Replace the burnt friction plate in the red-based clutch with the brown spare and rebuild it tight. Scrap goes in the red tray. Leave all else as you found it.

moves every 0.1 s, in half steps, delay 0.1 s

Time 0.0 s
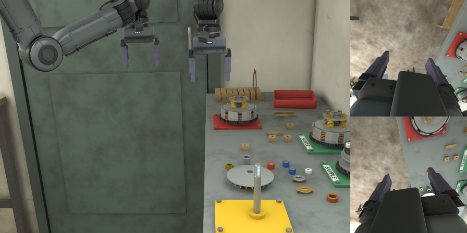C517 R524562539500600500599500490094e587468511 L470556576500600500599500490094e405532521

hold
B500498494
B501494479
B503488462
B504485451
B503484449
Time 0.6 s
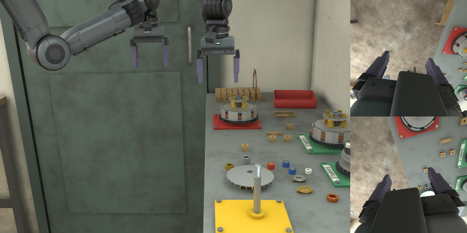C517 R532562533500600500598500482094e591468502 L481556574500600500598500482094e410532524

B502487458
B501493474
hold
B500500500
B501500499
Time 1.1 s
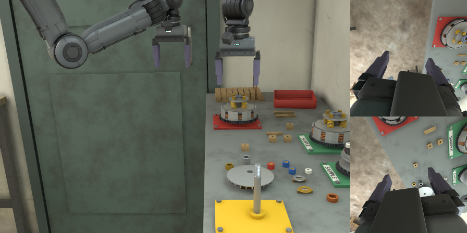C517 R542562523500600500596500471094e598468483 L496556570500600500596500471094e422532528

B501499496
B500498494
B500497493
B501497492
B501497490
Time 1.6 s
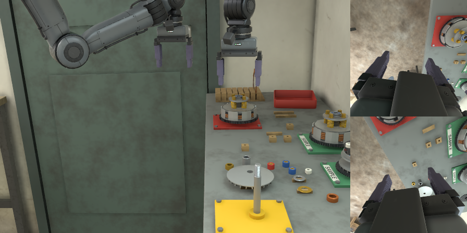C517 R544562521500600500595500469094e599468482 L498556569500600500595500470094e423532529

B501497489
B501496488
B501496487
B501496486
B501496485
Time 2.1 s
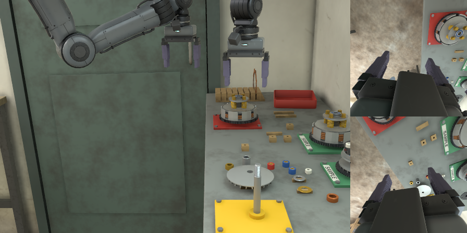C517 R548562517500600500594500465094e601468475 L504556567500600500594500465094e427532530

B501495484
B501495484
B501495483
B501495483
B501495483
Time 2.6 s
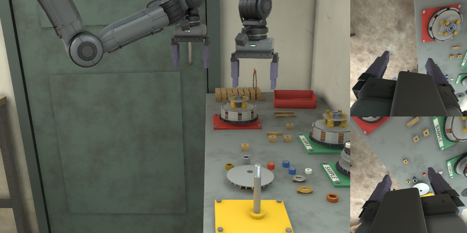C517 R552562511500600500591500459094e603468466 L512556563500600500591500459094e433532531

B501495483
B501495483
B501495483
B501495483
B501495484
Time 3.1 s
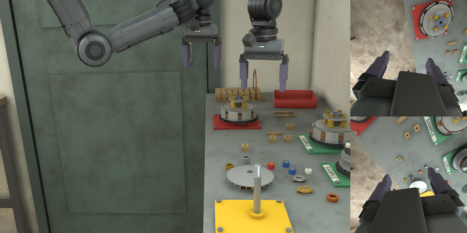C517 R557562504500600500588500453094e604468455 L520556559500600500588500453094e439532532

B501495485
B501495485
B501496486
B501496487
B501497488
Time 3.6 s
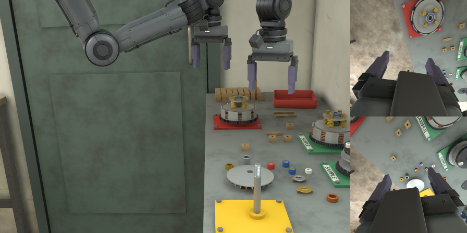C517 R561562498500600500586500448094e605468446 L527556555500600500586500448094e445532533

B501497489
B501497490
B501497492
B501498493
B500498494
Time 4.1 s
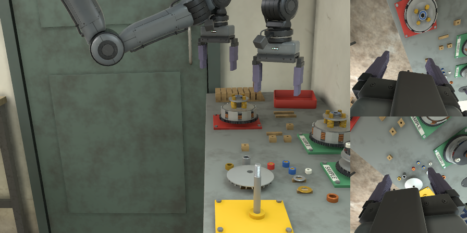C517 R563562494500600500584500445094e605468440 L532556552500600500584500445094e449532533

B500499496
B500499498
hold
hold
hold
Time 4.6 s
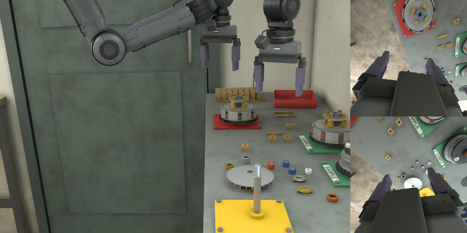C517 R564562492500600500583500444094e605468438 L533556551500600500583500444094e450532533

hold
hold
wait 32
R491502524500498500500 L485500517504506499500
R478504552500496500500 L469500539508512498500
R466508581500494500500e504518605 L452502563510520498500
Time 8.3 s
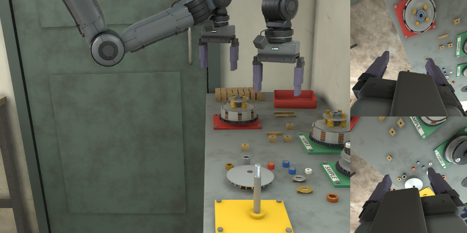C517 R562562496500600500583500445094e606469441 L531556553501600502581501441094e449532533

R459510597500492500500e500502633 L442502574514524497500
R459508603500492500500e489492639 L437502579516526497500
R461508596500492500500e479492623 L449502566512522498500
R476504558500494500500e485494573 L474502532e481506496
R494500518 L497500505502502500500e499502494
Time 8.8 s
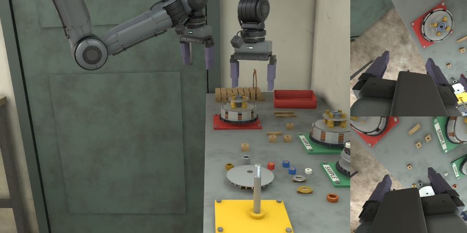C517 R551565521500600500587500451094e604470474 L517556572504599512568506427094e435535537

hold
hold
R490502522500498500500 L486500519510502498500
R481504545500496500500 L471500539520506496500
R468506570500494500500 L456500561527510494500
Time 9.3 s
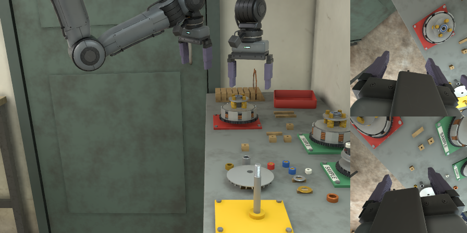C517 R551565525500600500588500452094e602470479 L515556574506598518566509426094e433535537

R463508588500494500500 L448498574535512491500
R461510596502494500500 L442498582537514492500
R459508597502492500500e450504580 L440498582536516496500
R461508596500492500500e443500580 L439498578529518500500
R464508598500492500500e438502575 L437498581523522503500
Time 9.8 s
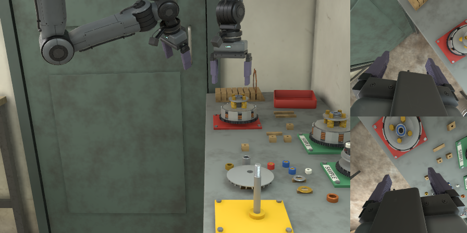C517 R540567550500600500591500458094e591473500 L500556595515587547557531424094e408531551

R461508596500492500500e431504572 L437500579516524509500
R459508597502492500500e428502566 L437502577511526514500
R463508594502492500500e425500561 L437502577508526517500
R467508585500494500500e422500555 L437500577506526517500
R475506567500496500500 L435502577506526517500
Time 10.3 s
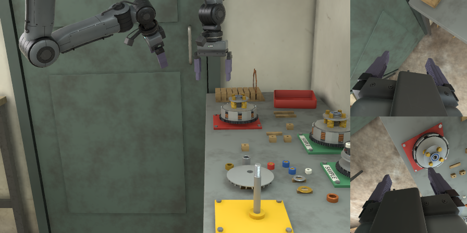C517 R529570576500600500594500465094e571473520 L482556617518583553533545417094e397531544

R485504544502496500500 L434502575508526517500
R492502522 L436502573506524517500
L441500570506522517500
L456500554504518511500
L469500535504512507500
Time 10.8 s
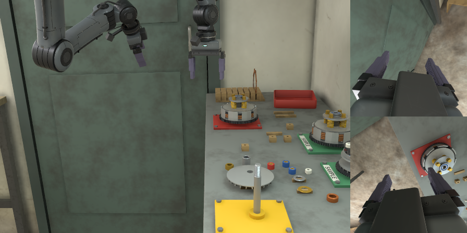C517 R526570585500600500594500467094e560473527 L465556637518583553505553415094e408535538

L485500515
L495498505500502502500
hold
L502500500
hold
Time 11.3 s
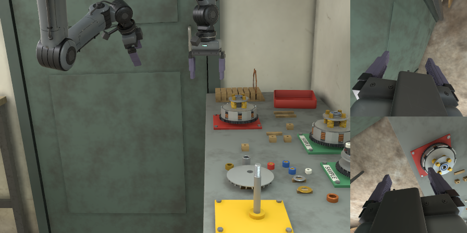C517 R526570585500600500594500467094e560473526 L462556640519583553500554416094e411535540

hold
B500499495
B501495481
B502490463
B503487451
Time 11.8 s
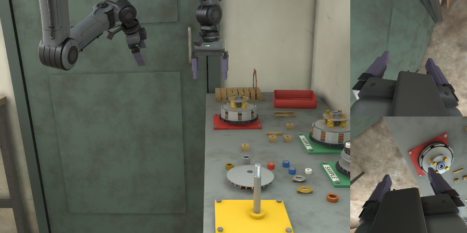C517 R531570582500600500593500464094e562473524 L469556640520583552496554416094e413535541

B503486448
B502489456
B501493473
hold
hold
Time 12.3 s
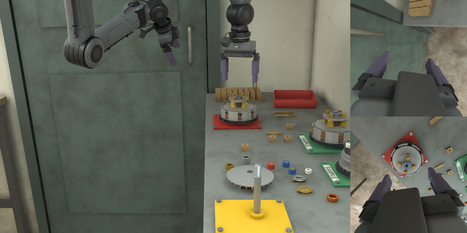C517 R552570568500600500587500450094e574473505 L500557635528583548484554417094e429535546

hold
hold
hold
R500500500 L500500500
R498500501e499478507
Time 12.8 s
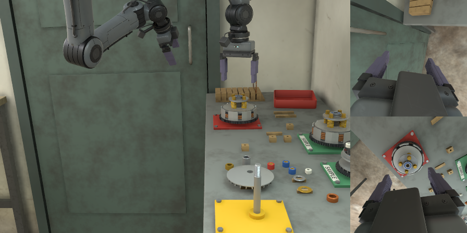C517 R551570568500600500587500450094e574473505 L499556635528583548484554417094e429535546

Re496462512
Re495460513
Re493462514
Re492466512
hold
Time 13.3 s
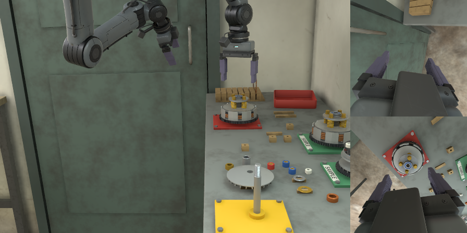C517 R551570568500600500587500450094e573465508 L499557635528583548484554417094e429535546

hold
hold
hold
Le493498514
Le481492532
Le472486542
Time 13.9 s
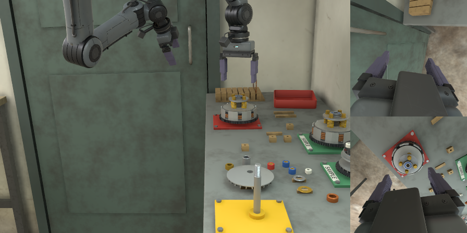C517 R551570568500600500587500450094e572463509 L499557635528583548484554417094e428534547

Le467480546
Le464474550
Le462470555
Le461464557
Le460458560
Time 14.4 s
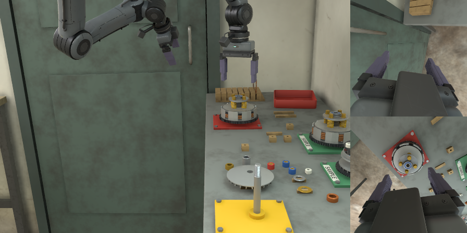C517 R551570568500600500587500450094e572463508 L499556635528583549484554417094e418528561

Le462450559
L500500500e465446560
Le468442559
Le472440557
Le478436555
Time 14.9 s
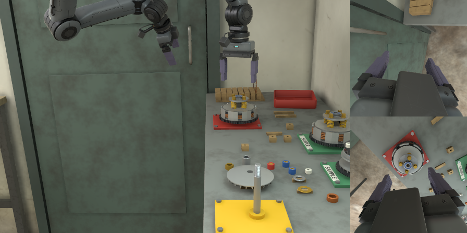C517 R551570568500600500587500450094e572463508 L499556635528583549484554417094e407514577

Le484436550
Le489438546
Le494440542
Le498444536
Le501446532
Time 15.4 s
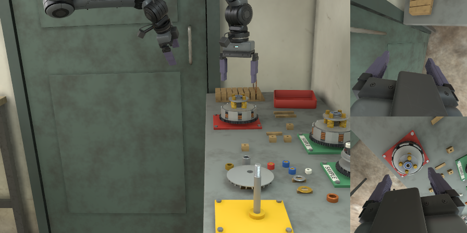C517 R551570568500600500587500450094e572463508 L499556635528583549484554417094e403497591

Le503450529
Le505452526
Le507456523
Le509456522
Le510460520
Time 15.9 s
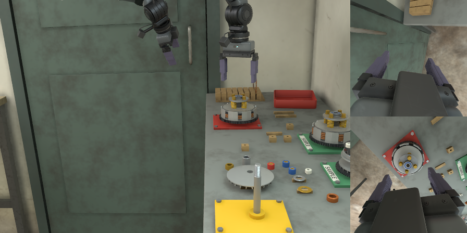C517 R551570568500600500587500450094e572463509 L499556635528583549484554417094e404483599

Le507464517
Le510468513
hold
hold
hold
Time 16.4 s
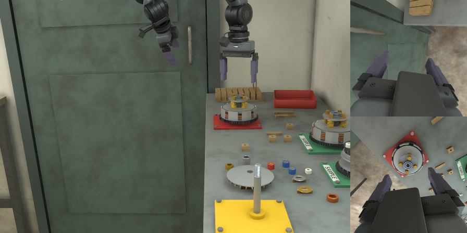C517 R551570568500600500587500450094e572463509 L499556635528583548484554417094e406474603

L500500500
hold
Le502492504
Le508482508
Le511474511
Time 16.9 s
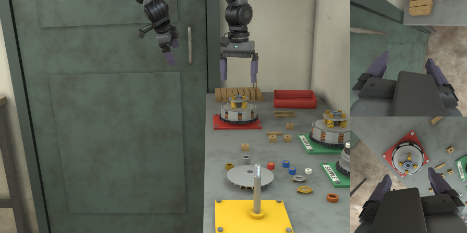C517 R551570568500600500587500450094e572463509 L499556635528583548484554417094e406474603

Le511472511
Le508474510
Le513472510
Le513472510
Le513472510
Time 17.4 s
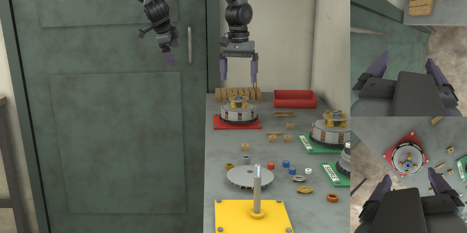C517 R551570568500600500587500450094e572463509 L499556635528583548484554417094e409466606

Le516472508
Le518472507
Le520470507
hold
hold
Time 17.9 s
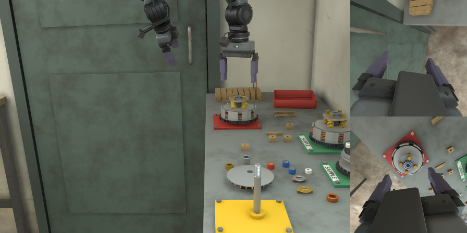C517 R551570568500600500587500450094e572463509 L499556635528583548484554417094e414458608

hold
hold
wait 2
R500498500e504500498 Le500498500
Re506502498 Le500502500
L500498500
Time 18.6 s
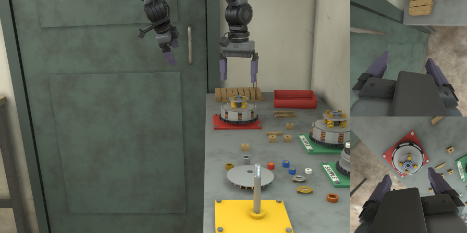C517 R551570568500600500587500450094e573463508 L499556635528583548484554417094e414458608

Re506508498 Le493512499
Re507510497 Le490518498
Re509512496 Le490522498
Re507510497 Le491520499
Re507514495 Le492524497
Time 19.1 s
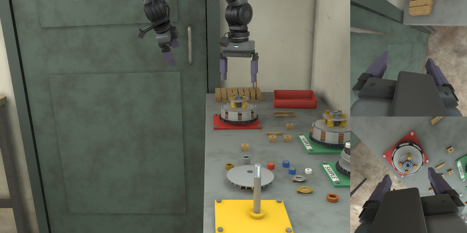C517 R551570568500600501587500450094e574465508 L499556635528583548484554417094e412462608

Re507514495 L500498500e492526497
Re507516495 Le492528497
Re507514495 Le493528499
Re507516495 Le493530499
Re505516496 Le495528498
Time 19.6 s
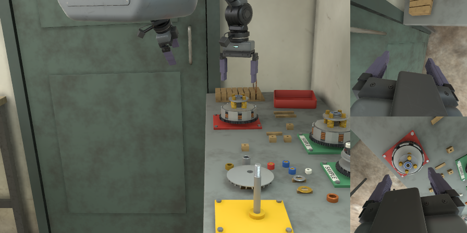C517 R551570568500600501587500450094e576469506 L499556635528583548484554417094e410469607

Re505516496 Le497526499
Re504516494 Le497526497
Re502514495 Le496524500
Re503512497 L501500502e497522499
Re501512497 Le500520500
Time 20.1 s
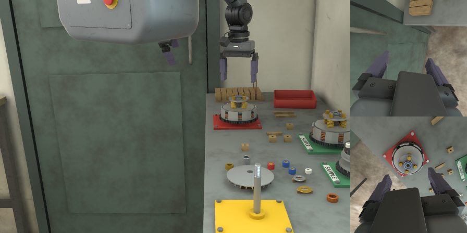C517 R551570568500600501587500450094e577474505 L499556635528583548484554417094e408477606

R500502500e501512497 Le500518500
Re501508497 L499502498e500514500
Re499504498 Le500508500
R500502500
hold
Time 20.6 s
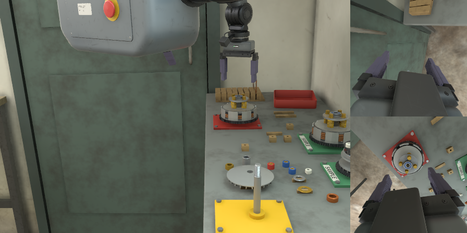C517 R551570568500600500587500450094e578476504 L499556635528583548484554417094e408481606

hold
hold
R500504500500510500500 L503504497485504491500
R500504500500520500500 L508504492472510479500
R498502501500516500500 L509504490461514469500
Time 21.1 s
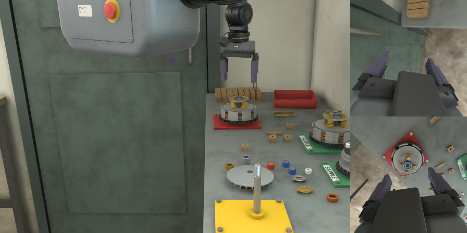C517 R551571568500600500584500446094e578476504 L500557634533585541485548414094e406481605

L511502489454516463500
L510498492460514467500
L507496495472510475500
L503498497486506486500
hold
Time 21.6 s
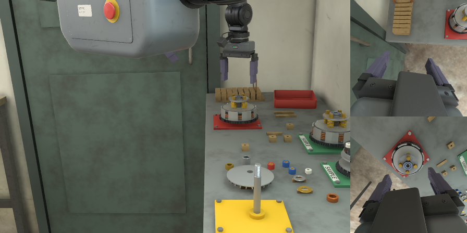C517 R551571568500600500581500442094e578477504 L502557632559581508484522404094e393486600

hold
hold
R495514509500500500460
R488526518500500500460 L500500500
R485530521500500500460
R487530521
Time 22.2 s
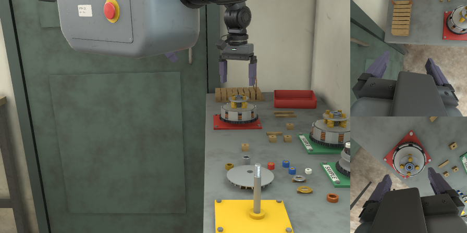C517 R549574571500600500581500442094e574480507 L502557632559580507483521404094e392487599

R492532516
R494528511500500500460
R497526503500500500460
R498520501500500500460
R500512500500500500472
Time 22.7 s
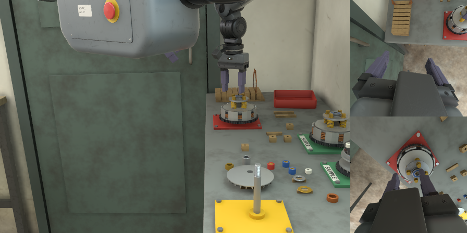C517 R548582574500600500581500442044e571485510 L502557632559580507483521404094e392487599

hold
hold
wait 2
R500502500
hold
R500504500
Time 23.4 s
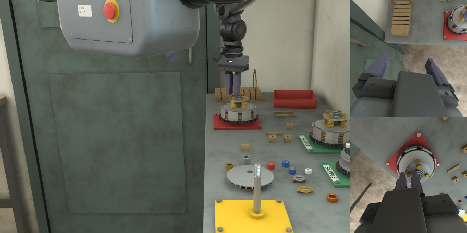C517 R548583574500600500581500442016e571486510 L502557632559580507483521404094e392487599

hold
R500500500
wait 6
R500500500500500500484
hold
hold
hold
R500502500500492500500
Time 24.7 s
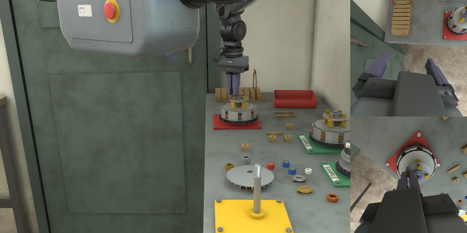C517 R547583574500600500581500442009e571486510 L502557632559580507483521404094e392487599

R500502500500452500500
R500500500500408500500
R500500500500390500500e491466504
R500500500500388500500
R500500500500386500500
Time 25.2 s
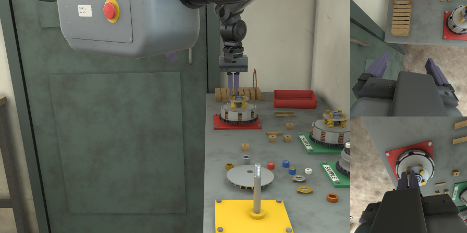C517 R548583574500600500600500496009e570482511 L502557632559580507483521404094e392487599

R500500500500386500500
R500500500500388500500e491486504
R500500500502386499500e496494502
R500500500502386499500e498496501
R500500500500386500500e500500500
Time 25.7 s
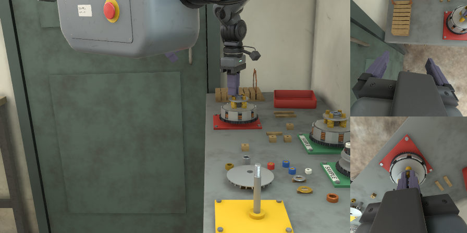C517 R548583574500600500550500587009e567476512 L502557632559580507483521404094e392487599

R498502501500388500500e502504499
R498500501500388500500e502504499
R500500500500386500500e500498500
R500500500500386500500e498496501
R500500500500388500500e498498501
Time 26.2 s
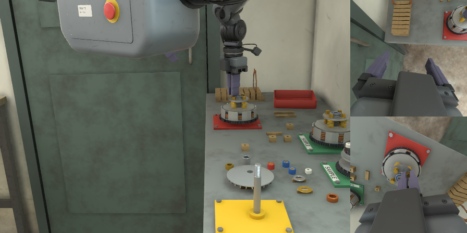C517 R548583574500600500446500584009e567476512 L502557632559580507483521404094e392487599

R500500500500386500500e502504499
R499500498500386500500e504504498
R500500500500388500500e500498500
R500500500500386500500e498496501
R500500500500386500500e500500500
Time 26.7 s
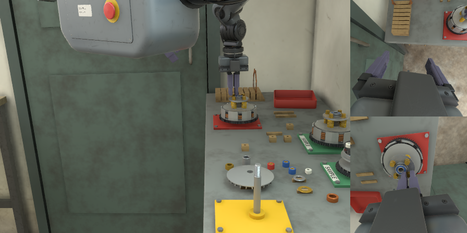C517 R548583574500600500400500491009e567476512 L502557632559580507483521404094e392487599

R500500500500386500500e502502499
R500500500500386500500e500500500
R500500500500388500500e498498501
R500500500500396500500e496496502
R500500500500434500500
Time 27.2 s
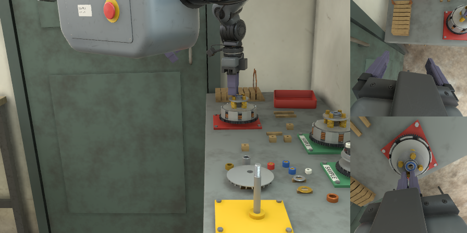C517 R547583574500600500462500408009e566476512 L502557632559580507483521404094e392487599

hold
hold
R500502500500500500500
R500502500500500500510
R500502500500500500507
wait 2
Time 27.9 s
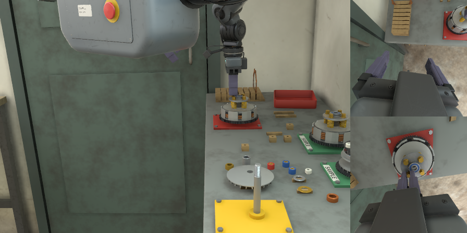C517 R547583574500600500490500400009e566475512 L502557632559580507483521404094e392487599

hold
hold
R500500500500508500500
R500500500500548500500
R500500500501592502500
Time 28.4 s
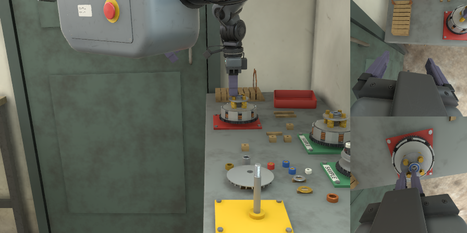C517 R547583574500600500488500401016e566475512 L502557632559580507483521404094e392487599

R502500499501610502500
R500500500500612500500
R500500500499614498500
R500500500500614500500
R500500500500612500500e507524497
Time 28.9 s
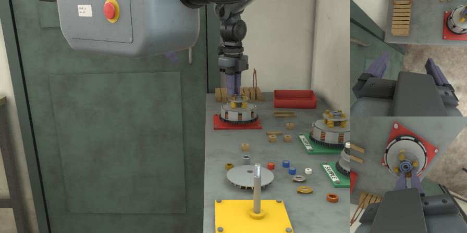C517 R548583574500600500410500456016e570484511 L502557632559580507483521404094e392487599

R500500500500612500500e502510499
R498500501500612500500e501500502
R500500500500614500500e501496502
R500500500500614500500e501500502
R498500501500614500500e499498503
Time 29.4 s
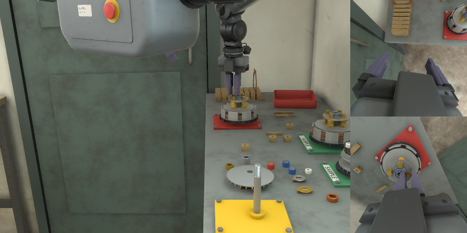C517 R548583574500600500427500568016e571487510 L502557632559580507483521404094e392486599

R500502500500612500500e501498502
R500500500500612500500e500500500
R500500500500614500500e501500502
R498500501500614500500e499498503
R500500500500614500500e500500500
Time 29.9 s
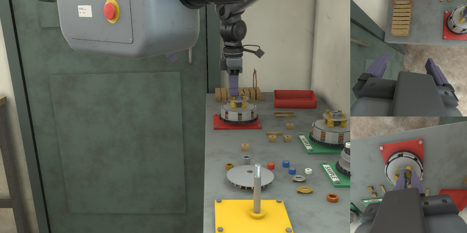C517 R548583574500600500526500597016e571487510 L502557632559580507483521404094e392487599

R500500500500614500500e500502500
R500500500500612500500e501502502
R500500500500614500500e501498502
R500502500500614500500e501502502
R500500500500612500500e501502502
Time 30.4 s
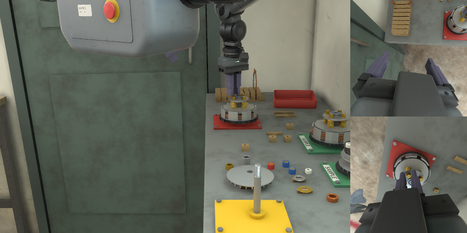C517 R548583574500600500595500531016e571487510 L502557632559580507483521404094e392487599

R499500498501612502500e507508497
R499500498501606502484
R501502497500566500500
R500500500
R501500502500502500500
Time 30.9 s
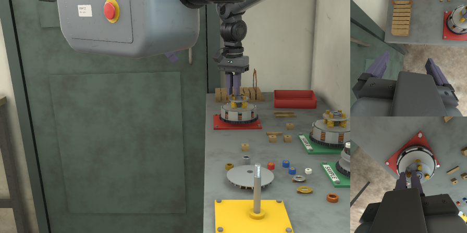C517 R548583574500600500582500443016e572490509 L502557632559580507483521404094e392487599

hold
hold
R500500500500492500500
R500500500500452500500
R500500500500408500500e495474504
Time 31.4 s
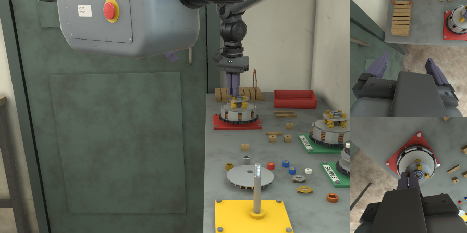C517 R547583574500600500583500444009e572490510 L502557632559580507483521404094e392487599

R500500500500390500500
R500500500500388500500e490464506
R500500500500386500500
R500500500499386498500
R500500500501388497500
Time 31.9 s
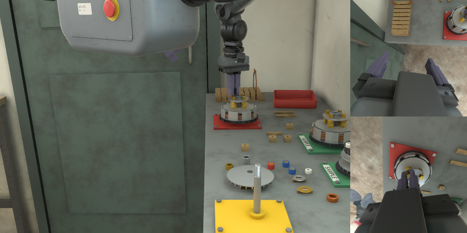C517 R548583574499600500592501539009e570482511 L502557632559580507483521404094e393486599

R498500501502386499500
R500500500500386500500e490480502
R500500500500388500500e496490500
R500500500500388500500e500500500
R498500501500386500500e502500499
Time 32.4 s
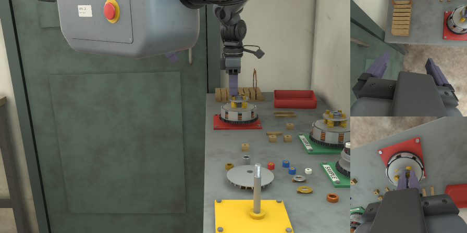C517 R548583574500600500509500600009e567476512 L502557632559580507483521404094e392487599

R498500501500386500500e498498501
R500500500500386500500e500500500
R499500498500388500500e500500500
R499500498500388500500e498498501
R499500498500386500500e500500500
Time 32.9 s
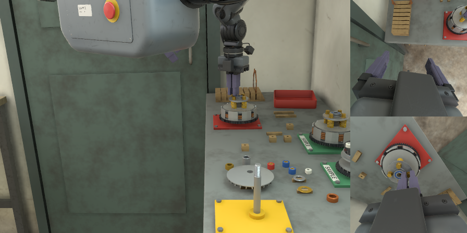C517 R548583574500600500410500544009e567476512 L502557632559580507483521404094e392487599

R500500500500386500500e502502499
R500500500500386500500e502502499
R500500500500388500500e500500500
R500500500500386500500e498498501
R500500500500386500500e498498501
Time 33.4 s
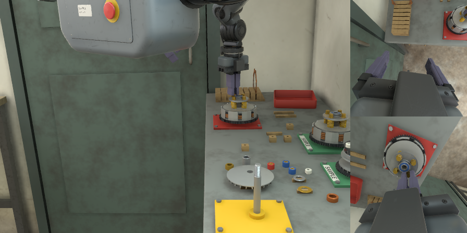C517 R547583574500600500413500450009e567476512 L502557632559580507483521404094e392487599

R502500499500388500500e502502499
R502500499500396500500e502502499
R502500499500434500500
hold
R500500500500496500500
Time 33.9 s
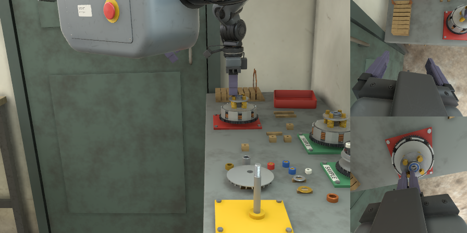C517 R547583574500600500489500401009e567476512 L502557632559580507483521404094e392487599

hold
hold
R500500500500502500510
R500500500500502500507
R502500499500500500500
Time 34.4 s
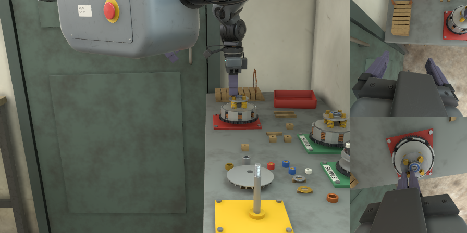C517 R547583574500600500490500400009e566476512 L502557632559580507483521404094e392487599

hold
hold
hold
hold
hold
R498500501500508500500
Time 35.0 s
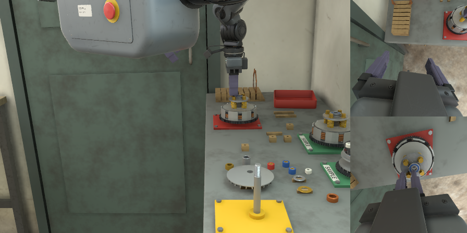C517 R548583574500600500490500400016e567476512 L502557632559580507483521404094e392487599

R498500501500548500500
R500500500500590500500
R500502500500610500500
R500500500500614500500
R500500500500614500500
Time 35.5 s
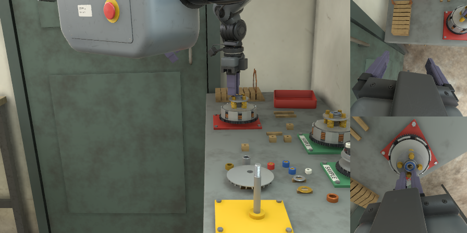C517 R548583574500600500437500422016e569481511 L502557632559580507483521404094e392487599

R500500500500612500500
R500500500500612500500e508518499
R500500500500612500500e499502498
R500500500500612500500e500498500
R498500501500612500500e498498501
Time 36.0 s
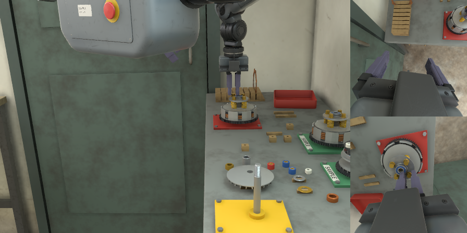C517 R548583574500600500402500520016e571487510 L502557632559580507483521404094e392487599

R500500500500614500500e497496499
R500500500500614500500
R500500500500612500500e502506499
R499502498500612500500e500498500
R500500500500614500500e500500500
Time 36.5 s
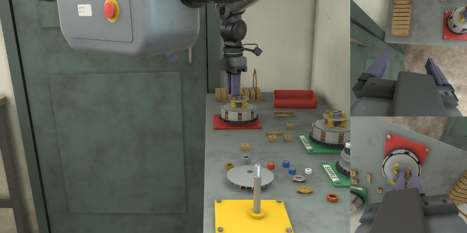C517 R548583574500600500472500596016e571488510 L502557632559580507483521404094e392486599

R500500500500614500500e501500502
R500500500500614500500e498498501
R498500501500612500500e499500503
R500500500500612500500e498498501
R499500498499614503500e503496501
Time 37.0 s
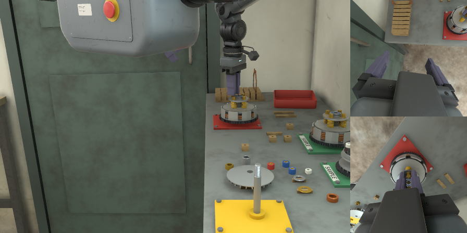C517 R548583574500600500572499569016e571487510 L502557632559580507483521404094e392487599

R500500500501614502500e502496499
R501502502500614500500e500504500
R500500500500614500500
R499500498500604500484
R502502499500564500500
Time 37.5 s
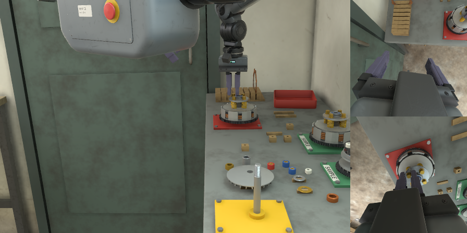C517 R547583574500600500595500467016e572489510 L502557632559580507483521404094e392487599

R501500502500522500500
hold
hold
hold
R499500498500492500500
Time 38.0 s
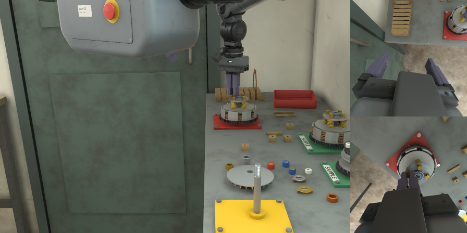C517 R548583574500600500581500442009e572491509 L502557632559580507483521404094e392487599

R499500498500452500500e499482503
R500500500500408500500
R500500500500390500500
R500500500499388498500e486468508
R500500500499386498500
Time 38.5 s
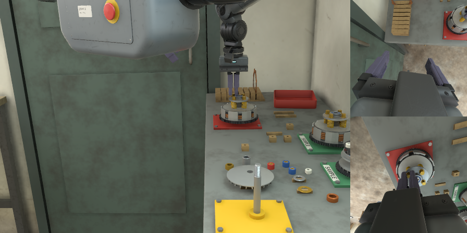C517 R548583574499600500600501496009e572487510 L502557632559580507483521404094e392487599

R500500500500386500500e487462505
R500500500500388500500
R500500500501388497500
R500500500502388499500e489482505
R502500499500386500500e494492502
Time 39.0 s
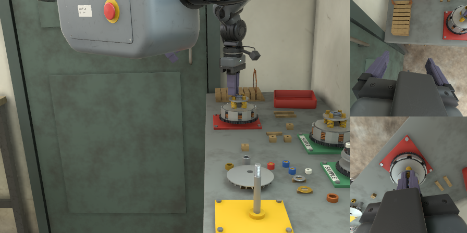C517 R547583574500600500550500587009e567477512 L502557632559580507483521404094e392487599

R500500500500386500500e498496501
R500500500500386500500e500500500
R500500500500388500500e498498501
R500500500500388500500e498498501
R500500500500386500500e500500500
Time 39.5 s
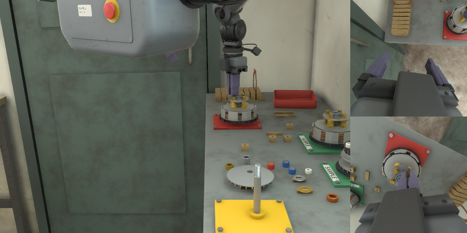C517 R547583574500600500446500584009e567476512 L502557632559580507483521404094e392487599

R500500500500386500500e502502499
R500500500500386500500e502502499
R500500500500386500500e500500500
R500500500500386500500e498498501
R500500500500386500500e500500500
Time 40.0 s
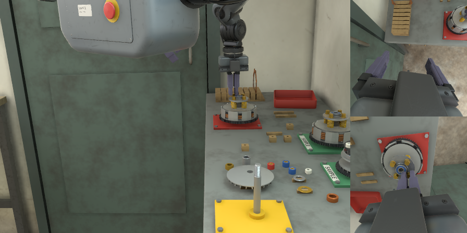C517 R547583574500600500400500491009e567476512 L502557632559580507483521404094e392487599

R500500500500386500500e502502499
R500500500501386502500e502502499
R500500500501388502500e498496501
R500500500500394500500e498496501
R498500501500434500500
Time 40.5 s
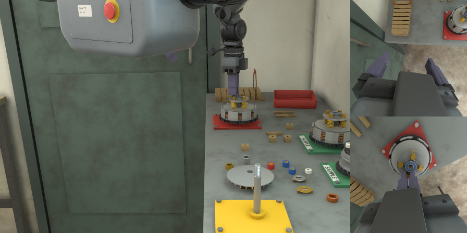C517 R548583574500600500462500408009e567476512 L502557632559580507483521404094e392487599

R498500501500478500500
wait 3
R500500500500500500510
R500500500500500500507
hold
hold
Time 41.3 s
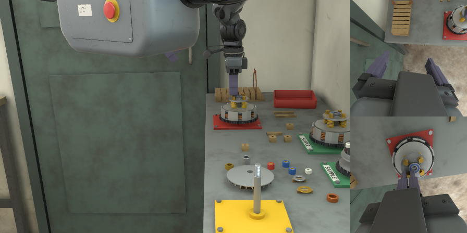C517 R548583574500600500490500400009e566475512 L502557632559580507483521404094e392487599

hold
hold
R500500500500508500500
R500500500500548500500
R500500500500592500500
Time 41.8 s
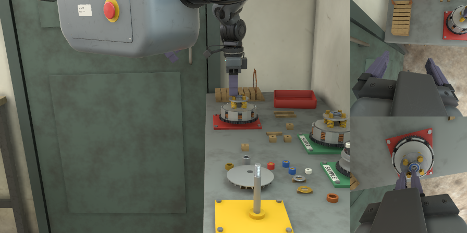C517 R547583574500600500474500403016e567476512 L502557632559580507483521404094e392487599

R500500500500610500500
R500500500500612500500
R500500500500614500500
R500502500500612500500
R500502500500612500500e507522497
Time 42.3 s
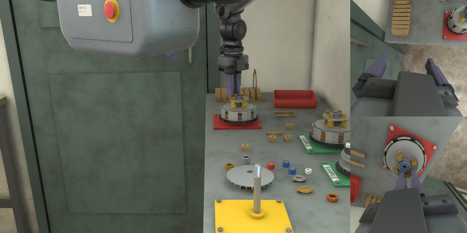C517 R547583574500600500406500466016e570484511 L502557632559580507483521404094e392487599

R500500500500614500500e504508498
R500500500500614500500e502502499
R500500500500612500500e500496500
R500500500500614500500e500496500
R498500501500614500500e500502500
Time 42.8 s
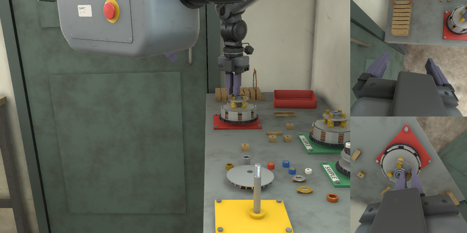C517 R548583574500600500426500568016e571487510 L502557632559580507483521404094e392487599

R500500500500614500500e500498500
R500500500500612500500e498496501
R500500500500612500500e498502501 Le499500498
R500502500498614501500e497506499
R499500498498614501500e498504501
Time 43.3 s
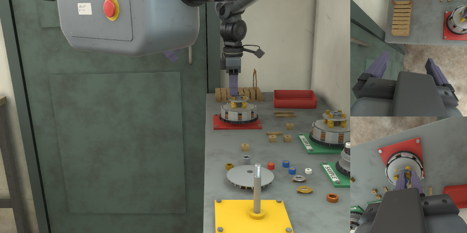C517 R548583574500600500526500597015e571487510 L502557632559580507483521404094e393486599

R500498500500614500500e502504499
R500500500500612500500e502502499
R500502500500614500500e501496502
R500502500500614500500e498496501
R500500500500614500500e500500500
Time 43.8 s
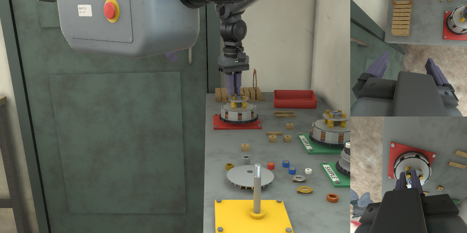C517 R548583574500600500598500521016e571487510 L502557632559580507483521404094e392487599

R500500500500614500500
R500500500500606500484e505524496
R500500500500564500500
R500500500500522500500
hold
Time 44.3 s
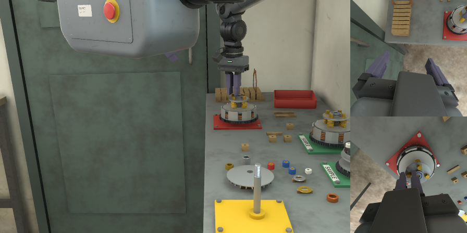C517 R548583574500600500581500442016e572490510 L502557632559580507483521404094e392487599

hold
hold
R500500500500490500500
R500500500500450500500
R500500500500408500500e495474504
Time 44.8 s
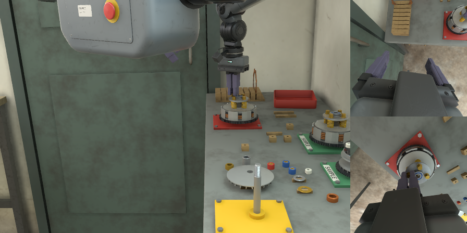C517 R548583574500600500586500448009e572490510 L502557632559580507483521404094e392487599

R500500500500390500500
R500500500500388500500
R500500500500388500500e489462505
R500500500500386500500
R500500500500386500500
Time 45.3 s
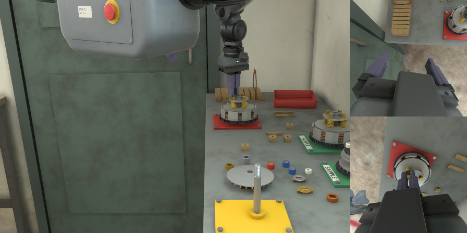C517 R547583574500600500587500549009e570482511 L502557632559580507483521404094e392487599

R500500500500388500500
R500500500502388499500e489478505
R500500500502386499500e496490502
R500500500499386498500e502502499
R500500500499386498500e502504499
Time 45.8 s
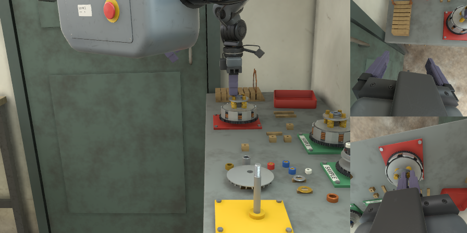C517 R547583574500600500497500600009e567476512 L502557632559580507483521404094e392487599

R500500500500386500500e498498501
R500500500500388500500e498496501
R500500500500388500500e498498501
R500500500500386500500e502502499
R500500500500386500500e500500500
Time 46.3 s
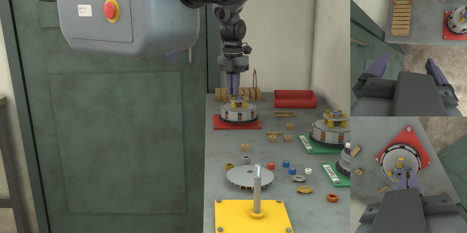C517 R547583574500600500410500544009e566476512 L502557632559580507483521404094e392487599

R500500500500386500500e500498500
R500500500500386500500e500500500
R500500500500386500500e502502499
R500500500500386500500e502502499
R500500500500388500500e500498500
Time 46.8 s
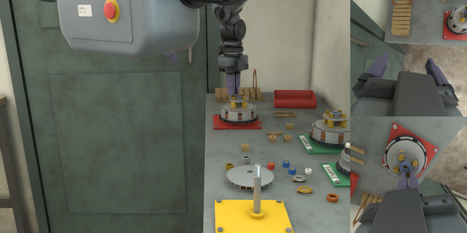C517 R547583574500600500420500440009e567476512 L502557632559580507483521404094e392487599

R500500500500388500500e498498501
R500500500500394500500e496496502
R500500500500434500500
R500500500500478500500
hold
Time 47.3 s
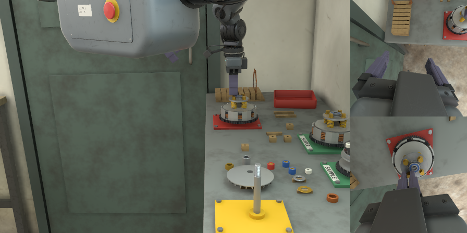C517 R548583574500600500490500400009e566475512 L502557632559580507483521404094e392487599

hold
R500500500500500500510
R500500500500500500507
hold
hold
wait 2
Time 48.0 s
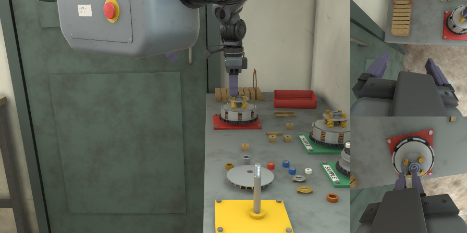C517 R548583574500600500491500400017e566475512 L502557632559580507483521404094e392487599

R500500500500526500500
R500500500500572500500
R500500500500604500500
R500500500500612500500
R500500500500614500500
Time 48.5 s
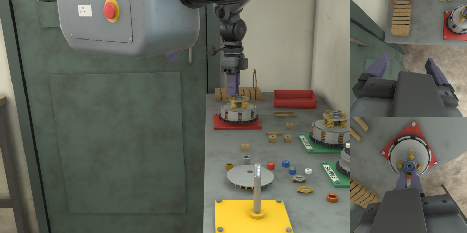C517 R547583574500600500437500422016e568479511 L502557632559580507483521404094e392487599

R500500500500614500500
R500500500500614500500
R500500500500612500500e506516498
R500502500500612500500e503502501
R498500501500614500500e500502500
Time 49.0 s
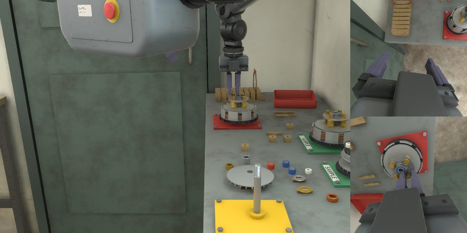C517 R548583574500600500402500520016e571487510 L502557632559580507483521404094e392487599

R498500501500614500500e501498502
R500500500500614500500e500496500
R500500500500612500500e503500501
R500500500500614500500e503502501
R500500500500614500500e500498500
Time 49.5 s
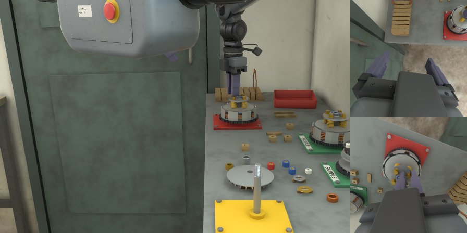C517 R547583574500600500472500596016e571487510 L502557632559580507483521404094e392487599

R500500500500614500500e500500500
R500500500500612500500e500500500
R500500500500614500500e498496501
R500500500500612500500e498498501
R501500502500614500500e501502502
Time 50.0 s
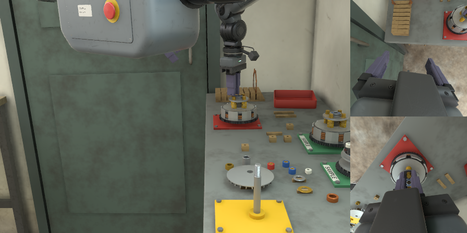C517 R547583574500600500572500569016e571487510 L502557632559580507483521404094e392487599

R500502500498614501500e499502503
R500498500500612500500e501500502
R500498500500612500500e502504499
R500500500500614500500
R499502498500588500484
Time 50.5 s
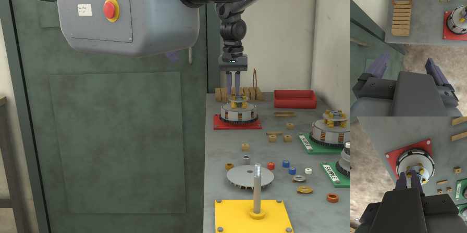C517 R548583574500600500595500468016e571487510 L502557632559580507483521404094e392487599

R499502498500542500500
hold
hold
hold
hold
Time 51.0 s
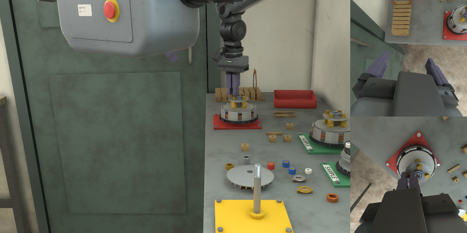C517 R547583574500600500581500442009e572491510 L502557632559580507483521404094e392487599

R500500500500474500500e497488499
R500500500500428500500
R500500500500396500500
R500500500500386500500e493464505
R500500500500386500500
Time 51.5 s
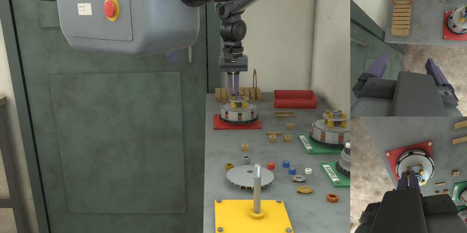C517 R547583574500600500600500496009e571487510 L502557632559580507483521404094e393486599

R500500500500388500500
R500500500500388500500e483468507
R500500500500388500500
R500500500500386500500
R500500500500386500500e494492502
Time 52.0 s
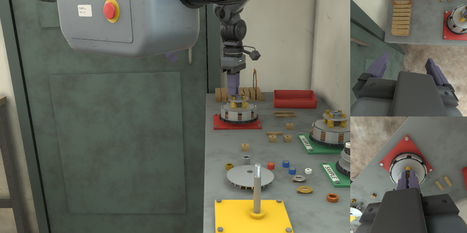C517 R548583574500600500550500587009e568477512 L502557632559580507483521404094e392487599

R500500500500386500500e502504499
R500500500500386500500e498498501
R500500500500388500500e498498501
R500500500500388500500e502500499
R500500500500386500500e502502499
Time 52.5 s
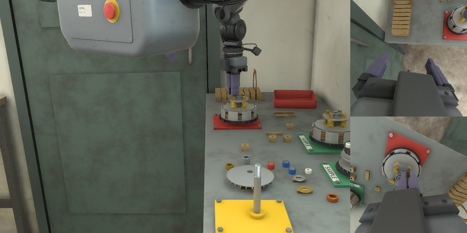C517 R548583574500600500446500584009e566476512 L502557632559580507483521404094e392487599

R500500500500386500500e500500500
R500500500500386500500e498498501
R500500500500386500500e500500500
R500500500500388500500e502502499
R500500500500388500500e502502499
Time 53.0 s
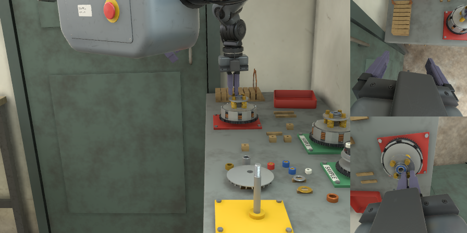C517 R547583574500600500400500491009e566476512 L502557632559580507483521404094e392487599

R500500500500386500500e500500500
R500500500500386500500e498498501
R500500500500386500500e498498501
R500500500500386500500e500498500
R500500500500412500500e502502499
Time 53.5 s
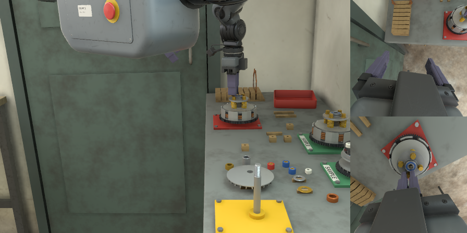C517 R547583574500600500462500407009e566476512 L502557632559580507483521404094e392487599

R500500500500458500500
hold
hold
R500500500
R500500500500500500510
R500500500500500500507
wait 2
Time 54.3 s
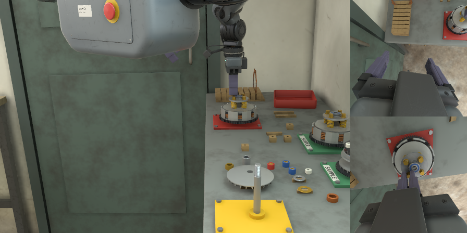C517 R547583574500600500491500400009e567476512 L502557632559580507483521404094e392487599

hold
hold
R500496500500526500500
R500492500500574500500
R500490500500604500500
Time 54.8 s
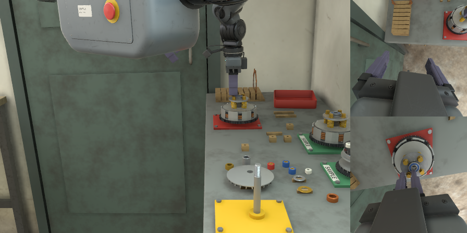C517 R547583574500600500483500402016e567476512 L502557632559580507483521404094e392487599

R500494500500612500500
R503498497500612500500
R506500493500612500500
R509500490500614500500e520514490
R512500486500614500500e519506488
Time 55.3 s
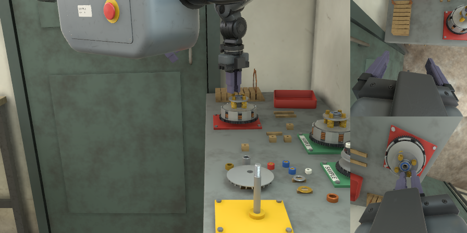C517 R548581573500600500406500466016e572484510 L502557632559580507483521404094e392487599

R513500484500612500500e522500486
R514500481500612500500e520494485
R516500480500614500500e523498484
R516502480500614500500e519502483
R515500483500614500500e518492486
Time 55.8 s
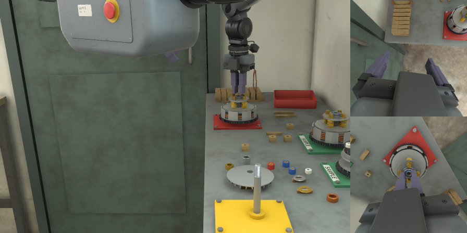C517 R552581569500600500426500568016e577485506 L502557632559580507483521404094e392487599

R513500484500612500500e516496487
R511498489500612500500e512496488
R506502493500614500500e510502492
R504500494500614500500e503500497
R501498497500614500500e504498498
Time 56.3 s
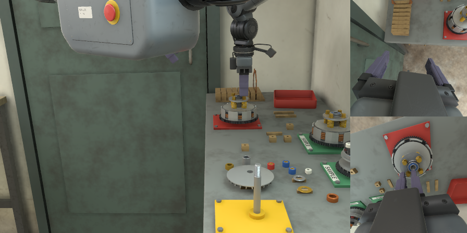C517 R555582565500600500526500597016e581484502 L502557632559580507483521404094e392488599

R501504502500614500500e502506499
R500506500499614503500e498506501 Le499500498
R499506498499612503500e502508499
R501506502500614500500e501500502
R500510500499614498500 Le500502500
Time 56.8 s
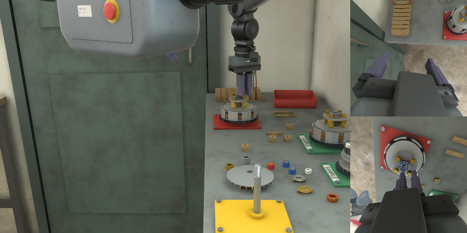C517 R555582565500600500598500522016e581485502 L502556632559580507483521404094e392486599

R498506501500612500500e506526498
R499504498500588500484
R502502499500542500500
hold
hold
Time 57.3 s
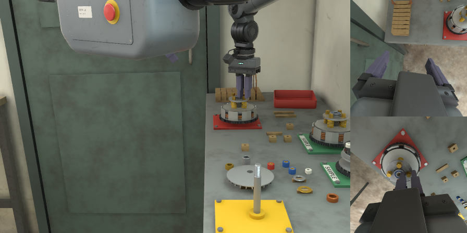C517 R555584565500600500581500442016e582490501 L502557632559580507483521404094e392487599

hold
hold
R500500500500472500500
R500500500500426500500
R500500500500396500500e492466508
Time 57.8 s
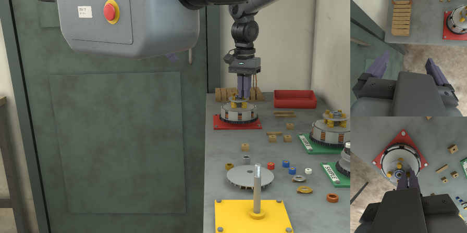C517 R555584565500600500585500448009e582489502 L502557632559580507483521404094e392487599

R500500500500388500500
R500500500499386498500
R500500500502386499500
R500500500500386500500e484466509
R500500500500386500500
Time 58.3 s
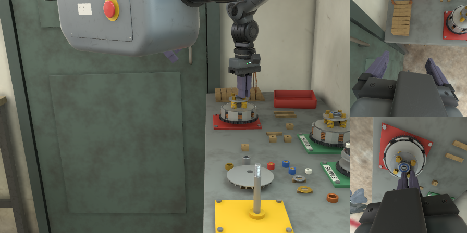C517 R555583565500600500588500548009e580481503 L502557632559580507483521404094e393486599

R500500500502386499500e483464507
R500500500502388499500
R500500500499388498500
R500500500499386498500e485480506
R499500498500388500500e496494502
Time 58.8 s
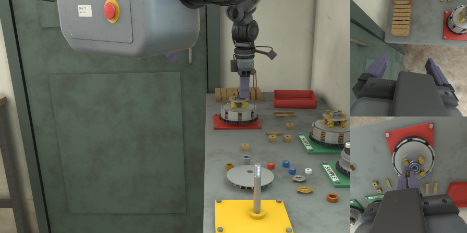C517 R555583565500600500497500600009e574472506 L502557632559580507483521404094e392486599

R499500498500388500500e502502499
R500500500500386500500e500498500
R500500500500386500500e498498501
R500500500500388500500e500500500
R500500500500386500500e502502499
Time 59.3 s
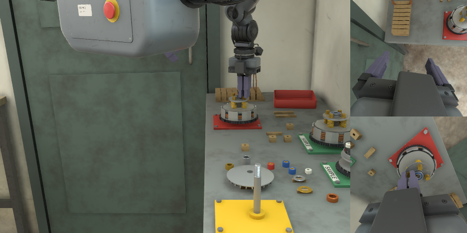C517 R555583565500600500410500544009e574470506 L502557632559580507483521404094e392486599

R500500500500386500500e502502499
R500500500500388500500e500500500
R500500500500386500500e498498501
R500500500500386500500e498498501
R500500500500386500500e500500500
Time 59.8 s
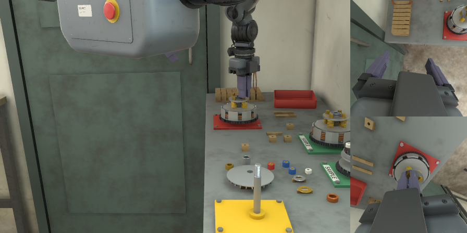C517 R555583565500600500420500441009e574470506 L502557632559580507483521404094e392486599

R500500500500386500500e498498501
R500500500500414500500e498498501
R500500500500460500500
hold
R500502500500498500500
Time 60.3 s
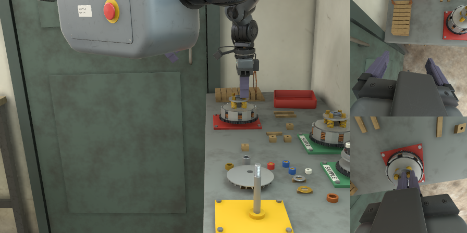C517 R555583565500600500490500401009e573470506 L502557632559580507483521404094e392487599

hold
hold
R500500500500500500510
R500500500500500500507
hold
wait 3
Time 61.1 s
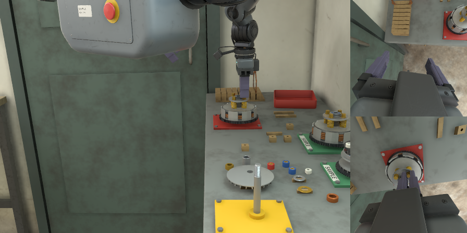C517 R555583565500600500491500400009e573470506 L502557632559580507483521404094e392487599

hold
hold
R500502500500526500500
R500502500500574500500
R500500500500604500500
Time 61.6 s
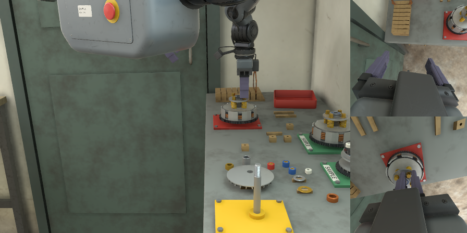C517 R555583565500600500475500403016e574471506 L502557632559580507483521404094e392487599

R499500498500612500500
R500500500500614500500
R500500500500614500500
R500500500500612500500
R500500500500612500500
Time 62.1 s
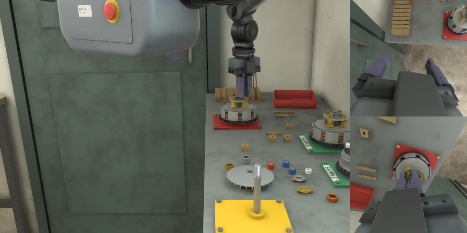C517 R555583565500600500401500487016e580482503 L502557632559580507483521404094e392487599

R500500500500612500500
R500500500500614500500e504514498 Le500502500
R500500500500614500500e502506499
R501500502500614500500e498498501
R500502500500612500500e496494502
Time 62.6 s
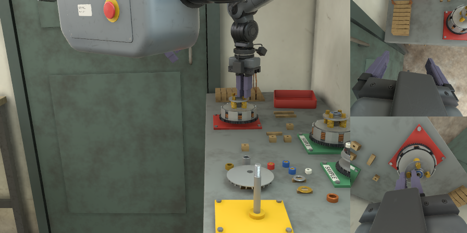C517 R555583565500600500434500576016e581486502 L502557632559580507483521404094e392487599

R500500500500612500500e500500500
R500500500500614500500e500502500
R500500500500614500500e502504499
R500500500500614500500e500502500
R500500500500614500500e498498501
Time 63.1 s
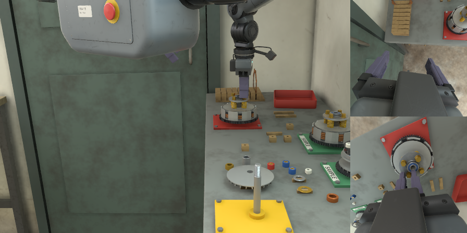C517 R555583565500600500536500593016e581486502 L502557632559580507483521404094e392487599

R501500502500614500500e501498502
R500502500500612500500e498498501
R500500500500614500500e500502500
R500500500500614500500e500502500
R500500500500614500500
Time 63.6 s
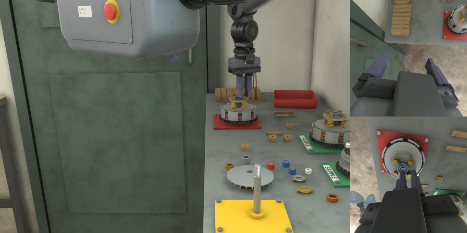C517 R555583565500600500599500510016e581486502 L502557632559580507483521404094e392487599

R500500500500612500500e505524496
R499502498500588500484
R500500500500540500500
R500500500500510500500
R500500500
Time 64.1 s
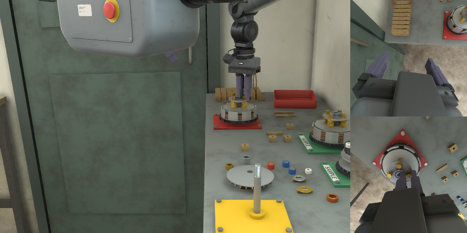C517 R555583565500600500581500442016e582490502 L502557632559580507483521404094e392487599

hold
hold
R500500500500472500500
R500500500500426500500e498474505
R500500500500398500500
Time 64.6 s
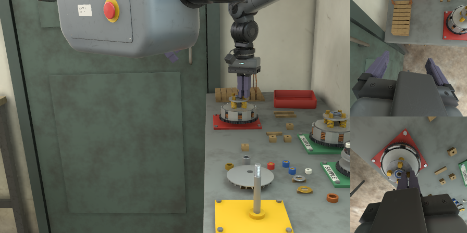C517 R555583565500600500590500456009e582490502 L502557632559580507483521404094e392487599

R500500500500390500500
R500500500500386500500e492468506
R500500500500386500500
R498500501500386500500
R498500501500386500500e484466509
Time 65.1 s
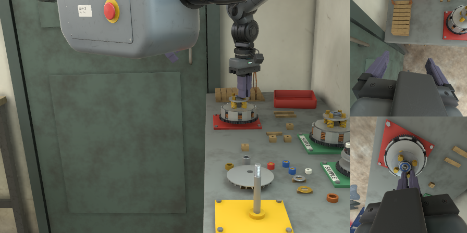C517 R555583565500600500575500566009e579480504 L502557632559580507483521404094e392487599

R500500500500388500500
R500500500500388500500
R498500501502386499500e480464509
R499500498502386499500e482470508
R500500500500388500500e494492502
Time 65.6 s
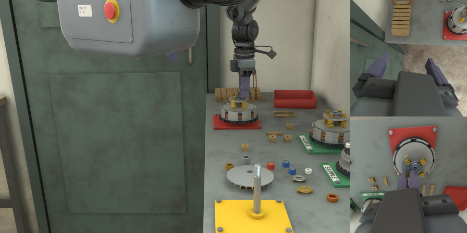C517 R555583565500600500475500597009e574471506 L502557632559580507483521404094e392487599

R500500500500388500500e500500500
R499500498500388500500e498498501
R500500500500388500500e498498501
R500500500500386500500e502502499
R500500500500386500500e498498501
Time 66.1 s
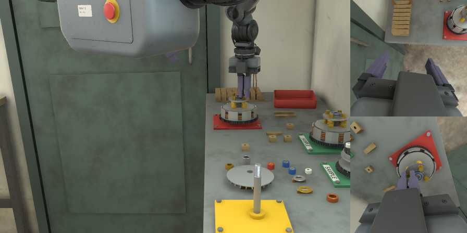C517 R555583565500600500406500534009e574470506 L502557632559580507483521404094e392487599

R500500500500386500500e498498501
R499500498502386499500e502502499
R499500498500388500500e502502499
R500500500500386500500e500500500
R500500500500386500500e498498501
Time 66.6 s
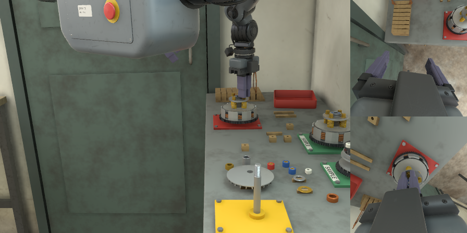C517 R555583565500600500426500432009e574470506 L502557632559580507483521404094e392487599

R500500500500388500500e500498500
R500500500500414500500
R500500500500458500500
hold
hold
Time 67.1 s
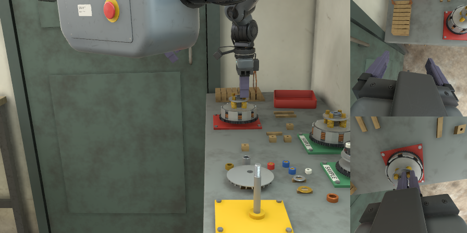C517 R555583565500600500490500400009e573469506 L502557632559580507483521404094e392487599

R500500500500500500510
R500500500500500500507
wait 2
R500500500500508500500
R500500500500548500500
R500502500500592500500
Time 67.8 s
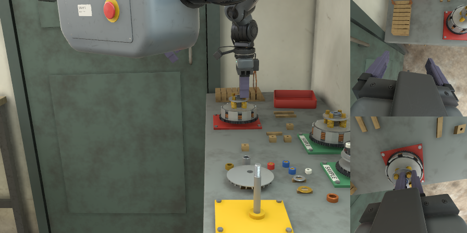C517 R555583565500600500488500401016e573469506 L502557632559580507483521404094e392487599

R500500500500610500500
R500500500500614500500
R500500500500614500500
R500500500500612500500
R500500500500612500500
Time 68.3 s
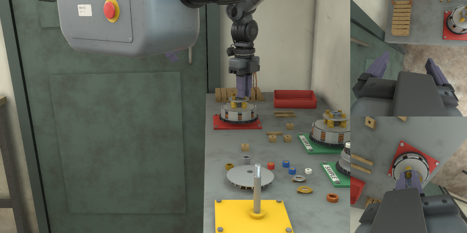C517 R555583565500600500410500457016e578478504 L502557632559580507483521404094e392487599

R500500500500614500500
R500502500500614500500
R500502500500612500500e504508498
R500500500500612500500e500496500
R501500502499614498500e499502503
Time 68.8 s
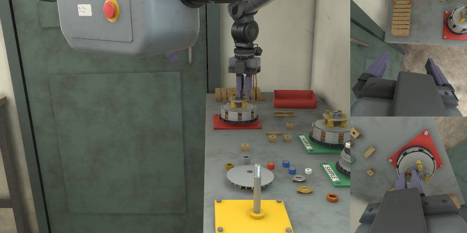C517 R555583565500600500420500559016e581486502 L502557632559580507483521404094e392486599

R500500500500614500500e498500501 Le499504498
R500500500500612500500e502502499
R500500500500614500500e500500500
R500500500500614500500e501494502
R500500500500612500500e500502500
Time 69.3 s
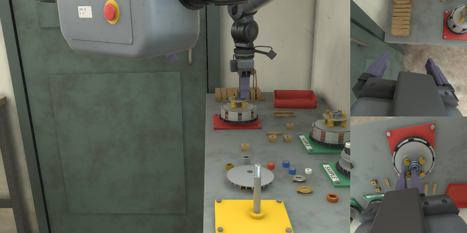C517 R555583565500600500527500596016e581486502 L502557632559580507483521404094e392487599

R500502500500612500500e500502500
R500500500500614500500e500502500
R500498500500614500500e500500500
R501500502500614500500e501500502
R500500500500614500500e500502500
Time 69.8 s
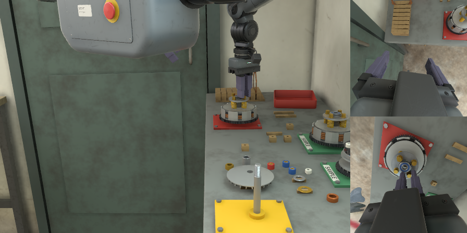C517 R555583565500600500595500532016e581486502 L502557632559580507483521404094e392487599

R500500500500614500500
R500502500500604500484e505526496
R499500498501564502500
R499500498500522500500
hold
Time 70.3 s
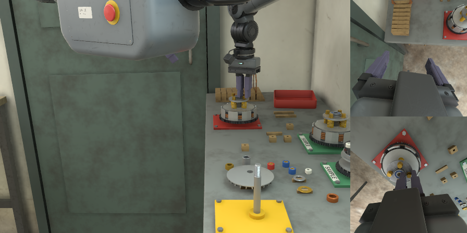C517 R555583565500600500582500443015e582490501 L502557632559580507483521404094e392488599

hold
hold
R501502502500492500500
R501502502500450500500
R500502500500408500500e496472506
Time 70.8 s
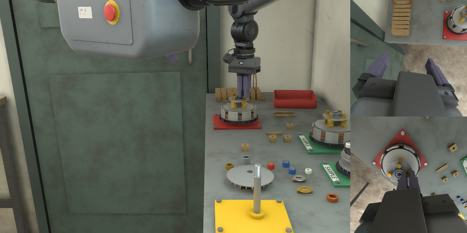C517 R555583565500600500582500443009e582490502 L502557632559580507483521404094e392488599

R500502500500390500500
R499502503500386500500
R498502501500386500500e492468506
R498502501502384499500
R498502501500386500500e484464509
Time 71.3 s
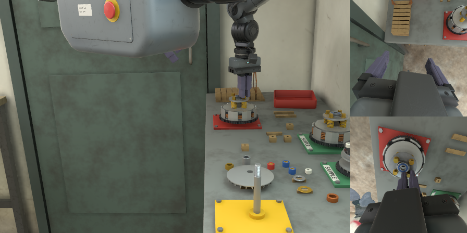C517 R555583565500600500592500538009e580482503 L502557632559580507483521404094e392487599

R498502501500386500500
R498502501500386500500
R498502501500388500500e480466509
R497502499500388500500
R497502499502386499500e489484505
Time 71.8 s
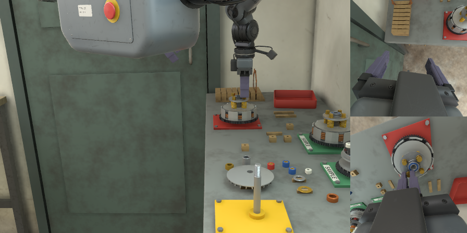C517 R555583565500600500509500600009e575472505 L502557632559580507483521404094e392487599

R497502499500386500500e500500500
R497502499500386500500e502502499
R497502499500386500500e502502499
R497502499500388500500e498498501
R499502498500388500500e500500500
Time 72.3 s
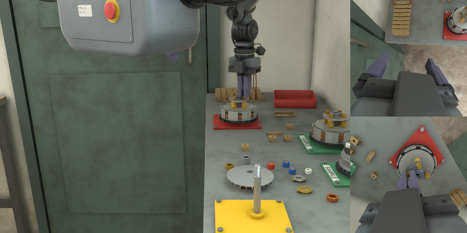C517 R555583565500600500415500553009e574470506 L502557632559580507483521404094e392487599

R499502498500386500500e502502499
R499502498500386500500e502502499
R499502498500386500500e500500500
R499502498500388500500e500500500
R499502498500388500500e502502499
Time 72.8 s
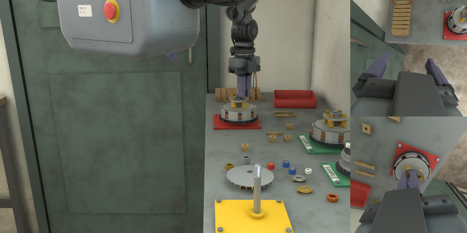C517 R555583565500600501414500449009e574470506 L502557632559580507483521404094e392487599

R500502500500386500500e501506502
R500502500498394501500e496496502
R500502500500436500500
R500502500500478500500
hold
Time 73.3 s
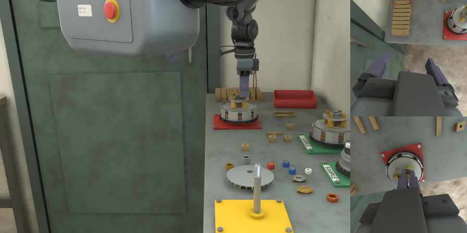C517 R555583565500600500489500401009e573469506 L502557632559580507483521404094e392487599

hold
R500502500500502500510
R500502500500502500507
hold
hold
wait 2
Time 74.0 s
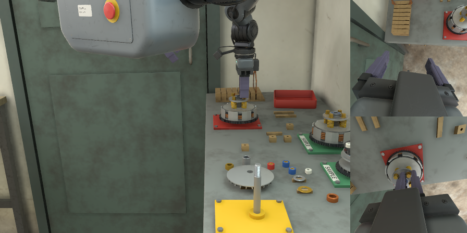C517 R555583565500600500490500400016e573469506 L502557632559580507483521404094e392487599

R500498500500508500500
R500500500500548500500
R502500499500592500500
R502500499500610500500
R500500500500614500500
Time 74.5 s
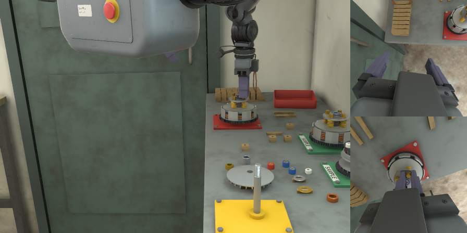C517 R555583565500600500455500411016e575472505 L502557632559580507483521404094e392487599

R498500501500614500500
R500500500500612500500
R500500500500612500500
R503500501500614500500
R500502500500614500500
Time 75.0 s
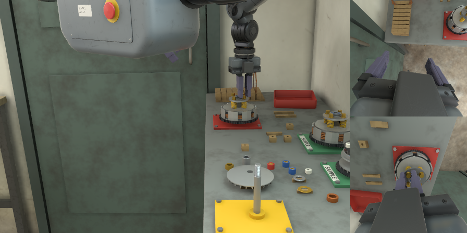C517 R555583565500600500400500498016e580482503 L502557632559580507483521404094e392487599

R500502500498614501500e500510500
R500500500498612501500
R500498500499612498500e501502502
R500502500500614500500e496488502
R500500500500612500500 Le500500500
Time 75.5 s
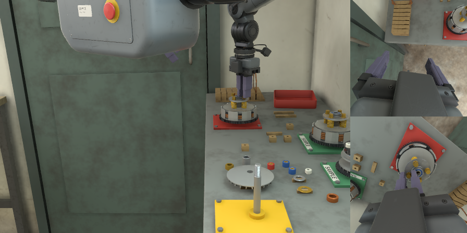C517 R555583565500600500462500593016e581485502 L502556632559580507483521404094e392487599

R499500498500614500500e502500499
R500500500500614500500e500502500 Le498496501
R500502500500612500500e498504501 Le500504500
R500500500500614500500e500500500
R500500500500614500500e500500500
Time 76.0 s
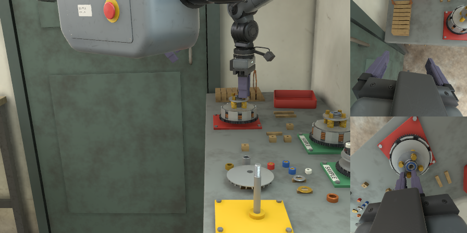C517 R555583565500600500556500583016e581486502 L502557632559580507483521404094e392487599

R500500500500612500500e498498501 Le500494500
R500498500500614500500e500500500
R498500501500614500500e503502501
R500502500501614502500
R501500502500606500484
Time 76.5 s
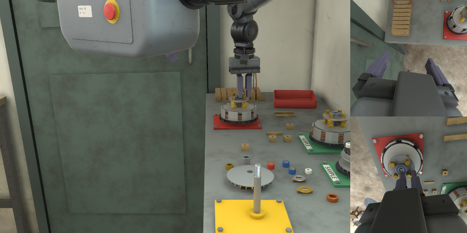C517 R555583565500600500598500478016e582488502 L502557632559580507483521404094e392487599

R502502499500564500500e504516498
R498500501500520500500
hold
R500500500500500500500
hold
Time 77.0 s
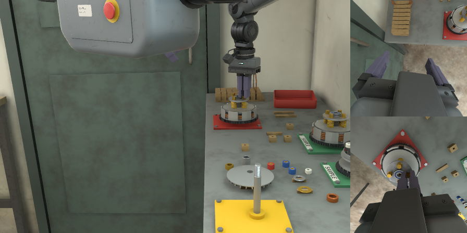C517 R555583565500600500581500442009e582490502 L502557632559580507483521404094e392487599

R500500500500492500500
R500500500500452500500
R500500500500408500500e493474505
R500500500500390500500
R500500500500388500500
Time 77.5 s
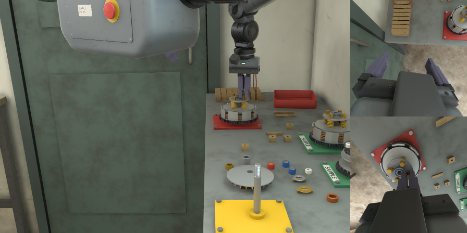C517 R555583565500600500597500475009e581487502 L502557632559580507483521404094e392487599

R500500500500388500500e490466506
R500500500500386500500
R500500500500386500500
R500500500500388500500e482466510
R500500500500386500500
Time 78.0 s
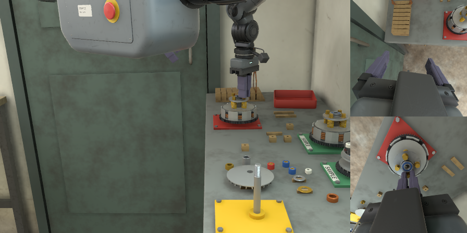C517 R555583565499600500567500574009e579478504 L502557632559580507483521404094e392487599

R498500501502386499500
R500500500502388499500
R500500500500386500500e489484505
R500500500500386500500e496494502
R500500500502386499500e500500500
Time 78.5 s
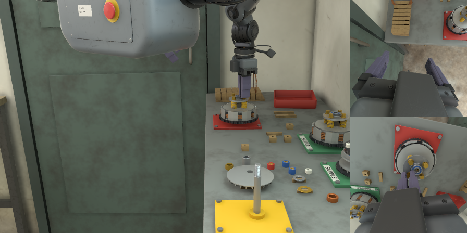C517 R555583565500600500465500594009e574471506 L502557632559580507483521404094e392487599

R500500500502388499500e498498501
R500500500500388500500e500500500
R500500500500386500500e500500500
R500500500500386500500e500500500
R500500500500386500500e502502499
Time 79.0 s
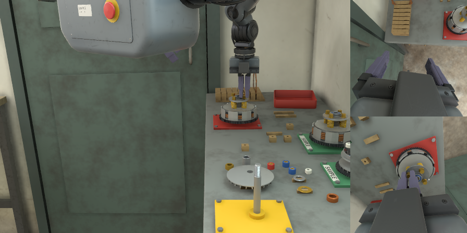C517 R555583565500600500401500513009e574470506 L502557632559580507483521404094e392487599

R500500500500388500500e500500500
R500500500500388500500e498498501
R500500500500386500500e500500500
R500500500500386500500e502502499
R500500500500394500500e500500500
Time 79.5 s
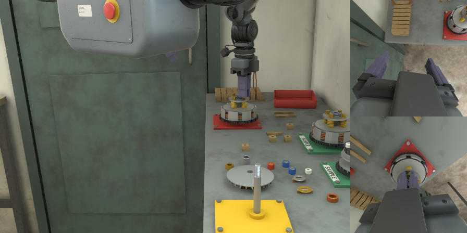C517 R555583565500600500443500418009e574470506 L502557632559580507483521404094e392487599

R500500500500434500500
hold
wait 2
R500500500500500500510
R500500500500500500507
hold
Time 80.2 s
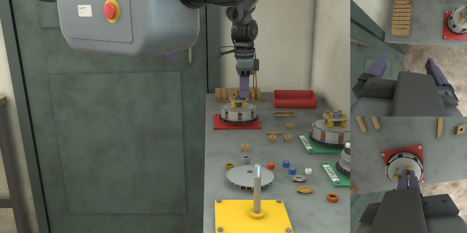C517 R555583565500600500490500400009e573470506 L502557632559580507483521404094e392487599

hold
hold
hold
R500500500500526500500
R500500500500572500500
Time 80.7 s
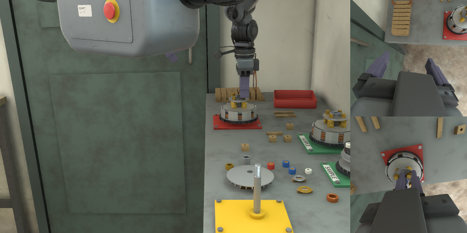C517 R555583565500600500490500400016e573470506 L502557632559580507483521404094e392487599

R500500500500604500500
R500500500500612500500
R500500500500612500500
R500500500500614500500
R500500500500614500500
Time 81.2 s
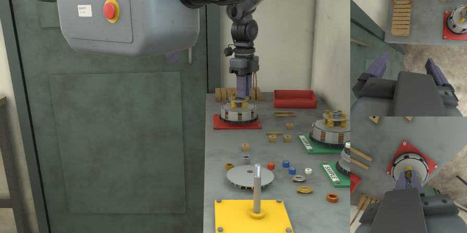C517 R555583565500600500416500446016e578478504 L502557632559580507483521404094e392487599

R500500500500612500500
R500500500500612500500
R500500500500614500500e503512497
R500500500500614500500e502500499
R500500500500614500500e500500500
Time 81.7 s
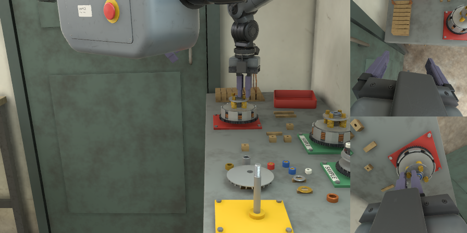C517 R555583565500600500414500550016e581486502 L502557632559580507483521404094e392487599

R500502500500614500500e500500500
R500502500500614500500e498502501 Le502506499
R499498498500612500500e500496500
R500500500500612500500e500500500
R500502500500614500500e498504501 Le499500498
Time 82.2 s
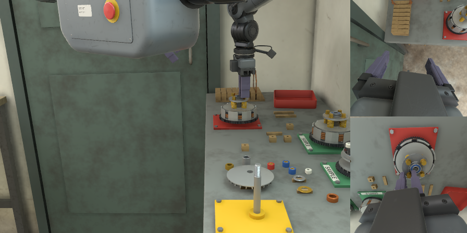C517 R555583565500600500505500600016e581485502 L502557632559580507483521404094e392487599

R500500500498614501500e499500503
R500500500500614500500e500504500
R498500501500612500500e500502500
R500500500500612500500e496494502
R502500499500612500500e502500499
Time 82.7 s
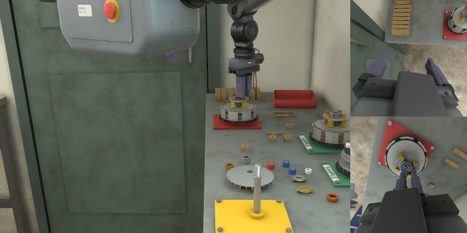C517 R555583565500600500595500532016e581486502 L502557632559580507483521404094e392487599

R501500502500614500500
R500500500500614500500e506526498
R500500500500588500484e502508499
R500500500500542500500
hold
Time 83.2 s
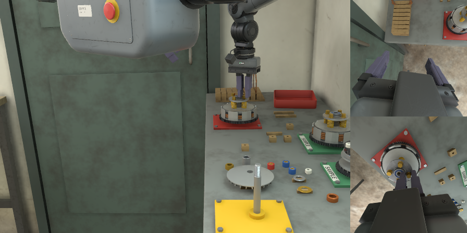C517 R555583565500600500584500445016e582489502 L502557632559580507483521404094e392487599

hold
hold
hold
R500500500500474500500
R500500500500428500500
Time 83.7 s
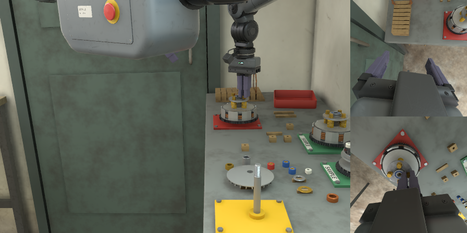C517 R555583565500600500581500442009e582489502 L502557632559580507483521404094e392488599

R500500500500396500500e495468504
R500500500500386500500 Le500494500
R500500500500388500500
R498500501500388500500
R498500501500386500500
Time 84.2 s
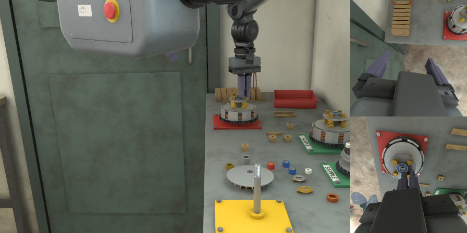C517 R555583565500600500596500528009e580481503 L502556632559580507483521404094e392487599

R500500500500386500500e482466510
R500500500500386500500
R498500501500386500500e480464509
R498500501500388500500
R500500500500388500500e489486505
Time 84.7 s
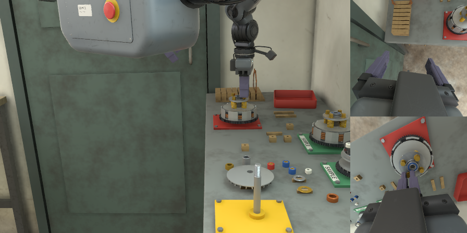C517 R555583565500600500519500598009e575472505 L502557632559580507483521404094e392487599

R499500498500386500500e498498501
R499500498500386500500e500500500
R500500500500386500500e502502499
R500500500500388500500e498498501
R500500500500388500500e498498501
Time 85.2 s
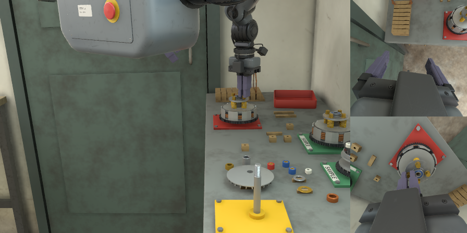C517 R555583565500600500422500562009e574470506 L502557632559580507483521404094e392487599

R500500500500386500500e504504498
R500500500500386500500e502502499
R500500500500386500500e500500500
R500500500500386500500e498498501
R500500500500388500500e500498500
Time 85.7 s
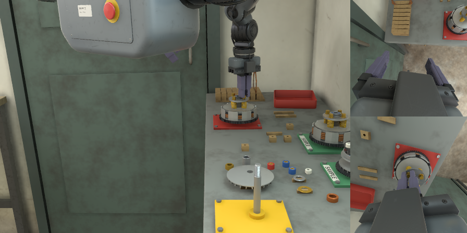C517 R555583565500600500409500459009e574470506 L502557632559580507483521404094e392487599

R500500500500388500500e502502499
R500502500500386500500e500500500
R500500500500412500500e502502499
R500500500500460500500
R500500500500490500500
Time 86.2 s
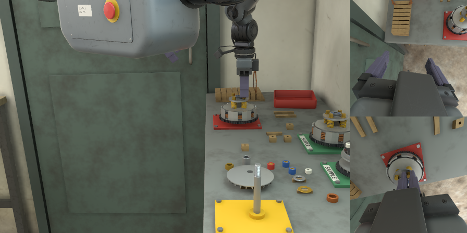C517 R555583565500600500486500401009e574470506 L502557632559580507483521404094e392487599

hold
hold
R500500500500500500510
R500500500500500500507
hold
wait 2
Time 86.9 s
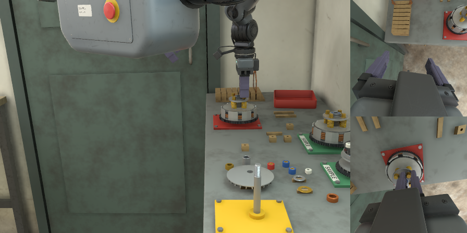C517 R555583565500600500491500400019e574470506 L502557632559580507483521404094e392487599

hold
R500498500500526500500
R500492500500574500500
R500490500500604500500
R500494500500612500500
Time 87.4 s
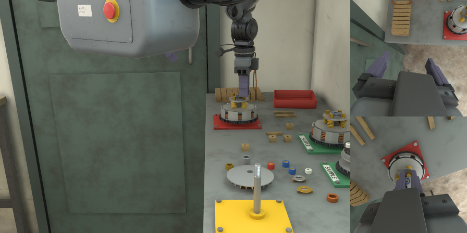C517 R555582565500600500455500411016e576472505 L502557632559580507483521404094e392487599

R501498502500614500500
R500498506500612500500
R501500508500612500500
R501500513500614500500
R502500514500614500500e500524504
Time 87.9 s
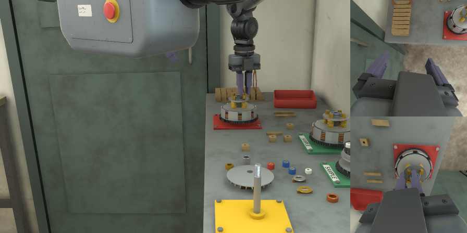C517 R555581566500600500400500498016e579481503 L502557632559580507483521404094e392487599

R501500517500612500500e489512509
R501502519500612500500e488500512
R501502517500614500500e489504511
R501498517500614500500e491502510
R502500514500612500500e489498509
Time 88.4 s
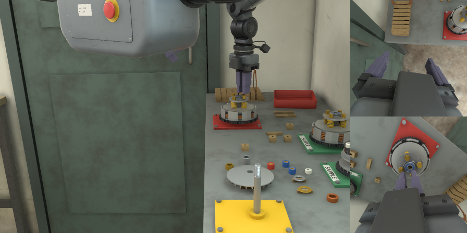C517 R556581571500600500453500588016e577485506 L502557632559580507483521404094e392487599

R502500510500612500500e492498506
R500500506500614500500e493502503
R500500504500614500500e497498503
R499502503500614500500e498504501
R500504500500612500500e502506499
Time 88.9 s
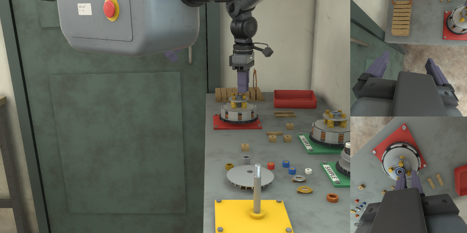C517 R556581573500600500556500583016e575485507 L502556632559580507483521404094e392486599

R501504497500612500500e498504501
R500506500500614500500e498508501 Le499496498
R499510503500614500500e499506503
R499508498500614500500e502516499
R503502501500614500500e503522497
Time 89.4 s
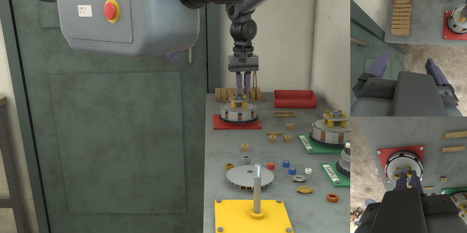C517 R556583573500600500599500489016e575487508 L502557632559580507483521404094e392487599

R503504501500586500484
R500502500500540500500
hold
hold
hold
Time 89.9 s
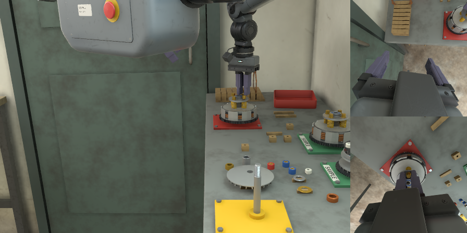C517 R556583573500600500581500441009e575491507 L502557632559580507483521404094e392487599

hold
R499502498500474500500
R499502498500426500500
R500502500500394500500
R499500498500388500500e492464506
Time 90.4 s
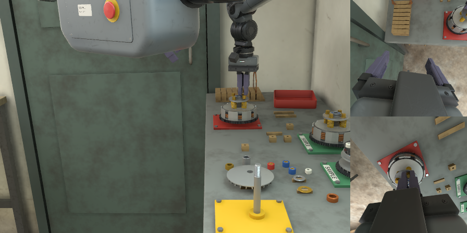C517 R556583573500600500597500474009e575489507 L502557632559580507483521404094e392487599

R499500498499386498500
R500500500499386498500
R500502500500386500500
R500502500500388500500e485466506
R500500500500388500500
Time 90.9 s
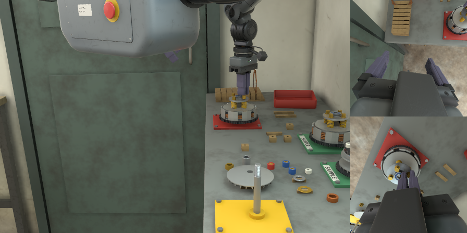C517 R556583573499600500567500574009e573481509 L502557632559580507483521404094e392487599

R500500500501386497500e487478505
R500500500502386499500e494490502
R500500500500386500500e498496501
R500500500500386500500e500500500
R500500500500388500500e500500500
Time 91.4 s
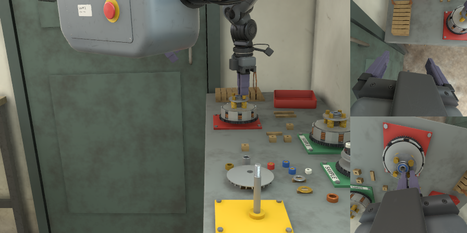C517 R556583573500600500465500594009e570475510 L502557632559580507483521404094e392487599

R500500500500388500500e500500500
R500500500500386500500e502502499
R500500500500386500500e502504499
R500500500500386500500e498498501
R500500500500386500500e498496501
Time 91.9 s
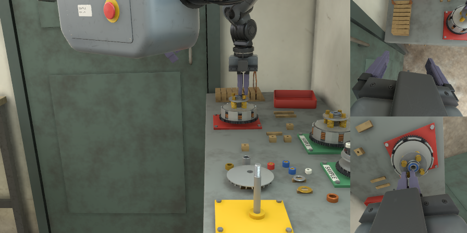C517 R556583573500600500401500513009e570476510 L502557632559580507483521404094e392487599

R500502500500388500500e500500500
R500502500500388500500e500500500
R500500500500386500500e500500500
R500500500500386500500e502502499
R500500500500388500500e502504499
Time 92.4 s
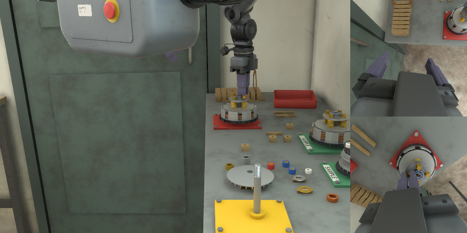C517 R556583573500600500443500418009e570475510 L502557632559580507483521404094e392487599

R500502500500412500500
R500502500500458500500e500500500
hold
hold
hold
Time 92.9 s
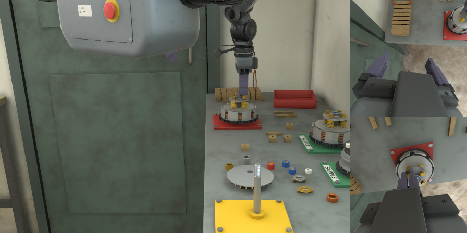C517 R556583573500600500491500400009e570475510 L502557632559580507483521404094e392487599

R500502500500500500510
R500502500500500500507
R500502500500502500500
hold
R498500501500526500500
R498500501500572500500
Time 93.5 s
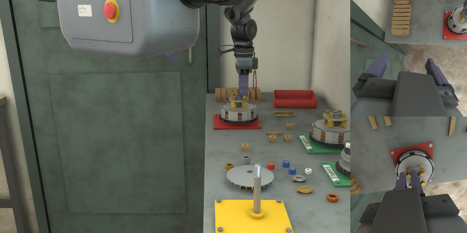C517 R556583573500600500483500402016e570476510 L502557632559580507483521404094e392487599

R500500500500604500500
R502500499500612500500
R502500499500612500500
R500500500500614500500
R500500500500614500500
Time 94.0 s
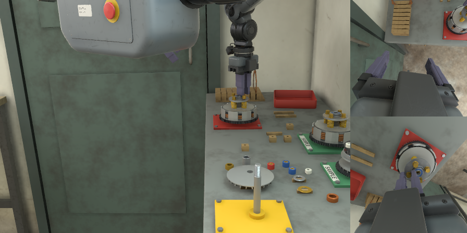C517 R556583573500600500410500456016e574483508 L502557632559580507483521404094e392487599

R500500500500612500500e506514498
R500500500500614500500e499500498
R500500500500614500500e500498500
R500500500500612500500e500498500
R501502502500612500500e501498502
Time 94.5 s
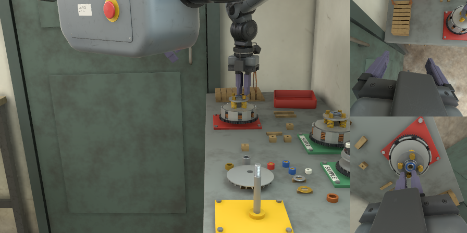C517 R556583573500600500420500560016e575487507 L502556632559580507483521404094e392487599

R500502500500614500500e500502500
R497500499500614500500e500502500
R498500501500612500500e497500499
R500500500500612500500e500500500
R502500499498614501500e499502503
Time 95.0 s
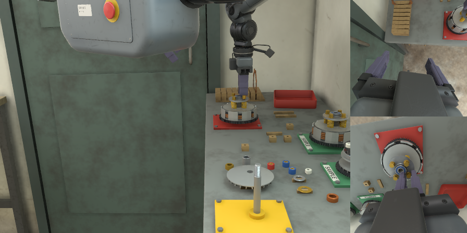C517 R556583573500600500515500599016e575487508 L502557632559580507483521404094e392487599

R500500500500614500500e498498501
R498500501500612500500e497498499
R500500500500614500500e503506501
R500500500500614500500e503502501
R500500500500614500500e501498502
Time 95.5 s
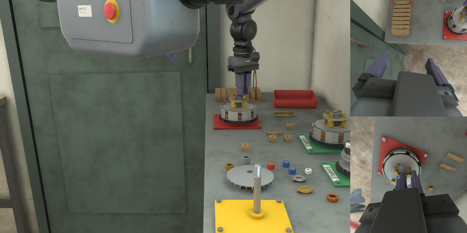C517 R556583573500600500595500532016e575487508 L502557632559580507483521404094e392487599

R500500500500614500500e501500502
R500500500500614500500
R500500500500586500484
R500502500500540500500
hold
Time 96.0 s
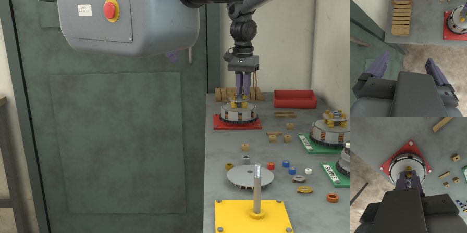C517 R556583573500600500581500442016e575491507 L502557632559580507483521404094e392487599

R500500500
hold
hold
hold
hold
R500500500500474500500
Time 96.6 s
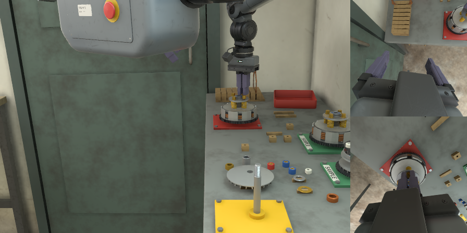C517 R556583573500600500581500442009e575491507 L502557632559580507483521404094e392487599

R500500500500428500500e497480503
R500500500500396500500
R500500500500388500500e492466506
R500500500500388500500
R500500500500388500500
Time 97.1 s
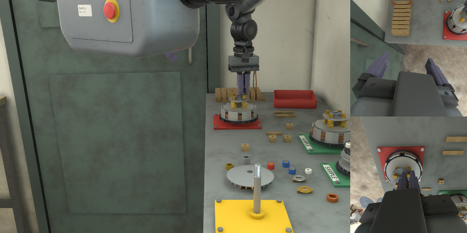C517 R556583573500600500598500518009e574485508 L502557632559580507483521404094e392487599

R500500500500386500500e487464505
R500500500500388500500
R500500500501388497500
R500500500501386497500e489482505
R500500500500386500500e496496502
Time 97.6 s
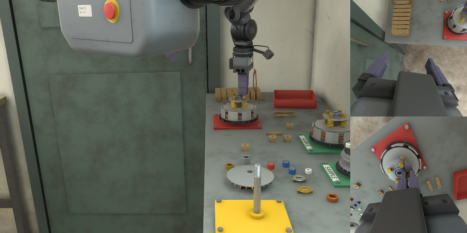C517 R556583573500600500530500595009e570476510 L502557632559580507483521404094e392487599

R500500500500386500500e500500500
R500500500500386500500e502502499
R500500500500388500500e500500500
R500500500500388500500e498498501
R500500500500386500500e498498501
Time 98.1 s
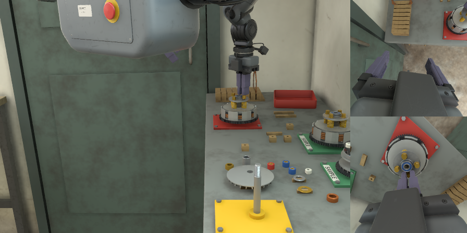C517 R556583573500600500429500571009e570475510 L502557632559580507483521404094e392487599

R500500500500386500500e500500500
R500500500500386500500e502502499
R500500500500388500500e502502499
R500500500500386500500e502502499
R500500500500386500500e498498501
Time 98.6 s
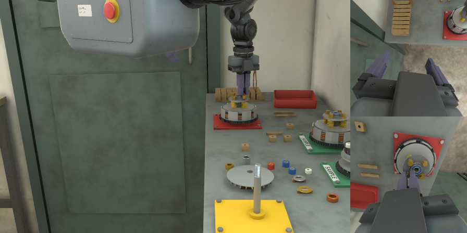C517 R556583573500600500405500470009e570476510 L502557632559580507483521404094e392487599

R500500500500388500500e496496502
R500500500500388500500e498498501
R500500500500386500500e502502499
R500500500500412500500
R500500500500458500500
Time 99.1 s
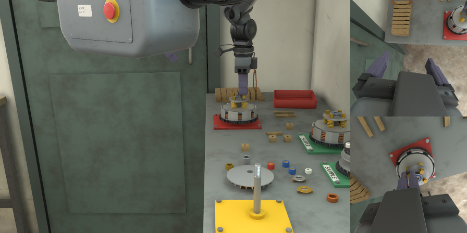C517 R556583573500600500480500402009e570475510 L502557632559580507483521404094e392487599

hold
hold
R500500500500500500510
R500500500500500500507
hold
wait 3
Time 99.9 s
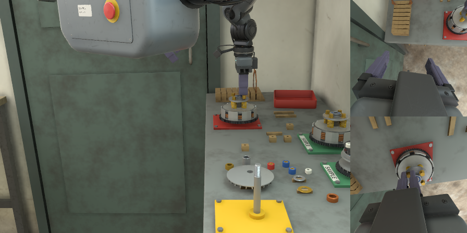C517 R556583573500600500491500400016e569474510 L502557632559580507483521404094e392487599

R500500500500508500500
R500500500500550500500
R500500500500592500500
R500500500500610500500
R502500499500612500500
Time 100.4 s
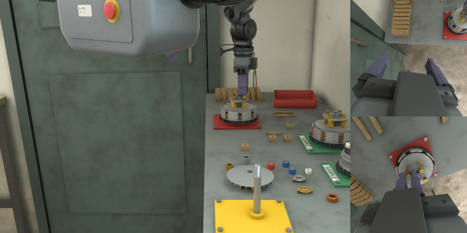C517 R556583573500600500455500411016e571477510 L502557632559580507483521404094e392487599

R500502500500612500500
R500500500500614500500
R500500500500614500500
R500500500500612500500e506512498
R500500500500612500500e502502499
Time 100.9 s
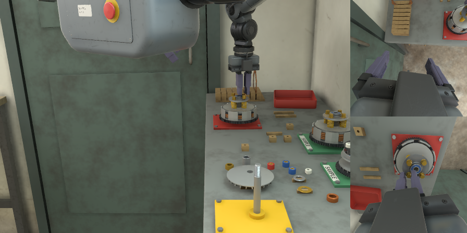C517 R556583573500600500400500498016e575487508 L502557632559580507483521404094e392487599

R500500500499612498500e498506501
R500502500500614500500e500500500
R500500500500614500500e500498500
R500500500500614500500e500498500
R500500500500614500500e500500500
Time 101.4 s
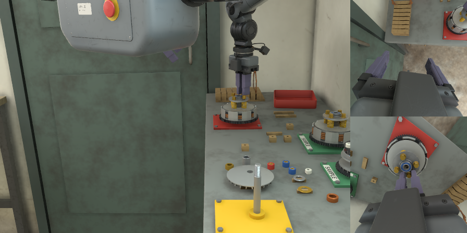C517 R556583573500600500452500588016e575487507 L502557632559580507483521404094e392486599

R500500500500612500500e500500500
R500500500500612500500e500500500
R500500500500614500500e500500500
R500500500500614500500e497498499
R500500500500614500500e498498501
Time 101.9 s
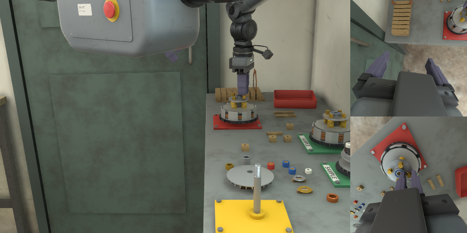C517 R556583573500600500556500583016e575487507 L502557632559580507483521404094e392487599

R500500500500614500500e501498502
R500500500500614500500e500502500
R500500500500612500500e501500502
R500500500500612500500e500504500
R500500500500606500484
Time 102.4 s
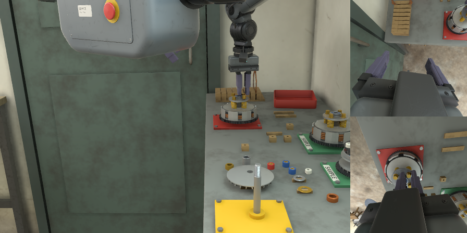C517 R556583573500600500599500489016e575487508 L502557632559580507483521404094e392487599

R500500500501566502500
hold
R500500500500502500500
hold
hold
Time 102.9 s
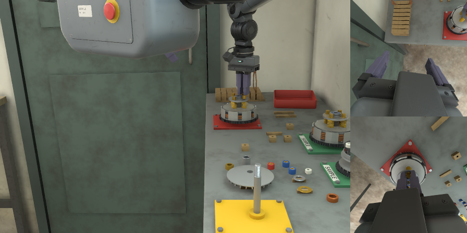C517 R556583573500600500581500442009e576490507 L502557632559580507483521404094e392487599

R500500500500492500500
R500500500500452500500e497484503
R500500500500408500500
R500500500500390500500
R500500500499388498500e490464506
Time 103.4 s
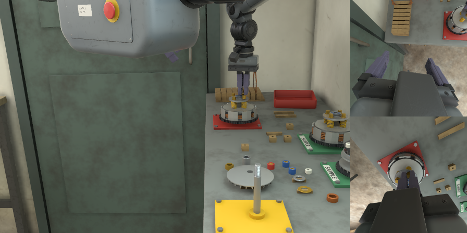C517 R556583573500600500597500475009e575487507 L502557632559580507483521404094e392487599

R500500500499386498500
R500500500500386500500
R500500500500388500500e485466506
R500500500500388500500
R500500500500386500500e489482505
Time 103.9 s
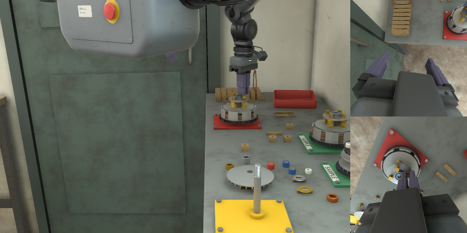C517 R556583573500600500567500574009e571478509 L502557632559580507483521404094e392487599

R500500500502386499500e498496501
R500500500502386499500e500500500
R500500500500388500500e500500500
R500500500500388500500e500500500
R500500500500386500500e500500500
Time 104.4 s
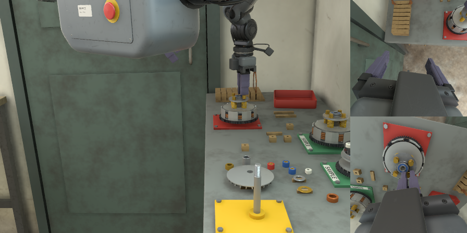C517 R556583573500600500465500594009e570475510 L502557632559580507483521404094e392487599

R500500500500386500500e500500500
R500500500502388499500e502500499
R500500500500388500500e500500500
R500500500500386500500e500500500
R500500500500386500500e500500500
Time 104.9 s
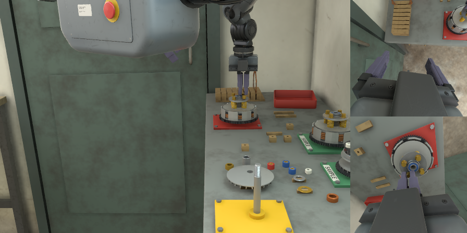C517 R556583573500600500401500513009e570475510 L502557632559580507483521404094e392487599

R500500500500386500500e500500500
R500500500500386500500e500500500
R500500500500388500500e500500500
R500500500500388500500e500500500
R500500500500394500500e498498501
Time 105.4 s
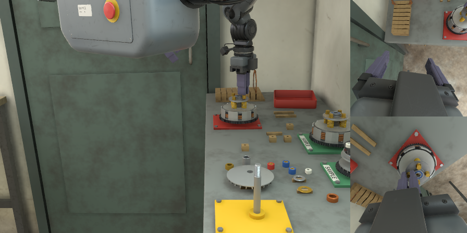C517 R556583573500600500452500412009e570475510 L502557632559580507483521404094e392487599

R500500500500434500500
R500500500500478500500
hold
hold
R500500500500500500510
R500500500500500500507
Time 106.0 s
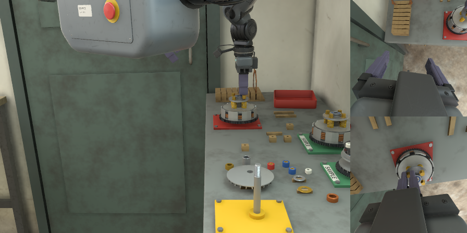C517 R556583573500600500490500400009e570474510 L502557632559580507483521404094e392487599

hold
hold
R500500500500526500500
R500502500500572500500
R500502500500604500500
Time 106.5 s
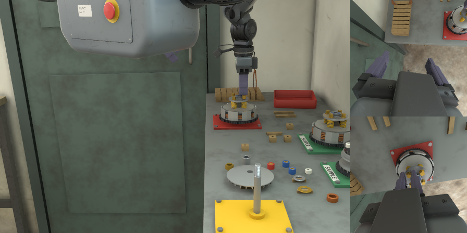C517 R556583573500600500482500402016e570475510 L502557632559580507483521404094e392487599

R500500500500612500500
R500498500500612500500
R500500500500612500500
R502502499500614500500
R500500500500614500500e507522497
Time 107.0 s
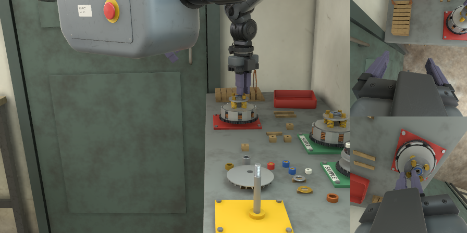C517 R556583573500600500406500466016e574484508 L502557632559580507483521404094e392487599

R500500500500614500500e502506499
R500500500500612500500e503500501
R500500500500612500500e500500500
R500500500500614500500e500500500
R500500500500614500500e500498500
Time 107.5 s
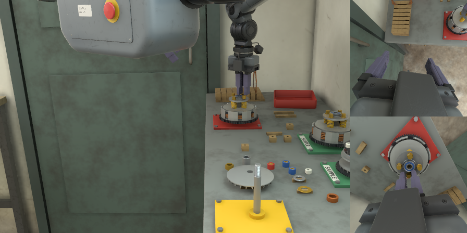C517 R556583573500600500427500568016e575487507 L502557632559580507483521404094e392487599

R500500500500612500500e500500500
R500500500500612500500e500500500
R500500500500614500500e500500500
R500500500500614500500e500500500
R500500500500614500500e498496501
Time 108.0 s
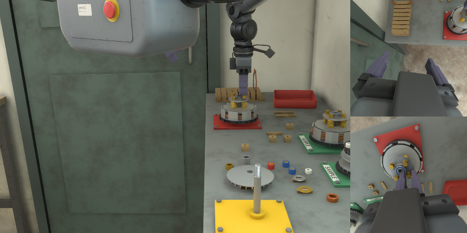C517 R556583573500600500526500597016e575487507 L502557632559580507483521404094e392487599

R500500500500614500500e500502500
R500500500500612500500e500502500
R500500500500614500500e501498502
R500500500500614500500e500504500
R500500500500612500500e501500502
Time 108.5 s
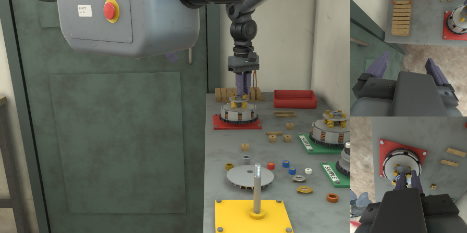C517 R556583573500600500599500511016e575487508 L502557632559580507483521404094e392487599

R500500500501614502500
R500500500501588502484
R502502499500540500500
hold
R498500501500500500500
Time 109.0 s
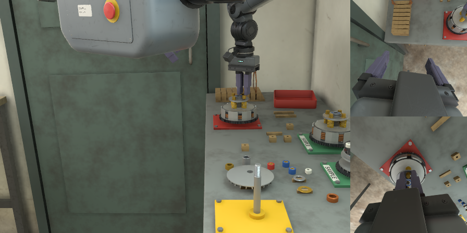C517 R556583573500600500581500442016e576490507 L502557632559580507483521404094e392487599

hold
hold
R500500500500474500500e496484502
R500500500500428500500
R500500500500396500500
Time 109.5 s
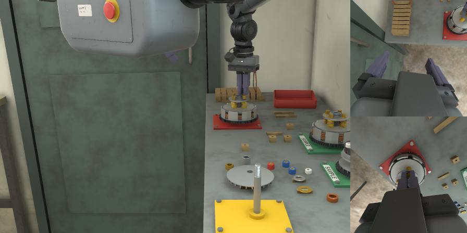C517 R556583573500600500590500455009e575489507 L502557632559580507483521404094e392487599

R500500500500388500500
R500500500500388500500e488464507
R500500500500386500500
R500500500499386498500
R500500500499388498500
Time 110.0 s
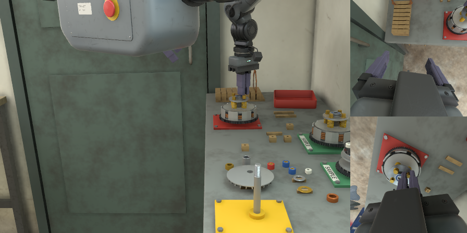C517 R556583573500600500581500558009e573480509 L502557632559580507483521404094e393486599

R500500500500388500500
R500500500500386500500e494484500
R500500500502388499500e501496497
R500500500500388500500e500502500
R500500500500386500500e500502500
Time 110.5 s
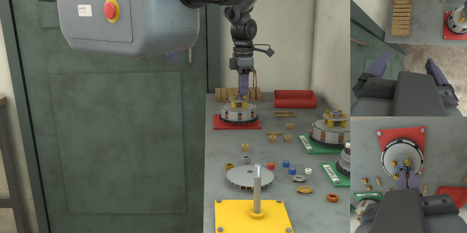C517 R556583573500600500487500599009e570475510 L502557632559580507483521404094e392487599

R500500500500386500500e500500500
R500500500500386500500e500500500
R500500500500386500500e500498500
R500500500500388500500e500500500
R500500500500386500500e498498501
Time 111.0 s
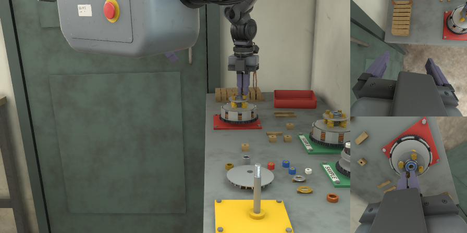C517 R556583573500600500406500534009e570475510 L502557632559580507483521404094e392487599

R500500500500386500500e500500500
R500500500500388500500e502502499
R500500500500388500500e500500500
R500500500500386500500e500500500
R500500500500386500500e500500500
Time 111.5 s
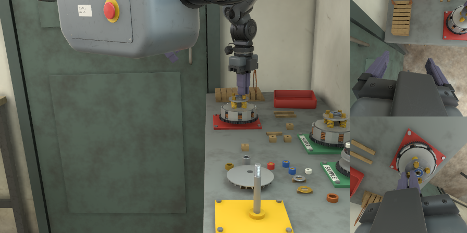C517 R556583573500600500426500432009e570475510 L502557632559580507483521404094e392487599

R500500500500386500500e498496501
R500500500500412500500
R500500500500460500500
R500500500500490500500
hold
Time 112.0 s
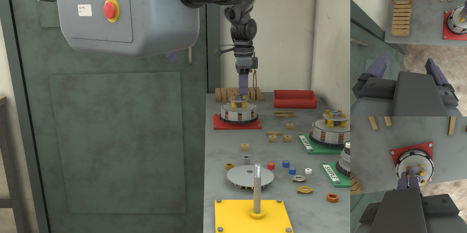C517 R556583573500600500490500400009e569474510 L502557632559580507483521404094e392487599

hold
R500500500500500500510
R500500500500500500507
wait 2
R500500500500526500500
R500500500500572500500
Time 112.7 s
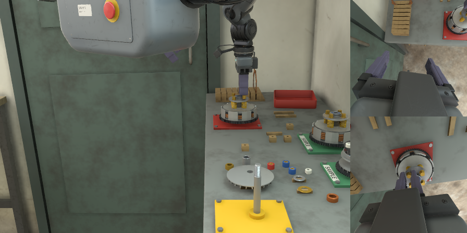C517 R556583573500600500490500400016e569474510 L502557632559580507483521404094e392487599

R500500500500604500500
R500500500500612500500
R500500500500612500500
R498502501500614500500
R500502500500614500500
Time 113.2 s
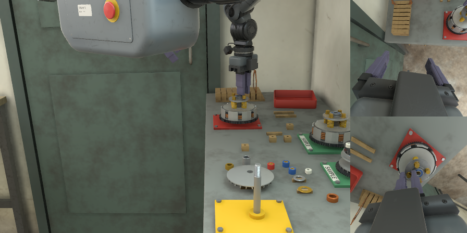C517 R556583573500600500416500446016e573481509 L502557632559580507483521404094e392487599

R499500498500612500500
R500500500500612500500e504512498
R500500500500614500500e503498501
R500498500500614500500e502502499
R500500500500612500500e500500500
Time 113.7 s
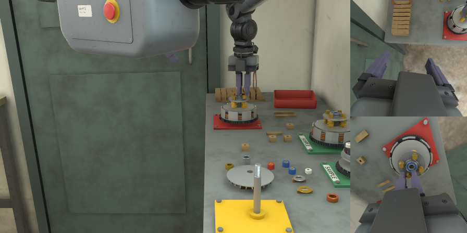C517 R556583573500600500414500550016e575487508 L502557632559580507483521404094e392487599

R500500500500614500500e501496502
R500500500500614500500e500498500
R500500500500612500500e503502501
R500500500500614500500e500500500
R501500502500614500500e499496503
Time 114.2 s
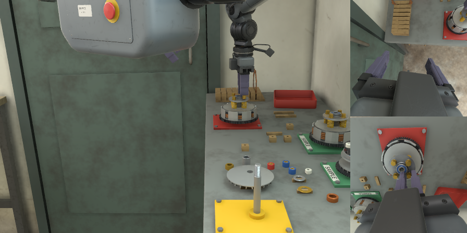C517 R556583573500600500504500600016e575487507 L502557632559580507483521404094e392487599

R500500500500612500500e500500500
R500500500500614500500e500500500
R500502500500614500500e498500501
R500500500500612500500e500502500
R500500500500612500500e500502500
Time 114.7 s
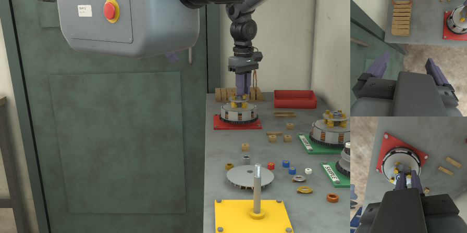C517 R556583573500600500591500542016e575487508 L502557632559580507483521404094e392487599

R500500500500614500500e501500502
R500500500500614500500e500504500
R500500500500588500484
R500500500501542502500
hold
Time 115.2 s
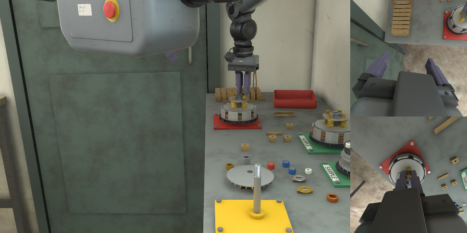C517 R556583573500600500584500445016e575488508 L502557632559580507483521404094e392486599

hold
hold
hold
R500500500500474500500
R500500500500428500500
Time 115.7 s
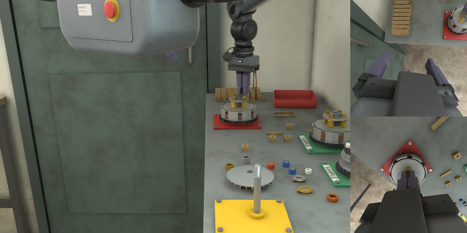C517 R556583573500600500581500442009e575489507 L502557632559580507483521404094e392486599

R500500500500396500500e492468506
R500500500500388500500
R500500500500388500500
R500500500502386499500e487464505
R500500500502386499500
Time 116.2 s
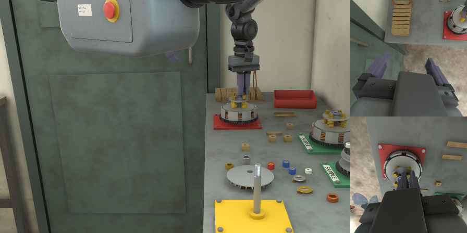C517 R556583573499600500596501528009e573482508 L502557632559580507483521404094e392487599

R500500500499388498500
R500500500499386498500e487480505
R500500500500386500500e496494502
R500500500500386500500e502502499
R500500500500388500500e498498501
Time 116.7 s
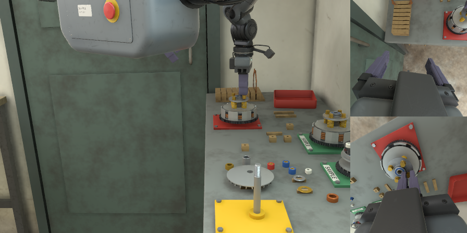C517 R556583573500600500519500598009e570475510 L502557632559580507483521404094e392487599

R500500500500388500500e498498501
R500500500502386499500e500498500
R500500500500386500500e500500500
R500500500500386500500e502502499
R500500500500386500500e502504499
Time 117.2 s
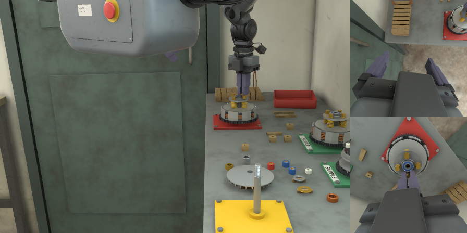C517 R556583573500600500422500562009e570475510 L502557632559580507483521404094e392487599

R500500500500386500500e502502499
R500500500500388500500e498498501
R500500500500386500500e496494502
R499500498500386500500e498498501
R500500500500386500500e500500500
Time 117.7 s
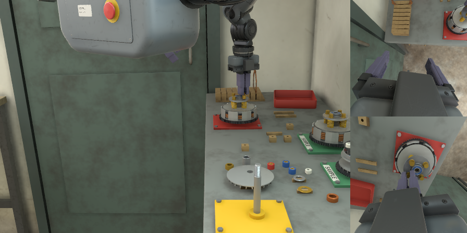C517 R556583573500600500409500459009e570475510 L502557632559580507483521404094e392487599

R500500500500386500500e502502499
R500500500500386500500e504504498
R500500500500414500500
R500500500500460500500
hold
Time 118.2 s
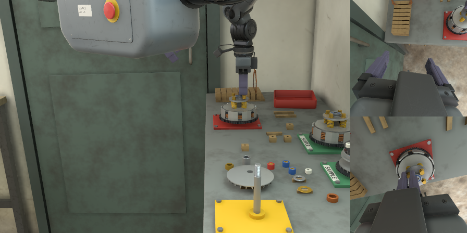C517 R556583573500600500486500401009e570475510 L502557632559580507483521404094e392487599

hold
R500500500500500500500
R500500500500500500510
R500500500500500500507
hold
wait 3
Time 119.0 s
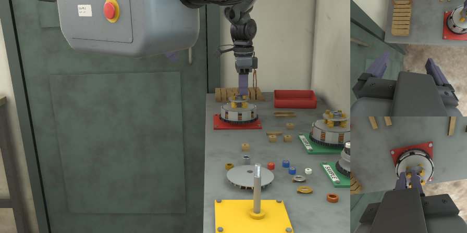C517 R556583573500600500490500400016e569474510 L502557632559580507483521404094e392487599

R500498500500526500500
R500492500500572500500
R500490500500604500500
R502492499500612500500
R499496498500612500500
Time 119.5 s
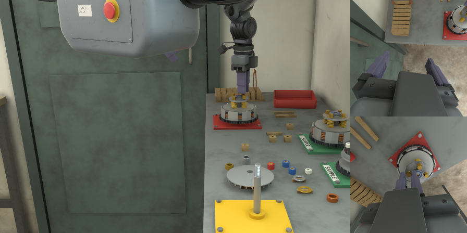C517 R556582573500600500437500422016e572478509 L502557632559580507483521404094e392487599

R494500496500614500500
R488500492500614500500
R486500486500614500500
R483500485500612500500
R481500486500608500500e509514496
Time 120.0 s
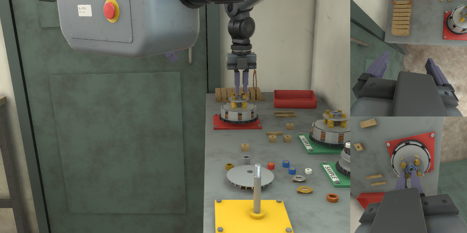C517 R553581571500600500402500520016e576486506 L502557632559580507483521404094e392487599

R481500486500608500500e506498498
R483500485500608500500e507498497
R483502485500608500500e506498498
R484500487500608500500e500486500
R487500490500608500500e498484501
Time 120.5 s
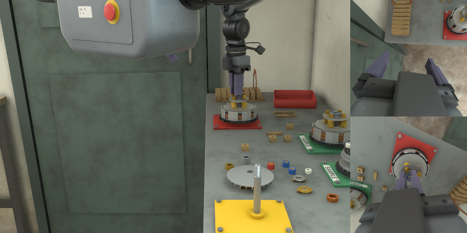C517 R548581567500600500468500595016e578488505 L502557632559580507483521404094e392487599

R491500493500610500500e494480502
R494500496500612500500e499480503
R497500497501614502500e497494499
R500502500501614502500e500500500
R502504499498614501500e500508500 Le500500500
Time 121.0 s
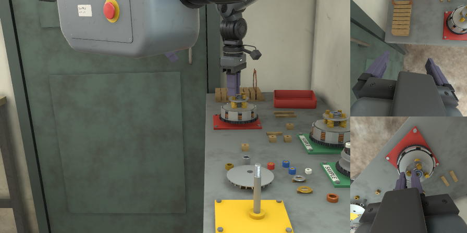C517 R547582566500600500568500573016e577484505 L502557632559580507483521404094e392487599

R501506502500614500500e500504500
R499512498500612500500e500508500 Le500506500
R500504500500612500500e503504501
R501504502500614500500
R500506500500600500484e506528498
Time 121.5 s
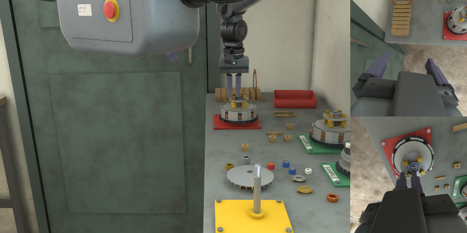C517 R547583566500600500597500474016e577485505 L502557632559580507483521404094e392486599

R499504498500556500500
R500502500500516500500
hold
hold
hold
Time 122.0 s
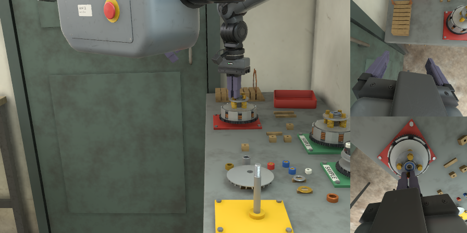C517 R547584566500600500581500441009e578489505 L502557632559580507483521404094e392487599

R500502500500484500500
R500500500500440500500
R498500501500402500500e492472506
R498500501500388500500
R499500498500386500500e488464507
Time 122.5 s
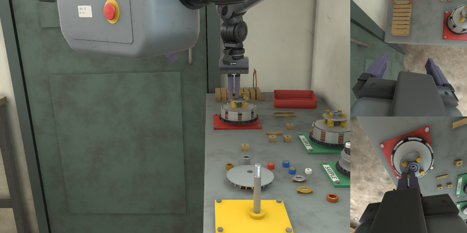C517 R547583566500600500599500489009e577486505 L502557632559580507483521404094e392487599

R500500500500386500500
R500500500500386500500
R500500500500388500500e482464508
R500500500500388500500
R500500500502386499500
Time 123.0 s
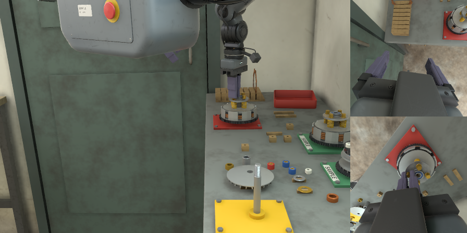C517 R547583566499600500556501583009e574476507 L502557632559580507483521404094e392487599

R500500500502386499500
R500500500501388497500e485482506
R500500500499388498500e494494502
R500500500500386500500e502502499
R500500500500386500500e502502499
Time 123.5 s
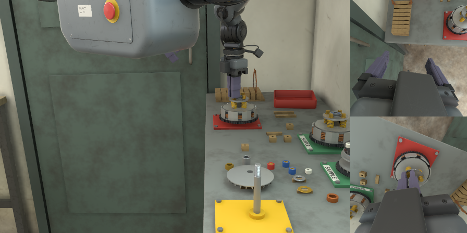C517 R547583566500600500452500588009e570471509 L502557632559580507483521404094e392487599

R500500500500386500500e496496502
R500500500500386500500e498496501
R500500500500388500500e502502499
R500500500500388500500e502502499
R500500500500386500500e500500500
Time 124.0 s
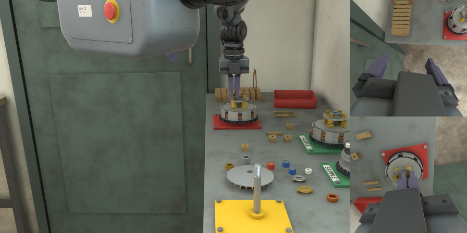C517 R547583566500600500400500498009e570470509 L502557632559580507483521404094e392487599

R498500501500386500500e498498501
R498500501500386500500e500500500
R498500501500386500500e504502498
R500500500500388500500e500498500
R500500500501402502500e500500500
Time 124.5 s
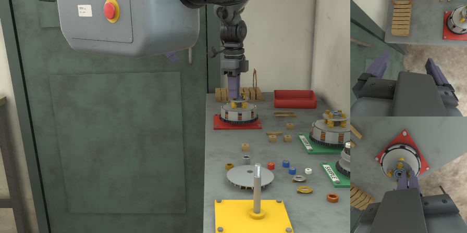C517 R547583566501600500456500410009e570470509 L502557632559580507483521404094e392487599

R498500501500444500500
hold
R498500501500498500500
hold
R500500500501500502510
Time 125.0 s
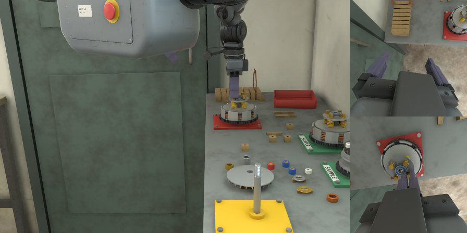C517 R547583566501600500490500400009e569470509 L502557632559580507483521404094e392487599

R500500500500500500507
R498500501500500500500
hold
hold
R502502499
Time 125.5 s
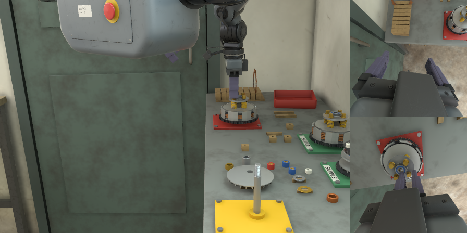C517 R546583566500600500490500400017e570470509 L502557632559580507483521404094e392487599

R502502499500514500500
R500500500500558500500
R500500500500598500500
R500500500500612500500
R500500500500612500500
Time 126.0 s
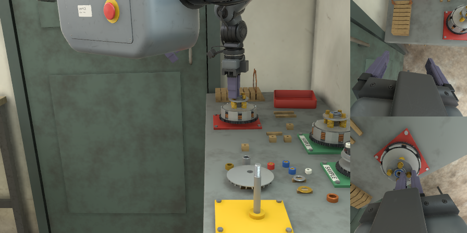C517 R547583566500600500442500419016e572474508 L502557632559580507483521404094e392487599

R500500500500612500500
R500500500500614500500
R500500500500614500500
R500500500500612500500
R500500500500612500500e504516498 Le500502500
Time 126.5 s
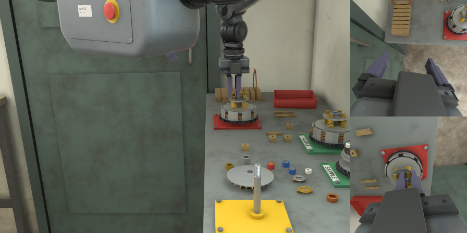C517 R547583566500600500401500514016e577484506 L502557632559580507483521404094e392487599

R500500500500614500500e500502500 Le500504500
R500500500500614500500e500498500
R500502500500612500500e498498501
R500500500500612500500e498502501 Le500502500
R500500500500614500500e502504499 Le500492500
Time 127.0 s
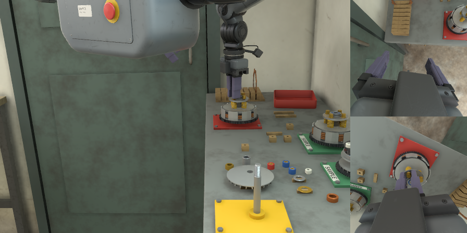C517 R547583566500600500466500594016e578486505 L502557632559580507483521404094e392488599

R500500500500614500500e500500500
R500500500500614500500e498496501
R499500498500612500500e500498500
R500500500500612500500e500504500
R500502500500614500500e498500501
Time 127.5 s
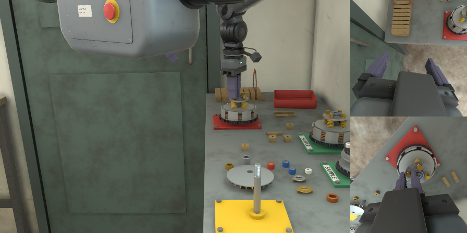C517 R547583565500600500567500574016e578486505 L502557632559580507483521404094e392488599

R500500500500614500500e501494502
R500500500500614500500e500500500 Le500498500
R500500500501614502500
R500500500501612502500e508522494
R500500500500600500484e501502502
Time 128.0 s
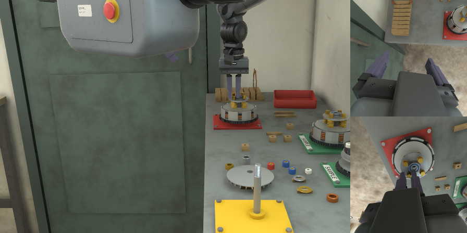C517 R547583566500600500596500474016e578488505 L502557632559580507483521404094e392487599

R500500500500556500500
hold
hold
hold
hold
R500500500500486500500
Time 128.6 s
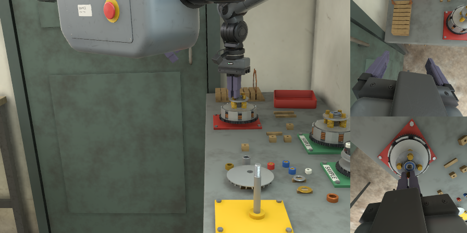C517 R547583566500600500581500442009e578488505 L502557632559580507483521404094e392487599

R500500500500442500500
R500500500500402500500e488470507
R500500500499390498500 Le500498500
R500500500499388498500
R500500500500386500500
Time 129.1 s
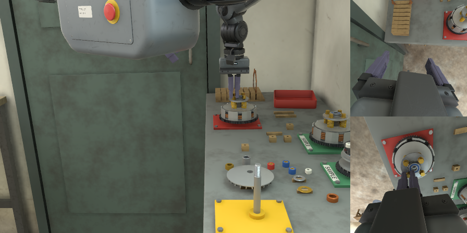C517 R547583566500600500600500500009e577482506 L502557632559580507483521404094e392487599

R500500500500386500500e485466506
R500500500500388500500
R500500500500388500500
R500500500502386499500e477462507
R500500500502386499500e484472504
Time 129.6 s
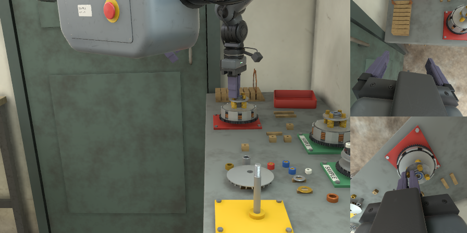C517 R547583566499600500546501589009e572474508 L502557632559580507483521404094e392487599

R500500500499388498500e494496502
R500500500500388500500e498498501
R500500500500386500500e500498500
R500500500500386500500e500500500
R500500500500386500500e502502499
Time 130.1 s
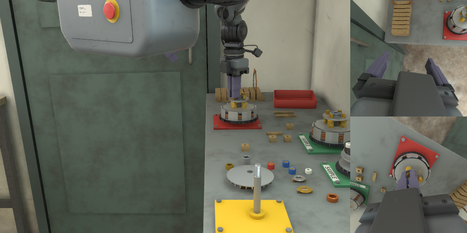C517 R547583566500600500442500582009e570470509 L502557632559580507483521404094e392487599

R500500500500388500500e504504498
R500500500500388500500e500498500
R500500500500386500500e498498501
R500500500500386500500e502502499
R500500500500386500500e502502499
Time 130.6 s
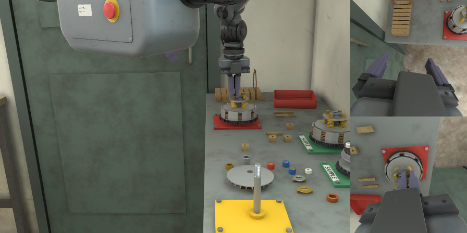C517 R547583566500600500401500487009e570470509 L502557632559580507483521404094e392487599

R500500500500386500500e496496502
R500500500500386500500e498496501
R500500500500386500500e502502499
R500500500500402500500
R500500500500446500500
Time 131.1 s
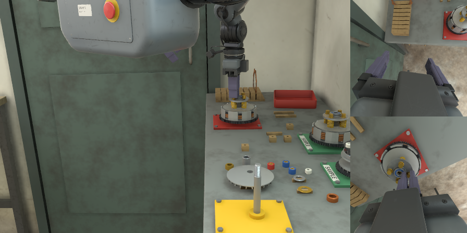C517 R547583566500600500466500406009e570470509 L502557632559580507483521404094e392487599

R500500500500482500500
hold
hold
R500500500500502500510
R500500500500502500507
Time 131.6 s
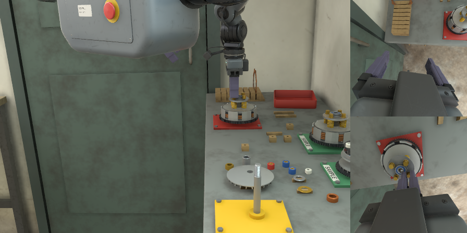C517 R547583566500600500491500400009e569469509 L502557632559580507483521404094e392487599

hold
hold
R500500500500514500500
R498500501500558500500
R498502501500596500500
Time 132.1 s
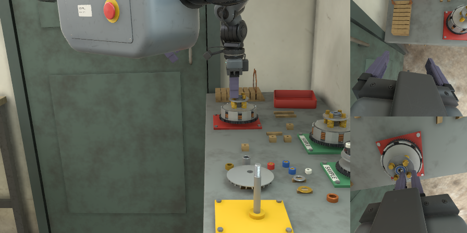C517 R547583566500600500486500401016e569469509 L502557632559580507483521404094e392487599

R502502499500610500500
R502500499500612500500
R500500500500612500500
R498500501500614500500
R500500500500614500500
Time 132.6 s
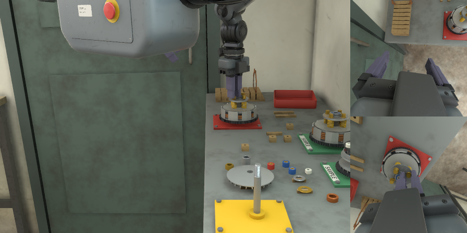C517 R547583566500600500409500460016e575479507 L502557632559580507483521404094e392487599

R500500500500612500500
R500500500500614500500e509522496
R500500500500614500500e506508498
R500500500500614500500e502500499
R500500500500612500500e500504500 Le499502498
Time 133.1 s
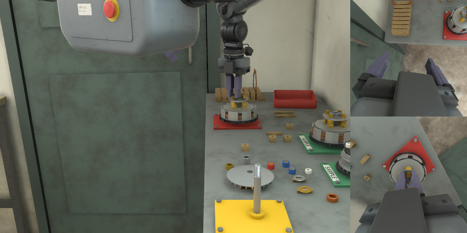C517 R547583566500600500422500563016e578486505 L502557632559580507483521404094e392487599

R500500500500612500500e498498501 Le500500500
R500502500500614500500e498496501
R500500500500614500500e498500501 Le499500498
R500500500500614500500e500500500
R500500500500614500500e500504500 Le500502500
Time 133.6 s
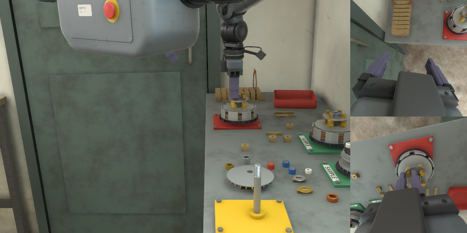C517 R547583566500600500520500598016e578486505 L502557632559580507483521404094e392487599

R500500500500612500500e500500500
R500500500500612500500e496494502 Le501496497
R498500501500614500500e501500502
R498500501500614500500e503500501
R500502500500614500500e502510499
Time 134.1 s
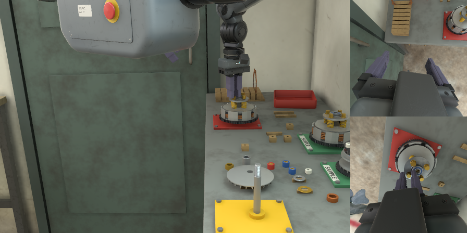C517 R547583566500600500596500528016e577486505 L502556632559580507483521404094e392487599

R500500500500612500500
R502500499501598502484
R500500500501556502500e506510498
R500500500
hold
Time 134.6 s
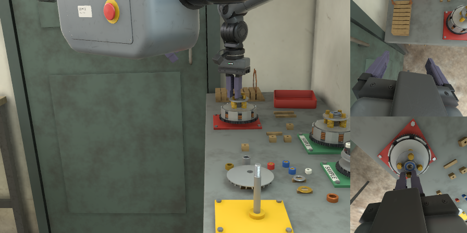C517 R547583566500600500582500442016e579490504 L502557632559580507483521404094e392487599

hold
hold
R500500500500486500500
R500500500500442500500
R500500500499402498500
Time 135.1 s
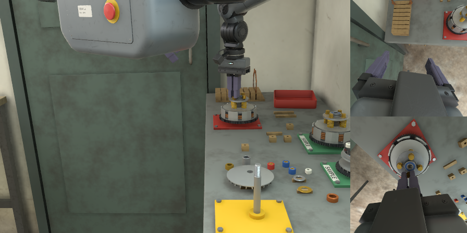C517 R547583566500600500591501459009e578488505 L502557632559580507483521404094e392487599

R500500500499388498500e490466508
R500500500500388500500
R500500500500386500500
R500500500500386500500e482466510
R500500500500388500500
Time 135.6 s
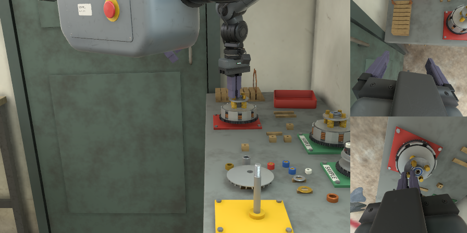C517 R547583566499600500585500553009e576482506 L502557632559580507483521404094e393486599

R500500500502388499500
R500500500502386499500e480464509
R500500500499386498500
R500500500499388498500e482478508
R500500500500388500500e492486501
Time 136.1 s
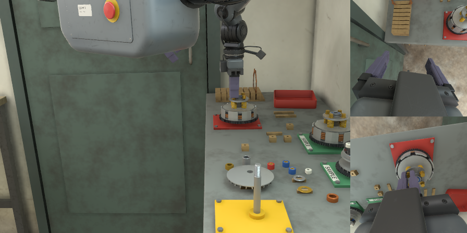C517 R547583566500600500493500600009e571472508 L502557632559580507483521404094e392487599

R500500500500386500500e496496502
R500500500500386500500e502500499
R500500500500388500500e502500499
R500500500500388500500e502502499
R500500500500386500500e498500501
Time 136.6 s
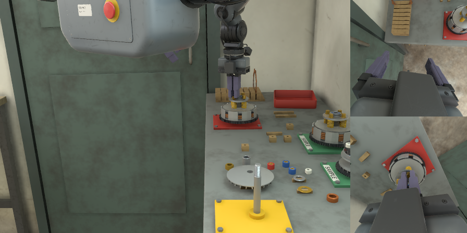C517 R547583566500600500408500540009e570470509 L502557632559580507483521404094e392487599

R500500500501386502500e500500500
R500500500501386502500e502500499
R500500500500386500500e500500500
R500500500500386500500e500502500
R500500500500388500500e500500500
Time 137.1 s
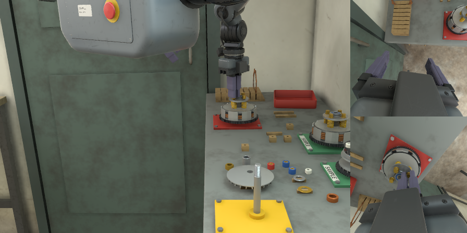C517 R547583566500600500422500437009e570470509 L502557632559580507483521404094e392487599

R500500500500388500500e500500500
R500500500500400500500e500500500
R500500500500444500500
hold
R500500500500498500500
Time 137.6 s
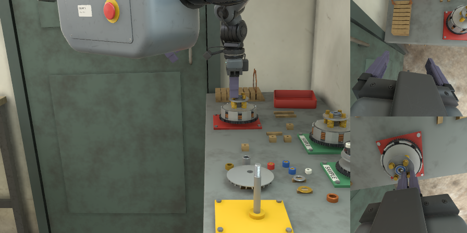C517 R547583566500600500490500400009e570470509 L502557632559580507483521404094e392487599

hold
hold
R500500500500500500510
R500500500500500500507
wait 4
R500500500500516500500
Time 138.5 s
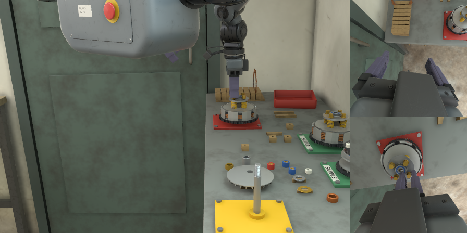C517 R547583566500600500490500400016e570470509 L502557632559580507483521404094e392487599

R500500500500558500500
R500500500500596500500
R500500500500610500500
R500500500500612500500
R500500500500614500500
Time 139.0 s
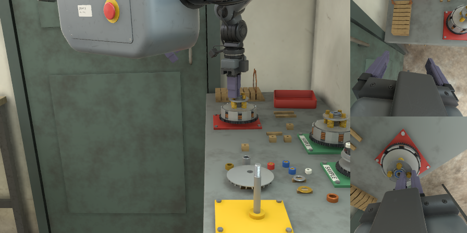C517 R547583566500600500434500425016e573475507 L502557632559580507483521404094e392487599

R500502500500614500500
R500502500500612500500
R500500500500612500500
R500500500500614500500e503514497
R500500500500614500500e502504499
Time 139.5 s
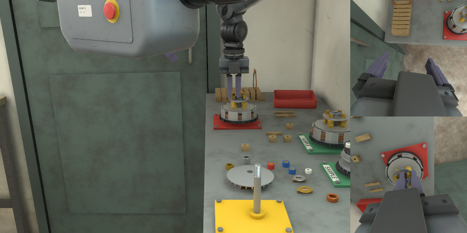C517 R547583566500600500403500524016e578486505 L502557632559580507483521404094e392487599

R498500501500612500500e500502500
R500502500500614500500e498498501
R500500500500614500500e500498500
R500500500500614500500e500498500
R499500498500612500500e500498500
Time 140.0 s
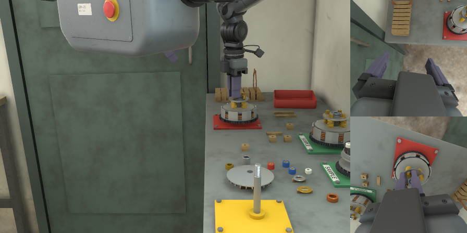C517 R547583566500600500477500597016e578486505 L502557632559580507483521404094e392487599

R500500500500612500500e500500500
R501502502500614500500e498500501 Le501508502
R500498500500614500500e500500500
R500500500500612500500e498498501 Le499492498
R500502500498612501500e499500503
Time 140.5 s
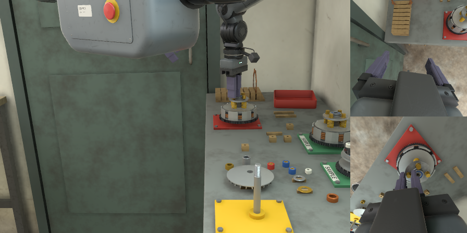C517 R547583566500600500576499565016e578486505 L502557632559580507483521404094e392488599

R498500501501614502500e500502500 Le500498500
R500500500500614500500
R502500499500614500500e504510498
R499500498500598500484
R500498500500556500500e501504497
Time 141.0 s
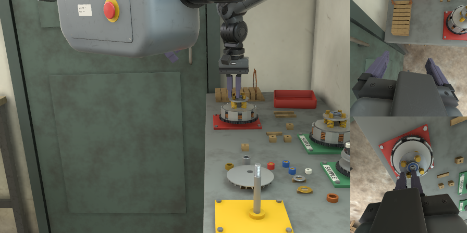C517 R547583566500600500593500463016e578487505 L502557632559580507483521404094e392487599

R500500500
hold
hold
hold
R500500500500486500500
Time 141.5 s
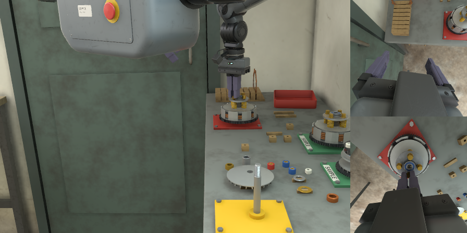C517 R547583566500600500581500442009e578488505 L502557632559580507483521404094e392487599

R500500500500442500500
R500500500500402500500e492468506
R500500500500390500500
R500500500500388500500
R500500500500388500500e489464505
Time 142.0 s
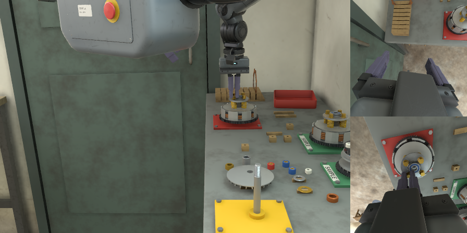C517 R547583566500600500599500511009e576481506 L502557632559580507483521404094e392487599

R500500500500386500500
R500500500500386500500
R500500500500388500500e480466509
R500500500500386500500
R500500500500386500500e486476504
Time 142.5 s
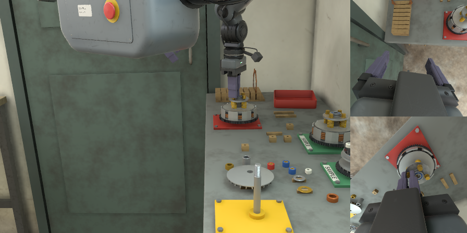C517 R547583566500600500546500589009e572473508 L502557632559580507483521404094e392487599

R500500500502386499500e493492503
R500500500502388499500e498498501
R500500500500388500500e498498501
R500500500500388500500e500500500
R500500500500386500500e504504498
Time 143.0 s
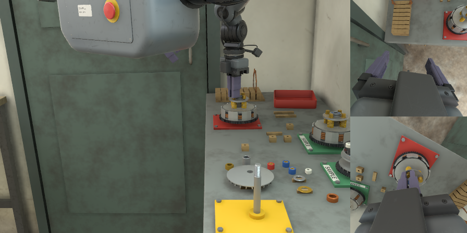C517 R547583566500600500442500582009e570470509 L502557632559580507483521404094e392487599

R500500500500386500500e500500500
R500500500500386500500e498498501
R500500500500386500500e502500499
R500500500500388500500e502502499
R500500500500388500500e498498501
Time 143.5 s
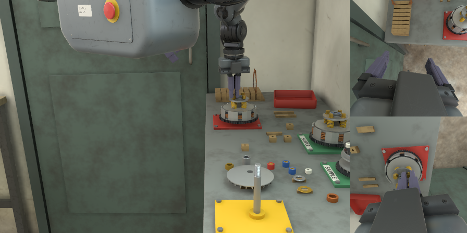C517 R547583566500600500401500486009e570470509 L502557632559580507483521404094e392487599

R500500500500386500500e498496501
R498500501500386500500e500500500
R498500501500386500500e502502499
R500500500501402502500
R500500500499446503500
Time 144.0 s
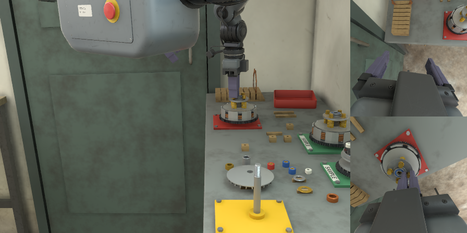C517 R547583566501600500466500406009e570470509 L502557632559580507483521404094e392487599

R498500501500482500500
hold
hold
R500500500500502500510
R500500500500502500507
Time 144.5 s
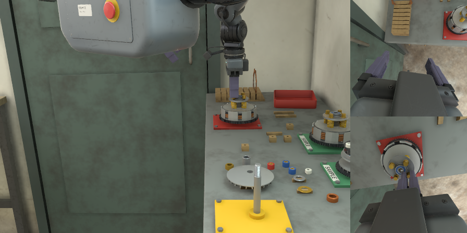C517 R547583566500600500491500400009e569468509 L502557632559580507483521404094e392487599

hold
hold
hold
hold
hold
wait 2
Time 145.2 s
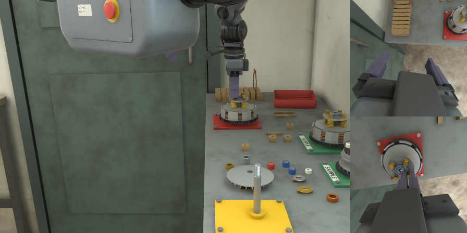C517 R547583566500600500490500401015e569469509 L502557632559580507483521404094e392487599

hold
R500500500500514500500
R500500500500558500500
R500500500500596500500
R500500500500610500500
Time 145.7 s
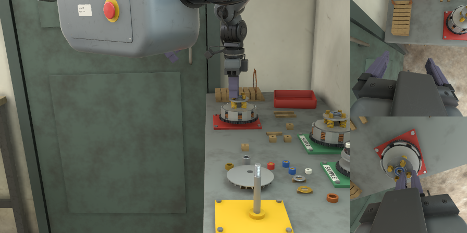C517 R547583566500600500461500408016e570470509 L502557632559580507483521404094e392487599

R500500500500612500500
R500502500500614500500
R500502500500614500500
R500500500500612500500
R500500500500612500500
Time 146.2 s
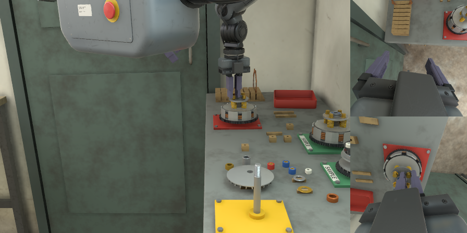C517 R547583566500600500400500492016e576481506 L502557632559580507483521404094e392487599

R500500500500614500500e507524495 Le498500501
R500500500500614500500e504508498
R500500500500612500500e498496501
R501500502500612500500e500502500
R500500500500614500500e500500500
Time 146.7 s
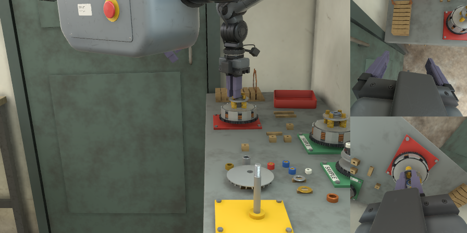C517 R547583566500600500446500584016e578485505 L502557632559580507483521404094e392486599

R499500498500614500500e500498500
R498500501500612500500e498502501
R500502500500614500500e497504499
R500500500500614500500e498496501
R500500500500614500500e498500501
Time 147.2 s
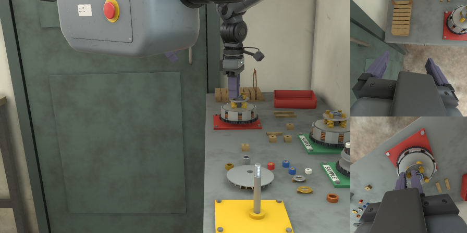C517 R547583566500600500551500586016e578486505 L502557632559580507483521404094e392487599

R500498500500612500500e500502500
R501500502501614502500e502502499 Le499498498
R500502500500614500500e503500501
R499500498500612500500e501508497
R500500500500614500500
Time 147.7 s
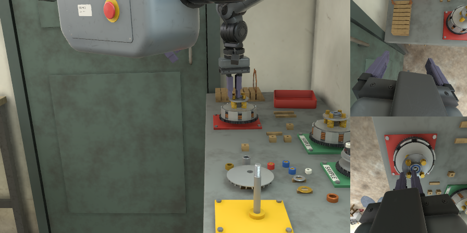C517 R547583566500600500600500495016e577486505 L502557632559580507483521404094e392486599

R502500499500600500484
R500500500500556500500
Re499498503
hold
hold
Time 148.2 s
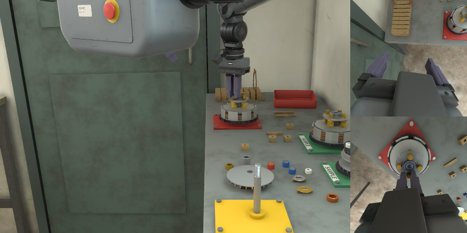C517 R547583566500600500581500442009e578490505 L502557632559580507483521404094e392487599

hold
R500500500500486500500
R500500500500442500500
R500500500500404500500
R500500500500390500500e492468506
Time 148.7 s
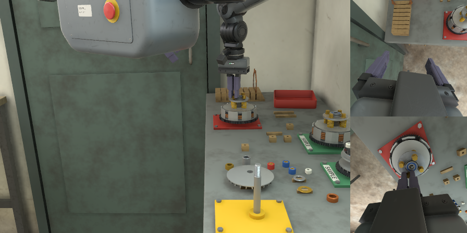C517 R547583566500600500598500479009e578487505 L502557632559580507483521404094e392487599

R500500500500386500500
R500500500500386500500e486464508
R500500500500388500500
R500500500500386500500
R500500500500386500500e482464508
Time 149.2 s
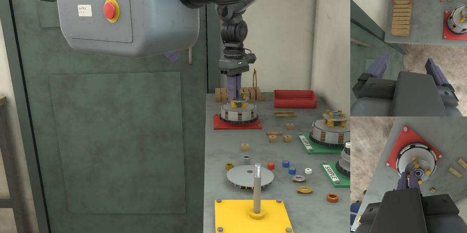C517 R547583566500600500572500569009e575479506 L502557632559580507483521404094e392487599

R500500500500388500500
R500500500500388500500
R500500500500386500500
R500500500502386499500e489484505
R500500500502388499500e496496502
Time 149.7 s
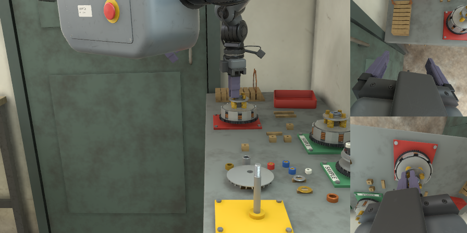C517 R547583566500600500471500596009e570471508 L502557632559580507483521404094e392487599

R500500500500388500500e500502500
R500500500500386500500e502502499
R500500500500386500500e500498500
R500500500500388500500e500498500
R500500500500386500500e502502499
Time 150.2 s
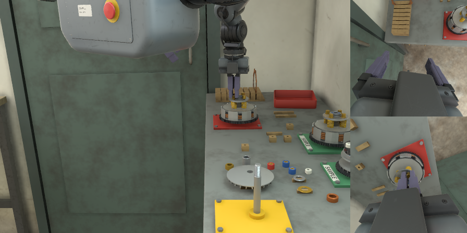C517 R547583566500600500402500519009e570470509 L502557632559580507483521404094e392487599

R500500500500386500500e502502499
R500500500500386500500e502502499
R500500500500386500500e500500500
R500500500500386500500e500500500
R500500500500386500500e500500500
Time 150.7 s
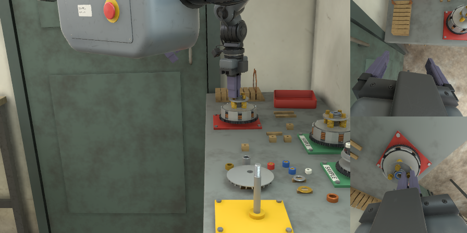C517 R547583566500600500438500422009e570470509 L502557632559580507483521404094e392487599

R500500500500402500500
R500500500500446500500
hold
R500500500500498500500
hold
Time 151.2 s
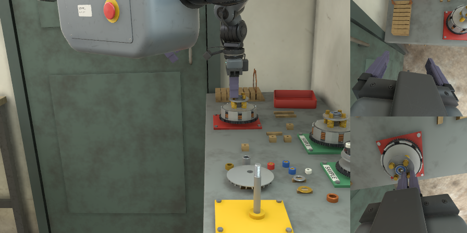C517 R547583566500600500490500400009e569469509 L502557632559580507483521404094e392487599

R500500500500500500510
R500500500500500500507
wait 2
R500498500500500500540
R503490503500500500540
R507484506500500500540
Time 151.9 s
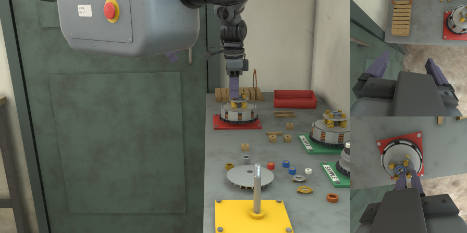C517 R547583566500600500490500400016e569468509 L502557632559580507483521404094e392487599

R513488510500500500540
R517496515500500500540
R518500516500500500540e505518502
R514502512500500500539
hold
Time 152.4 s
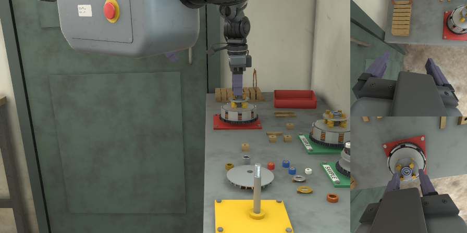C517 R550581569500600500490500400056e569469509 L502557632559580507483521404094e392487599

R503500501
hold
hold
hold
R500504500
R500516500
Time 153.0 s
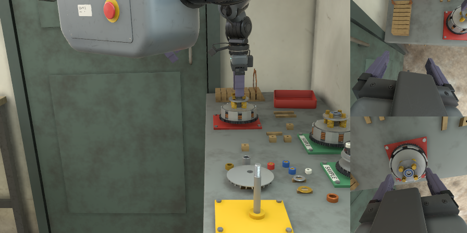C517 R551581569500600500490500400082e570470509 L502557632559580507483521404094e392487599

R500528500e504532505
R500530500e506536504
R500524500e505528502
R500512500
hold
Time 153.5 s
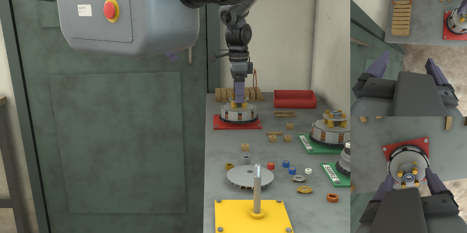C517 R551587569500600500490500400082e570476510 L502557632559580507483521404094e392486599

hold
R500500500500500500460
R500500500500500500460
R500500500500500500460
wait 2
R500500500500500500490
R500500500500500500490
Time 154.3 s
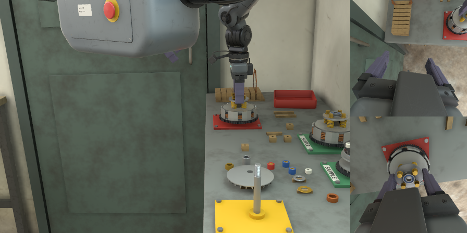C517 R551587569500600500490500400067e571477510 L502557632559580507483521404094e392486599

R500500500500500500490
R500500500500500500490
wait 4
R500496500
R500492500
R500490500
R500490500
hold
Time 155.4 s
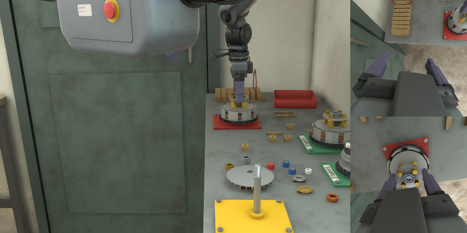C517 R551586569500600500490500400066e571476509 L502557632559580507483521404094e392486599

hold
hold
R502480499500502500500
R504466494500508500500
R513476484498522501500
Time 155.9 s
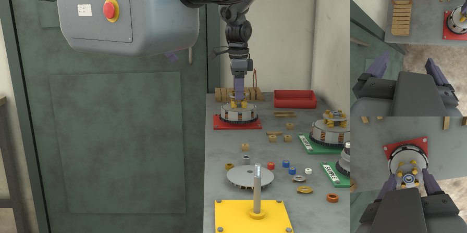C517 R551582569500600500489501401066e571474509 L502557632559580507483521404094e392486599

R519496473498538501500
R527506461500554500500
R532510452500564500500
R535510449500568500500
R535510449500568500500
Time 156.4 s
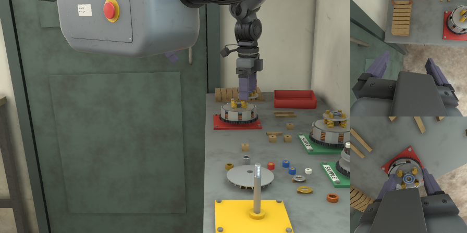C517 R558582559500600500445500417066e581475501 L502557632559580507483521404094e392486599

R535510449500568500500
R534510451500568500500
R536510450500568500500
R535512449500568500500
R532518452500564500500
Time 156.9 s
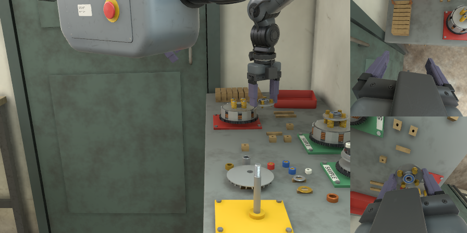C517 R568585545500600500405500468066e593480487 L502557632559580507483521404094e392486599

R529530455500558500500e524524459
R520548470500542500500e516530476
R512564482498526501500e502542495
R506566493500512500500e498542505
R501560497e494536511
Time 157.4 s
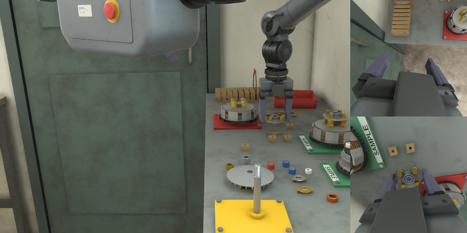C517 R574598536500600499400500509066e599488479 L502557632559580507483521404094e392487599

R500542500
R500526500
hold
R500502500
hold
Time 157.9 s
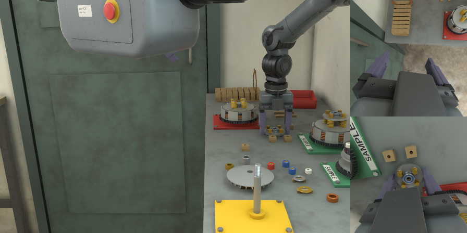C517 R574606536500600500400500509066e598494480 L502557632559580507483521404094e392487599

hold
hold
R500500500500502500516
hold
R500500500500500500500
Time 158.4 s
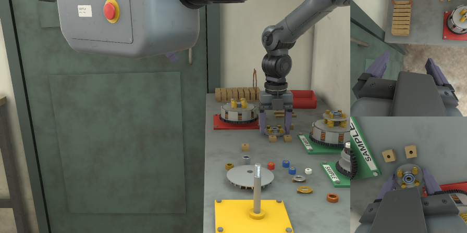C517 R574606536500600500400500510066e598495481 L502557632559580507483521404094e392487599

hold
hold
hold
R500496500
R500474500
R500452500500502500460
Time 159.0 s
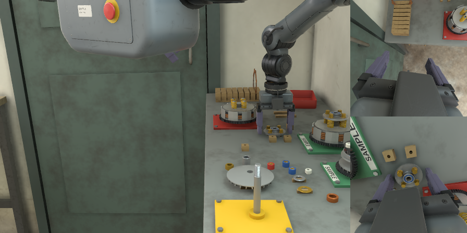C517 R574605536500600500400500510082e598494481 L502557632559580507483521404094e392487599

R500442506500512500460
R498446510500528500460 L501502497501500502460
R496464517500550500500 L508508484503506507460
R495482524500570500500 L520518465505512513460
R493488531500582500460 L534530447509518520500
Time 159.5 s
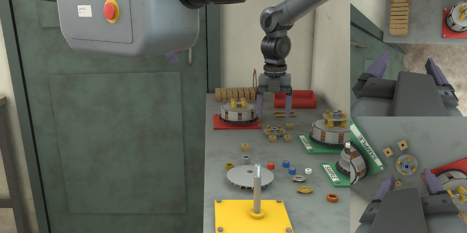C517 R573593539500600500408500538067e599489479 L503558629556582507479522405094e394486600

R494488533500586500472 L541536433510522528460
R493488531500586500500e488510518 L546538429511524530460
R493490531500586500500e487512521 L545540427509526531474
R492490532500586500500e485502521 L544540425506526530500
R493490529500586500500e483482531 L543540426504526531500
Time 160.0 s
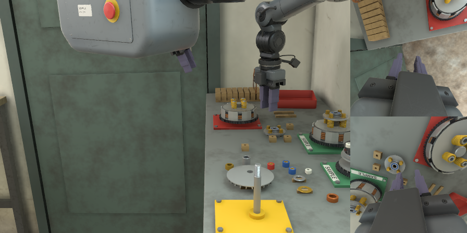C517 R571590548500600500466500594032e596493484 L515569611534594504453521414032e417483609

R493488531500588500500e481476527 L544538425503528529500
R495490528500586500500e484484524 L544538425502528530500e638494494
R491494525500580500500e484494524 L545538427501528528500
R490500524500570500500e485508521 L545538431500526526500
R490508517500560500500e488516514 L540544440500518520500
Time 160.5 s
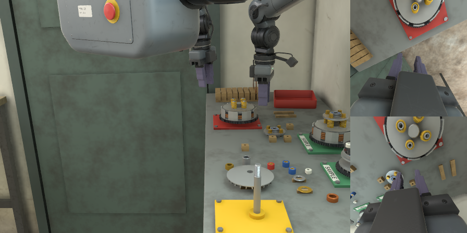C517 R569587556500600500543500590032e591489491 L527580590507600501428506431032e454481609

R490512513500552500500e488508514 L539546453498512512500
R489514511500544500500e488504514 L530544468
R491508510500534500500e490502513 L523534482
R496506506500520500500 L512520493
hold
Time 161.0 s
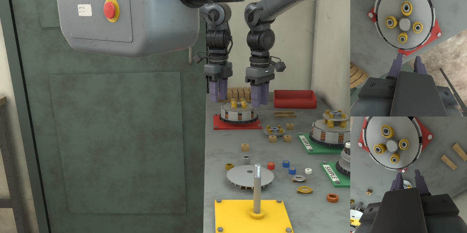C517 R567590559500600499577500564032e588492495 L536590580499600500423499436032e474487602

hold
hold
R500506500 L501506502
R499512498 L501512502
R499512498 L501512502
R500510500 L500510500500502500500
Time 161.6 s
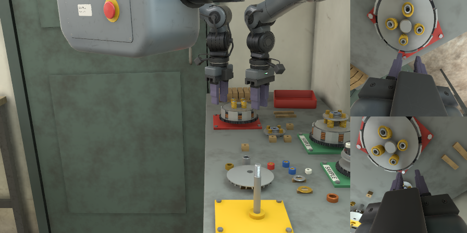C517 R567592559500600500577500564032e588493496 L536592581500600500423500436032e475489602

R500510500 L500510500
R500510500 L500510500
R500510500 L500508500
R500508500 L500512500
hold
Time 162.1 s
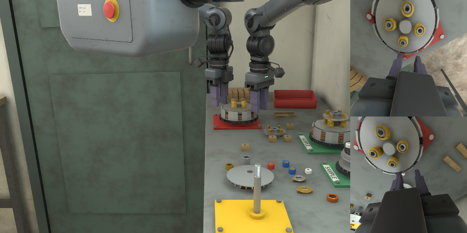C517 R567595559500600500577500564032e587494496 L536594581500600500422500437032e475490602

hold
R502500499
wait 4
R501498497
hold
hold
hold
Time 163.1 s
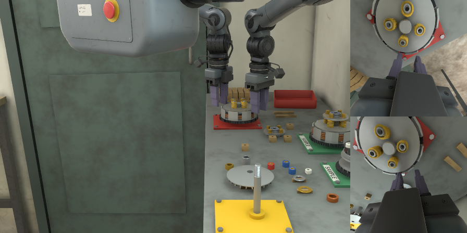C517 R567595559500600500577500564032e587495496 L536594581501600500422501437032e475490602

R502500499 L500506500
L500500500
L499498498
L497500499
L497504499
L498506501
L500506500
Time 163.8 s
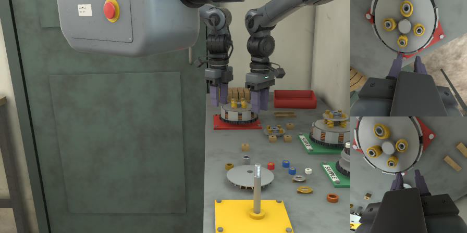C517 R567595559500600500577500564032e587495496 L536594580500600500422500437032e475490602

L500506500
hold
L500502500
hold
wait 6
R496502506 L503502497
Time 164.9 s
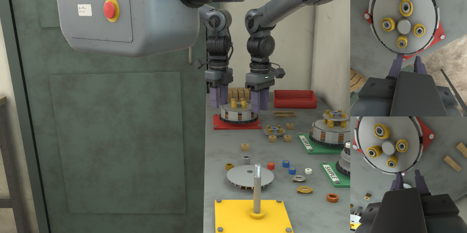C517 R567595559500600500577500564032e587495496 L536595580500600500422500437032e475491602

R493502509 L507502491
R491504510 L508504488
R492508508503502501500 L508508488
R490510508509502505500 L508512488493500494500
R490512508513500510500 L508514488486502488500
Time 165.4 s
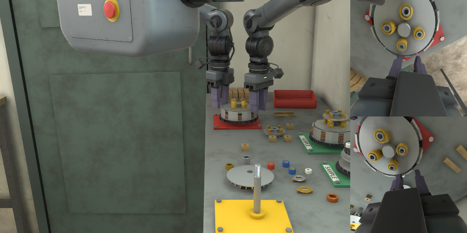C517 R566595560500600500577500563032e586495497 L537595580500600501423500436032e476491601

R490514508516500513500 L508516488482502488500
R490512508516502513500 L508514488483502490500
R492508508512502508500 L506510489490502491500
R492504508 L506506489
R492498506498502496500 L506500489502502504500
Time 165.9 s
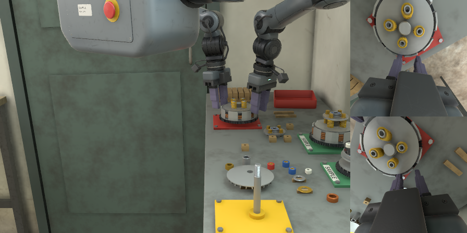C517 R566596560491599509577501564032e592497490 L537596580508599491423501436032e468493605

R493494505492502490500 L505494491508502510500
R494488507491500489500 L505490491511502511500
R494484507492500490500 L506486493510504509500
R494482507494502496500 L508482492506504504500
R494478507 L508478492
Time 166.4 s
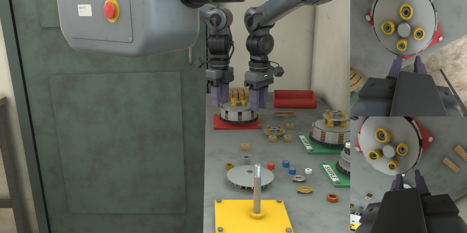C517 R566593560500600499577500564032e587495496 L537594579499600501423500436032e476491602

R492472508 L508472492
R492466508e504476498 L508466492
R494464507e502464499 L508464492e494472502
R494468507e500460500 L508468492e497482499
R494480507503500501500 L508480492e498488501
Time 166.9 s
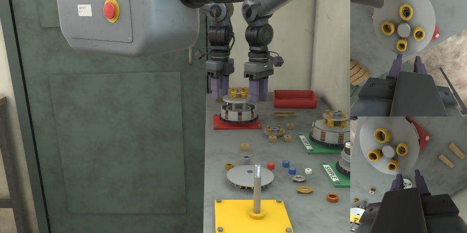C517 R566585560501600499577500563032e587486497 L537585580499600502423500436032e475485602

L505492491
hold
hold
hold
R484494487 L498494475
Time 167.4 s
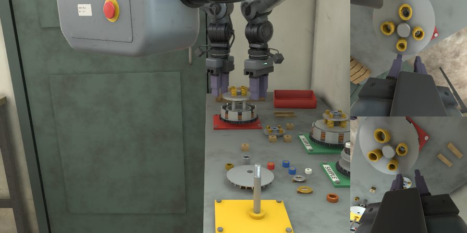C517 R566584560501600499577500564032e586485497 L536584579499600501423500436032e475484602

R476492469 L490490454
R472494453 L485492439
R469496446 L482496432
R466498440 L477498425
R464500435 L476500421
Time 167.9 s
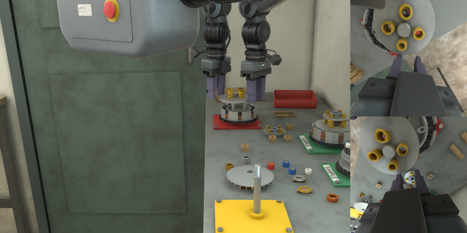C517 R561583548501600499577500564032e592484491 L531583567499600502423500436032e475485602

R462500431 L477500419
R465504432e522502465 L477504421e528492484
R468514440e518508471 L480514426e535486479
R470528450e512520478 L481528434e535504479
R476544464 L485544450
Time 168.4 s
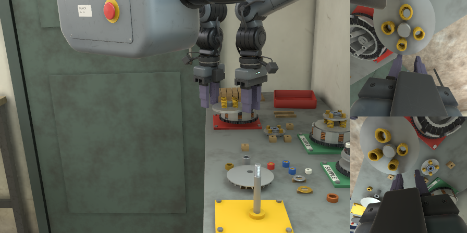C517 R553586529501600499577500564032e598486481 L524586548499600502423500436032e481485598

R483558481 L493556468
R490562496 L502562484
R493562503 L505562491e500556496
R493552505 L506552493
R494542507 L503542492
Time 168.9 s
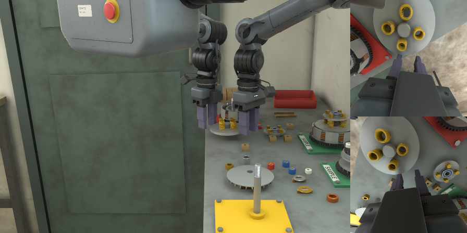C517 R551602524501600499577500564032e598496481 L521602543499600501423500437032e485496595

R496528506 L506526493
R494516507 L506514493
L507506495
hold
hold
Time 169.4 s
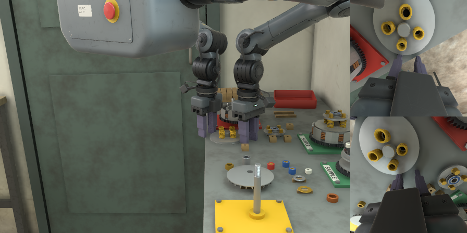C517 R551607524501600499577500564032e597501481 L521608543499600501423500437032e485501594

hold
R499498503 L503500497
R503498497 L499500503
R506498493e510490487 L496498506
R507496491 L493496509
R505480496 L494478507
R502458499 L497456503
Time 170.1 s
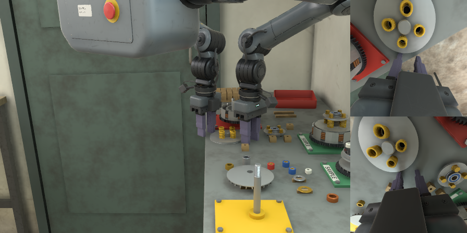C517 R552606522500600500577500563032e598499479 L520607545500600500422500437032e483500596

R503438501 L503438501
R504430505 L504432505e495450509
R512440528 L512440528
R522456552 L521456554
R528476573 L529476575
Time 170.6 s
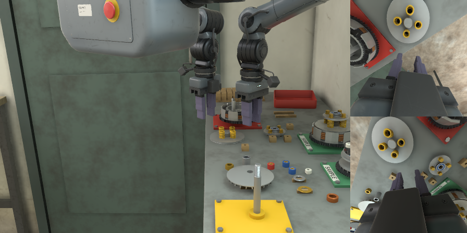C517 R554591525500600500577500563032e599490478 L521592547500600500422500437032e481490599

R534492581e481488538 L534492586
R537502582e475494543 L533502588
R537502584e471500545 L532502586
R532502577e470502543 L531500580
R529502568 L529502570
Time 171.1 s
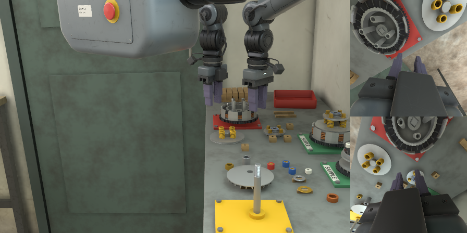C517 R563589547500600499577500563032e593488488 L530589570500600500422500437032e474486603

R521510545 L519510546
R510514524 L508516525
R503510507
L501502502
hold
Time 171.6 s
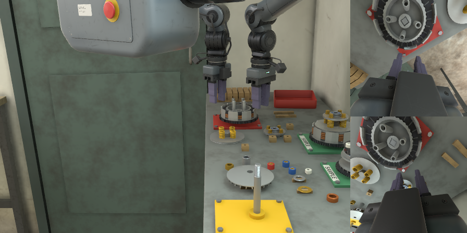C517 R567591558500600500577500563032e588490495 L534591581500600500422500437032e474487603

hold
R501508502 L500508500
R501516502 L502516499
R500518500 L502518499
R500516500 L500516500
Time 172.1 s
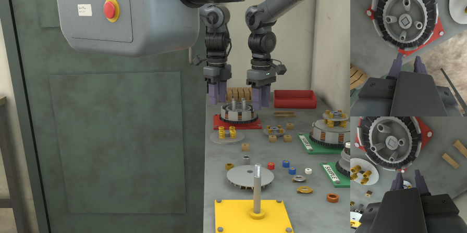C517 R568592558500600500577500563032e588491495 L535593581500600500422500437032e474488602

R500514500 L500514500500498500500
R498514501 L500512500
R499508503 L504508498
R495502504 L505504496
R496500506 L504500494
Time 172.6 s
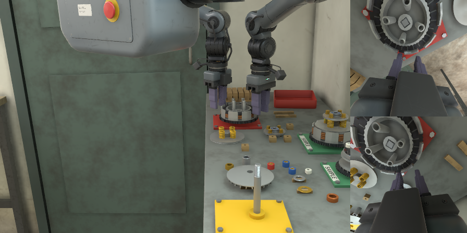C517 R568596558500600500577500563032e587493496 L535596581500600500423500436032e475490602

R496500506 L504498494
R495494504 L504494494
R495488504 L504490494e504486498
R496486506 L505486496e502484499
R496486506 L505486496
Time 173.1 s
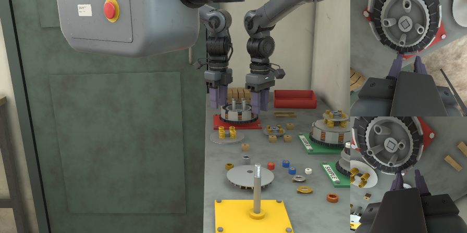C517 R567595558501600499577500564032e587493497 L535595581499600501423500436032e476489601

R495490504503504501500 L505490496497504499500
R494494500503506501500 L506494498497508499500
R491496499501506502500 L506496498499508498500
R492496501501508502500 L506496498499508498500
R494496502503508501500 L506496500497508499500
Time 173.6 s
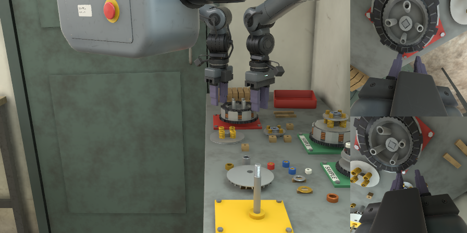C517 R567593558501600499579500561032e587492496 L536593581499600501421500439032e476488602

R494494500503508501500 L509496501497510499500
R490496498501514502500 L512496502499516498500
R487498495501522502500 L513498505499524498500
R484498494503524501500e506500493 L514498507497526499500
R487498495503522501500 L513500505497522499500
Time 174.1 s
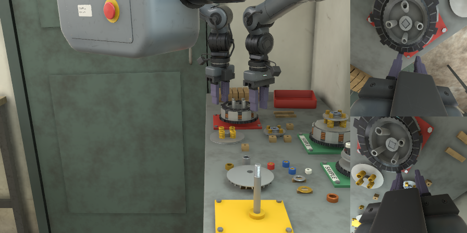C517 R565593556501600499586500551032e588492495 L537593583499600501414500449032e477486601

R491502499503514501500 L511502500499514498500
R494504502 L505506496
R495502504
R498500505501502502500
R498500505
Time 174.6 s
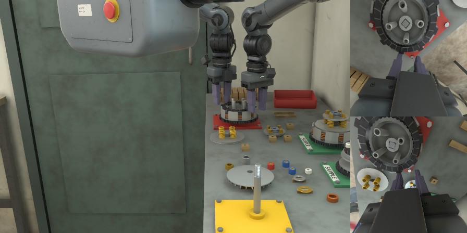C517 R564593555501600499591500542032e589493494 L539593585500600501409500458032e478486600

hold
L502500495
R498500501 L499500498
R500500496 L499500503
R503500492 L497500508
R505496491 L495496509
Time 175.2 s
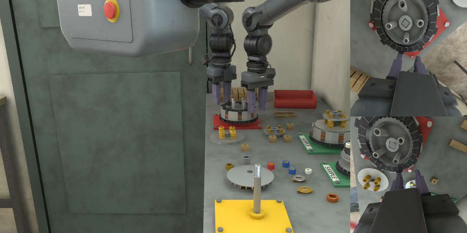C517 R564593555500600499591500541032e589493494 L539593585500600501409500458032e477486601

R504476494 L496476506
R500454496500498500500 L499458503500504500487
R492444482500492500500 L504456500500518500500
R480444463500484500500e515438479 L508466499501534502500
R468446440500474500500e514430472 L511484495499544503500
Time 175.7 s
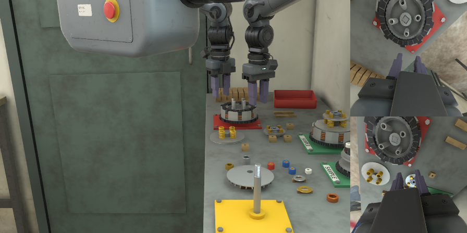C517 R564585552500600500590500544032e592488490 L538586586500600500407500464032e475482602

R456450427500470500500e517448467 L513496495500550500500e515484489
R439458426500476500500e506450478 L511500495500554500500e515482489
R423462435498484501500e494452496 L514500496500554500500e517484489
R415472442498490501500e486474512 L512502497500554500500e515490489
R413480452e481488523 L512500497500554500500e515488489
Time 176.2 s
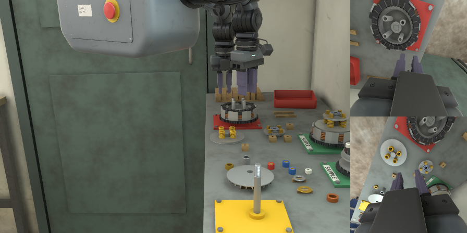C517 R549572534500600500578499562032e594472484 L542584585499600500401499512019e480477599

R429486465 L512500497500552500500e516486487
R453490476 L514500496500554500500
R478494488 L514500496500554500500
L512502497500552500500e510500494
L512500497500554500500e506506498
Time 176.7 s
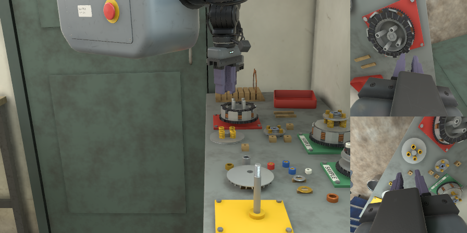C517 R533568525500600500577499564032e590470489 L545584584499600501420499560019e484474595

L512500497498554501500
L514502496498554501500
L514500496500554500500e508504494
L511500495500554500500e508504494
L512502497500552500500e511498491
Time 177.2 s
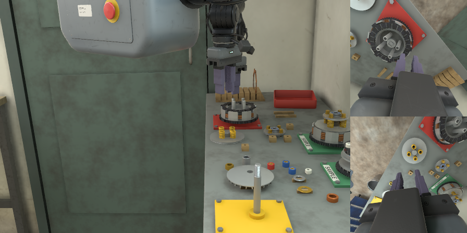C517 R533568525500600500577500564032e590470489 L549584583499600500461500592019e487474593

L512500497499544498500e508502494
R500500500 L507500497500536500500e504506498
L504500498500520500500e499510503
hold
hold
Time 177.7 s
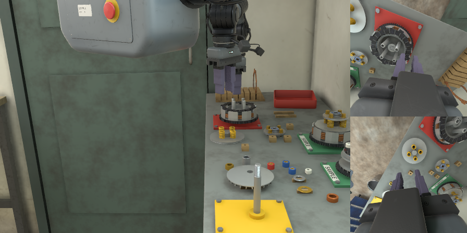C517 R533568525500600500577500564032e590470489 L551585582500600500497500600019e489476592

hold
L500518500
L498534501
L497536499
L499530498
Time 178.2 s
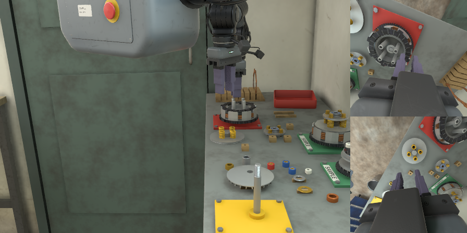C517 R533568525500600500577500564032e590470489 L551588582500600500497500600019e489478592

L500522500
L500514500
hold
hold
L502500499500500500481
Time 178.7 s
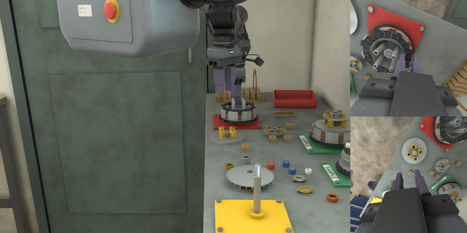C517 R533568525500600500577500564032e590470489 L551594582500600500497500600020e490482592

hold
hold
hold
hold
hold
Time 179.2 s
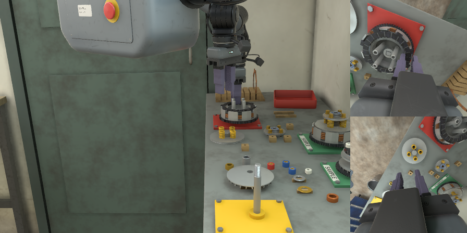C517 R533568525500600500577500564032e590470489 L551594583500600501496499600012e490482592

hold
hold
L501484491
L501468491
L498458496
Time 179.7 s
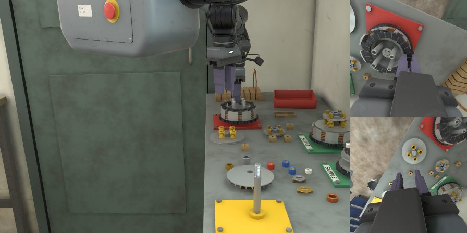C517 R533568525500600500577500564032e590470489 L551592583500600501497499600012e490481592

L499456503
L499462503
L500470500
L500482500
hold
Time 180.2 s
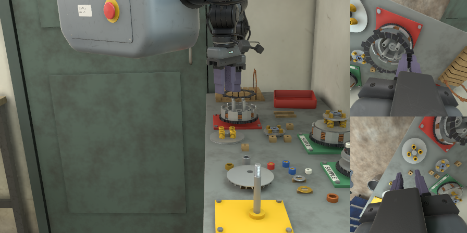C517 R533568525500600500577500564032e590470489 L551582582500600500496500600011e488474593

hold
hold
hold
L498500501 B500500499
L496500502 B500500498
L493500503500498500500 B501499496
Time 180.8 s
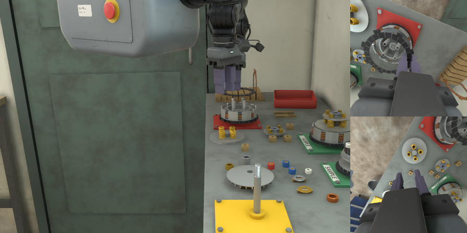C517 R533568525500600500577500563032e590470489 L551581582500600500497500600011e488474593

L490500507500496500500 B501499494
L488500507 B501499493
L482500508500496500500 B502499492
L478500510500496500500 B502499490
L480500513500496500500e483490510 B502499488
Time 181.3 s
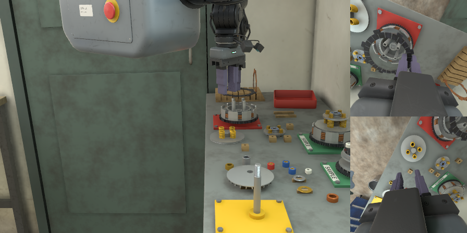C517 R535568523500600500579500561032e591470486 L551581582500600500496500600011e488474595

L477500513500494500500 B502499487
L473500513500494500500 B502498486
L469500515500494500500 B503498484
L468500516500494500500 B503498483
L467498519500494500500 B503498482
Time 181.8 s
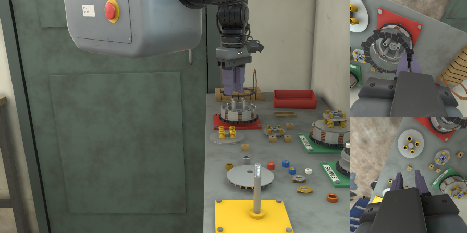C517 R540568520500600500582500557032e593470480 L551581582500600500496500600011e490472598

L463500520500492500500 B503498481
L460500519501492502500 B504498480
L461500520498492501500 B504497480
L461500521500492500500 B504497479
L458500519500490500500 B504497478
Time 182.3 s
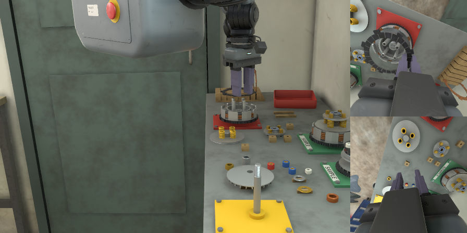C517 R545568515500600500586500551032e596470472 L551581583500600500497500600011e492471603

L456500521500490500500 B504497477
L456500524500492500500 B504497477
L455500523500492500500 B504498477
L455500523500490500500 B504498476
L454500522498490501500e459494518 B504497476
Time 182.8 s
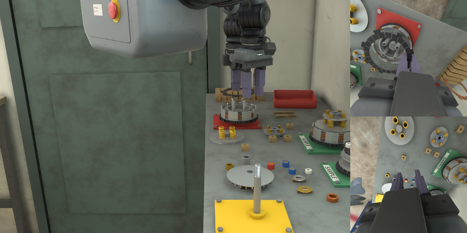C517 R551568509500600500590500543032e598470461 L551581583500600500497500600011e495471608

L456500521498490501500 B504497476
L456500522500490500500 B504497476
L454500523501490502500 B504497477
L455500521501492502500 B504497477
L458500522500492500500 B504497477
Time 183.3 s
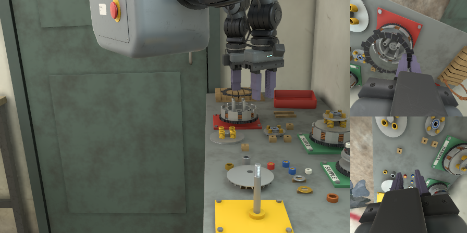C517 R556568502500600500594500534032e598470450 L551581582499600500496500600011e498471612

L458500523500490500500 B504497478
L457500522500492500500 B504498478
L460500520500492500500 B504498479
L462500519500492500500 B503497480
L464500518500492500500 B503497481
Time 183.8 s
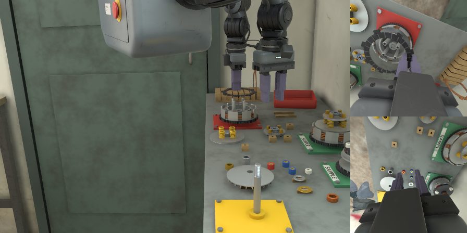C517 R561568495500600500597500526032e598470440 L551581582500600500497500600011e499472616

L465500517500492500500 B503498482
L467500516500494500500e465500509 B503498483
L470500516500494500500 B503498484
L473500514500494500500 B503498485
L474500513500496500500 B502499486
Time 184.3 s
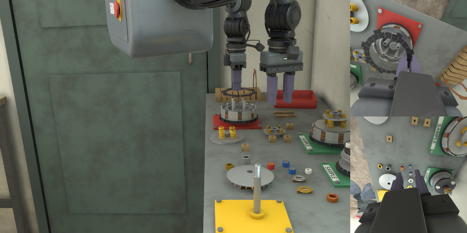C517 R564568489500600500598500519032e598470432 L551581582500600500497500600011e500473618

L477500513500496500500 B502499488
L479500511500496500500 B502499490
L484500508500496500500 B502499491
L487500508 B501499492
L490500507500498500500 B501499494
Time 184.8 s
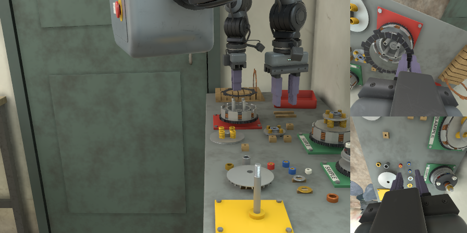C517 R566568486500600500599500515032e597470426 L552581582500600500497500600011e500476619

L492500504500498500500 B501499496
L496500502 B501500497
L497498500
hold
hold
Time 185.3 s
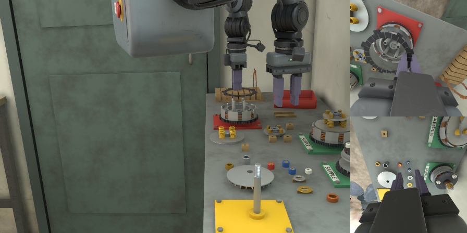C517 R567568485500600500599500514032e597470425 L552581582500600500497500600011e500476620

hold
hold
hold
L516500509500486500500e504506501
L534498517500468500500e513512499
L550498526500454500500e521518498
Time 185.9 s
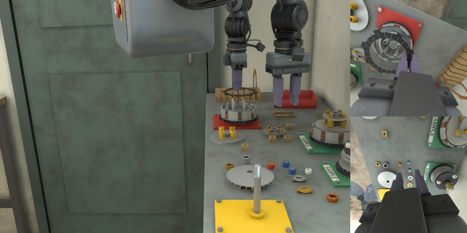C517 R566568485500600500599500514032e596470425 L553581583500600500493500600011e500477620

L563498533500444500500e527526497
L569498535500438500500e537514492
L570498536501436498500
L570498536501436498500
L568500539500434500500
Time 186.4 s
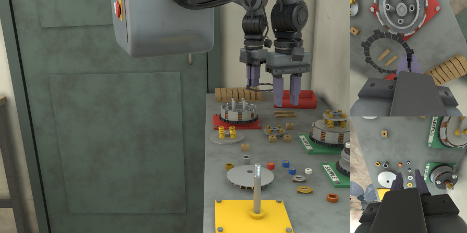C517 R566568485500600500599500514032e596470425 L570580591500600500443500582011e509481618

L565504539500434500500
L561506539501434498500
L557510541501432498500
L554514541500430500500e545508478
L551516542500428500500
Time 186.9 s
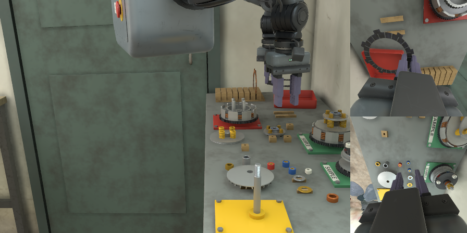C517 R566568485500600500599500514032e596470425 L588582602500600500405500531011e521483613

L550516543501428498500
L546518543501430498500
L544516539500436500500
L535514530500450500500
L522508521501466498500
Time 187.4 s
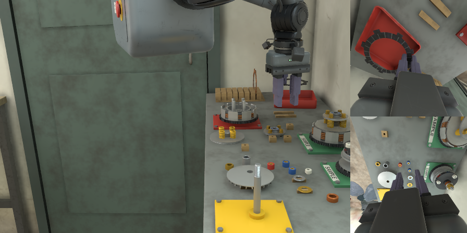C517 R566568485500600500599500514032e596470425 L601587614500600499407500464011e534489606

L509504511501482498500
hold
hold
hold
L502522494
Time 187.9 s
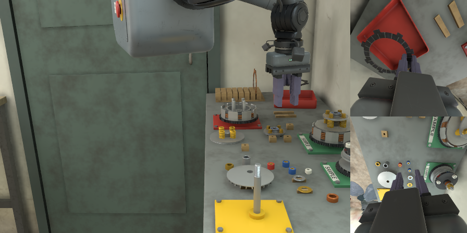C517 R566568485500600500599500514032e597470425 L604588617500600500414500449011e537491604

L501544488500498500500
L501554488
L500556493
L500552497
L500544500
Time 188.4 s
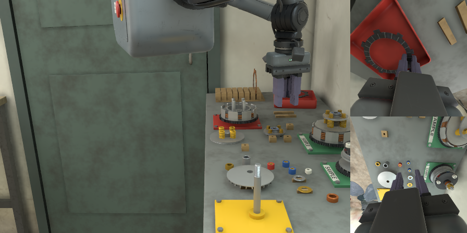C517 R566568485500600500599500514032e597470425 L604601614500600500414500449011e539497602

L502530501
L500518500
L500508500
hold
hold
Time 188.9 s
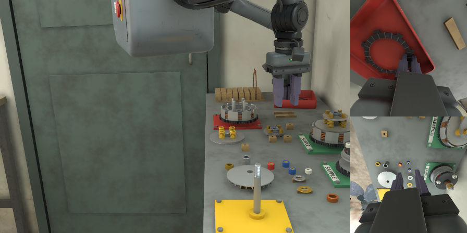C517 R566568485500600500599500514032e597470425 L604607614500600500414500449011e540502600

L500500500500500500515
hold
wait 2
L500496500
L500474500
L499450502500500500508
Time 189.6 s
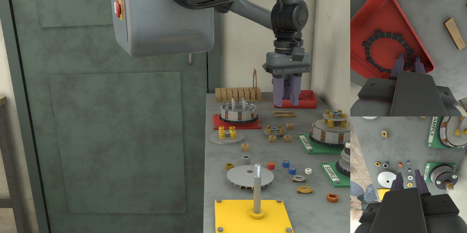C517 R566568485500600500599500514032e597470425 L604606614500600500414500449026e540502600

L498430506500502500500e486450519
L495418511499506502500e483448517
L484412523499516502500e475448524
L473414535500528500500
L464418543501534496500
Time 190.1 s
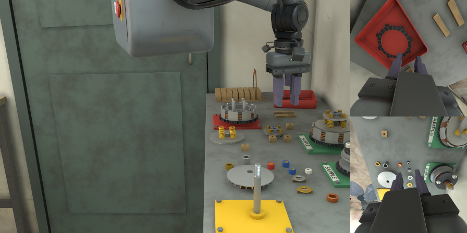C517 R567568485500600500599500514032e597470425 L603587617500600500411500454034e535490605

L460426545501536491500
L453446545501538478500
L447468543500538466500
L440488538501536454500
L445498532504534446500
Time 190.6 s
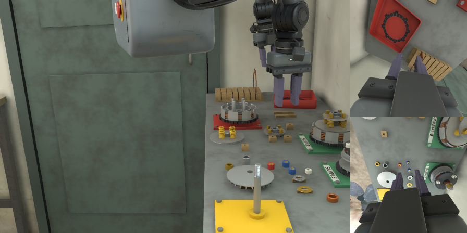C517 R567568485500600500599500514032e597470424 L591570630517599499402517488034e509482618

L446498530508532444500
L446498530511530444500
L452504529512528439500
L461510524512524435500e386532467
L474514516513516438500
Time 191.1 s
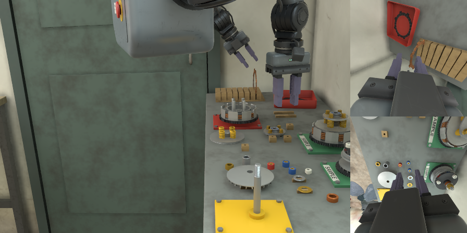C517 R566568485500600500599500514032e596470425 L576569638564577494425564519034e464492619

L491516506510510445500
L496518505507508449500
L497516505506506457500
L494512505506502467500
L498510506505500472500
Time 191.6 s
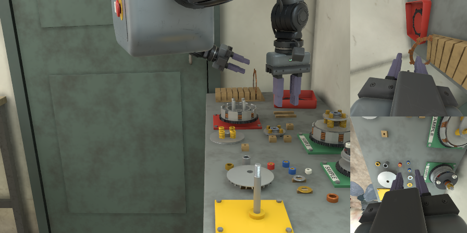C517 R566568485500600500599500514032e597470425 L572573640592538491467589532034e457496617

L500512500504502474500e599514520
L501510496503502472500e595538509
L500510497503502472500
L501508496503502475500
L505508494503502475500e540572485
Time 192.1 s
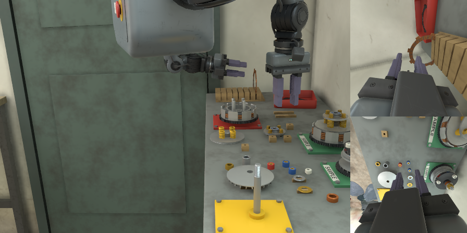C517 R566568485500600500599500514032e596470425 L571576641599513491491593537034e482501621

L500508497502500480500e516564484
hold
L499500502500500497500
hold
hold
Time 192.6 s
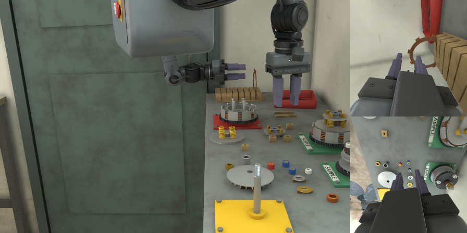C517 R566568485500600500599500514032e596470425 L571577640599500490504592538034e487513618

L518504498
L536508498e506510495
L543508499e505514494
L537506500e508512496
L528504498e507508497
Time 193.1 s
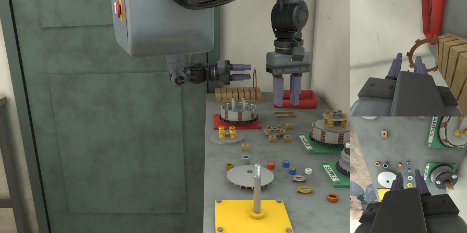C517 R567568485500600500599500514032e597470425 L577578640599500490504592538034e488515617

L518500498e501502498
L508500499
hold
hold
L500500500500500500466
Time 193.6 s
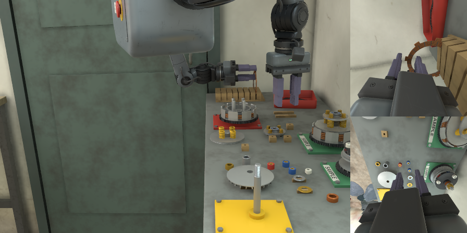C517 R566568485500600500599500514032e597470425 L582579640599500490504592538034e489516617

hold
hold
hold
hold
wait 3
L500478500
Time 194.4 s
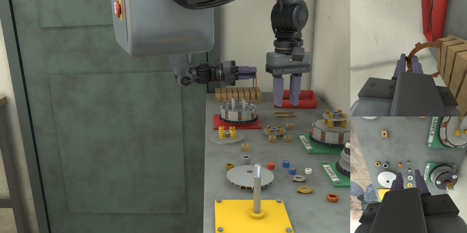C517 R566568485500600500599500514032e597470425 L582579640599500490504592538018e490516617

L500458500e465458514
L499448504e458448514
L498448499500500503500e459446512
L498462486498500516500
L492478470496500529500
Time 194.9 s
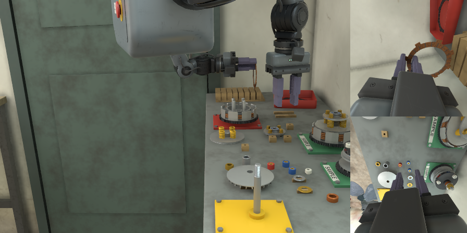C517 R566568485500600500599500514032e596470425 L582569640600501490503592538018e482506620

L487494456495498541500
L484504444494498550500
L482510436494498557500
L480510432493498561500e442472485
L477510429493496564500
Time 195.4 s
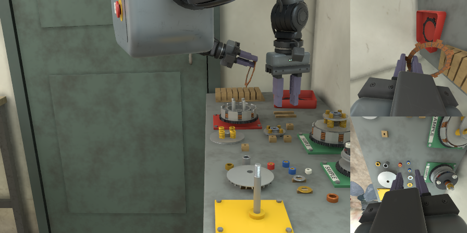C517 R566568485500600500599500514032e597470425 L579567627592539492465588533018e460488618

L474512427495492565500
L473516424496490564500
L476518421497490559500
L478524418498490555500
L483530411498488548500
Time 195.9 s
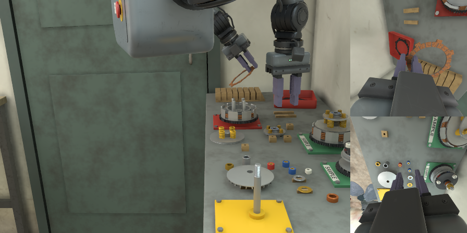C517 R566568485500600500599500514032e596470425 L572570606556583494420555526018e463488619

L485532408498488543500
L484532405500488542500
L486532406501488540500e635526494
L487532409502488538500e638512483
L487528422501490533500e621500476
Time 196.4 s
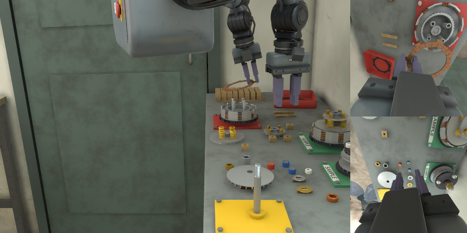C517 R566568485500600500599500514032e596470425 L567577582519598498403519516018e493495621

L491520444501492523500e589494475
L493512468502494514500e553490484
L497504488
L500500497499500502500
hold
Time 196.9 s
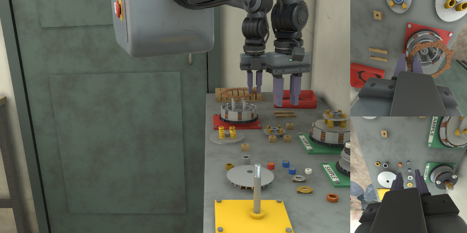C517 R566568485500600500599500514032e596470425 L565581569500600501400500510018e514493617

hold
L501500498
L502500497 B500500501
L506500495500502500500 B499500503
L509500494 B499501505
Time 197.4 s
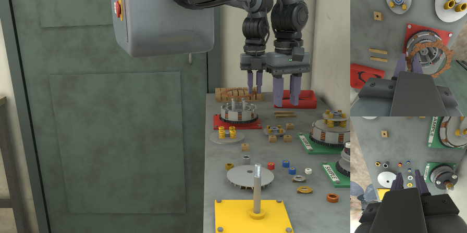C517 R566568485500600500599500514032e597470425 L565582568500600500401500510018e514494616

L510500493500502500500 B499501507
L514500491500504500500 B499501508
L517500487500504500500 B498501510
L519500484500504500500 B498501511
L522500484500506500500 B498502512
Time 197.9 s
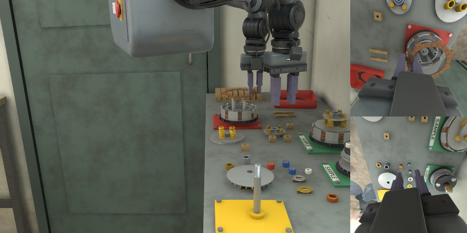C517 R565568488500600500599500517032e597470428 L565582568500600500401500510018e514494616

L525500484500506500500 B498502514
L526498483500506500500 B497502515
L528500479500506500500 B497502517
L530500476500508500500 B497502518
L534500476500508500500 B497502519
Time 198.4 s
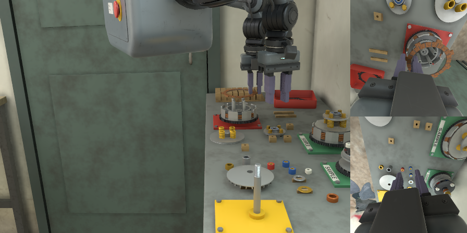C517 R562568493500600500597500523032e598470435 L565582568500600500401500510018e512494614

L534498477500508500500 B497502519
L534500474500508500500 B496503520
L536500473500508500500 B496503521
L536500471500508500500 B496503522
L538500470499510499500 B496502523
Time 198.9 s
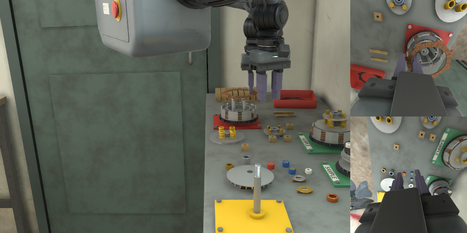C517 R558568500500600500595500531032e598470444 L565582568500600500401500511018e510495611

L540500470500510500500 B496502523
L541500470500510500500 B496503523
L541498471501510499500e541492474 B496503524
L539498472500508500500 B496503524
L540500470500510500500 B496503524
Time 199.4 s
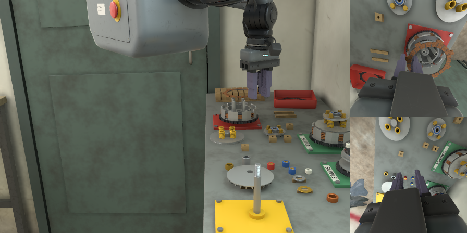C517 R553568507500600500592500539032e598470455 L565582568500600500401500511018e507495607

L542500469500510500500 B496503524
L541500471500510500500 B496503523
L540500470500510500500 B496503523
L538500470500508500500 B496503523
L537498472499508498500 B496502522
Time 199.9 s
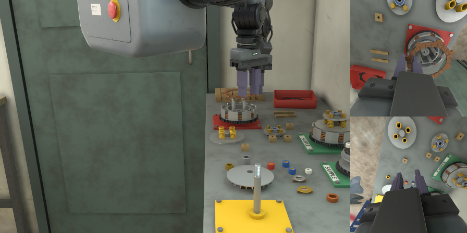C517 R548568513500600500588500547032e597470466 L566582568500600500401500511018e505495602

L537498473499510498500 B496502521
L537500472500510500500 B496503521
L534500475502508499500 B497503520
L531500477502506499500 B497502519
L531500478500506500500 B497502518
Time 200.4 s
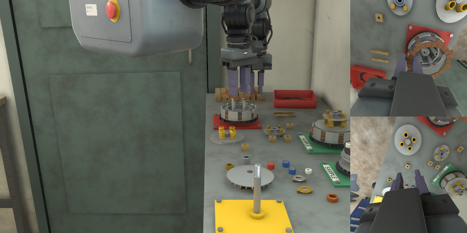C517 R542568519500600500584500554032e595470476 L566582568500600500401500511018e501495596

L529500477500508500500 B497502517
L525500480500508500500 B497502515
L525500483500506500500 B497502514
L521500485500504500500 B498501513
L518500487500504500500 B498501512
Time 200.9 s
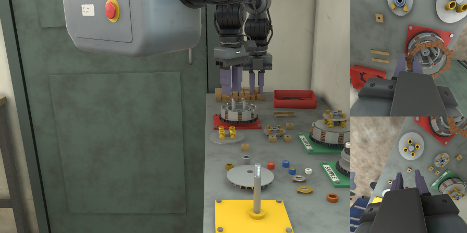C517 R537568522500600500580500559032e593470483 L566582568500600500401500511018e500495591

L518500487500504500500 B498501510
L515500489500504500500 B499501508
L511500491 B499501507
L508498494500502500500 B499501506
L505500496 B499501504
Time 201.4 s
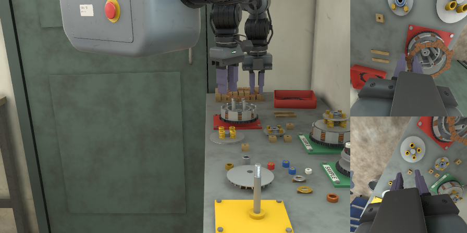C517 R535568525500600500578500562032e591470488 L566582568500600500401500511018e498495587

L504500498
hold
hold
hold
hold
L495506504499496494500e481496517
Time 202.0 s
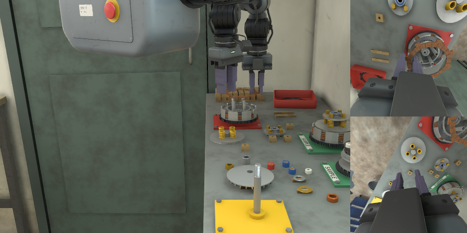C517 R534568525500600500578500563032e591470488 L566582568500600500401500511018e498494587

L492514506499490487500e465496530
L490522507497492488500e474504526
L495528504499496494500
L500530500
L502528499499500498500
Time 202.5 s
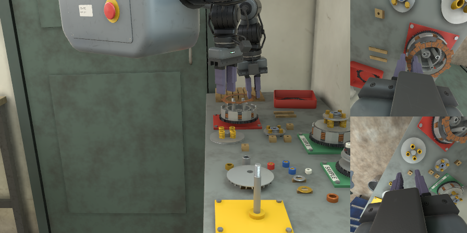C517 R534568525500600500578500563032e591470488 L564586569508600499400508506018e493495592

L500522500
L498514501
L500510500
L500508500
L500508500
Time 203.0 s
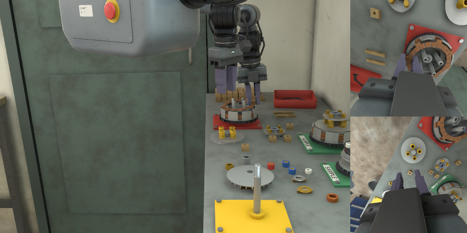C517 R534568525500600500578500563032e591470488 L564592569508600499401508506018e493499591

L501508502
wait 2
L500500500
hold
L500500500500500500510
L500500500500500500506
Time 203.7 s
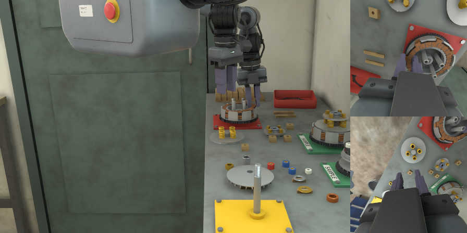C517 R534568525500600500578500563032e591470488 L564593569509600499401509505018e493499591

hold
hold
L500500500
hold
L500498500
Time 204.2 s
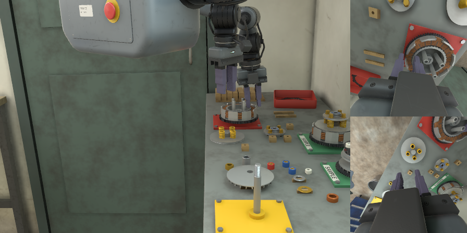C517 R534568525500600500578500563032e591470488 L564593569508600499401509505024e493499591

L500486500502502504500
L498472501501504506500
L500464500501504508500e511466491
L498464501501504508500e517454488
L498466501501504508500e514458487
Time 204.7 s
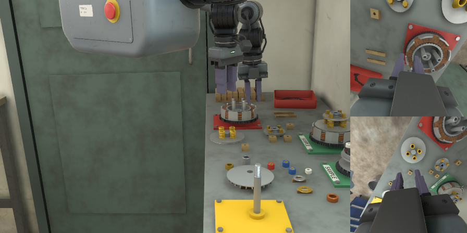C517 R534568525500600500578500563032e591470488 L564588569505600499400505508024e495495590

L497472499501504506500e511470491
L497484499e505482498
hold
hold
hold
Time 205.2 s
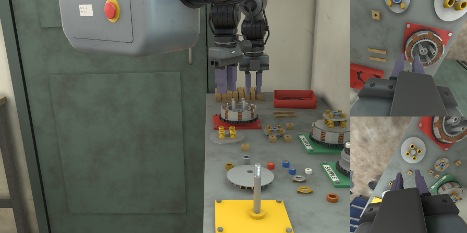C517 R534568525500600500578500563032e591470488 L564582569500600500401500510024e497488588

R514514498 L480498494500492500508e489490514
R529532496 L454498485500484500500e473480527
R541548493 L428498479500476500500e462468532
R549558492 L411498471498470501500e451476539
R554560489 L403498468498466501500
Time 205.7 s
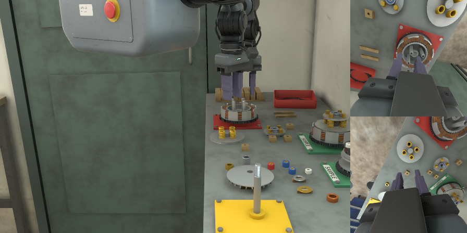C517 R540574524500600500578500563032e594474485 L554582566500600500400500499032e492484593

R552558490 L402500466501464502500
R538544492 L409504461501462502500
R526528495 L419510455498458501500e472504516
R513514499 L433520446498454501500e496498502
R504504500 L447528444500452500500e509514496
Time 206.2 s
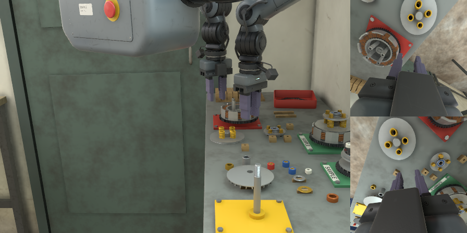C517 R552588522500600500578500563032e599482478 L527583554500600500409500460032e480485601

L467526453500462500500
L479518468499474503500
L491508484498486501500
L498502496500496500500
hold
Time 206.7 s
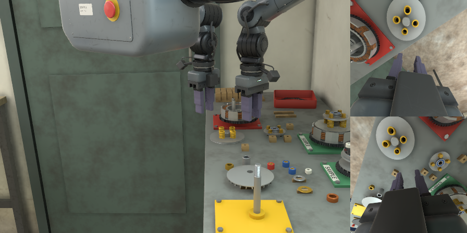C517 R553588522500600500578500563032e599482478 L520588545500600500422500437032e482489600

hold
R498520501 L502520499
R496542502 L502542499
R498554501 L499554498
R498556501 L499556498
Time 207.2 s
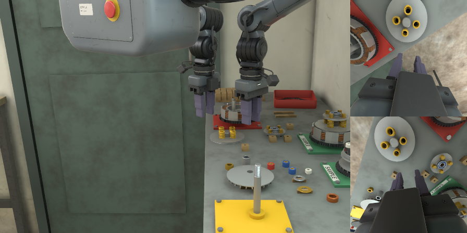C517 R552593522500600500578500563032e599486479 L520593545500600500422500437032e483492599

R500552500e493534509 L499552498
R500546500e493526509 L498546501e504526494
R500534500 L500532500e503514497
R501520502 L500520500
R497508503 L505510496
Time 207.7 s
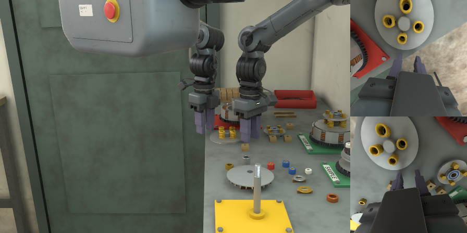C517 R552606522500600500578500563032e597494482 L520606545500600500422500437032e484500598

R492502508 L507502491
R492500512 L509498490
R491500510 L509500490
R494498507 L506500493
hold
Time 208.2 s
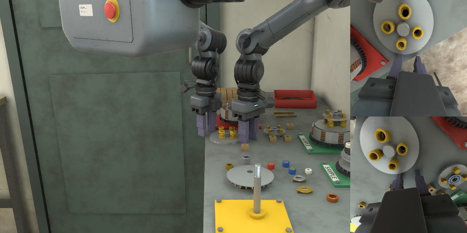C517 R551607524501600500578500563032e596496484 L521607543499600501422500437032e486502596

hold
R494476507 L506478493
R494454507 L506454493
R494440507 L507440495
R495434509 L507434495
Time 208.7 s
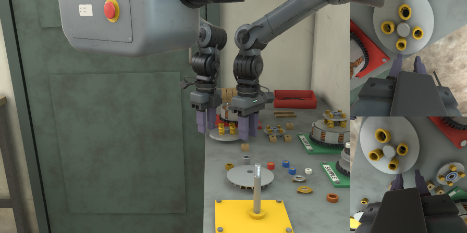C517 R551603523501600499578500563032e596493484 L521603543499600501422500437032e486499597

R496432511e505450491 L507432497e493452509
R498434516 L510434502e490450511
R505442531 L517442519
R512452547 L523452533
R516470563 L528470549
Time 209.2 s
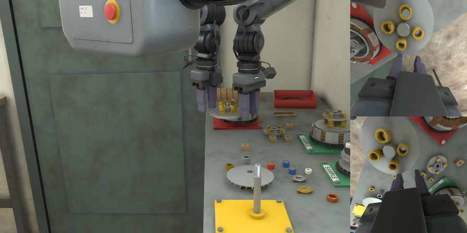C517 R552586526501600499578500563032e597481482 L522586546499600501423500437032e484487599

R520486570 L531486556
R520494572 L532494558
R522496571e479496531 L535498559
R520498572 L535498559
R521498574 L535498559
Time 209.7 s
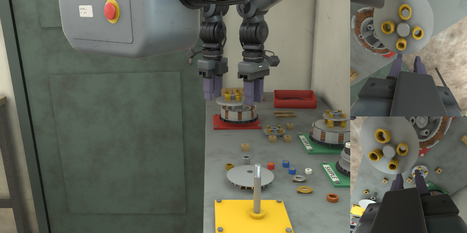C517 R559582542501600499578500563032e593479488 L529582562499600501423499437032e477484603

R520498572 L534498557
R519498568 L532498554e495492502
R512506552 L526506539e500496500
R504514533 L518514521
R498512516 L511512504
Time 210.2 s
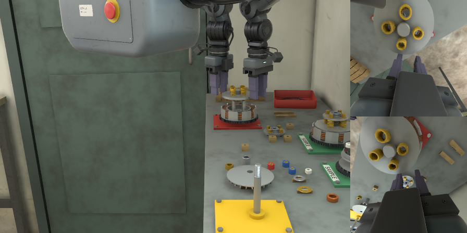C517 R565583559501600499578500563032e586481497 L536583578499600501423500437032e476483603

hold
hold
hold
R494500507 L506502493
R494504507 L505506491
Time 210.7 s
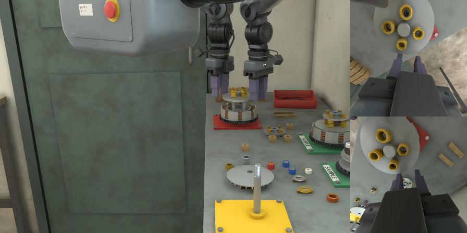C517 R566585560501600499578500563032e585482498 L536585580499600501423500437032e476484603

R494506507 L506506493
R494504507 L506504493
R494504507 L506502493
L506502493
hold
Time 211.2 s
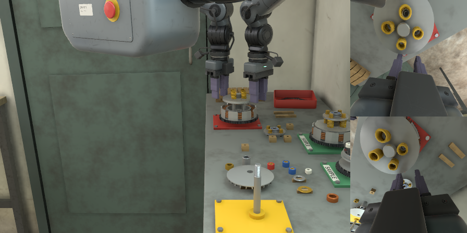C517 R566587560501600499578500563032e585483498 L536586579499600501423500437032e476485603

R494500507
hold
hold
R493500505 L506500493
R493502505 L506504493
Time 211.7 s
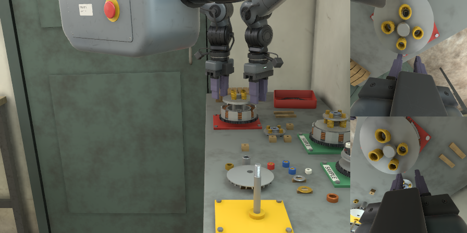C517 R566587560501600499578500563032e585483498 L536587579499600501423500437032e476485603

R494504507 L506504493
R494504507 L506504493
R492502508 L507504495
R492502508 L507502495
R494502507 L506502493
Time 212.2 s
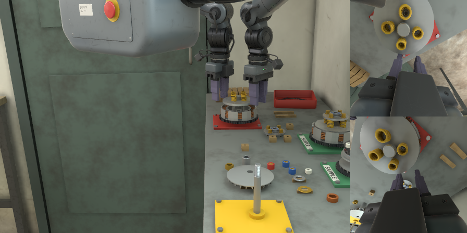C517 R566588560501600499578500563032e585484498 L536588579499600501423500437032e476486603

R493504505 L506504493
R493508505 L506508493
R494510507 L506510493
R494512507 L506512493
R494512507 L507512495
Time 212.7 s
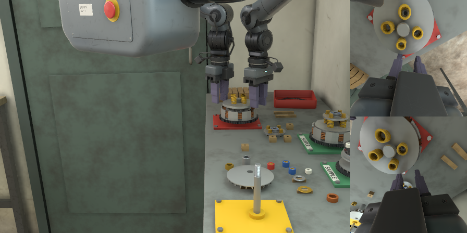C517 R566591560501600499578500563032e585486499 L536591579499600501423500437032e477488603

R494510507503498501500 L506510493
R494508507 L506508493
R492508508 L507508495
R494508507 L507508495
hold
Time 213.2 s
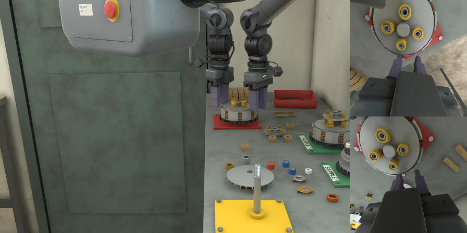C517 R566594560501600499577499564032e584488499 L536594579499600501423500437032e477490603

hold
R494498507502502504500 L506498493
hold
hold
R495498502 L503498497
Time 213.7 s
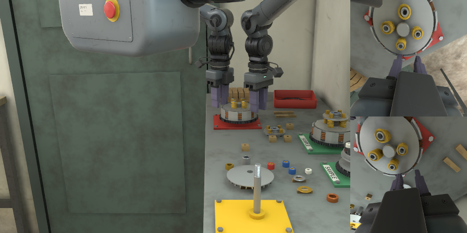C517 R566595560501600499577500563032e584488499 L536595579499600501423500437032e477490603

R497498499 L500498500
R503498497 L498498505
R506496493 L497496508
R505480496 L495478504
R502462499500500500540e508472492 L496458502500498500540
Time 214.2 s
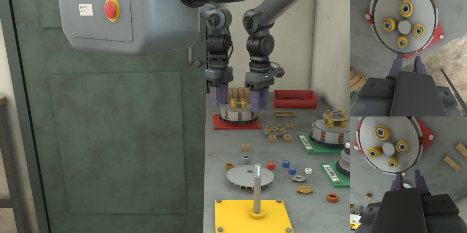C517 R567594559500600500578500563032e586488498 L536594580500600500422500437032e476490603

R500450500500496500540e504462494 L495446509501496497540e480464509
R497448499500492500540e503462492 L490444517499494494540e465462515
R488456498500480500540e500464496 L477454536499488487540
R482466495500470500540 L463466555501482482540
R482474495500470500500 L455466568501476478540
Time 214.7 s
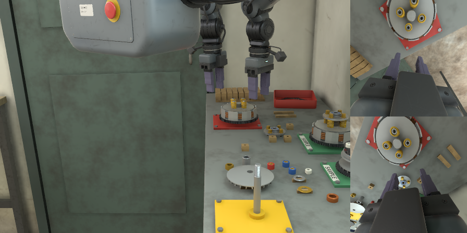C517 R565580558500600500568500574070e587477496 L531579588509600501429507430056e460481609

R487482495498476501500 L455464572500474474538
R495490498498486501500 L453464573497474473500
L451464574497476473500
L453464573495476474500e373506490
L453462573493476475500e380506480
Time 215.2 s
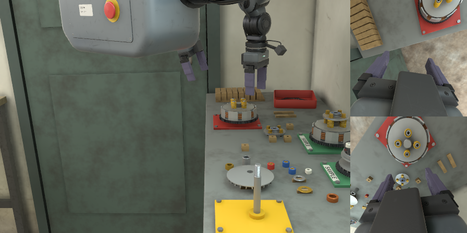C517 R563578558500600500558500581081e586475496 L519570606531595504449520416094e431482612

L453462573492476473500e385510472
L453462573492476473500
L454464570491478474500
L459466566491480475500
R500500500 L468474551492484482500
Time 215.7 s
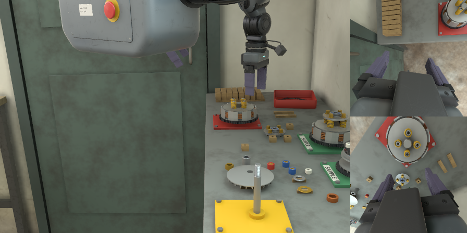C517 R563578558500600500559500581081e586475496 L506560626553584506475522406094e400485604

L479482533494490487500
L489492516
L497498503
hold
hold
R503504492500482500500
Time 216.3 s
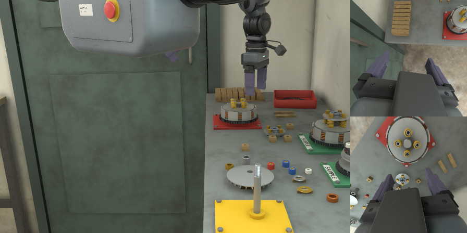C517 R563578558500600500559500581081e586475496 L502556632559580507483521404094e392487600

R507506486500462500500
R511508480502442499500
R513510475502428499500e507480486
R515512469500422500500e505476487
R515512469500420500500e505480487
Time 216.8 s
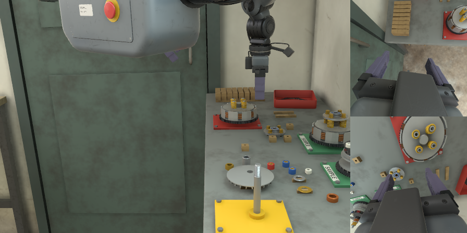C517 R566580552500600500513500599081e588472493 L502556632559580507483521404094e392487600

R515512469500420500500e505482487
R515514469500418500500e512492482
R516514471500418500500e515502480
R515516469500420500500e517510479
R513518470500420500500e517512479
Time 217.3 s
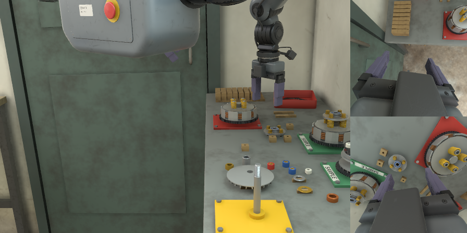C517 R570584544500600500439500579081e590469489 L502556632559580507483521404094e392487600

R514524472500420500500e521524478
R513532475500426500500e517526484
R511536476500432500500e515528485
R507528482500448500500e513526485
R506518489500466500500e508522492
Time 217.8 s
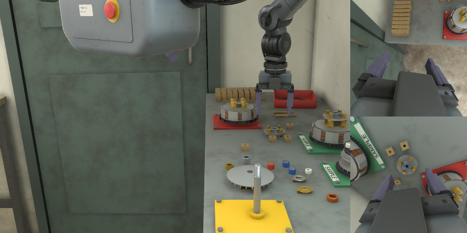C517 R573592537500600500402500522081e595475483 L502556632559580507483521404094e392487600

R503508497500482500500e505512496
hold
R500500500
L500500500
R500504500
R500520500500498500500
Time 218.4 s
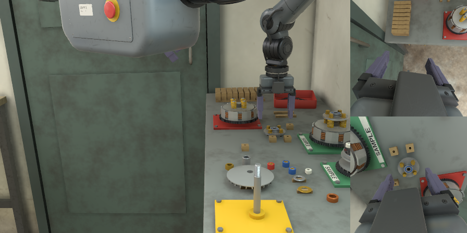C517 R574593536500600500401500510081e597478482 L502556632559580507483521404094e392487600

R500538500500496500500
R500546500e499540507
R501544502e502548499 Le498500501
R500536500e503544497 Le498500501
R500526500e501530497
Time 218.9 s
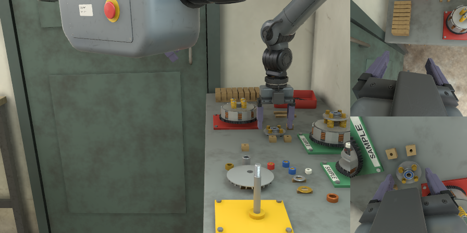C517 R574603536500600500400500508081e597486483 L502556632559580507483521404094e392487600

R500514500e501516497
Re501506497
hold
R501498502500500500460
R500500500500500500460
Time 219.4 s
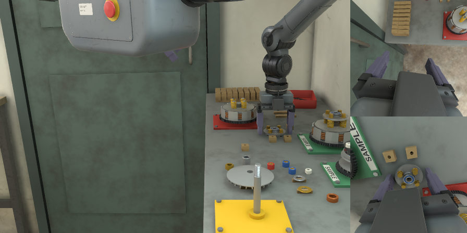C517 R574606536500600500400500508081e597491483 L502556632559580507483521404094e393486600

R500500500500498500460
hold
R500500500500500500460
R500500500500502500490
R500500500500500500490
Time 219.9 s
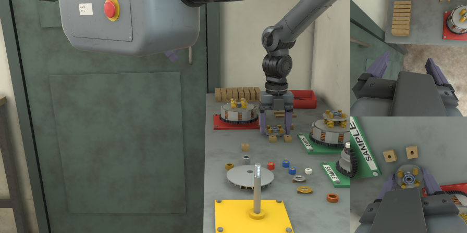C517 R574607536500600500400500508066e597491483 L502556632559580507483521404094e393486600

R500500500500500500490
hold
hold
hold
hold
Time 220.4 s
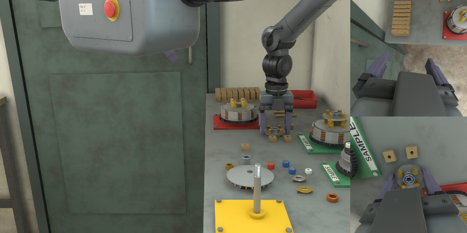C517 R574607536500600500400500508066e597491483 L502556632559580507483521404094e393486600

R500474500
R500448500
R501428502
R499418503500496500500
R492418512500484500500
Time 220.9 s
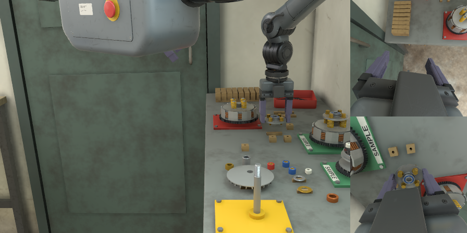C517 R574594536500600500400500508066e598484480 L502556632559580507483521404094e393486600

R485428522500470500500
R475454537500452500500
R467480549499436498500e463474551
R462494554500428500500e456480559
R463496555500428500500
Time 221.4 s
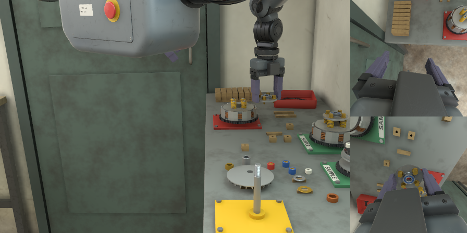C517 R568581545500600500406500465066e594473486 L502556632559580507483521404094e393487600

R465496555500428500500
R464498553500428500500
R462498554500428500500
R464498553500428500500
R468498551502432499500
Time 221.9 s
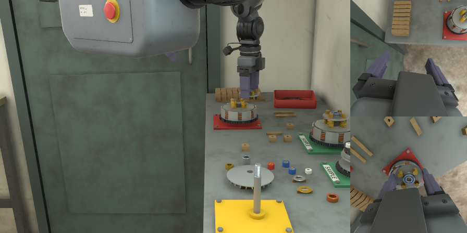C517 R557581560500600499451500413066e580470500 L502556632559580507483521404094e392487600

R472498545502442499500
R479506531500458500500
R487514516500476500500
R496510506500490500500
hold
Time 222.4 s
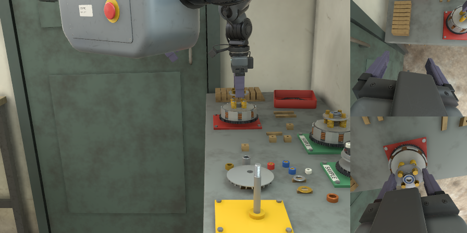C517 R551582569500600500490500400066e569470509 L502556632559580507483521404094e392487600

R500500500501500502500
hold
R500500500500500500500
hold
hold
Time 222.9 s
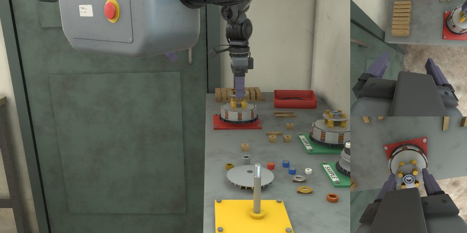C517 R551583569500600500491500400066e569470509 L502556632559580507483521404094e392487600

R502504499500498500500e506512499
R503508501e510518498
R503510501e506516499
R500508500e504516500
R500506500
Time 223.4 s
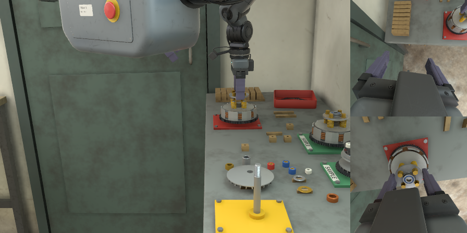C517 R552584569500600500492500400066e571473509 L502556632559580507483521404094e392487600

R500508500
R500508500
R500508500
R500508500
R500508500
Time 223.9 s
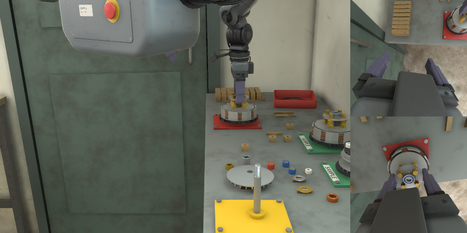C517 R552587569500600500492500400066e571476509 L502556632559580507483521404094e392487600

hold
hold
hold
R500500500500500500516
hold
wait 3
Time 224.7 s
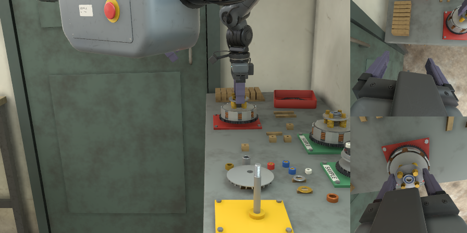C517 R552587569500600500492500400076e571476509 L502556632559580507483521404094e392487600

hold
R500488500
R500468500
R500454500
R502454499
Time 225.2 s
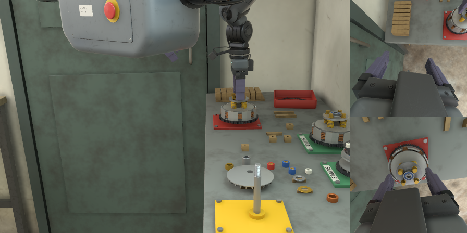C517 R552583569500600500492500400082e571474509 L502556632559580507483521404094e392487600

R502466499
R500486500
hold
hold
R495502504500500500460
R492504508500500500460
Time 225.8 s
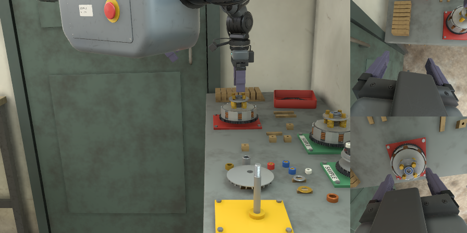C517 R552577569500600500492500400082e572469507 L502556632559580507483521404094e392487600

R491504510500500500460
R491504510500500500460
R491504510500500500460
R491506510500502500469
R491506510
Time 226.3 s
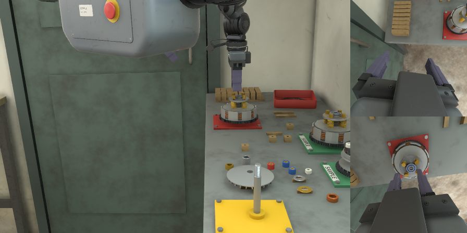C517 R550578572500600500492500400042e569471510 L502556632559580507483521404094e392487600

R492506508
R493510505
R495514504
R499518503
R501518502
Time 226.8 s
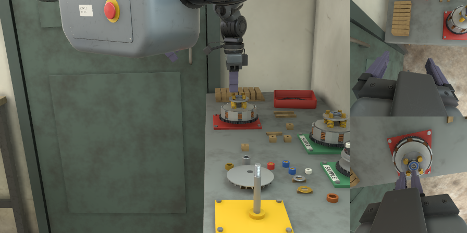C517 R548581574500600500491500400016e567473512 L502556632559580507483521404094e392487600

R500510500
hold
R500500500
hold
R500500500500500500484
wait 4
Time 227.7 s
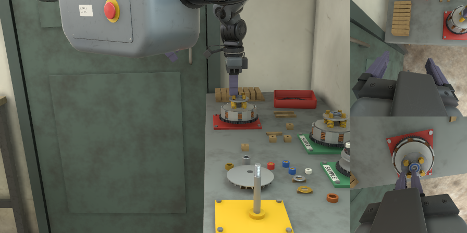C517 R548583574500600500491500400015e567475512 L502556632559580507483521404094e392487600

hold
R500500500500508500500
R500500500500548500500
R500500500500590500500
R500500500500610500500
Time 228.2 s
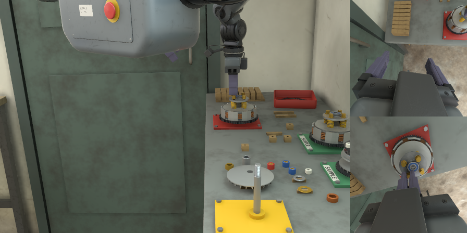C517 R548583574500600500466500406009e567476512 L502556632559580507483521404094e392487600

R500500500500614500500
R500500500500612500500
R501500502500612500500
R500500500500614500500e507524497
R500500500500614500500e504508500
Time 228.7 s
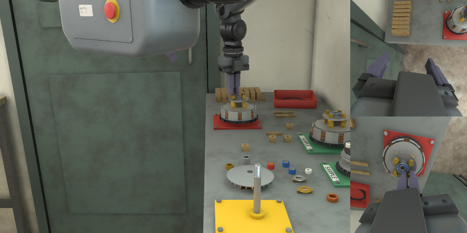C517 R548583574500600500401500486009e571486510 L502556632559580507483521404094e392487600

R500500500500614500500e501498502
R501500502500614500500e501500502
R501500502500612500500e501502502
R502500499500612500500e504500500
R502500499500614500500e502496499
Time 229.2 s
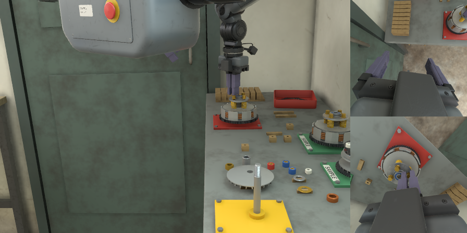C517 R547583574500600500442500581009e571487510 L502556632559580507483521404094e392487600

R502500499500614500500e500496500
R500500500500614500500e498500501 Le499498498
R501500502500614500500e498498501
R502500499498614501500e501500502
R502500499500612500500e502502499
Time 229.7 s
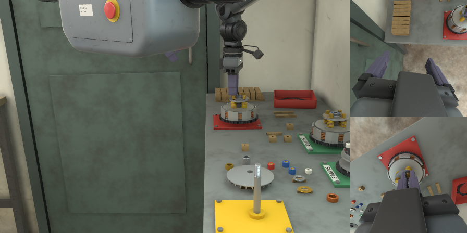C517 R548583574500600500546500589009e572487510 L502556632559580507483521404094e392487600

R502500499499612498500e499498503
R502500499498614501500e497502499
R502500499500614500500e502506499
R499500498500614500500e502502499
R499500498500614500500e502506499
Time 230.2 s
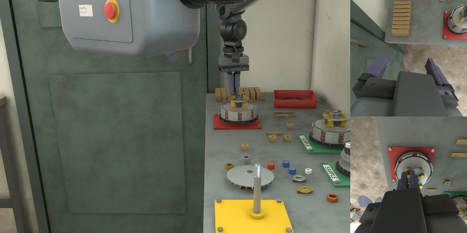C517 R548583574500600500600500501009e572487510 L502556632559580507483521404094e392487600

R500500500498606501500
R500500500498564501500
R500500500500522500500
hold
hold
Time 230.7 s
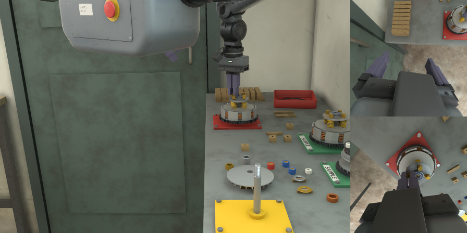C517 R548583574500600500582500442009e572490510 L502556632559580507483521404094e393487600

R500500500500500500510
R500500500500500500507
hold
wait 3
R500500500500492500500
R500500500500450500500
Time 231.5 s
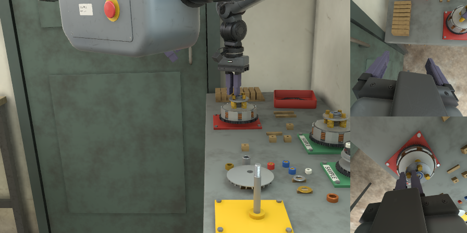C517 R548583574500600500582500442016e572490510 L502556632559580507483521404094e393487600

R500498500500408500500e495472504
R500498500500390500500
R500500500500388500500e493466505
R499500498500388500500
R500500500500386500500
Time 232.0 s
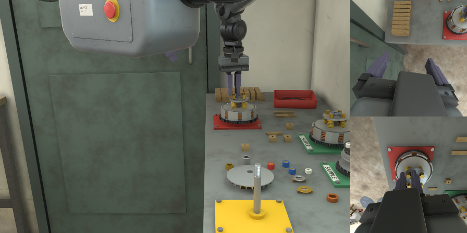C517 R548583574500600500598500518016e570484511 L502556632559580507483521404094e393486600

R500500500500386500500e485462505
R500498500500388500500
R500500500500388500500e492482501
R500500500500388500500e500500500
R500500500500386500500e504504498
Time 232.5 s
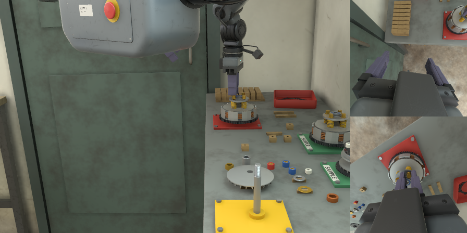C517 R548583574500600500529500596016e567476512 L502556632559580507483521404094e392487600

R500500500500386500500e504504498
R500500500500388500500e500500500
R500500500500388500500e500498500
R500500500500386500500e500498500
R500500500500386500500e500500500
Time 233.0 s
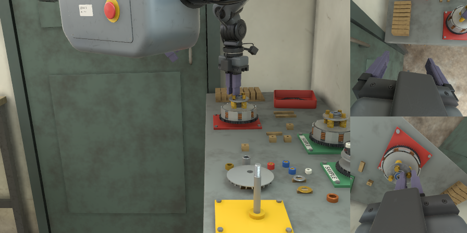C517 R548583574500600500429500570016e567476512 L502556632559580507483521404094e392487600

R500500500500386500500e500502500
R500500500500388500500e500502500
R500500500500388500500e500500500
R500500500500386500500e500500500
R500500500500386500500e498498501
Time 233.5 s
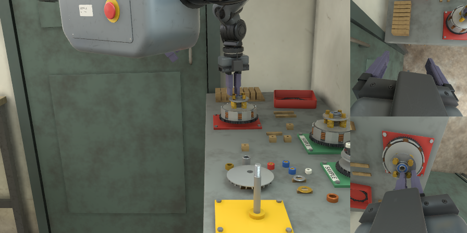C517 R548583574500600500405500469016e567476512 L502556632559580507483521404094e392487600

R500500500500386500500e498498501
R500500500500386500500e500498500
R500500500500396500484e502500499
R500500500500436500500
R500500500500478500500
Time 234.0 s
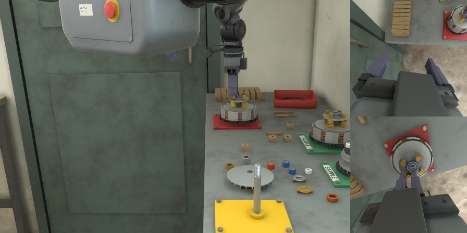C517 R548583574500600500481500402016e567476512 L502556632559580507483521404094e392487600

hold
hold
hold
R500498500501508502500
R500500500501548502500
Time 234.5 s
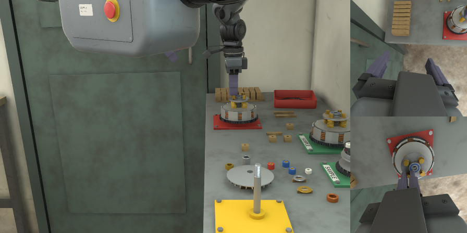C517 R548583574500600500491500400009e567475512 L502556632559580507483521404094e392487600

R500500500500592500500
R500500500500610500500
R500500500500612500500
R500500500500612500500
R500500500500614500500
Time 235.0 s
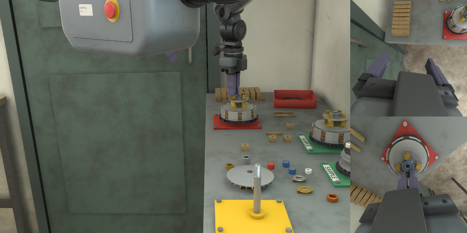C517 R548583574500600500422500437009e570483511 L502556632559580507483521404094e392487600

R500498500500614500500e505516498
R500498500500612500500e503500501
R500500500500612500500e500500500
R500500500500614500500e500500500
R500498500500614500500e500498500
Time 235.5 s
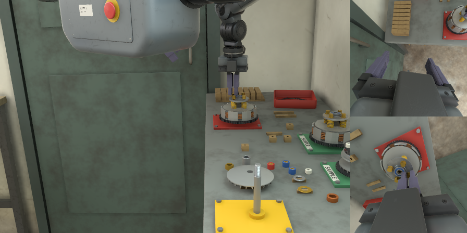C517 R548583574500600500408500540009e571487510 L502556632559580507483521404094e392487600

R500498500500614500500e502506499
R500498500500614500500e503502501
R500500500500614500500e501496502
R500500500500612500500e500500500
R500498500500612500500e500500500
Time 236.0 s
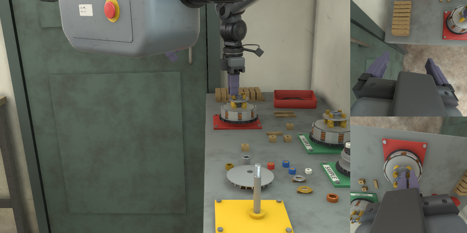C517 R548583574500600500493500600009e572487510 L502556632559580507483521404094e392487600

R500498500500614500500e501496502
R501500502498614501500e497498503
R500498500498614501500e498500501 Le500498500
R500498500500614500500e503496501
R500500500500614500500e503498501
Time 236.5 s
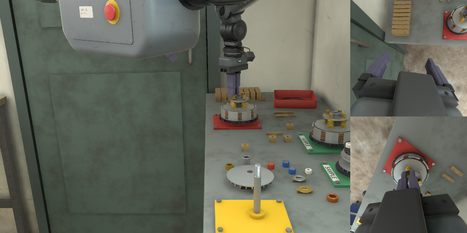C517 R548583574500600500585500552009e571487510 L502556632559580507483521404094e392487600

R500500500500614500500e502502499
R502498499500612500500
R502498499500606500500
R500498500500566500500
R500500500500522500500
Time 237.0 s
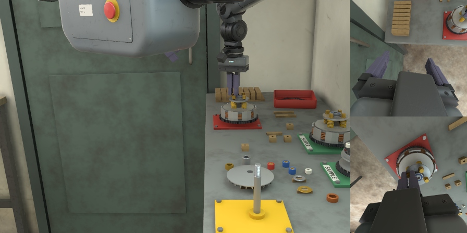C517 R548583574500600500587500450009e572490509 L502556632559580507483521404094e393487600

hold
hold
R500498500500498500510
R500498500500500500507
hold
hold
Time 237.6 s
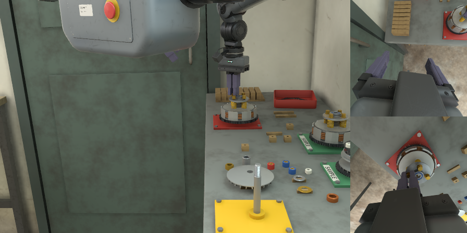C517 R548583574500600500581500442015e573491509 L502556632559580507483521404094e393487600

R500500500500490500500
R500502500500450500500e496480506
R500500500500410500500
R500500500500390500500
R500500500500386500500
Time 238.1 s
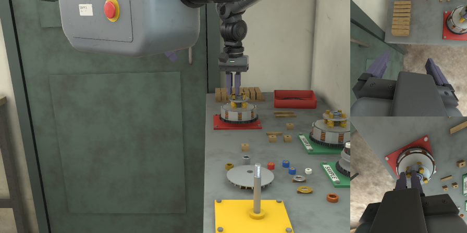C517 R548583574500600500597500475016e572488510 L502556632559580507483521404094e393487600

R500500500502386499500e489466505
R500500500502388499500
R500500500500388500500
R500498500500386500500e480468509
R500498500500386500500e485478506
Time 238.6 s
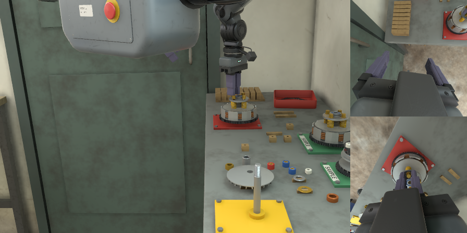C517 R548583574500600500567500575016e569479511 L502556632559580507483521404094e392487600

R500500500500388500500e496494502
R500502500500388500500e498498501
R500500500500386500500e498498501
R500498500500386500500e500500500
R501500502500388500500e502502499
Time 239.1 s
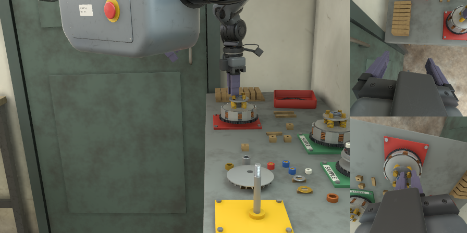C517 R548583574500600500464500593016e567476512 L502556632559580507483521404094e393487600

R500500500500388500500e502502499
R500500500500386500500e500500500
R500500500500386500500e500500500
R500500500500386500500e500500500
R500500500501386502500e500498500
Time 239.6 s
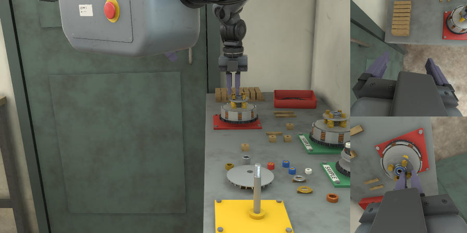C517 R548583574500600500401500512016e567476512 L502556632559580507483521404094e393487600

R500500500501388502500e500498500
R502500499500388500500e502502499
R500500500500386500500e502502499
R500500500500386500500e500500500
R500500500500394500484e498498501
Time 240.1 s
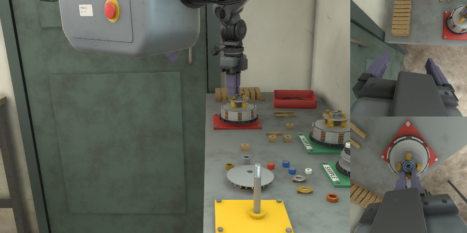C517 R548583574500600500453500412016e567476512 L502556632559580507483521404094e393487600

R500500500500436500500
R500500500500478500500
hold
hold
hold
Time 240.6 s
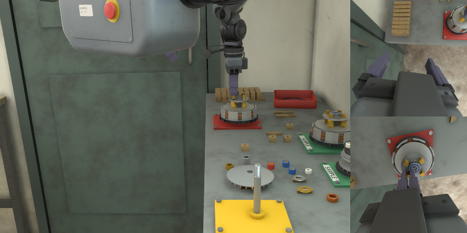C517 R548583574500600500491500400009e567476512 L502556632559580507483521404094e392487600

R500500500500508500500
R500500500500548500500
R500500500500592500500
R500500500500610500500
R500500500500612500500
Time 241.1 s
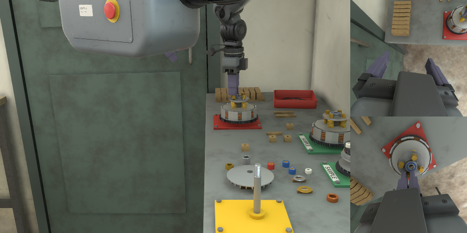C517 R548583574500600500446500416009e568479512 L502556632559580507483521404094e392487600

R500500500502614499500
R500500500500614500500
R500500500500612500500e505518498
R500500500500612500500e502504499
R501500502500614500500e501502502
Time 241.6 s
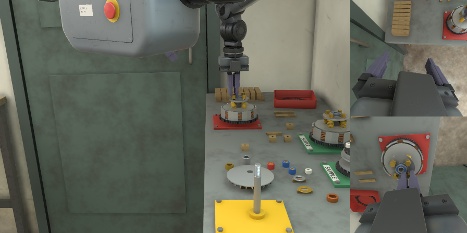C517 R548583574500600500400500508009e571487510 L502556632559580507483521404094e392487600

R501500502500614500500e498498501
R500500500500614500500e503496501
R500500500500612500500e502502499
R500500500500612500500e503500501
R502500499500614500500e500494500
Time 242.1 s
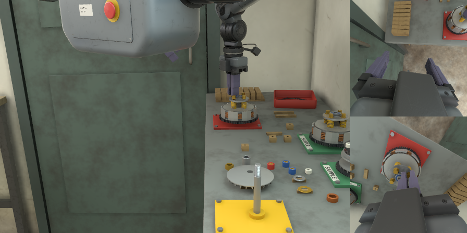C517 R547583574500600500461500592009e572487510 L502556632559580507483521404094e392487600

R502500499500614500500e500500500 Le497502499
R502500499500614500500e498502501
R502498499498614501500e498500501 Le497506499
R500500500498612501500e499502503
R499500498499614498500e501504502
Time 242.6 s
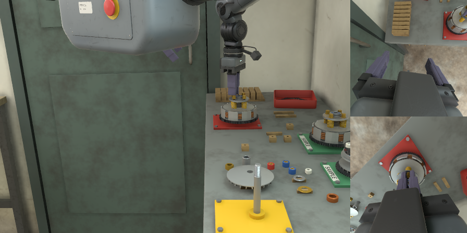C517 R548583574499600500564500577009e572487510 L502557633559580507483521404094e393486600

R500500500500614500500e500498500
R502500499498614501500e499500503
R502500499500614500500e503500501
R499498498500612500500
R499498498500604500500
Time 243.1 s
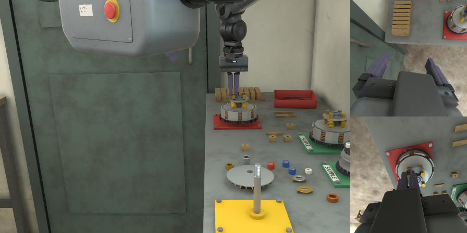C517 R548583574500600500598500479009e572487510 L502556633559580507483521404094e392487600

R500500500500564500500e502510499
R500500500498522501500
hold
R500498500500500500500
R500498500500500500510
R500498500500500500507
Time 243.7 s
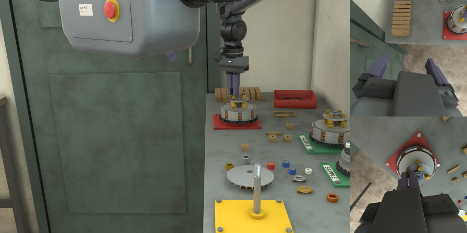C517 R548583574500600500582500442009e572490510 L502556632559580507483521404094e393487600

hold
hold
hold
hold
R500502500500492500500
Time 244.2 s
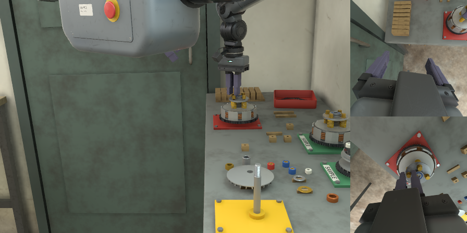C517 R548583574500600500582500442016e572490510 L502556632559580507483521404094e393487600

R500502500500452500500
R500500500500408500500
R500498500500390500500
R500500500500388500500e493466505
R500500500500386500500
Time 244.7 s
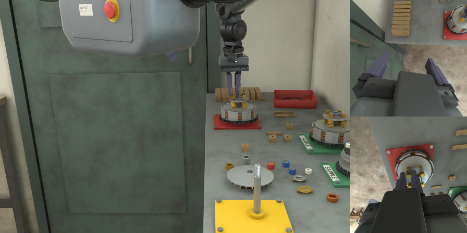C517 R548583574500600500600500508016e571486510 L502556632559580507483521404094e392487600

R500500500500386500500
R499500498500388500500e486462504
R502498499500388500500
R500498500500386500500e492480501
R498500501500388500500e500498500
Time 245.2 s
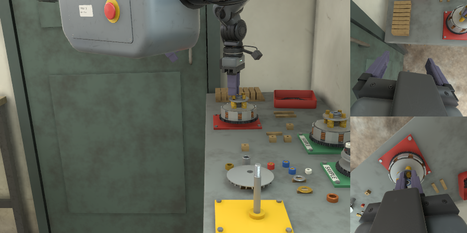C517 R548583574500600500539500592016e567476512 L502556632559580507483521404094e392487600

R502502499500388500500e504502498
R502500499500386500500e502502499
R500500500500388500500e498498501
R500500500500388500500e496496502
R500500500502386499500e502500499
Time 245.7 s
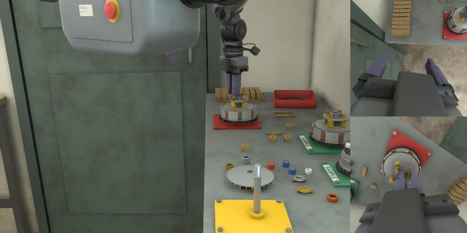C517 R548583574500600500437500578016e567476512 L502556632559580507483521404094e392487600

R500500500502386499500e504504498
R500500500500386500500e502502499
R500500500500386500500e498498501
R500500500500388500500e498498501
R500500500500388500500e500500500
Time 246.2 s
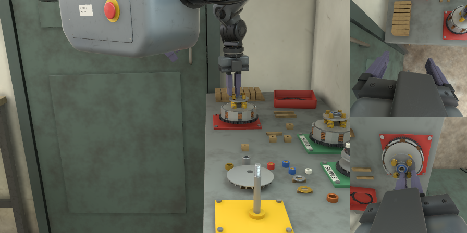C517 R548583574500600500402500479016e567476512 L502556632559580507483521404094e392487600

R500500500500386500500e500500500
R500500500500386500500e504504498
R500498500500386500500e500500500
R500500500500394500484e496494502
R500500500500436500500
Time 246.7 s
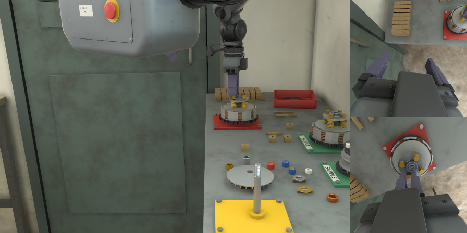C517 R548583574500600500472500404016e567476512 L502556632559580507483521404094e392487600

R500500500500478500500
R500500500
hold
hold
R500500500500508500500
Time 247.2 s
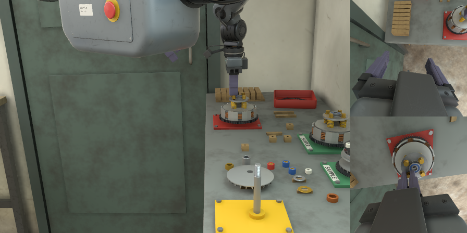C517 R548583574500600500491500400009e567475512 L502556632559580507483521404094e392487600

R500500500500548500500
R500500500500592500500
R500500500500610500500
R500500500500614500500
R500500500500614500500
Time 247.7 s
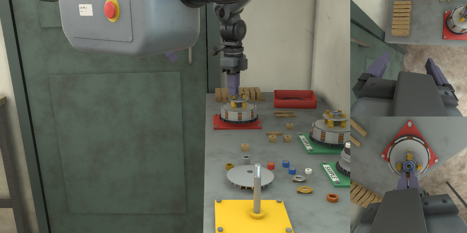C517 R548583574500600500430500429009e569480511 L502556632559580507483521404094e392487600

R501500502501612502500
R500500500501612502500e509518496
R500500500500614500500 Le498500501
R501500502500614500500e502504499
R500500500500614500500e498492501
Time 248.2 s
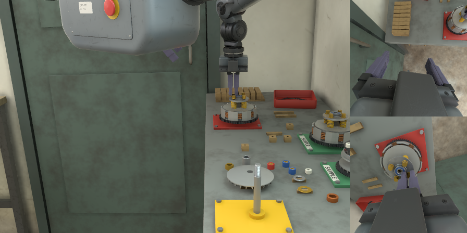C517 R548583574500600500405500530009e572488510 L502557633559580507483521404094e393486600

R500500500499614498500e495496504
R500500500498614501500e499500503
R502500499500612500500e503496501
R502500499500612500500e502500499
R502500499500614500500e498502501
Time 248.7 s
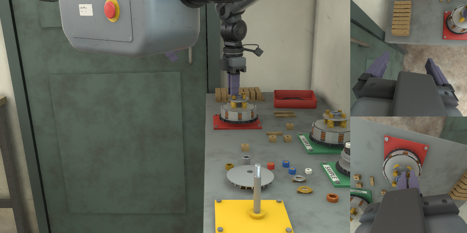C517 R548583574500600500482500598009e572487510 L502556632559580507483521404094e392487600

R502500499500614500500e498496501 Le499498498
R500500500498614501500e499498503
R501500497498614501500e500502500
R501500497500612500500e502496499
R500500500500614500500e500498500
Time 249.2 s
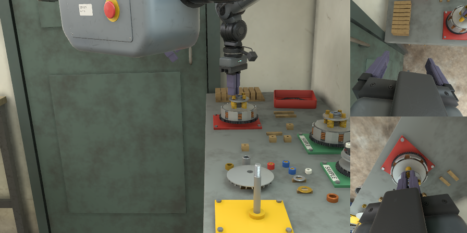C517 R548583574500600500579500561009e572487510 L502556632559580507483521404094e392487600

R499500498498614501500e500506500
R501500497498612501500e501500502
R500500500498614501500
R500500500500606500500e504520500
R499500498500564500500
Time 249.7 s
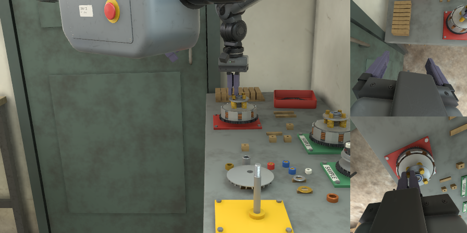C517 R548583574500600500591500459009e572488510 L502556632559580507483521404094e392487600

R500500500500522500500
hold
hold
R500498500500500500510
R500500500500500500507
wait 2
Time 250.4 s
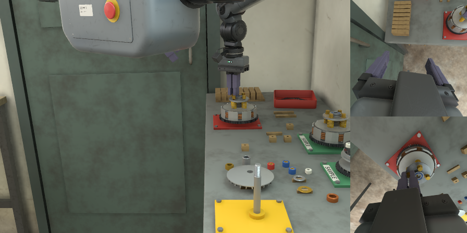C517 R548583574500600500582500442014e572490510 L502556632559580507483521404094e392487600

R500498500500492500500
R500492500500452500500
R500486500500408500500
R500488500500390500500e493464503
R499494498500388500500e493462503
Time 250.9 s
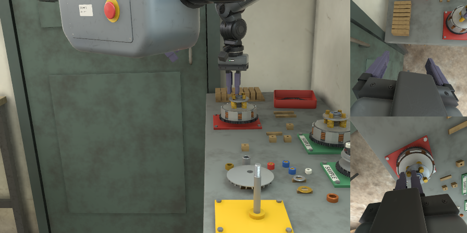C517 R548582574500600500597500476016e572487510 L502556632559580507483521404094e392487600

R502498495500386500500
R507500491500386500500
R511500486500388500500e497462497
R513500485500388500500e496456495
R514500483500386500500e494458496
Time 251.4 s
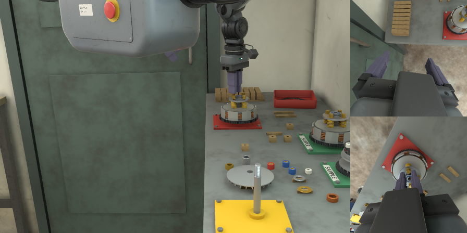C517 R549581572500600500567500574016e571477510 L502556632559580507483521404094e392487600

R515500480500386500500e503472492
R515498480500388500500e507480491
R515500480500388500500e512488488
R514500483500386500500e512490488
R511500486500386500500e511494491
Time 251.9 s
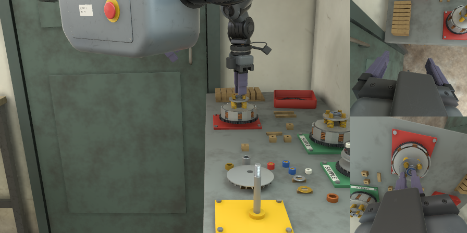C517 R553581567500600500465500594016e572469507 L502556632559580507483521404094e392487600

R507500491500386500500e508494492
R504500494500388500500e505498496
R503500497500388500500e507502495
R500500500500388500500e502502499
R498504501500386500500e498500501
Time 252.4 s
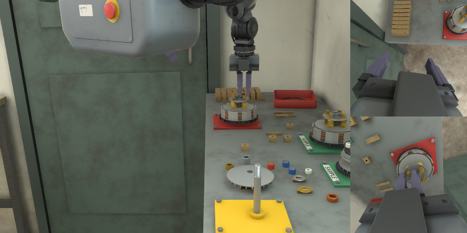C517 R555581564500600500401500512016e574468505 L502556632559580507483521404094e392487600

R498506501500386500500e499504503
R500506500500386500500e499504503
R503506501500386500500e501508502
R500506500500386500500e504506498
R500504500500396500484e500502500
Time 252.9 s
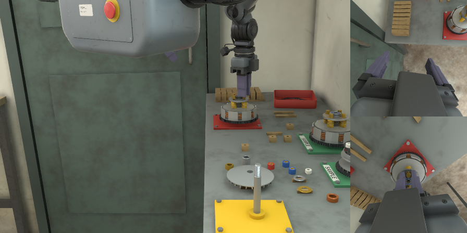C517 R555583565500600500444500417016e573469506 L502556632559580507483521404094e392487600

R500502500500436500500
R500500500500478500500
hold
hold
hold
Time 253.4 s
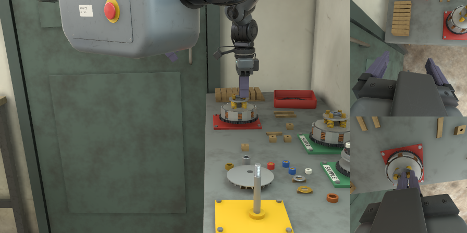C517 R555583565500600500491500400009e573469506 L502556632559580507483521404094e392487600

R500500500500508500500
R500500500500548500500
R500500500500592500500
R500500500500610500500
R501500497500612500500
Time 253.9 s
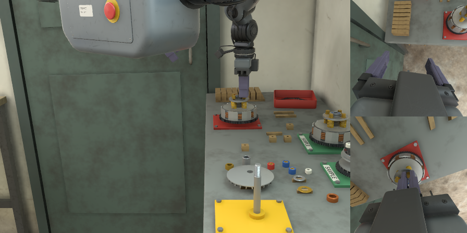C517 R555583565500600500456500410009e575472505 L502556632559580507483521404094e392487600

R501500497500614500500
R499500498500614500500
R499500498500612500500
R499500498501612502500
R499500498499612503500
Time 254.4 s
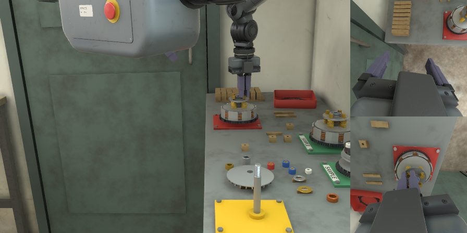C517 R555583565501600500400501498009e580482503 L502556633559580507483521404094e392487600

R499500498498612501500e500512500
R499500498498614501500e501500502
R499500498500614500500e498496501 Le499498498
R499500498500612500500e500496500
R499500498500612500500e498500501 Le502504499
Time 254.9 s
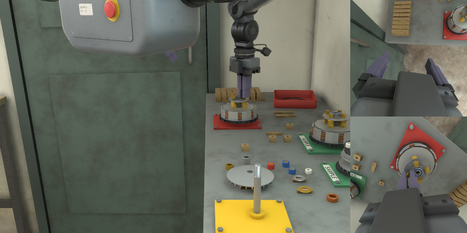C517 R555583565500600500452500588009e582486502 L502556633559580507483521404094e392487600

R499500498498614501500e501498502
R499500498498614501500e501500502
R497500499500614500500e500502500
R497500499500614500500e500502500
R500500500498612501500e499500503
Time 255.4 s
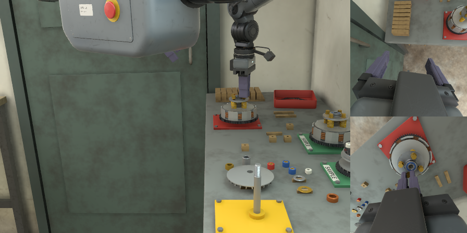C517 R555583565500600500555500583009e582486502 L502556633559580507483521404094e392487600

R500500500498614501500e497496503
R500500500500614500500e500500500
R500500500500614500500e502504499
R500500500500614500500
R500500500500604500500e505522498
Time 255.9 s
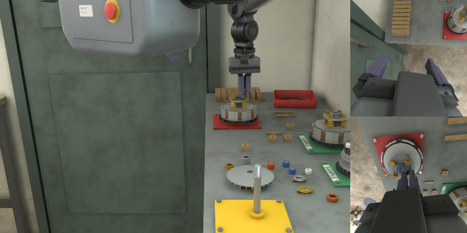C517 R555583565500600500599500489009e581486502 L502556632559580507483521404094e392487600

R500500500500564500500
R500500500500522500500
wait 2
R500500500500500500510
R500500500500500500507
hold
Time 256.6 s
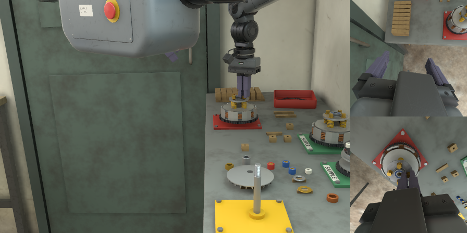C517 R555583565500600500582500442009e582490502 L502556632559580507483521404094e392487600

hold
hold
hold
R500500500500474500500
R500500500500428500500
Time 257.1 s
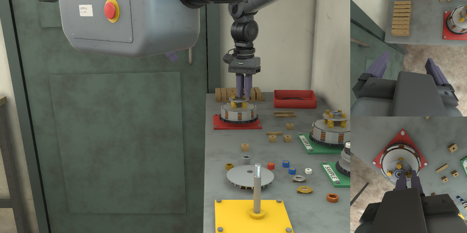C517 R555583565500600500583500445016e582490502 L502556632559580507483521404094e392487600

R500500500500396500500e496468506
R500500500500388500500
R501500502500388500500
R500500500500386500500e486464508
R500498500500386500500
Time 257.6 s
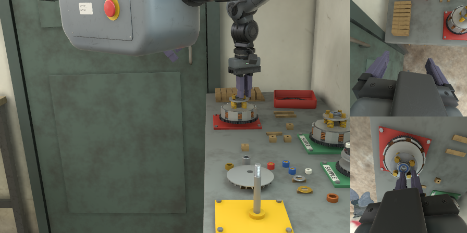C517 R555583565500600500592500539016e580483503 L502556632559580507483521404094e393486600

R500498500500386500500
R500498500500388500500
R500500500500388500500e480464509
R499500498500386500500
R500500500500386500500e485478506
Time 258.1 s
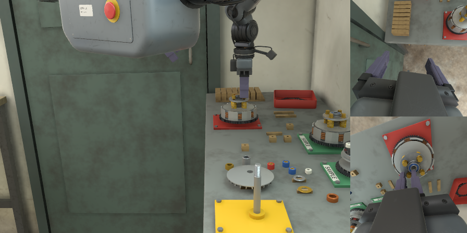C517 R555583565500600500507500600016e576473505 L502556632559580507483521404094e392487600

R500500500500388500500e496494502
R500500500500388500500e500500500
R500500500500388500500e500500500
R500500500500386500500e500500500
R500498500500386500500e502502499
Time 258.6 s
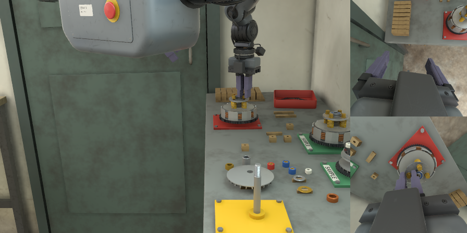C517 R555583565500600500415500553016e574470506 L502556632559580507483521404094e392487600

R500500500500386500500e500500500
R500500500500386500500e498498501
R500500500500388500500e500500500
R500500500501388502500e502500499
R500500500501386502500e498496501
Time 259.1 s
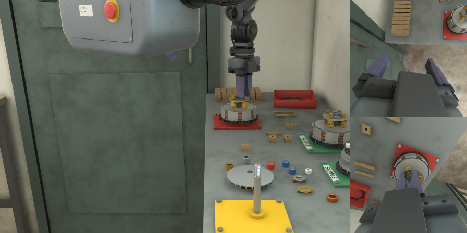C517 R555583565500600500414500449016e574470506 L502556632559580507483521404094e392487600

R500500500500386500500e498498501
R500500500500386500500e500500500
R500500500500414500484
R500500500500460500500
R500500500500490500500
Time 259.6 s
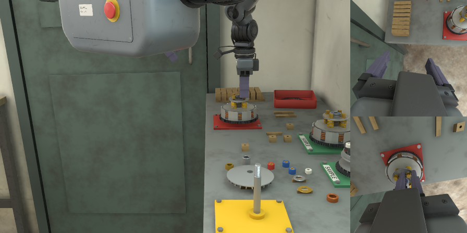C517 R555583565500600500490500401016e573469506 L502556632559580507483521404094e392487600

hold
hold
hold
R500500500500526500500
R500500500500572500500
R500500500500604500500
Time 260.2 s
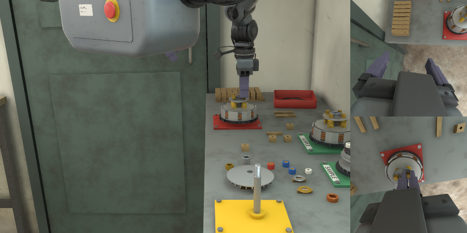C517 R555583565500600500483500401009e573469506 L502556632559580507483521404094e392487600

R502500499500612500500
R502500499500612500500
R499500498500612500500
R499500498500612500500
R499500498500612500500
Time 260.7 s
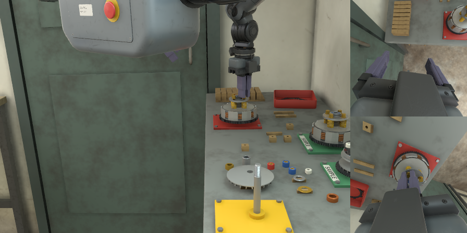C517 R555583565500600500406500466009e579479504 L502556633559580507483521404094e392487600

R499500498500614500500
R499500498498614501500e509528496
R499500498498614501500e502508499 Le501502502
R499500498500612500500e498494501
R499500498500612500500e500498500 Le499496498
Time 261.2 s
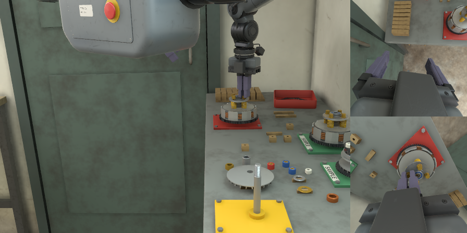C517 R555583565500600500426500568009e581486502 L502556633559580507483521404094e392487600

R499500498500614500500e500500500
R499500498498614501500e501498502
R499500498498612501500e501502502
R497500499500612500500e500502500
R497500499500614500500e501498502
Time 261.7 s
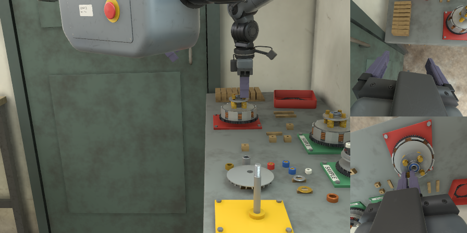C517 R555583565500600500526500597009e581486502 L502556633559580507483521404094e392487600

R500500500500614500500e501494502
R500500500498612501500e499498503
R500500500501614502500e502502499 Le499504498
R498498501500614500500e502498499 Le502500499
R500498500500612500500e502504499
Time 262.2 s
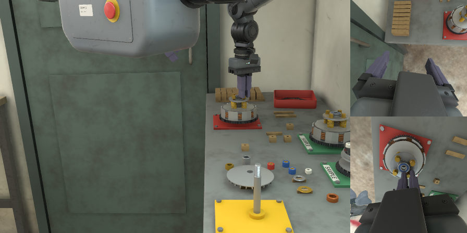C517 R555583565500600500598500522009e581486502 L502556632559580507483521404094e392487600

R500500500500612500500
R500500500500588500500
R500498500501542502500
hold
R500498500500500500500
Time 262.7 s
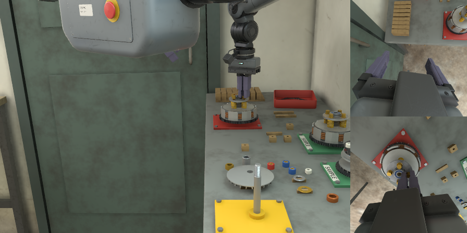C517 R555583565500600500582500442009e582490501 L502556632559580507483521404094e393487600

hold
R500498500500500500510
R500498500500500500507
hold
hold
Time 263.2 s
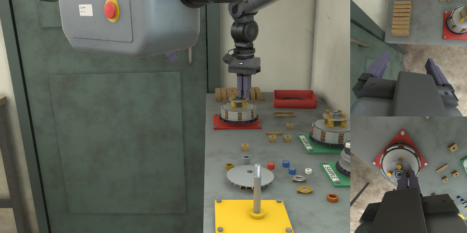C517 R555583565500600500582500442014e582490501 L502556632559580507483521404094e392487600

hold
hold
R500502500500474500500e500490504
R500502500500428500500
R500500500500396500500e496468506
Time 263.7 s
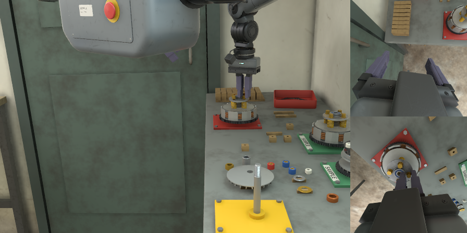C517 R555583565500600500590500456016e582489502 L502556632559580507483521404094e392487600

R500500500500388500500
R501498502500386500500
R500500500500386500500e486466508
R500498500500386500500
R499500498500386500500
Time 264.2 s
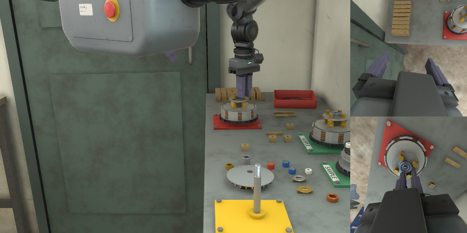C517 R555583565500600500581500558016e579480504 L502556632559580507483521404094e393487600

R500500500500388500500e484464507
R500500500500388500500
R500498500500388500500
R500500500500388500500e485480506
R500500500500386500500e496494502
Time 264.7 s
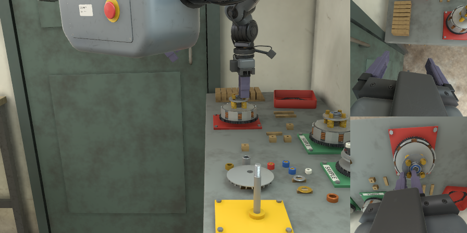C517 R555583565500600500486500599016e575471506 L502556632559580507483521404094e392487600

R500500500500386500500e500500500
R500500500500388500500e501496497
R500500500500386500500e503498497
R500498500500386500500e502500499
R501500502500388500500e502502499
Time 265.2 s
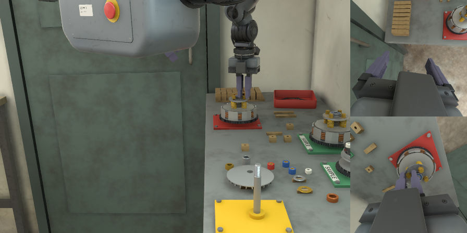C517 R555583564500600500406500533016e574470506 L502556632559580507483521404094e393487600

R501500502500388500500e498498501
R500500500500386500500e500500500
R500500500500386500500e500500500
R500500500500386500500e502502499
R500500500500386500500e502502499
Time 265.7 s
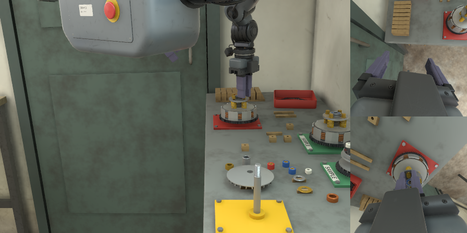C517 R555583565500600500427500432016e574470506 L502556632559580507483521404094e392487600

R500500500500386500500e498498501
R500500500500412500484
R500500500500460500500e500498500
hold
hold
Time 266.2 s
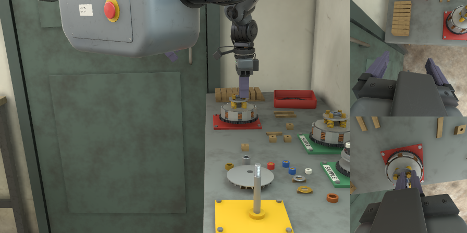C517 R555583565500600500491500400009e573469506 L502556632559580507483521404094e392487600

R500500500500500500500
hold
R500500500500526500500
R500500500500572500500
R500500500500604500500
R500500500501612502500
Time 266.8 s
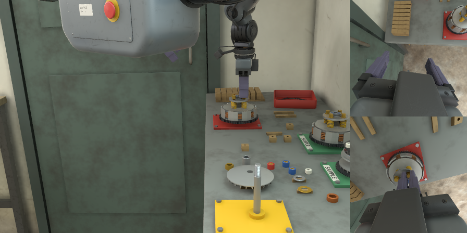C517 R555583565500600500466500406009e575472506 L502556632559580507483521404094e393487600

R501500497501614502500
R499500498500614500500
R499500498500612500500
R499500498498612501500
R499500498499614503500
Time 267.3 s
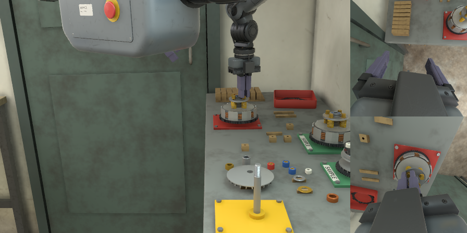C517 R555583565501600501401501486009e580482503 L502556633559580507483521404094e393487600

R499500498500614500500e507512497
R499500498500614500500e502504499
R499500498498612501500e501498502
R499500498498612501500e501502502
R499500498500614500500e498498501 Le500504500
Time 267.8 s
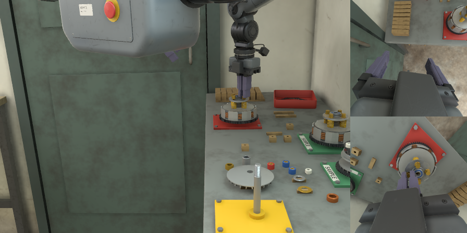C517 R555583565500600500442500582009e581486502 L502556633559580507483521404094e393487600

R499500498500614500500e498492501
R499500498498614501500e501500502
R499500498498614501500e498502501
R498500501500612500500e498502501
R500500500500612500500e499504498
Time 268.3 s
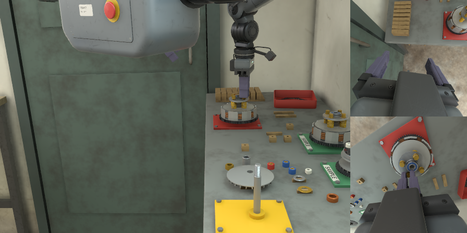C517 R555583565500600500546500589009e581486502 L502556633559580507483521404094e392487600

R500500500500614500500e500500500
R500500500500614500500e500498500
R500500500500614500500e500498500
R500500500500614500500e504506500
R500500500500612500500
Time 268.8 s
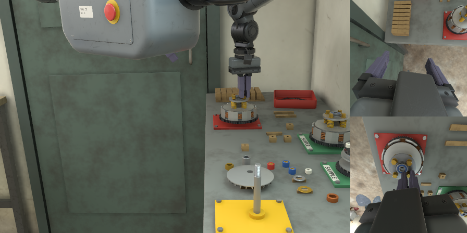C517 R555583565500600500600500500009e581486502 L502556632559580507483521404094e392488600

R500500500500588500500
R500500500500542500500
hold
hold
R500500500500500500510
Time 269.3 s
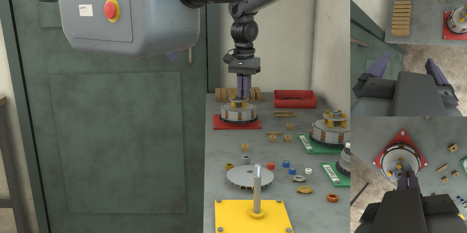C517 R555583565500600500582500442009e582490501 L502556632559580507483521404094e392487600

R500500500500500500507
hold
hold
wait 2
R500500500500492500500
R500500500500452500500e497482503
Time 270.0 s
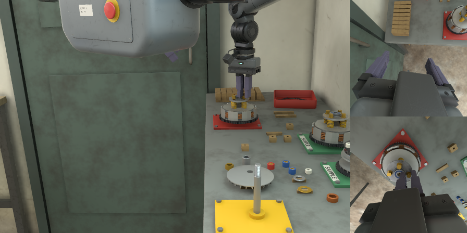C517 R555583565500600500582500442016e582490501 L502556632559580507483521404094e392487600

R500500500500408500500
R500498500500390500500
R500498500500388500500e492468506
R500500500500386500500
R500500500500386500500
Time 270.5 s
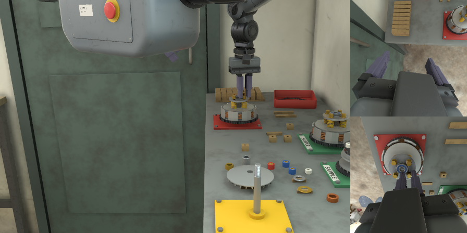C517 R555583565500600500598500518016e581484503 L502556632559580507483521404094e392487600

R500500500500388500500e484464509
R500500500500388500500
R500498500500386500500
R500500500500386500500e480466509
R500500500500388500500
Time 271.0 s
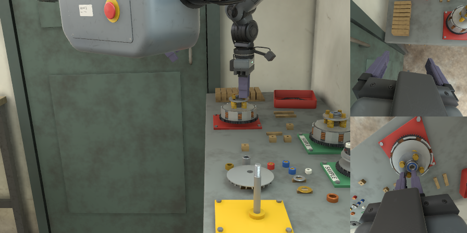C517 R555583565500600500518500598016e575472505 L502556632559580507483521404094e392487600

R500500500500388500500e489484505
R500500500500386500500e498496501
R500500500500386500500e502502499
R500500500500386500500e498498501
R500500500500388500500e498498501
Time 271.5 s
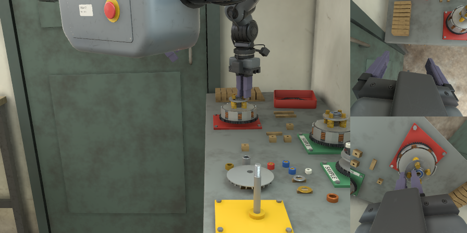C517 R555583565500600500428500570016e574470506 L502556632559580507483521404094e392487600

R500498500500388500500e502500499
R500500500500386500500e502502499
R500500500500386500500e500500500
R500500500500388500500e498498501
R501500502501388502500e500498500
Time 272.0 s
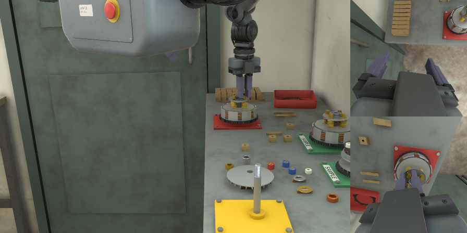C517 R555583564500600500405500469016e574470506 L502556632559580507483521404094e392487600

R500500500500386500500e504504498
R500500500500386500500e500500500
R500500500500394500484e496496502
R500498500500436500500
R500500500500478500500
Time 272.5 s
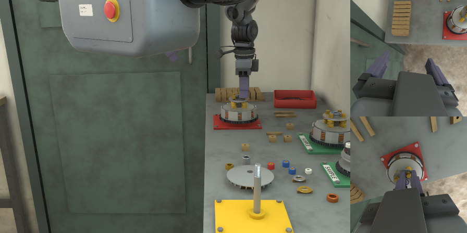C517 R555583565500600500481500402016e574470506 L502556632559580507483521404094e392487600

hold
hold
hold
R499500498500508500500
R499500498500548500500
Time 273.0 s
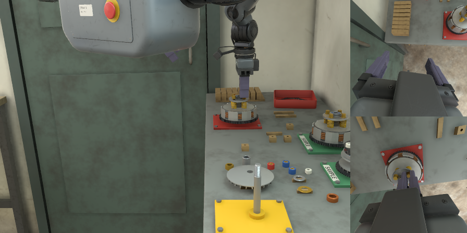C517 R555583565500600500491500400009e573469506 L502556632559580507483521404094e392487600

R500500500500592500500
R500500500500610500500
R500500500501612502500
R500500500501614502500
R499500498500614500500
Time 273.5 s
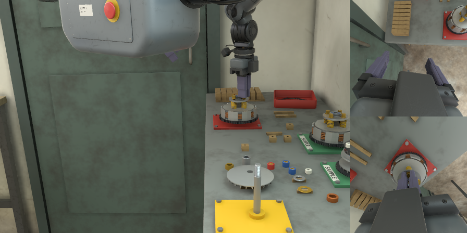C517 R555583565500600500422500437009e578476504 L502556632559580507483521404094e392487600

R499500498500612500500
R499500498499614503500
R499500498499614503500
R499500498500612500500e503512497
R499500498500612500500e500496500
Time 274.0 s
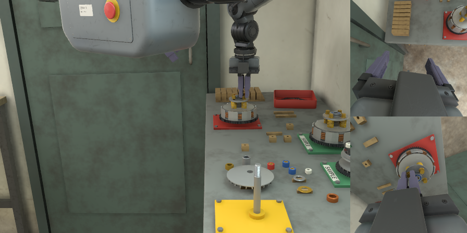C517 R555583565500600500408500540009e581486502 L502556633559580507483521404094e392487600

R499500498500614500500e500498500
R500500500498614501500e495492504
R500500500498612501500
R499500498500612500500e500500500 Le500500500
R499500498500614500500e502498499
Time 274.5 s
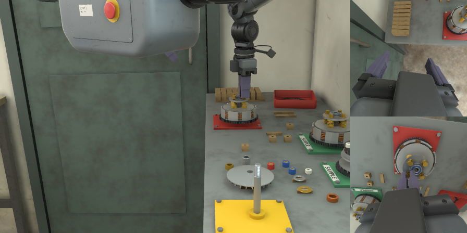C517 R555583565500600500493500600009e581486502 L502556632559580507483521404094e392487600

R499500498500614500500e498500501 Le500504500
R499500498500614500500e498498501 Le498502501
R500500500498612501500e498500501 Le499494498
R500500500498614501500e499500503
R500500500500614500500e500500500
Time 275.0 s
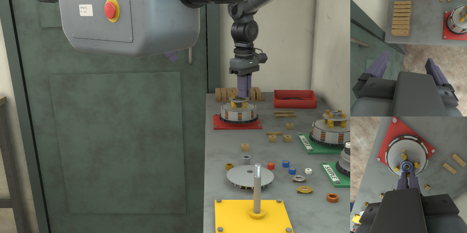C517 R555583565500600500585500553009e581486502 L502556632559580507483521404094e392487600

R500500500500614500500e502504499
R500500500500614500500
R500500500500606500500e505522498
R500500500500564500500
R500500500500520500500
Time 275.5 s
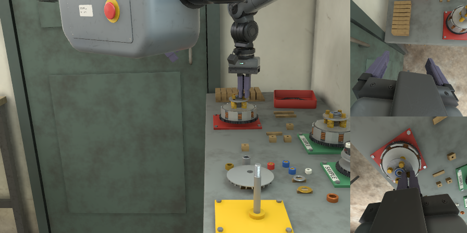C517 R555583565500600500587500450009e582489502 L502556632559580507483521404094e392487600

R500500500500504500500
hold
R500500500500500500510
R500500500500500500507
hold
hold
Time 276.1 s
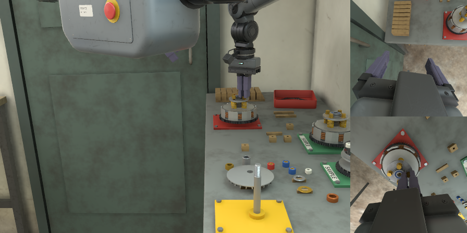C517 R555583565500600500582500442009e582490502 L502556632559580507483521404094e392487600

hold
hold
R500498500500492500500
R500492500500450500500
R500488500500408500500
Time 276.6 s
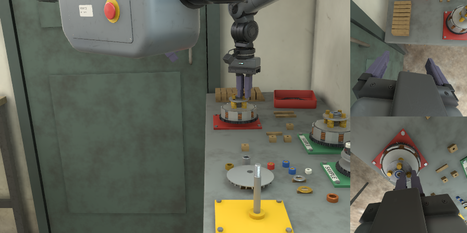C517 R555583565500600500583500444016e582489502 L502556632559580507483521404094e392487600

R500488500500390500500e493460505
R500494500500388500500e490458507
R500498504500386500500
R501500506500386500500
R500498511500388500500e478468514
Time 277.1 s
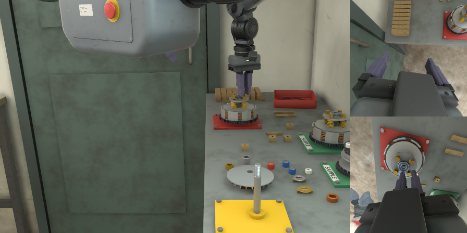C517 R555581565500600500592500540016e580480503 L502556632559580507483521404094e393487600

R502500514500388500500e474466516
R503500516500386500500e472470516
R503500516500386500500e471470515
R501498517500388500500e468472516
R503498516500388500500e475482513
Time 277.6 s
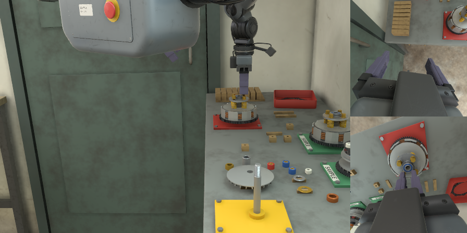C517 R556581569500600500507500600016e573472507 L502556632559580507483521404094e392487600

R503500516500386500500e488500507
R501502513500386500500e500518504
R500500509500386500500e504516500
R502498505500386500500e503510501
R501500502500388500500e506514499
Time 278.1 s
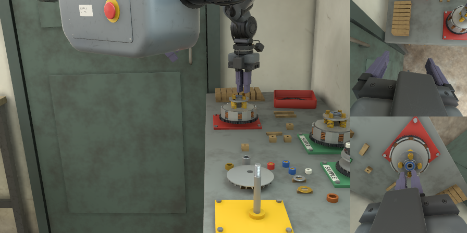C517 R556581573500600500410500543016e570472510 L502556632559580507483521404094e392487600

R500502500500388500500e504504498
R500504500500386500500e500500500
R500506500500386500500e502504499
R500506500500388500500e504506498
R500506500500386500500e502504499
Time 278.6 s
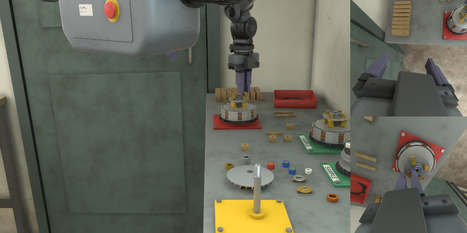C517 R556582573500600500414500449016e570474510 L502556632559580507483521404094e392487600

R500506500500386500500e497504503
R500506500500396500484e498498501
R500502500500434500500
R500500500
hold
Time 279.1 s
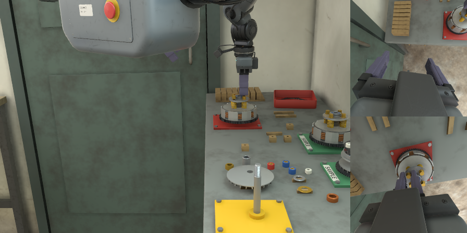C517 R556583573500600500490500401016e570474510 L502556632559580507483521404094e392487600

hold
hold
R500500500500508500500
R500500500500548500500
R500500500500592500500
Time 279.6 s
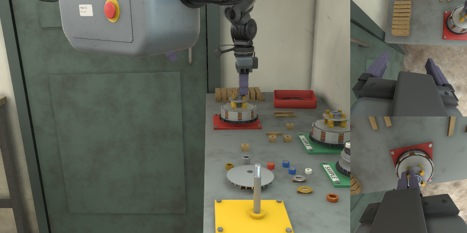C517 R556583573500600500489500401009e569474510 L502556632559580507483521404094e392487600

R500500500501610502500
R500500500501612502500
R500500500500612500500
R500500500500614500500
R500500500500614500500
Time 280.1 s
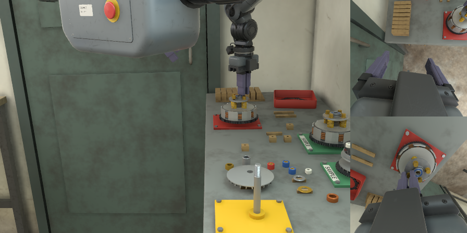C517 R556583573500600500411500455009e574482508 L502556632559580507483521404094e392487600

R500500500500612500500e505520498
R500500500500612500500e503502501
R502500499500614500500e502502499
R502500499500614500500e502500499
R502500499500614500500e500496500
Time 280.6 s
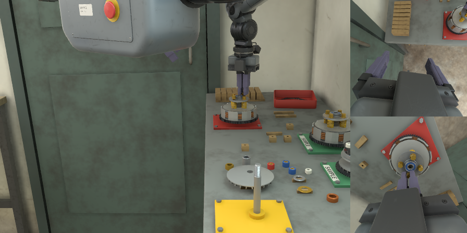C517 R556583573500600500419500559009e575487507 L502556632559580507483521404094e392487600

R502500499500614500500e500496500
R502500499500612500500e500498500
R502500499498612501500e498500501 Le499500498
R502500499498614501500e500504500
R501500497499614498500e500504500
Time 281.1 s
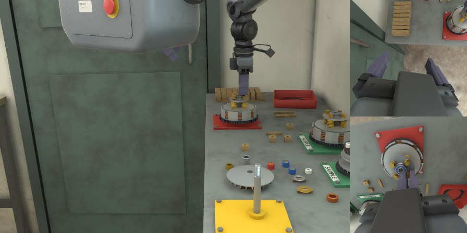C517 R556583573499600500514500599009e575486507 L502556633559580507483521404094e393486600

R501500497499614498500e499496503
R502500499498614501500e499502503
R501500497498612501500e501502502
R501500497500614500500e498498501
R501500497500614500500e500498500 Le497500499
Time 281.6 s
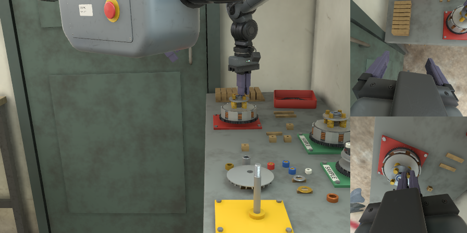C517 R556583573500600500595500533009e575487507 L502556633559580507483521404094e393487600

R502500499498612501500e501502502
R501500497498604501500
R499500498500566500500
hold
R499500498498504501500
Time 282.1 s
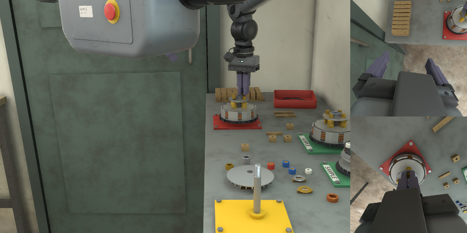C517 R556583573500600501583500444009e576489507 L502556633559580507483521404094e392487600

hold
hold
R499500498500498500510
R499500498500498500507
hold
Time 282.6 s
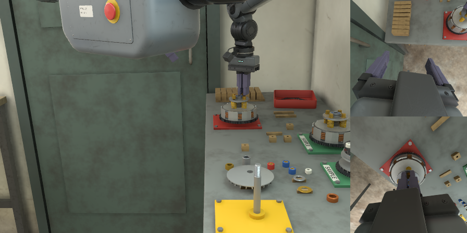C517 R556583573500600500582500442009e576489507 L502556633559580507483521404094e392487600

hold
hold
hold
R500498500500492500500
R500500500500452500500e495482502
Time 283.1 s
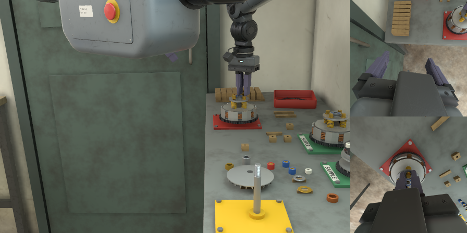C517 R556583573500600500582500443016e576489507 L502556632559580507483521404094e392487600

R500500500500410500500
R500500500500392500500
R500500500500386500500e488464507
R500500500500386500500
R501498502500386500500
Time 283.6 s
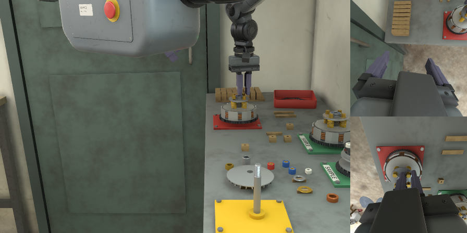C517 R556583573500600500598500518016e574483508 L502556632559580507483521404094e393487600

R500500500500386500500
R500500500500388500500
R500500500500388500500e490480502
R498498501500386500500e496490500
R499500498500386500500e500502500
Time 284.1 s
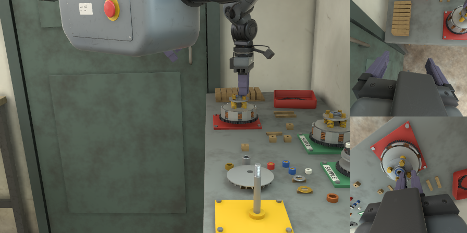C517 R556583573500600500529500596016e570475510 L502556632559580507483521404094e393487600

R500498500500388500500e504502498
R500500500500388500500e504504498
R501500502500388500500e502504499
R500502500500386500500
R500500500500386500500e496494502
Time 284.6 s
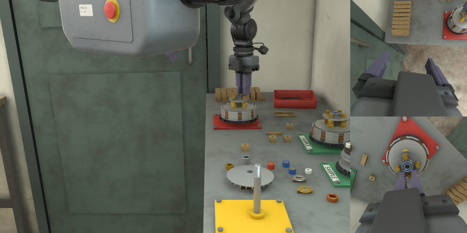C517 R556583573500600500421500562016e570475510 L502556632559580507483521404094e392487600

R500498500500386500500e504504498
R502500499500386500500e504504498
R500500500500386500500e500500500
R498500501500388500500e500500500
R498500501500386500500e502502499
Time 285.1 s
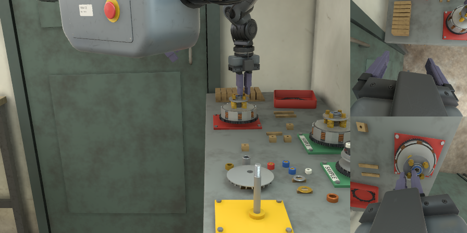C517 R556583573500600500405500469016e570475510 L502556632559580507483521404094e392487600

R500500500500386500500e500498500
R502500499500386500500e498496501
R500500500500396500484e502502499
R500500500500436500500
R500500500500478500500
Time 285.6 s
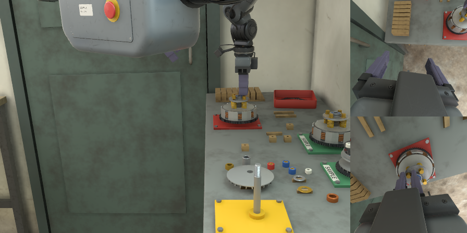C517 R556583573500600500481500402016e570475510 L502556632559580507483521404094e392487600

hold
hold
hold
R500500500498508501500
R500500500498548501500
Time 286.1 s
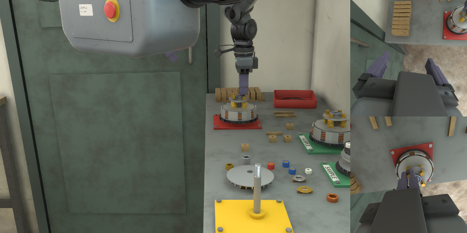C517 R556583573500600500491500400009e570475510 L502556632559580507483521404094e392487600

R499500498500592500500
R499500498500610500500
R500500500501612502500
R500500500500614500500
R500500500500614500500
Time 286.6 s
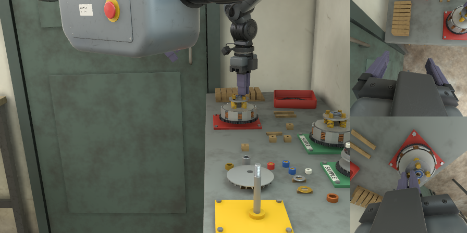C517 R556583573500600500422500437009e574482508 L502556632559580507483521404094e392487600

R500500500500612500500
R500500500500612500500e503514497
R502500499500614500500e500494500
R502500499500614500500e503494501
R502500499500614500500e502498499
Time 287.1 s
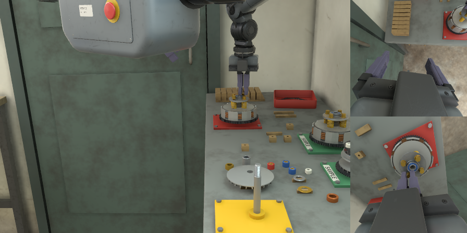C517 R556583573500600500408500540009e575487507 L502556632559580507483521404094e392487600

R502500499500614500500e498500501
R502500499499614498500e498498501 Le500496500
R502500499499614498500e498502501
R501500497498612501500e503504501
R502500499500612500500e497498499
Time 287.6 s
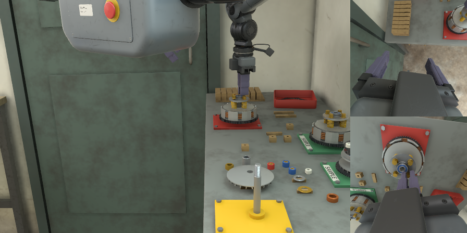C517 R556583573500600500493500600009e575487507 L502556633559580507483521404094e393487600

R502500499498614501500e496496502
R502500499500614500500e500498500
R501500497500612500500e502498499
R501500497500614500500e498498501 Le497504499
R502500499498614501500e498502501
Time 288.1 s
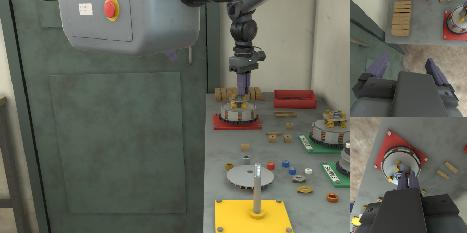C517 R556583573500600501585500553009e575487507 L502556632559580507483521404094e393486600

R501500497498612501500e500504500
R499500498500612500500
R499500498500606500500e505520498
R501500497498566501500
R501500497498522501500
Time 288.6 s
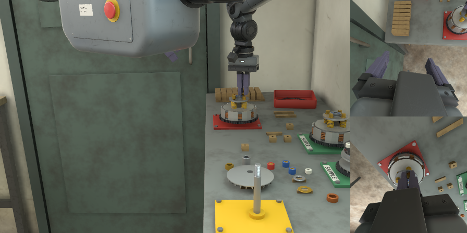C517 R556583573500600501587500451009e576489507 L502556633559580507483521404094e392487600

hold
hold
R499500498500500500510
R499500498500500500507
hold
hold
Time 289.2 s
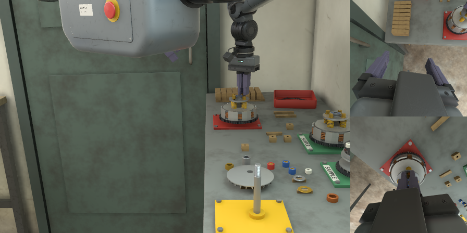C517 R556583573500600501582501442009e576490507 L502556633559580507483521404094e392487600

hold
hold
hold
hold
R501498502500474500500
R500500500500428500500
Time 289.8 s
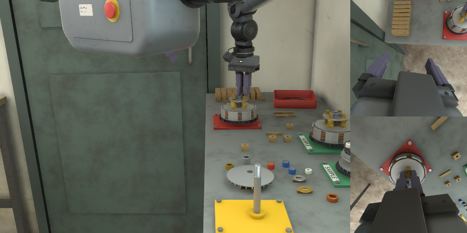C517 R556583573500600500582500442016e576490507 L502556632559580507483521404094e392487600

R500500500500396500500e493472505
R501500502500388500500
R500500500500386500500
R499500498500386500500e489462505
R500498500502388499500
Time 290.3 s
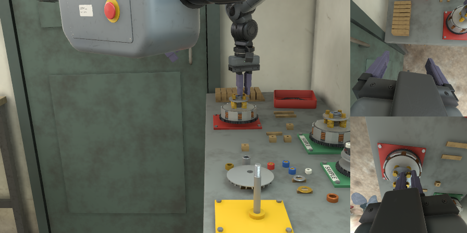C517 R556583573500600500596500529016e574484508 L502556632559580507483521404094e392487600

R500498500500388500500
R500500500500386500500
R500500500500386500500e491482504
R500500500500386500500e498494501
R501500502500388500500e500500500
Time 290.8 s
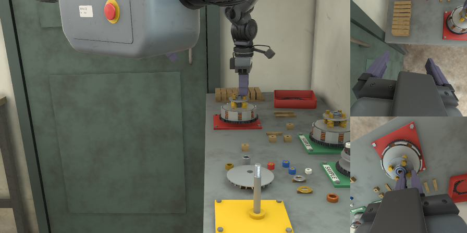C517 R556583573500600500518500598016e571475509 L502556632559580507483521404094e392487600

R500500500500388500500e498498501
R500500500502386499500e498496501
R500500500502386499500e500498500
R500500500500388500500e502502499
R500500500500388500500e500500500
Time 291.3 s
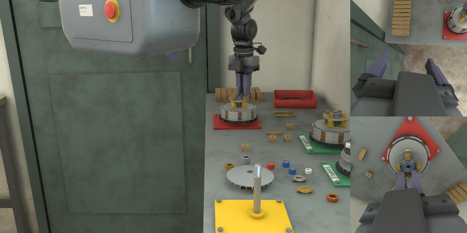C517 R556583573500600500421500561016e570475510 L502556632559580507483521404094e392487600

R500500500500386500500e502502499
R500498500500386500500e502504499
R500500500500388500500e500500500
R500500500500388500500e498496501
R500500500500386500500e498498501
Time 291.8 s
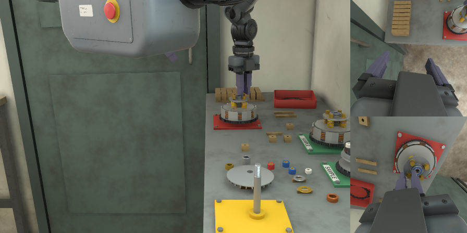C517 R556583573500600500409500459016e570475510 L502556632559580507483521404094e392487600

R500500500500386500500e500500500
R500500500500388500500e502502499
R500500500500414500484
R500500500500458500500
hold
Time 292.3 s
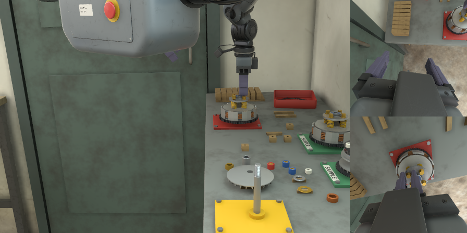C517 R556583573500600500486500401016e570475510 L502556632559580507483521404094e392487600

hold
hold
hold
R500500500500526500500
R500500500500572500500
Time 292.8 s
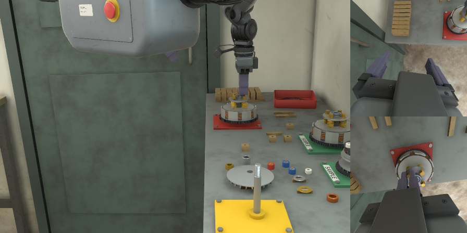C517 R556583573500600500491500400009e570474510 L502556632559580507483521404094e392487600

R500500500500604500500
R500500500500612500500
R500500500500614500500
R500500500500614500500
R500500500500614500500
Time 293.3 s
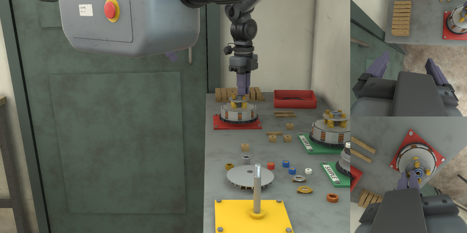C517 R556583573500600500416500446009e573482508 L502556632559580507483521404094e392487600

R502500499500612500500e509522496
R502500499500612500500e503510497
R502500499500614500500e502502499
R500500500500614500500e501494502
R500500500500614500500e500498500
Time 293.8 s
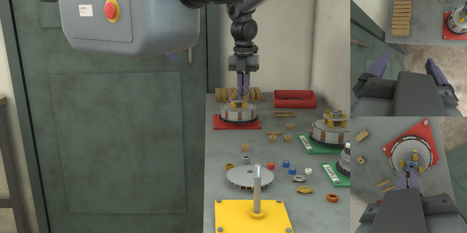C517 R556583573500600500413500550009e575487507 L502556632559580507483521404094e392487600

R500500500500614500500e502504499
R502500499500612500500e502500499
R502500499500612500500e500494500
R502500499500614500500e498502501
R499500498500614500500e500504500 Le498500496
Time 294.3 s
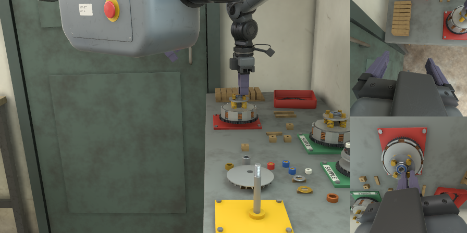C517 R556583573500600500504500600009e575486507 L502556633559580507483521404094e392487600

R500500500498614501500e498504501
R501500497498614501500e500506500
R501500497500614500500e498496501
R501500497498612501500e498494501 Le500496500
R500500500498614501500e496500500
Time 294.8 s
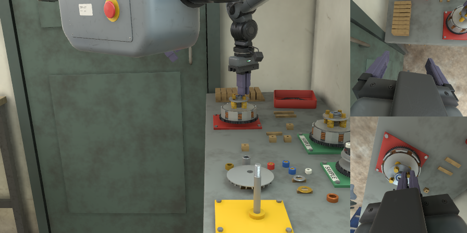C517 R556583573500600501590500543009e576487507 L502556632559580507483521404094e393486600

R499500498500614500500e502502499
R499500498500612500500
R502500499498588501500
R502500499498542501500
R501500497500510500500
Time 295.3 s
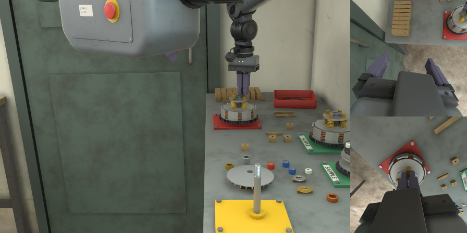C517 R556583573500600500584500446009e576490507 L502556633559580507483521404094e392487600

hold
hold
hold
R499500498499500498510
R500500500499500498507
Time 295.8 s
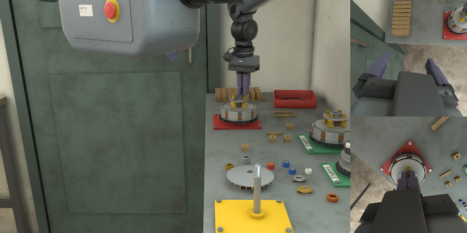C517 R556583573500600500582500442009e576490507 L502556633559580507483521404094e392487600

hold
hold
hold
hold
R500500500500474500500e499488503
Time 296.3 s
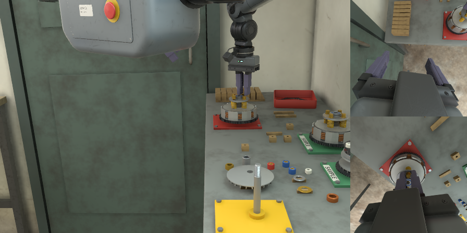C517 R556583573500600500582500442016e576490507 L502556632559580507483521404094e392487600

R500500500500428500500
R500500500500396500500e493468505
R500500500500388500500
R500498500500386500500
R499500498500386500500e489466505
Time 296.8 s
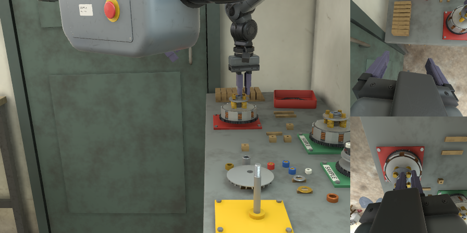C517 R556583573500600500598500518016e574484508 L502556632559580507483521404094e392487600

R500500500500388500500
R500500500500388500500
R500498500500386500500
R500498500500386500500e491486504
R500500500500388500500e498498501
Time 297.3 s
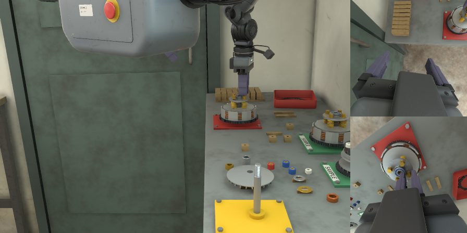C517 R556583573500600500529500596016e571475509 L502556632559580507483521404094e392487600

R500500500500388500500e500500500
R500500500500386500500e500500500
R500500500500386500500e500500500
R500500500500386500500e502504499
R500500500502386499500e500500500
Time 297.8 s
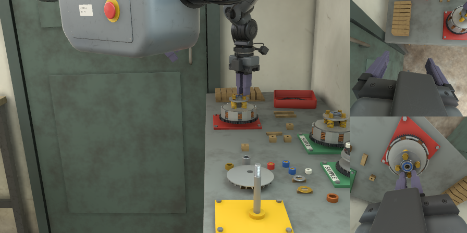C517 R556583573500600500428500570016e570475510 L502556632559580507483521404094e392487600

R500500500502388499500e498496501
R500500500500388500500e498498501
R500500500500386500500e502502499
R500500500500386500500e502502499
R500500500500386500500e502502499
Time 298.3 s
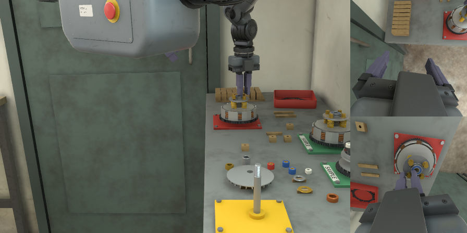C517 R556583573500600500405500469016e570475510 L502556632559580507483521404094e392487600

R500500500500386500500e502502499
R500500500500386500500e498498501
R500500500500388500500e495494502
R500500500500414500484
R500500500500458500500
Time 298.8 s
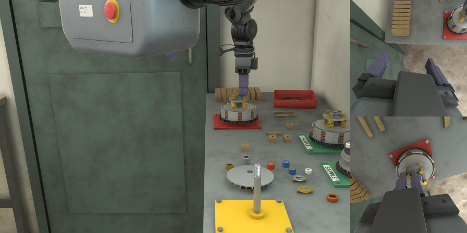C517 R556583573500600500481500402016e570475510 L502556632559580507483521404094e392487600

hold
hold
hold
hold
R500500500500526500500
R500500500500572500500
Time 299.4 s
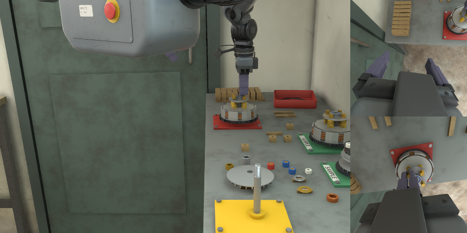C517 R556583573500600500491500400009e569473510 L502556633559580507483521404094e392487600

R500500500500604500500
R500500500500612500500
R500500500500614500500
R500500500500612500500
R500500500500612500500
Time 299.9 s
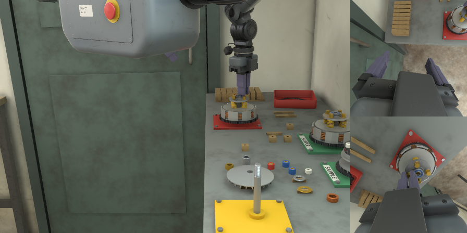C517 R556583573500600500416500446009e573481509 L502556632559580507483521404094e392487600

R500500500500614500500
R500500500500614500500e505514498
R502500499500612500500e502500499
R502500499500612500500e504502500
R502500499500614500500e504500500
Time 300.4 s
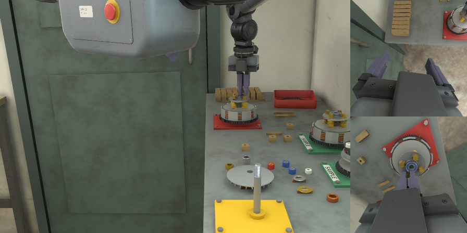C517 R556583573500600500413500550009e575487507 L502556632559580507483521404094e392487600

R502500499500614500500e501496502
R502500499499612498500e498496501 Le500498500
R502500499499614498500e501500502
R501498497500614500500e500500500
R501500497500614500500e498496501 Le499498498
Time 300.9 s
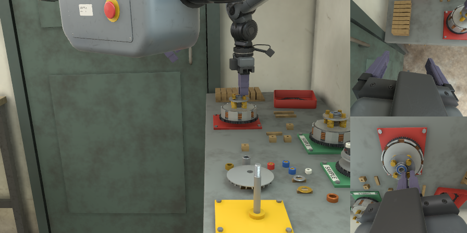C517 R556583573500600500504500600009e575487507 L502557633559580507483521404094e392487600

R500500500498614501500e499500503
R501500497498612501500e500504500
R501500497500612500500e500494500
R502500499498614501500e499500503
R500500500498614501500e499504503
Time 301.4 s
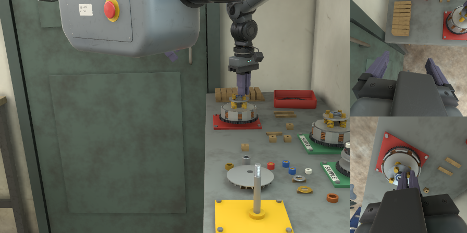C517 R556583573500600501590500543009e575487507 L502556632559580507483521404094e392487600

R499500498500614500500e502498499
R501500497500612500500e504502498
R501500497500588500500
R502500499500542500500
hold
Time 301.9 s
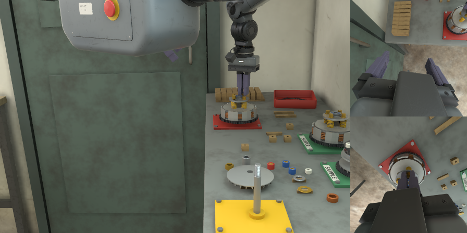C517 R556583573500600501584500446009e576488507 L502556633559580507483521404094e393486600

hold
R500500500499500498500
hold
hold
hold
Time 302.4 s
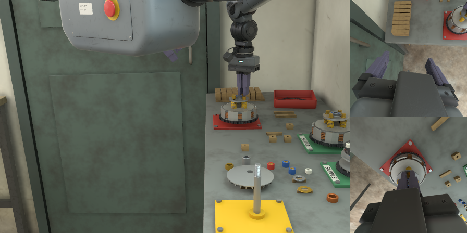C517 R556583573500600500582500442009e575489507 L502556633559580507483521404094e393486600

R501500497500500500510
R501500497500500500507
hold
hold
R500500500
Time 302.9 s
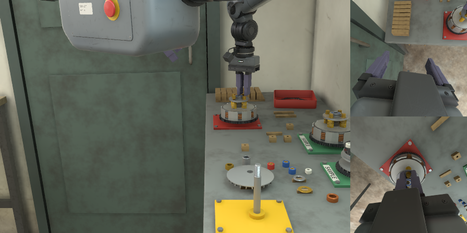C517 R556583573500600500582500442018e576489507 L502556632559580507483521404094e393486600

hold
R498496501500474500500
R500488500500428500500
R501486502500396500500e495462504
R500492500500386500500e491456504
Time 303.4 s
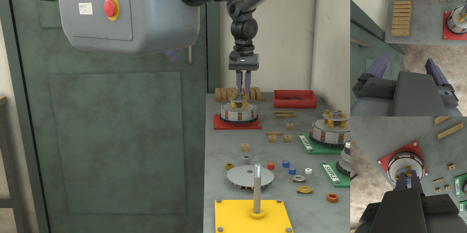C517 R556582573500600500597500475016e576486507 L502556632559580507483521404094e393486600

R497496497500386500500
R493498494500388500500
R490498491500388500500
R486500489500386500500e485462505
R484500487500386500500e481460506
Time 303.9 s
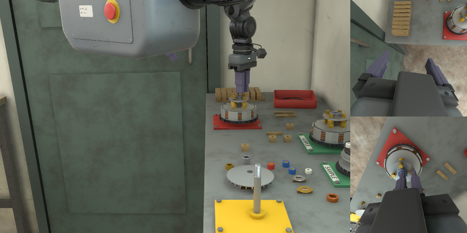C517 R554581572500600500567500574016e573477508 L502556632559580507483521404094e392487600

R480500485500386500500e490476502
R480500485502388499500e499488498
R480500485502388499500e499490498
R483500486500388500500e499490498
R485500487500388500500e499492498
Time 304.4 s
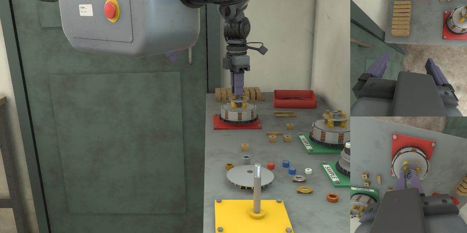C517 R549581567500600500464500593016e570470508 L502556632559580507483521404094e392487600

R489500490500386500500e497492499
R492500492500386500500e498498501
R495500498500388500500e500498500
R497500499500388500500e500500500
R500502500500386500500e498500501
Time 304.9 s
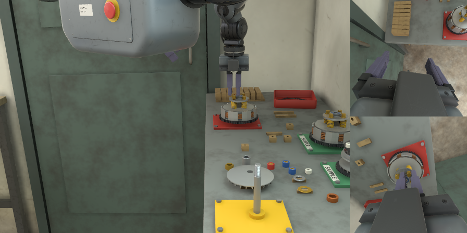C517 R547581565500600500401500512016e570468508 L502556632559580507483521404094e392487600

R500504500500386500500e500502500
R500506500500388500500e503508501
R500508500500388500500e504510500
R500506500500386500500e499506503
R500504500500386500500e498500501
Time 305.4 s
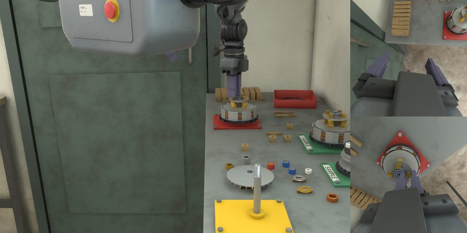C517 R547583565500600500443500418016e570469508 L502556632559580507483521404094e392487600

R500502500500412500484e500502500
R500502500500460500500
R500500500500490500500
hold
hold
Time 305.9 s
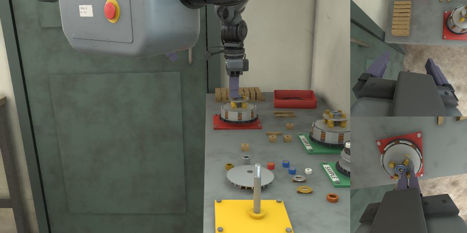C517 R547583566500600500491500400009e570470508 L502556632559580507483521404094e392487600

hold
R500500500500526500500
R500500500500572500500
R500500500500604500500
R500500500500612500500
R500500500500614500500
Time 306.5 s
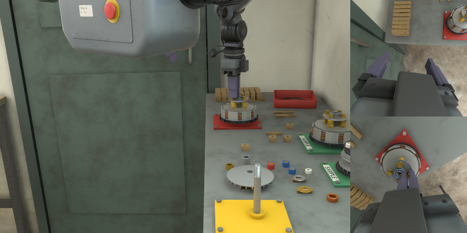C517 R547583566500600500438500422009e573474508 L502556632559580507483521404094e392487600

R499500498500614500500
R499500498500614500500
R500500500500612500500
R500500500500612500500e511526495
R499500498500612500500e505506498
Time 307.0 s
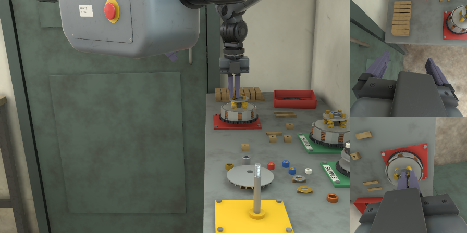C517 R547583566500600500402500519009e577484506 L502556632559580507483521404094e392487600

R499500498500614500500e502500499
R499500498500614500500e502502499
R500500500500614500500e498498501
R500500500500612500500e500502500
R500500500500612500500e502504499
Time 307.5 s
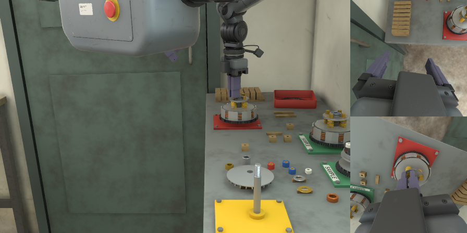C517 R547583566500600500472500596009e578485505 L502556632559580507483521404094e393486600

R499500498500614500500e498492501
R500500500500614500500e498498501
R500500500500612500500e500502500
R499500498500614500500e502504499
R500500500500614500500e500502500
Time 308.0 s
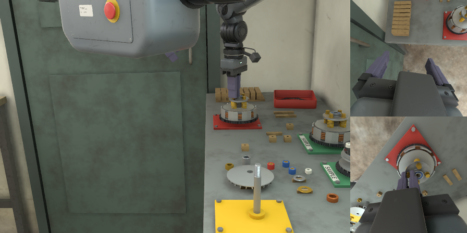C517 R547583566500600500572500570009e578486505 L502556632559580507483521404094e392487600

R500500500500614500500e501494502
R500500500500614500500e502500499 Le500496500
R500500500500614500500
R500500500500612500500e505514496 Le501502502
R500500500501588502500e504498498
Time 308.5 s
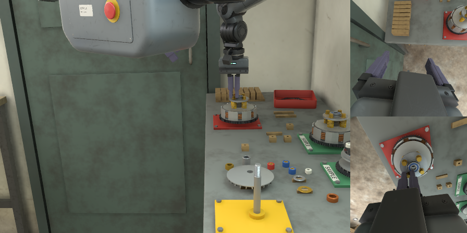C517 R547583566500600500595500468009e578488505 L502556632559580507483521404094e393487600

R500500500500542500500
R500500500500510500500
hold
hold
R499500498500500500510
R500500500500500500507
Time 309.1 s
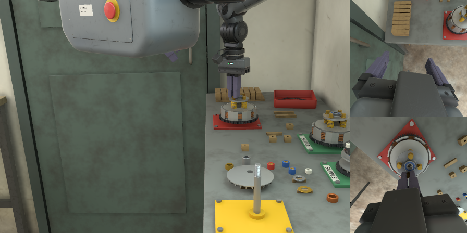C517 R547583566500600500582500442009e578487505 L502556632559580507483521404094e393487600

hold
hold
R500500500500474500500
R500500500500426500500
R500498500500396500500e492468506
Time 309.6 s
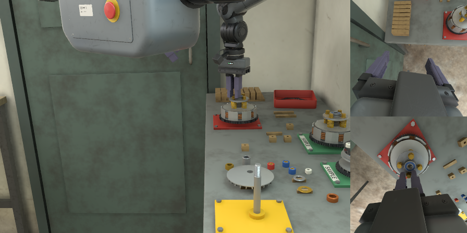C517 R547583566500600500586500449016e578487505 L502556632559580507483521404094e393487600

R500498500500388500500
R500500500500386500500
R499502498500386500500e485466506
R500498500500386500500
R500498500500388500500
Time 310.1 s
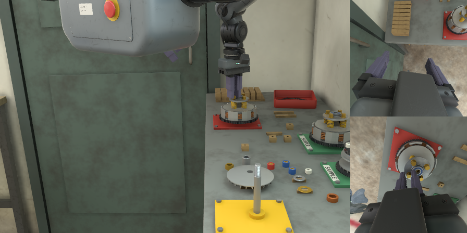C517 R547583565500600500587500550016e575478507 L502556632559580507483521404094e393487600

R501498502500388500500e481462506
R502500499500388500500
R500500500500386500500e490480502
R500500500500388500500e498498501
R500500500500388500500e500500500
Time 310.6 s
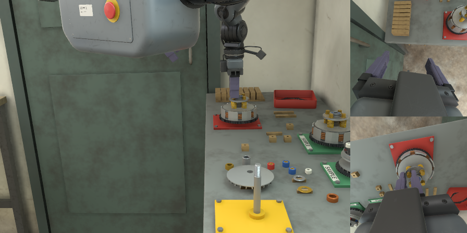C517 R547583565500600500496500600016e570470509 L502556632559580507483521404094e393487600

R500500500500386500500e502502499
R500500500500386500500e498498501
R500500500500386500500e498498501
R500500500500386500500e504502498
R500500500500388500500e502502499
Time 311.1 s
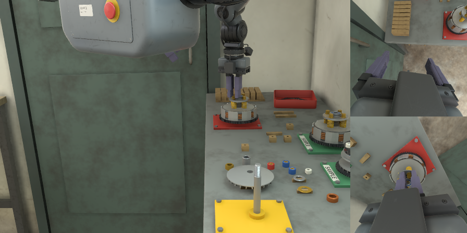C517 R547583565500600500410500543016e570470509 L502556632559580507483521404094e393487600

R500500500500388500500e500500500
R500500500500386500500e500500500
R500500500501386502500e502500499
R500500500500386500500e504502498
R500498500500386500500e500500500
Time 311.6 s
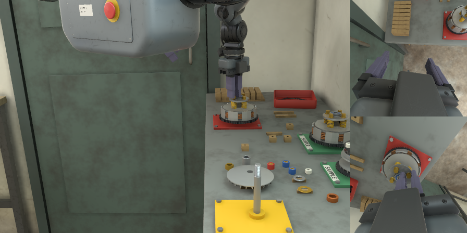C517 R547583565500600500420500440016e570470508 L502556632559580507483521404094e393487600

R498500501500388500500e496496502
R500500500500412500484
R500500500500458500500
R500500500
hold
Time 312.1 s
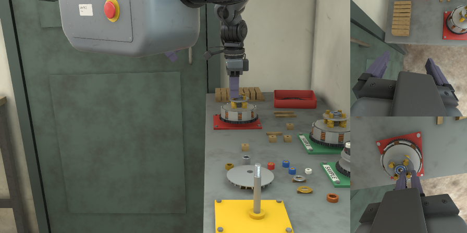C517 R547583565500600500491500400016e569469509 L502556632559580507483521404094e393487600

hold
hold
hold
hold
R500500500500526500500
R500500500500572500500
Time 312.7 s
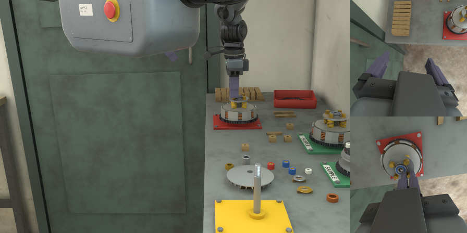C517 R547583565500600500491500400009e569469509 L502556632559580507483521404094e393487600

R500500500500604500500
R500500500500612500500
R500500500500614500500
R500500500500614500500
R500500500500612500500
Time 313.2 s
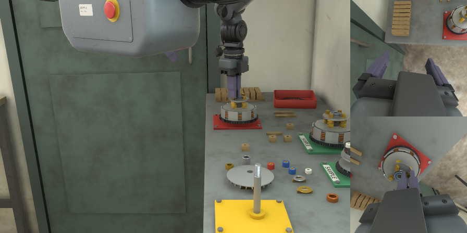C517 R547583566500600500416500446009e574477507 L502556632559580507483521404094e393487600

R500500500500612500500
R499500498500614500500
R499500498500614500500e505514496
R500500500500614500500e502504499
R500500500500612500500e500500500
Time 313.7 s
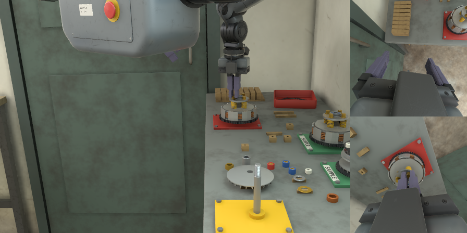C517 R547583566500600500413500550009e578485505 L502556633559580507483521404094e393487600

R500500500500614500500e500498500
R500500500500614500500e502502499
R499500498500612500500e502496499
R499500498500612500500e502500499
R500500500500614500500e500500500
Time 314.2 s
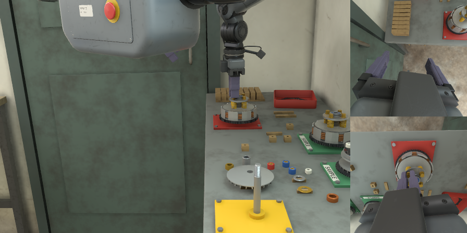C517 R547583566500600500504500600009e578485505 L502556632559580507483521404094e392487600

R500500500500614500500e500502500
R500500500500614500500e500504500
R500500500498614501500e499492503
R502500499498614501500e501496502
R499500498500614500500e504502498
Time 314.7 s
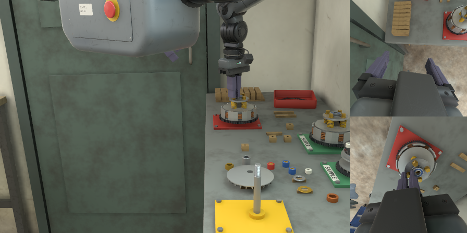C517 R547583566500600500590500543009e578485505 L502556633559580507483521404094e393486600

R499500498500614500500
R500500500500612500500e505524496
R500500500500588500500
R500500500500540500500
R500500500500510500500
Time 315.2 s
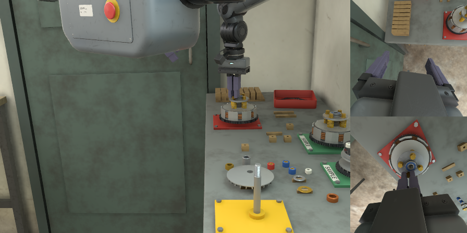C517 R547583566500600500584500446009e578489505 L502556632559580507483521404094e392487600

hold
hold
R499500498500500500510
R499500498500500500507
hold
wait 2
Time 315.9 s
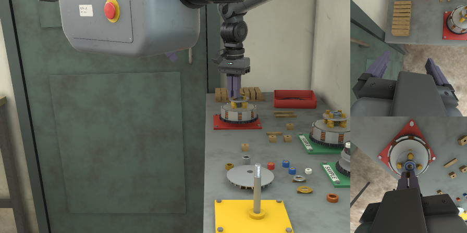C517 R547583565500600500582500442014e579490505 L502556633559580507483521404094e392487600

hold
R501500502500474500500
R501500502500426500500
R500500500500396500500e492468506
R500498500500388500500
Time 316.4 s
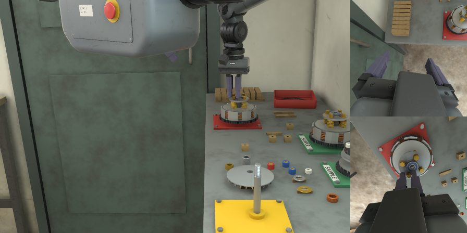C517 R547583565500600500597500476016e578488505 L502556632559580507483521404094e392487600

R502498499500388500500
R500500500500388500500e486466508
R500500500500386500500
R500500500500386500500
R500500500500386500500e483462505
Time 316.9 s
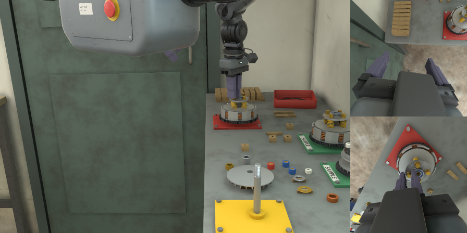C517 R547583565500600500567500575016e575479507 L502556633559580507483521404094e393486600

R500500500500386500500
R500498500500386500500
R500498500500388500500e488478503
R500500500500388500500e498496501
R500500500500388500500e500500500
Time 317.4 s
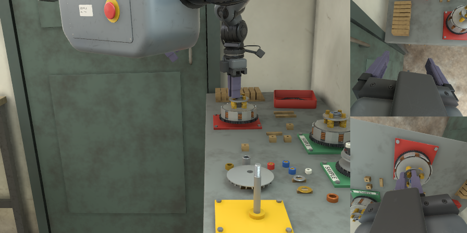C517 R547583565500600500465500593016e570470508 L502556632559580507483521404094e392487600

R500500500500388500500e498498501
R500500500500386500500e498498501
R500500500500386500500e502502499
R500500500500388500500e502502499
R500500500500388500500e498498501
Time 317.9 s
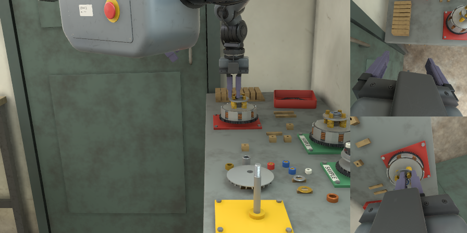C517 R547583565500600500401500512016e570470509 L502556632559580507483521404094e393487600

R500500500500386500500e498498501
R500500500500386500500e500500500
R500500500501386502500e504502498
R500500500501386502500e502500499
R500500500500388500500e498500501
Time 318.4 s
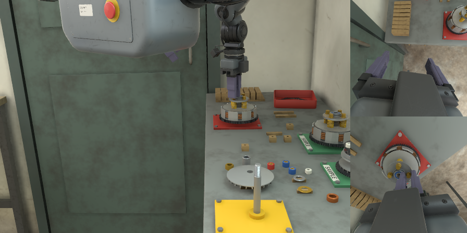C517 R547583565500600500444500417016e570470508 L502556632559580507483521404094e393487600

R500500500500412500484e500502500
R500500500500458500500
hold
hold
hold
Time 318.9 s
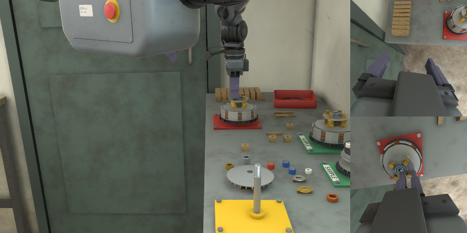C517 R547583565500600500491500400015e570470508 L502556632559580507483521404094e392487600

hold
hold
hold
R500500500500526500500
R500500500500572500500
R500500500500604500500
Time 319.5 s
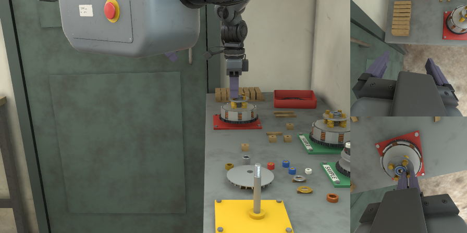C517 R547583566500600500475500403009e571471508 L502556632559580507483521404094e392487600

R500500500500612500500
R500500500500612500500
R500500500500614500500
R500500500500614500500
R500500500500614500500
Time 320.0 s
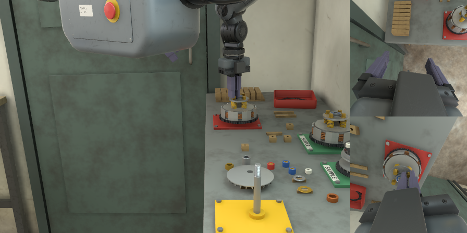C517 R547583565500600500403500476009e576481506 L502556632559580507483521404094e392487600

R500500500500612500500e511524495
R500500500500612500500e504508498
R500500500500614500500e500500500
R500500500500612500500e502502499
R500500500500612500500e500498500
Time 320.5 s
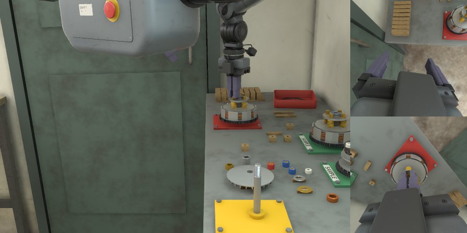C517 R547583565500600500434500575009e578486505 L502556632559580507483521404094e393486600

R500500500500614500500e500498500
R502500499500614500500e500500500 Le502500499
R502500499500614500500e502498499
R502500499500614500500e502502499 Le500500500
R502500499500614500500e500500500 Le499502498
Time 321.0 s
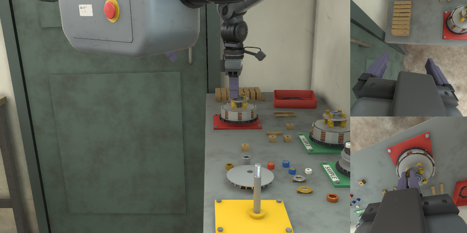C517 R547583566500600500546500589009e578486505 L502556632559580507483521404094e392487600

R502500499500612500500e498496501 Le498502501
R499500498500612500500e498500501 Le500504500
R499500498500614500500e500496500
R501498497498614501500
R499498498498614501500e500506500 Le500500500
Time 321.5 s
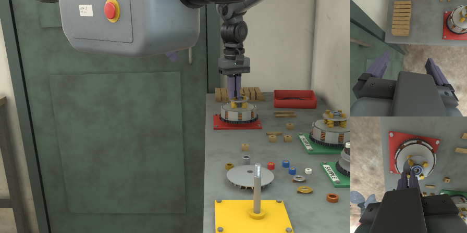C517 R547583566500600501599500512009e578485505 L502556633559580507483521404094e392488600

R499498498500614500500e500504500 Le499500498
R499498498500588500500 Le497492499
R499498498498540501500
hold
R499498498500500500500
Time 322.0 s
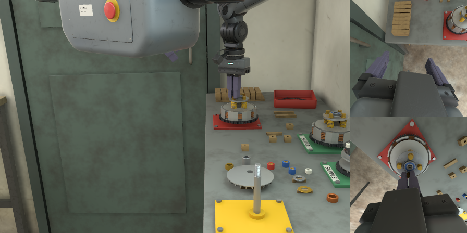C517 R547583566500600500582500442009e578488505 L502556633559580507483521404094e392487600

R499498498500500500500
hold
hold
R499498498500498500510
R499498498500498500507
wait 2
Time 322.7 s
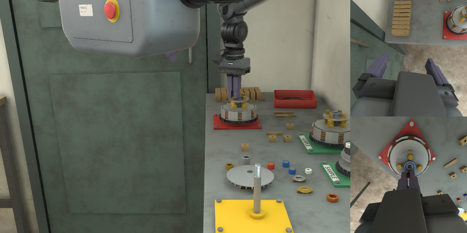C517 R547583565500600501581500442009e579488505 L502556633559580507483521404094e392487600

hold
hold
R500500500500474500500
R500500500500428500500
R500500500500396500500e488470507
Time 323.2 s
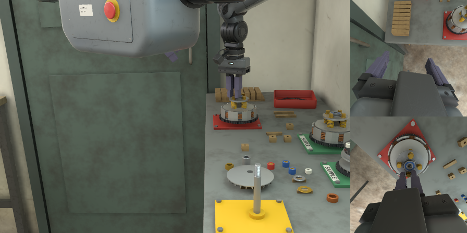C517 R547583565500600500586500449016e579488505 L502556632559580507483521404094e392487600

R500500500500388500500
R500500500500388500500e484464509
R500500500500386500500
R500500500500386500500
R500500500500388500500e482466508
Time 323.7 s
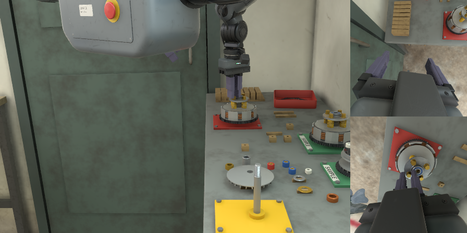C517 R547583565500600500587500549016e575479507 L502556632559580507483521404094e392487600

R500500500500388500500
R500500500500386500500
R500500500500386500500e486478504
R500498500502386499500e493492503
R500500500500386500500e502500499
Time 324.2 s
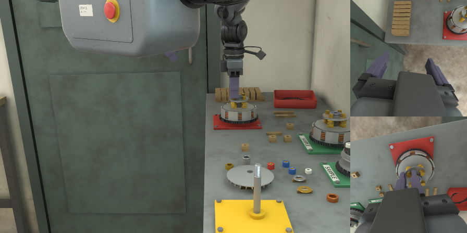C517 R547583565500600500497500600016e570471508 L502556632559580507483521404094e392487600

R500500500500388500500e500498500
R498500501500388500500e500500500
R500500500500386500500e502502499
R500500500500386500500e502502499
R501500502500388500500e502502499
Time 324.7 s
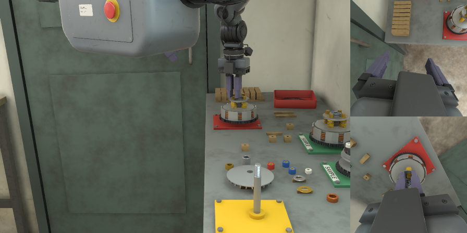C517 R547583565500600500410500543016e570470509 L502556632559580507483521404094e392487600

R500500500500388500500e498498501
R500500500500386500500e498498501
R500500500500386500500e500500500
R500498500500386500500e502500499
R500498500500386500500e498498501
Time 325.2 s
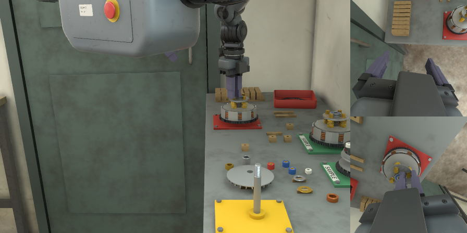C517 R547583565500600500420500440016e570470509 L502556632559580507483521404094e392487600

R500500500500386500500e498498501
R500500500500414500484
R500500500500460500500
hold
hold
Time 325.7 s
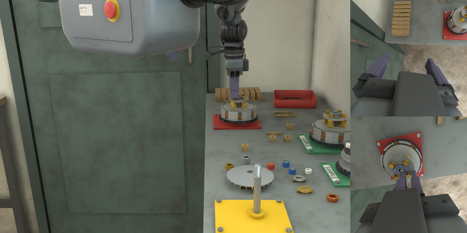C517 R547583565500600500491500400016e569469509 L502556632559580507483521404094e392487600

hold
hold
R500500500500526500500
R500500500500572500500
R500500500500602500500
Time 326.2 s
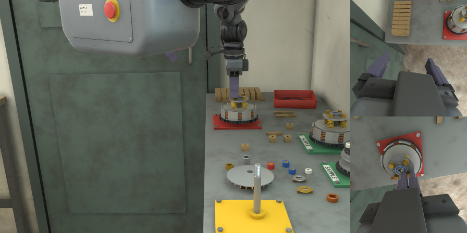C517 R547583566500600500483500401009e570470509 L502556632559580507483521404094e392487600

R500500500501612502500
R500500500501614502500
R500500500500614500500
R500500500500612500500
R500500500500612500500
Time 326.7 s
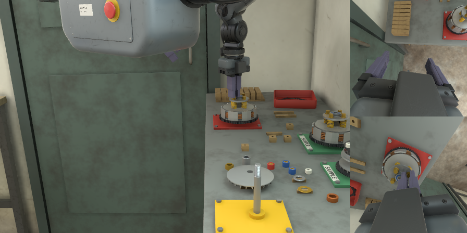C517 R547583566500600500406500466009e576479507 L502556632559580507483521404094e392487600

R500500500500614500500
R500500500500614500500e505512498
R500500500501612502500e503504497
R500500500501614502500e502500499 Le498504501
R500500500500614500500e500498500 Le502502499
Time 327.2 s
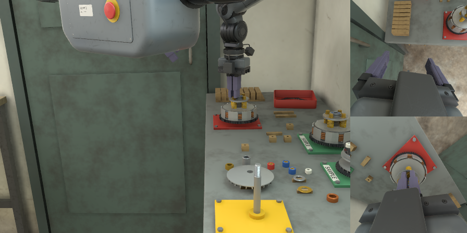C517 R547583566500600500426500567009e578486505 L502556632559580507483521404094e392488600

R500500500500612500500e500504500 Le497492499
R500500500500612500500e502504499
R500500500500614500500e500496500 Le502498499
R500500500500614500500e498496501
R500500500500614500500e500500500
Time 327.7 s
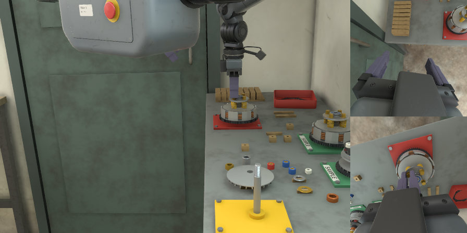C517 R547583566500600500525500597009e578486505 L502556632559580507483521404094e392487600

R501500497500614500500e502504499 Le500502500
R502500499500614500500e502500499
R500500500500612500500e500496500 Le497494499
R499500498500614500500e502502499
R500500500500614500500e504514498
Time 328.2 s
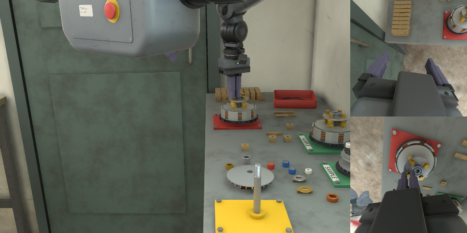C517 R547583566500600500597500522009e578486505 L502556632559580507483521404094e392487600

R500500500500612500500
R499500498500586500500
R499500498501542502500
hold
hold
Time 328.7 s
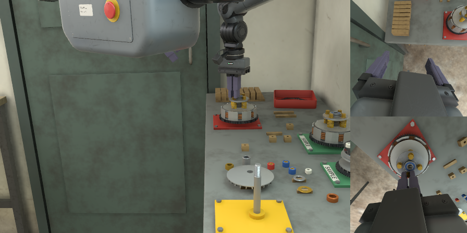C517 R547583566500600500582500442009e579491504 L502556633559580507483521404094e393487600

R499500498498498501510
R500500500498500501507
R499500498500500500500
hold
R500498500500492500500
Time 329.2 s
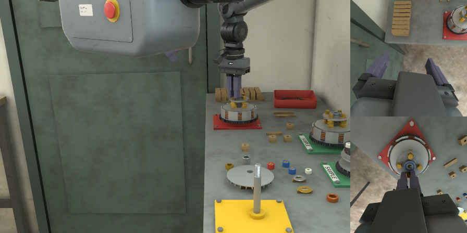C517 R547583565500600500582500442018e579491504 L502556632559580507483521404094e393487600

R501496502500452500500e498480505
R501492502500408500500
R500492500500390500500
R500496500500386500500e490460507
R500498504500388500500
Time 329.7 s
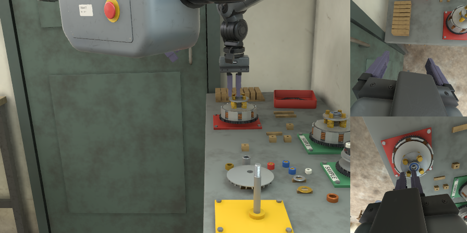C517 R547582565500600500600500497016e578485505 L502556632559580507483521404094e392487600

R501500508500388500500
R500500511500386500500
R502500514500386500500e475466513
R503500516500388500500e468464516
R503498516500388500500e469466514
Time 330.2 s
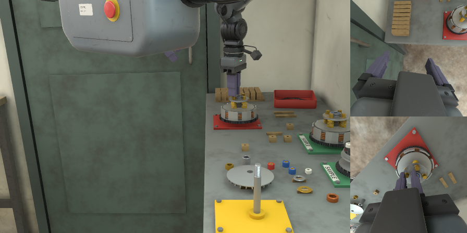C517 R547582568500600500549500587016e573476508 L502556632559580507483521404094e393487600

R501498517500388500500e469472514
R501500517500390500500e481492511
R502500514500392500500e493506505
R503500512500388500500e499510503
R502500510500386500500e504516500
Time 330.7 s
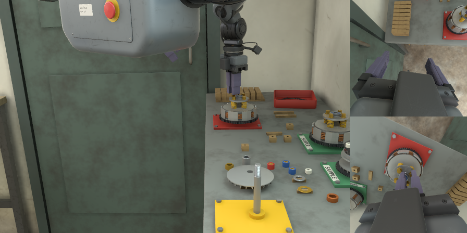C517 R548582572500600500447500585016e566472512 L502556633559580507483521404094e392487600

R501500506500386500500e503512501
R500502504500386500500e505508498
R498502501501386502500e507508497
R500502500500386500500e504504498
R502504499500388500500e500500500
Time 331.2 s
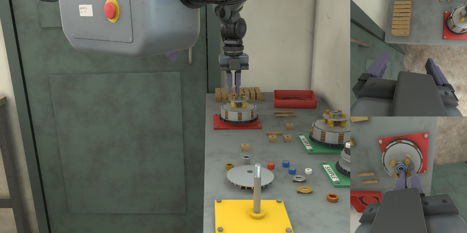C517 R548582574500600500400500492016e567475512 L502556632559580507483521404094e392487600

R500506500500388500500e500502500
R500504500500386500500e504504498
R500502500500386500500e504504498
R501502502500392500484e500502500
R500502500500430500500
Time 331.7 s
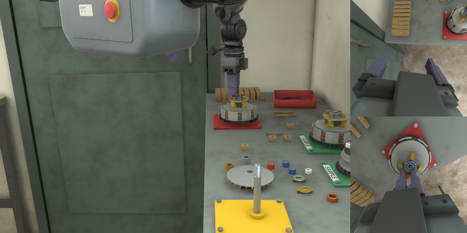C517 R548583574500600500461500408016e567476512 L502556632559580507483521404094e392487600

hold
R500500500500496500500
R500500500500504500500
R500500500500544500500
R500500500500588500500
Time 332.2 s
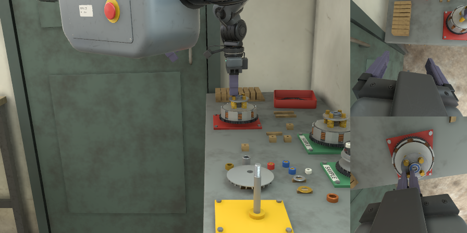C517 R548583574500600500485500401009e567476512 L502556632559580507483521404094e392487600

R500500500500606500500
R500500500500610500500
R500500500500610500500
R500500500500610500500
R500500500500610500500e509524496
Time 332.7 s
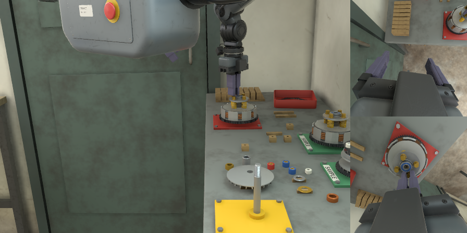C517 R548583574500600500413500452009e570484511 L502556632559580507483521404094e392487600

R500500500500612500500e504510498
R500500500500612500500e503500501
R500500500500610500500e503498501
R502500499500610500500e504502498
R502500499500610500500e504502498
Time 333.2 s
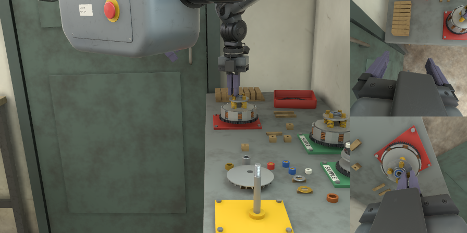C517 R548583574500600500415500553009e571487510 L502556632559580507483521404094e392487600

R502500499499610498500e499500503
R502500499499610498500e498502501
R502500499499612498500e499500503
R502500499500612500500e500496500
R502500499500610500500e503500501
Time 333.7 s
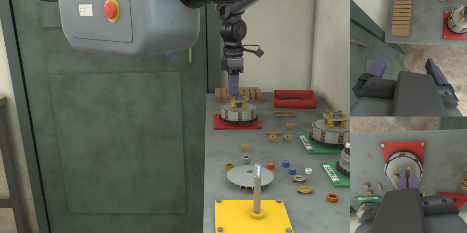C517 R547583574500600500506500600009e572487510 L502556633559580507483521404094e392487600

R502500499500610500500e500498500
R502502499498610501500e496496502
R502502499498610501500e499500503
R501502497499612498500e501504502
R501502497500612500500e504504498
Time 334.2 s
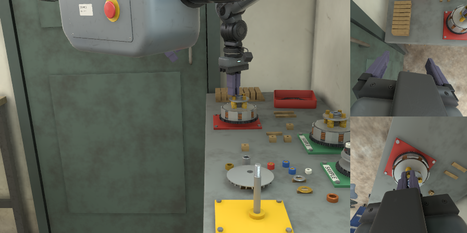C517 R548583574500600500590500544009e571487510 L502556633559580507483521404094e393487600

R501502497500612500500e502504499
R498502496498606501500
R498502496498570501500
R499500498500526500500
hold
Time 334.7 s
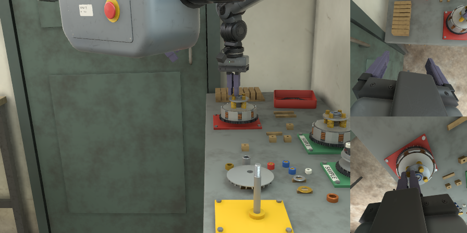C517 R548583574500600500589500455010e572490510 L502556632559580507483521404094e393487600

hold
R499500498500500500510
R499500498500500500506
hold
hold
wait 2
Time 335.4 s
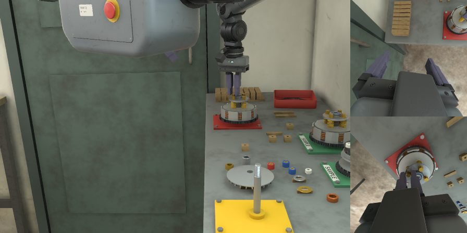C517 R548583574500600500588500453020e572490509 L502556632559580507483521404094e393487600

R500498500500480500500
R500494500500434500500
R500492500500402500500e491464504
R501492502500392500500e493460505
R502496499500390500500e491466504
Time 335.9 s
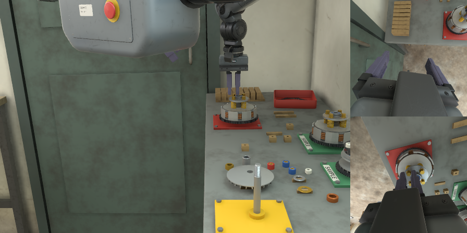C517 R548583574500600500600500495015e572486510 L502556632559580507483521404094e392487600

R504500494500388500500
R508500488500388500500
R511498486500390500500e499458494
R513500484500390500500e496458495
R514500481500390500500e503470492
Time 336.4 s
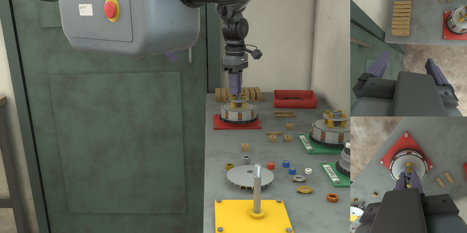C517 R549582572500600500553500585015e570476510 L502556632559580507483521404094e393487600

R515500480500390500500e507478491
R515498480500390500500e512486488
R514500481500388500500e514492487
R513500484500388500500e512490488
R510500487500390500500e509494492
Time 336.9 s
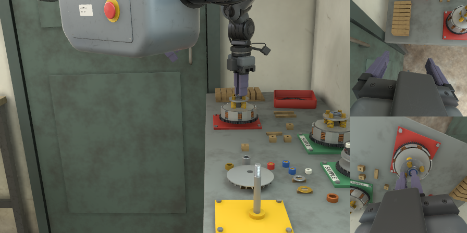C517 R553582566500600500451500587015e572470507 L502556632559580507483521404094e392487600

R506500493500390500500e507498495
R503500497500390500500e501494497
R501500497500390500500e498496501
R500502500500388500500e500500500
R500504500500388500500e504506498
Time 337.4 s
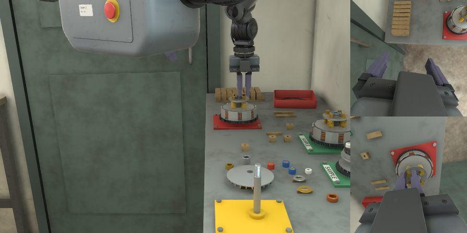C517 R555582564500600500400500500015e574468506 L502556632559580507483521404094e392487600

R500504500500390500500e502504499
R500504500500390500500e500500500
R498504501500390500500e499504503
R500504500500390500500e501506502
R501502502500410500485e500502500
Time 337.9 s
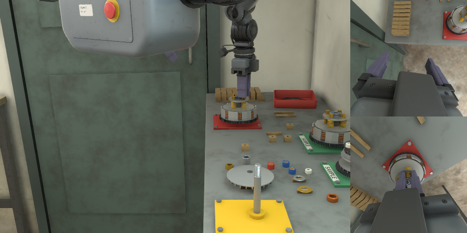C517 R555583564500600500452500412015e574469506 L502556632559580507483521404094e392487600

R501500502500454500500
R500500500
hold
hold
hold
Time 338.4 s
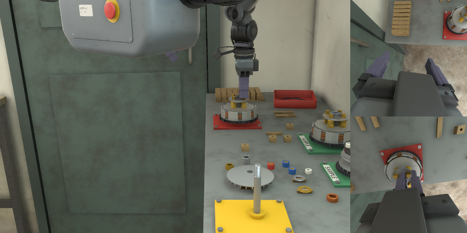C517 R555583564500600500491500400015e574470506 L502556632559580507483521404094e392487600

hold
hold
R499500498500522500500
R499500498500566500500
R499500498500598500500
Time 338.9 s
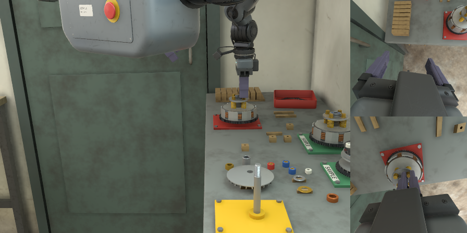C517 R555583565500600500484500401009e574470506 L502556633559580507483521404094e392487600

R499500498500610500500
R499500498499612503500
R499500498499612503500
R499500498500612500500
R499500498500610500500
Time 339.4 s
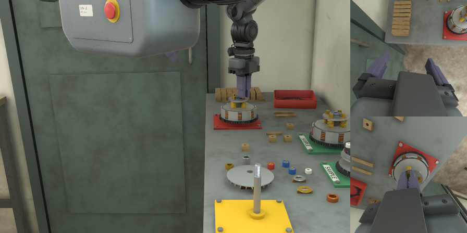C517 R555583565500600500408500461009e579479504 L502556633559580507483521404094e392487600

R499500498498610501500
R499500498498612501500e505524498
R499500498500610500500e504506498
R499500498500610500500e500498500
R499500498500610500500e500500500
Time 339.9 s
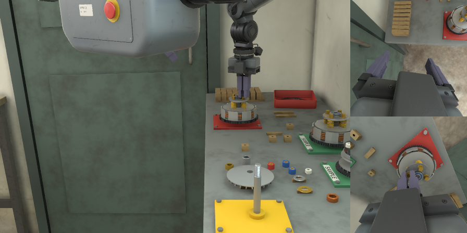C517 R555583565500600500421500562009e581486502 L502556633559580507483521404094e392487600

R499500498500610500500e500498500
R499500498500610500500e502504499
R499500498500610500500e500500500
R499500498501610502500e500498500 Le499498498
R499500498501610502500e500500500 Le499500498
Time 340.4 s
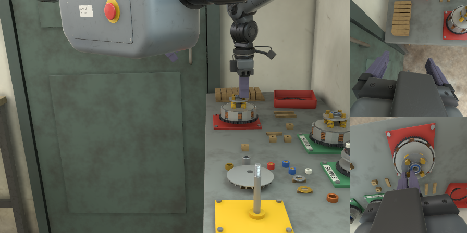C517 R555583565500600500516500599009e581486502 L502556632559580507483521404094e392487600

R499500498498612501500e501500502
R499500498498612501500e501504502
R499500498500610500500e500500500 Le499498498
R499500498500610500500e500496500
R499500498500612500500e500500500 Le501506502
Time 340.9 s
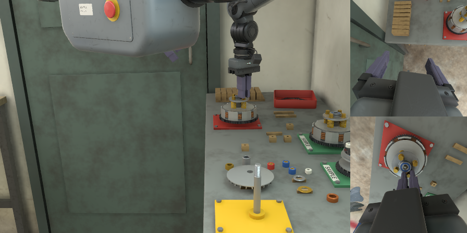C517 R555583564500600500594500534009e581486502 L502556633559580507483521404094e392487600

R499502498500612500500
R500502500501592502500
R499502498499546503500e503506501
R498502496498512501500
hold
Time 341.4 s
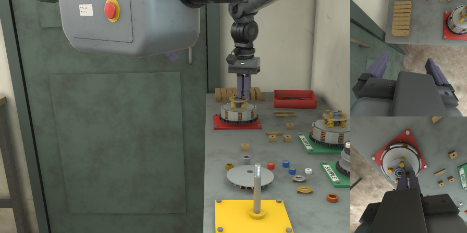C517 R555583565500600501588500453010e582489502 L502556633559580507483521404094e392487600

hold
R498502496500500500510
R498502496500500500506
hold
hold
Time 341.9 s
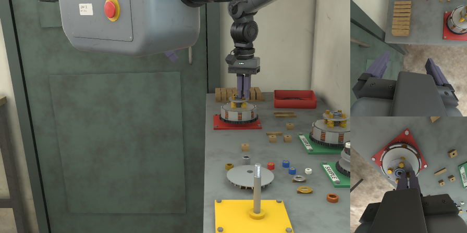C517 R555583565500600501588500452009e582488502 L502556633559580507483521404094e392487600

hold
hold
R500498500498478501500
R500494500498434501500
R500492500500400500500
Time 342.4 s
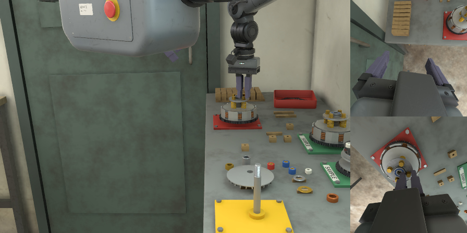C517 R555583564500600500591500458015e582488502 L502556632559580507483521404094e392487600

R500492500500390500500
R499496503500390500500e490466507
R501500506500390500500
R502500510500388500500e480468513
R503498512500390500500e476466515
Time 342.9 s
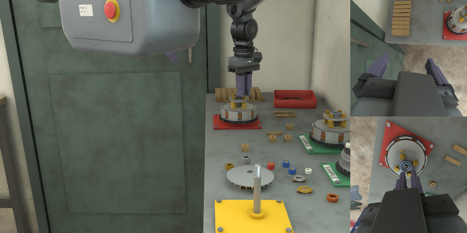C517 R555582565500600500583500555015e579480504 L502556632559580507483521404094e392488600

R502498514500390500500e477468512
R503500516500390500500e473470514
R505500517500390500500
R504500518500388500500e481488511
R503500516502390499500e493502505
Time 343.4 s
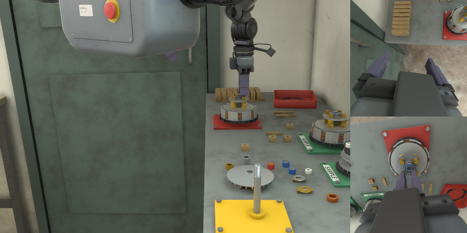C517 R556582569500600499492501600015e572471508 L502556632559580507483521404094e392488600

R504500514500390500500e499510503
R503500512500390500500e501512502
R501500508500390500500e501510502
R500500504500390500500e502504499
R498502501500388500500e502504499
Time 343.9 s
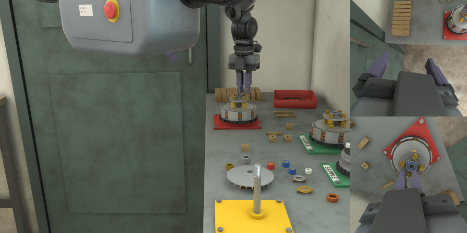C517 R557582572500600500409500542015e571474509 L502556632559580507483521404094e392487600

R500502500500388500500e502504499
R500502500500390500500e502502499
R500504500500388500500e500500500
R500506500500390500500e498500501
R500504500500390500500e500504500 Le501492502
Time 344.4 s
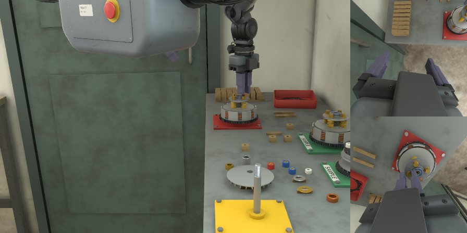C517 R556583573500600500427500432015e570474509 L502556632559580507483521404094e392488600

R500502500500388500500e504504498
R500502500500410500484
R500502500500456500500
hold
hold
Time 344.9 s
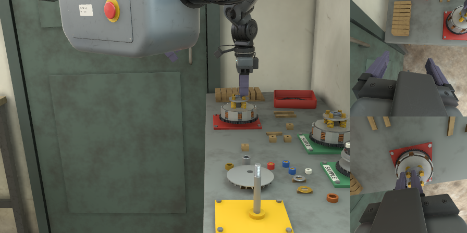C517 R556583573500600500491500400015e570474510 L502556632559580507483521404094e393486600

hold
hold
R501500497500522500500
R501500497500566500500
R501500497498598501500
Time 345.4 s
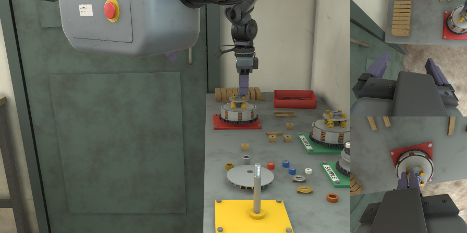C517 R556583573500600501484501401009e570474509 L502556633559580507483521404094e393487600

R501500497498610501500
R501500497500612500500
R502500499500612500500
R502500499498612501500
R502500499500610500500
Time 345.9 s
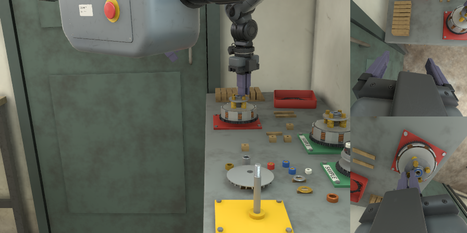C517 R556583573500600500408500461009e575483508 L502556632559580507483521404094e393487600

R502500499500610500500e506512498
R502500499500610500500e500498500
R502500499500612500500e502500499
R501500497500610500500e500504500
R502500499500610500500e498500501 Le497500499
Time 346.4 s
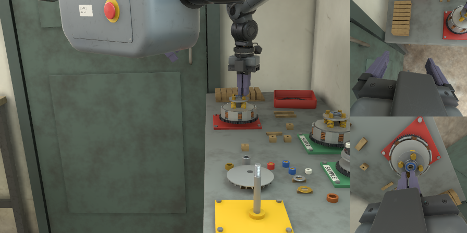C517 R556583573500600500421499562009e576487507 L502556633559580507483521404094e393487600

R502500499498610501500e499496503
R501500497499612498500e501504502
R501500497499612498500e501498502
R502500499500610500500e503500501
R502500499500610500500e499498498
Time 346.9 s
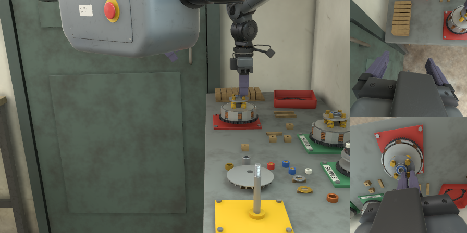C517 R556583573500600500516500599009e576487507 L502556633559580507483521404094e392487600

R501500497500612500500e498498501
R501500497499612498500e500500500 Le499500498
R502500499498610501500e498500501
R501500497500610500500e502500499
R501500497499610498500e501502502
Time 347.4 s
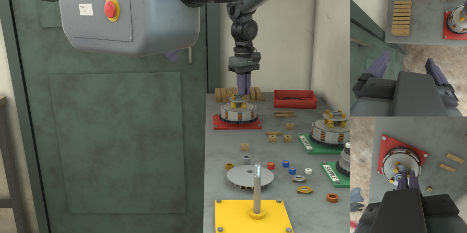C517 R556584573499600500594501534009e575487507 L502557633559580507483521404094e393487600

R501500497498612501500e501500502
R501500497500592500500
R502500499500546500500
R503500501500514500500
hold
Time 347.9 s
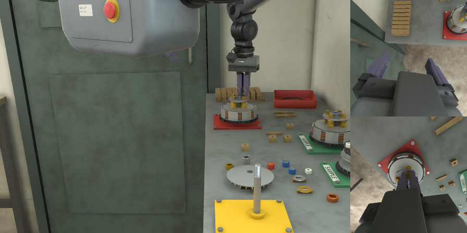C517 R556584573500600500589500454010e576488507 L502556632559580507483521404094e392487600

hold
R503500501500500500510
R503500501500500500506
hold
hold
hold
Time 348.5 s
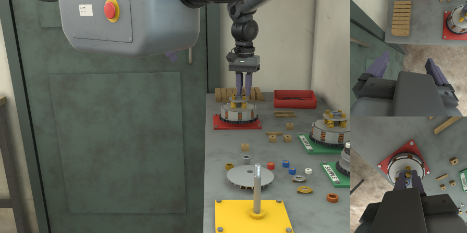C517 R557583573500600500588500452019e576489507 L502556632559580507483521404094e392487600

hold
R500498500500478500500
R500494500502434499500e498474501
R500492500502400499500
R500492500500390500500
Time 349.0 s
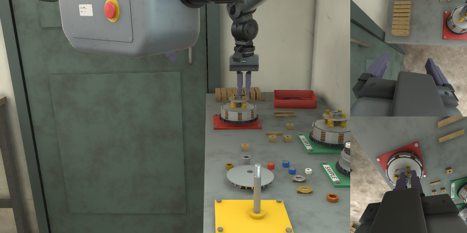C517 R557583573500600501599500484015e576486507 L502556632559580507483521404094e392487600

R497496499500390500500e489464505
R492498497500390500500
R488500492499390498500
R484500489500390500500e485462505
R484500487500390500500e485464505
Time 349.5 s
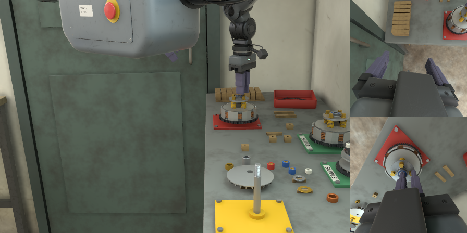C517 R555582572500600500562500579015e573477508 L502556632559580507483521404094e392487600

R483500486500390500500e494480501
R481500486500390500500e501492497
R479500487500390500500e497490499
R479500487500390500500e497490499
R482500488500388500500e501494497
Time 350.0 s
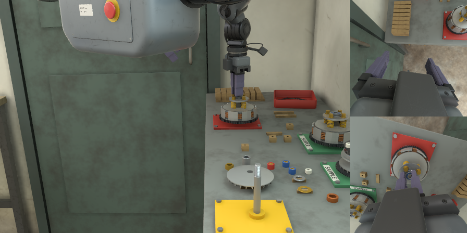C517 R549582567500600500451500587015e570470509 L502556632559580507483521404094e393487600

R488498492500390500500e499492498
R491500495500390500500e496496502
R495500498500390500500e498498501
R497500499500390500500e502502499
R500502500500390500500e500500500
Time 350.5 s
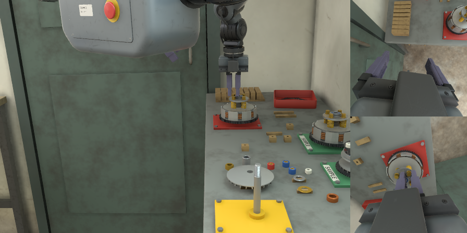C517 R547582566500600500401500510015e570469509 L502556632559580507483521404094e392487600

R500504500500388500500e500500500
R500504500500388500500e504504498
R500506500500390500500e501508502
R500504500500390500500e501508502
R500502500500390500500e500500500
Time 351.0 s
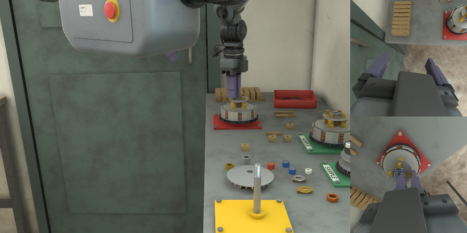C517 R547583566500600500443500418015e570470509 L502556632559580507483521404094e392487600

R500502500500410500484e498500501
R500502500500454500500
R500500500
hold
hold
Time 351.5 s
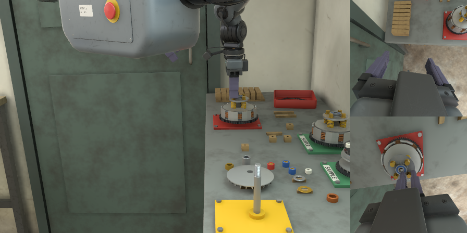C517 R547583566500600500491500400010e570470509 L502556632559580507483521404094e392487600

hold
R500500500500522500500
R500500500500566500500
R500500500500598500500
R500500500500610500500
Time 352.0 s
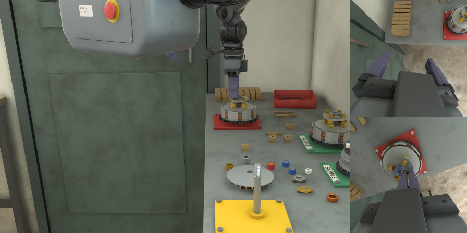C517 R547583566500600500459500409009e571473508 L502556632559580507483521404094e392487600

R500500500501610502500
R500500500501610502500
R500500500500610500500
R500500500500612500500
R500500500500612500500e511526495
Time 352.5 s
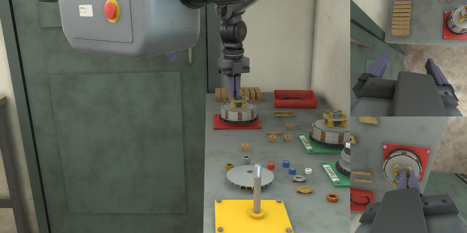C517 R546583566500600500400500492009e576482506 L502556632559580507483521404094e392487600

R500500500500610500500e502510499
R500500500501610502500e500500500 Le499498498
R500500500501610502500e500500500 Le499498498
R500500500500610500500e500502500
R500500500500612500500e502506499
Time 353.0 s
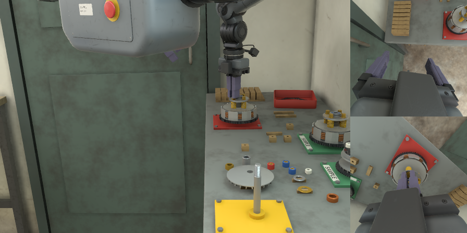C517 R546583566500600500444500583009e577486506 L502556632559580507483521404094e392487600

R500500500500612500500e500502500
R500500500498610501500e499500503
R500500500498610501500e499498503
R500500500500612500500e500494500 Le501500502
R500500500500612500500e502500499 Le500498500
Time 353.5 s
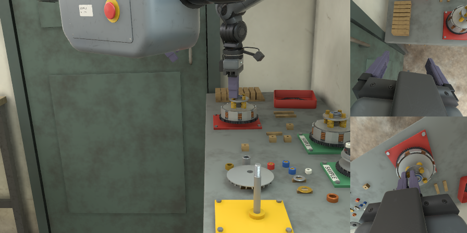C517 R546584566500600500546500589009e577486506 L502556632559580507483521404094e392487600

R500500500501610502500e502500499 Le499498498
R500500500501610502500e502500499 Le499500498
R500500500498610501500e500502500 Le501500502
R500500500498612501500e501502502
R500500500500612500500e502506499
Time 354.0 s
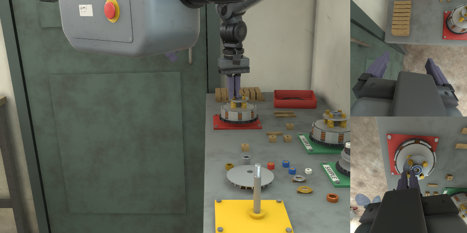C517 R546584566500600500600500493009e577486506 L502556632559580507483521404094e392487600

R502500499500590500500
R500500500500546500500
R500500500500514500500
hold
hold
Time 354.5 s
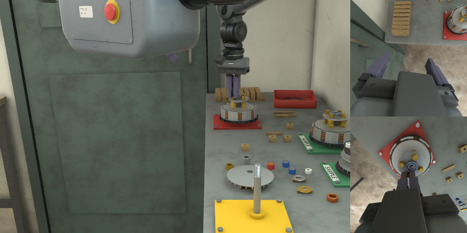C517 R547584566500600500588500453009e578488505 L502556632559580507483521404094e392488600

R500500500500500500510
R500500500500500500507
hold
hold
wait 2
R500494500
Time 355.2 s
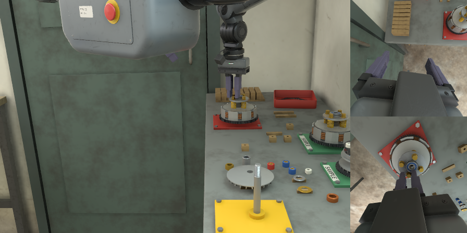C517 R547583566500600500588500453016e578488505 L502556632559580507483521404094e392488600

R500478500
R501458497500498500540e505462496
R501444493500492500540e505436491
R502438488500484500540e507436486
R500436480500480500540
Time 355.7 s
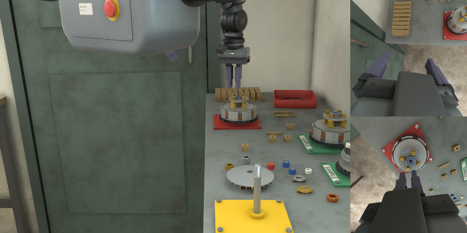C517 R547574565500600500590500457022e578480504 L502556633559580507483521404094e393486600

R501438482500480500540
R503456488498484501540e501454487
R501474493498490501536e493458494
R498490496500496500500e495478498
hold
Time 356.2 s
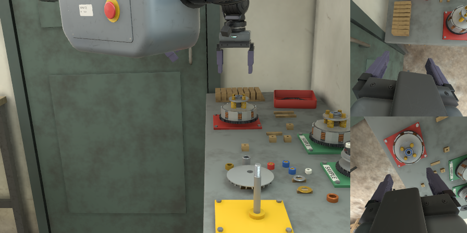C517 R547561561500600500596500470093e580467500 L502556632559580507483521404094e392487600

hold
hold
hold
hold
hold
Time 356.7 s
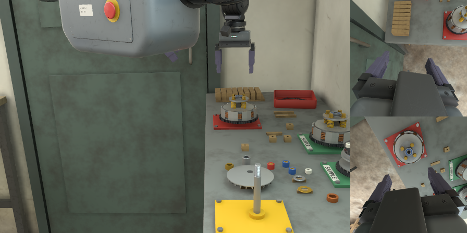C517 R547561561500600500595500470094e580467500 L502556632559580507483521404094e392487600

hold
hold
hold
hold
hold
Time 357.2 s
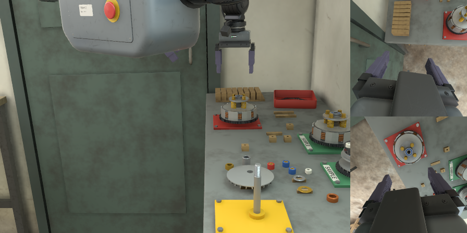C517 R547561561500600500595500470094e580467500 L502556632559580507483521404094e392487600

done
